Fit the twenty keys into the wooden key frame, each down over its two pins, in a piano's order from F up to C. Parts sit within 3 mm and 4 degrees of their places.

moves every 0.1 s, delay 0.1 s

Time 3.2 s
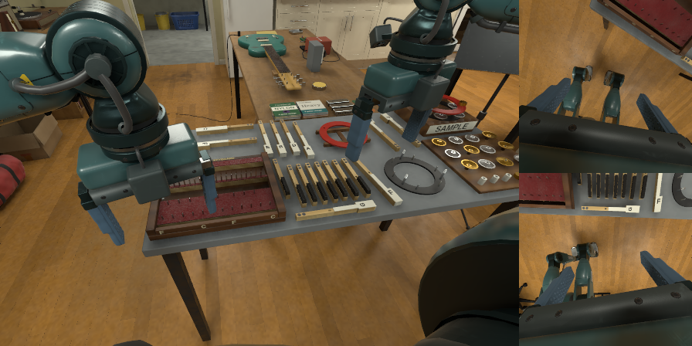C542 R548560332501600499591500542110e612515295 L469569302501600500591500542110e401528271 E475542

hold
B503498498
B511494493
B522489487
B533484480
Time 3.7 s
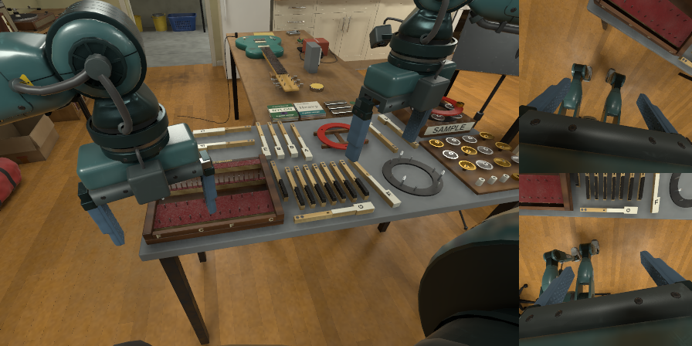C542 R548560332501600500591500542110e612515294 L469568303501600500591499542110e401528270 E475542

B542478475
B549474470
B553471467
B556470465
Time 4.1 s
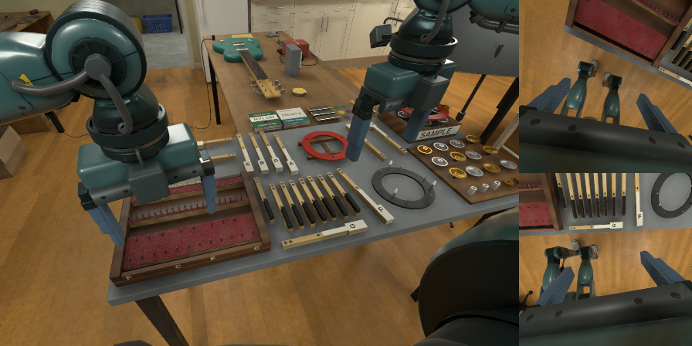C542 R548560332501600500591500542110e611515293 L469568302501600500591500542110e400528267 E475542

B556470466
B554471467
B551473468
B544476472
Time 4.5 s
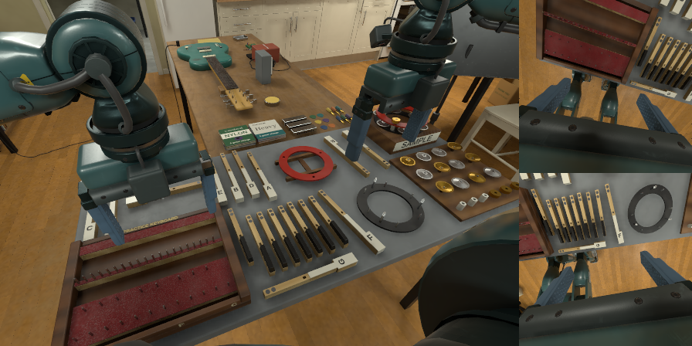C542 R548560332501600499591500542110e611515293 L469569302501600499591500542110e401528267 E475542

B537480477
B528485482
B518491489
hold
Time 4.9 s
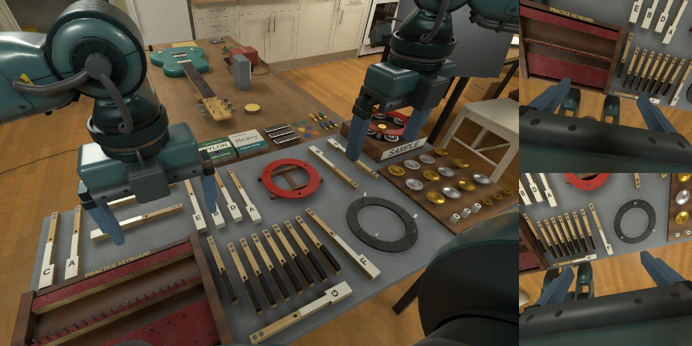C542 R548561332500600499591500542110e612515293 L469569302501600499591500542110e401528269 E475542

hold
hold
hold
hold
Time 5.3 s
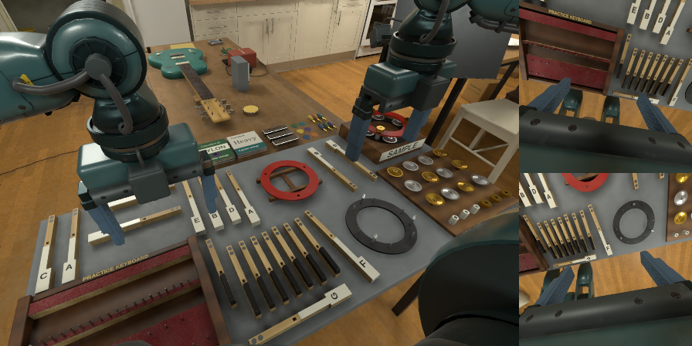C542 R548560332501600499591500542110e612515295 L469568302501600500591500542110e401528272 E475542

hold
hold
E502500
E518503
E545507
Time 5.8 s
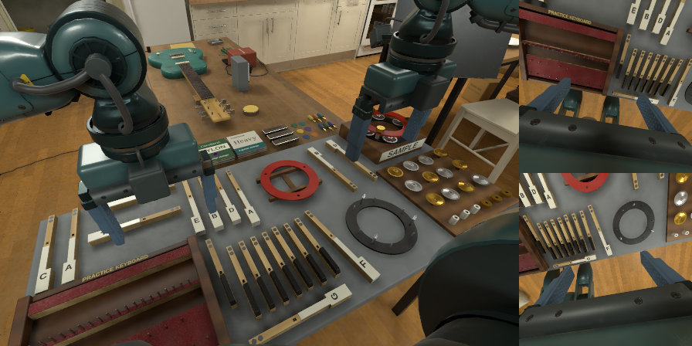C542 R548560332501600499591500542110e612515294 L469569302501600500591500542110e401528271 E475542

E569510
E576511
E560508
hold
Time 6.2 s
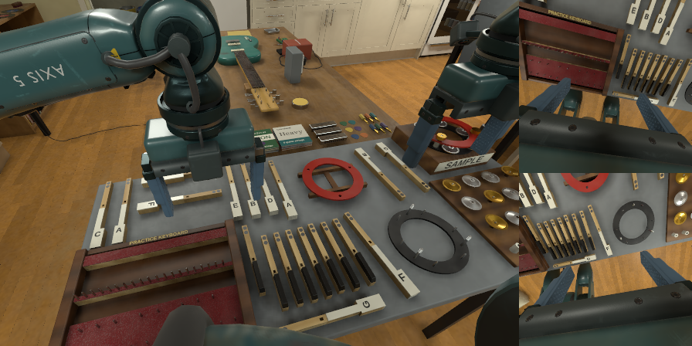C544 R571560318500600499598500520110e625514267 L487568308500600499598500520110e414528293 E488544

hold
hold
hold
hold
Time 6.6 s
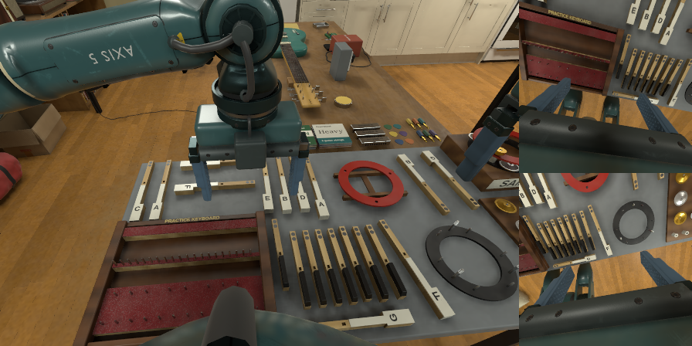C545 R582559309500600499600500508110e629514252 L497567309500600499600500508110e423527303 E495545

hold
L500500500500499500500
L499502503500494500500
L498504506500487500500
L497507511500475500500
L496510514500464500460
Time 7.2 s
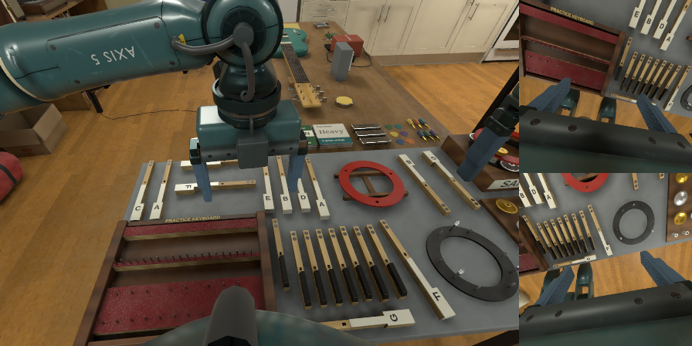C545 R582559309500600499600500508110e629514251 L497568310500600499598500517110e422527303 E495545

L495511517500458500460
L494512518501455500460
L494512519501454500460
L494512519500455500460
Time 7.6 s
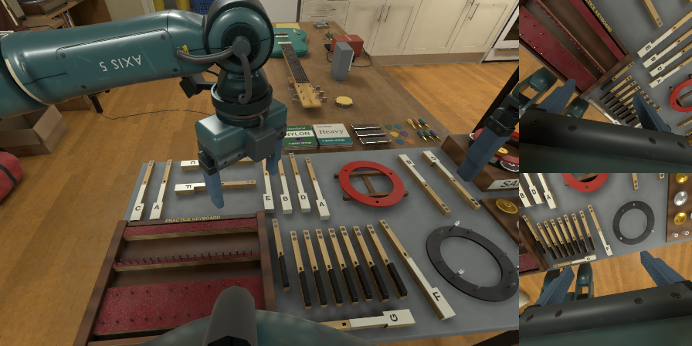C545 R582559309500600499600500508110e629514251 L495573317500600500571500570090e421529303 E495545

L494512519500454499460
L494512518501454499460
L494512518501455500460
L494512519500455500468
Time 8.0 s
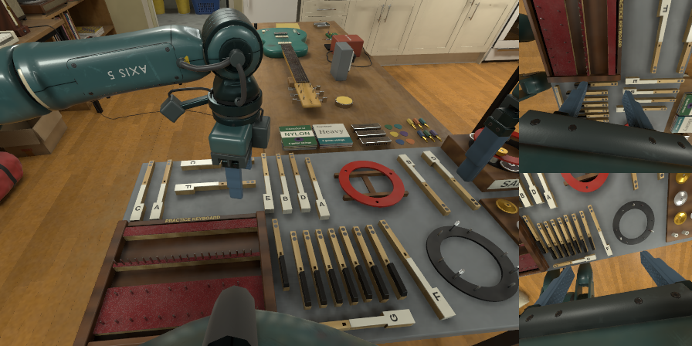C545 R582559309500600499600500508110e629514251 L492578325501600500509500600054e420531303 E495545

L494512519500454500500
L494512519500454500500
L495512518501455500500e503501501
L495512518501454500500
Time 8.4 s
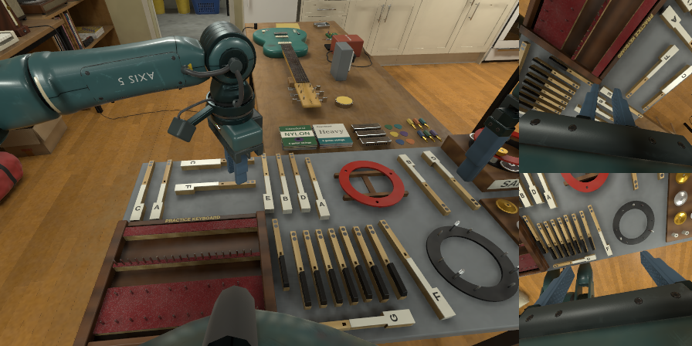C545 R582559309500600499600500508110e629514251 L489583334500600500444500583022e420533303 E495545

L494511518501455500500
L494512518500455500500
L495512519500454500500
L495512519500454500500
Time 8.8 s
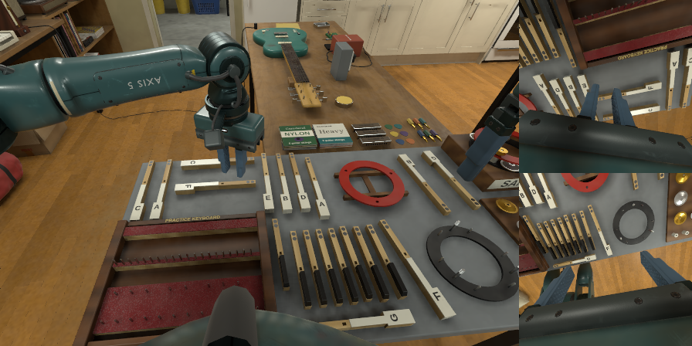C545 R582559309500600499600500508110e629514251 L487589342500600500404500529022e421534304 E495545

L494513519501454500500
L494512519501455500500
L494512519501454500500
L494512518500454500500
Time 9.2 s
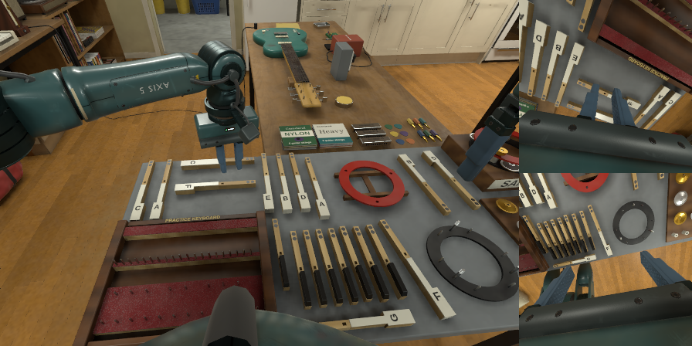C545 R582559309500600499600500508110e629514251 L485594350500600500408500461022e424537304 E495545

L494512518500455500500
L495512519501455500500
L495514519501455500500
L495518517501457500500
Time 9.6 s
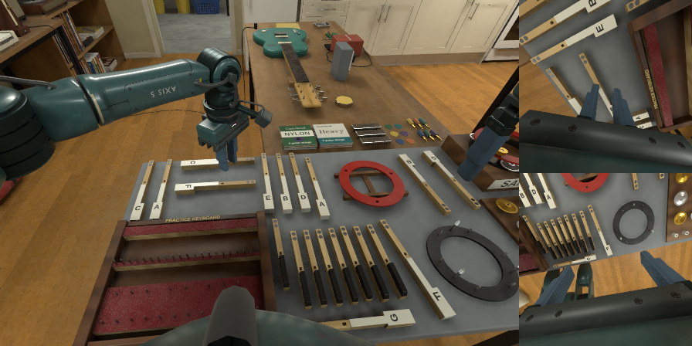C545 R582559309500600499600500508110e628514251 L482599358500600500454500411022e428540305 E495545

L495528514501466500500
L497538510500476500500
L498535505500487500500
L500523501
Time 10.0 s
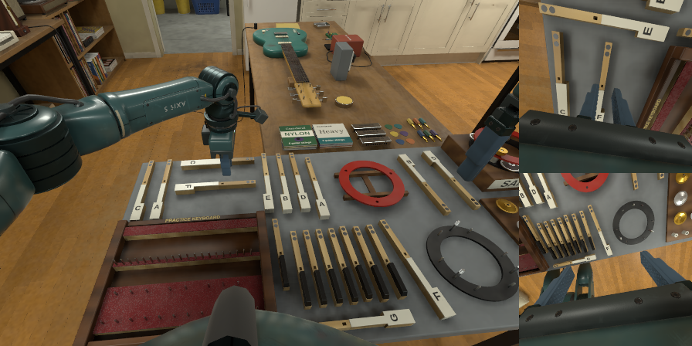C545 R582559309500600499600500508110e629514252 L480611364500600499504499400022e434546306 E495545

L500512500
hold
hold
hold
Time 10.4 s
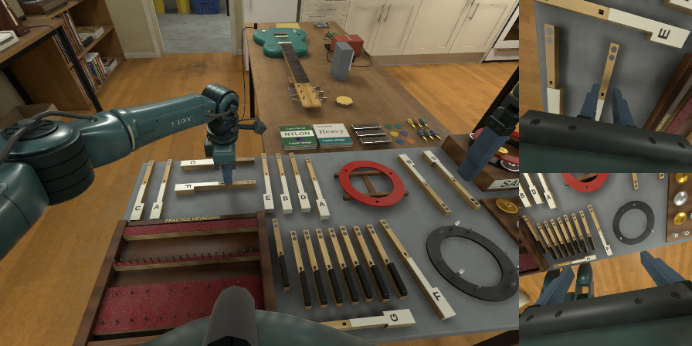C545 R582559309500600499600500508110e628514251 L480618365500600500508500400022e436550305 E495545

L500505501
L501511501
L501512500500499500500
L500509500
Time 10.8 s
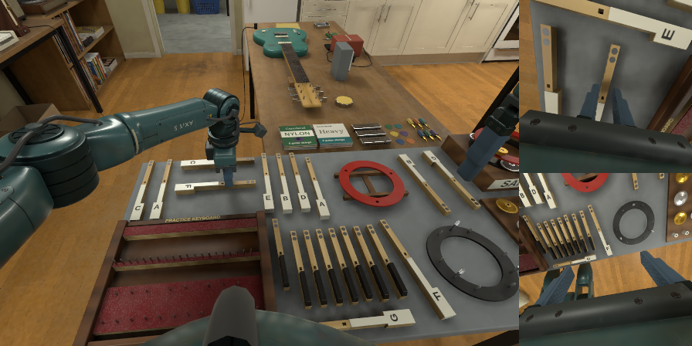C545 R582559309500600499600500508110e628514251 L480621365500600500508500400022e437551305 E495545

L500505500
L500502500
hold
L500500500500500500478
hold
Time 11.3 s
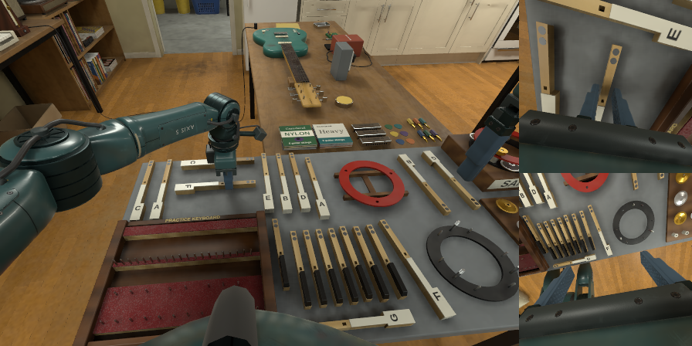C545 R582559309500600499600500508110e628514251 L480623365500600500509500400022e437552305 E495545

hold
hold
hold
hold
L500488500
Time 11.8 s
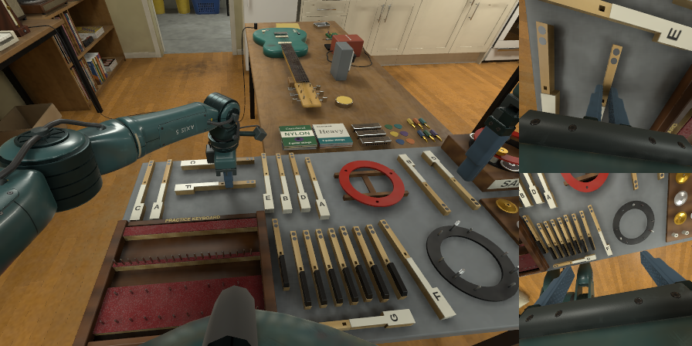C545 R582559309500600499600500508110e629514251 L480623365500600500509500400011e437552305 E495545

L500474500500501500500
L499459500500502500500
L498453498500505500500
L495463493500516500500
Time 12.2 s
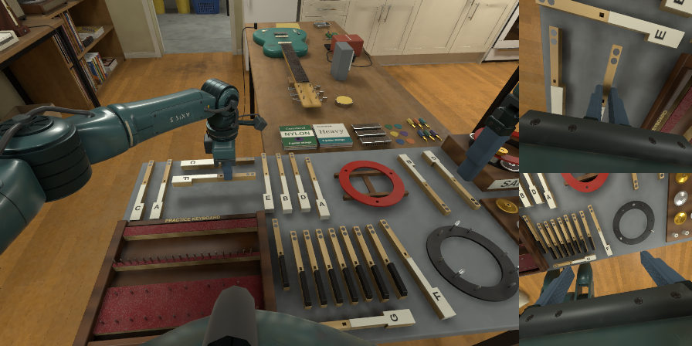C545 R582559309500600499600500508110e629514251 L480613365500600500507500400011e435547305 E495545

L490480488499527500500
L485492485499537500500
L483497482500545500500
L483500480500548500500
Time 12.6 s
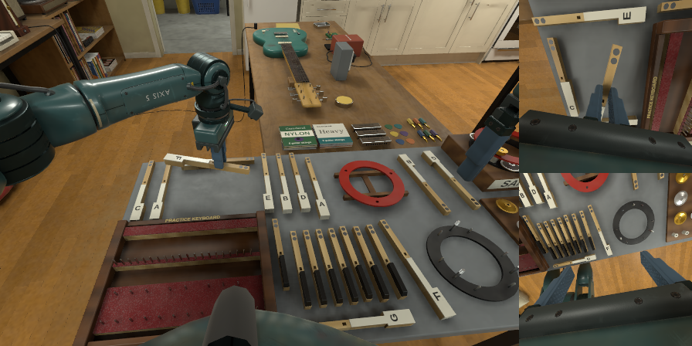C545 R582559309500600499600500508110e628514251 L476602360500600500470500405011e425541304 E495545

L483500480499548501500
L483500481499547501500
L483500481499548500500
L483500481499548500500
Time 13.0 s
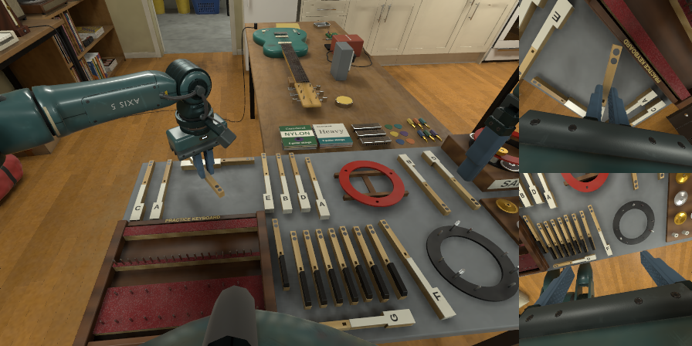C545 R582559309500600499600500508110e628514251 L469601352500600500414500448011e413540301 E495545

L483500480499548500500e476495488
L483500480499548500500
L483499481499548500500
L483500481499548500500
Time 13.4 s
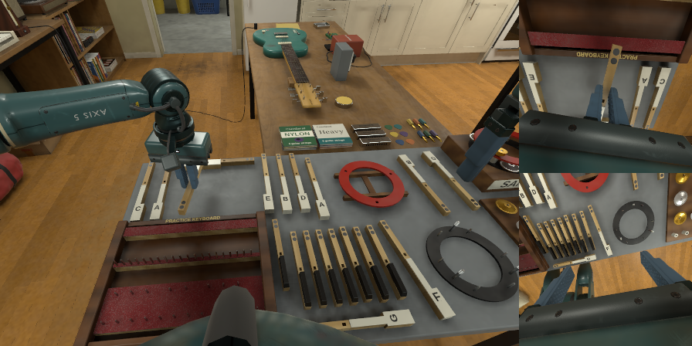C545 R582560309500600499600500508110e629514251 L461602344500600500402500518011e403540296 E495545

L483500481500548500500
L483500480500549500500
L483500480499547500500
L483500481499548500500
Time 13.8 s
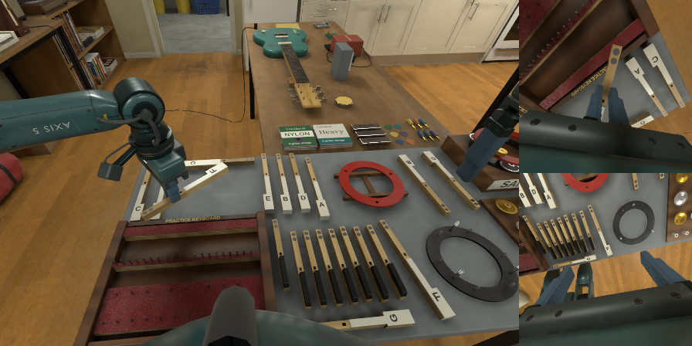C545 R582560309500600499600500508110e629514252 L454602335500600501439500579011e393539289 E495545

L483500481499548500500
L483500481500548500500
L483500481500548500500e484496483
L483500480499549500500e484495482
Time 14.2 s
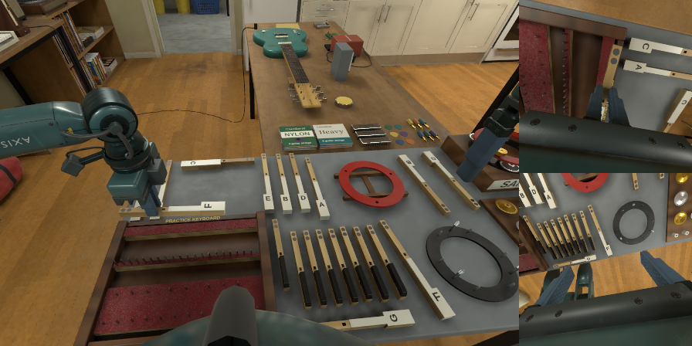C545 R582560309500600499600500508110e629514251 L446602327500600500506500600011e385539282 E495545

L483499480499548500500
L483499481500548500500
L483500481500548500500
L483502481499547501500
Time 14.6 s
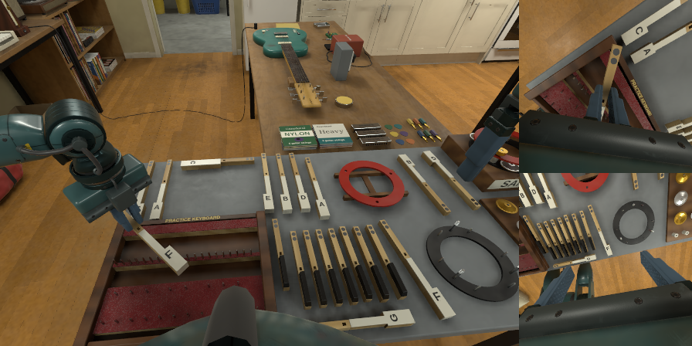C545 R582559309500600499600500508110e629514251 L438602319500600500571500571011e378538273 E495545

L485503483499543501500
L489504487500533500500
L493505492500521500500
L496503496500510500500
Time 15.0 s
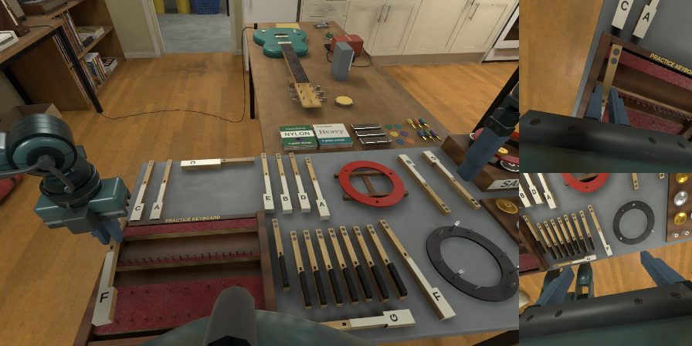C545 R582559309500600499600500508110e629514251 L432603312500600500599500517011e373539265 E495545

hold
hold
hold
L499504501
L498509501
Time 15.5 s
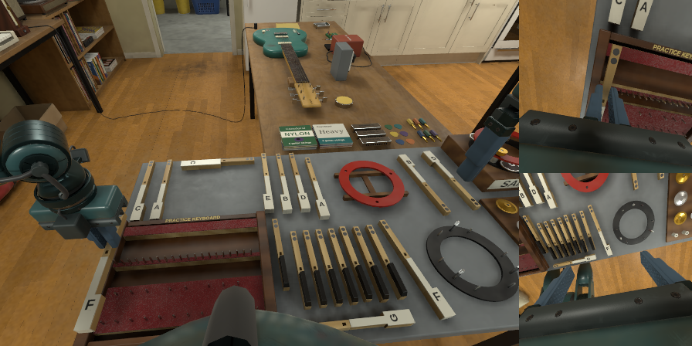C545 R582559309500600499600500508110e629514251 L431604311500600500600500508011e372539264 E495545

L498510501e500499501
L499509501
L500508500
L501508499
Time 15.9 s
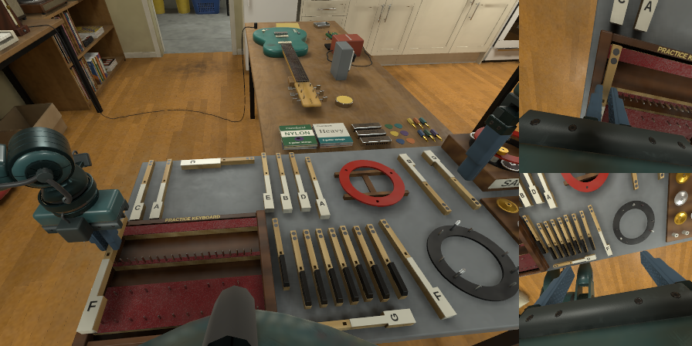C545 R582559309500600499600500508110e628513251 L430607311500600500600500508011e372538264 E495545

L500505500
hold
hold
hold
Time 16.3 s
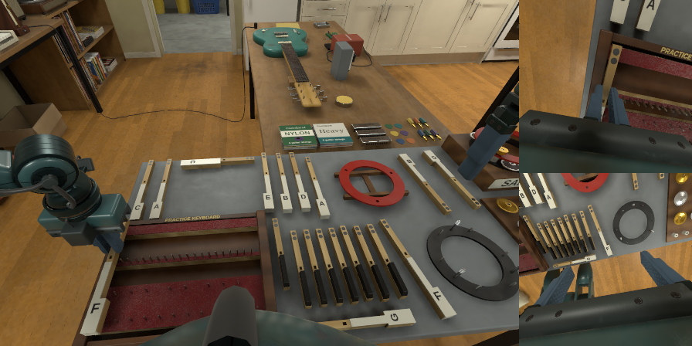C545 R582559309500600499600500508110e628513251 L430609311500600500600500508011e373539264 E495545

L500504500
L500507500
L500507500
L500504500500500500510
L500502500500500500505
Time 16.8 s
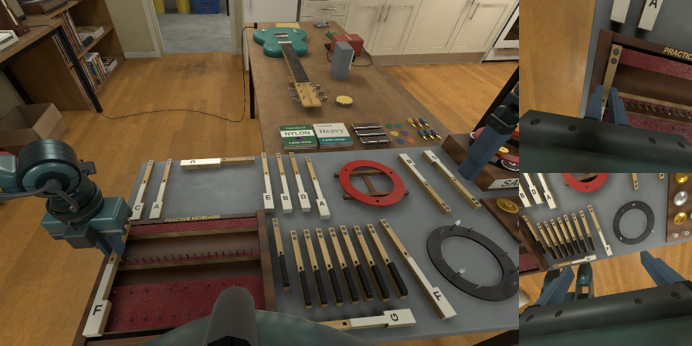C545 R582559309500600499600500508110e628513251 L430612311500600500600500508011e373540264 E495545

hold
hold
hold
hold
L500490500
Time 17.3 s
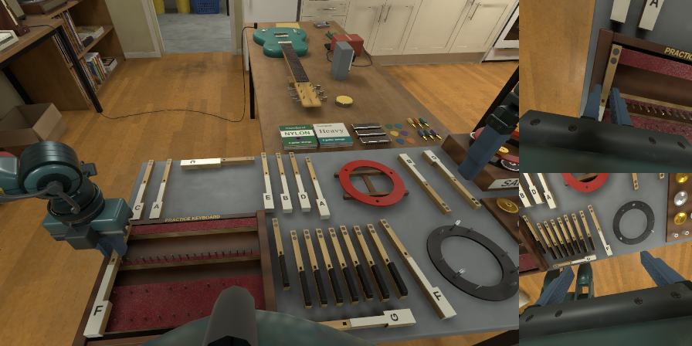C545 R582559309500600499600500508110e628513251 L430612311500600500600500508016e373540265 E495545

L501480500
L507478499
L516482498500500500506
L530489497
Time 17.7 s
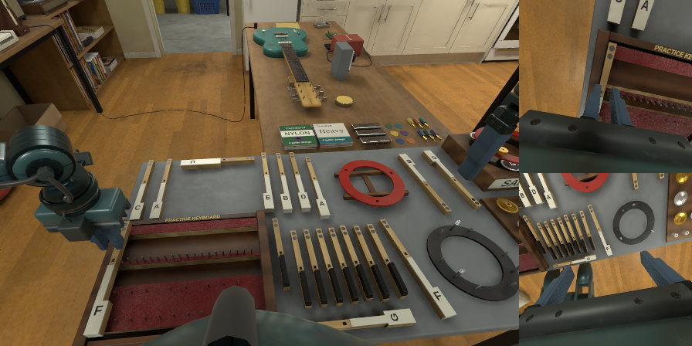C545 R582559309500600499600500508110e628513252 L433605311500600501600500508016e373538264 E495545

L541497495
L549500494
L551500494
L553500494e536499539
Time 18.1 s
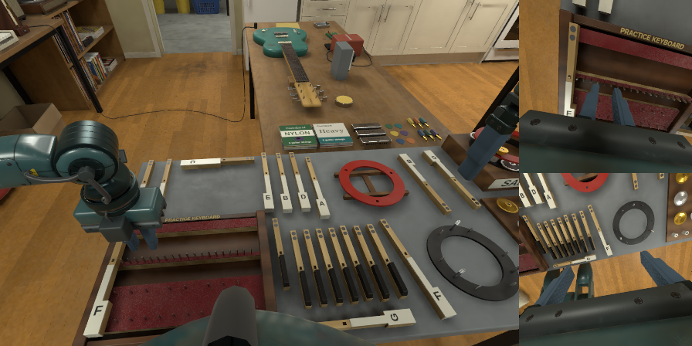C545 R582559309500600499600500508110e628513251 L451603308500600500600500508022e380538276 E495545

L554500495
L553500495
L553500494
L552500494
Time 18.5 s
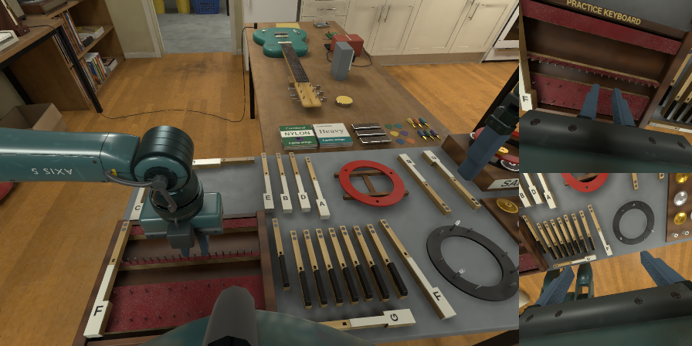C545 R582559309500600499600500508110e628513251 L474603306499600500600501508022e398539293 E495545

L553500494
L553500494
L553500494
L553501495
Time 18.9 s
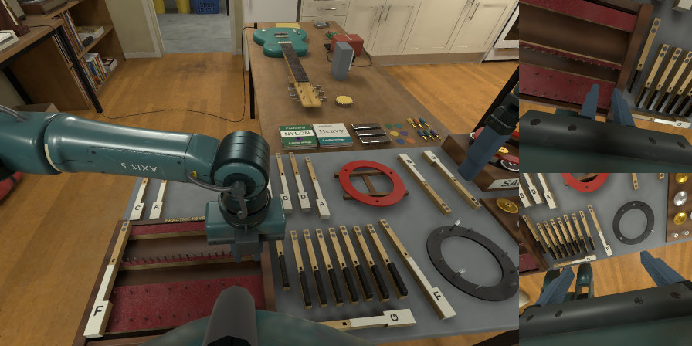C545 R582559309500600499600500508110e628513251 L497603303499600500600501508022e420541303 E495545

L551504495
L543516495
L533527496
L518527499
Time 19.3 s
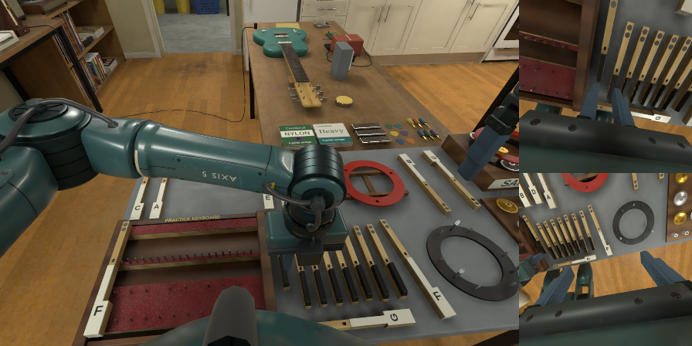C545 R582559309500600499600500508110e628513252 L518608300499600500600501508022e441544306 E495545

L507522500
L501512500
hold
hold
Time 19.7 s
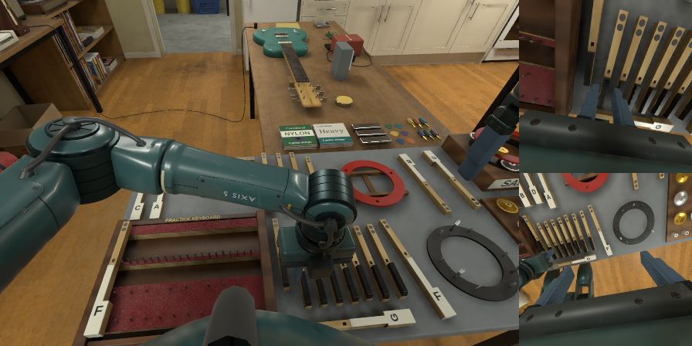C545 R582559309500600499600500508110e628513251 L521615300500600500600500508022e447549305 E495545

L500506501
L500512501
L500513500
L499510499
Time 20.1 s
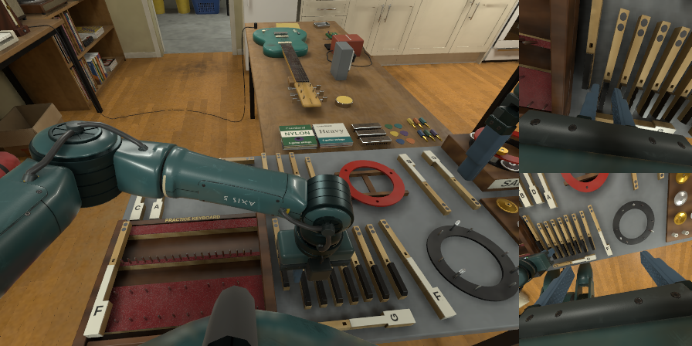C545 R582559309500600499600500508110e628513251 L521619300500600500600500508022e447550305 E495545

hold
L500501500
L500500500500500500478
hold
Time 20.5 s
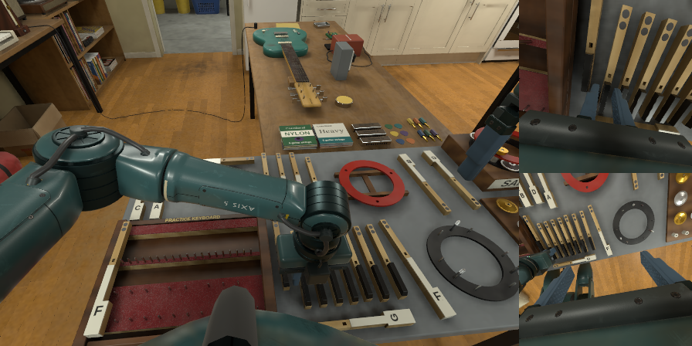C545 R582559309500600499600500508110e628513251 L521620300500600500600500508021e447552305 E495545

L500500500
hold
hold
hold
L500488500
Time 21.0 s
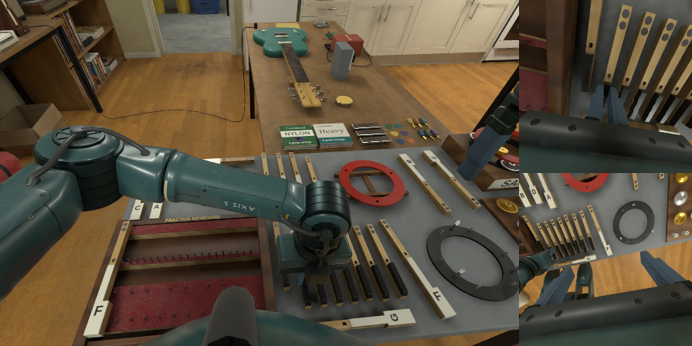C545 R582559309500600499600500508110e628513251 L521620300500600500600500508009e447552305 E495545

L500474501
L498460501
L494453500
L481463500
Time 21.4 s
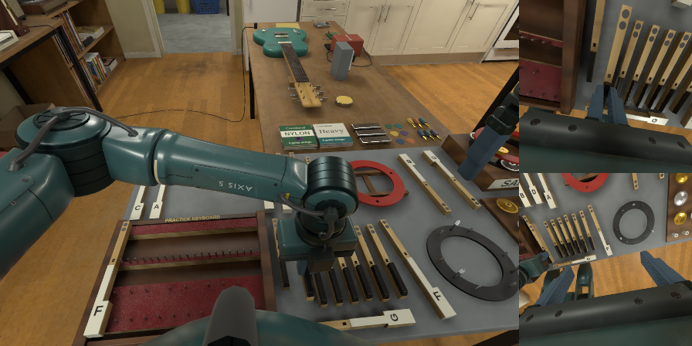C545 R582559309500600499600500508110e628513251 L520608300500600500600500508009e446546306 E495545

L467479500
L454491500
L447498500
L444500499
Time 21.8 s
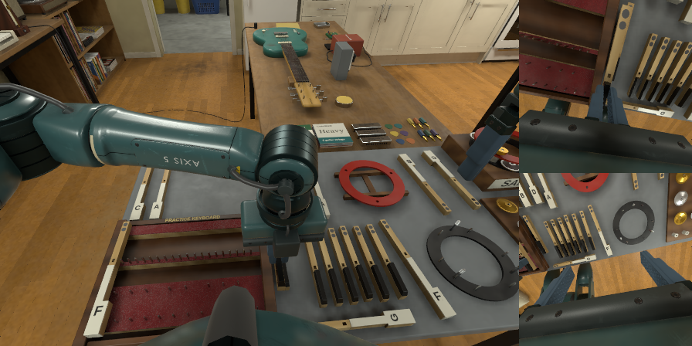C545 R582559309500600499600500508110e629514251 L505599300500600500600500508009e432540306 E495545

L443500499
L443501499
L444501500
L444500500
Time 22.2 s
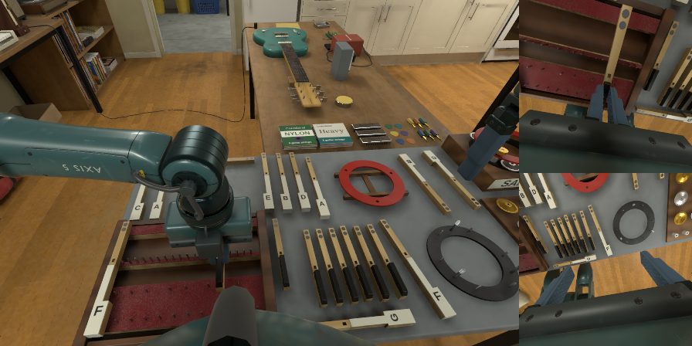C545 R582559309500600499600500508110e628514251 L480599300500600500600500508009e407539298 E495545

L444500500e450494463
L444500500
L445501500
L446503500
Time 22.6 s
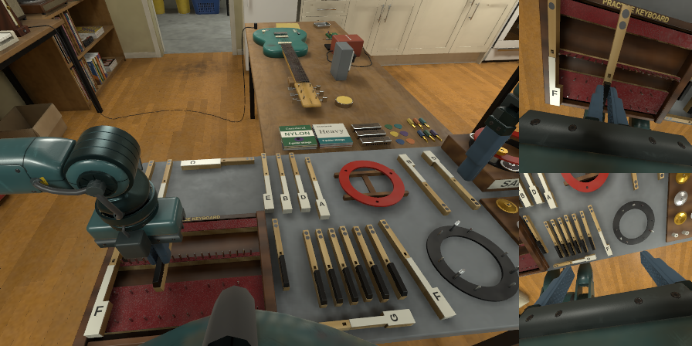C545 R582559309500600499600500508110e629514251 L455599301500600500600500508009e385538282 E495545

L450505500
L462507499
L476508499
L489505500
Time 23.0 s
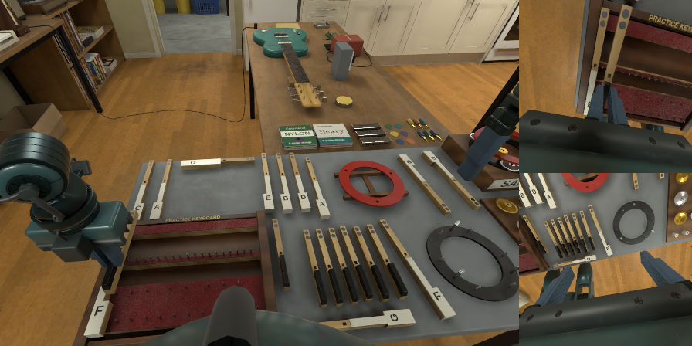C545 R582559309500600499600500508110e629514252 L437602301500600500600500508009e372539263 E495545

hold
L500500501
hold
hold
L500503500
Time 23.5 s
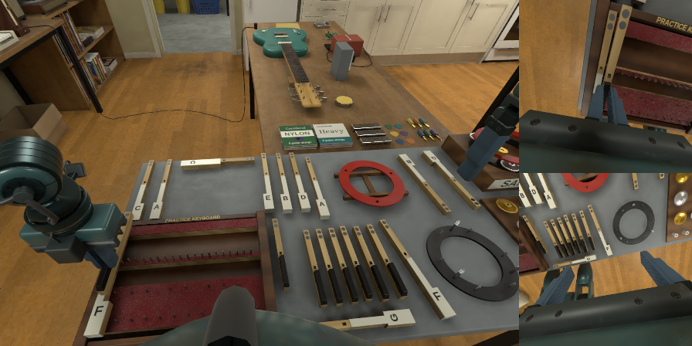C545 R582559309500600499600500508110e628514251 L435603301500600500600500508009e371539261 E495545

L500506500
L500508500
L500508500
L500509500
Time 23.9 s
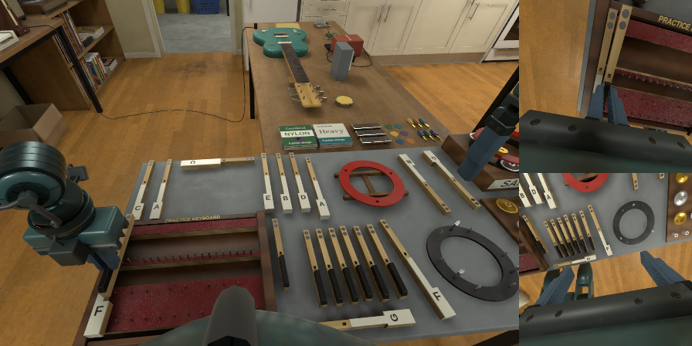C545 R582559309500600499600500508110e628514251 L435605301500600500600500508009e371540261 E495545

L500508500
L500505500
hold
hold
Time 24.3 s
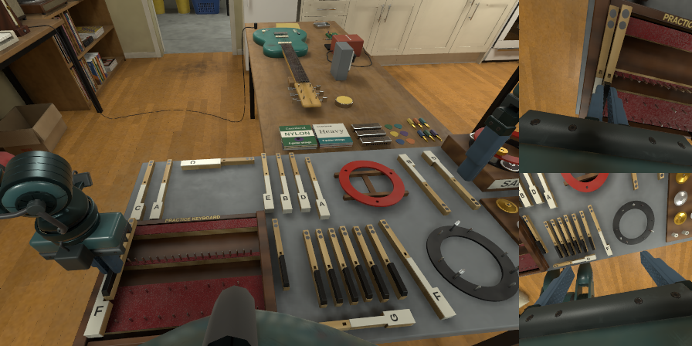C545 R582559309500600499600500508110e628514251 L435608301500600500600500508009e371541261 E495545

hold
L500503500
L499507500
L499507500
L500505500500500500510
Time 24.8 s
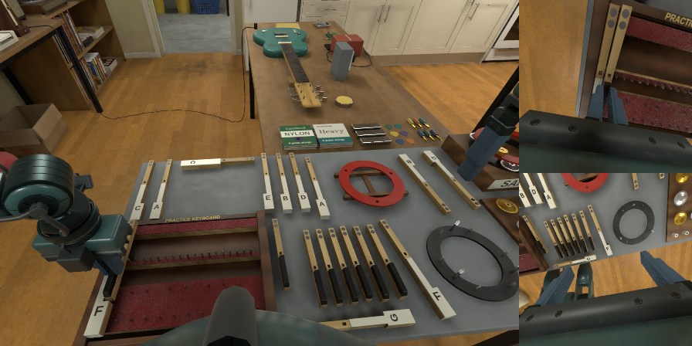C545 R582559309500600499600500508110e628514251 L435610301500600500600500508009e371542261 E495545

L500502500500500500508
hold
hold
hold
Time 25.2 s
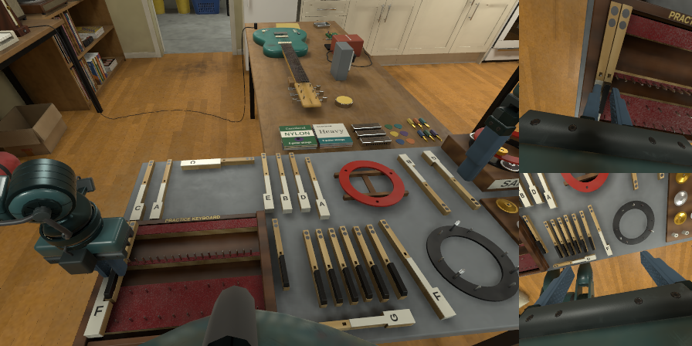C545 R582559309500600499600500508110e628514251 L434611301500600500600500508017e371542261 E495545

hold
L500490500
L502480499500499500500e500491500
L511481498500495500500e503490508
L523488496500489500505
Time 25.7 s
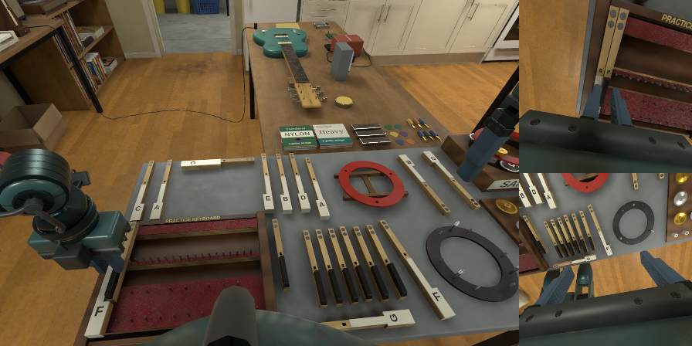C545 R582560309500600499600500508110e629514252 L435606300500600500600500510017e371541261 E495545

L537494493500483500500
L549498491500477500500
L554501489500475500500
L556500489500474500500
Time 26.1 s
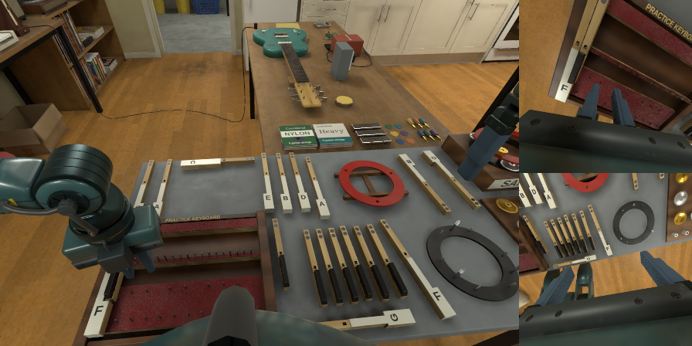C545 R582559309500600499600500508110e628513252 L453603297499600500593501537022e379540274 E495545

L556500489500473499500
L556500489500473499500e551507539
L556500490500473499500e557504535
L556500489500473499500e558505529
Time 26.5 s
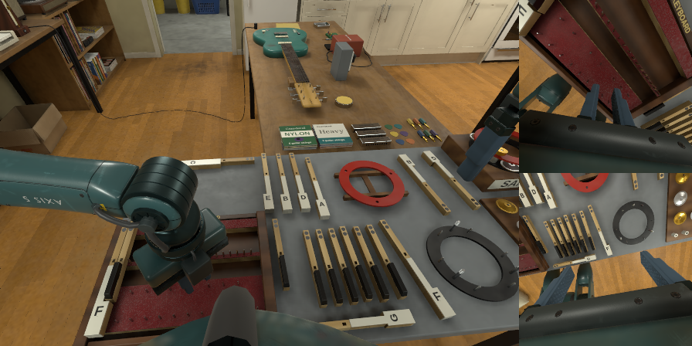C545 R582559309501600499600500508110e629514251 L478604292499600500572500570022e399544293 E495545

L555500489500474499500e558509522
L555500490500474499500
L557500490500473499500
L556500490501474499500
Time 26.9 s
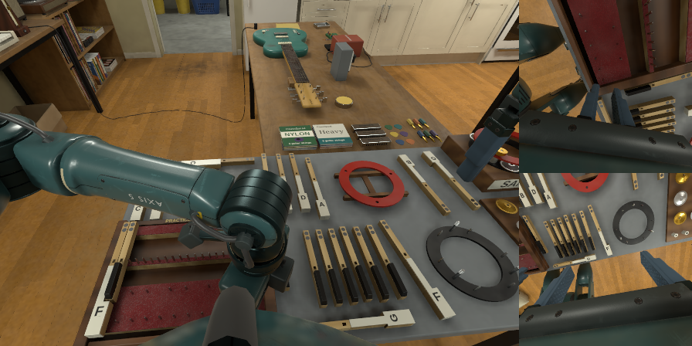C545 R582559309501600499600500508110e629514252 L502604287500600500539501592022e425547304 E495545

L555502490501474500500
L553505490500475500500
L544518492500479499500
L531531495501485499500
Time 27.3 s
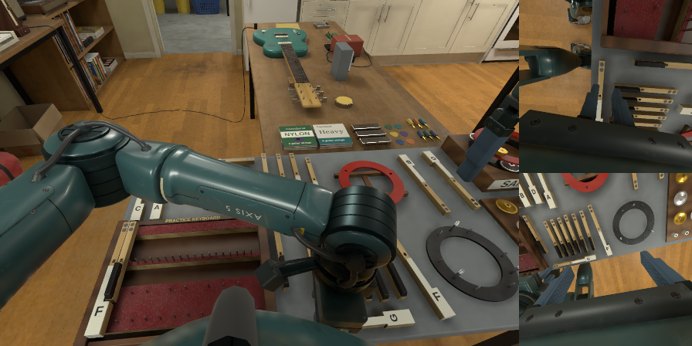C545 R582559309500600499600500508110e628514252 L525605282499600499503501600022e451550305 E495545

L517532497501492499500
L506526499500497499500
L500514501
hold
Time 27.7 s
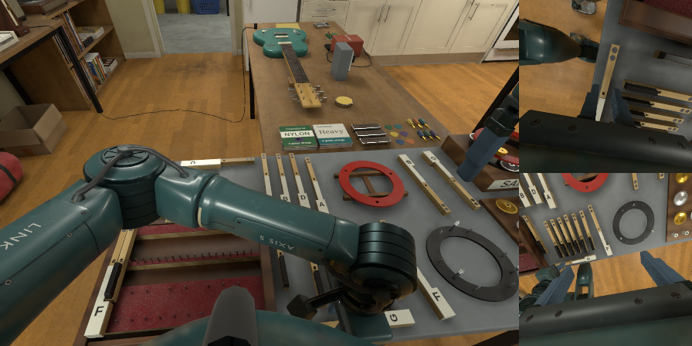C545 R582559309500600499600500508110e628514252 L532618281500600500491500600022e460556302 E495545

hold
hold
L500506500
L500512500
L500513500
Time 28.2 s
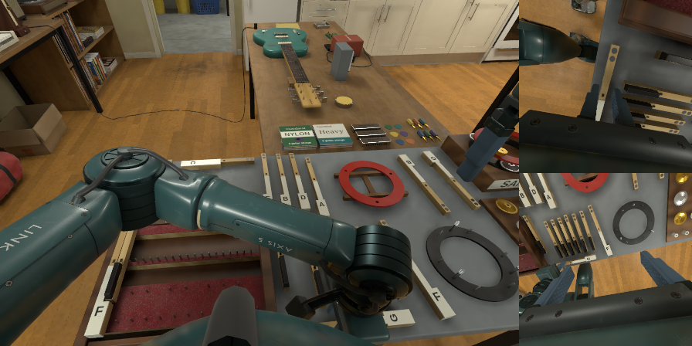C545 R582559309500600499600500508110e629514252 L532619281500600500492500600022e459557302 E495545

L499510500
L499505500
L500502500
hold
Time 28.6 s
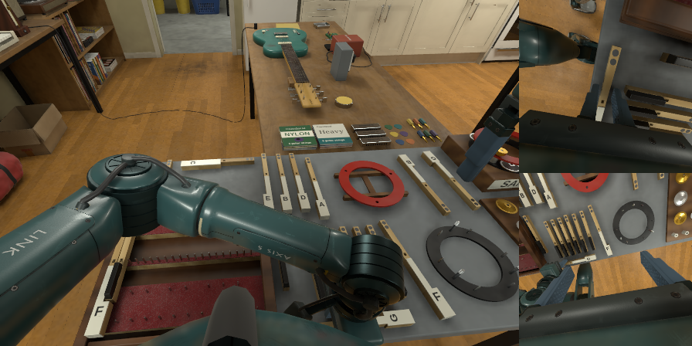C545 R582559309500600499600500508110e629514252 L532623281500600500492500600022e459559301 E495545

L500500500500500500478
hold
hold
hold
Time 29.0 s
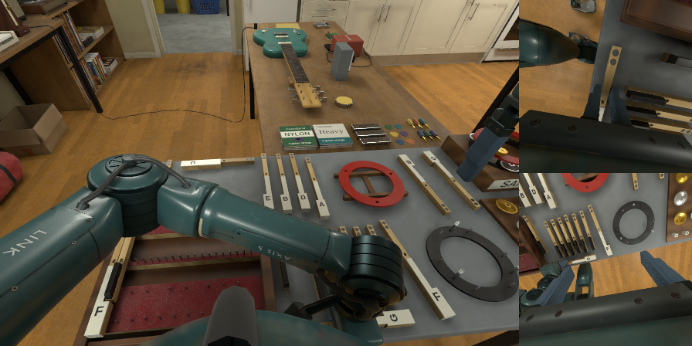C545 R582559309500600499600500508110e629514252 L532623281500600500492500600012e459559301 E495545

hold
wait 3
L500488500
L500474500
L498460501
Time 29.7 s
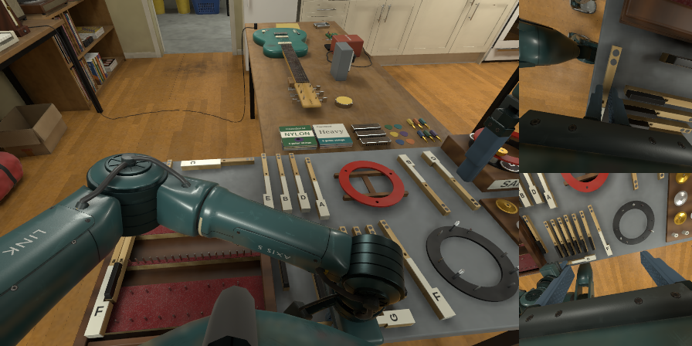C545 R582559309500600499600500508110e629514251 L532621281500600500492500600011e459558301 E495545

L494453503500502500500
L482463506500509500500
L469478510500515500500
L457491514500520501500
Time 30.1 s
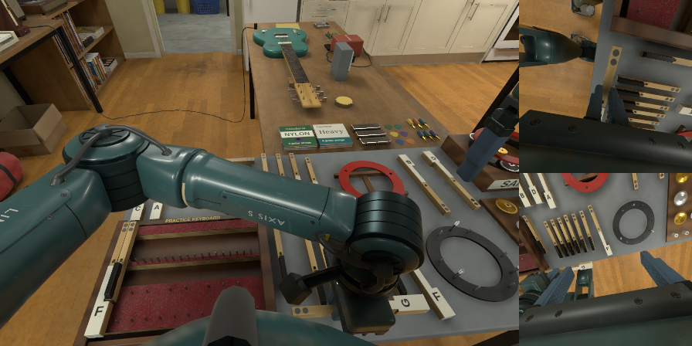C545 R582559309500600499600500508110e628514252 L528604283501600500498500600011e455550304 E495545

L449497516500524501500
L447500516500526501500
L446501516499526501500
L445501517499526501500
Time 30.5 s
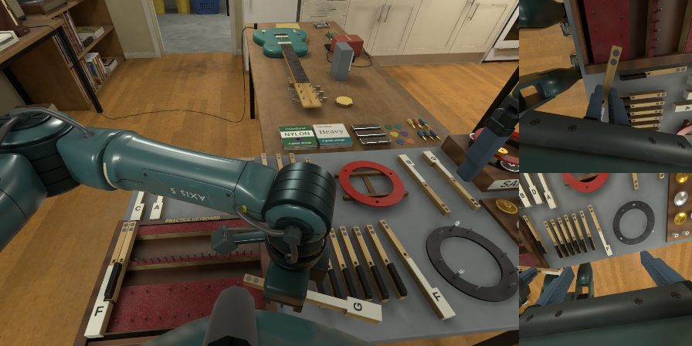C545 R582559309500600499600500508110e629514251 L507602289501600501532499595011e433546305 E495545

L446500517500526500500
L446500517500526500500
L447500516500526501500
L447500516500526501500
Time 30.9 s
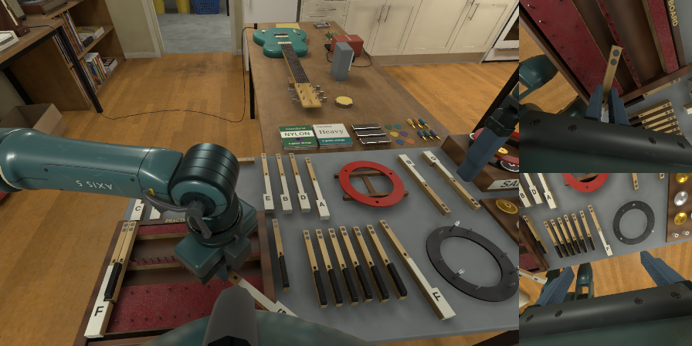C545 R582559309500600499600500508110e629514251 L484602297501600500565499576011e407544298 E495545

L446500517500526501500
L446500517500526501500
L447500517500526501500
L449502517500525500500
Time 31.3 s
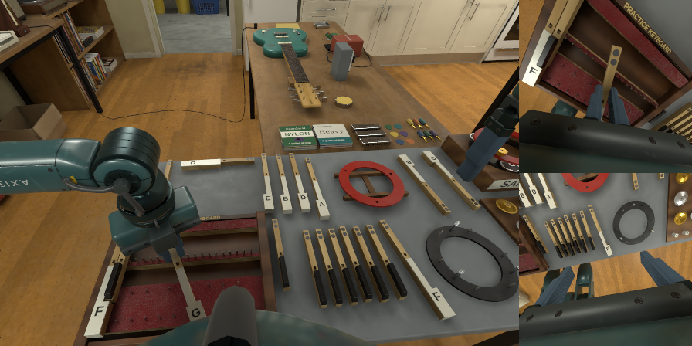C545 R582559309500600499600500508110e629514251 L460602305500600500589499545011e387541284 E495545

L453504516500523500500
L463507512500518501500
L476508507500512501500
L490505503500506501500
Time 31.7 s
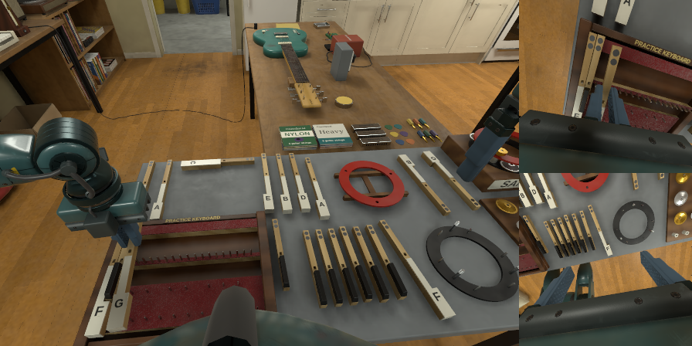C545 R582559309500600499600500508110e629514252 L440604311501600500599499513011e376541270 E495545

L497502501
hold
hold
L501502500
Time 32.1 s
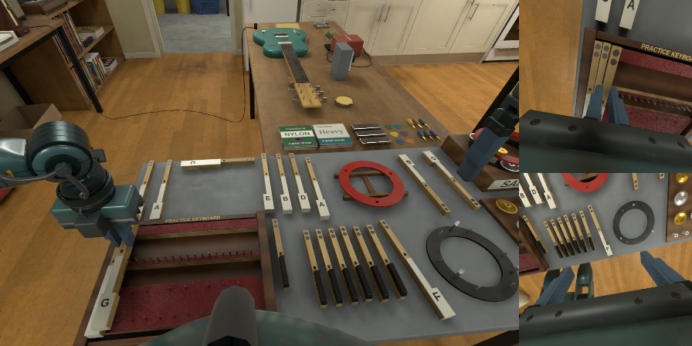C545 R582559309500600499600500508110e629514251 L437605312500600500600500508011e375541269 E495545

L502505500
L501507499500501500500
L500508499
L500509500
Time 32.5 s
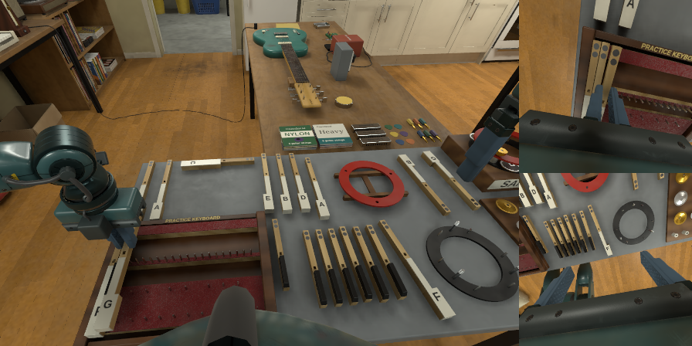C545 R582559309500600499600500508110e629514251 L437607312500600500600500508011e376542269 E495545

L500508500
L500505500
hold
hold
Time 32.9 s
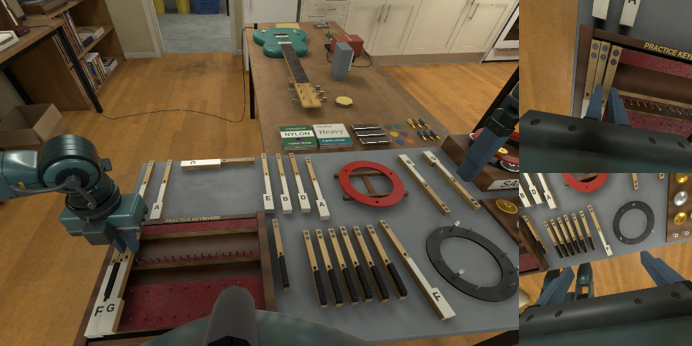C545 R582559309500600499600500508110e629514251 L437610312500600500600500507011e376543269 E495545

hold
L499503500500499500500
L499506500500499500510
L499505500500500500505
hold
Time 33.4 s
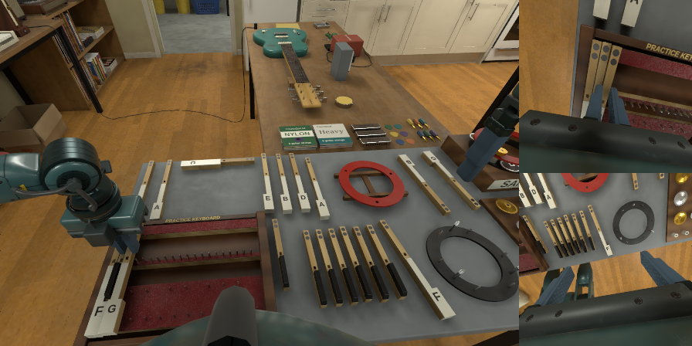C545 R582559309500600499600500508110e629514252 L437612312500600500600500508015e376544269 E495545

hold
hold
hold
L500489500
L502479500
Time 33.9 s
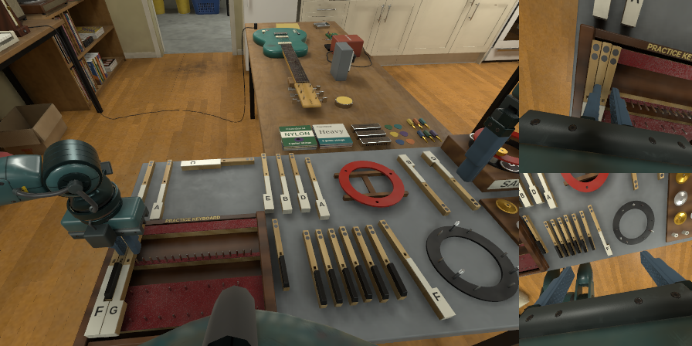C545 R582559309500600499600500508110e629514251 L437612312500600500600500508016e376544269 E495545

L511479500
L522485500500499500506
L536493499
L548498498e530499537
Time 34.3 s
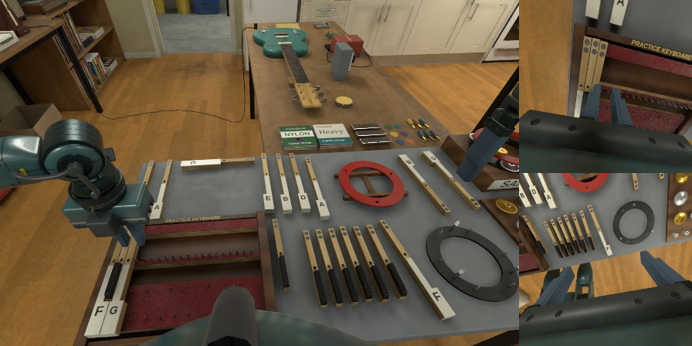C545 R582559309500600499600500508110e629514252 L444604312500600500600500509022e377542272 E495545

L555500498
L557500499
L556500498
L556500498
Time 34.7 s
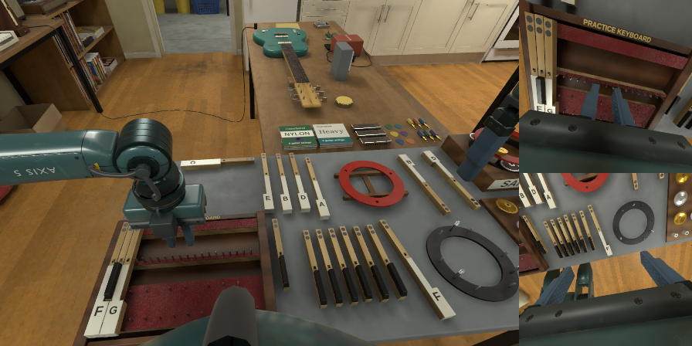C545 R582559309500600499600500508110e628514251 L467604311499600500600501509022e392542288 E495545

L556500498500499499500
L556500498
L556501498
L555503498
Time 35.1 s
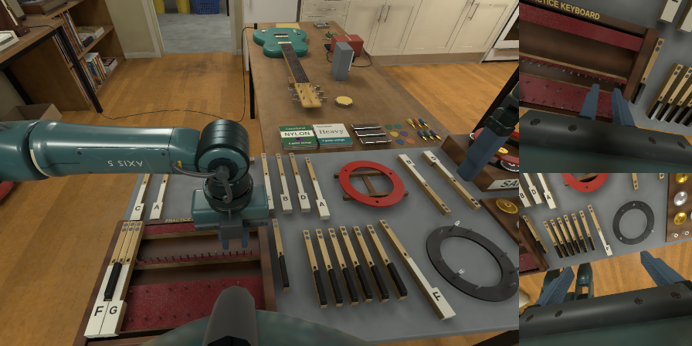C545 R582559309500600499600500508110e629514251 L492604309500600500600500510022e414544301 E495545

L547514499
L536525499
L521528499
L508524500
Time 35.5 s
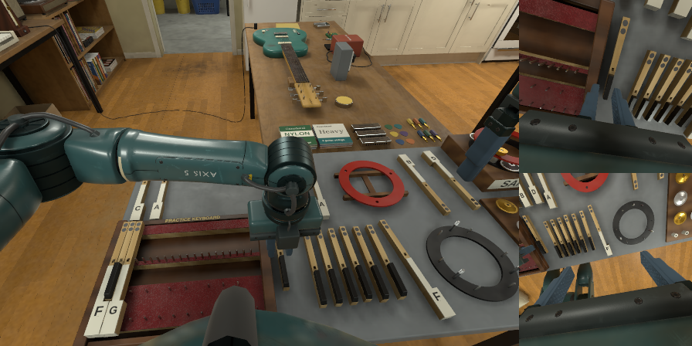C545 R582559309500600499600500508110e628514251 L511611309500600499600500510022e434548305 E495545

L502514501
hold
hold
L499500500
hold
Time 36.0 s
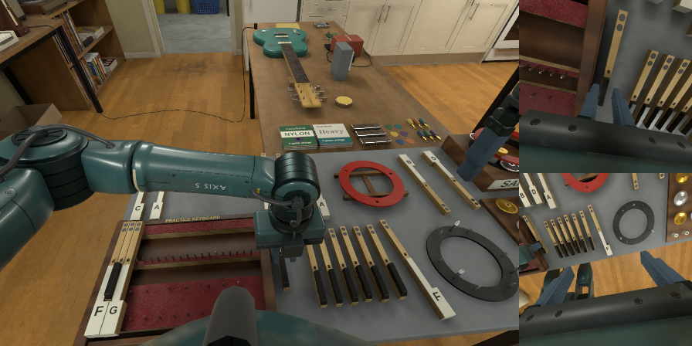C545 R582559309500600499600500508110e628514252 L512616309500600500600500510022e437552305 E495545

hold
L500506500
L500512500
L500512500
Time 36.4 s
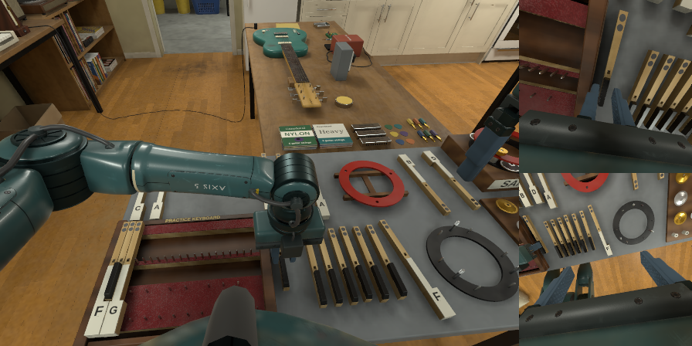C545 R582559309500600499600500508110e629514252 L512617309500600500600500510022e436552305 E495545

L500509500
L500505500
L500502500
hold
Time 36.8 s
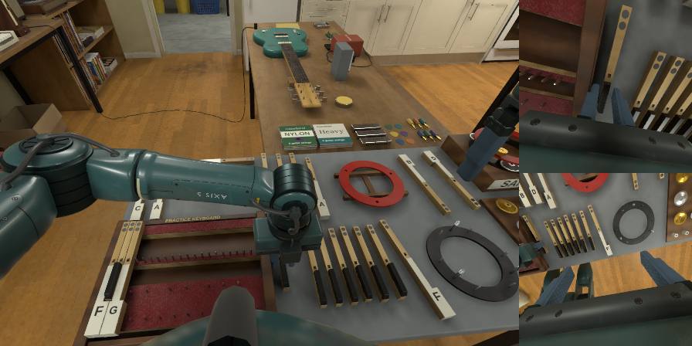C545 R582559309500600499600500508110e629514251 L512621309500600500600500510022e437554304 E495545

L500500500500500500478
hold
hold
hold
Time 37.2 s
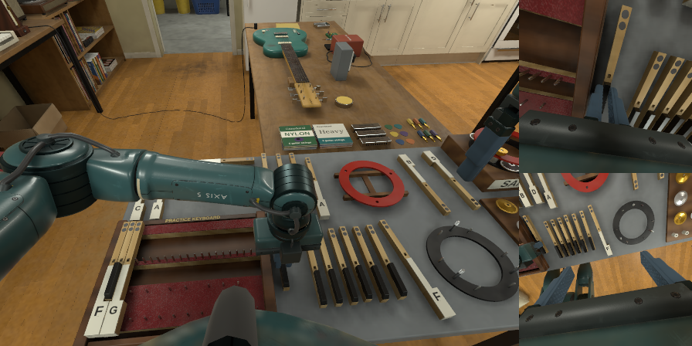C545 R582559309500600499600500508110e629514251 L512621309500600500600500510010e437554304 E495545

hold
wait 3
L500489500
L500476500
L498461500
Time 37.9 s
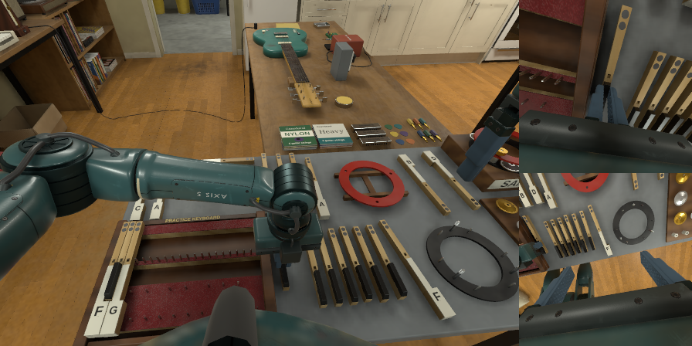C545 R582559309500600499600500508110e629514251 L512619309500600500600500510009e437553304 E495545

L495454500
L484462499
L471477497
L457489495
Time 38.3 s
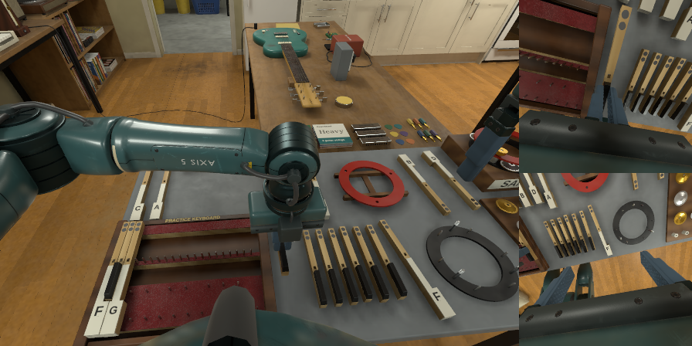C545 R582559309500600499600500508110e628514252 L508602308500600500600500510009e432545306 E495545

L449497494
L446500494
L446500493
L447500493499501501500
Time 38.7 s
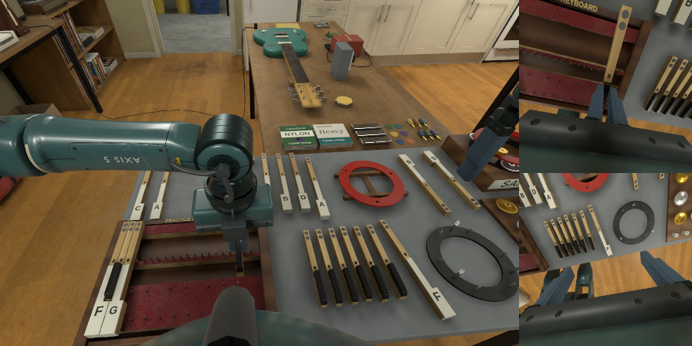C545 R582559309500600499600500508110e629514251 L488599306501600500600499510009e412543300 E495545

L446501494
L446501494
L445501493e454495459
L448502494e459496457
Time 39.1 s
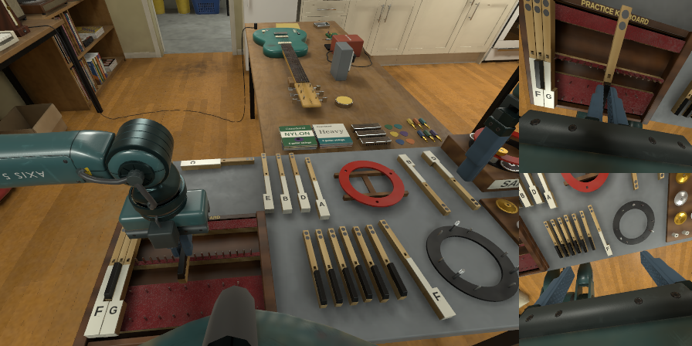C545 R582559309500600499600500508110e629514251 L464600304500600500600500509009e390542287 E495545

L452504495500501500500e467497458
L465507496
L478507497
L490505499
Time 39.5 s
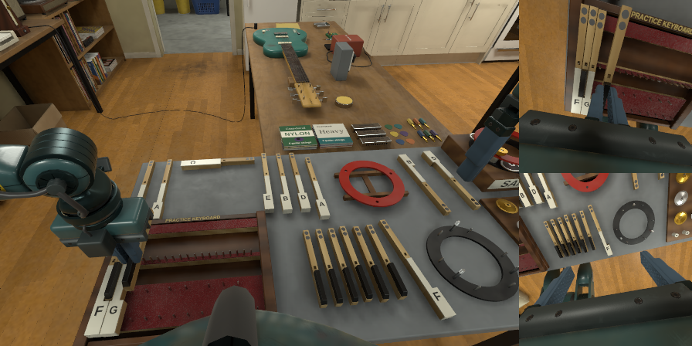C545 R582559309500600499600500508110e629514252 L444601302501600500600499508009e376541269 E495545

L497502500
hold
hold
L500503500
L501506500
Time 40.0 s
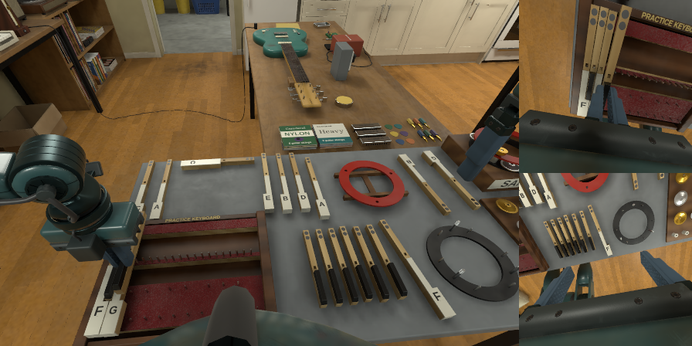C545 R582559309500600499600500508110e628514251 L441603301500600500600500508009e374541267 E495545

L501508500
L500509500
L500509500
L500508500
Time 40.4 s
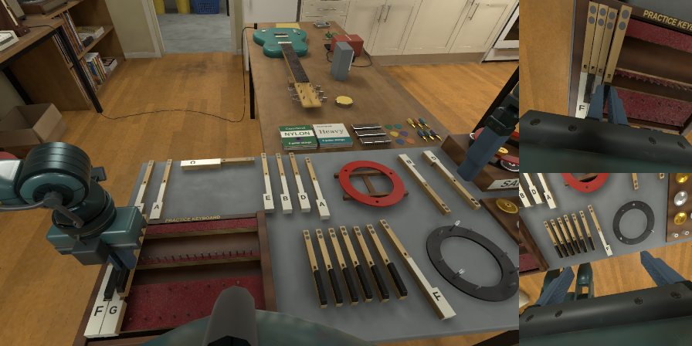C545 R582559309500600499600500508110e628514251 L442606301500600500600500508009e374542267 E495545

hold
hold
hold
L499504500
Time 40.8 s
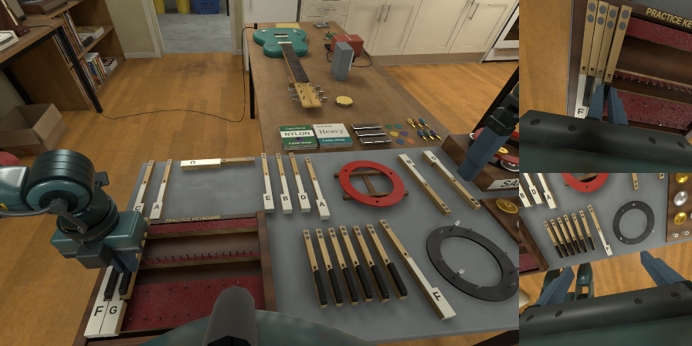C545 R582559309500600499600500508110e629514251 L442608301500600500600500508009e374543267 E495545

L499508500
L500508500
L500504501500500500510
L500502500500500500508
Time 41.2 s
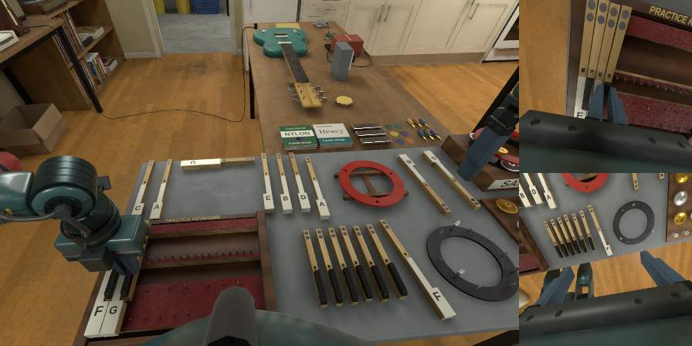C545 R582559309500600499600500508110e629514251 L441611301500600500600500508009e375544267 E495545

hold
hold
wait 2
L500490500
L500480502
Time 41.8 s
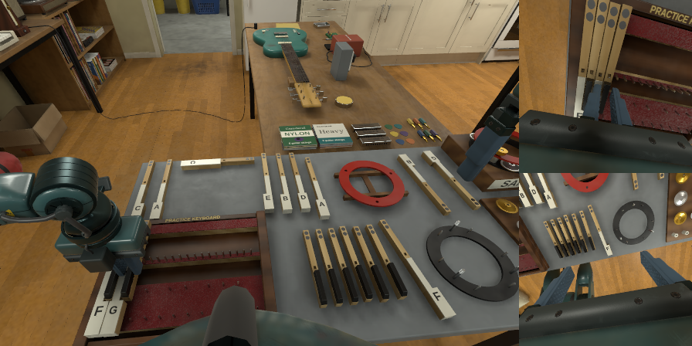C545 R582559309500600499600500508110e628514251 L441611301500600500600500508017e375545267 E495545

L499481511
L498487521500500500505
L497494536
L496498548
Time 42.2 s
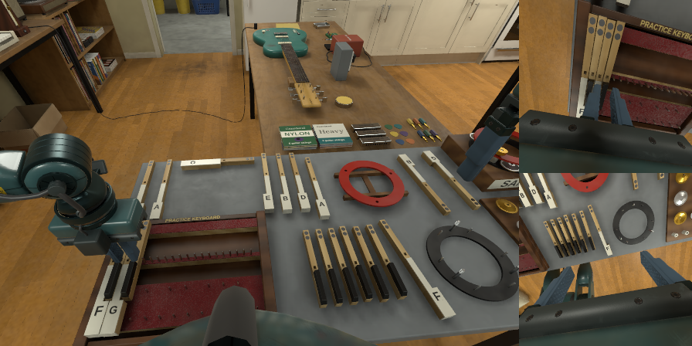C545 R582559309500600499600500508110e628514252 L441604306501600500600499508021e375542269 E495545

L496501553e517498524
L496501555e519496525
L495500556
L495500556501500501500
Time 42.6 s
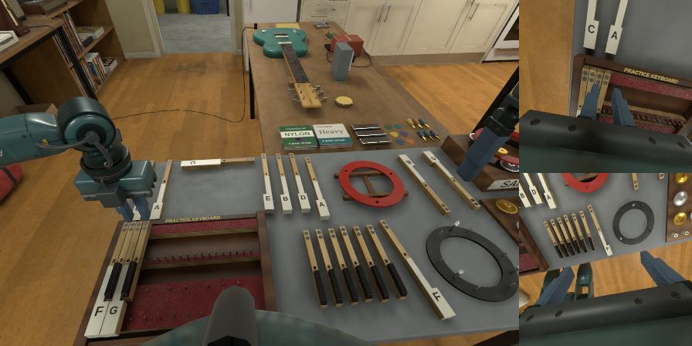C545 R582559309500600499600500508110e629514252 L439604328501600499600499508022e382541278 E495545

L495500557
L495501556
L495502556
L496506553
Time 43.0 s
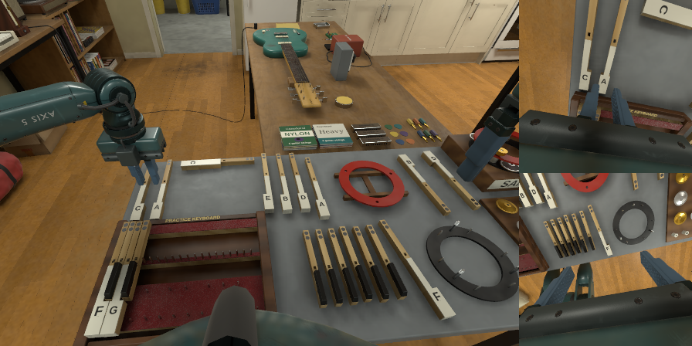C545 R582559309500600499600500508110e629514251 L437604352501600499600499508022e394542290 E495545

L497519543501500501500
L498531531
L498532516
L499524506
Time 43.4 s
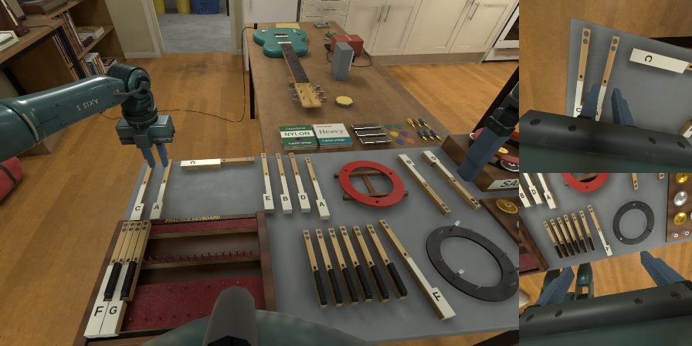C545 R582559309500600499600500508110e628514251 L436611370501600499600500508022e412546300 E495545

L499513502
hold
L500501500
hold
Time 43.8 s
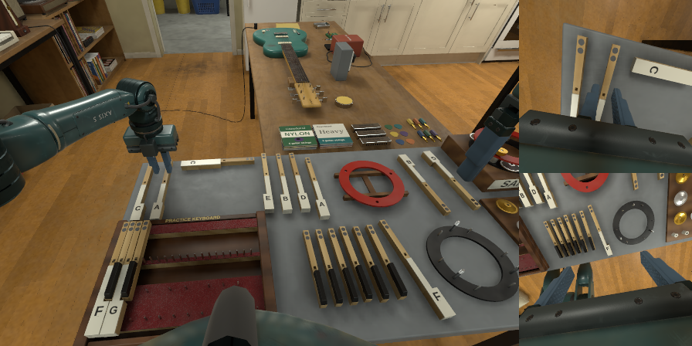C545 R582559309500600499600500508110e629514251 L436618372500600500600500508022e415550301 E495545

L500501500
L500506501
L500512501
L500513500
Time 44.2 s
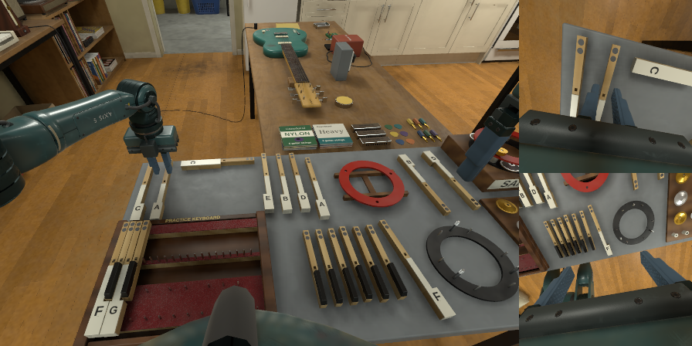C545 R582559309500600499600500508110e629514252 L436619372500600500600500508022e415550301 E495545

L500511500
L501506500
hold
hold
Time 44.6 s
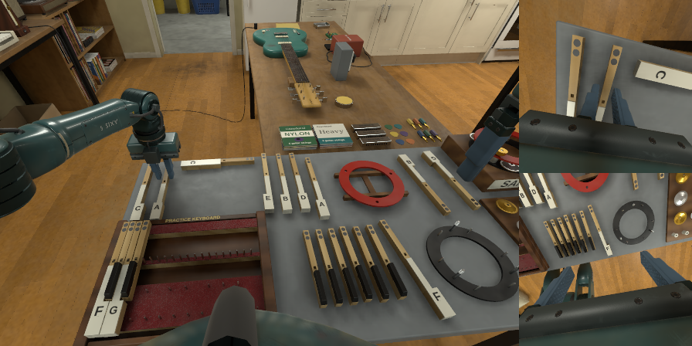C545 R582559309500600499600500508110e629514251 L436623372500600500600500508022e417553301 E495545

L499499500500500500478
hold
L500500500
hold
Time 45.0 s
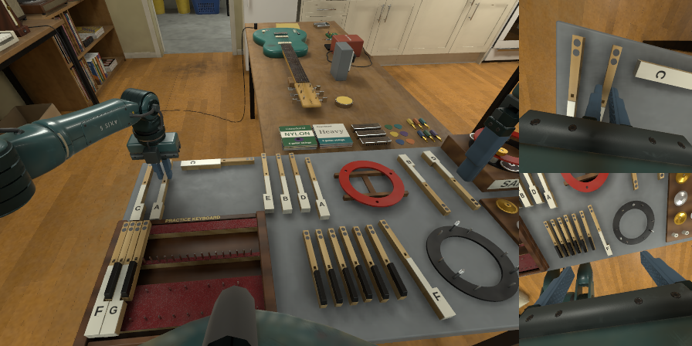C545 R582559309500600499600500508110e629514251 L436623372500600500600500508012e417552301 E495545

hold
hold
L500489500
L500475500
L500460499
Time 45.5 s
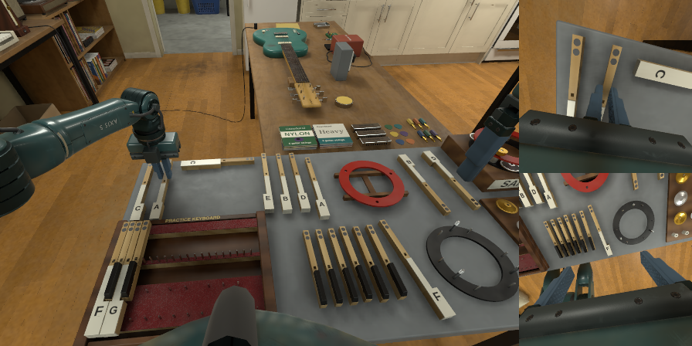C545 R582559309500600499600500508110e629514251 L436622372500600500600500508011e416552301 E495545

L501453494
L503461482
L504477469
L505491456
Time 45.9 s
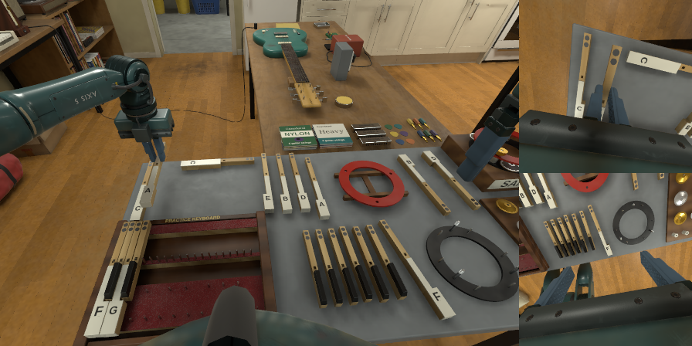C545 R582559309500600499600500508110e628514251 L437604369500600501600500508011e408543299 E495545

L507497448
L508500444
L507501444
L507502443e474498476
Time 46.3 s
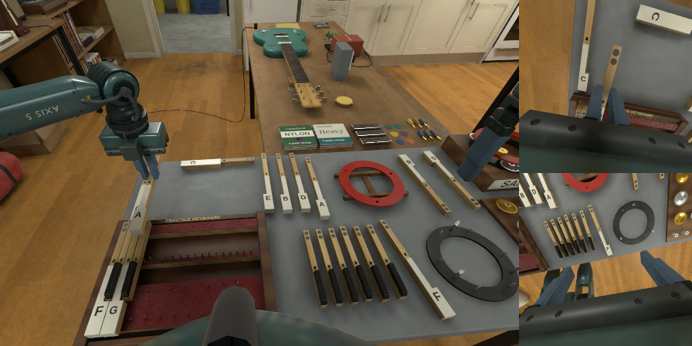C545 R582559309500600499600500508110e629514251 L439601348499600501600500508011e392541288 E495545

L508502444499500499500e477496477
L508503446e480500478
L507505450e484502481
L505507462
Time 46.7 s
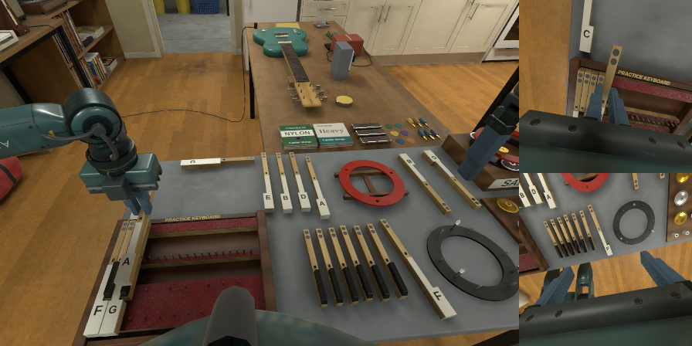C545 R582559309500600499600500508110e628513251 L442601324500600501600500508011e382540278 E495545

L504508476
L502506488
hold
hold
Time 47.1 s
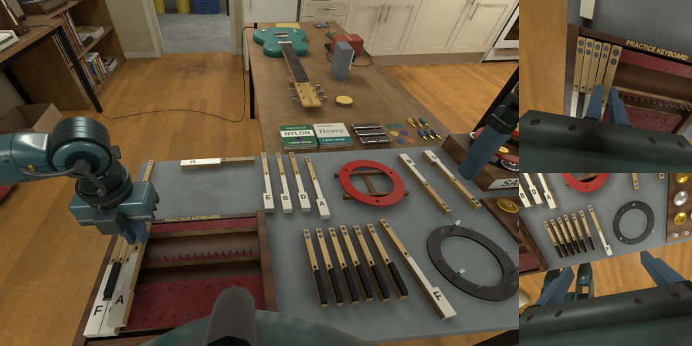C545 R582559309500600499600500508110e628513251 L444604312500600500600500508011e379541274 E495545

hold
L501503500
L501506500
L500508500
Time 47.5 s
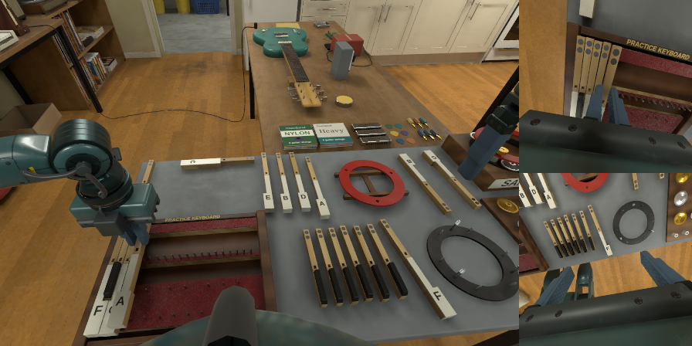C545 R582559309500600499600500508110e628513251 L444605312500600500600500508011e379541274 E495545

L500508500
L500509500
L500508500
hold
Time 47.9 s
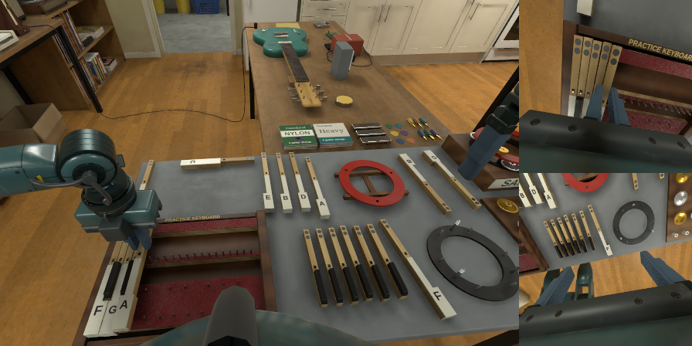C545 R582559309500600499600500508110e628513251 L444609312500600500600500508011e379543274 E495545

L500501500
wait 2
L500503500
L499506500500500500510
L499505500500501500505
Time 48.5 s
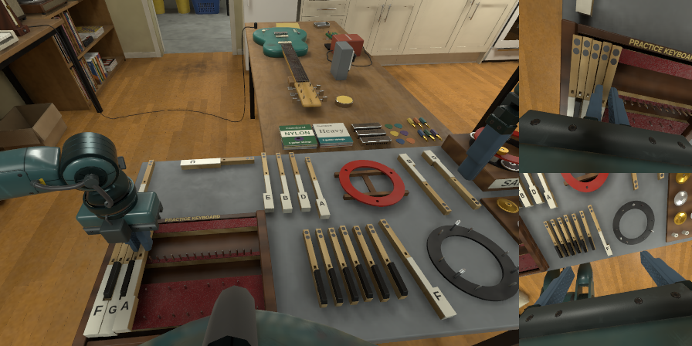C545 R582559309500600499600500508110e628513251 L444610312500600500600500508011e379544274 E495545

hold
hold
hold
hold
L500490500
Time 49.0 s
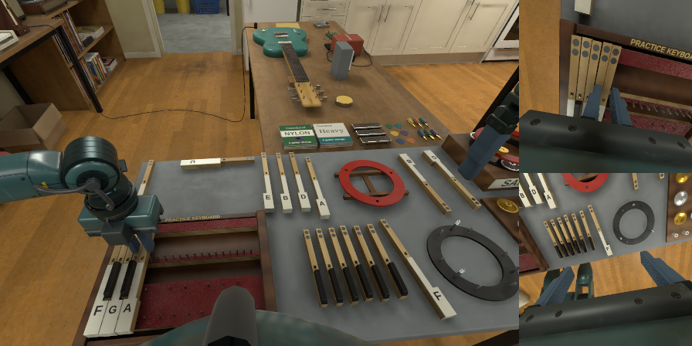C545 R582559309500600499600500508110e628513251 L444611312500600500600500507016e379544274 E495545

L502480500
L510479499
L521485498500500500506
L535492496
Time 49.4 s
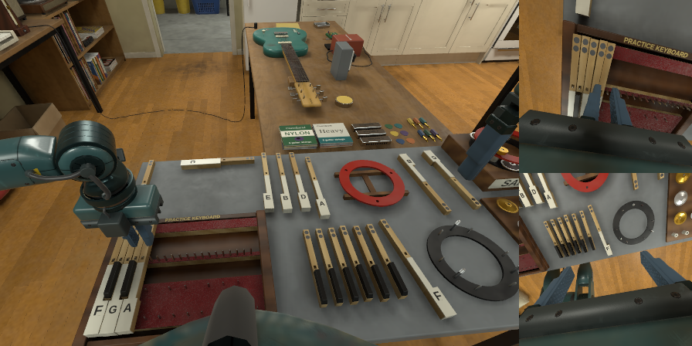C545 R582559309500600499600500508110e628513252 L447604312500600500600500507017e380542275 E495545

L546497494
L552500493
L554501494500499500500
L554500493e544501531
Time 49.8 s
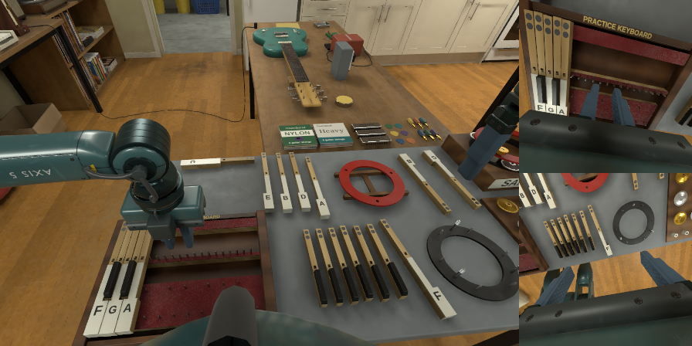C545 R582559309500600499600500508110e628513251 L467603309500600500600500507022e392543288 E495545

L556500493
L555500493
L555501493
L554500493
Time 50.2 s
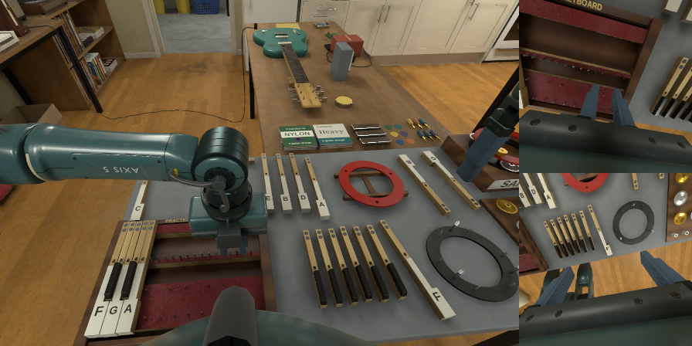C545 R582559309500600499600500508110e628514251 L491604306499600500600501508022e413545301 E495545

L554500493
L555500493
L553503494
L545514495
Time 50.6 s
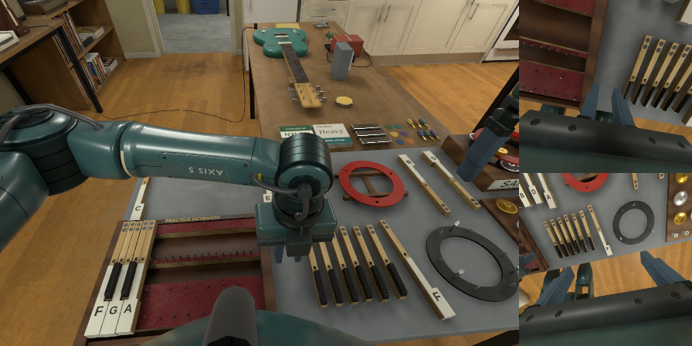C545 R582559309500600499600500508110e628514252 L515604302499600500600501508022e437546306 E495545

L535526496
L520528498
L508523500
L501513501
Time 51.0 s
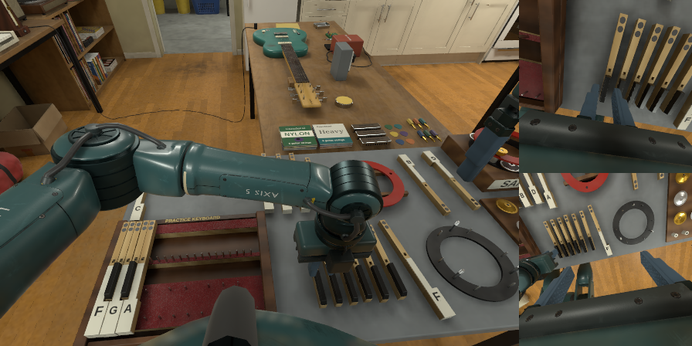C545 R582559309500600499600500508110e628514251 L528614301499600500600501508022e453551304 E495545

hold
hold
L500500500
L500501500
L500506500
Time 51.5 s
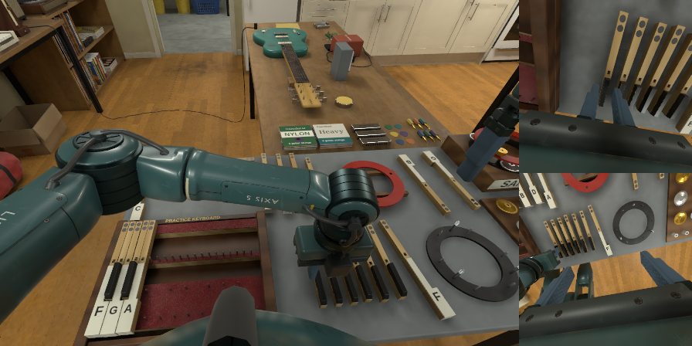C545 R582559309500600499600500508110e629514251 L528616301500600500600500508022e453552304 E495545

L500511500
L500512500
L500510500
hold
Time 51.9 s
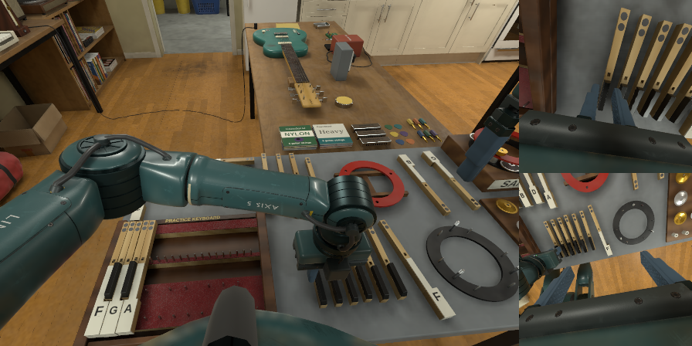C545 R582559309500600499600500508110e629514251 L528619301500600500600500508022e453554304 E495545

L500502499
L500500500500500500478
hold
hold
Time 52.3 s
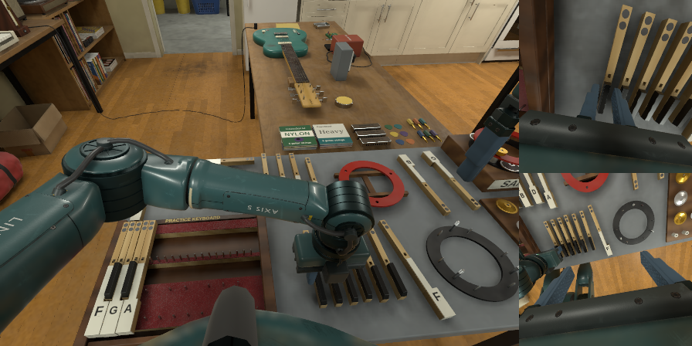C545 R582559309500600499600500508110e629514251 L528621301500600500600500508022e454555303 E495545

hold
hold
hold
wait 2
L500489500
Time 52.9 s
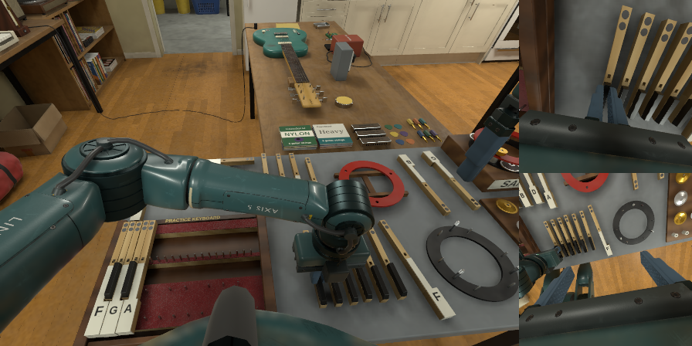C545 R582559309500600499600500508110e629514251 L528621301500600500600500508009e454555303 E495545

L500477500
L498462500
L495455500
L485462500
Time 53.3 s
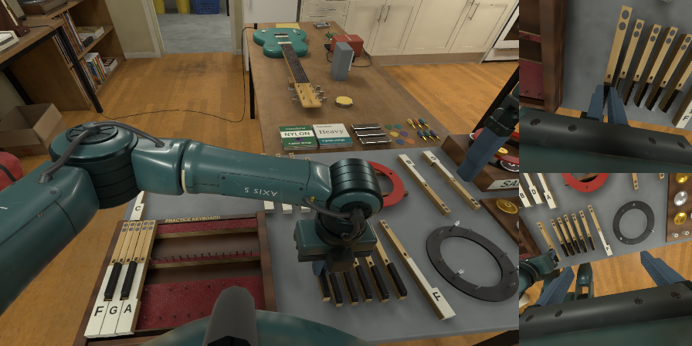C545 R582559309500600499600500508110e628514251 L528609301500600500600500508009e453550304 E495545

L473475500500500500500
L460489501
L451497501
L446500500
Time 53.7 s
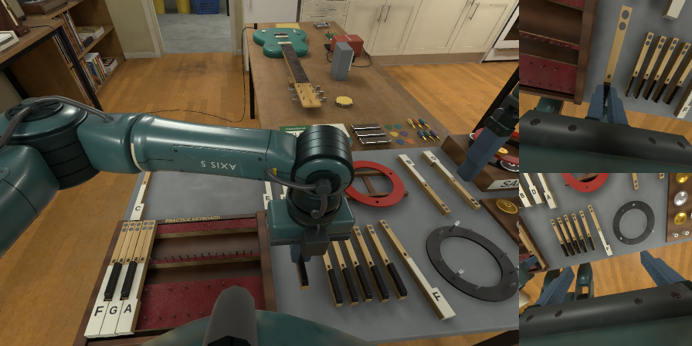C545 R582559309500600499600500508110e628514251 L514600301500600500600500508009e441544306 E495545

L446500499
L446501500
L447501500
L446500500
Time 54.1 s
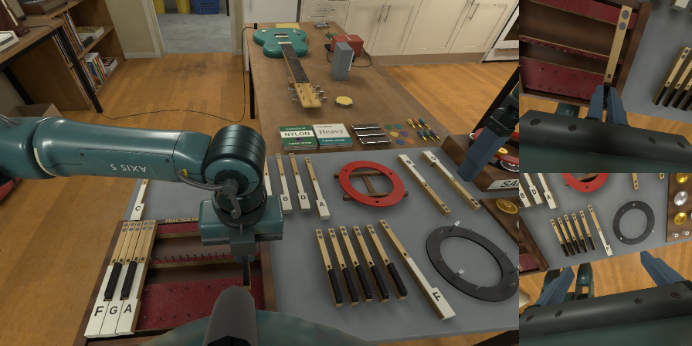C545 R582559309500600499600500508110e629514251 L491600301501600500600499508009e418543302 E495545

L446500500
L447500500
L448501501
L449503501
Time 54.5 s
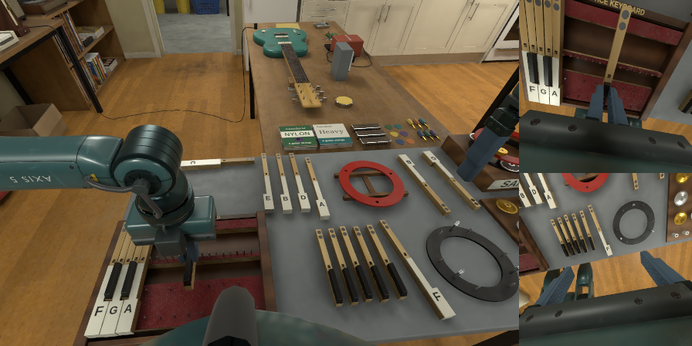C545 R582559309500600499600500508110e629514251 L467600302501600500600499508009e395542291 E495545

L453505500
L466507500
L479508500
L490505500
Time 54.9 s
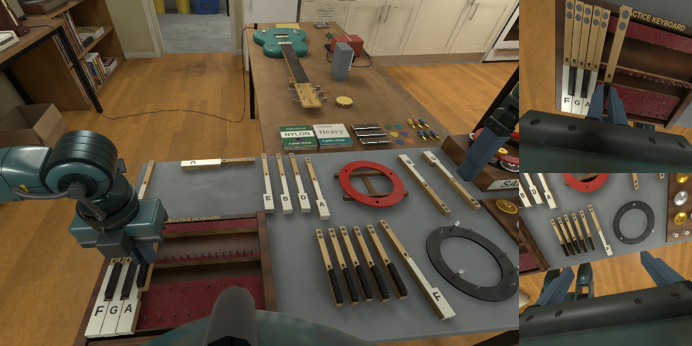C545 R582559309500600499600500508110e629514252 L450602302500600500600500508009e380542275 E495545

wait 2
L500500500
hold
L500503500500501500500
L500506500
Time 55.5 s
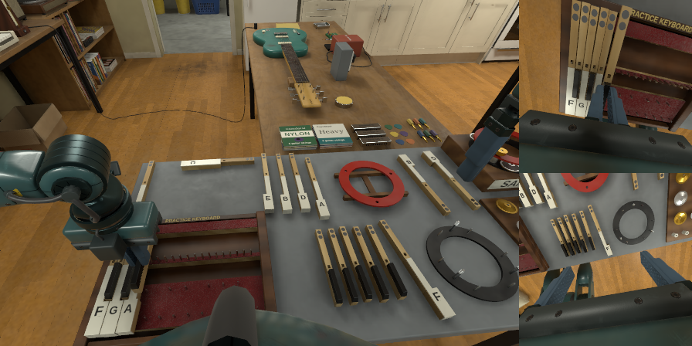C545 R582559309500600499600500508110e629514251 L448603302500600500600500508009e378543273 E495545

L500508500
L500509500
L500509500
L500508500
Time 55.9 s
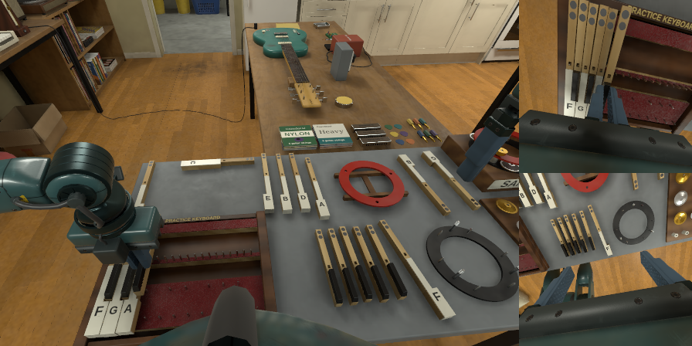C545 R582559309500600499600500508110e629514251 L448606302500600500600500507009e378544273 E495545

hold
L500501500
hold
hold
L499504500
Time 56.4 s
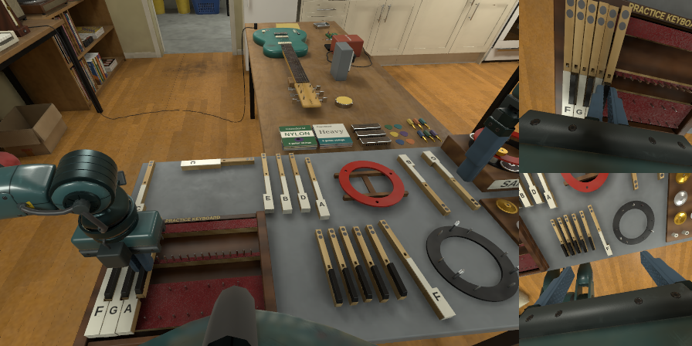C545 R582559309500600499600500508110e629514251 L448608302500600500600500507009e378545273 E495545

L499508500500499501500
L499507500
L500505500500500500510
L500502500500500500508
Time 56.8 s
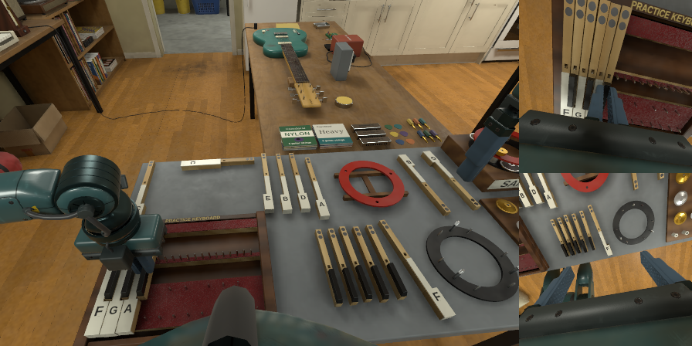C545 R582559309500600499600500508110e628514251 L448611302499600500600501508009e379546273 E495545

hold
hold
L500500500
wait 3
R502501501500502500500
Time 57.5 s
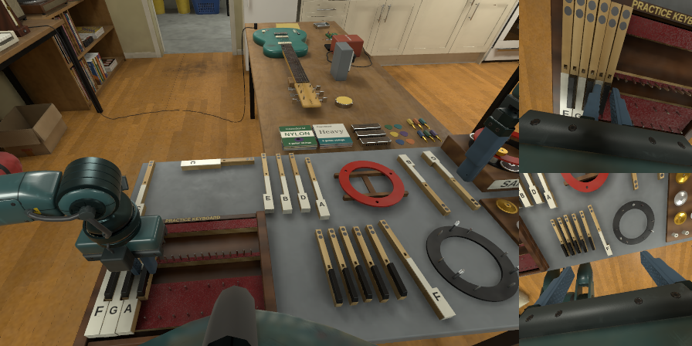C545 R582559309500600499600500508110e629514251 L448611302499600500600501508017e379546273 E495545

R504502502500505501500
R507504503501508502500e502506496
R510506504501512502500e503508495
R513507505501515502500e504511494
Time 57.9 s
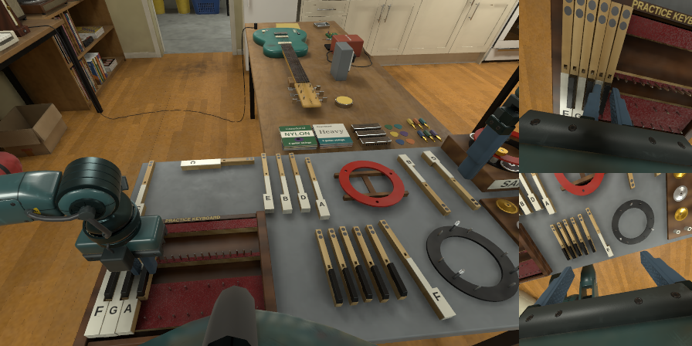C545 R584561310499600500600501499110e629515251 L448611302499600500600501508017e379546273 E495545

R514510506501517503500e504514495
R515513507500520504500e505516494
R515516507500522504500e504517495
R514519508499523504500e505521495
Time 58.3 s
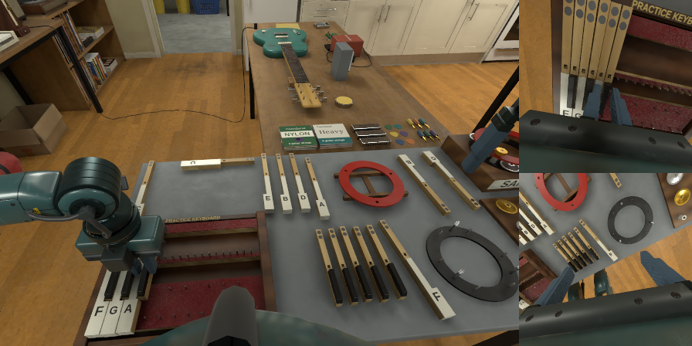C545 R590566312494600502596506471110e631521248 L448611302499600500600501508017e379546273 E495545

R513521509499523504500e503523500
R511524510498524504500e503524501
R508526512497524504500e501524505
R504527513497523504500e500524508
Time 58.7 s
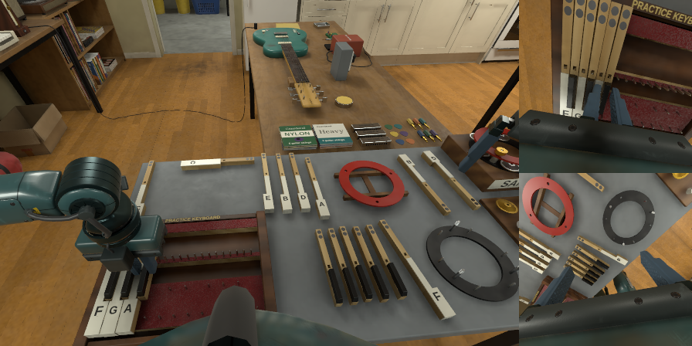C545 R595575317488599502579511439110e633531248 L448611302499600500600501508017e379546273 E495545

R500529513497522503500e499526511
R497528514496521502500e497525515
R494526516496519500500e497516516
R491526517496518499500e495514519
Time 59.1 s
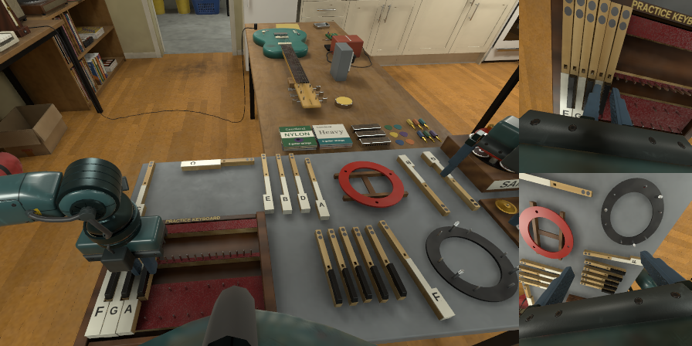C545 R594588323485599501555509417110e632542252 L448612302499600500600501508017e379546273 E495545

R490524516497517498500e494513519
R489522515497515498500e493510520
R490518515498513497500e493505520
R490515515498511496500e492504521
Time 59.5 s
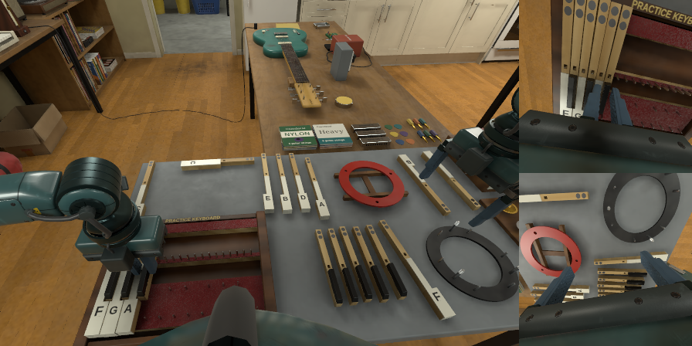C545 R590598330488599499533503406110e629548261 L448611302499600500600501508017e379546273 E495545

R491512514499510495500e492502520
R493509513500509495500e493501516
R494507511500508496500e494499514
R496506509500506496500e495499511
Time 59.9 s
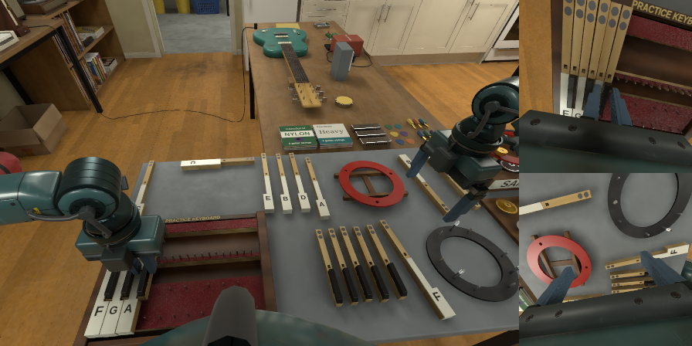C545 R586602336495600499519500402110e626549269 L448611302499600500600501508017e379546273 E495545

R497504507501504496500e496498509
R498502505501503497500
R498501503
hold
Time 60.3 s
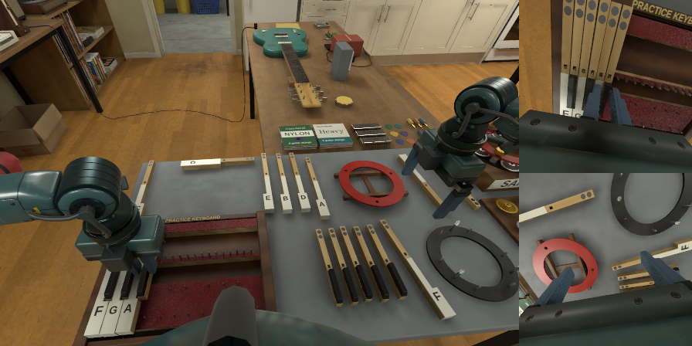C545 R585604338500600500513500401110e624548274 L448611302499600500600501508017e379546273 E495545

hold
hold
R504499503500506500500 L500490501
R508499506500514500500 L499480502
R515499511500525500500 L496480510
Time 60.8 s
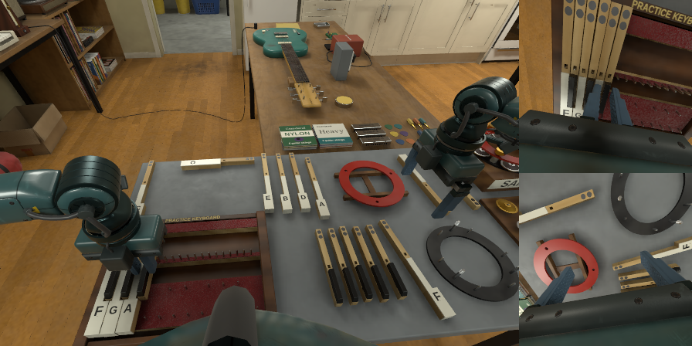C545 R586604339500600500509500400110e624548274 L448610302499600500600501508017e379546273 E495545

R520500515500535501460 L492488521500500500505
R523500519500542501460 L487495536
R524500520500544500460 L484499547e505495508
R526500520500545500460 L481500553
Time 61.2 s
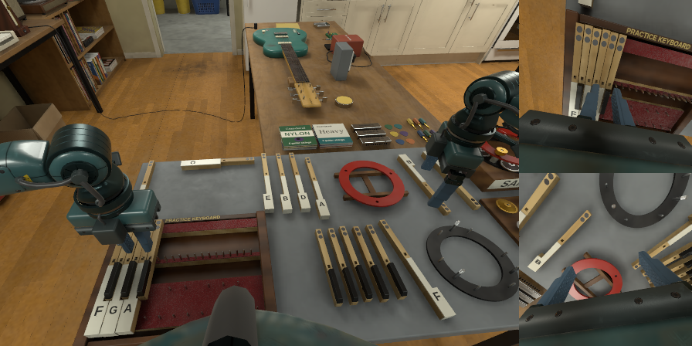C545 R594604345499600500462500408100e623549276 L445604311499600500600501508022e379543274 E495545

R525501519500544500460 L481500553500500500500
R524504519500543500460 L481500553
R523509518500540500460 L481500554
R518522514500531500460 L481501554
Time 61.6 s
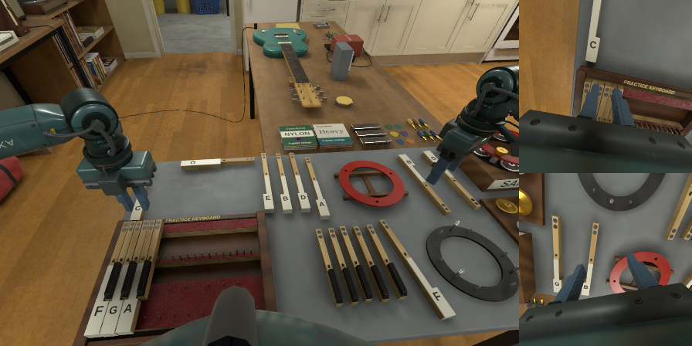C545 R604604354500600500412499452064e620550280 L436603334500600499600500508022e384542280 E495545

R512534509500520500467 L481501554
R506533504500510499500 L481502554
R502523501501503499500 L482505552
R500511500 L485519541
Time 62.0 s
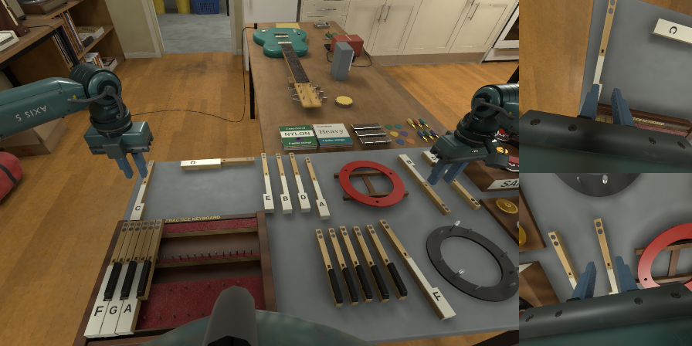C545 R610616358500600499401500484028e616554283 L428604357501600499600500508022e394543290 E495545

L489532530
L493533517
L498526507
L500514501
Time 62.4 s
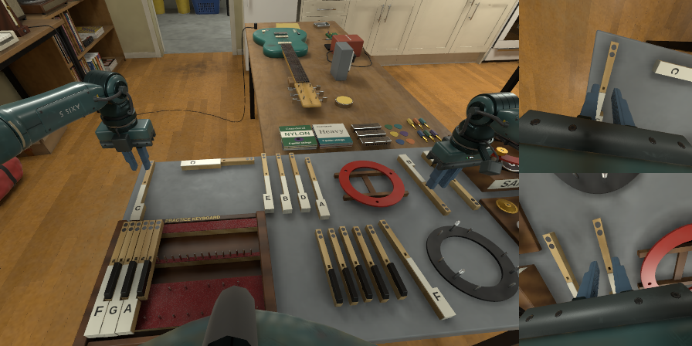C545 R610619358500600500401500483022e616555283 L423614370501600499600499508022e408548298 E495545

L500505500
hold
hold
R498507501
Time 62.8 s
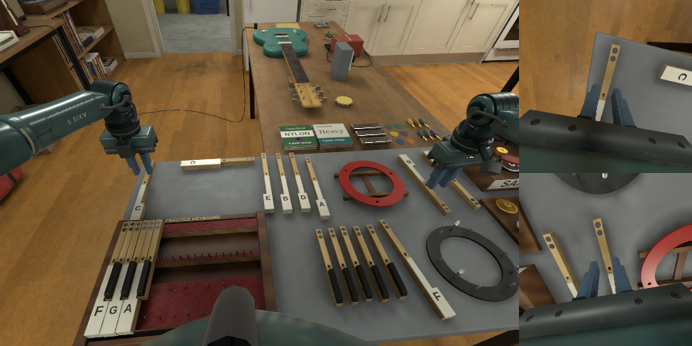C545 R610619358500600500401500483022e616555283 L423618371500600500600500508022e409550298 E495545

R497513503
R498514502
R500510501
R500505500
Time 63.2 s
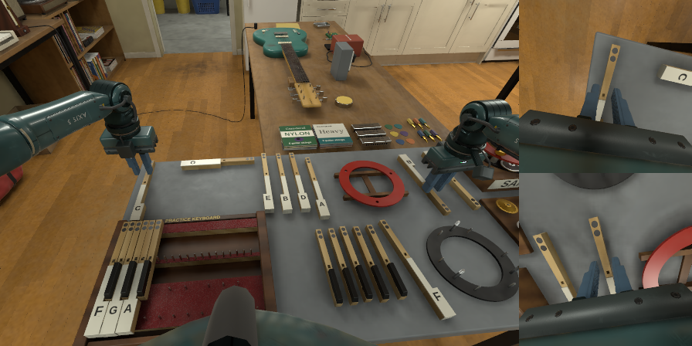C545 R609623359500600500401500483022e615557284 L423618371500600500600500508022e409550298 E495545

hold
hold
R500500500499500500478
hold
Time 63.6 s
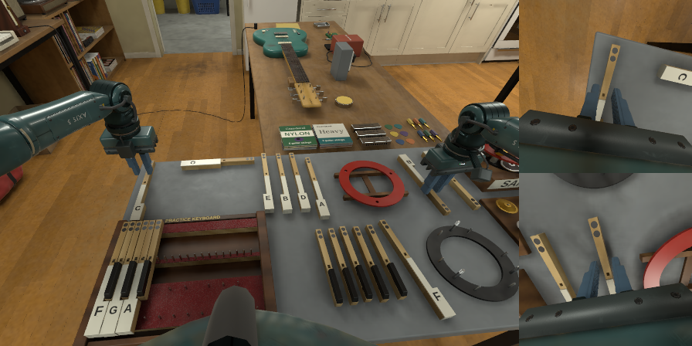C545 R609624359500600500401500483021e615557284 L423618371500600500600500508022e409550298 E495545

hold
hold
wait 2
R500488500
R500474500
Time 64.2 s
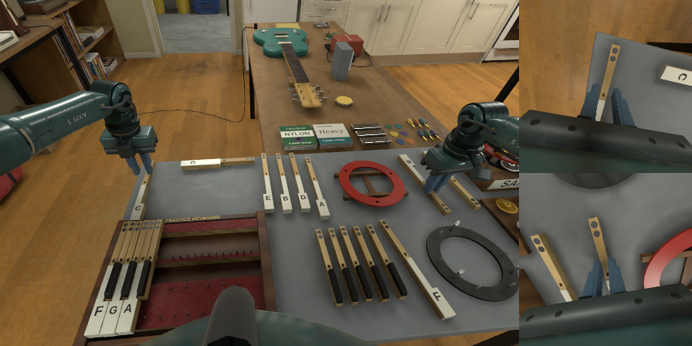C545 R609624359500600500401500483011e615557285 L423618371500600500600500508022e409550298 E495545

R500459500
R498452499500498500500
R490459497500494500500
R479474494500489500500
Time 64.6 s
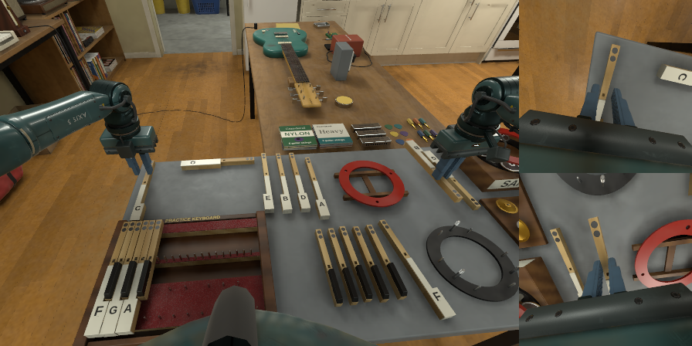C545 R609609359500600500402500482011e617552284 L423618371500600500600500508022e409550298 E495545

R466488490500482500500
R454496487500475500500
R449500485499472500500e498499503
R447501485499471501500
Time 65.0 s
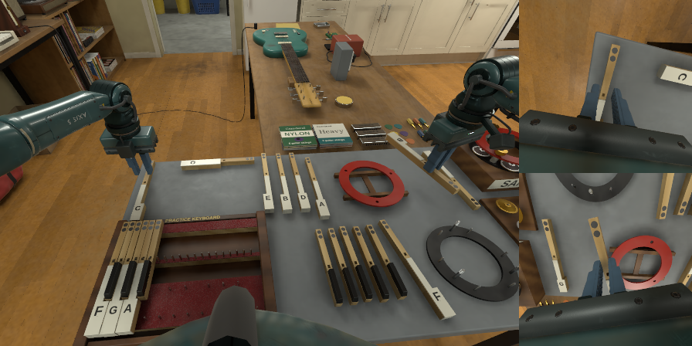C545 R595601355501600501410501457011e618550283 L423618371500600500600500508022e409550298 E495545

R446500485500471501500
R446501484500471500500
R446500484500471500500
R447500484500471500500
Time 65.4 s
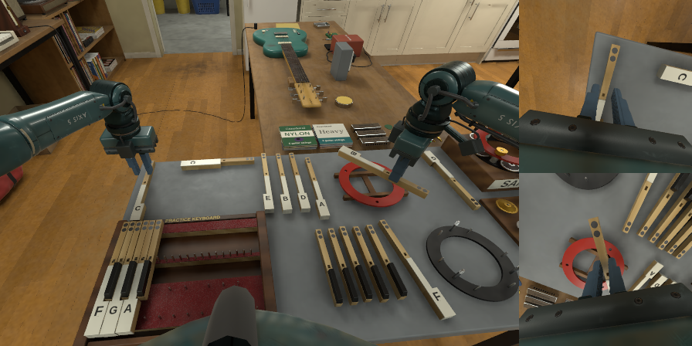C545 R572602348500600500437500422011e615551286 L423618371500600500600500508022e409550298 E495545

R447500485500471500500
R447500485499471500500
R447500485499471500500
R446500484500470501500
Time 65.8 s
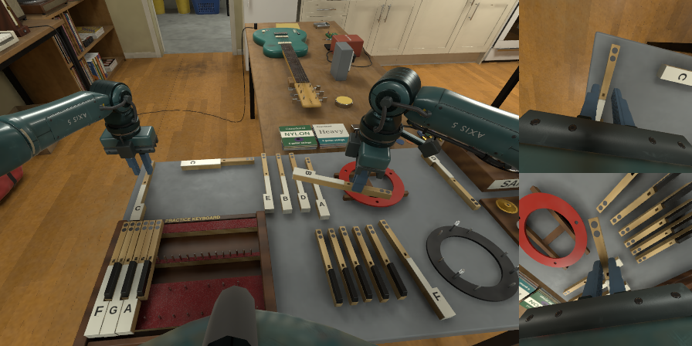C545 R549602341501600500476500403011e607554294 L423618371500600500600500508022e409550298 E495545

R446500484500470501500
R446500485500471500500
R446499485500471500500
R447500484500471500500
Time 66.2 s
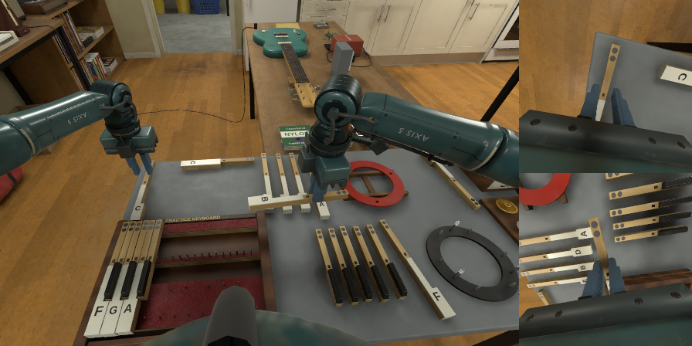C545 R525602334501600500521500402011e593556304 L423618371500600500600500508022e409550298 E495545

R447500484500471501500
R446500484500471501500
R446499484500471501500
R447500485500471500500
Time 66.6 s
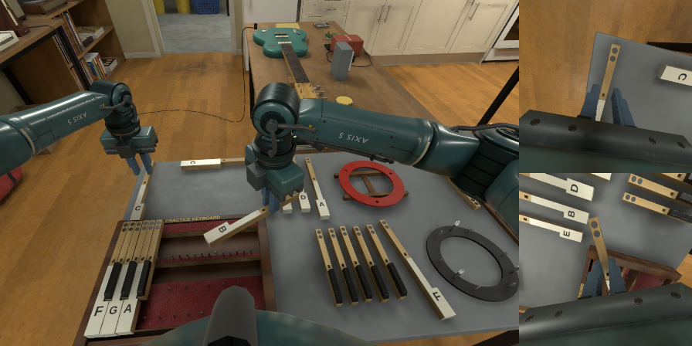C545 R502602327500600500561500421011e575556311 L423618371500600500600500508022e409550298 E495545

R446500485500471500500
R446500484500471501500
R446499484500471501500
R448500484501471501500
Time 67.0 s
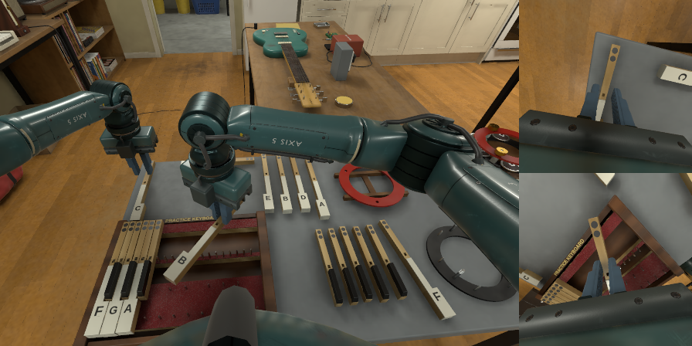C545 R478602320501600499589499455011e553554314 L423618371500600500600500508022e409550298 E495545

R449502485501472501500
R452505486500474501500
R464507490500480500500
R478508494500487500500
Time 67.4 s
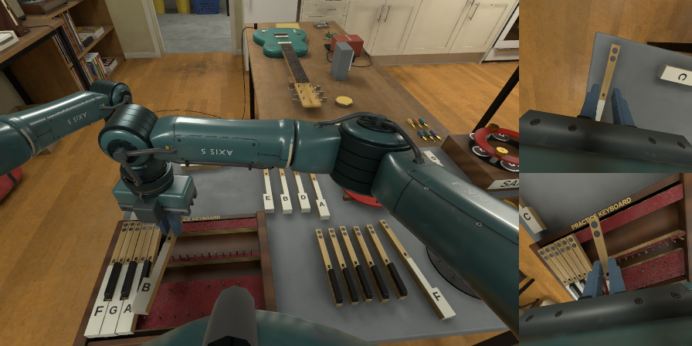C545 R456603314500600500600500495011e531552310 L423618371500600500600500508022e409550298 E495545

R490505497500494501500
hold
hold
hold
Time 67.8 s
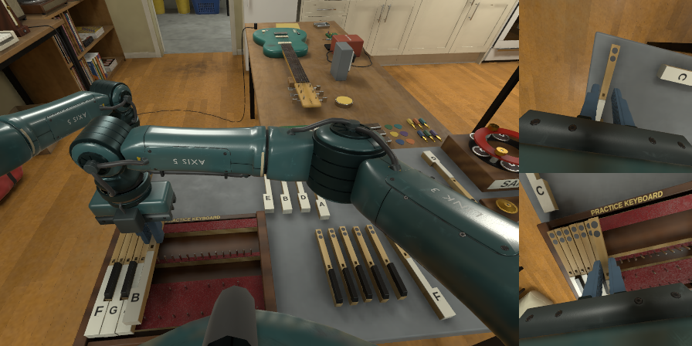C545 R450605312500600500600500508011e525552308 L423618371500600500600500508022e409550298 E495545

R500501499500500500500
R500502497500499500500
R500505497
R501507499
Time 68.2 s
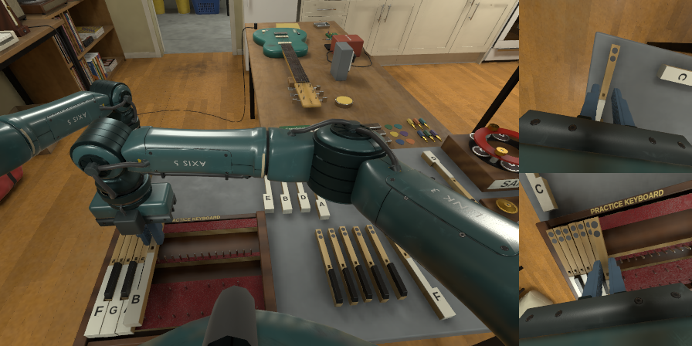C545 R450606311500600500600500509011e526552308 L423618371500600500600500508022e409550298 E495545

R501508500
R500508500
R500509500
R500508500
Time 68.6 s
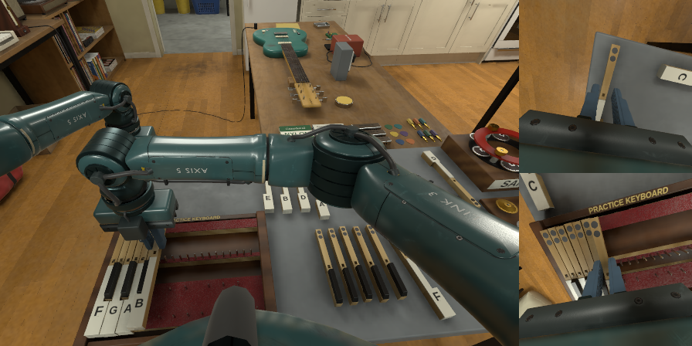C545 R450610311500600500600500509011e526554308 L423618371500600500600500508022e409550298 E495545

R500504501
hold
R500500500
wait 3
R499503500 L500507500
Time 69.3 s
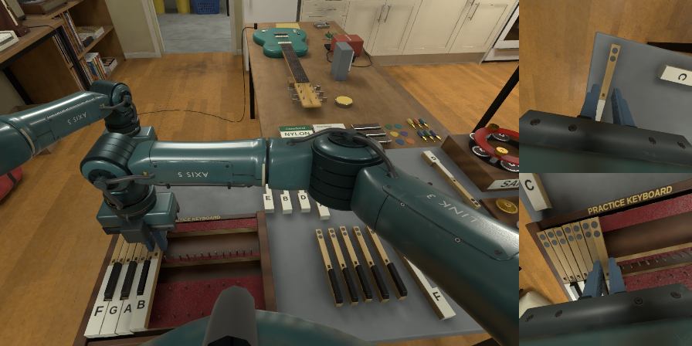C545 R450611311500600500600500509011e526555307 L423618371500600500600500508022e409550298 E495545

R499506500 L500513500
L500514500
R500501499 L500510501
R500500499
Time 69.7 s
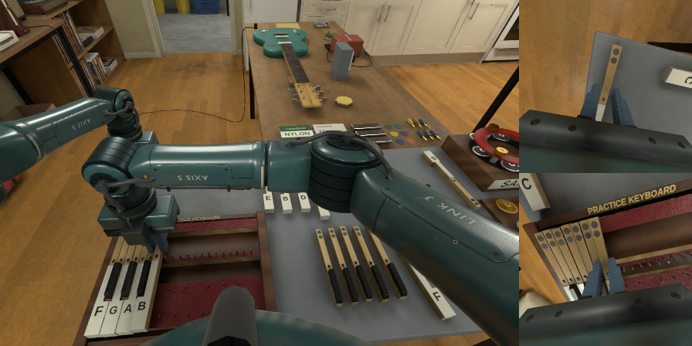C545 R450613311500600500600500509011e525556307 L423622371500600500600500508022e410552298 E495545

L500502500
hold
R500500500500500500510 L500500500500500500478
R500500500500500500505
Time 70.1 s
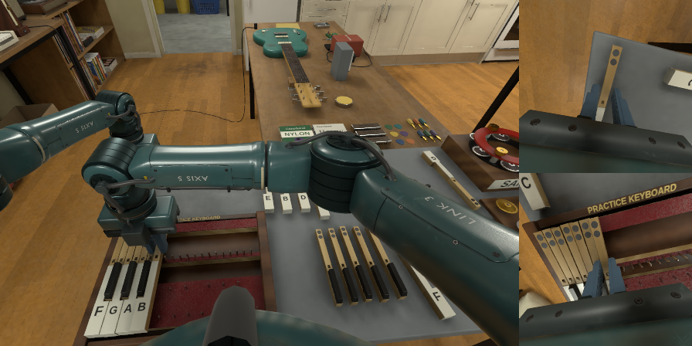C545 R450613311500600500600500509011e525556307 L423623371500600500600500508022e411553298 E495545

hold
hold
hold
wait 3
R500490500 L500490499
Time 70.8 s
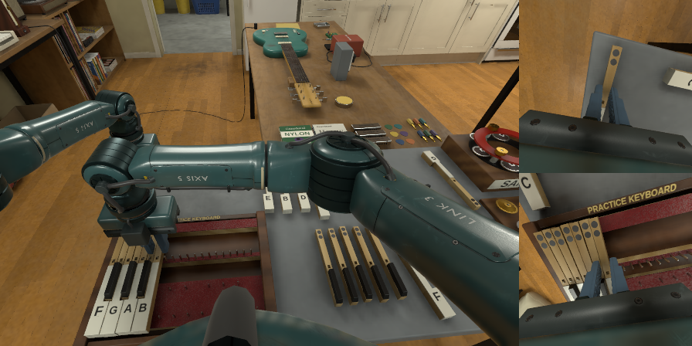C545 R450613311500600500600500509016e525556307 L423623371500600500600500508012e411553298 E495545

R501480500 L500477499
R507477500 L500462499
R514481499500500500506 L502455497
R528489498e526502509 L506461489
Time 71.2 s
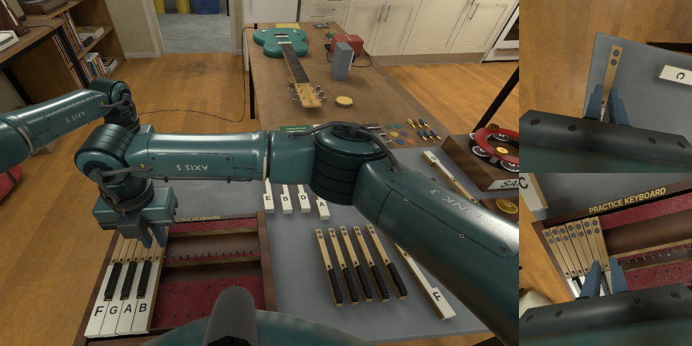C545 R451606311500600500600500509016e527553309 L424614371500600500600500508012e408548298 E495545

R540496497 L512473478
R548500497 L518487467
R552501496 L522496458
R553501495 L524500454
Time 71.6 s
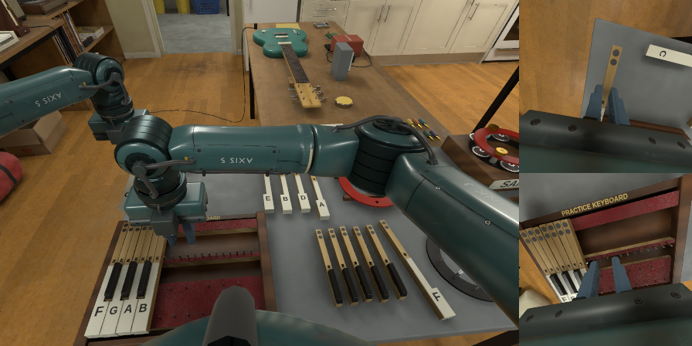C545 R467604310499600500600500509022e542554313 L428602362500600501600500508012e398542293 E495545

R553500495500500499500 L525501452
R553500496 L525501453e484497486
R553501496 L525501453
R553501496 L526500453
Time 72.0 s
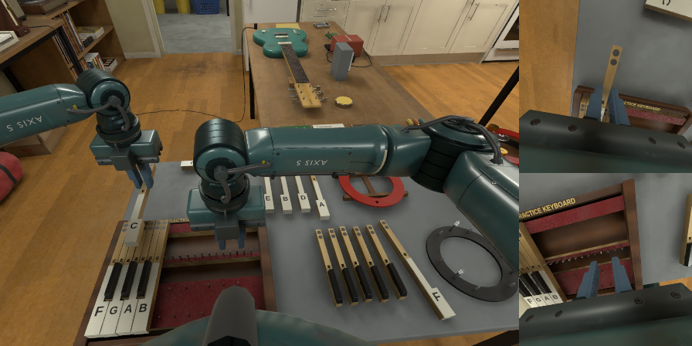C545 R490604308500600501600500509022e565554313 L438602342500600501600500508012e389542285 E495545

R553501496 L525501453
R554501496 L524504455
R552500496 L522506460499500499500
R552500496 L517508470
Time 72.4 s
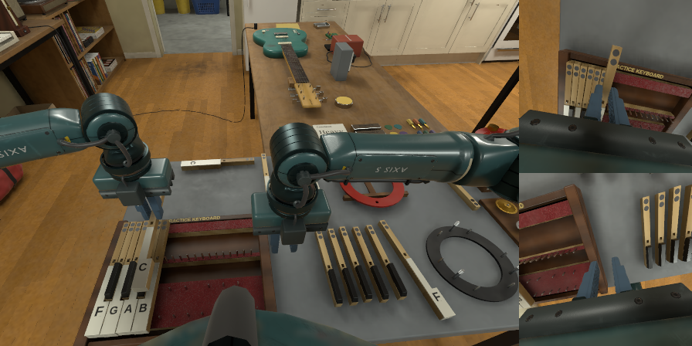C545 R513604306500600500600500509022e588554307 L449602322499600501600501508012e385542282 E495545

R553501496 L510508481
R552503496 L505505491
R550506497
R540518497
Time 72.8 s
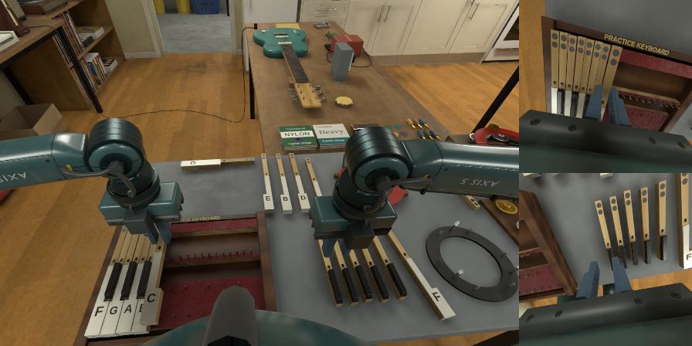C545 R535604305500600500600500509022e610551292 L454605313500600500600500508012e385544282 E495545

R527529498
R515529499
R506522500
R501512500
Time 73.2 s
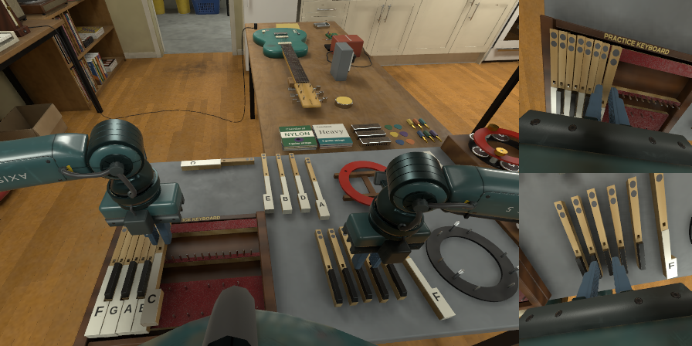C545 R548614304500600499600500509022e619551280 L454605313500600500600500508012e385544282 E495545

hold
R500500500
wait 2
L500502500
L501505499500501500500
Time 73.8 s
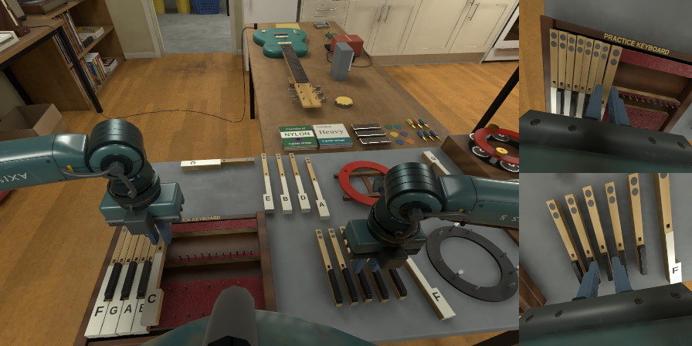C545 R549617304500600500600500509022e619553280 L454605313500600500600500508012e385544282 E495545

L501508499
L500509500
L500509500
L500508500
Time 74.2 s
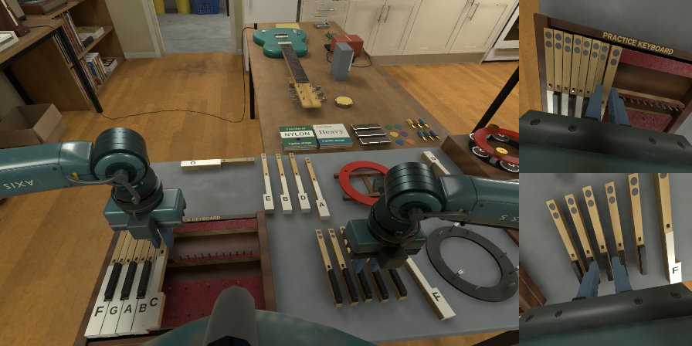C545 R549617304500600500600500509022e619553280 L454609313500600500600500507012e386546282 E495545

hold
L500501500
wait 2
R500503499501500500495 L499503500
R500506497 L499506500500499500500
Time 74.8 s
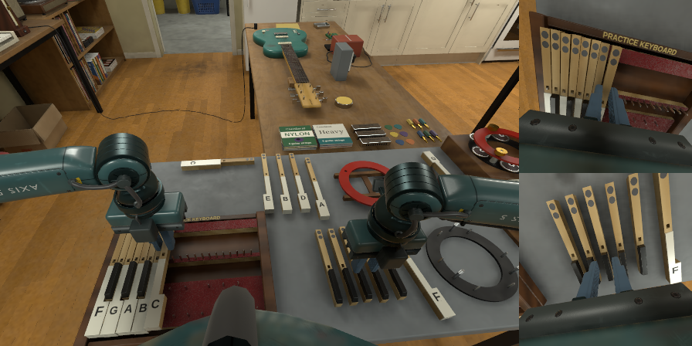C545 R549617304500600500600500509022e619553280 L454611313500600500600500507012e386547282 E495545

R500509497500500500500 L499505500
R500509500
R500508500
R500506500
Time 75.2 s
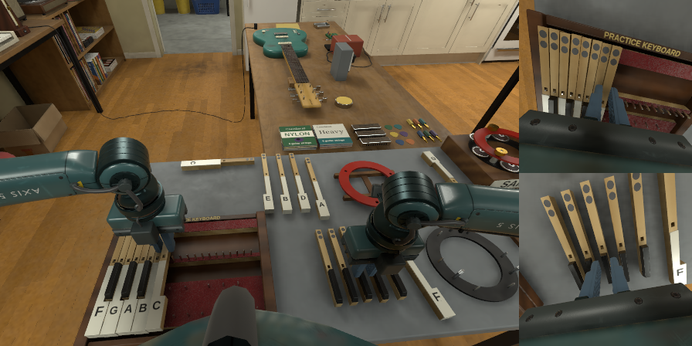C545 R549621303500600500600500509017e619554279 L454612313500600500600500508012e386548281 E495545

R500504500
hold
hold
R500499500500500500483 L500500500500500500510
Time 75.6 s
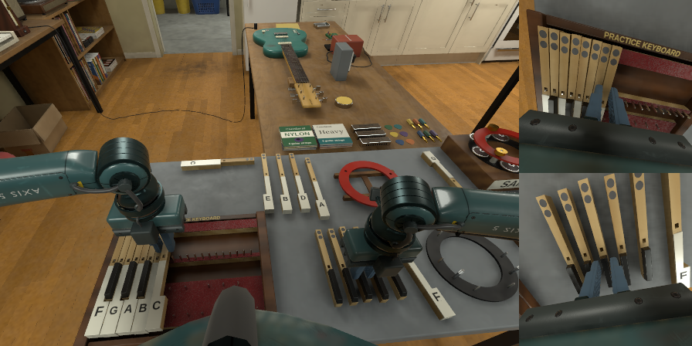C545 R549622303500600500600500509017e619555279 L454612313500600500600500508012e386548281 E495545

L500500500500500500505
hold
hold
hold
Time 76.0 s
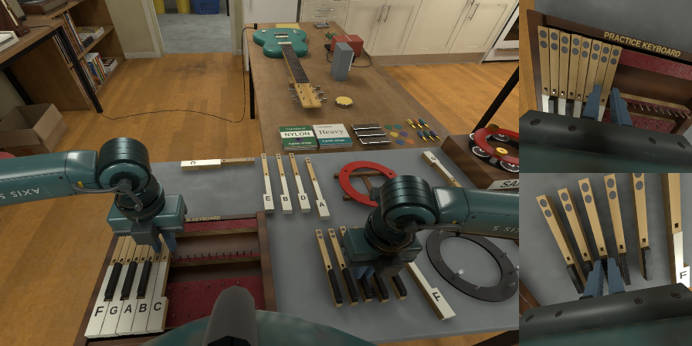C545 R549622303500600500600500509009e619555279 L454612313500600500600500508017e386548281 E495545

hold
R500489500 L500489500
R499477500 L498478501e498486500
R499462500 L491477505
R497454500 L481482510500500500505
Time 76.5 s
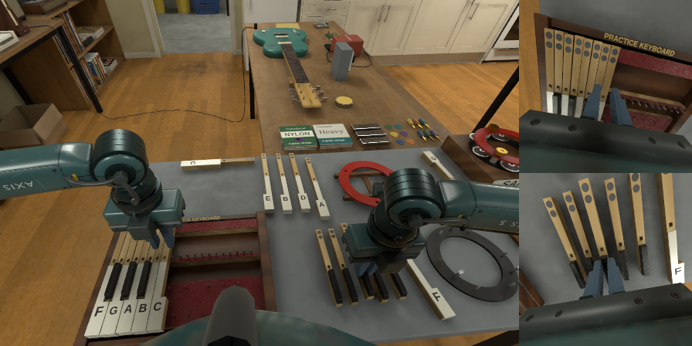C545 R548617303500600500600500509009e620553279 L454608313500600500600500508017e385545281 E495545

R488460499 L468486518
R476474499 L458490523
R462487500e470500537 L453490526
R452495500 L451490527
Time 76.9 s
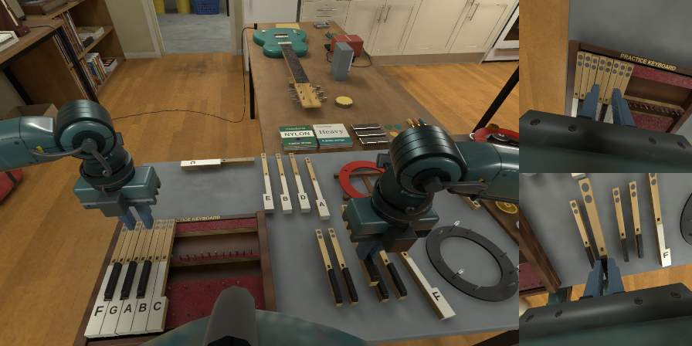C545 R543601303500600500600500509009e616549285 L441601320501600500600499508022e380541275 E495545

R448499499 L453491525500500501500
R446500499 L456491524
R446500499 L467493518
R446500499500500501500 L479496511
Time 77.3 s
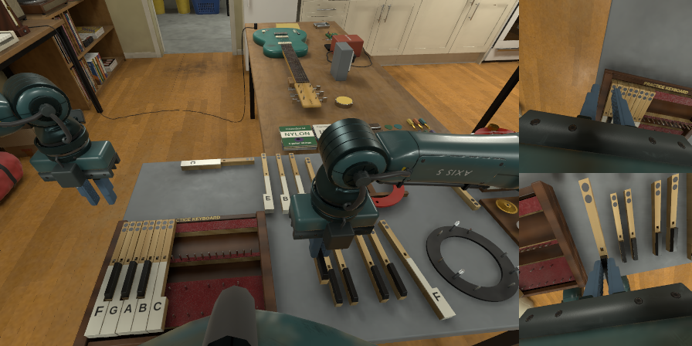C545 R522600302501600500600499509009e596551303 L421597331500600500600500508022e376539270 E495545

R446500499 L490498505
R447500499
R447500499
R446500499
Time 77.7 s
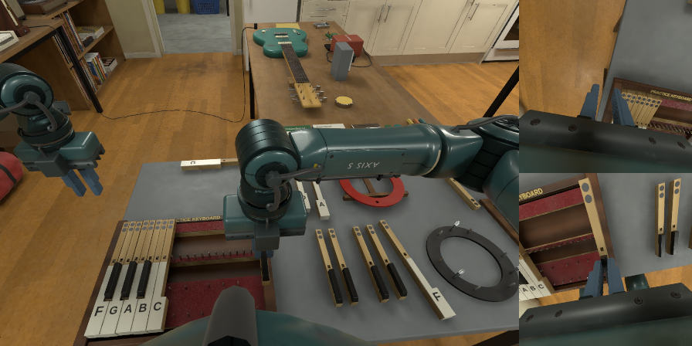C545 R498600302501600500600499509009e572553312 L415596334500600500600500508022e376539269 E495545

R446500499
R446500500500501501500
R449503500
R453506500
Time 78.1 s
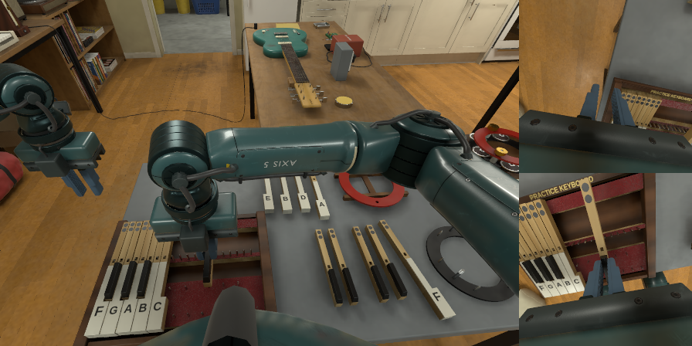C545 R475600301501600500600499508009e548552314 L415596334500600500600500508022e376539269 E495545

R465509500
R478510500
R490507501
hold
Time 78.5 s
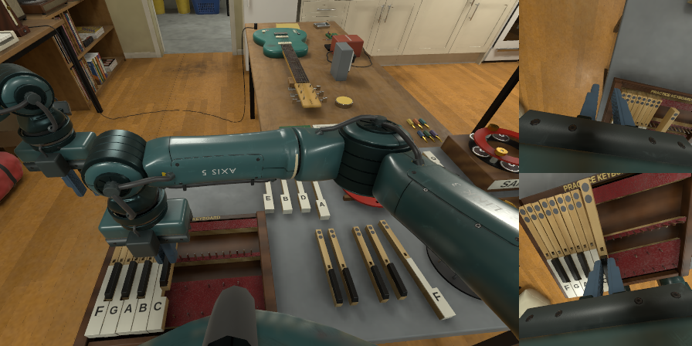C545 R459603301500600500600500508009e534553311 L415596334500600500600500508022e376539269 E495545

hold
hold
R501503500
R500506501
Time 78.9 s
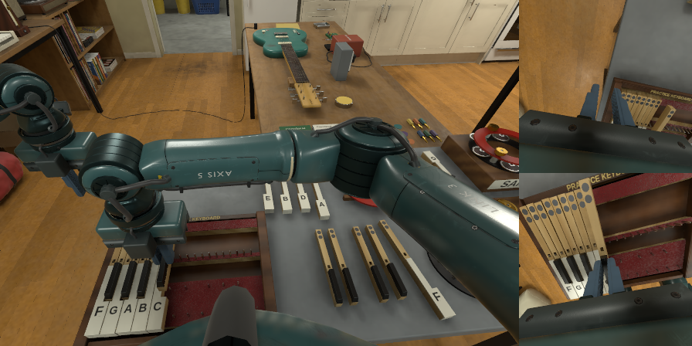C545 R458604301500600500600500508009e533553311 L415596334500600500600500508022e376539269 E495545

R500508501
R500509500
R500509500
R500508500501499500500
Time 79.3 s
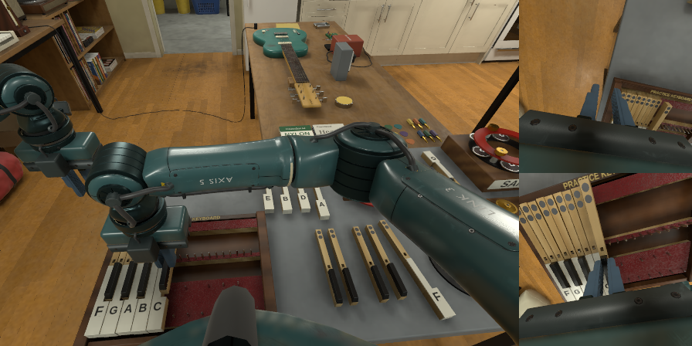C545 R458608301500600500600500508009e533555310 L415596334500600500600500508022e376539269 E495545

hold
R500501500500500500500
R500500500
hold
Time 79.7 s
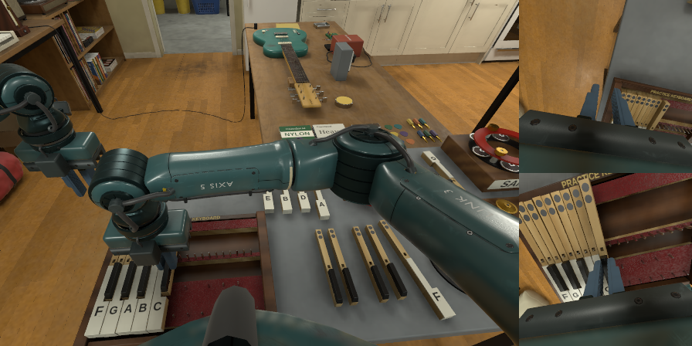C545 R458609301500600501600500508009e533555310 L415596334500600500600500508022e375539269 E495545

hold
R500504500
R500508500
R499507500
R499504500500500500510
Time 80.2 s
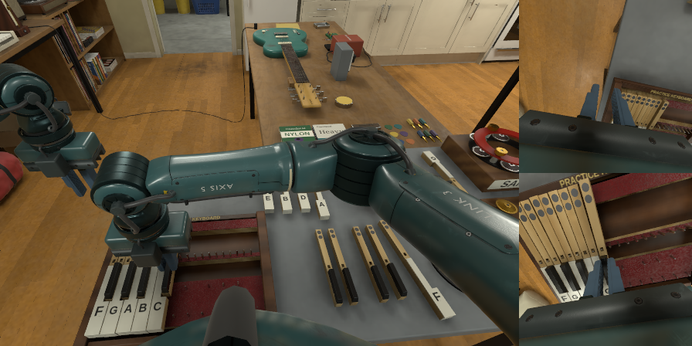C545 R458611301500600501600500508009e533556310 L415596334500600500600500508022e375539269 E495545

R500502500500500500507
hold
hold
hold
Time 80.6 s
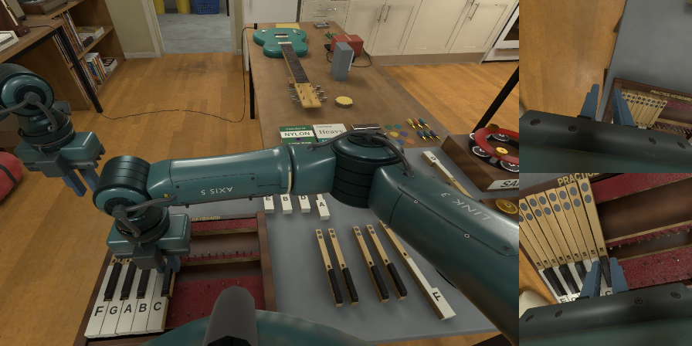C545 R458612301500600500600500508016e533557310 L415596334500600500600500508022e375539269 E495545

hold
R500489500
R501480501
R505479505
R511484513500500500506
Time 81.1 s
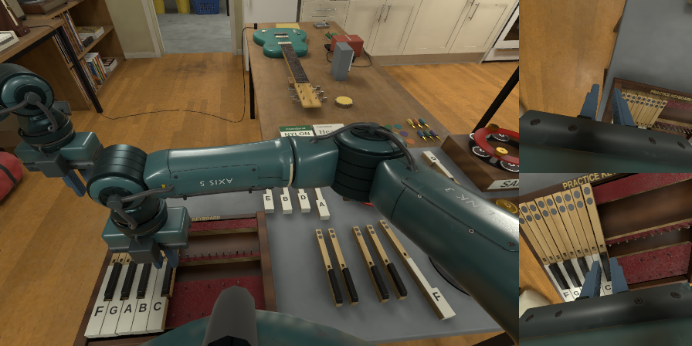C545 R458607302500600501600500508016e533555310 L415596334500600500600500508022e376539269 E495545

R520492524
R528497534
R533499539
R536500541
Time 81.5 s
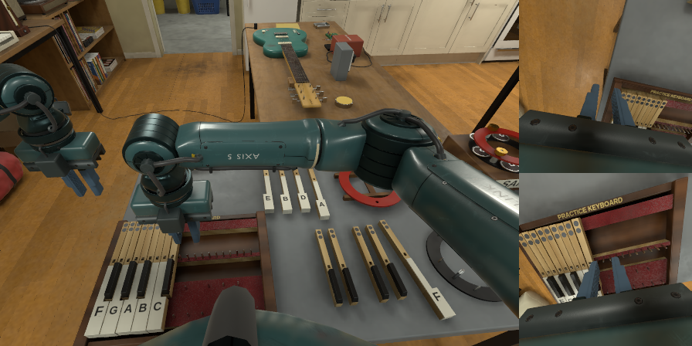C545 R468604313500600501600500508022e542552313 L415596334500600500600500508022e376539269 E495545

R535501541e531499503
R535500541e529500501
R536500542
R535500541
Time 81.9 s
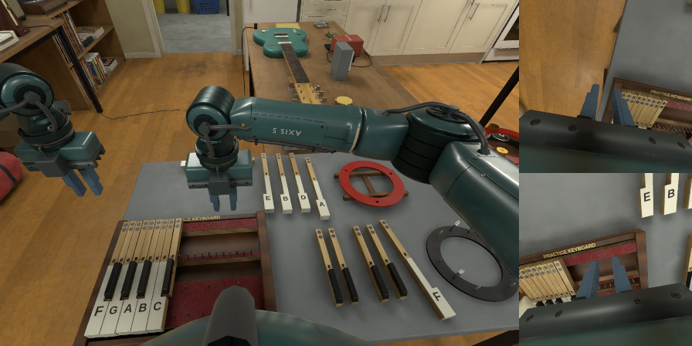C545 R484604331500600500600500508022e556551315 L415595334500600500600500508022e376539269 E495545

R535500541
R536500542
R536500541
R535499541
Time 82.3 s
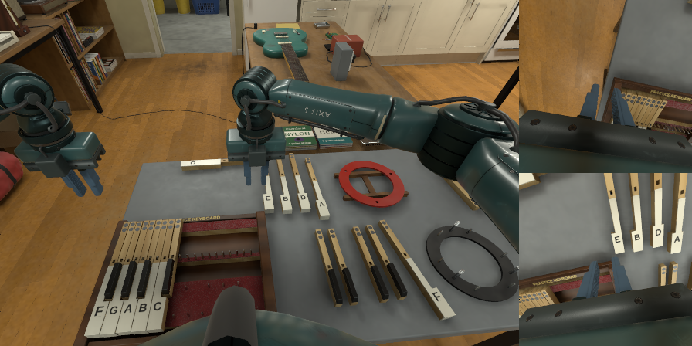C545 R499604349500600500600500508022e565549314 L415596334500600500600500508022e375539269 E495545

R534499541
R535501541
R535504540
R533508538
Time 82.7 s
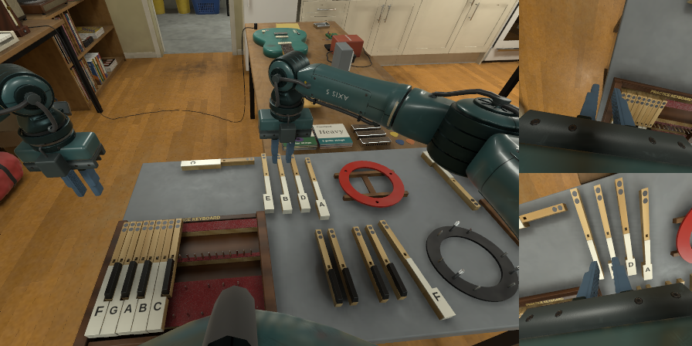C545 R514604367500600499600500508022e568548314 L415596334500600500600500508022e376539269 E495545

R524521529
R516534520
R508534510
R503524504
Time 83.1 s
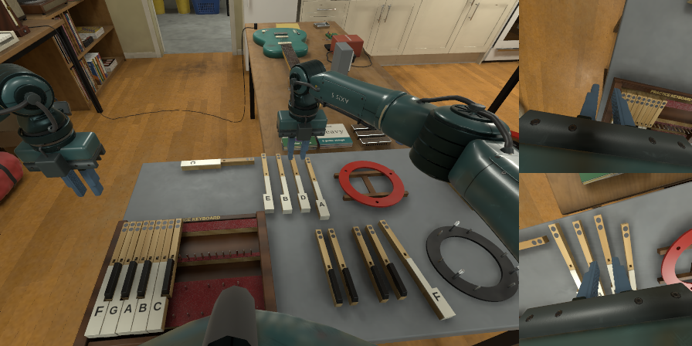C545 R524614379500600499600500508022e562550314 L415596334500600500600500508022e376539269 E495545

R500513500
hold
hold
hold
R500507500
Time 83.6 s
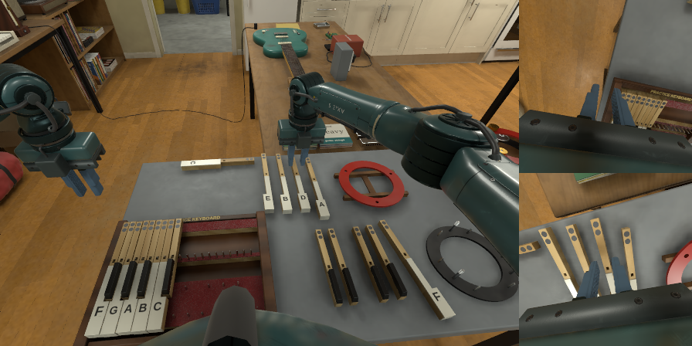C545 R524619379500600500600500508022e561553314 L415596334500600500600500508022e376539269 E495545

R500513500
R499514499500499500500
R499510500
R500505500
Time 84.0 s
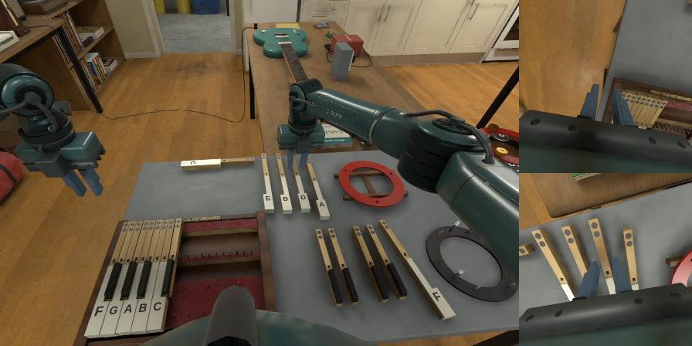C545 R524623379500600500600500509022e559555314 L415596334500600500600500508022e376539269 E495545

hold
hold
R500500500500500500478
hold
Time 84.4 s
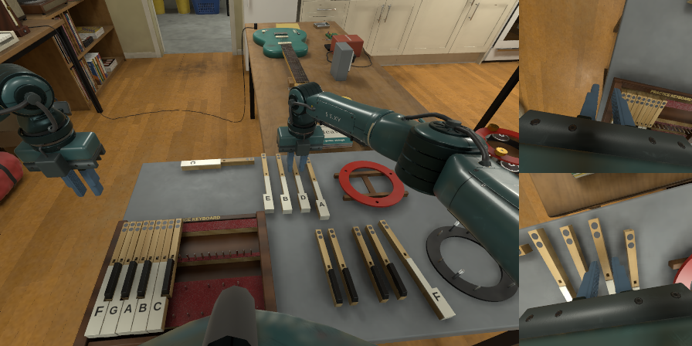C545 R524624379500600500600500509022e559556314 L415596334500600500600500508022e376539269 E495545

hold
hold
hold
hold
R500489500
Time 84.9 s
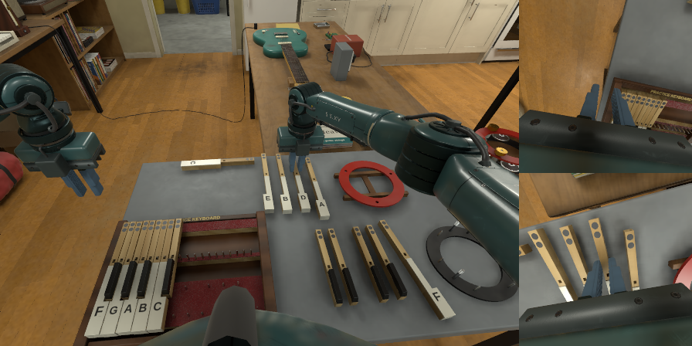C545 R524624379500600500600500509012e559556314 L415596334500600500600500508022e376539269 E495545

R500476500
R500461500
R498452498
R491458490
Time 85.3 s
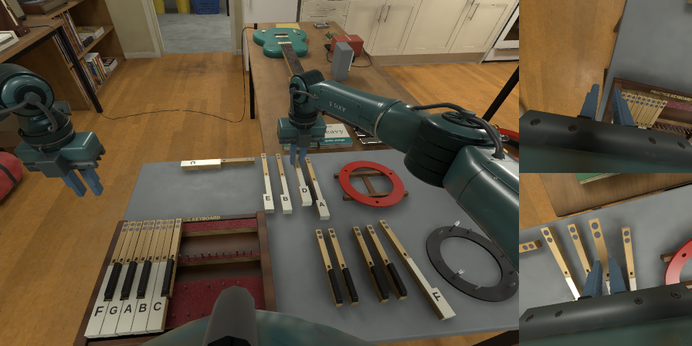C545 R524615379500600500600500509012e562551314 L415596334500600500600500508022e375539269 E495545

R483473482
R473486473
R466495465
R463500461
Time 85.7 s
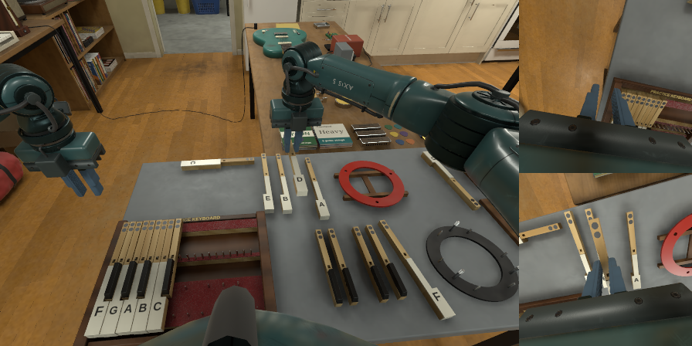C545 R517602372500600501600500509012e566546315 L415596334500600500600500508022e375539269 E495545

R462501460
R462501460
R462500461
R462500461
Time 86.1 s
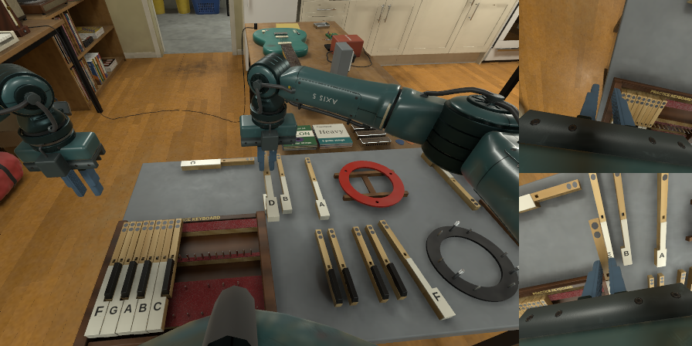C545 R501602354500600501600499509012e565547315 L415596334500600500600500508022e376539269 E495545

R462500460e481508500
R463500461e477507500
R463500462
R462500461
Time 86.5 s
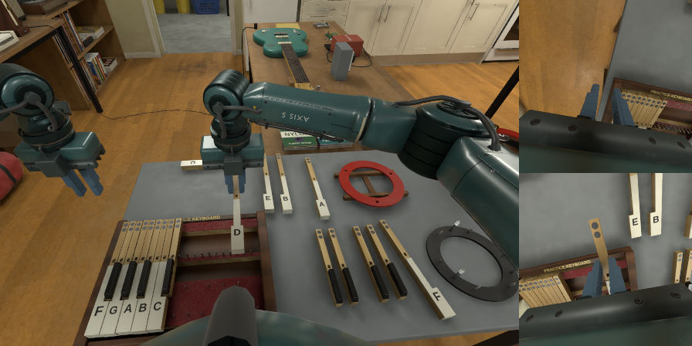C545 R485602337500600501600500509012e557549315 L415595334500600500600500508022e376539269 E495545

R462500460
R464503462
R467506465
R475509474
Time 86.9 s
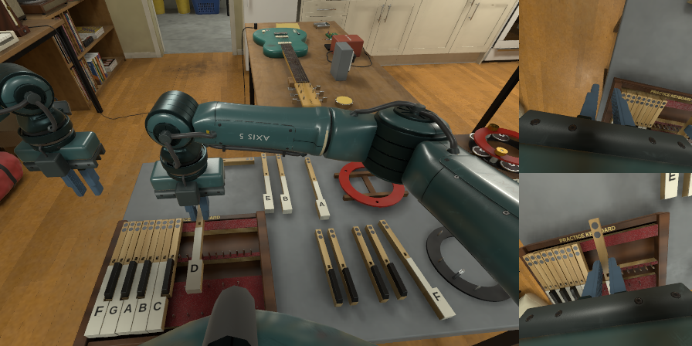C545 R468602320500600501600500509012e543550314 L415595334500600500600500508022e376539269 E495545

R484510483
R493506493
hold
R500500501
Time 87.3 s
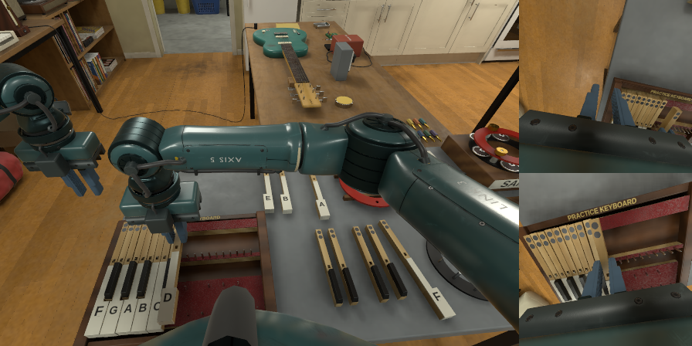C545 R461606312500600501600500509012e536552312 L415595334500600500600500508022e376539269 E495545

hold
hold
R500503500
R500506500
R500508500500501500500
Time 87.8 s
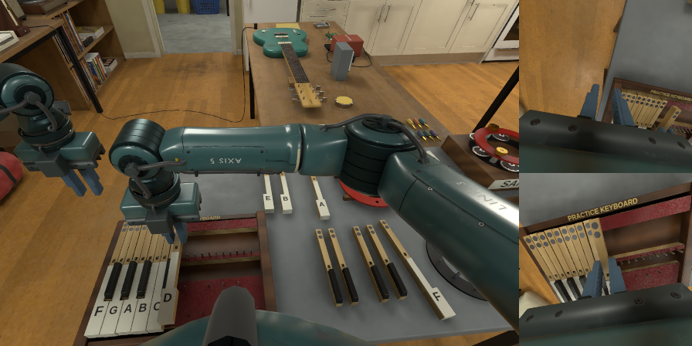C545 R461607312500600501600500509012e536553312 L415595334500600500600500508022e376539269 E495545

R500509500
R500509499500500500500
R500508499
hold
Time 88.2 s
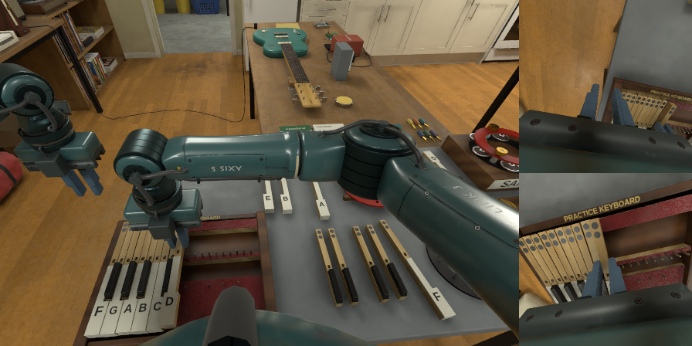C545 R461611312500600501600500508012e536554311 L415595334500600500600500508022e375539269 E495545

R500501501
hold
hold
R500503500
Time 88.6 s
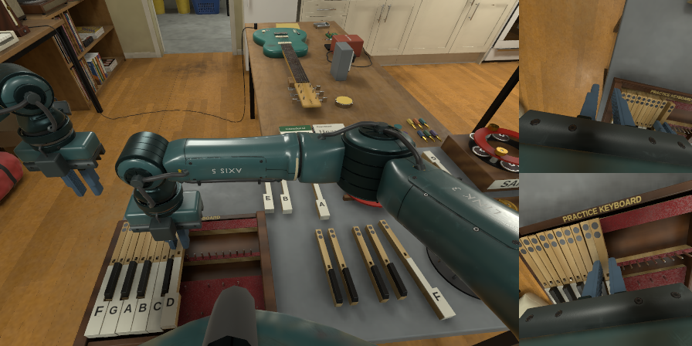C545 R461611312500600501600500508012e536555311 L415595334500600500600500508022e376539269 E495545

R499506500500500500510
R499505499500500500505
R500501499
hold
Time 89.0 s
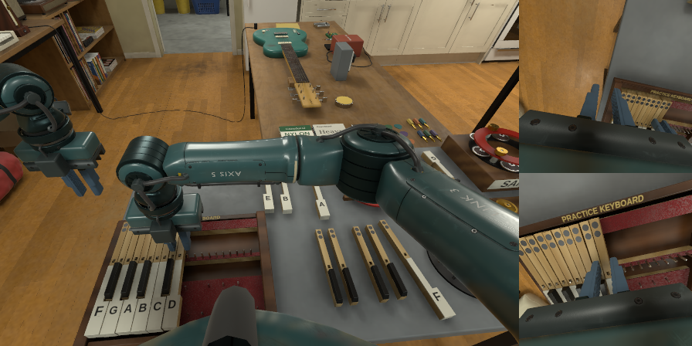C545 R460613312500600501600500508017e536556311 L415595334500600500600500508022e376539269 E495545

hold
hold
R500490500
R501481500
R506478499
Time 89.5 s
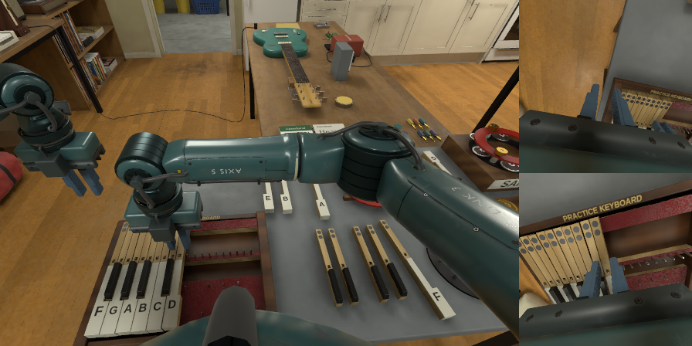C545 R461610312500600501600500508017e536555311 L415595334500600500600500508022e376539269 E495545

R513481498500500500505
R527488496
R539496495e537505505
R547500493e545507503
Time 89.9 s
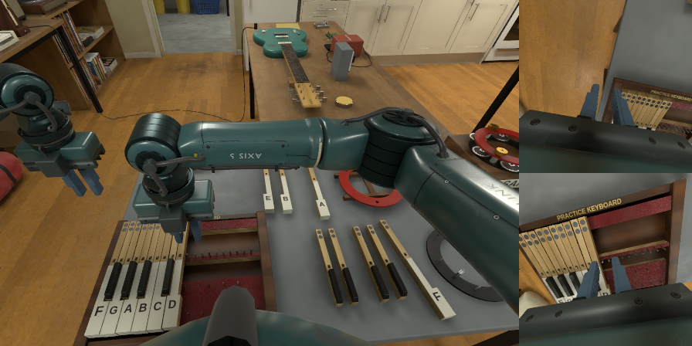C545 R469604311500600501600500508022e542551313 L415596334500600500600500508022e376539269 E495545

R551501492e549503501
R552501492
R551501492
R552500492
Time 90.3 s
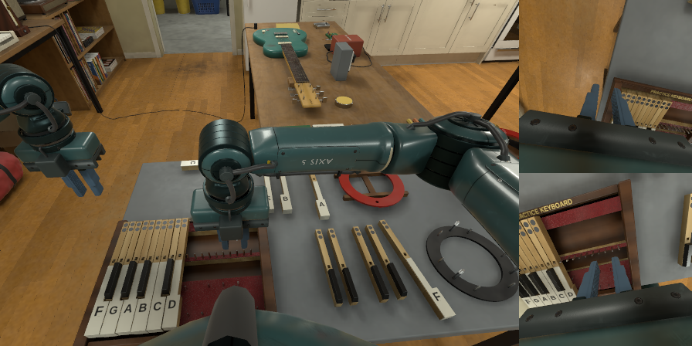C545 R491604308499600501600501508022e564553314 L415596334500600500600500508022e375539269 E495545

R552500492
R552501492
R551501492
R550502492
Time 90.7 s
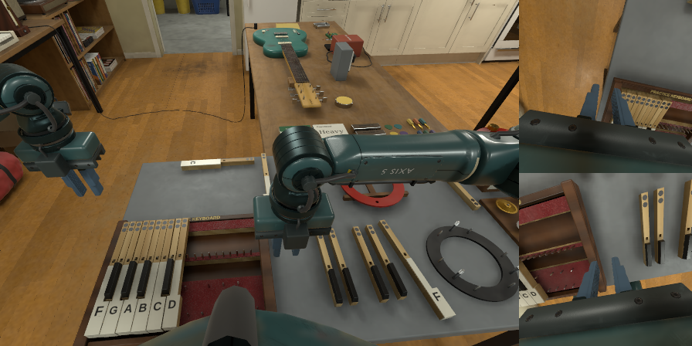C545 R513604304499600501600501508022e586552308 L415596334500600500600500508022e375539269 E495545

R549507493
R540519494
R529529496
R515529498
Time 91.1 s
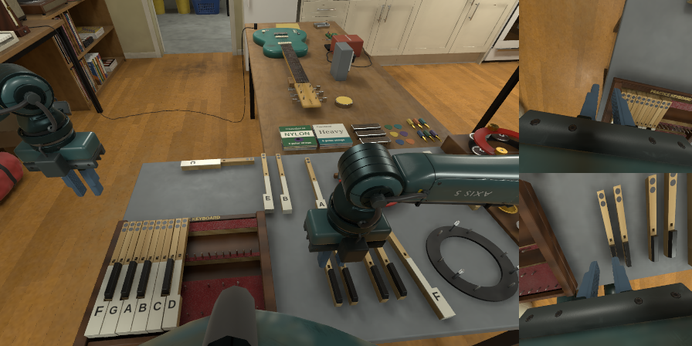C545 R532609301499600500600501508022e606552295 L415595334500600500600500508022e375539269 E495545

R505522499
R501511500
R500503500
hold
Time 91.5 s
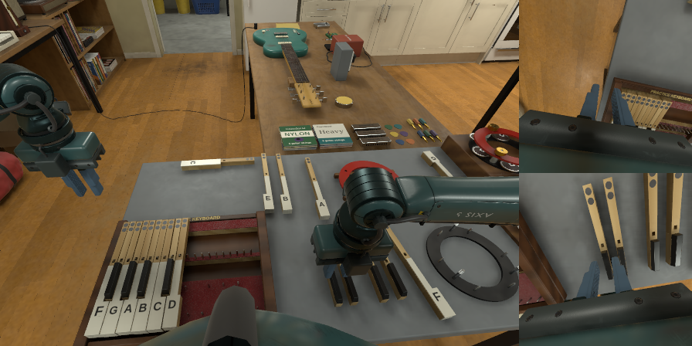C545 R535617301500600500600500508022e609555291 L415596334500600500600500508022e375539269 E495545

R500500500
R500501500
R500506500
R500512500
R500513500
R500510499
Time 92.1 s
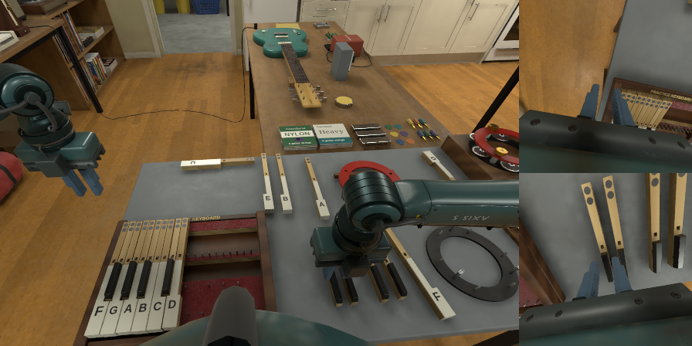C545 R535619301500600500600500508022e609557291 L415596334500600500600500508022e376539269 E495545

R500505500
hold
R500500500
R500500500500500499478
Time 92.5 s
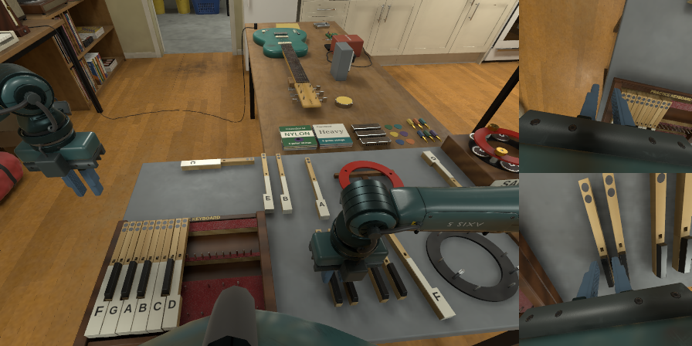C545 R535622301500600500600500508022e609558291 L415596334500600500600500508022e376539269 E495545

hold
R500500500500500500500
hold
hold
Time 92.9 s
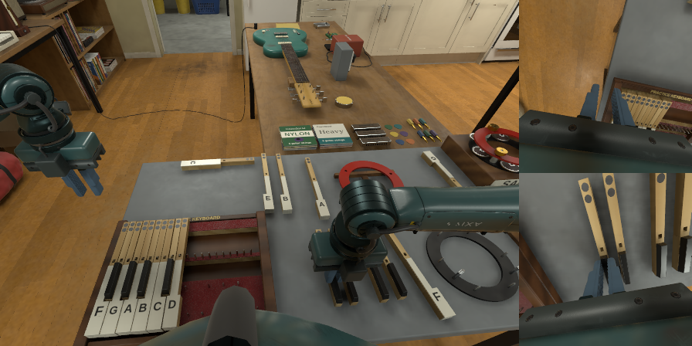C545 R535622301500600500600500508009e609558291 L415596334500600500600500508022e376539269 E495545

hold
R500488500
R500475500
R499461500
R496453500
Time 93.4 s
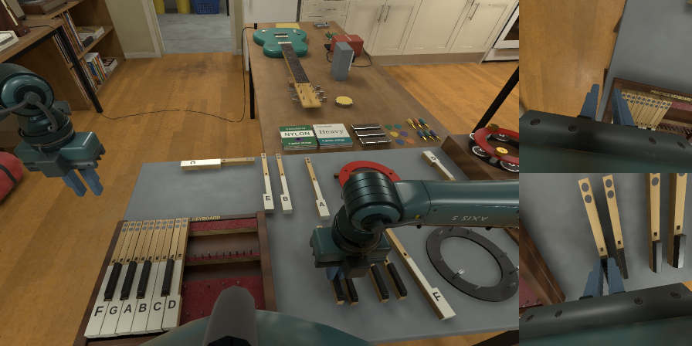C545 R535617301500600500600500508009e609556291 L415596334500600500600500508022e375539269 E495545

R486460500
R474475500
R460487500e461497531
R450496501e450500533
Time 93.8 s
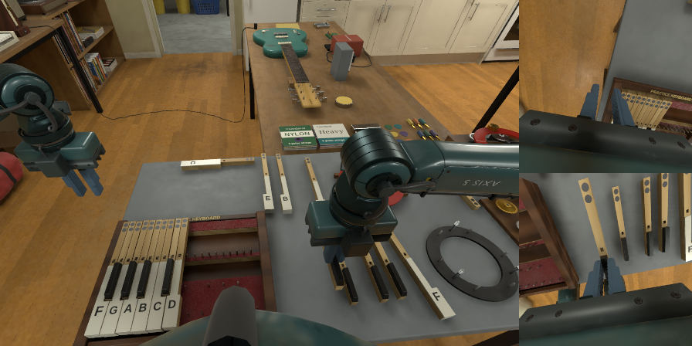C545 R529601301500600500600500508009e604550298 L415595334500600500600500508022e375539269 E495545

R446500501
R445500501500500501500
R445500501
R445500501
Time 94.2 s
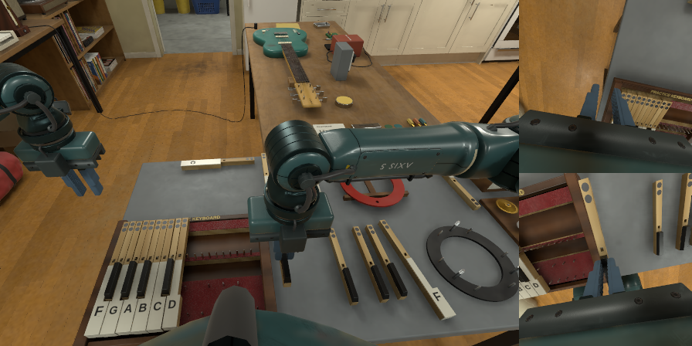C545 R506600301501600500600499508009e581551310 L415595334500600500600500508022e376539269 E495545

R446500501
R446500501
R446503501
R450506501
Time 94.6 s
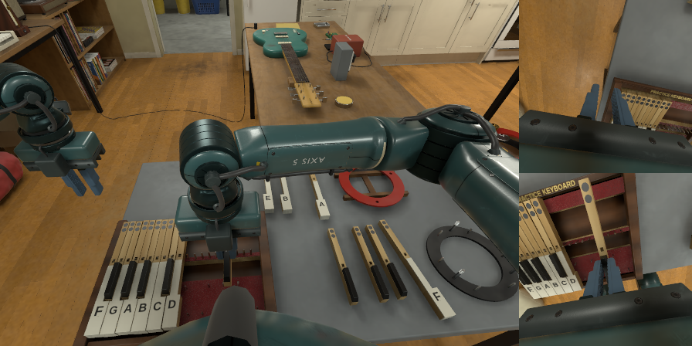C545 R483600302501600500600499508009e556551315 L415595334500600500600500508022e375539269 E495545

R464509501
R478510501
R490507501
hold
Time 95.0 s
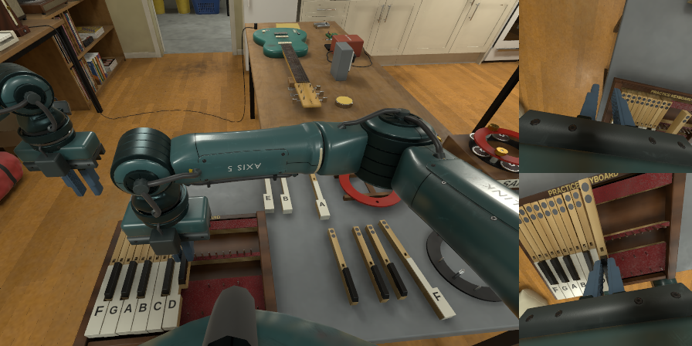C545 R466603302500600500600499508009e541551313 L415595334500600500600500508022e376539269 E495545

hold
hold
R500504500
R500507500
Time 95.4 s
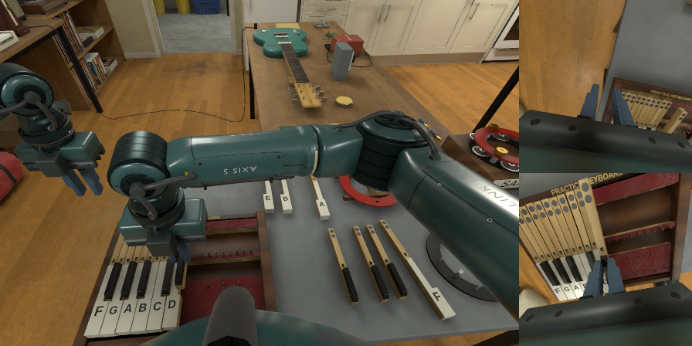C545 R465604302500600500600500508009e540552313 L415595334500600500600500508022e376539269 E495545

R500509500
R500509501
R500509501
R500508500
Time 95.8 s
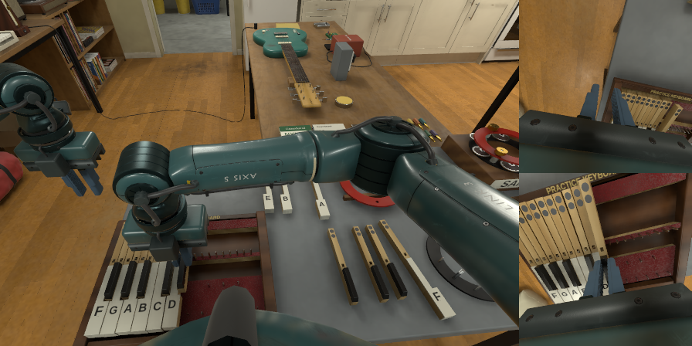C545 R465608302500600500600500509009e540554312 L415595334500600500600500508022e375539269 E495545

hold
hold
hold
R500504500500501500500
R499508500
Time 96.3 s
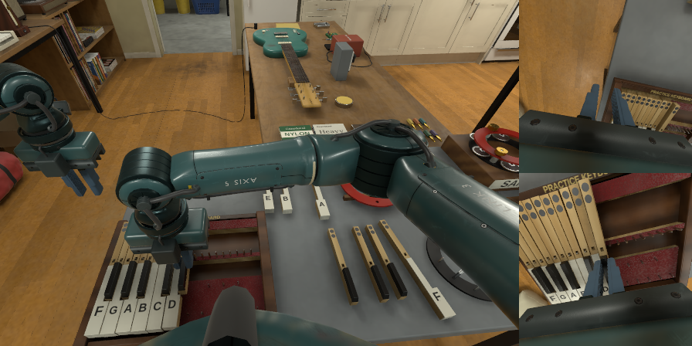C545 R465609302500600500600500509009e540555312 L415595334500600500600500508022e376539269 E495545

R499507500
R500504500500500500510
R500502500500500500507
hold
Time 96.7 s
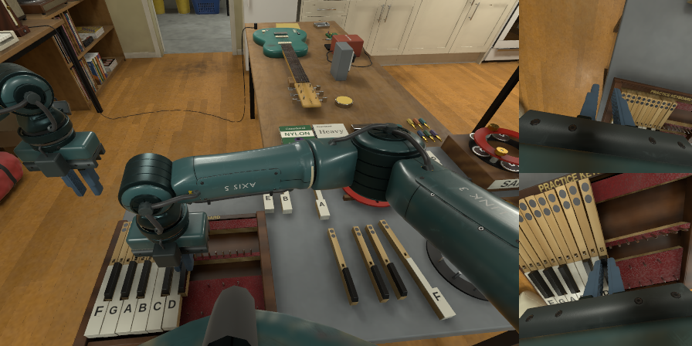C545 R465612302500600500600500508009e540556312 L415595334500600500600500508022e376539269 E495545

hold
hold
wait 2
R500492500
R500484500
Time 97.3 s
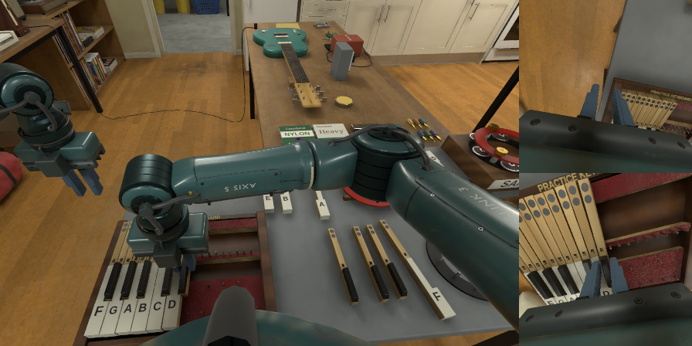C545 R465612302500600500600500508016e540556312 L415595334500600500600500508022e375539269 E495545

R500481500
R500483500
R500489500
hold
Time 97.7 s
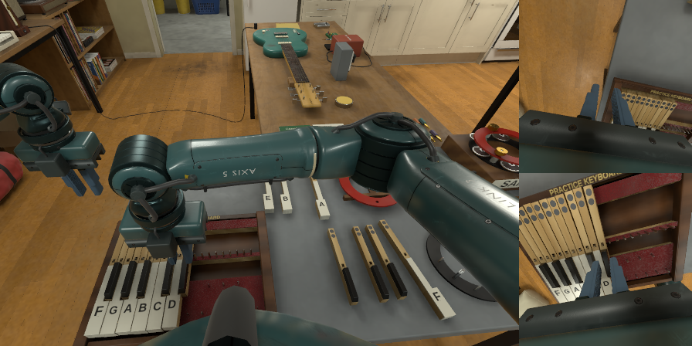C545 R465604302500600500600500507016e540552313 L415595334500600500600500508022e375539269 E495545

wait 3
B500500499
B504497489
B510492472
B516488455
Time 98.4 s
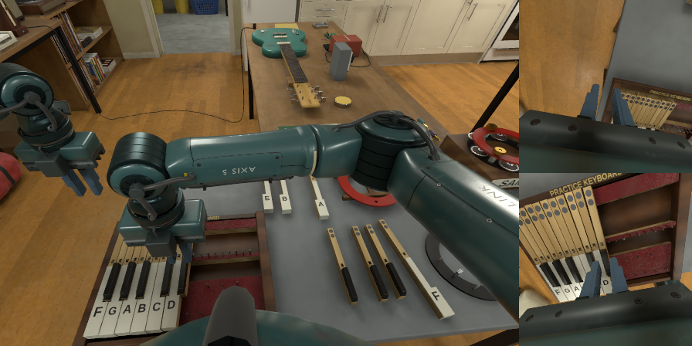C545 R465604302500600500600500508016e540552313 L415595334500600501600500508022e376539270 E495545

B519485447
B519485447
B515488458
B509494476
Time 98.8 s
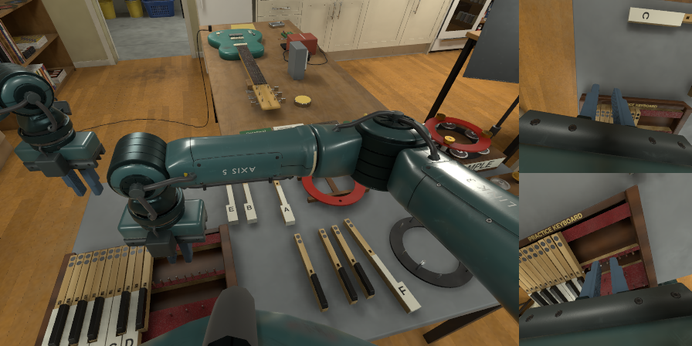C545 R465604302500600500600500507016e540552312 L415595334500600500600500508022e375539269 E495545

L499500499500500500500
L498500499
hold
hold
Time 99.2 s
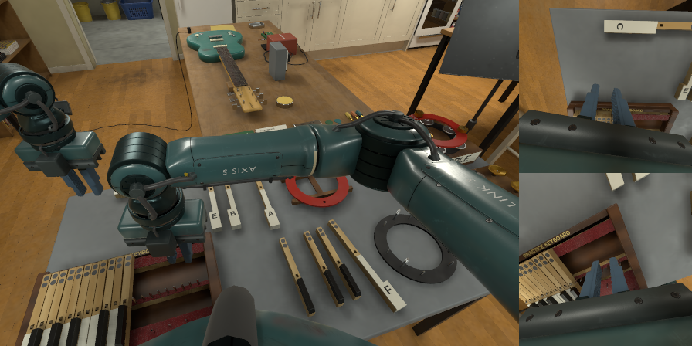C545 R465604302500600500600500508016e540552313 L415596334500600500600500508022e376539270 E495545

hold
R506499501500499500500 L505501503500499500500
R515498503500498500500 L513502507
R529498507500497500500 L524504514500498500500
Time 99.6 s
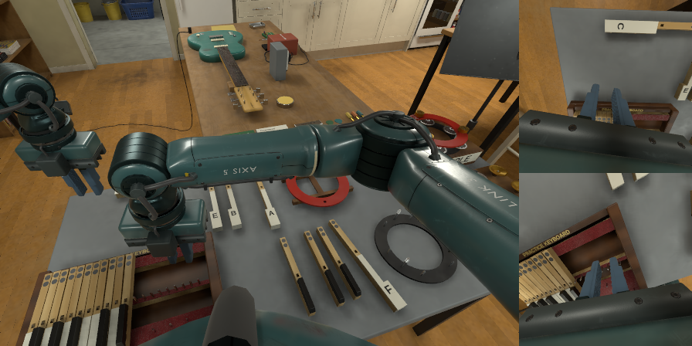C545 R466604302500600500600500508016e541552313 L416596335500600500600500508022e376539270 E495545

R540499509500495500506 L534505520500496500500
R547500510500494500500 L540506524500495500500
R550500510500494500500 L542507525500495500500
R551500511500494500500 L543507525501495500500
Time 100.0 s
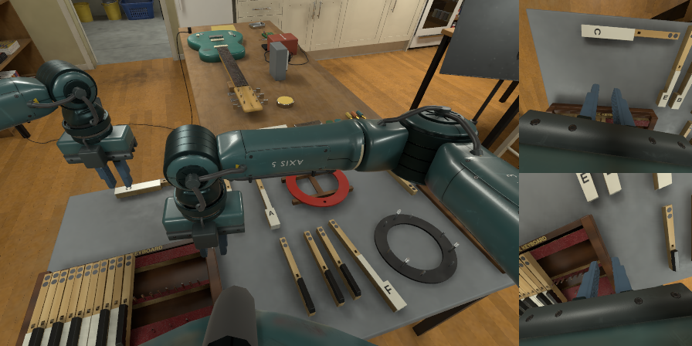C545 R482604305500600500599500515022e557551314 L429598343500600499599500514022e385540281 E495545

R551500511500494499500 L543506526501495500500
R551500511500494499500 L543506526501495500500
R551500511500494499500 L543507526501495500500
R551500511500494500500 L543510525500496500500
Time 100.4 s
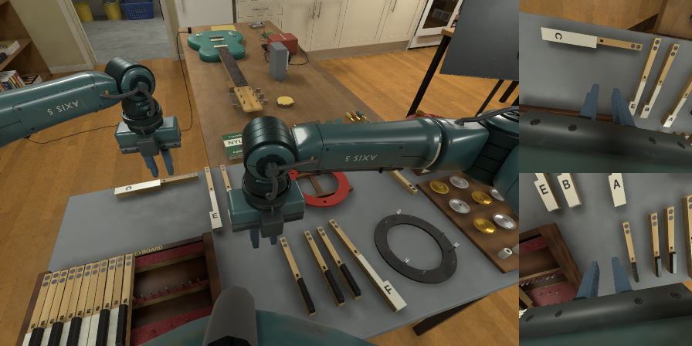C545 R504604310500600500597500524022e580550311 L448601354500600500598500521022e401542295 E495545

R551500511500494500500 L540515523500496500500
R551500510500494499500 L531526518501497500500
R550501510500494499500 L520534512501498500500
R549504511500495499500 L509532507
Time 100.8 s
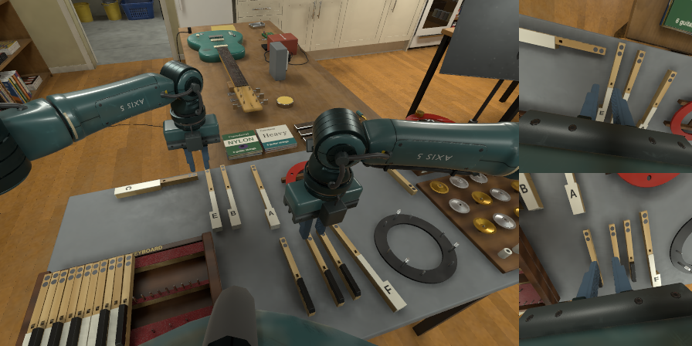C545 R526604315500600500594500533022e600548301 L465608363500600499596500527022e420546303 E495545

R545510510500495500500 L503522503
R534523507500496500500 L499511500
R523533505500497499500 L499503500
R512531503
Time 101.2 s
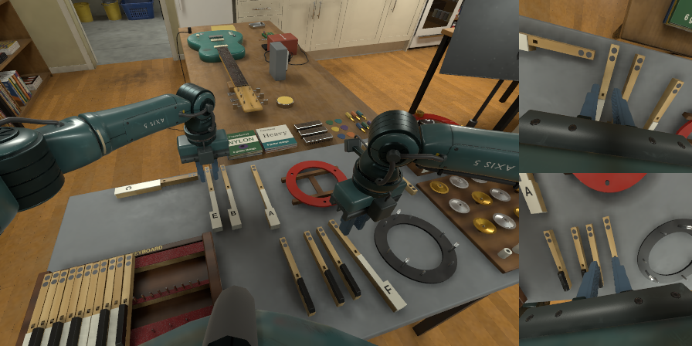C545 R545609319499600500592501540022e614547288 L468618365500600500596500528022e425551303 E495545

R503522501 L500500500
R500512500
hold
hold
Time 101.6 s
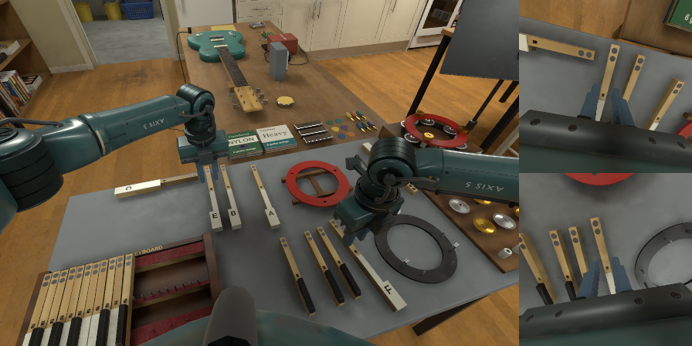C545 R548619319500600500591500541022e615551287 L468618365500600500596500528022e425551303 E495545

hold
hold
L500506500
L500513500
L501514500
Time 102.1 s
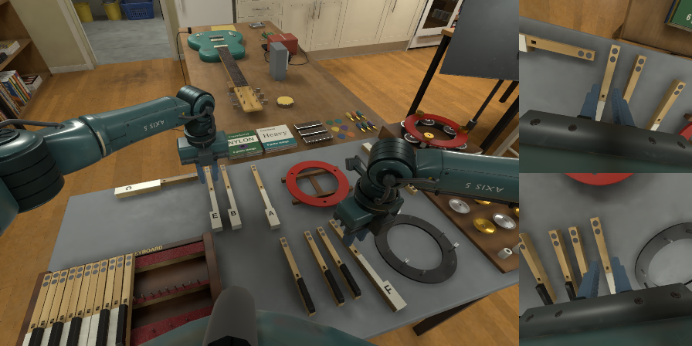C545 R548619319500600500591500541022e615551287 L467620365500600500596500528022e425552303 E495545

L501510500
hold
hold
L500500500500500500478
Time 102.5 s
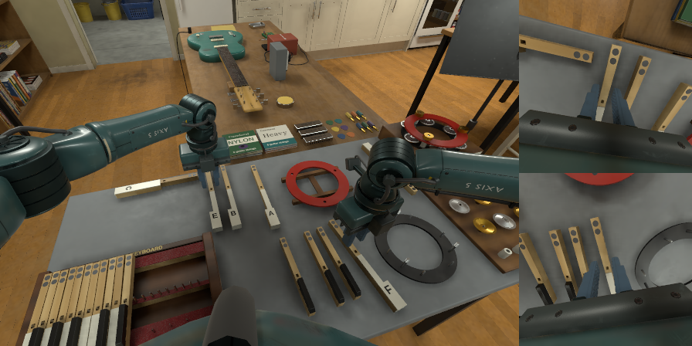C545 R548619319500600500591500541022e615551287 L468623365500600500596500528022e427554303 E495545

hold
hold
hold
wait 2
L500488500
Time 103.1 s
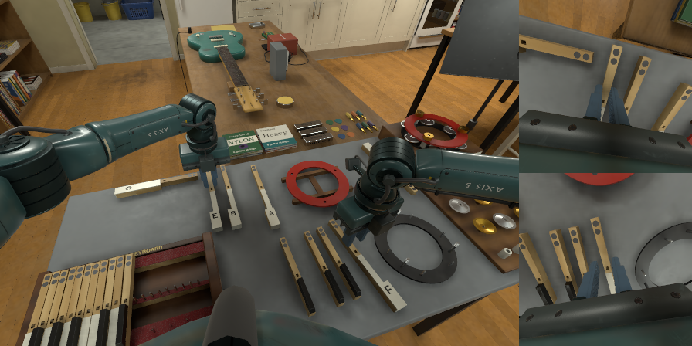C545 R548619319500600500591500541022e615551287 L468623365500600500596500528012e427554303 E495545

L500474500
L499460499
L498453494
L494462482500499500500
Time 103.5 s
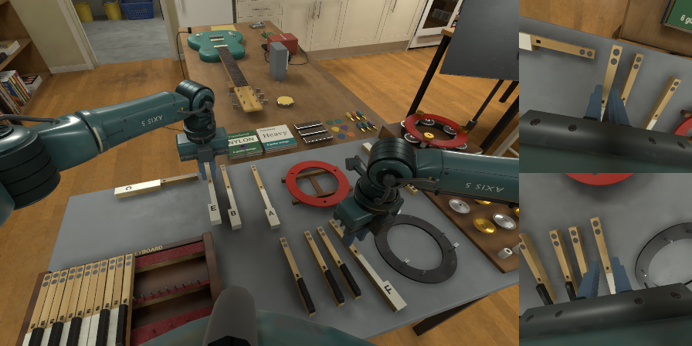C545 R548619319500600500591500541022e615551287 L468613364500600500596500528012e424549303 E495545

L490478468
L486492457
L484498449
L483501444e458497477
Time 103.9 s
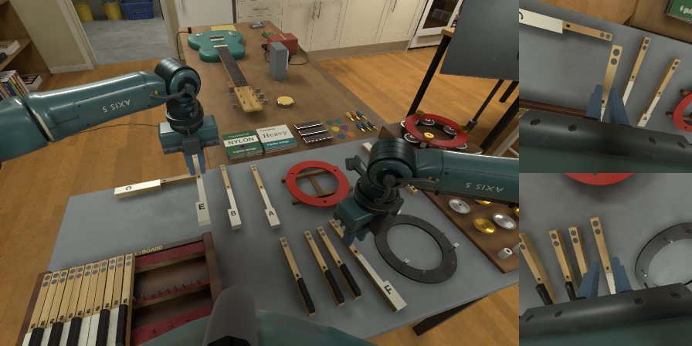C545 R548619319500600500591500541022e615551287 L464601352500600501596500528012e410543299 E495545

L483501444
L483501444499500499500
L483501445
L483501445
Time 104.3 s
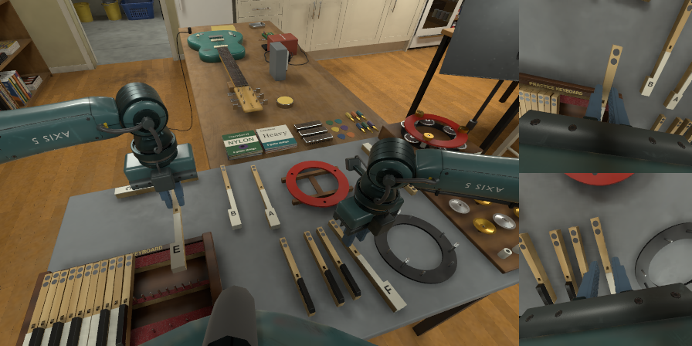C545 R548619319500600500591500541022e615551287 L456602329500600501596500528012e392543288 E495545

L484501445
L484503447
L485505450
L489507463
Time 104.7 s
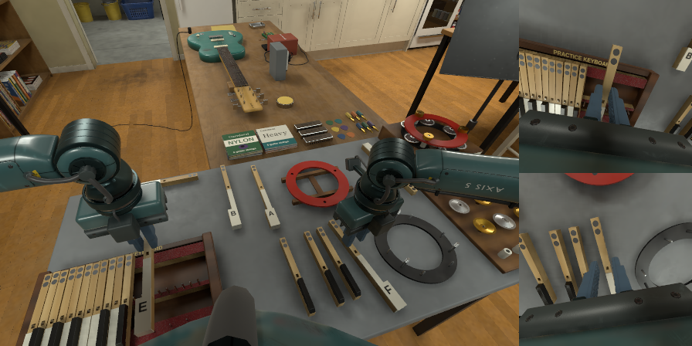C545 R548619319500600500591500541022e615551287 L449602306500600501596500528012e379543275 E495545

L493508476
L497506488
hold
hold
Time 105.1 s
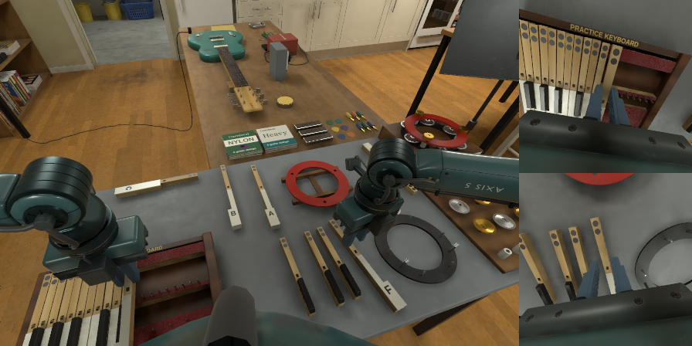C545 R548619319500600500591500541022e615551287 L445605294500600501596500528012e375544267 E495545

hold
L499503500
L499507500500501500500
L500508501
L500508501
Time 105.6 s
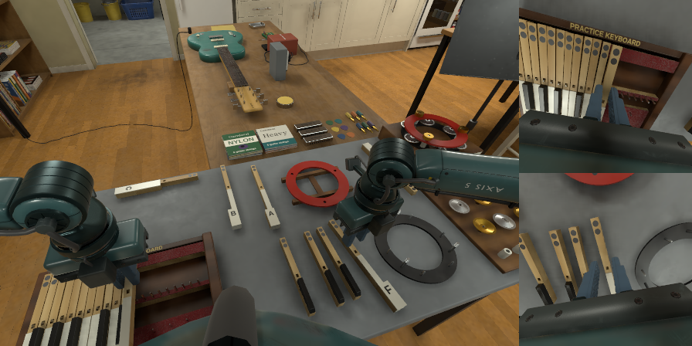C545 R548619319500600500591500541022e615551287 L445606294500600500596500528012e375545267 E495545

L500509500
L500508499
L500505500e500498501
L500501500
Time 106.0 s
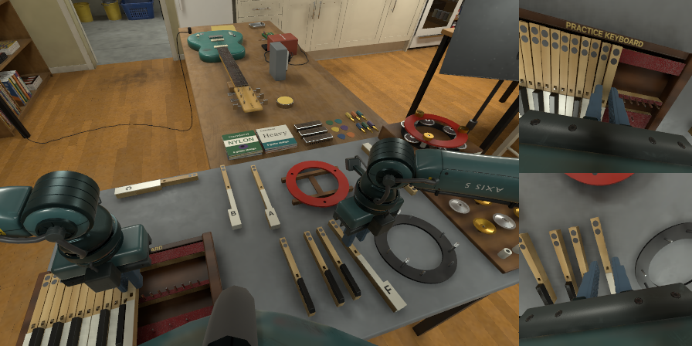C545 R548619319500600500591500541022e615551287 L445610294500600500596500528012e375546267 E495545

hold
hold
R499506500 L500503500
R499513500 L500506500500499500500
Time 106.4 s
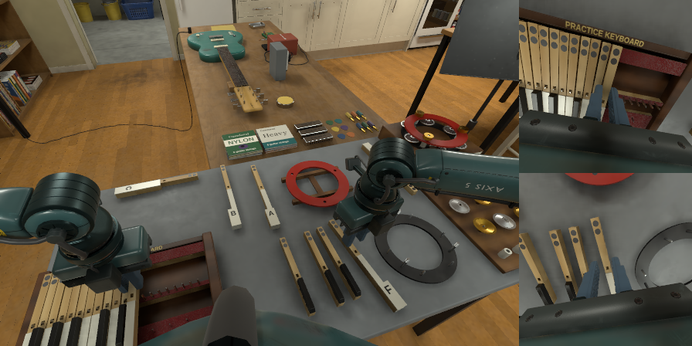C545 R548619319500600500591500541022e615551287 L445610294500600500596500528012e375545267 E495545

R500513500 L499505500
R500510500
hold
R500502500
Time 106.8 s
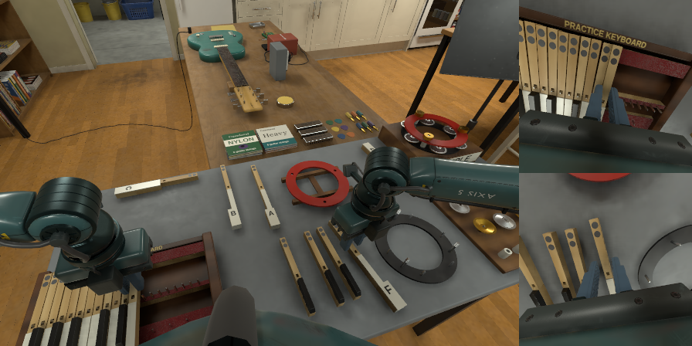C545 R548624319500600500591500541022e614553287 L445612294500600500596500528012e375546267 E495545

hold
R500500500500500500478 L500500500500500500510
L500500500500500500505
hold
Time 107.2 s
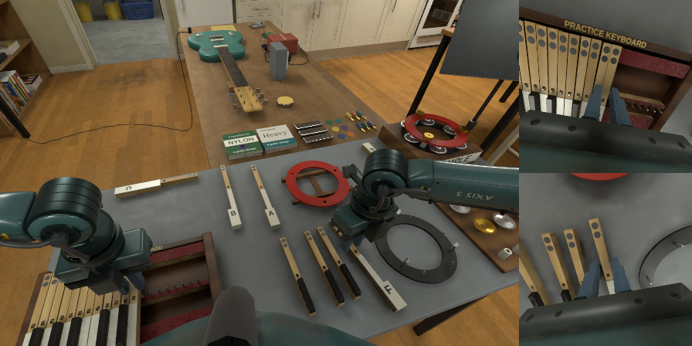C545 R548624319500600500591500541016e614553287 L445612294500600501596500528019e375546267 E495545

hold
hold
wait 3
R500489500 L500490500
R500476500 L500480501
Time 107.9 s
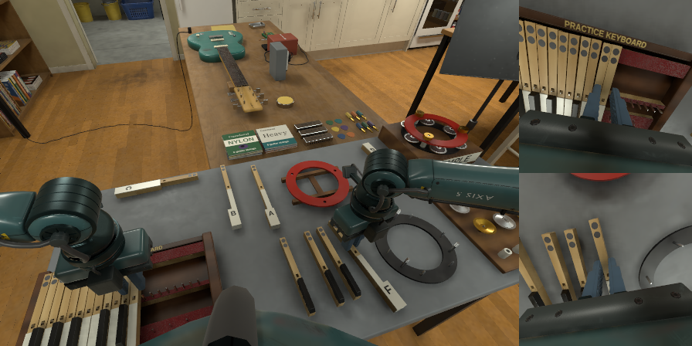C545 R548624319500600500591500541011e614553287 L445612294500600500596500528017e375546267 E495545

R500461500 L498479508
R497453499 L495482518500500500505
R488459497 L492487531
R477472494499501500500e488490516 L489492542
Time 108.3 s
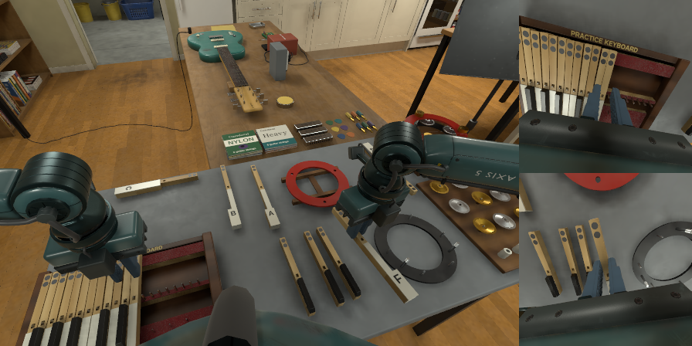C545 R547609319500600501591500541011e615548287 L444604298500600500596500528021e374543267 E495545

R463486491e478495525 L487494550
R453496488500502500500 L486494551
R448500486500502500500 L485494552
R448501487499502501500 L486494551
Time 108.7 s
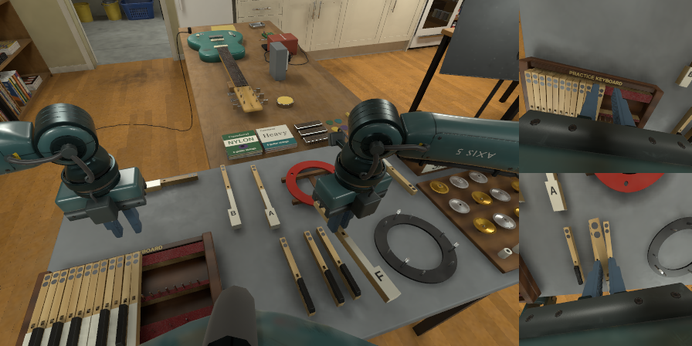C545 R532601315500600500592500539011e605546297 L439600318500600500596500528022e378541273 E495545

R448500487499502501500 L487493551
R448500487500502500500 L486493551
R447500486500502500500 L486493550500500501500e522494524
R447500487500502501500 L488494545
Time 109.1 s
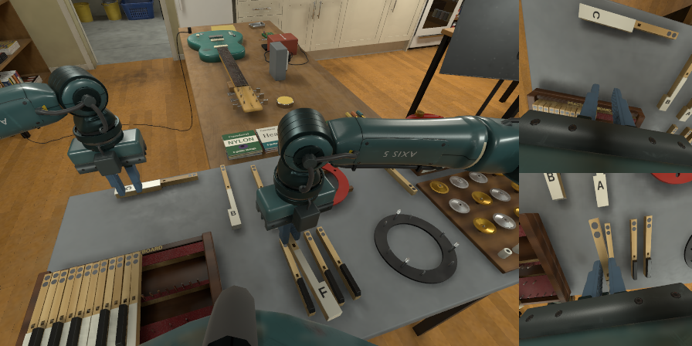C545 R510602310501600500593500536011e585548309 L433597340501600500596499528022e385541281 E495545

R448500487500502501500 L491496533
R447499486500502501500 L494498521
R447499486500502501500 L497499510
R448500487500502500500
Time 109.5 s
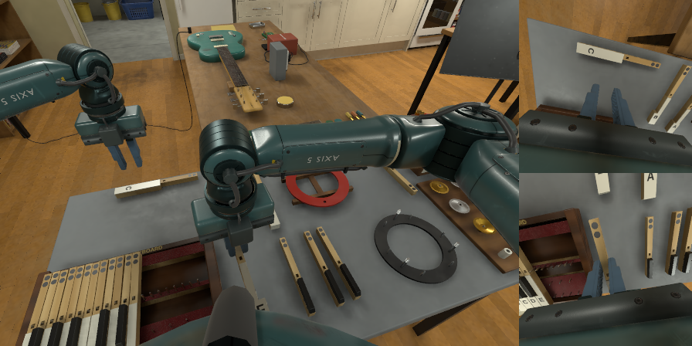C545 R487602304500600499594500533011e561550314 L429596355501600499596500528022e392539289 E495545

R448500487500502500500
R448500487501502501500 L500500500
R450502487501502501500
R455505488500502501500
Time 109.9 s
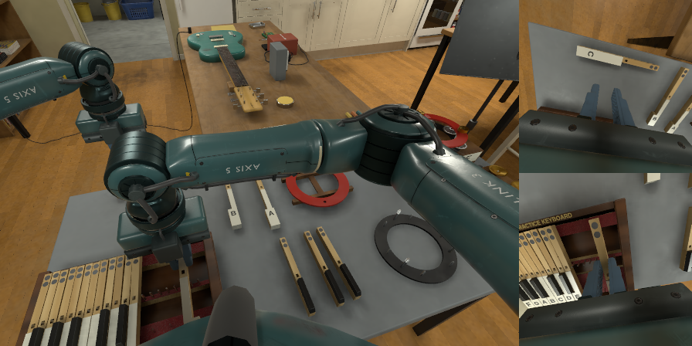C545 R464602298500600500595500530011e538550313 L429595356500600500596500528022e393539289 E495545

R466509491
R479510496
R490507499
R497502500500500500500
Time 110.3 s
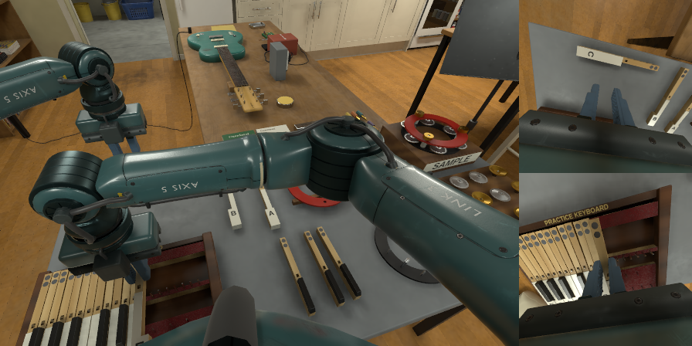C545 R449605294500600500596500528011e523551307 L429595356500600500596500528022e393539289 E495545

R500500500
hold
hold
R500503500
R500506500
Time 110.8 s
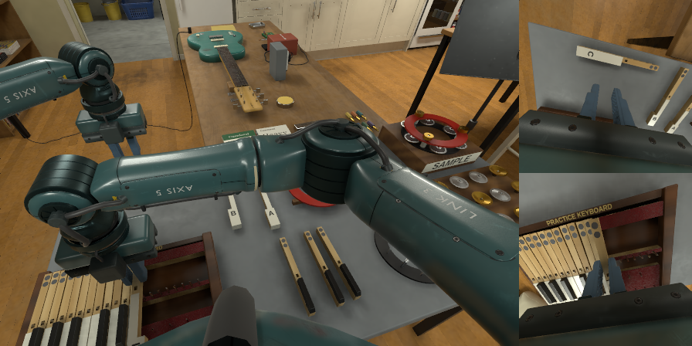C545 R448606294500600500596500528011e522551307 L429595356500600500596500528022e393539289 E495545

R500508500
R500508501
R500509501
R500508500
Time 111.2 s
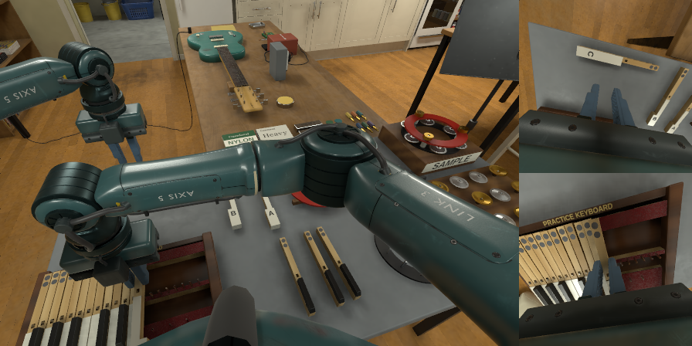C545 R448609294500600500596500528011e522552307 L429595356500600500596500528022e393539289 E495545

R500505500
hold
hold
R500503500
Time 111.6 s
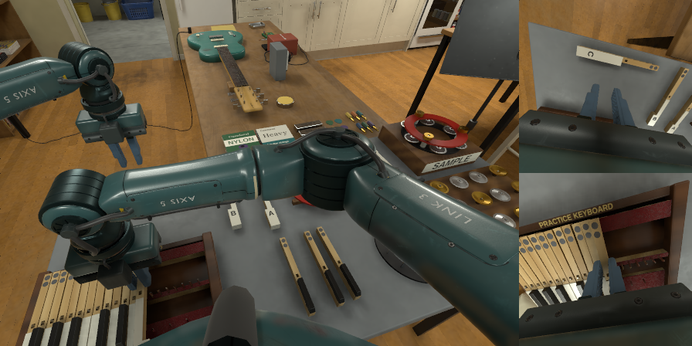C545 R448611294500600500596500528011e522553306 L428595356500600500596500528022e393539289 E495545

R500506500500500500510
R500505500500500500505
hold
hold
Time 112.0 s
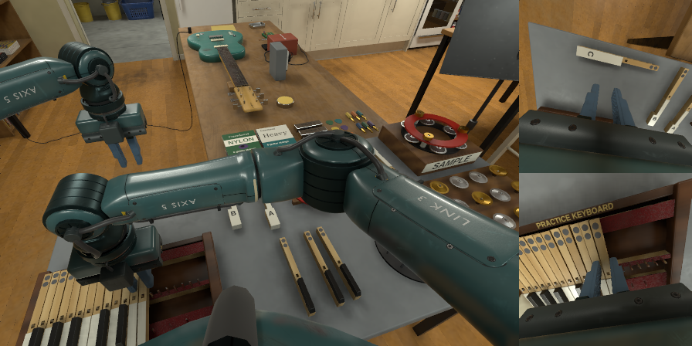C545 R448613294500600500596500528016e522554306 L428595356500600500596500528022e393539289 E495545

hold
hold
R500488500
R501477500
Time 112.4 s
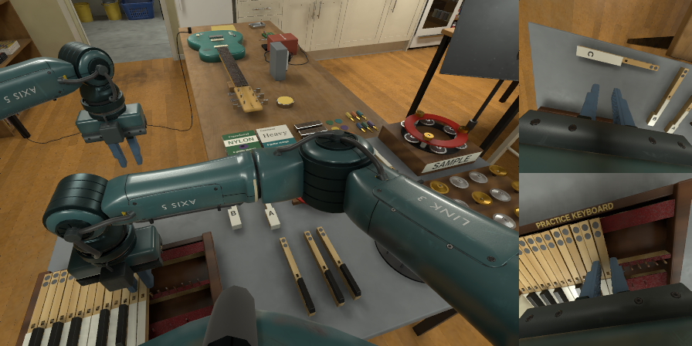C545 R448613294500600500596500528016e522554306 L429595356500600500596500528022e393539289 E495545

R508477500 L500500500
R519484501500500500506
R535491503e533500513
R548497504e544504514
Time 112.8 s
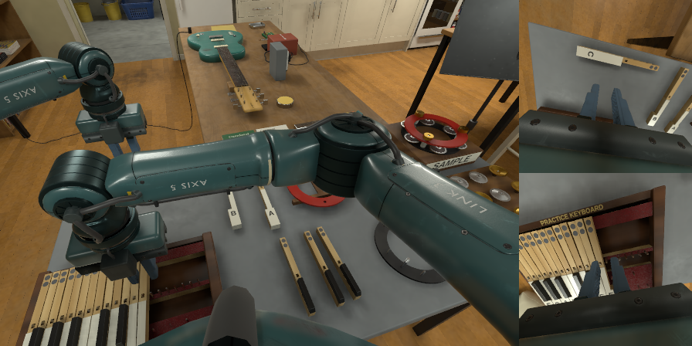C545 R454604294500600500596500528022e526550309 L429595356500600500596500528022e393539289 E495545

R555500505
R556501505
R557501504
R557501504
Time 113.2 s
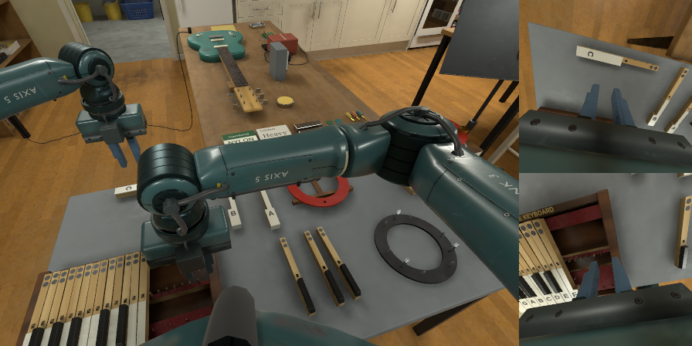C545 R477604296499600500596501528022e548551314 L428595356500600500596500528022e393539289 E495545

R557500504
R557500505
R558500505
R557501504500500499500
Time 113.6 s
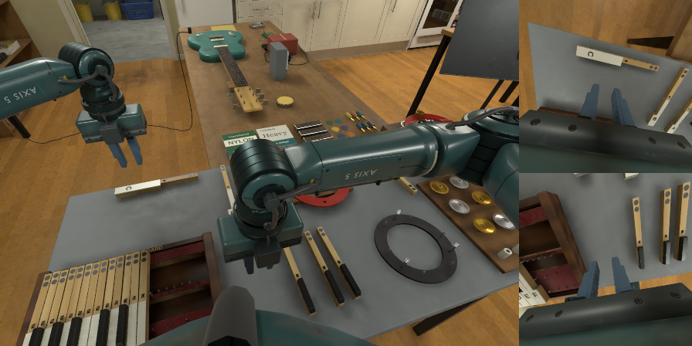C545 R502604298499600500596501528022e573550313 L428595356500600500596500528022e393539289 E495545

R556502504
R555505505
R546516504
R536528503
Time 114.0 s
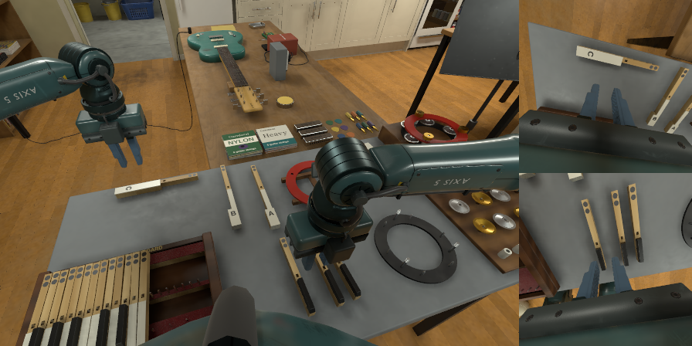C545 R526605300499600500596501528022e599549302 L428595356500600500596500528022e393539289 E495545

R521530502
R508525501
R501514500
hold
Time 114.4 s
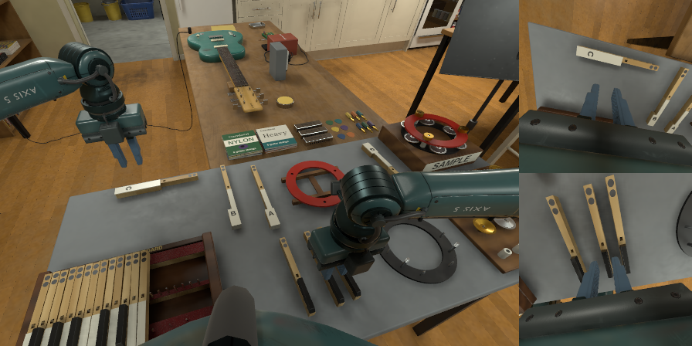C545 R533617300500600499596500528022e608552293 L428595356500600500596500528022e393539289 E495545

hold
hold
R500506500
R500512500
R500512500
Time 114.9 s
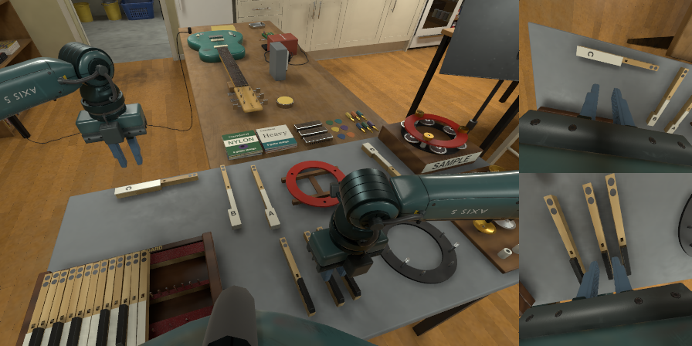C545 R533618301500600500596500528022e608553293 L428595356500600500596500528022e393539289 E495545

R500509500
R500505500
hold
hold
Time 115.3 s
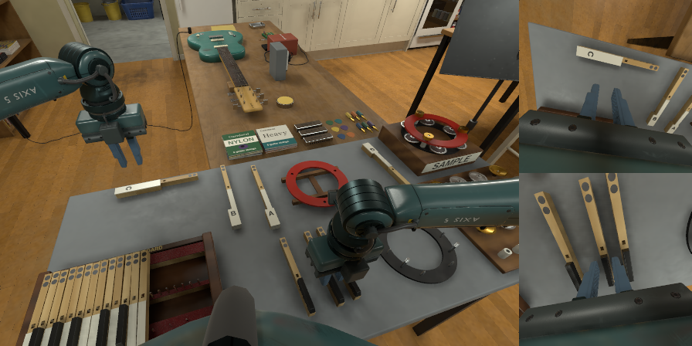C545 R533622300500600500596500528022e607555293 L428595356500600500596500528022e393539289 E495545

R500500500500500500478
hold
hold
hold
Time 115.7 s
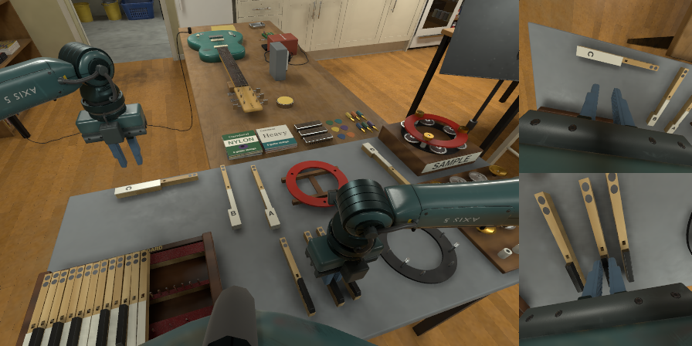C545 R533622300500600500596500528010e607555293 L428595356500600500596500528022e393539289 E495545

hold
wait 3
R500489500
R500476500
R499461500
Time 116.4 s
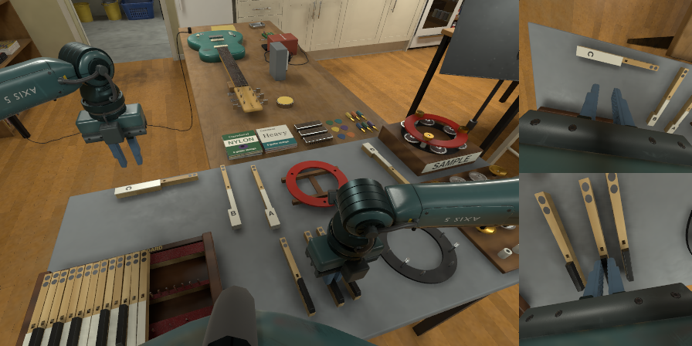C545 R533620300500600500596500528009e608555293 L428595356500600500596500528022e393539289 E495545

R497453499
R487460497
R475474494
R462488492
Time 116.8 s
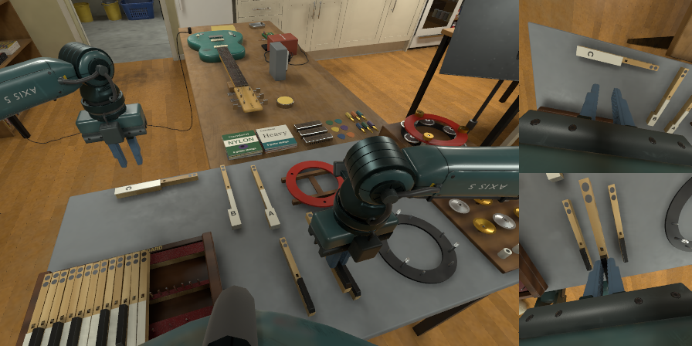C545 R531603300500600500596500528009e606547296 L428595356500600500596500528022e393539289 E495545

R452496491e450500532
R447500490
R446500489
R446500489
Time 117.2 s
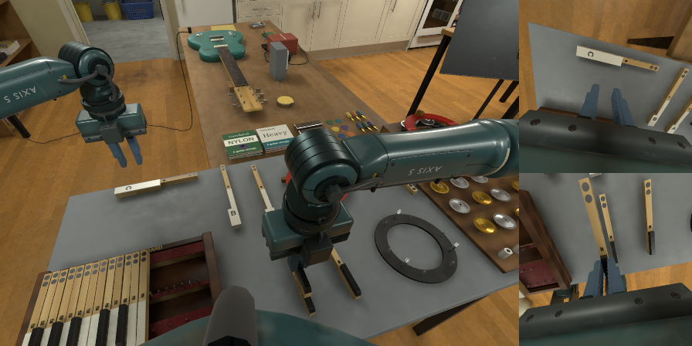C545 R512599296501600500596499528009e586547309 L428595356500600500596500528022e393539289 E495545

R446500489
R446500489
R446500489
R446500489
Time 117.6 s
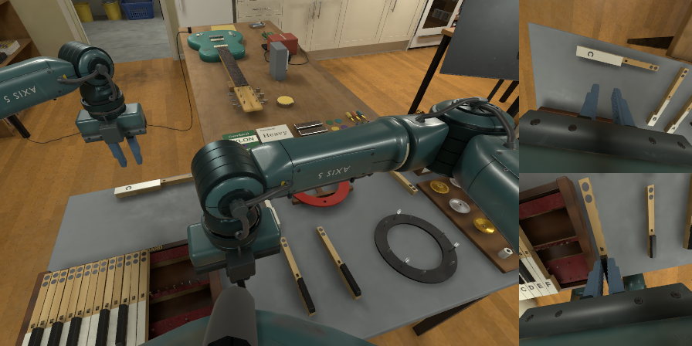C545 R488599291501600500596499528009e560548315 L429595356500600500596500528022e393539289 E495545

R447500489
R449503490
R453506491
R465508494
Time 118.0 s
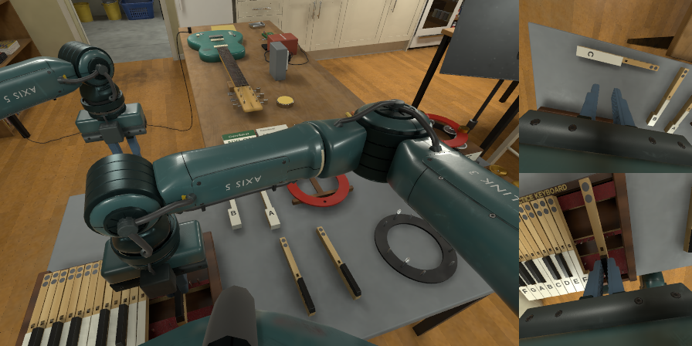C545 R465600286501600500596499528009e536548312 L429595356500600500596500528022e393539289 E495545

R478509497
R490507499500501501500
R497503500
hold
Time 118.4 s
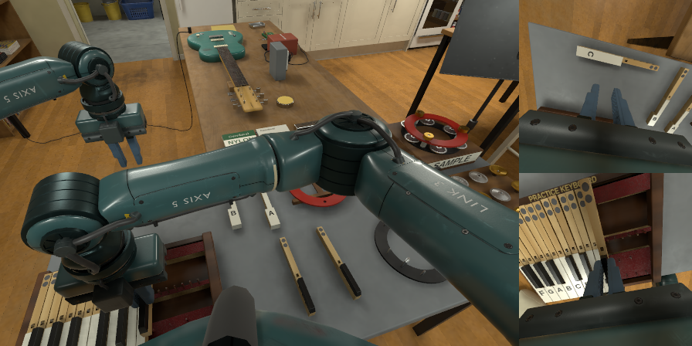C545 R455603284500600500596500528009e526549309 L429595356500600500596500528022e393539289 E495545

hold
R500503501500499500500
R500507501
R500509501
R500509500
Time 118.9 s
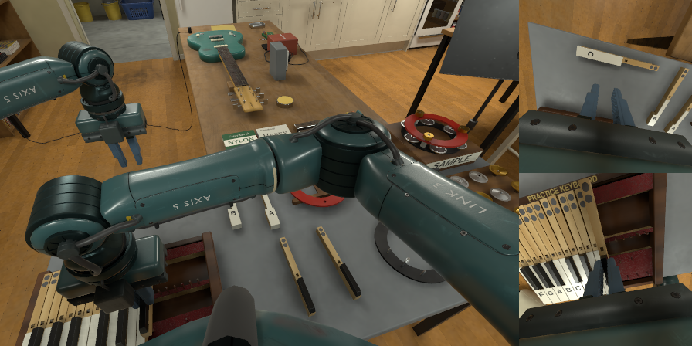C545 R454605285500600500596500528009e526550309 L429595356500600500596500528022e393539289 E495545

R500509500
R500508500
hold
hold
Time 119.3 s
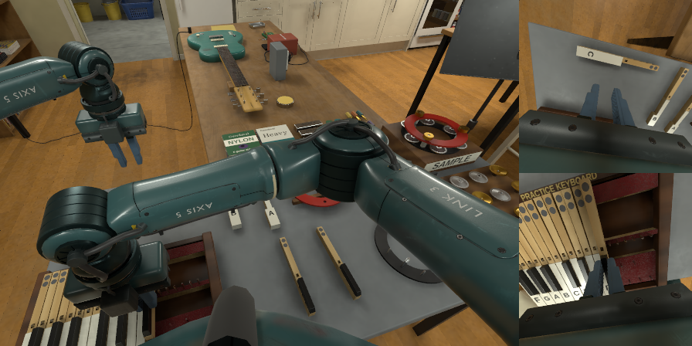C545 R454609285500600500596500528009e526552308 L428595356500600500596500528022e393539289 E495545

hold
R500504500
R500507500
R500507499
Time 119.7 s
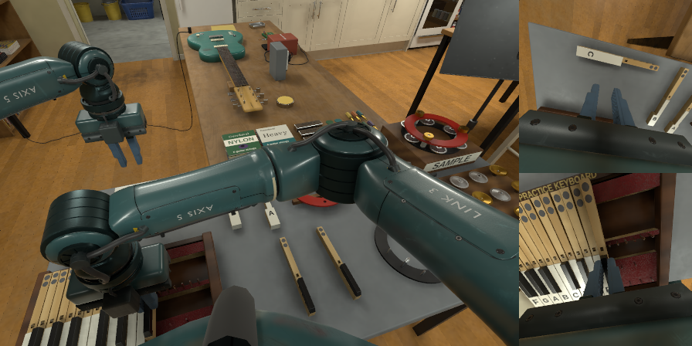C545 R454610285500600500596500528009e526552308 L428595356500600500596500528022e393539289 E495545

R499505500500500500510
R499502500500500500508
hold
hold
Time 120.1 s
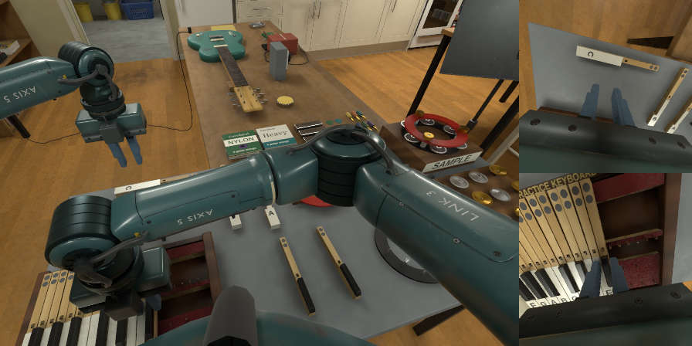C545 R454612284500600500596500528017e526553308 L428595356500600500596500528022e393539289 E495545

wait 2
R500489500
R502480501500501500500
R509480505500506500500
R517486511500511500505
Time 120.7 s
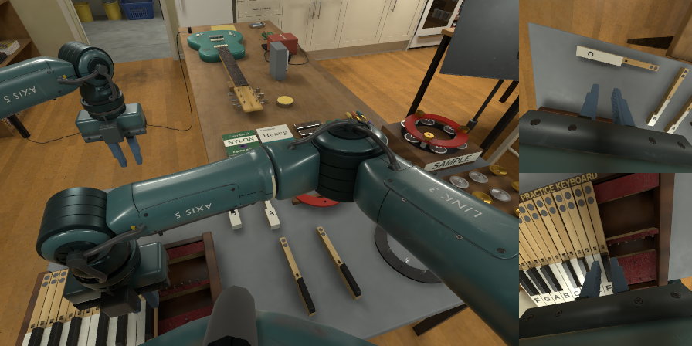C545 R454607285500600500596500528017e526551309 L429595356500600500596500528022e393539289 E495545

R529492519500518500500e531502510
R539497525500525500500
R545500529500528500500
R546501530500529500500
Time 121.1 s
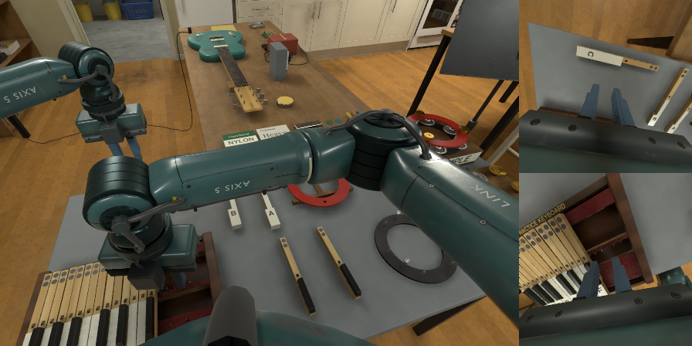C545 R466603292500600500600500501022e539551313 L429595356500600500596500528022e393539289 E495545

R547501530500529499500
R547500530499530499500
R546500529499529500500
R547500530500529500500
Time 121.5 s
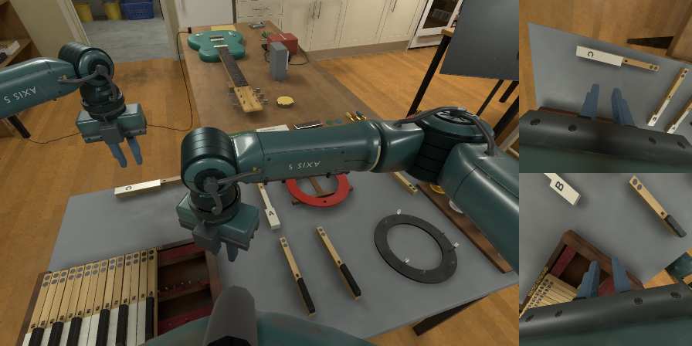C545 R486604305500600500591500458022e561551314 L428595356500600500596500528022e393539289 E495545

R547500530500529499500
R546500530500529499500
R546500530500529500500
R547500530500529500500
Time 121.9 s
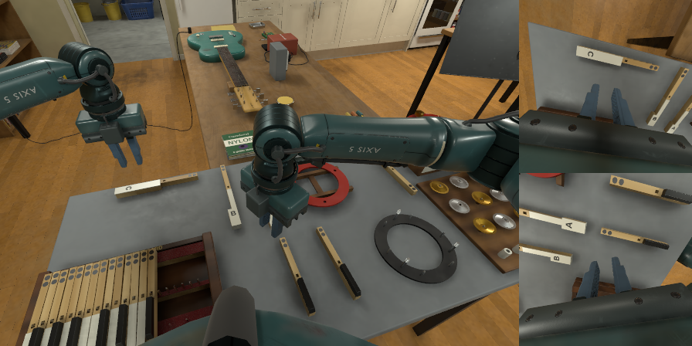C545 R507604318500600500564500423022e582551310 L428595356500600500596500528022e393539289 E495545

R548500530500530499500
R546500530500529499500
R546500530500529500500
R547500529500530500500
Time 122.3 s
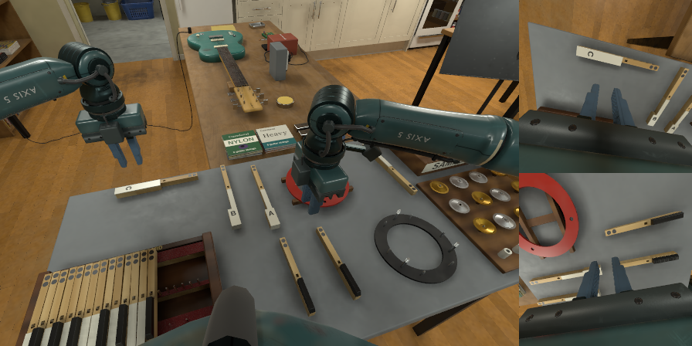C545 R527604331500600500525500403022e597550303 L428595356500600500596500528022e393539289 E495545

R547500529500530500500
R547500530500529500500
R547500530500529500500
R547500530500529499500
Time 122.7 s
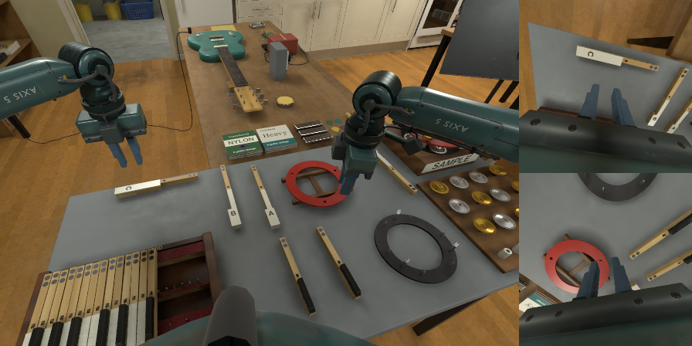C545 R548604344500600500480499402022e606549296 L428595356500600500596500528022e393539289 E495545

R546500530500529499500
R546499530501529500500
R546499530501529500500
R547500530500529500500
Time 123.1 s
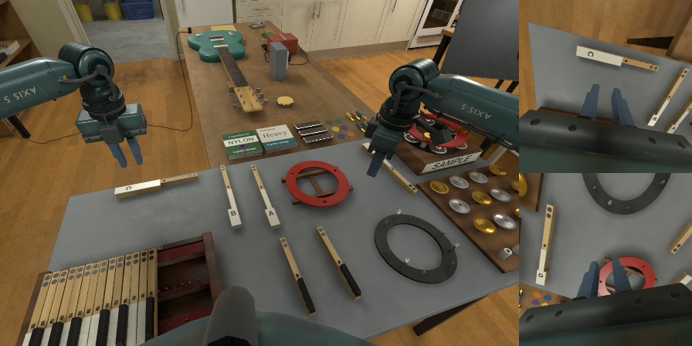C545 R568604357500600499439499421022e609548294 L428595356500600500596500528022e393539289 E495545

R545503529500528500500
R542508527501527499500
R533522521501521499500
R522534515500514499500
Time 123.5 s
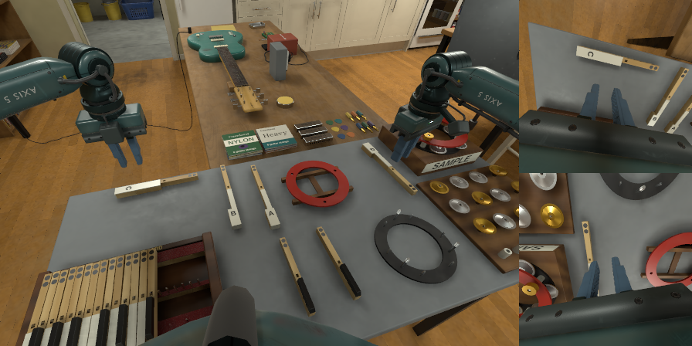C545 R588605370500600500411499453022e605548297 L428595356500600500596500528022e393539289 E495545

R511534508500507499500
R503525503
R499513500
hold
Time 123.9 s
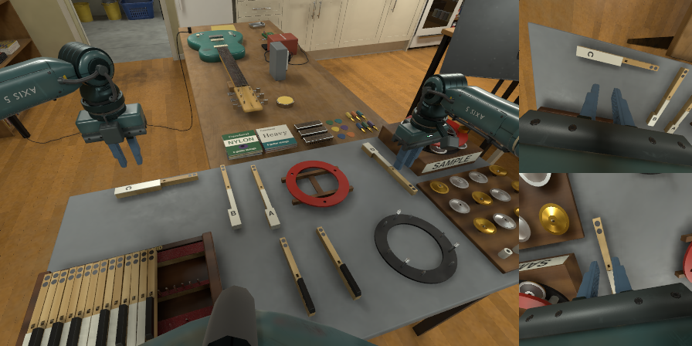C545 R594618374500600500406500466022e600553300 L428595356500600500596500528022e393539289 E495545

hold
hold
R499500501502500497500
R498501501503500493500
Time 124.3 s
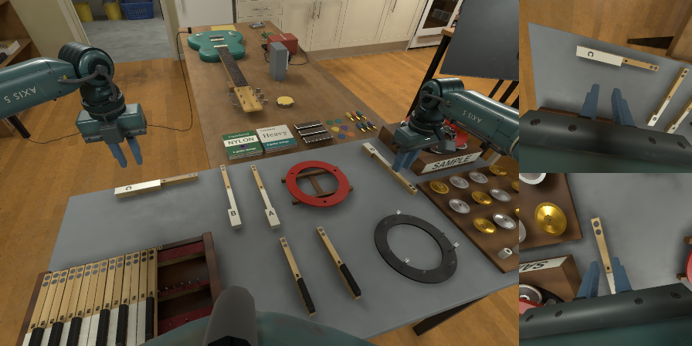C545 R594619374500600500406500466022e600553300 L428595356500600500596500528022e393539289 E495545

R499507501
R500512501
R501513500
R500509500
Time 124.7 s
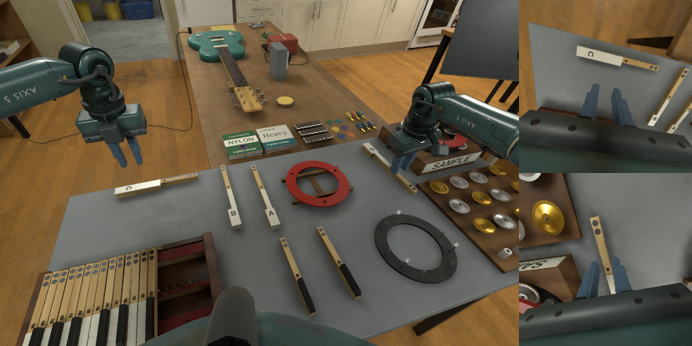C545 R594622374507600503406507466022e600554299 L429595356500600500596500528022e393539289 E495545

R500505500
hold
hold
R500500500500500499478
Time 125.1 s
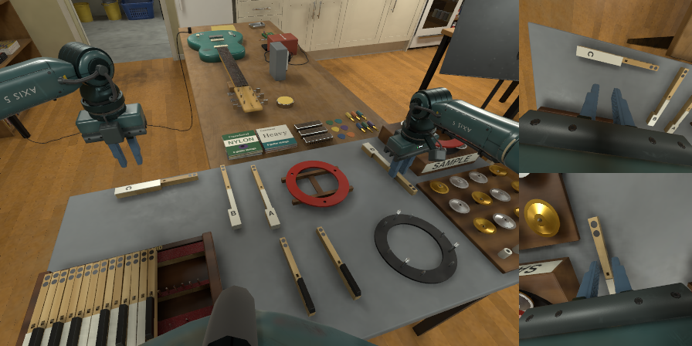C545 R594624374506600503406507466022e600555300 L429595356500600500596500528022e393539289 E495545

hold
hold
hold
hold
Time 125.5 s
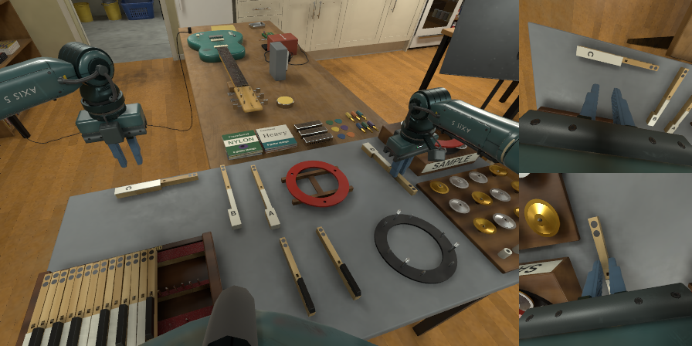C545 R594624374507600503406508466011e600555300 L428595356500600500596500528022e393539289 E495545

hold
R500488500
R500474500
R500458500
R500448500
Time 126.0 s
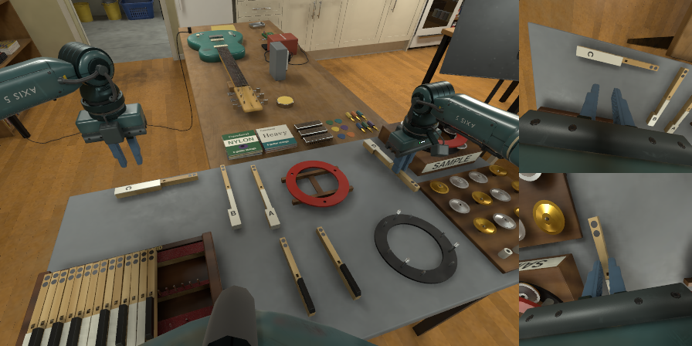C545 R594619374507600503406508466011e601553299 L428595356500600500596500528022e393539289 E495545

R500446500
R498450499500499501500
R492467495499495501500
R483484491499489500500
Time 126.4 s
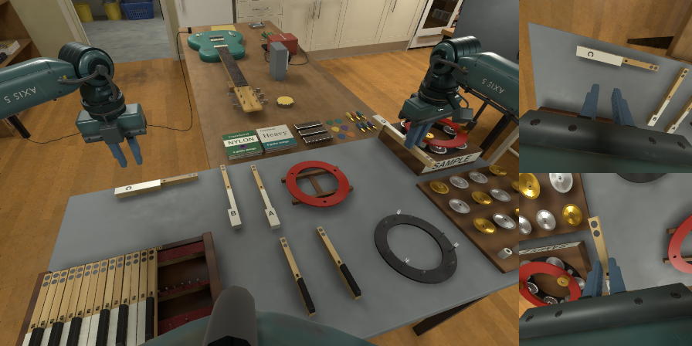C545 R594597374507600503406508466011e604544299 L428595356500600500596500528022e393539289 E495545

R470495484500481500500
R459499477500474500500
R453500474499470501500e507498494
R450500473499469501500e504499496
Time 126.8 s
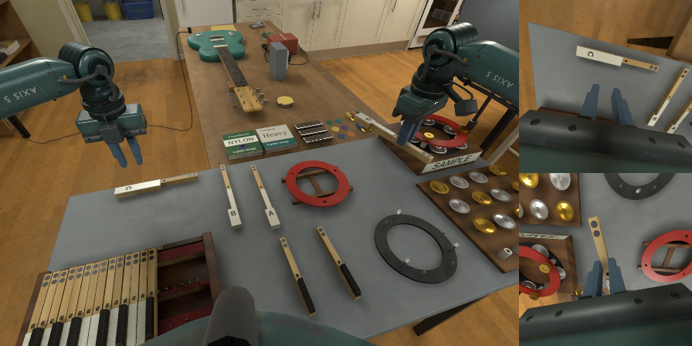C545 R581593368506600505419508442011e607543296 L428595356500600500596500528022e393539289 E495545

R449500472499468501500
R450500472499469501500
R449500472499468501500
R450500472499469500500
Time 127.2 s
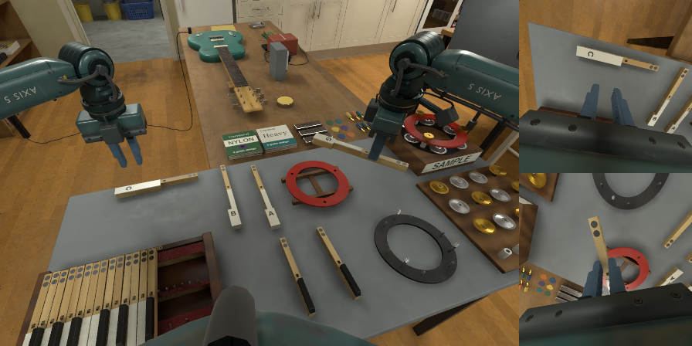C545 R560593355503600505455506411011e608544296 L428595356500600500596500528022e393539289 E495545

R450500472499469500500
R449500472499468500500
R449501472499468500500
R450500472499469500500
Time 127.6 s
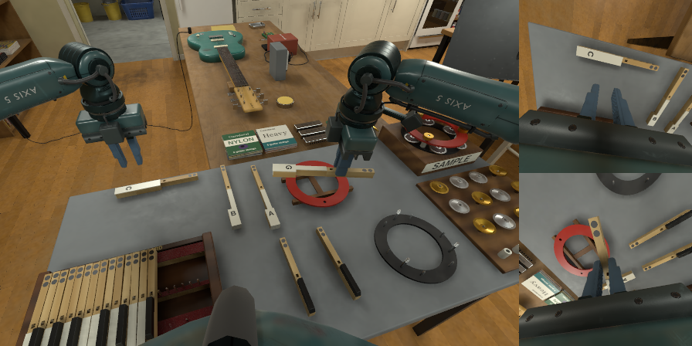C545 R538593343501600505501505400011e601545301 L428595356500600500596500528022e393539289 E495545

R450500471499469500500
R451500472499469500500
R451500472499469500500e466499516
R450499472499469500500e460497516
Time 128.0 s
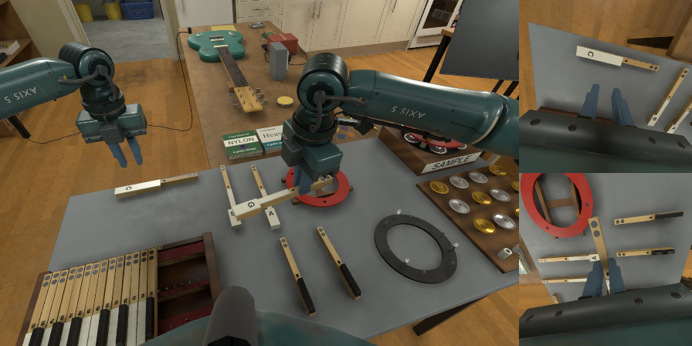C545 R517593331499600503546503411011e589546308 L428595356500600500596500528022e393539289 E495545

R451500472499469500500
R450500471499468500500
R451500472500469500500
R450500472500469500500
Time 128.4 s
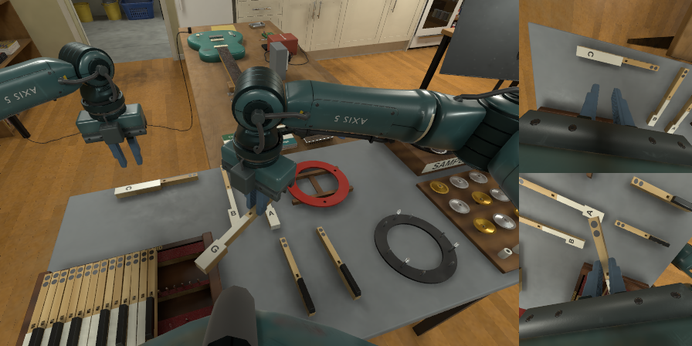C545 R495593319499600501582502443011e571545314 L428595356500600500596500528022e393539289 E495545

R451500472500469500500
R451499471500469500500
R451500472500469499500
R452504473500470499500
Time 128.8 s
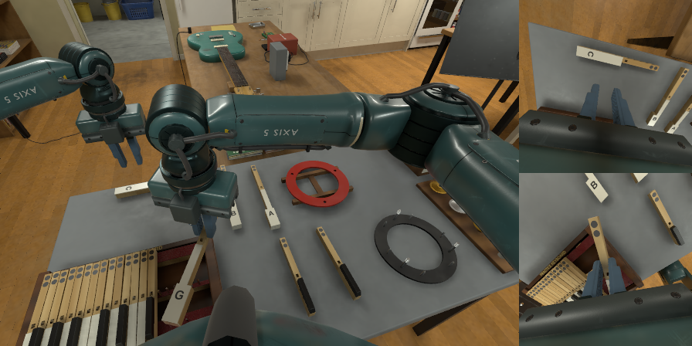C545 R474593306499600500599501486011e549544315 L428595356500600500596500528022e393539289 E495545

R460516477500474500500
R470528483500480501500
R484530491500489501500
R493524497
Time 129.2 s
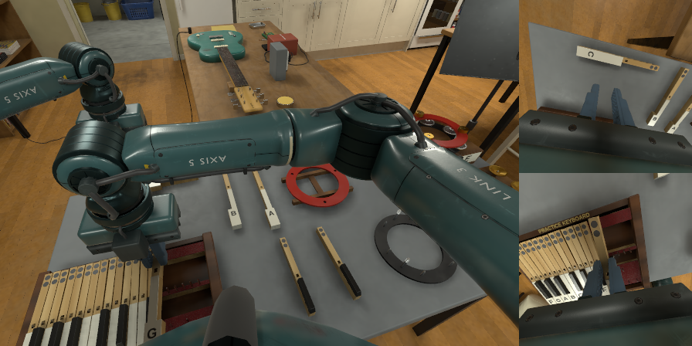C545 R457599296500600500597500525011e530546311 L429595356500600500596500528022e393539289 E495545

R499513499
R500504500500500500500
hold
hold
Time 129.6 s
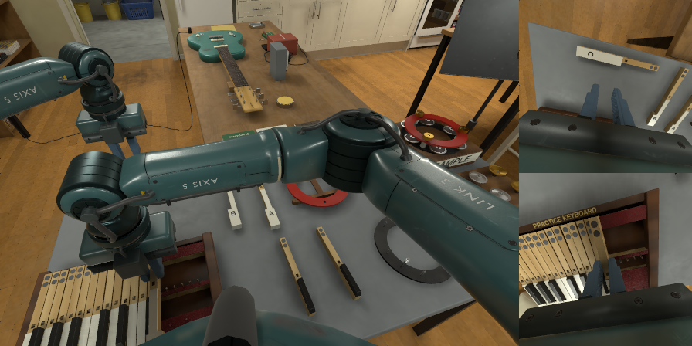C545 R455606295500600500596500528011e529549310 L428595356500600500596500528022e393539289 E495545

R501503500
R501506500
R500509501
R500509501
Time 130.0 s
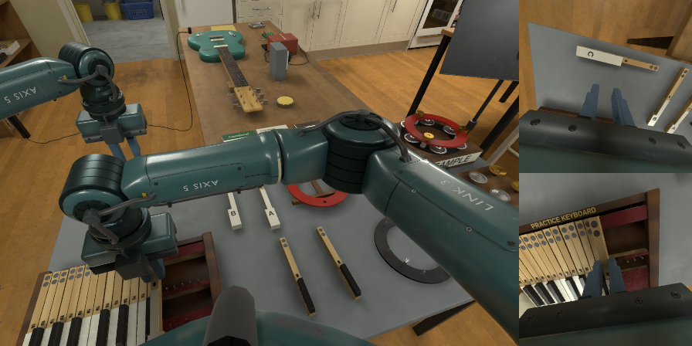C545 R455607295500600500596500529011e529550310 L428595356500600500596500528022e393539289 E495545

R500508500
R500508500
hold
hold
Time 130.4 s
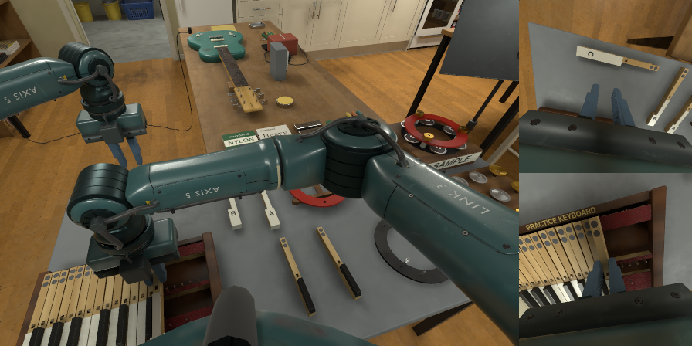C545 R455611295500600500596500528011e529552310 L429595356500600500596500528022e393539289 E495545

hold
R501504500
R500506500500499500510
R500505500500499500505
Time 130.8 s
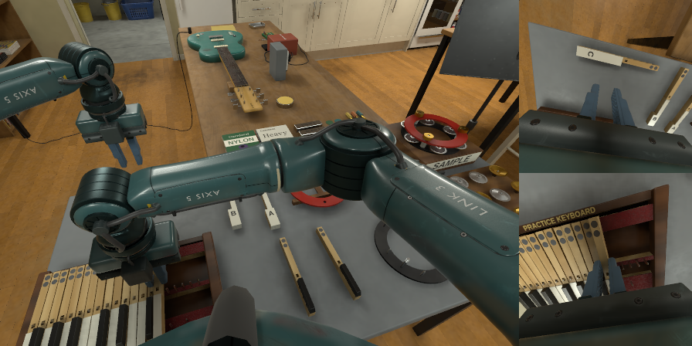C545 R455612295499600500596500529011e529552309 L428595356500600500596500528022e393539289 E495545

hold
hold
hold
hold
R500489500
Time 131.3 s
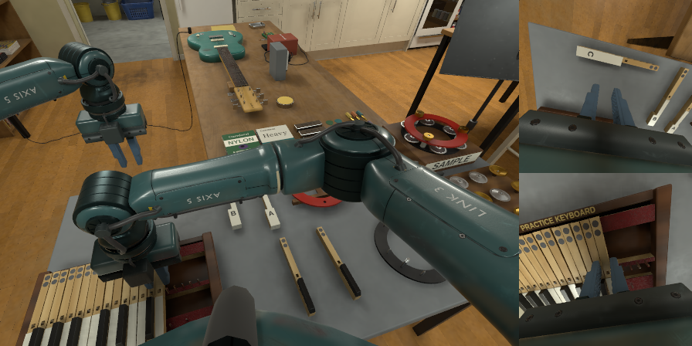C545 R454613295499600500596500529016e529553309 L428595356500600500596500528022e393539289 E495545

R501479500
R507478500
R515482500500500500506
R528489501
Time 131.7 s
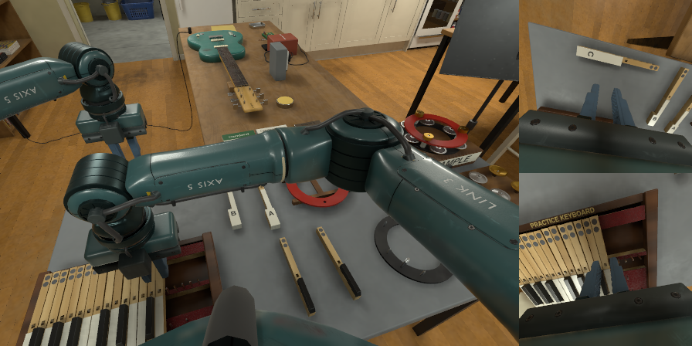C545 R457605296499600500596501529016e530549310 L429595356500600500596500528022e393539289 E495545

R541496501
R549500501
R552501501e550503506
R553500501500501499500e550504502
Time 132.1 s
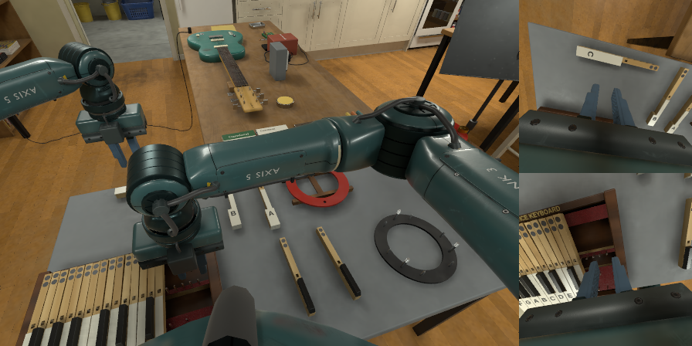C545 R475604296499600500596501529022e545548314 L428595356500600500596500528022e393539289 E495545

R553500501e552500499
R553501501e553498495
R554501501
R553502501
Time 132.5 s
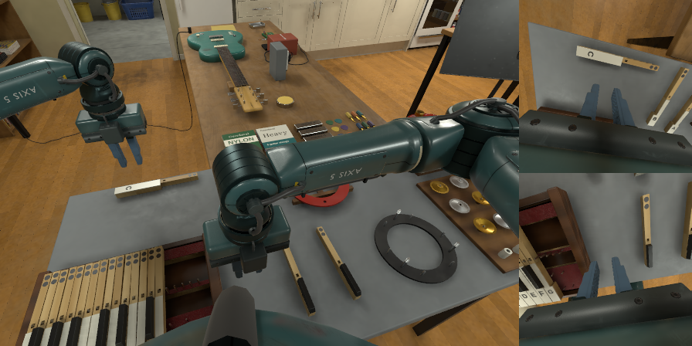C545 R498604296499600500596501528022e568548314 L429595356500600500596500528022e393539289 E495545

R550507501
R541519501
R529529500
R516529500
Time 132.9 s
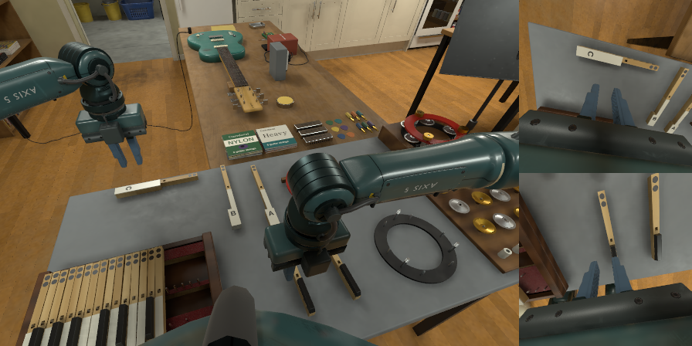C545 R517609297499600500596501528022e590549307 L428595356500600500596500528022e393539289 E495545

R506522500
R501512501
hold
R500500500
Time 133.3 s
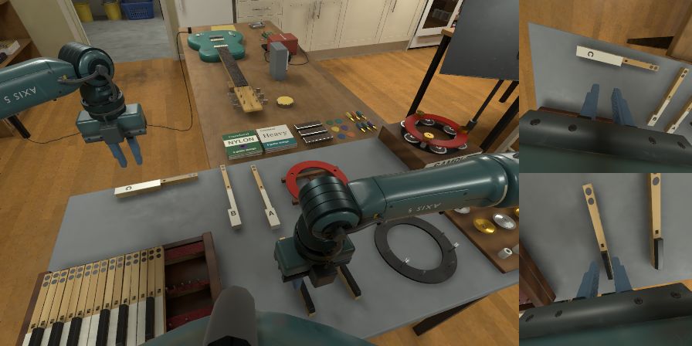C545 R520617297500600500596500528022e594553303 L428595356500600500596500528022e393539289 E495545

hold
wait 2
R500506500
R500512500
R500513499
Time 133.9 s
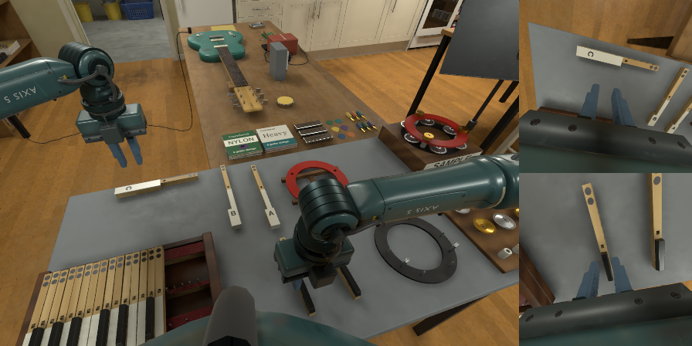C545 R520619297500600500596500528022e594554303 L428595356500600500596500528022e393539289 E495545

R500509500
R500505500
hold
hold
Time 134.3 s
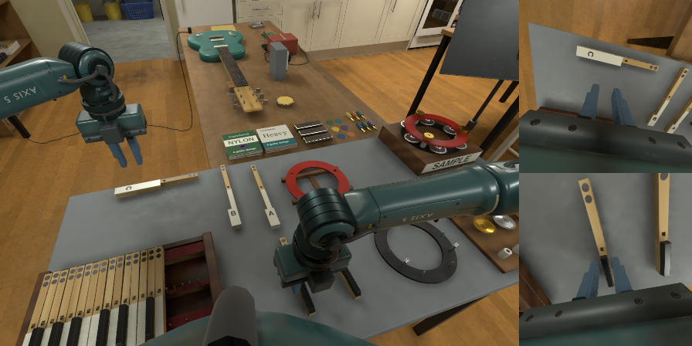C545 R520622297500600500596500528022e594556303 L428595356500600500596500528022e393539289 E495545

R500500500500500500478
hold
hold
hold
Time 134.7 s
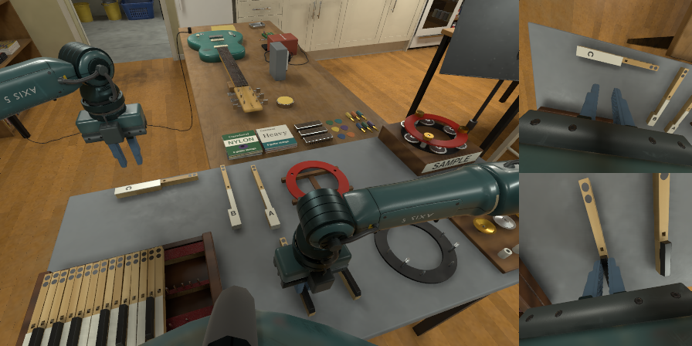C545 R520622296500600500596500528009e594556303 L428595356500600500596500528022e393539289 E495545

hold
hold
R500488500
R500474500
R499460500
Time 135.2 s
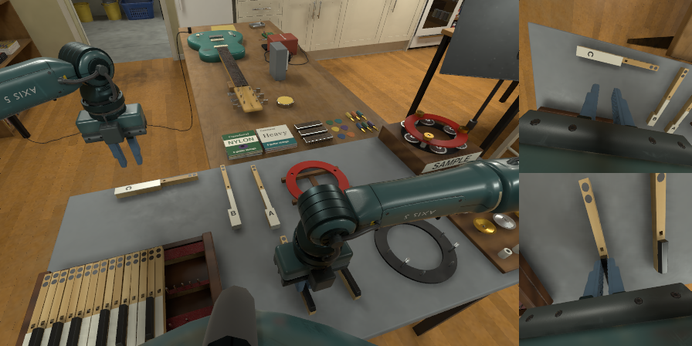C545 R520618296500600500596500528009e594555303 L428595356500600500596500528022e393539289 E495545

R496452499
R485460497
R472476495
R459489493
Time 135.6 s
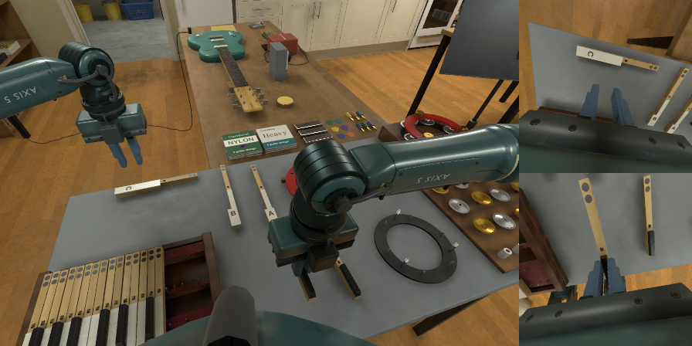C545 R515601296500600500596500528009e592547306 L428595356500600500596500528022e393539289 E495545

R449497491
R445500490500500500500
R444500490
R445500491
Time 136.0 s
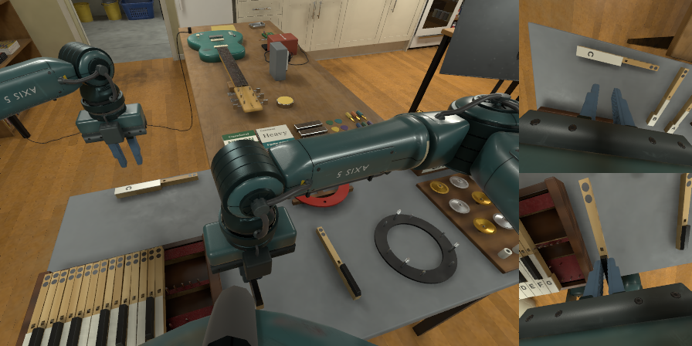C545 R493600292501600500596499528009e568547314 L429595356500600500596500528022e393539289 E495545

R445501491
R446503491
R450506492500501501500
R463509494
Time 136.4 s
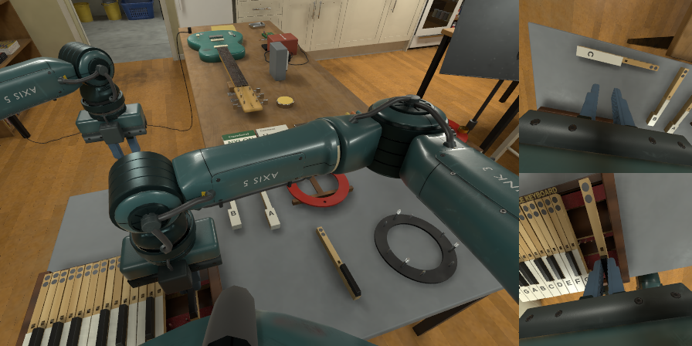C545 R470600288501600500596499528009e543547314 L429595356500600500596500528022e393539289 E495545

R476510496
R489507499
hold
hold
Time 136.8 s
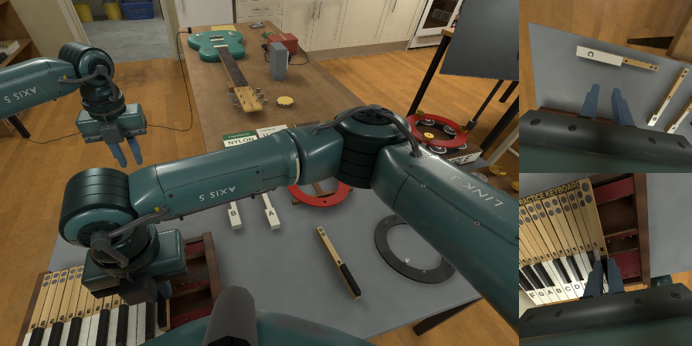C545 R461604286500600500596500528009e532549311 L429595356500600500596500528022e393539289 E495545

hold
R500503500
R500507501
R500509501500499500500
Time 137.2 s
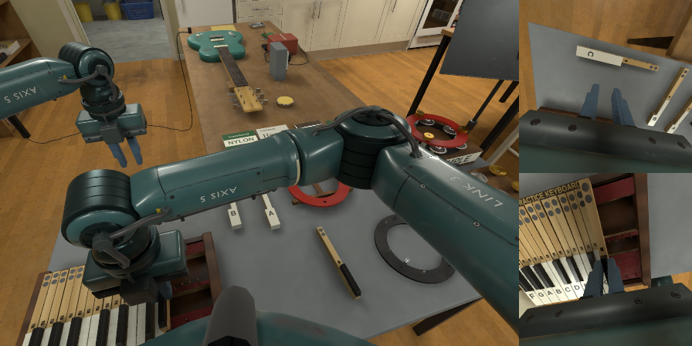C545 R461605286500600500596500528009e532549311 L429595356500600500596500528022e393539289 E495545

R500509500
R500509500
R500508500
hold
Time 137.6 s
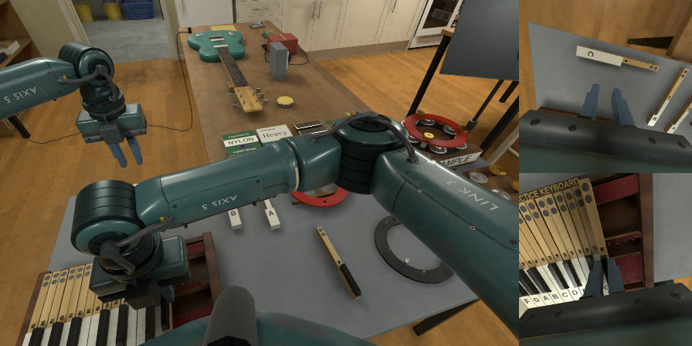C545 R461609286500600500596500529009e532551311 L429595356500600500596500528022e393539289 E495545

hold
hold
R500504500
R500508500500501500500
R500507500
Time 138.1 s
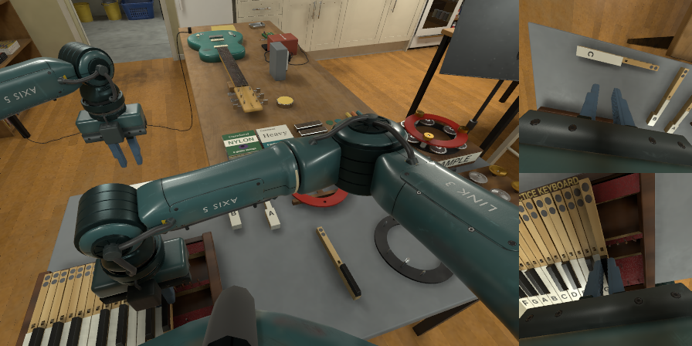C545 R461610287500600500596500529009e532552311 L428595356500600500596500528022e393539289 E495545

R500504500500501500510
R500502500500500500507
hold
hold
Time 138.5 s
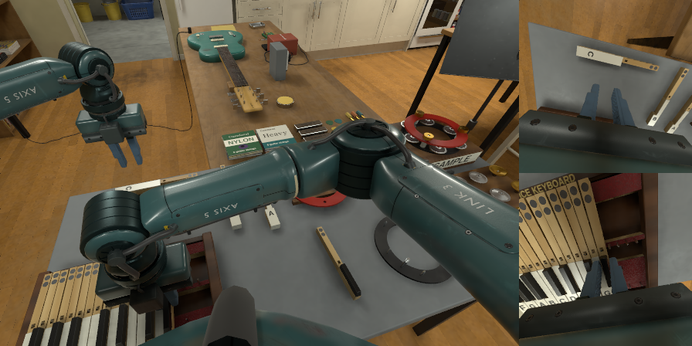C545 R461612286500600500596500528018e532553311 L428595356500600500596500528022e393539289 E495545

hold
hold
R500490500
R500480501
R504479507
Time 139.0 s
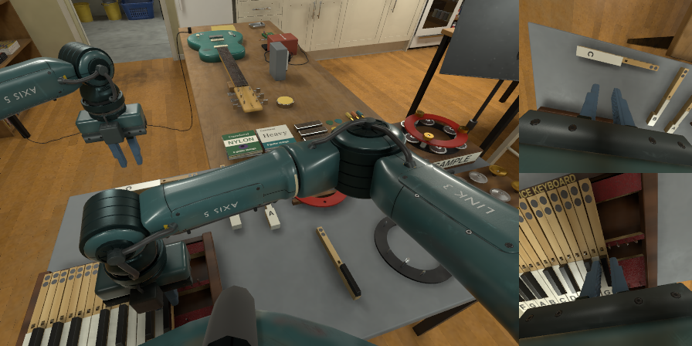C545 R461611286500600500596501528016e532552311 L428595356500600500596500528022e393539289 E495545

R508484515500500500506
R514491528
R519498539
R522500546
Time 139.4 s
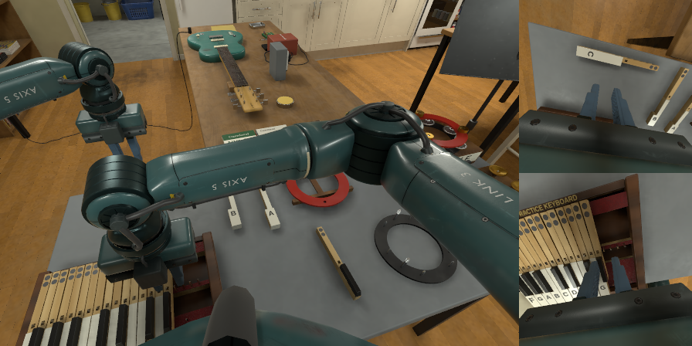C545 R464604293500600500596501528022e537548313 L429595356500600500596500528022e393539289 E495545

R523500548
R523500548
R523500547501500500500
R524500548
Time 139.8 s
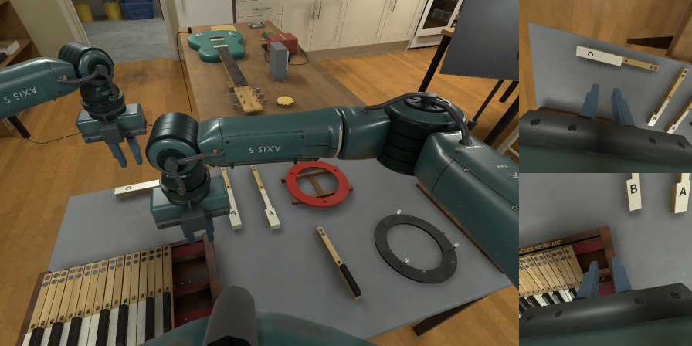C545 R474604313500600499596501528022e549547315 L428595356500600500596500528022e393539289 E495545

R523500547
R523500548
R523500547
R523500548
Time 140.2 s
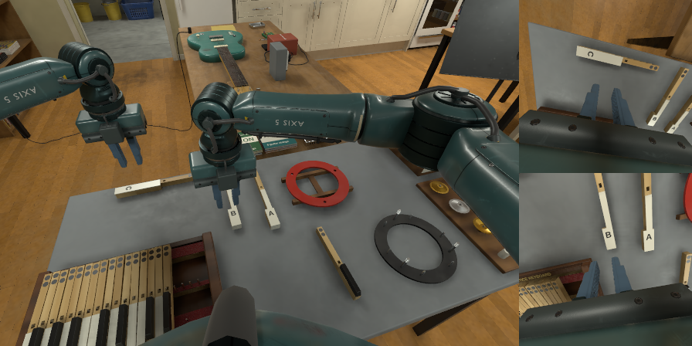C545 R484604334500600500596500528022e557545315 L428595356500600500596500528022e393539289 E495545

R524500548
R523503546
R520509543
R515523534
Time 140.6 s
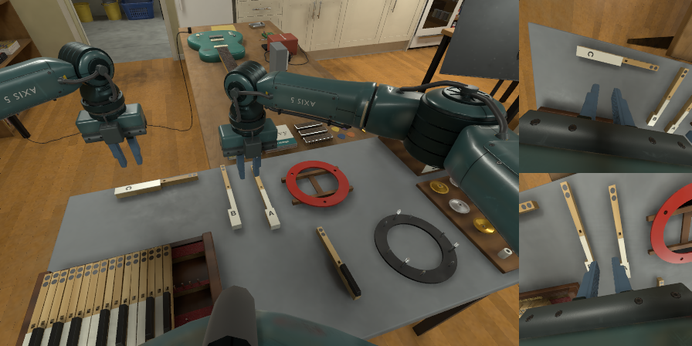C545 R494604355500600499596500528022e558545315 L428595356500600500596500528022e393539289 E495545

R510534522
R505533510
R501525503
R499513500
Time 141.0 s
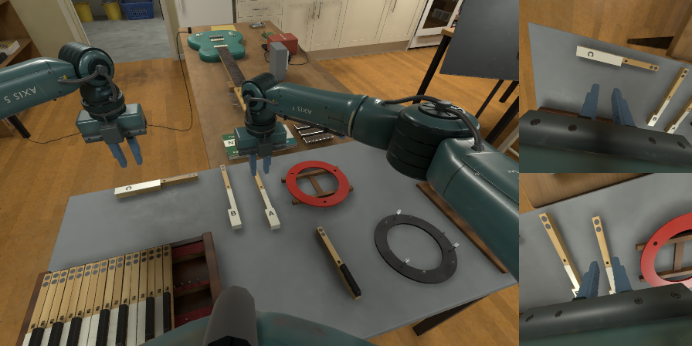C545 R499616366500600499596500528022e554550315 L428595356500600500596500528022e393539289 E495545

hold
hold
hold
hold
R500507500
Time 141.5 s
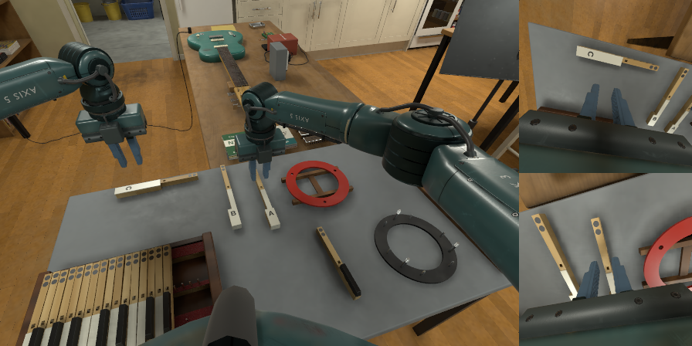C545 R499619366500600500596500528022e553552314 L428595356500600500596500528022e393539289 E495545

R501513500
R500514500
R500509500
R500505500
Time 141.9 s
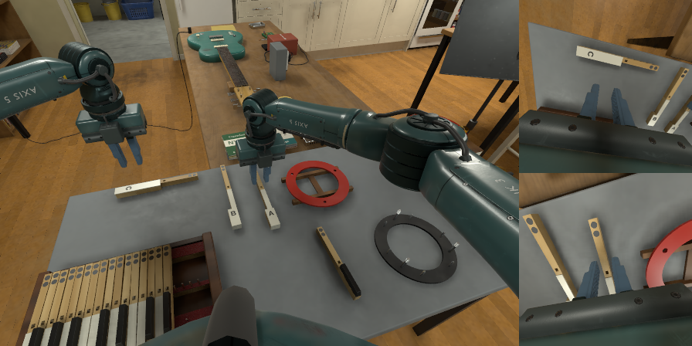C545 R499623366500600500596500528022e552554314 L428595356500600500596500528022e393539289 E495545

R500502500
hold
R500500500500500500478
hold
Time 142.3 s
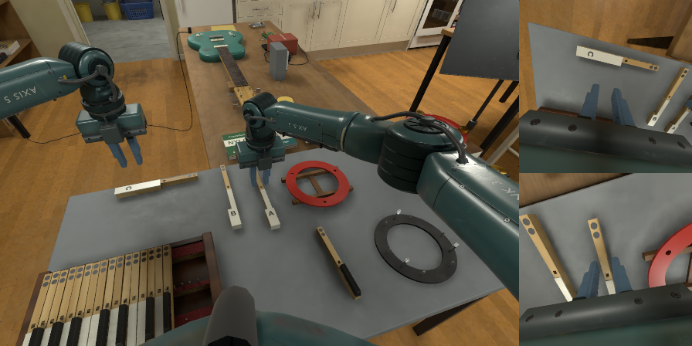C545 R499624366500600500596500528022e552554314 L428595356500600500596500528022e393539289 E495545

R500500500
hold
hold
hold
R500489500
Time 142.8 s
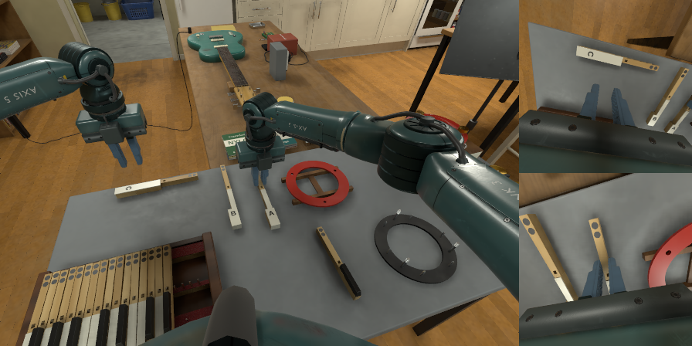C545 R499624366500600500596500528011e552554314 L428595356500600500596500528022e393539289 E495545

R500476500
R500461499
R499454497
R494458490
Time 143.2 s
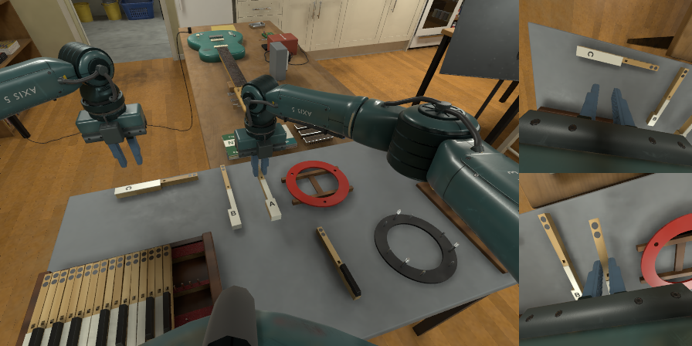C545 R499612365500600500596500528011e554550315 L428595356500600500596500528022e393539289 E495545

R489471480
R482485469
R477496460
R474500454
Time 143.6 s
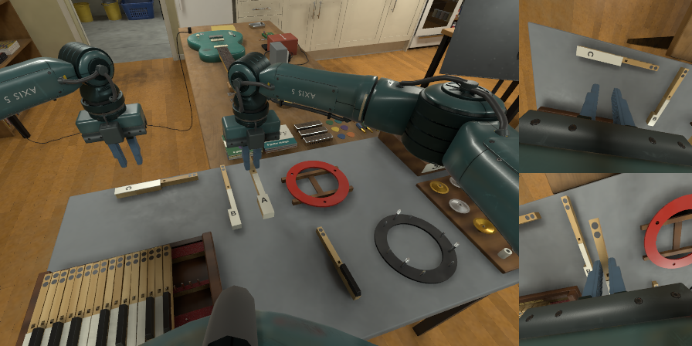C545 R493602355500600500596500528011e557543315 L428595356500600500596500528022e393539289 E495545

R474500453
R474500453
R473501453
R473501453
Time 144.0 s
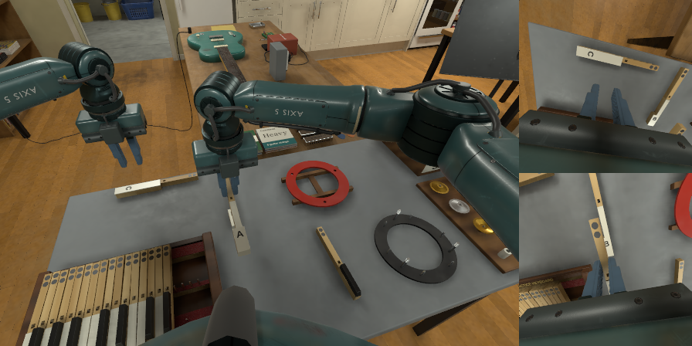C545 R482602335500600501596500528011e556544315 L428595356500600500596500528022e393539289 E495545

R474500454
R475500454499499500500
R474500453
R475503456
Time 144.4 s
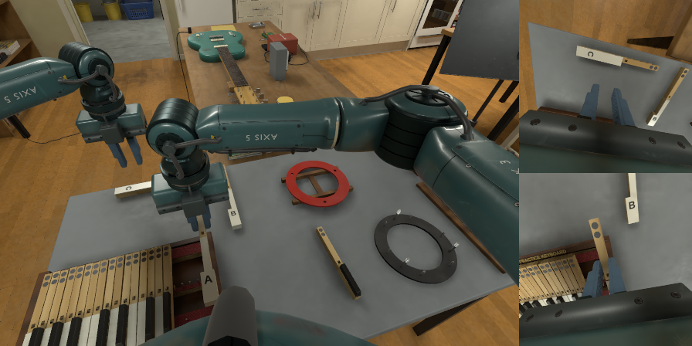C545 R471602314500600500596500528011e547545315 L428595356500600500596500528022e393539289 E495545

R477506459
R483509470500500500500
R489509481
R495506491
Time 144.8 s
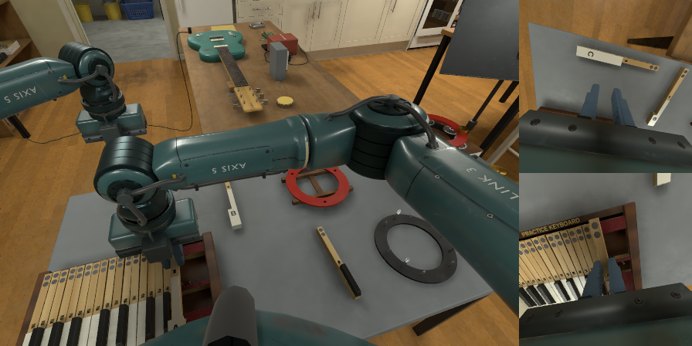C545 R462605299500600500596500529011e537546313 L429595356500600500596500528022e393539289 E495545

hold
hold
R500500500
hold
R500503500
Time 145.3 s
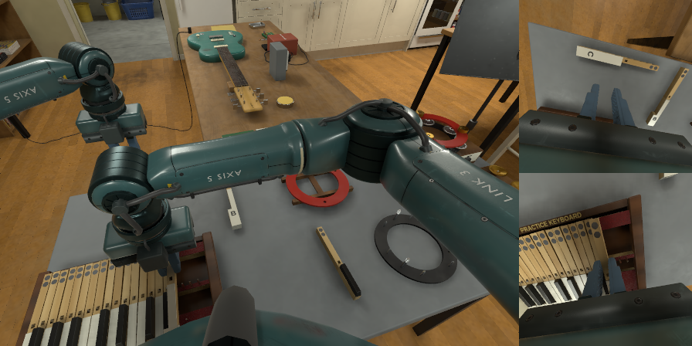C545 R461606298500600500596500529011e535547312 L429595356500600500596500528022e393539289 E495545

R500506501
R500508501
R500509500
R500509500
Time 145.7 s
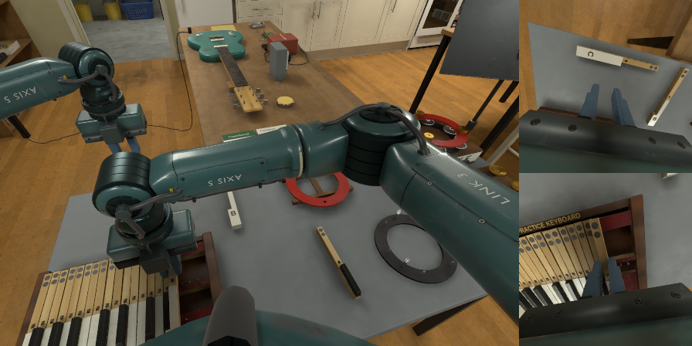C545 R461609298500600500596500529011e535548312 L428595356500600500596500528022e393539289 E495545

R500508500
hold
R501502500
hold
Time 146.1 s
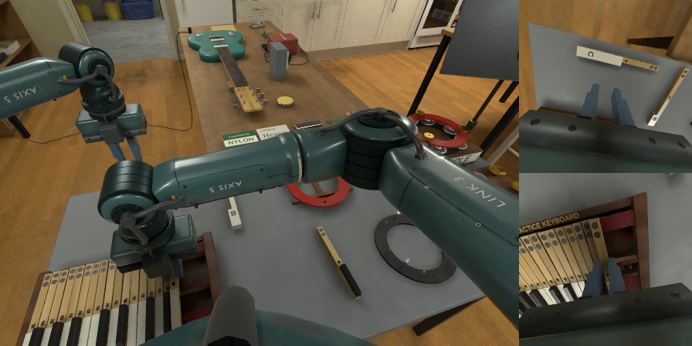C545 R461611298500600500596500528011e535550312 L428595356500600500596500528022e393539289 E495545

hold
R500503500
R500506500500500500510
R500505500500500500505
hold
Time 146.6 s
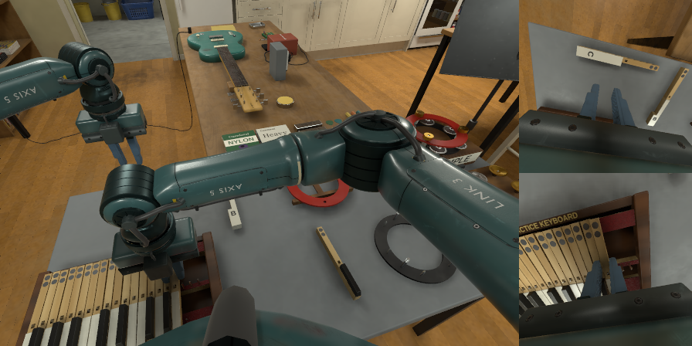C545 R461613298500600500596500528017e535551312 L428595356500600500596500528022e393539289 E495545

hold
hold
hold
R500489500e499499500
R501479500
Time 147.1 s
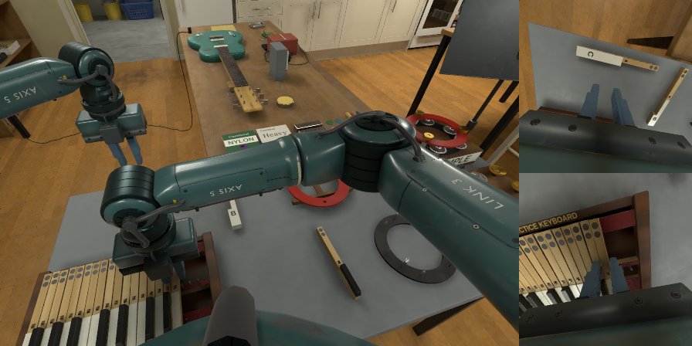C545 R461613298500600500596500528016e535551312 L428595356500600500596500528022e393539289 E495545

R508478500
R517482501500500500506
R531490503
R543496504500499500500
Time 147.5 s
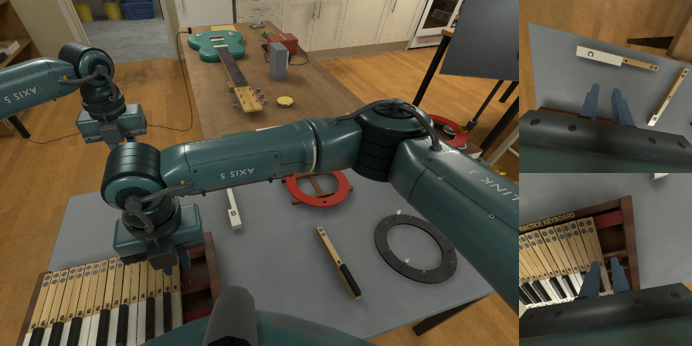C545 R466604298499600500596501528022e539548313 L429595356500600500596500528022e393539289 E495545

R552500504
R555501504
R554501503
R554500503
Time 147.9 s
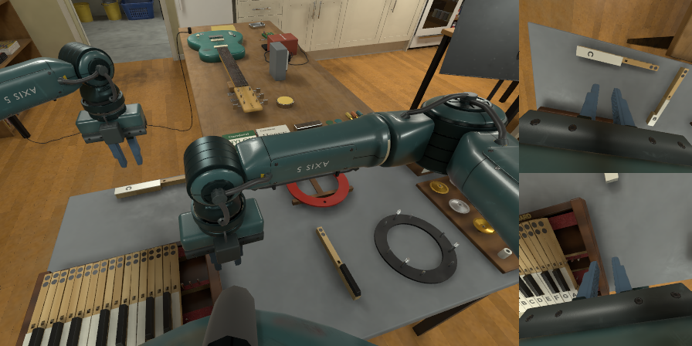C545 R488604300499600500596501529022e560547315 L428595356500600500596500528022e393539289 E495545

R555500504500499499500
R555501504
R555501504
R556501504
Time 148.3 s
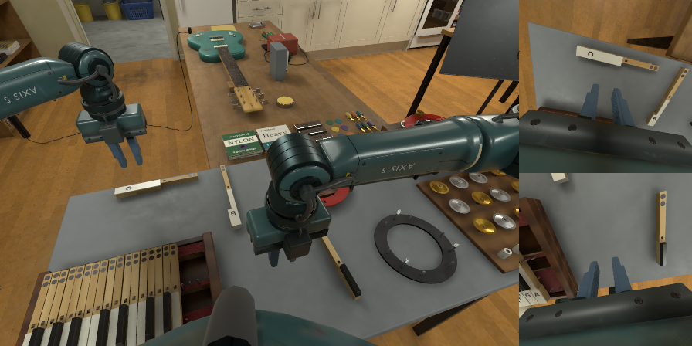C545 R512604301499600500595501530022e584546310 L429595356500600500596500528022e393539289 E495545

R555502504
R553505504
R543517503500499499500
R531529503
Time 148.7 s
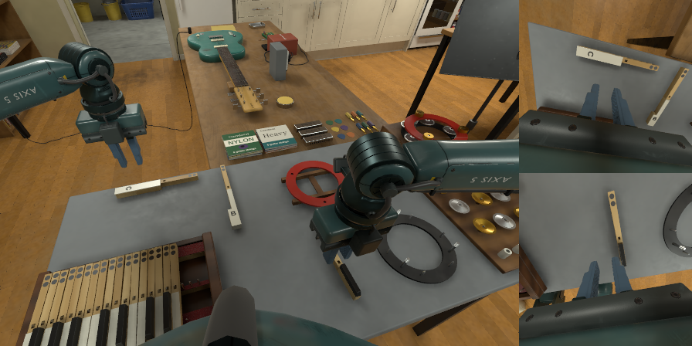C545 R535605303499600500595501530022e608544295 L428595356500600500596500528022e393539289 E495545

R518529502
R507523501
R501513500
hold
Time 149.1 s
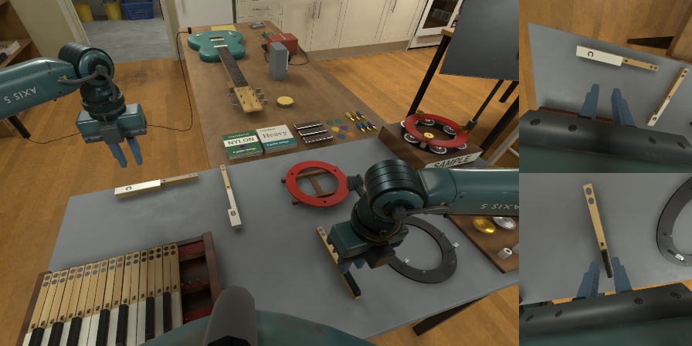C545 R542617303500600500595500531022e614548288 L428595356500600500596500528022e393539289 E495545

R500500500
hold
R500501500
R500506500
R500511500
R500512500
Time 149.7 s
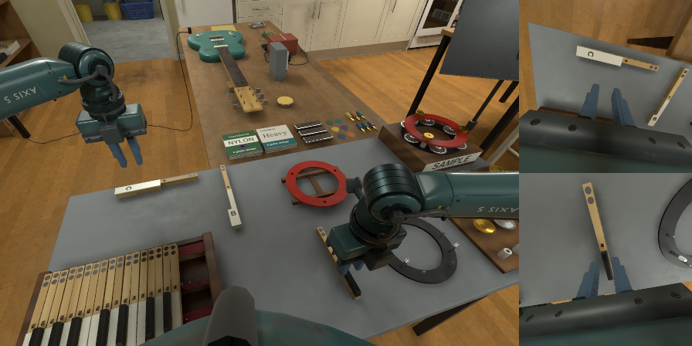C545 R542618303500600500595500531022e614549288 L428595356500600500596500528022e393539289 E495545

R500510500
hold
hold
R500500500
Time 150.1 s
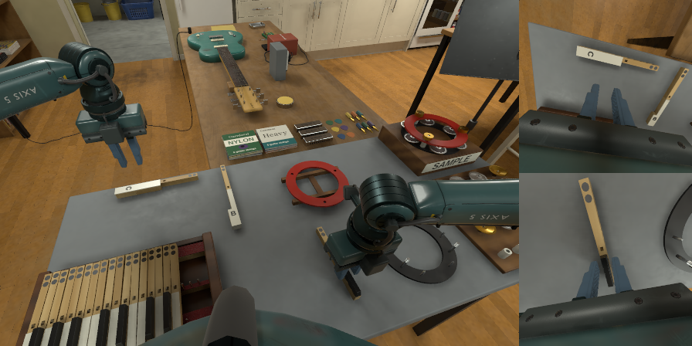C545 R542622303500600500595500531022e614551288 L428595356500600500596500528022e393539289 E495545

R500500500500500500478
hold
hold
hold
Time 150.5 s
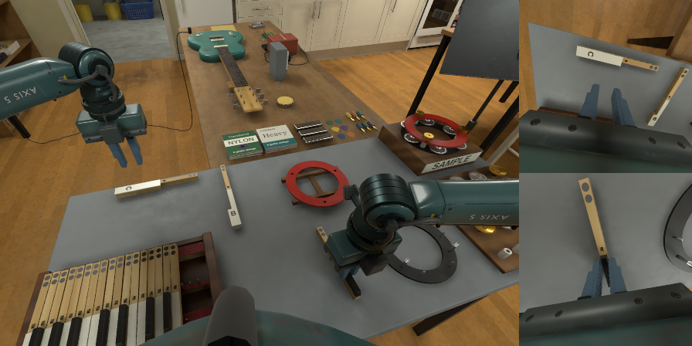C545 R542622303500600500595500531010e614551288 L428595356500600500596500528022e393539289 E495545

hold
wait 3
R500490500
R500478500e502487501
R500463500
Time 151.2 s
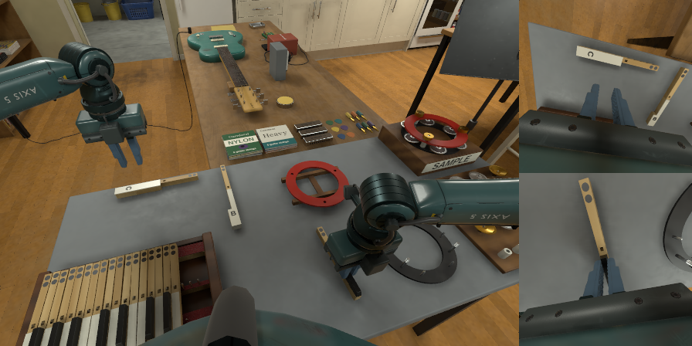C545 R542621303500600500595500531009e614550288 L428595356500600500596500528022e393539289 E495545

R497454499
R489460498
R479471496
R466485493
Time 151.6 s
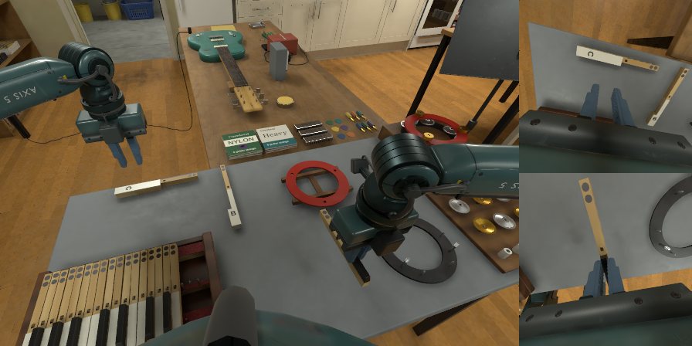C545 R540604303500600500595500531009e614543289 L428595356500600500596500528022e393539289 E495545

R455495491499501500500
R449500490
R449500489e448501532
R448500489
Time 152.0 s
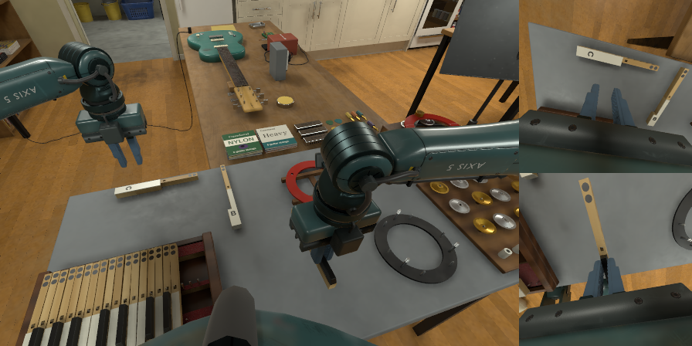C545 R522600299501600500595499530009e597543304 L428595356500600500596500528022e393539289 E495545

R449500490500501501500
R449500490
R449500489
R449500489
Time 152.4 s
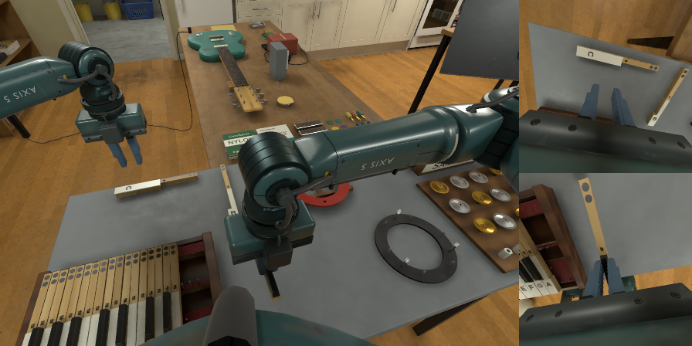C545 R500600295500600499596500529009e572544314 L428595356500600500596500528022e393539289 E495545

R449500490500501500500
R452503491
R455506491
R467509493
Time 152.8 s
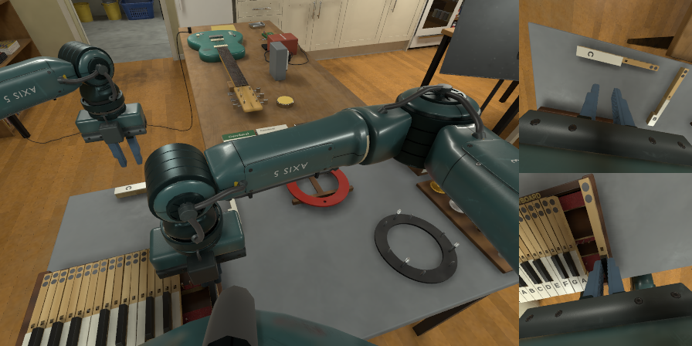C545 R478600290501600499596499528009e548545315 L429595356500600500596500528022e393539289 E495545

R480509496501501501500
R491506499
R498502500500500501500
hold
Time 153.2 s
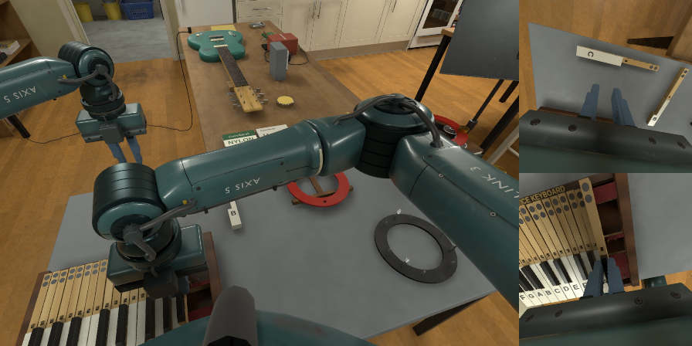C545 R467603288501600500596499527009e538546313 L428595356500600500596500528022e393539289 E495545

hold
R500503501
R500506501
R500508501
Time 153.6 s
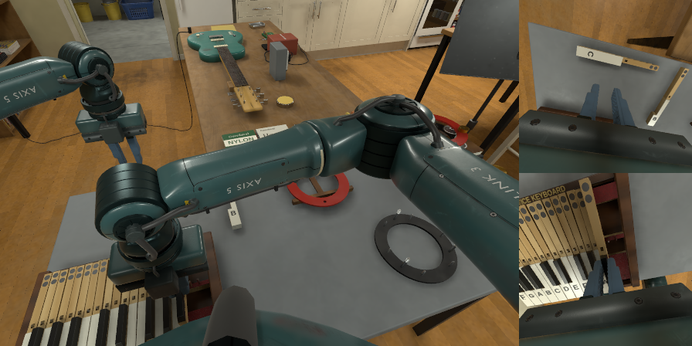C545 R468604288500600500596500528009e539547313 L429595356500600500596500528022e393539289 E495545

R500509500
R500509500
R500508500
R501505500
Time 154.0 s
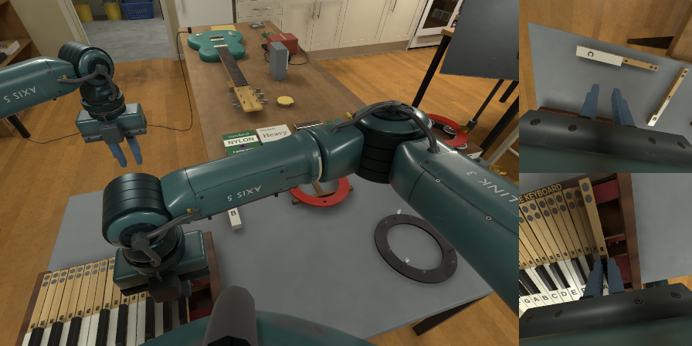C545 R467608288500600500596500528009e539549313 L428595356500600500596500528022e393539289 E495545

hold
hold
R501504500
R500508500
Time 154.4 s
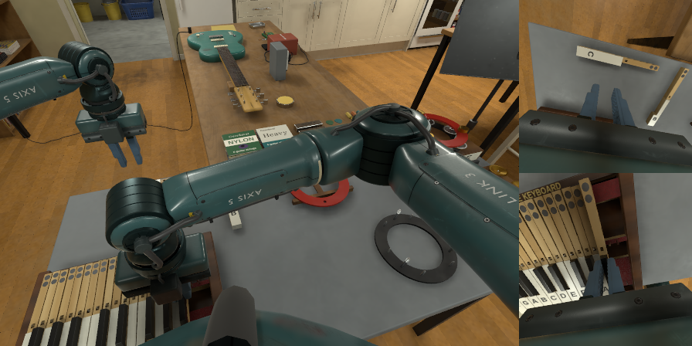C545 R467609288499600500596501528009e539549313 L429595356500600500596500528022e393539289 E495545

R500507500
R500505500500500500510
R500502500500500500508
hold
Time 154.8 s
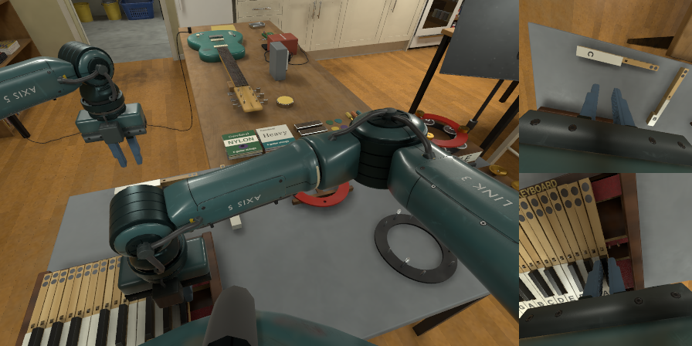C545 R467612288500600500596500528015e539551313 L428595356500600500596500528022e393539289 E495545

hold
hold
hold
R500490500 L506501502
R502480501 L515503504
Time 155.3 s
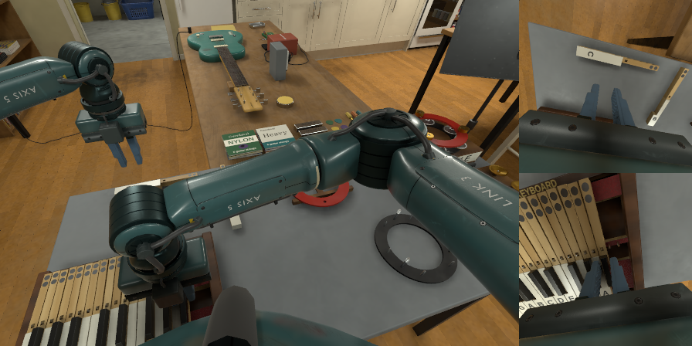C545 R467611288500600500596500528017e539551313 L429595356500600500596500528022e393539289 E495545

R509478503 L528505506
R519482504500500500505 L539506509
R533488508 L546507511
R544492511 L550508511501500500500
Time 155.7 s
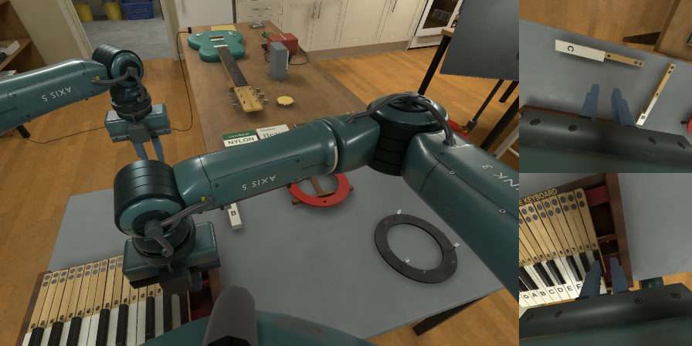C545 R473603290500600500596500528021e543546314 L442597359500600499596500528022e400540294 E495545

R550493512 L551509511
R551494512 L549509511
R553494513 L548511511
R553494513 L546515510
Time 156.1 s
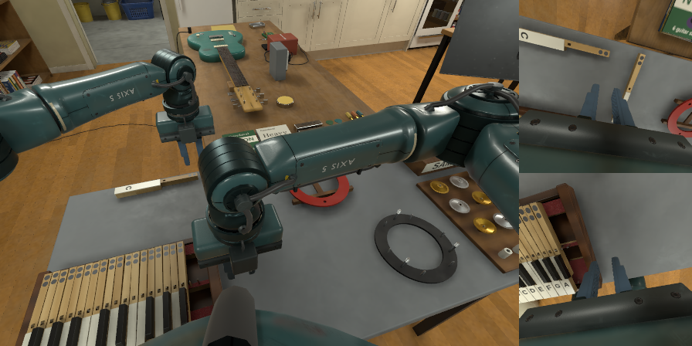C545 R495600295499600500596501528022e565544315 L464601363500600500596500528022e417542302 E495545

R552493513 L536526508
R552493513 L525535506
R551494513 L513532503
R546494511500500499500 L504522501
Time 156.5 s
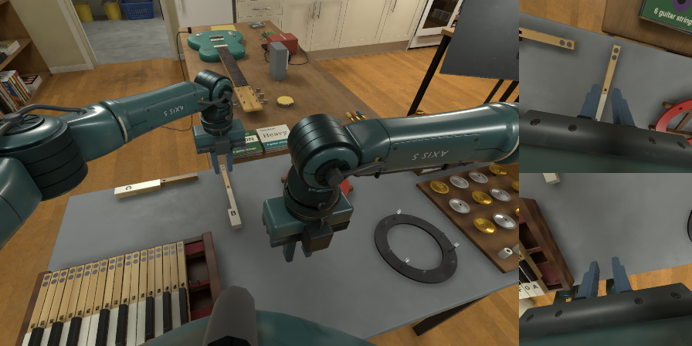C545 R518597301499600500596501528022e590541308 L478613366500600499596500528022e434548305 E495545

R534495508 L499511500
R522497505 L500504500
R510499503
R503500501 L500500500
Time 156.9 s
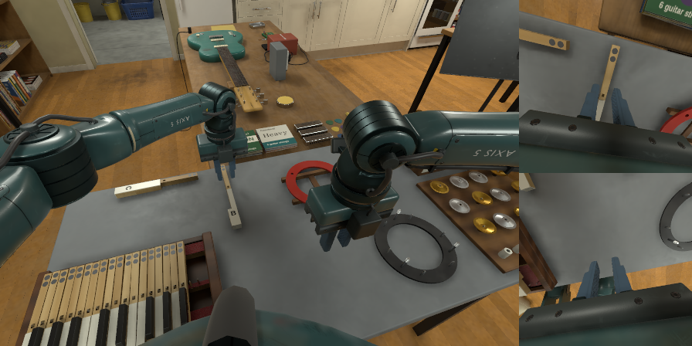C545 R531595304500600500596500528022e605540298 L478618366500600500596500528022e436551305 E495545

hold
hold
L500506500
L500512500
L500513500
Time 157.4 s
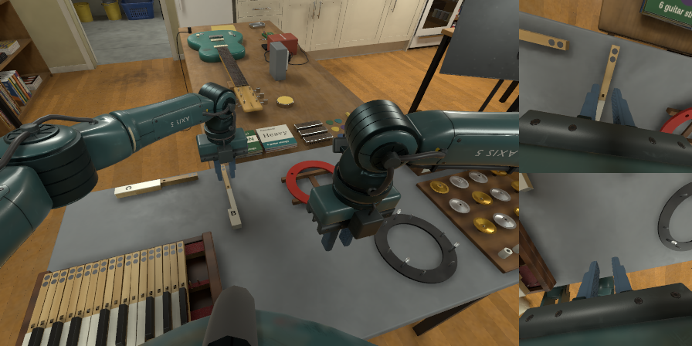C545 R531595304500600500596500528022e606540297 L478619367500600500596500529022e436551305 E495545

L500510500
L500506500
hold
L500500500
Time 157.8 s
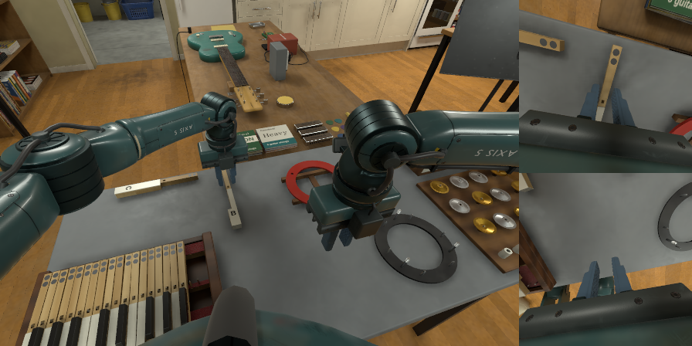C545 R531595304500600500596500528022e606540297 L478623366500600500596500528022e437554305 E495545

L500500500500501500478
hold
hold
hold
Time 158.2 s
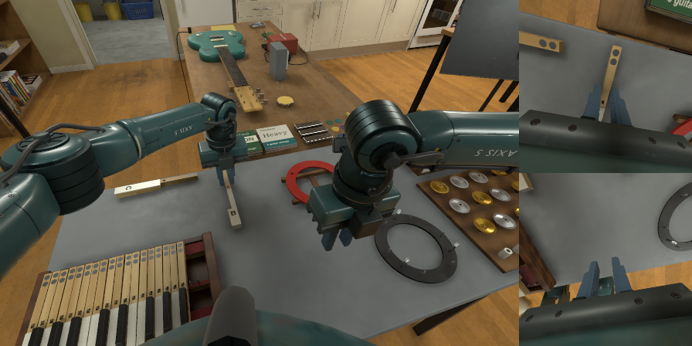C545 R531595304500600500596500528022e606540297 L478623367500600500596500528012e437554305 E495545

hold
hold
L500489500
L500477500
L500462499
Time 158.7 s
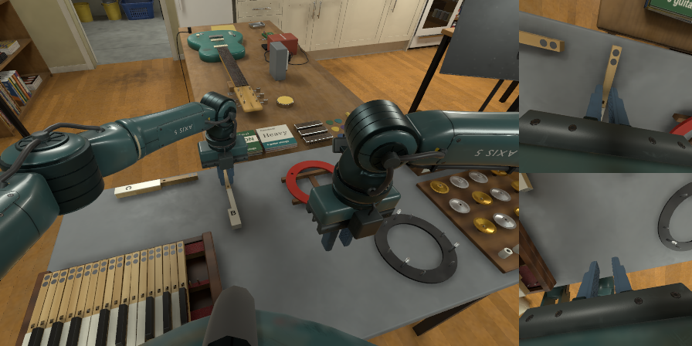C545 R531595304500600500596500528022e606540297 L478622366500600500596500528011e437553305 E495545

L500455496
L498461486
L496474474
L493487462
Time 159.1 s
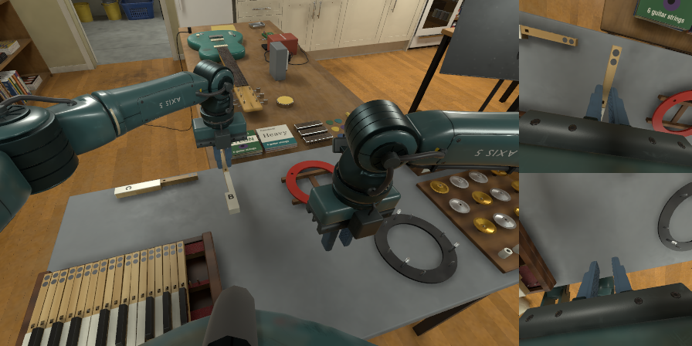C545 R531595304500600500596500528022e606540297 L478605364500600501596500527011e430544305 E495545

L492496453
L492500448
L492501447
L492501446
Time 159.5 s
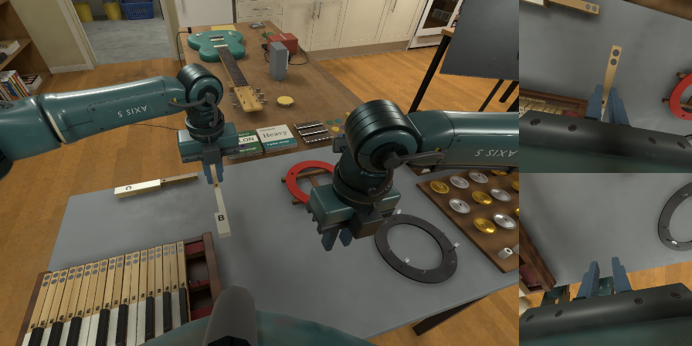C545 R531595304500600500596500528022e606540297 L475601345500600501596500527011e413543301 E495545

L492501447
L492501447e475497486
L492501447
L492503450
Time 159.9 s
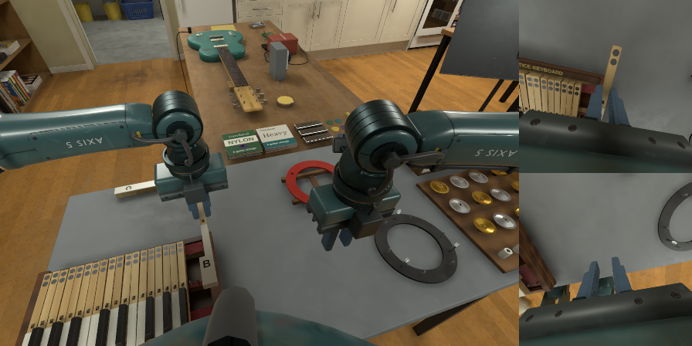C545 R531595304500600500596500528022e606540297 L471601322500600501596500527011e401542294 E495545

L493506454
L495508465
L497508478
L499505490
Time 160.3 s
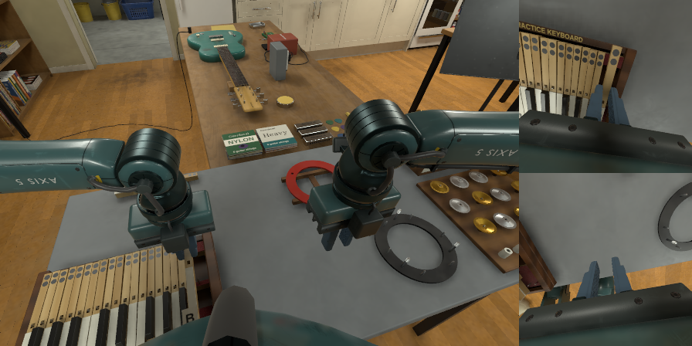C545 R531595304500600500596500528022e606540297 L468603304500600501596500527011e394543290 E495545

L500502497
hold
L500500500
L500500500
L501502500
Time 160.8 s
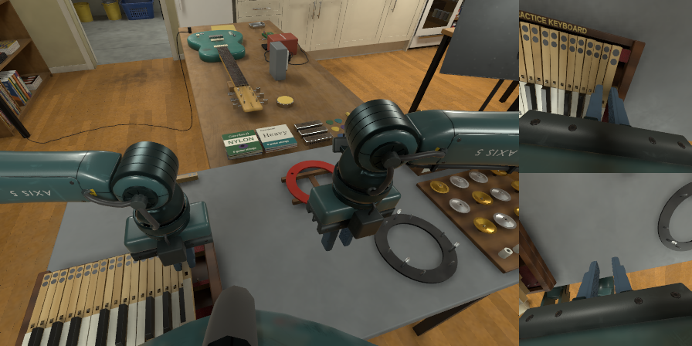C545 R531595304500600500596500528022e606540297 L468605301500600500596500527011e393544289 E495545

L501505500
L501508500
L500509500
L500509499
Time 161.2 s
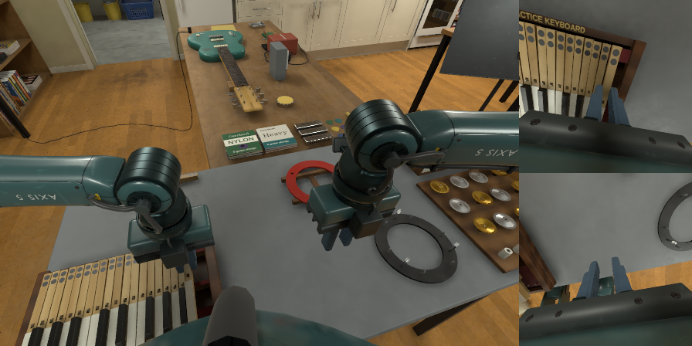C545 R531595304500600500596500528022e606540297 L468607301499600500596500527011e394545289 E495545

L500508500
hold
L500501500
hold
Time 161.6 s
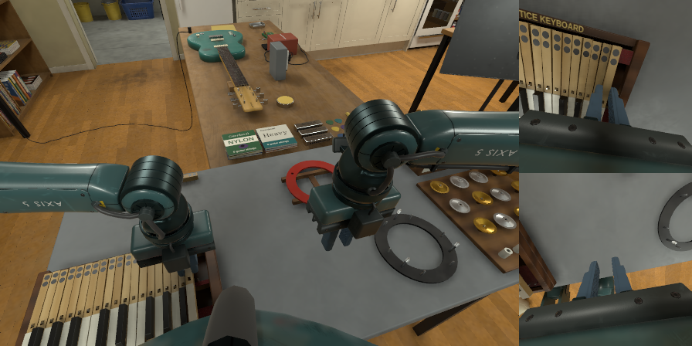C545 R531595304500600500596500528022e606540297 L468610301499600500596500527011e394547289 E495545

hold
L500503500
L500506500500500500510
L500505500500500500505
hold
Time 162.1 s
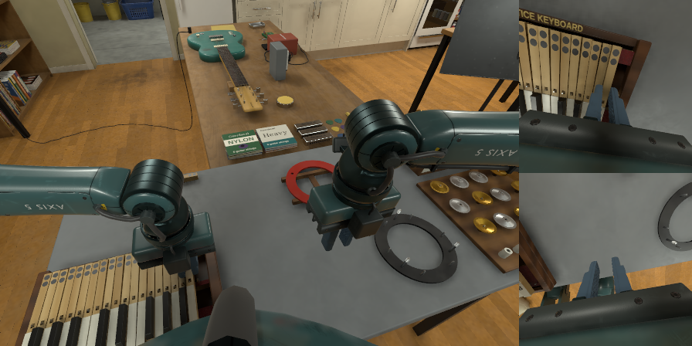C545 R531595304500600500596500528022e606540297 L468612301500600500596500527016e394548289 E495545

hold
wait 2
L500489500
L499479501500498500500
L498479504500491500500
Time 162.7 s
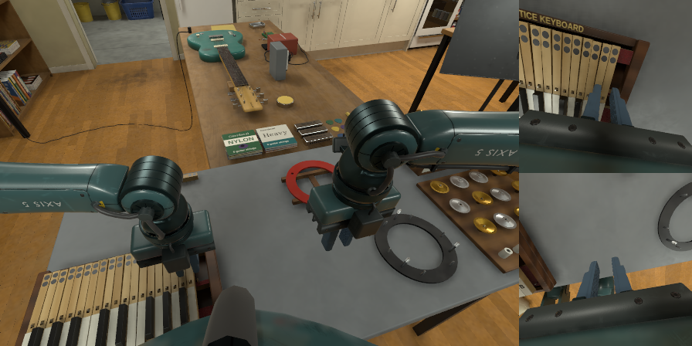C545 R531595304500600500596500528022e606540297 L468609301500600500596500528016e394547289 E495545

L496485509500482500506
L494493516500469500500
L492498521500458500500
L491500524500453500500e497499498
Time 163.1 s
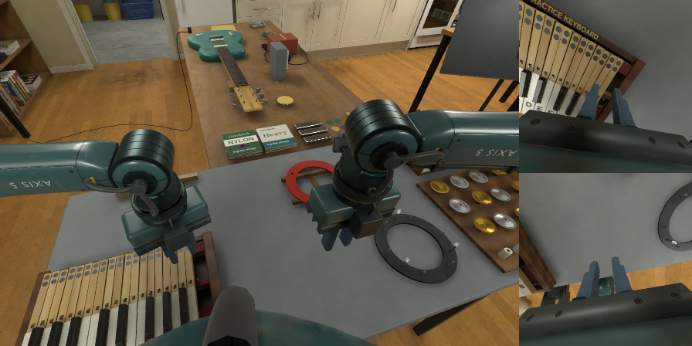C545 R531595304500600500596500528022e606540297 L466603306500600500580500559022e392544288 E495545

L490500524500452500500
L490500524501452500500
L490501524501452500500
L490501524500452500500
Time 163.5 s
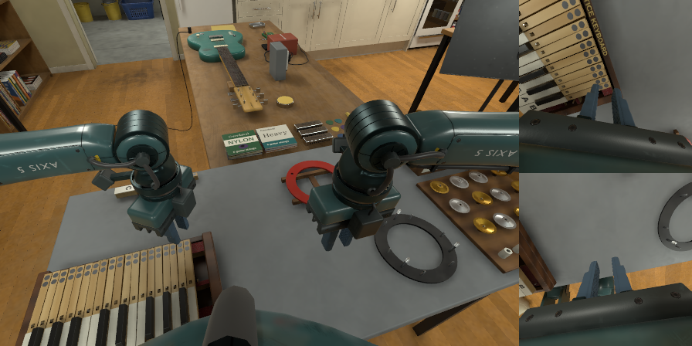C545 R531595304500600500596500528022e606540297 L462603316500600500521500598022e392545288 E495545

L491500524500452500500
L491500524501452500500
L491500525501451500500e502498502
L491500524501452500500
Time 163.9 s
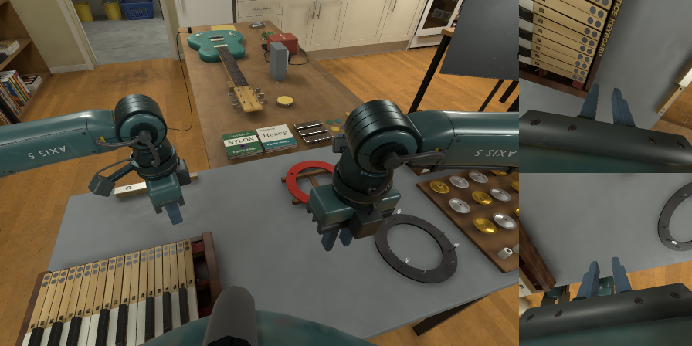C545 R531595304500600500596500528022e606540297 L457604327500600500450500587022e392546288 E495545

L490500525501452501500
L490500524500452500500
L490500524500452500500
L490500524501451500500
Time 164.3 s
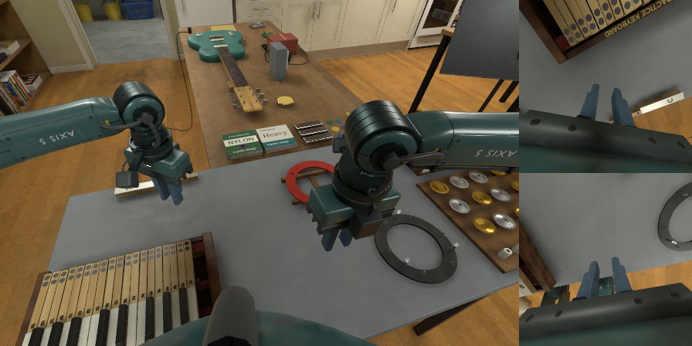C545 R531595304500600500596500528022e606540297 L453604338500600499405501531022e394546289 E495545

L491500524501452500500
L491500524501453500500
L490500525501451501500
L490500525501451501500
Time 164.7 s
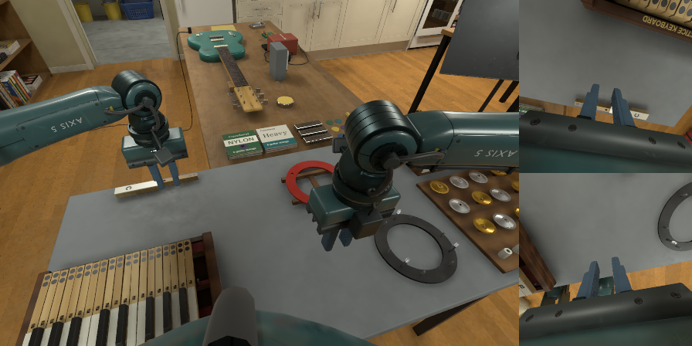C545 R531595304500600500596500528022e606540297 L449604348500600500408500460022e397547292 E495545

L491500524501452500500
L490500524501451500500
L490500524500452500500
L490501525500452500500
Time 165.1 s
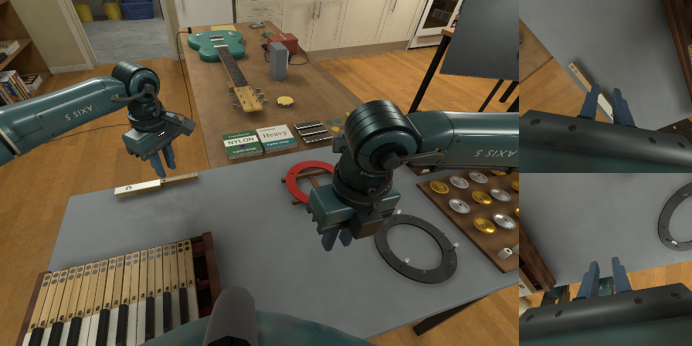C545 R531595304500600500596500528022e606540297 L445604359500600500459500409022e402548295 E495545

L491504524501454500500
L493517519501462501500
L495531513501473501500
L497533508501485500500
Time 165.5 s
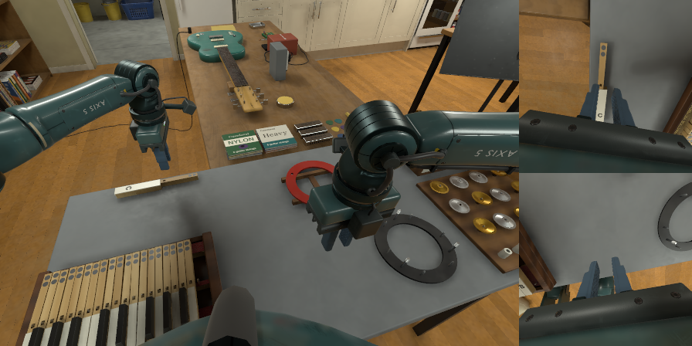C545 R531595304500600500596500528022e606540297 L441609368500600499519499402022e410549299 E495545

L499525503
L500513500
hold
hold
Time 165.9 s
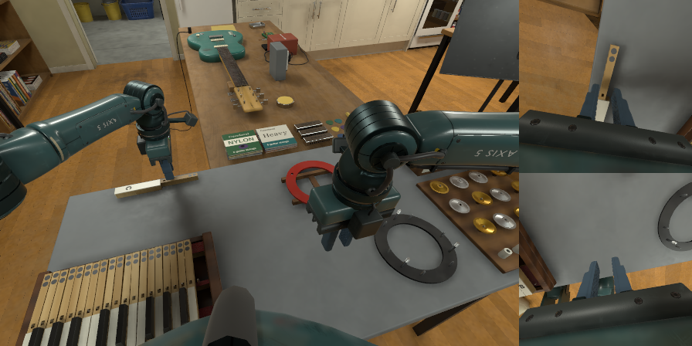C545 R531595304500600500596500528022e606540297 L441618369500600500528500404022e413554299 E495545

L499506500
L499513500
L500514500
L500510500
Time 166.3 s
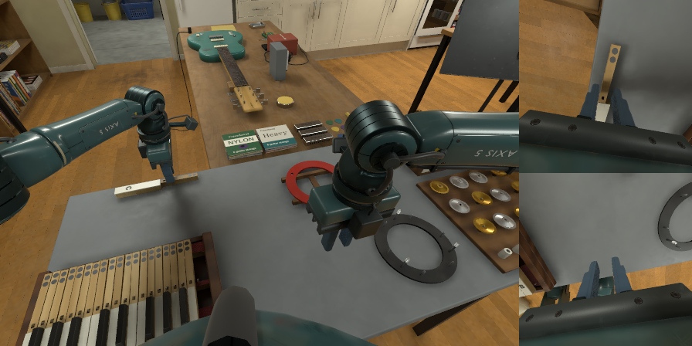C545 R531595304500600500596500528022e606540297 L441621369500600500528500404022e414555299 E495545

hold
L500501500500499500500
L501500500500499500478
hold
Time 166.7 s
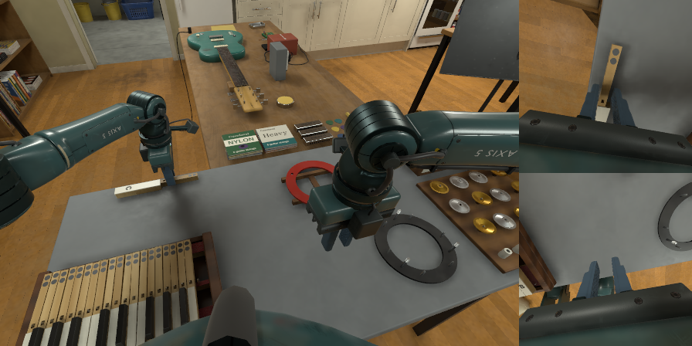C545 R531595304500600500596500528022e606540297 L441623369500600500528500404022e414557299 E495545

L500500500
hold
hold
hold
L500488500
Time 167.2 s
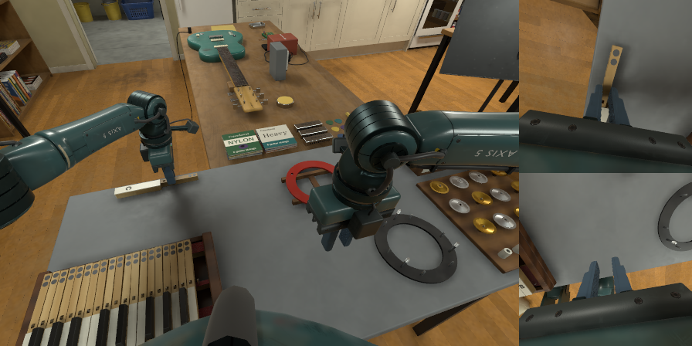C545 R531595304500600500596500528022e606540297 L441623369500600500528500404012e415557299 E495545

L500474500
L500459500500502500500
L501453498500505500500
L504461492500516500500
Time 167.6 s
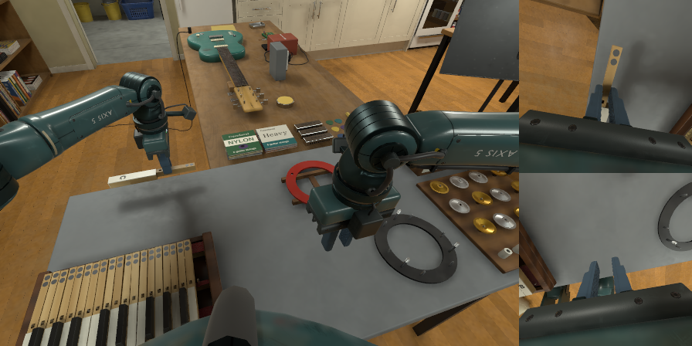C545 R531595304500600500596500528022e606540297 L441610369500600500526500403012e412552299 E495545

L507478486499527500500e487488495
L508491481499538500500e486491495
L510497478499545500500e485498492
L511500476499547500500e486501492
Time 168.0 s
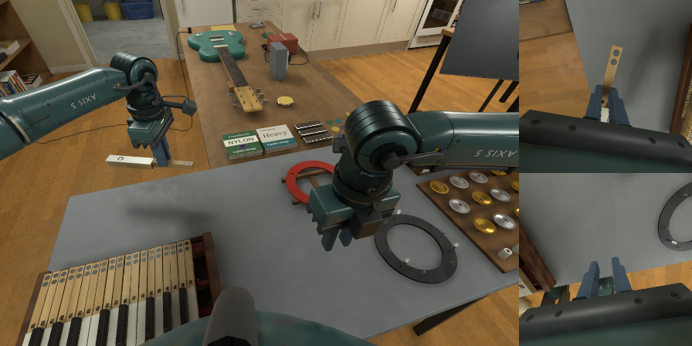C545 R531595304500600500596500528022e606540297 L444602362500600500480500402012e406546297 E495545

L511500476499547500500
L511500476499548500500
L511500476500548500500
L511500476500547500500
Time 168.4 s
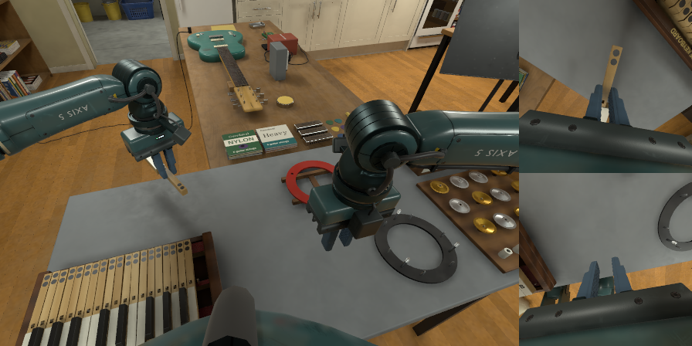C545 R531595304500600500596500528022e606540297 L449602352500600500421500439012e401546294 E495545

L511500476499548500500
L511500476499549500500
L511500476499548500500
L511500476499548500500
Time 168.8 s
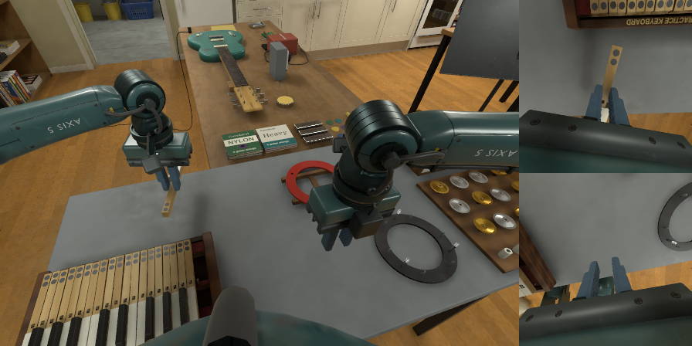C545 R531595304500600500596500528022e606540297 L453602341500600500400500507012e397546291 E495545

L511500476499548500500
L510500477500547500500
L511499477500548500500
L511499476499548500500
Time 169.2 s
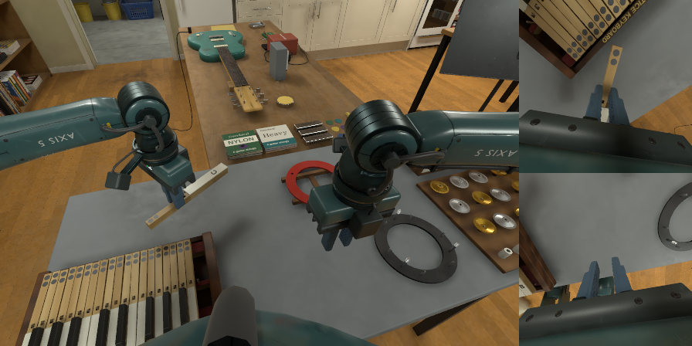C545 R531595304500600500596500528022e606540297 L458602331500600501430500571012e394546290 E495545

L511500476499547500500e498496499
L511500476499548500500e499494500
L511500477500548500500e500498500
L511500477500548500500
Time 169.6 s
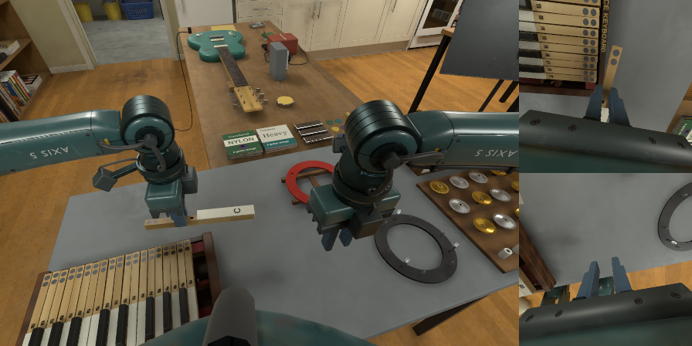C545 R531595304500600500596500528022e606540297 L463602321500600500495500600012e394544289 E495545

L510500476499548500500
L510500476499547500500
L511500477499547500500
L511502477499547500500
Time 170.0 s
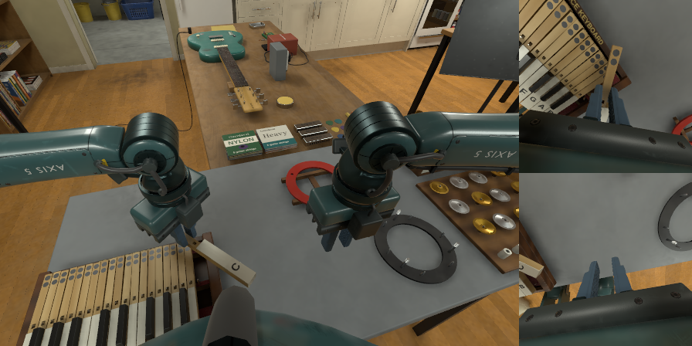C545 R531596304500600500596500528022e606540297 L467602310500600500562500578012e394545290 E495545

L510504479500543500500
L507506484500532500500
L505507490499520500500
L502504495499509500500
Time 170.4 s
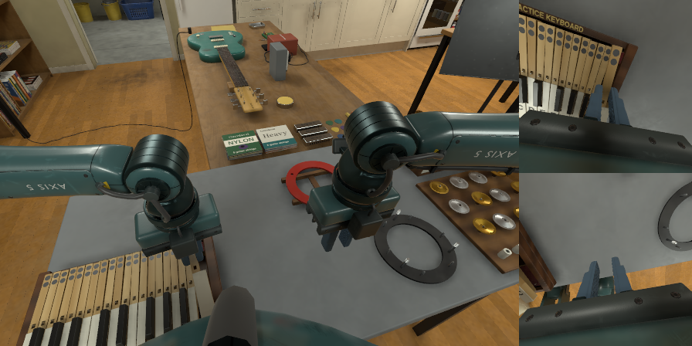C545 R531596304500600500596500528022e606540297 L471604302500600500594500533012e396546291 E495545

L501501498500503500500
L500500500
hold
hold
hold
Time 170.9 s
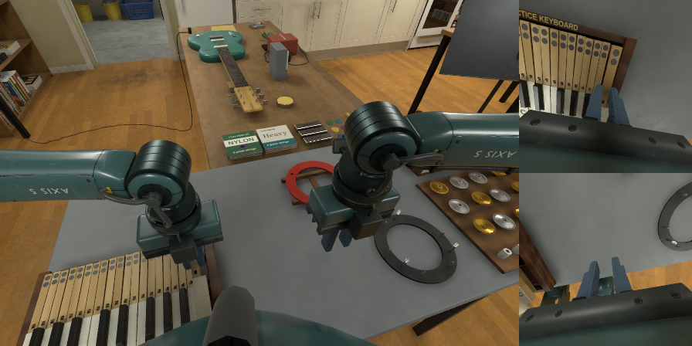C545 R531596304500600500596500528022e606540297 L471605302500600500596500528012e397546291 E495545

L500503500
L500506500500501500500
L500507500
L500508500
L500509499e500502500
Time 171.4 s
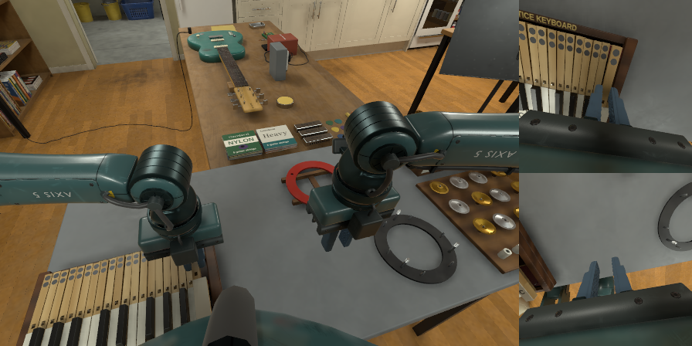C545 R531596304500600500596500528022e606540297 L471607302500600500596500527012e397547291 E495545

L500508499e500502500
L500504500
hold
hold
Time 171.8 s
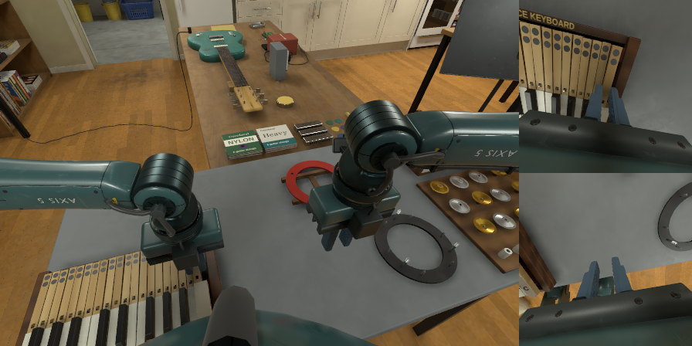C545 R531595304500600500596500528022e606540297 L471610302500600500596500527012e397548291 E495545

L500504500
L500507500500499500510
L500506500500499500505
hold
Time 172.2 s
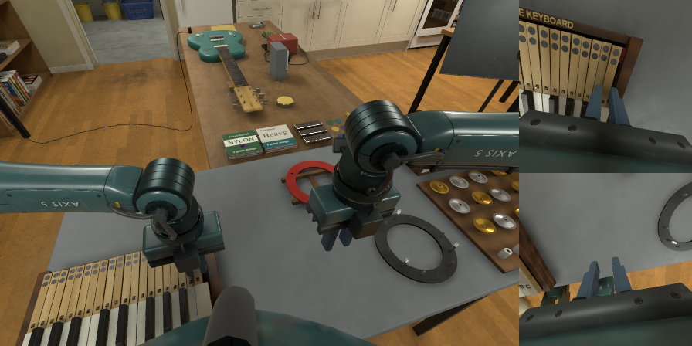C545 R531595304500600500596500528022e606540297 L471612301500600500596500528016e397549291 E495545

hold
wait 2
L499491500
L499482500
L497477499
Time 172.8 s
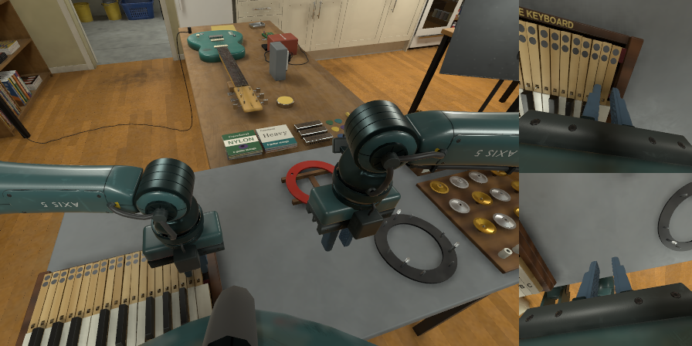C545 R531595304500600500596500528022e606540297 L471611301500600500596500528017e397548291 E495545

L492476497500500500533
L484475495
L476475493
L471474492
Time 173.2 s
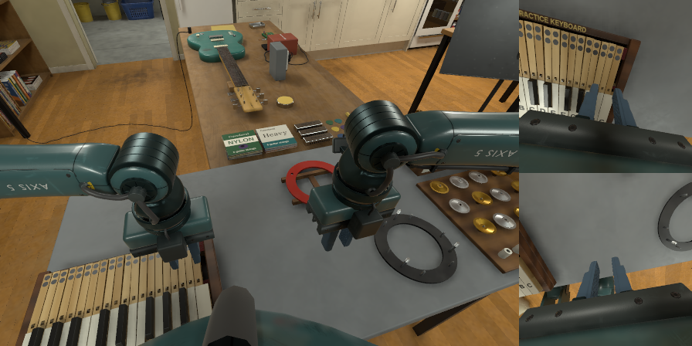C545 R531595304500600500596500528022e606540297 L467600300500600500596500528029e392543289 E495545

L471474492
L478480493
L486488496
L494495499
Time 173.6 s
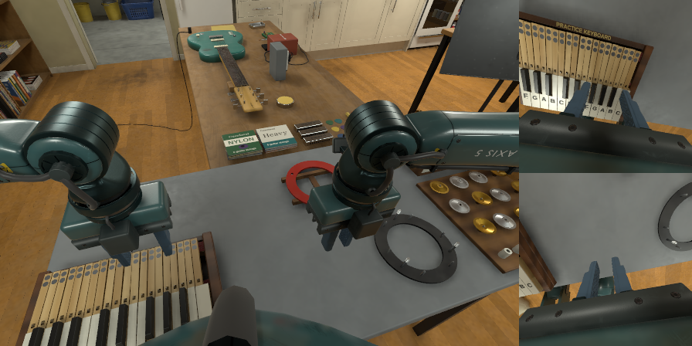C545 R531595304500600500596500528022e606540297 L456590297500600501596500528050e382538279 E495545

hold
L500500500
hold
hold
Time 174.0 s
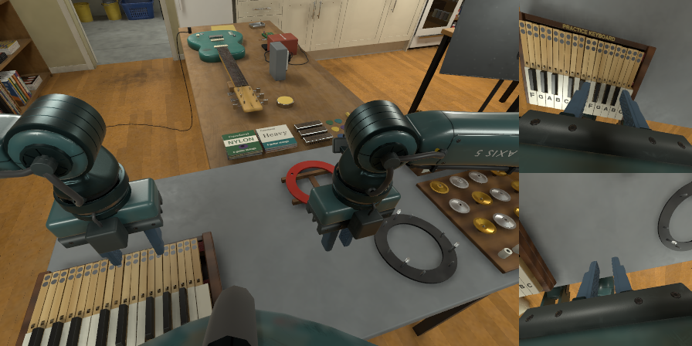C545 R531595304500600500596500528022e606540297 L454588297500600500596500528050e381537277 E495545

hold
hold
hold
hold
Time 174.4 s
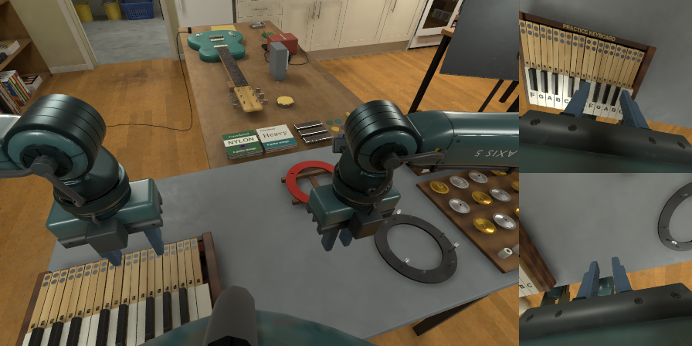C545 R531595304500600500596500528022e606540297 L454588297500600500596500528050e381537277 E495545

hold
hold
hold
hold
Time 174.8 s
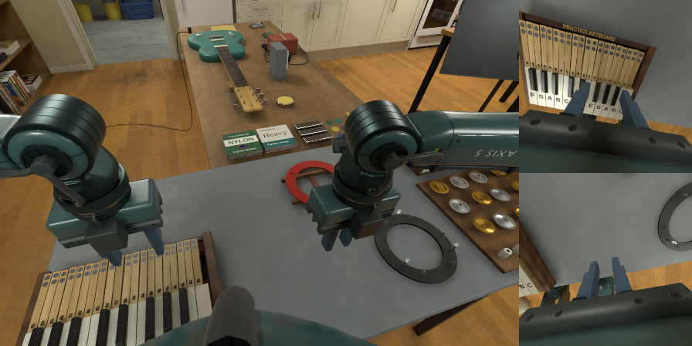C545 R531595304500600500596500528022e606540297 L454588297500600500596500528050e381537277 E495545

done
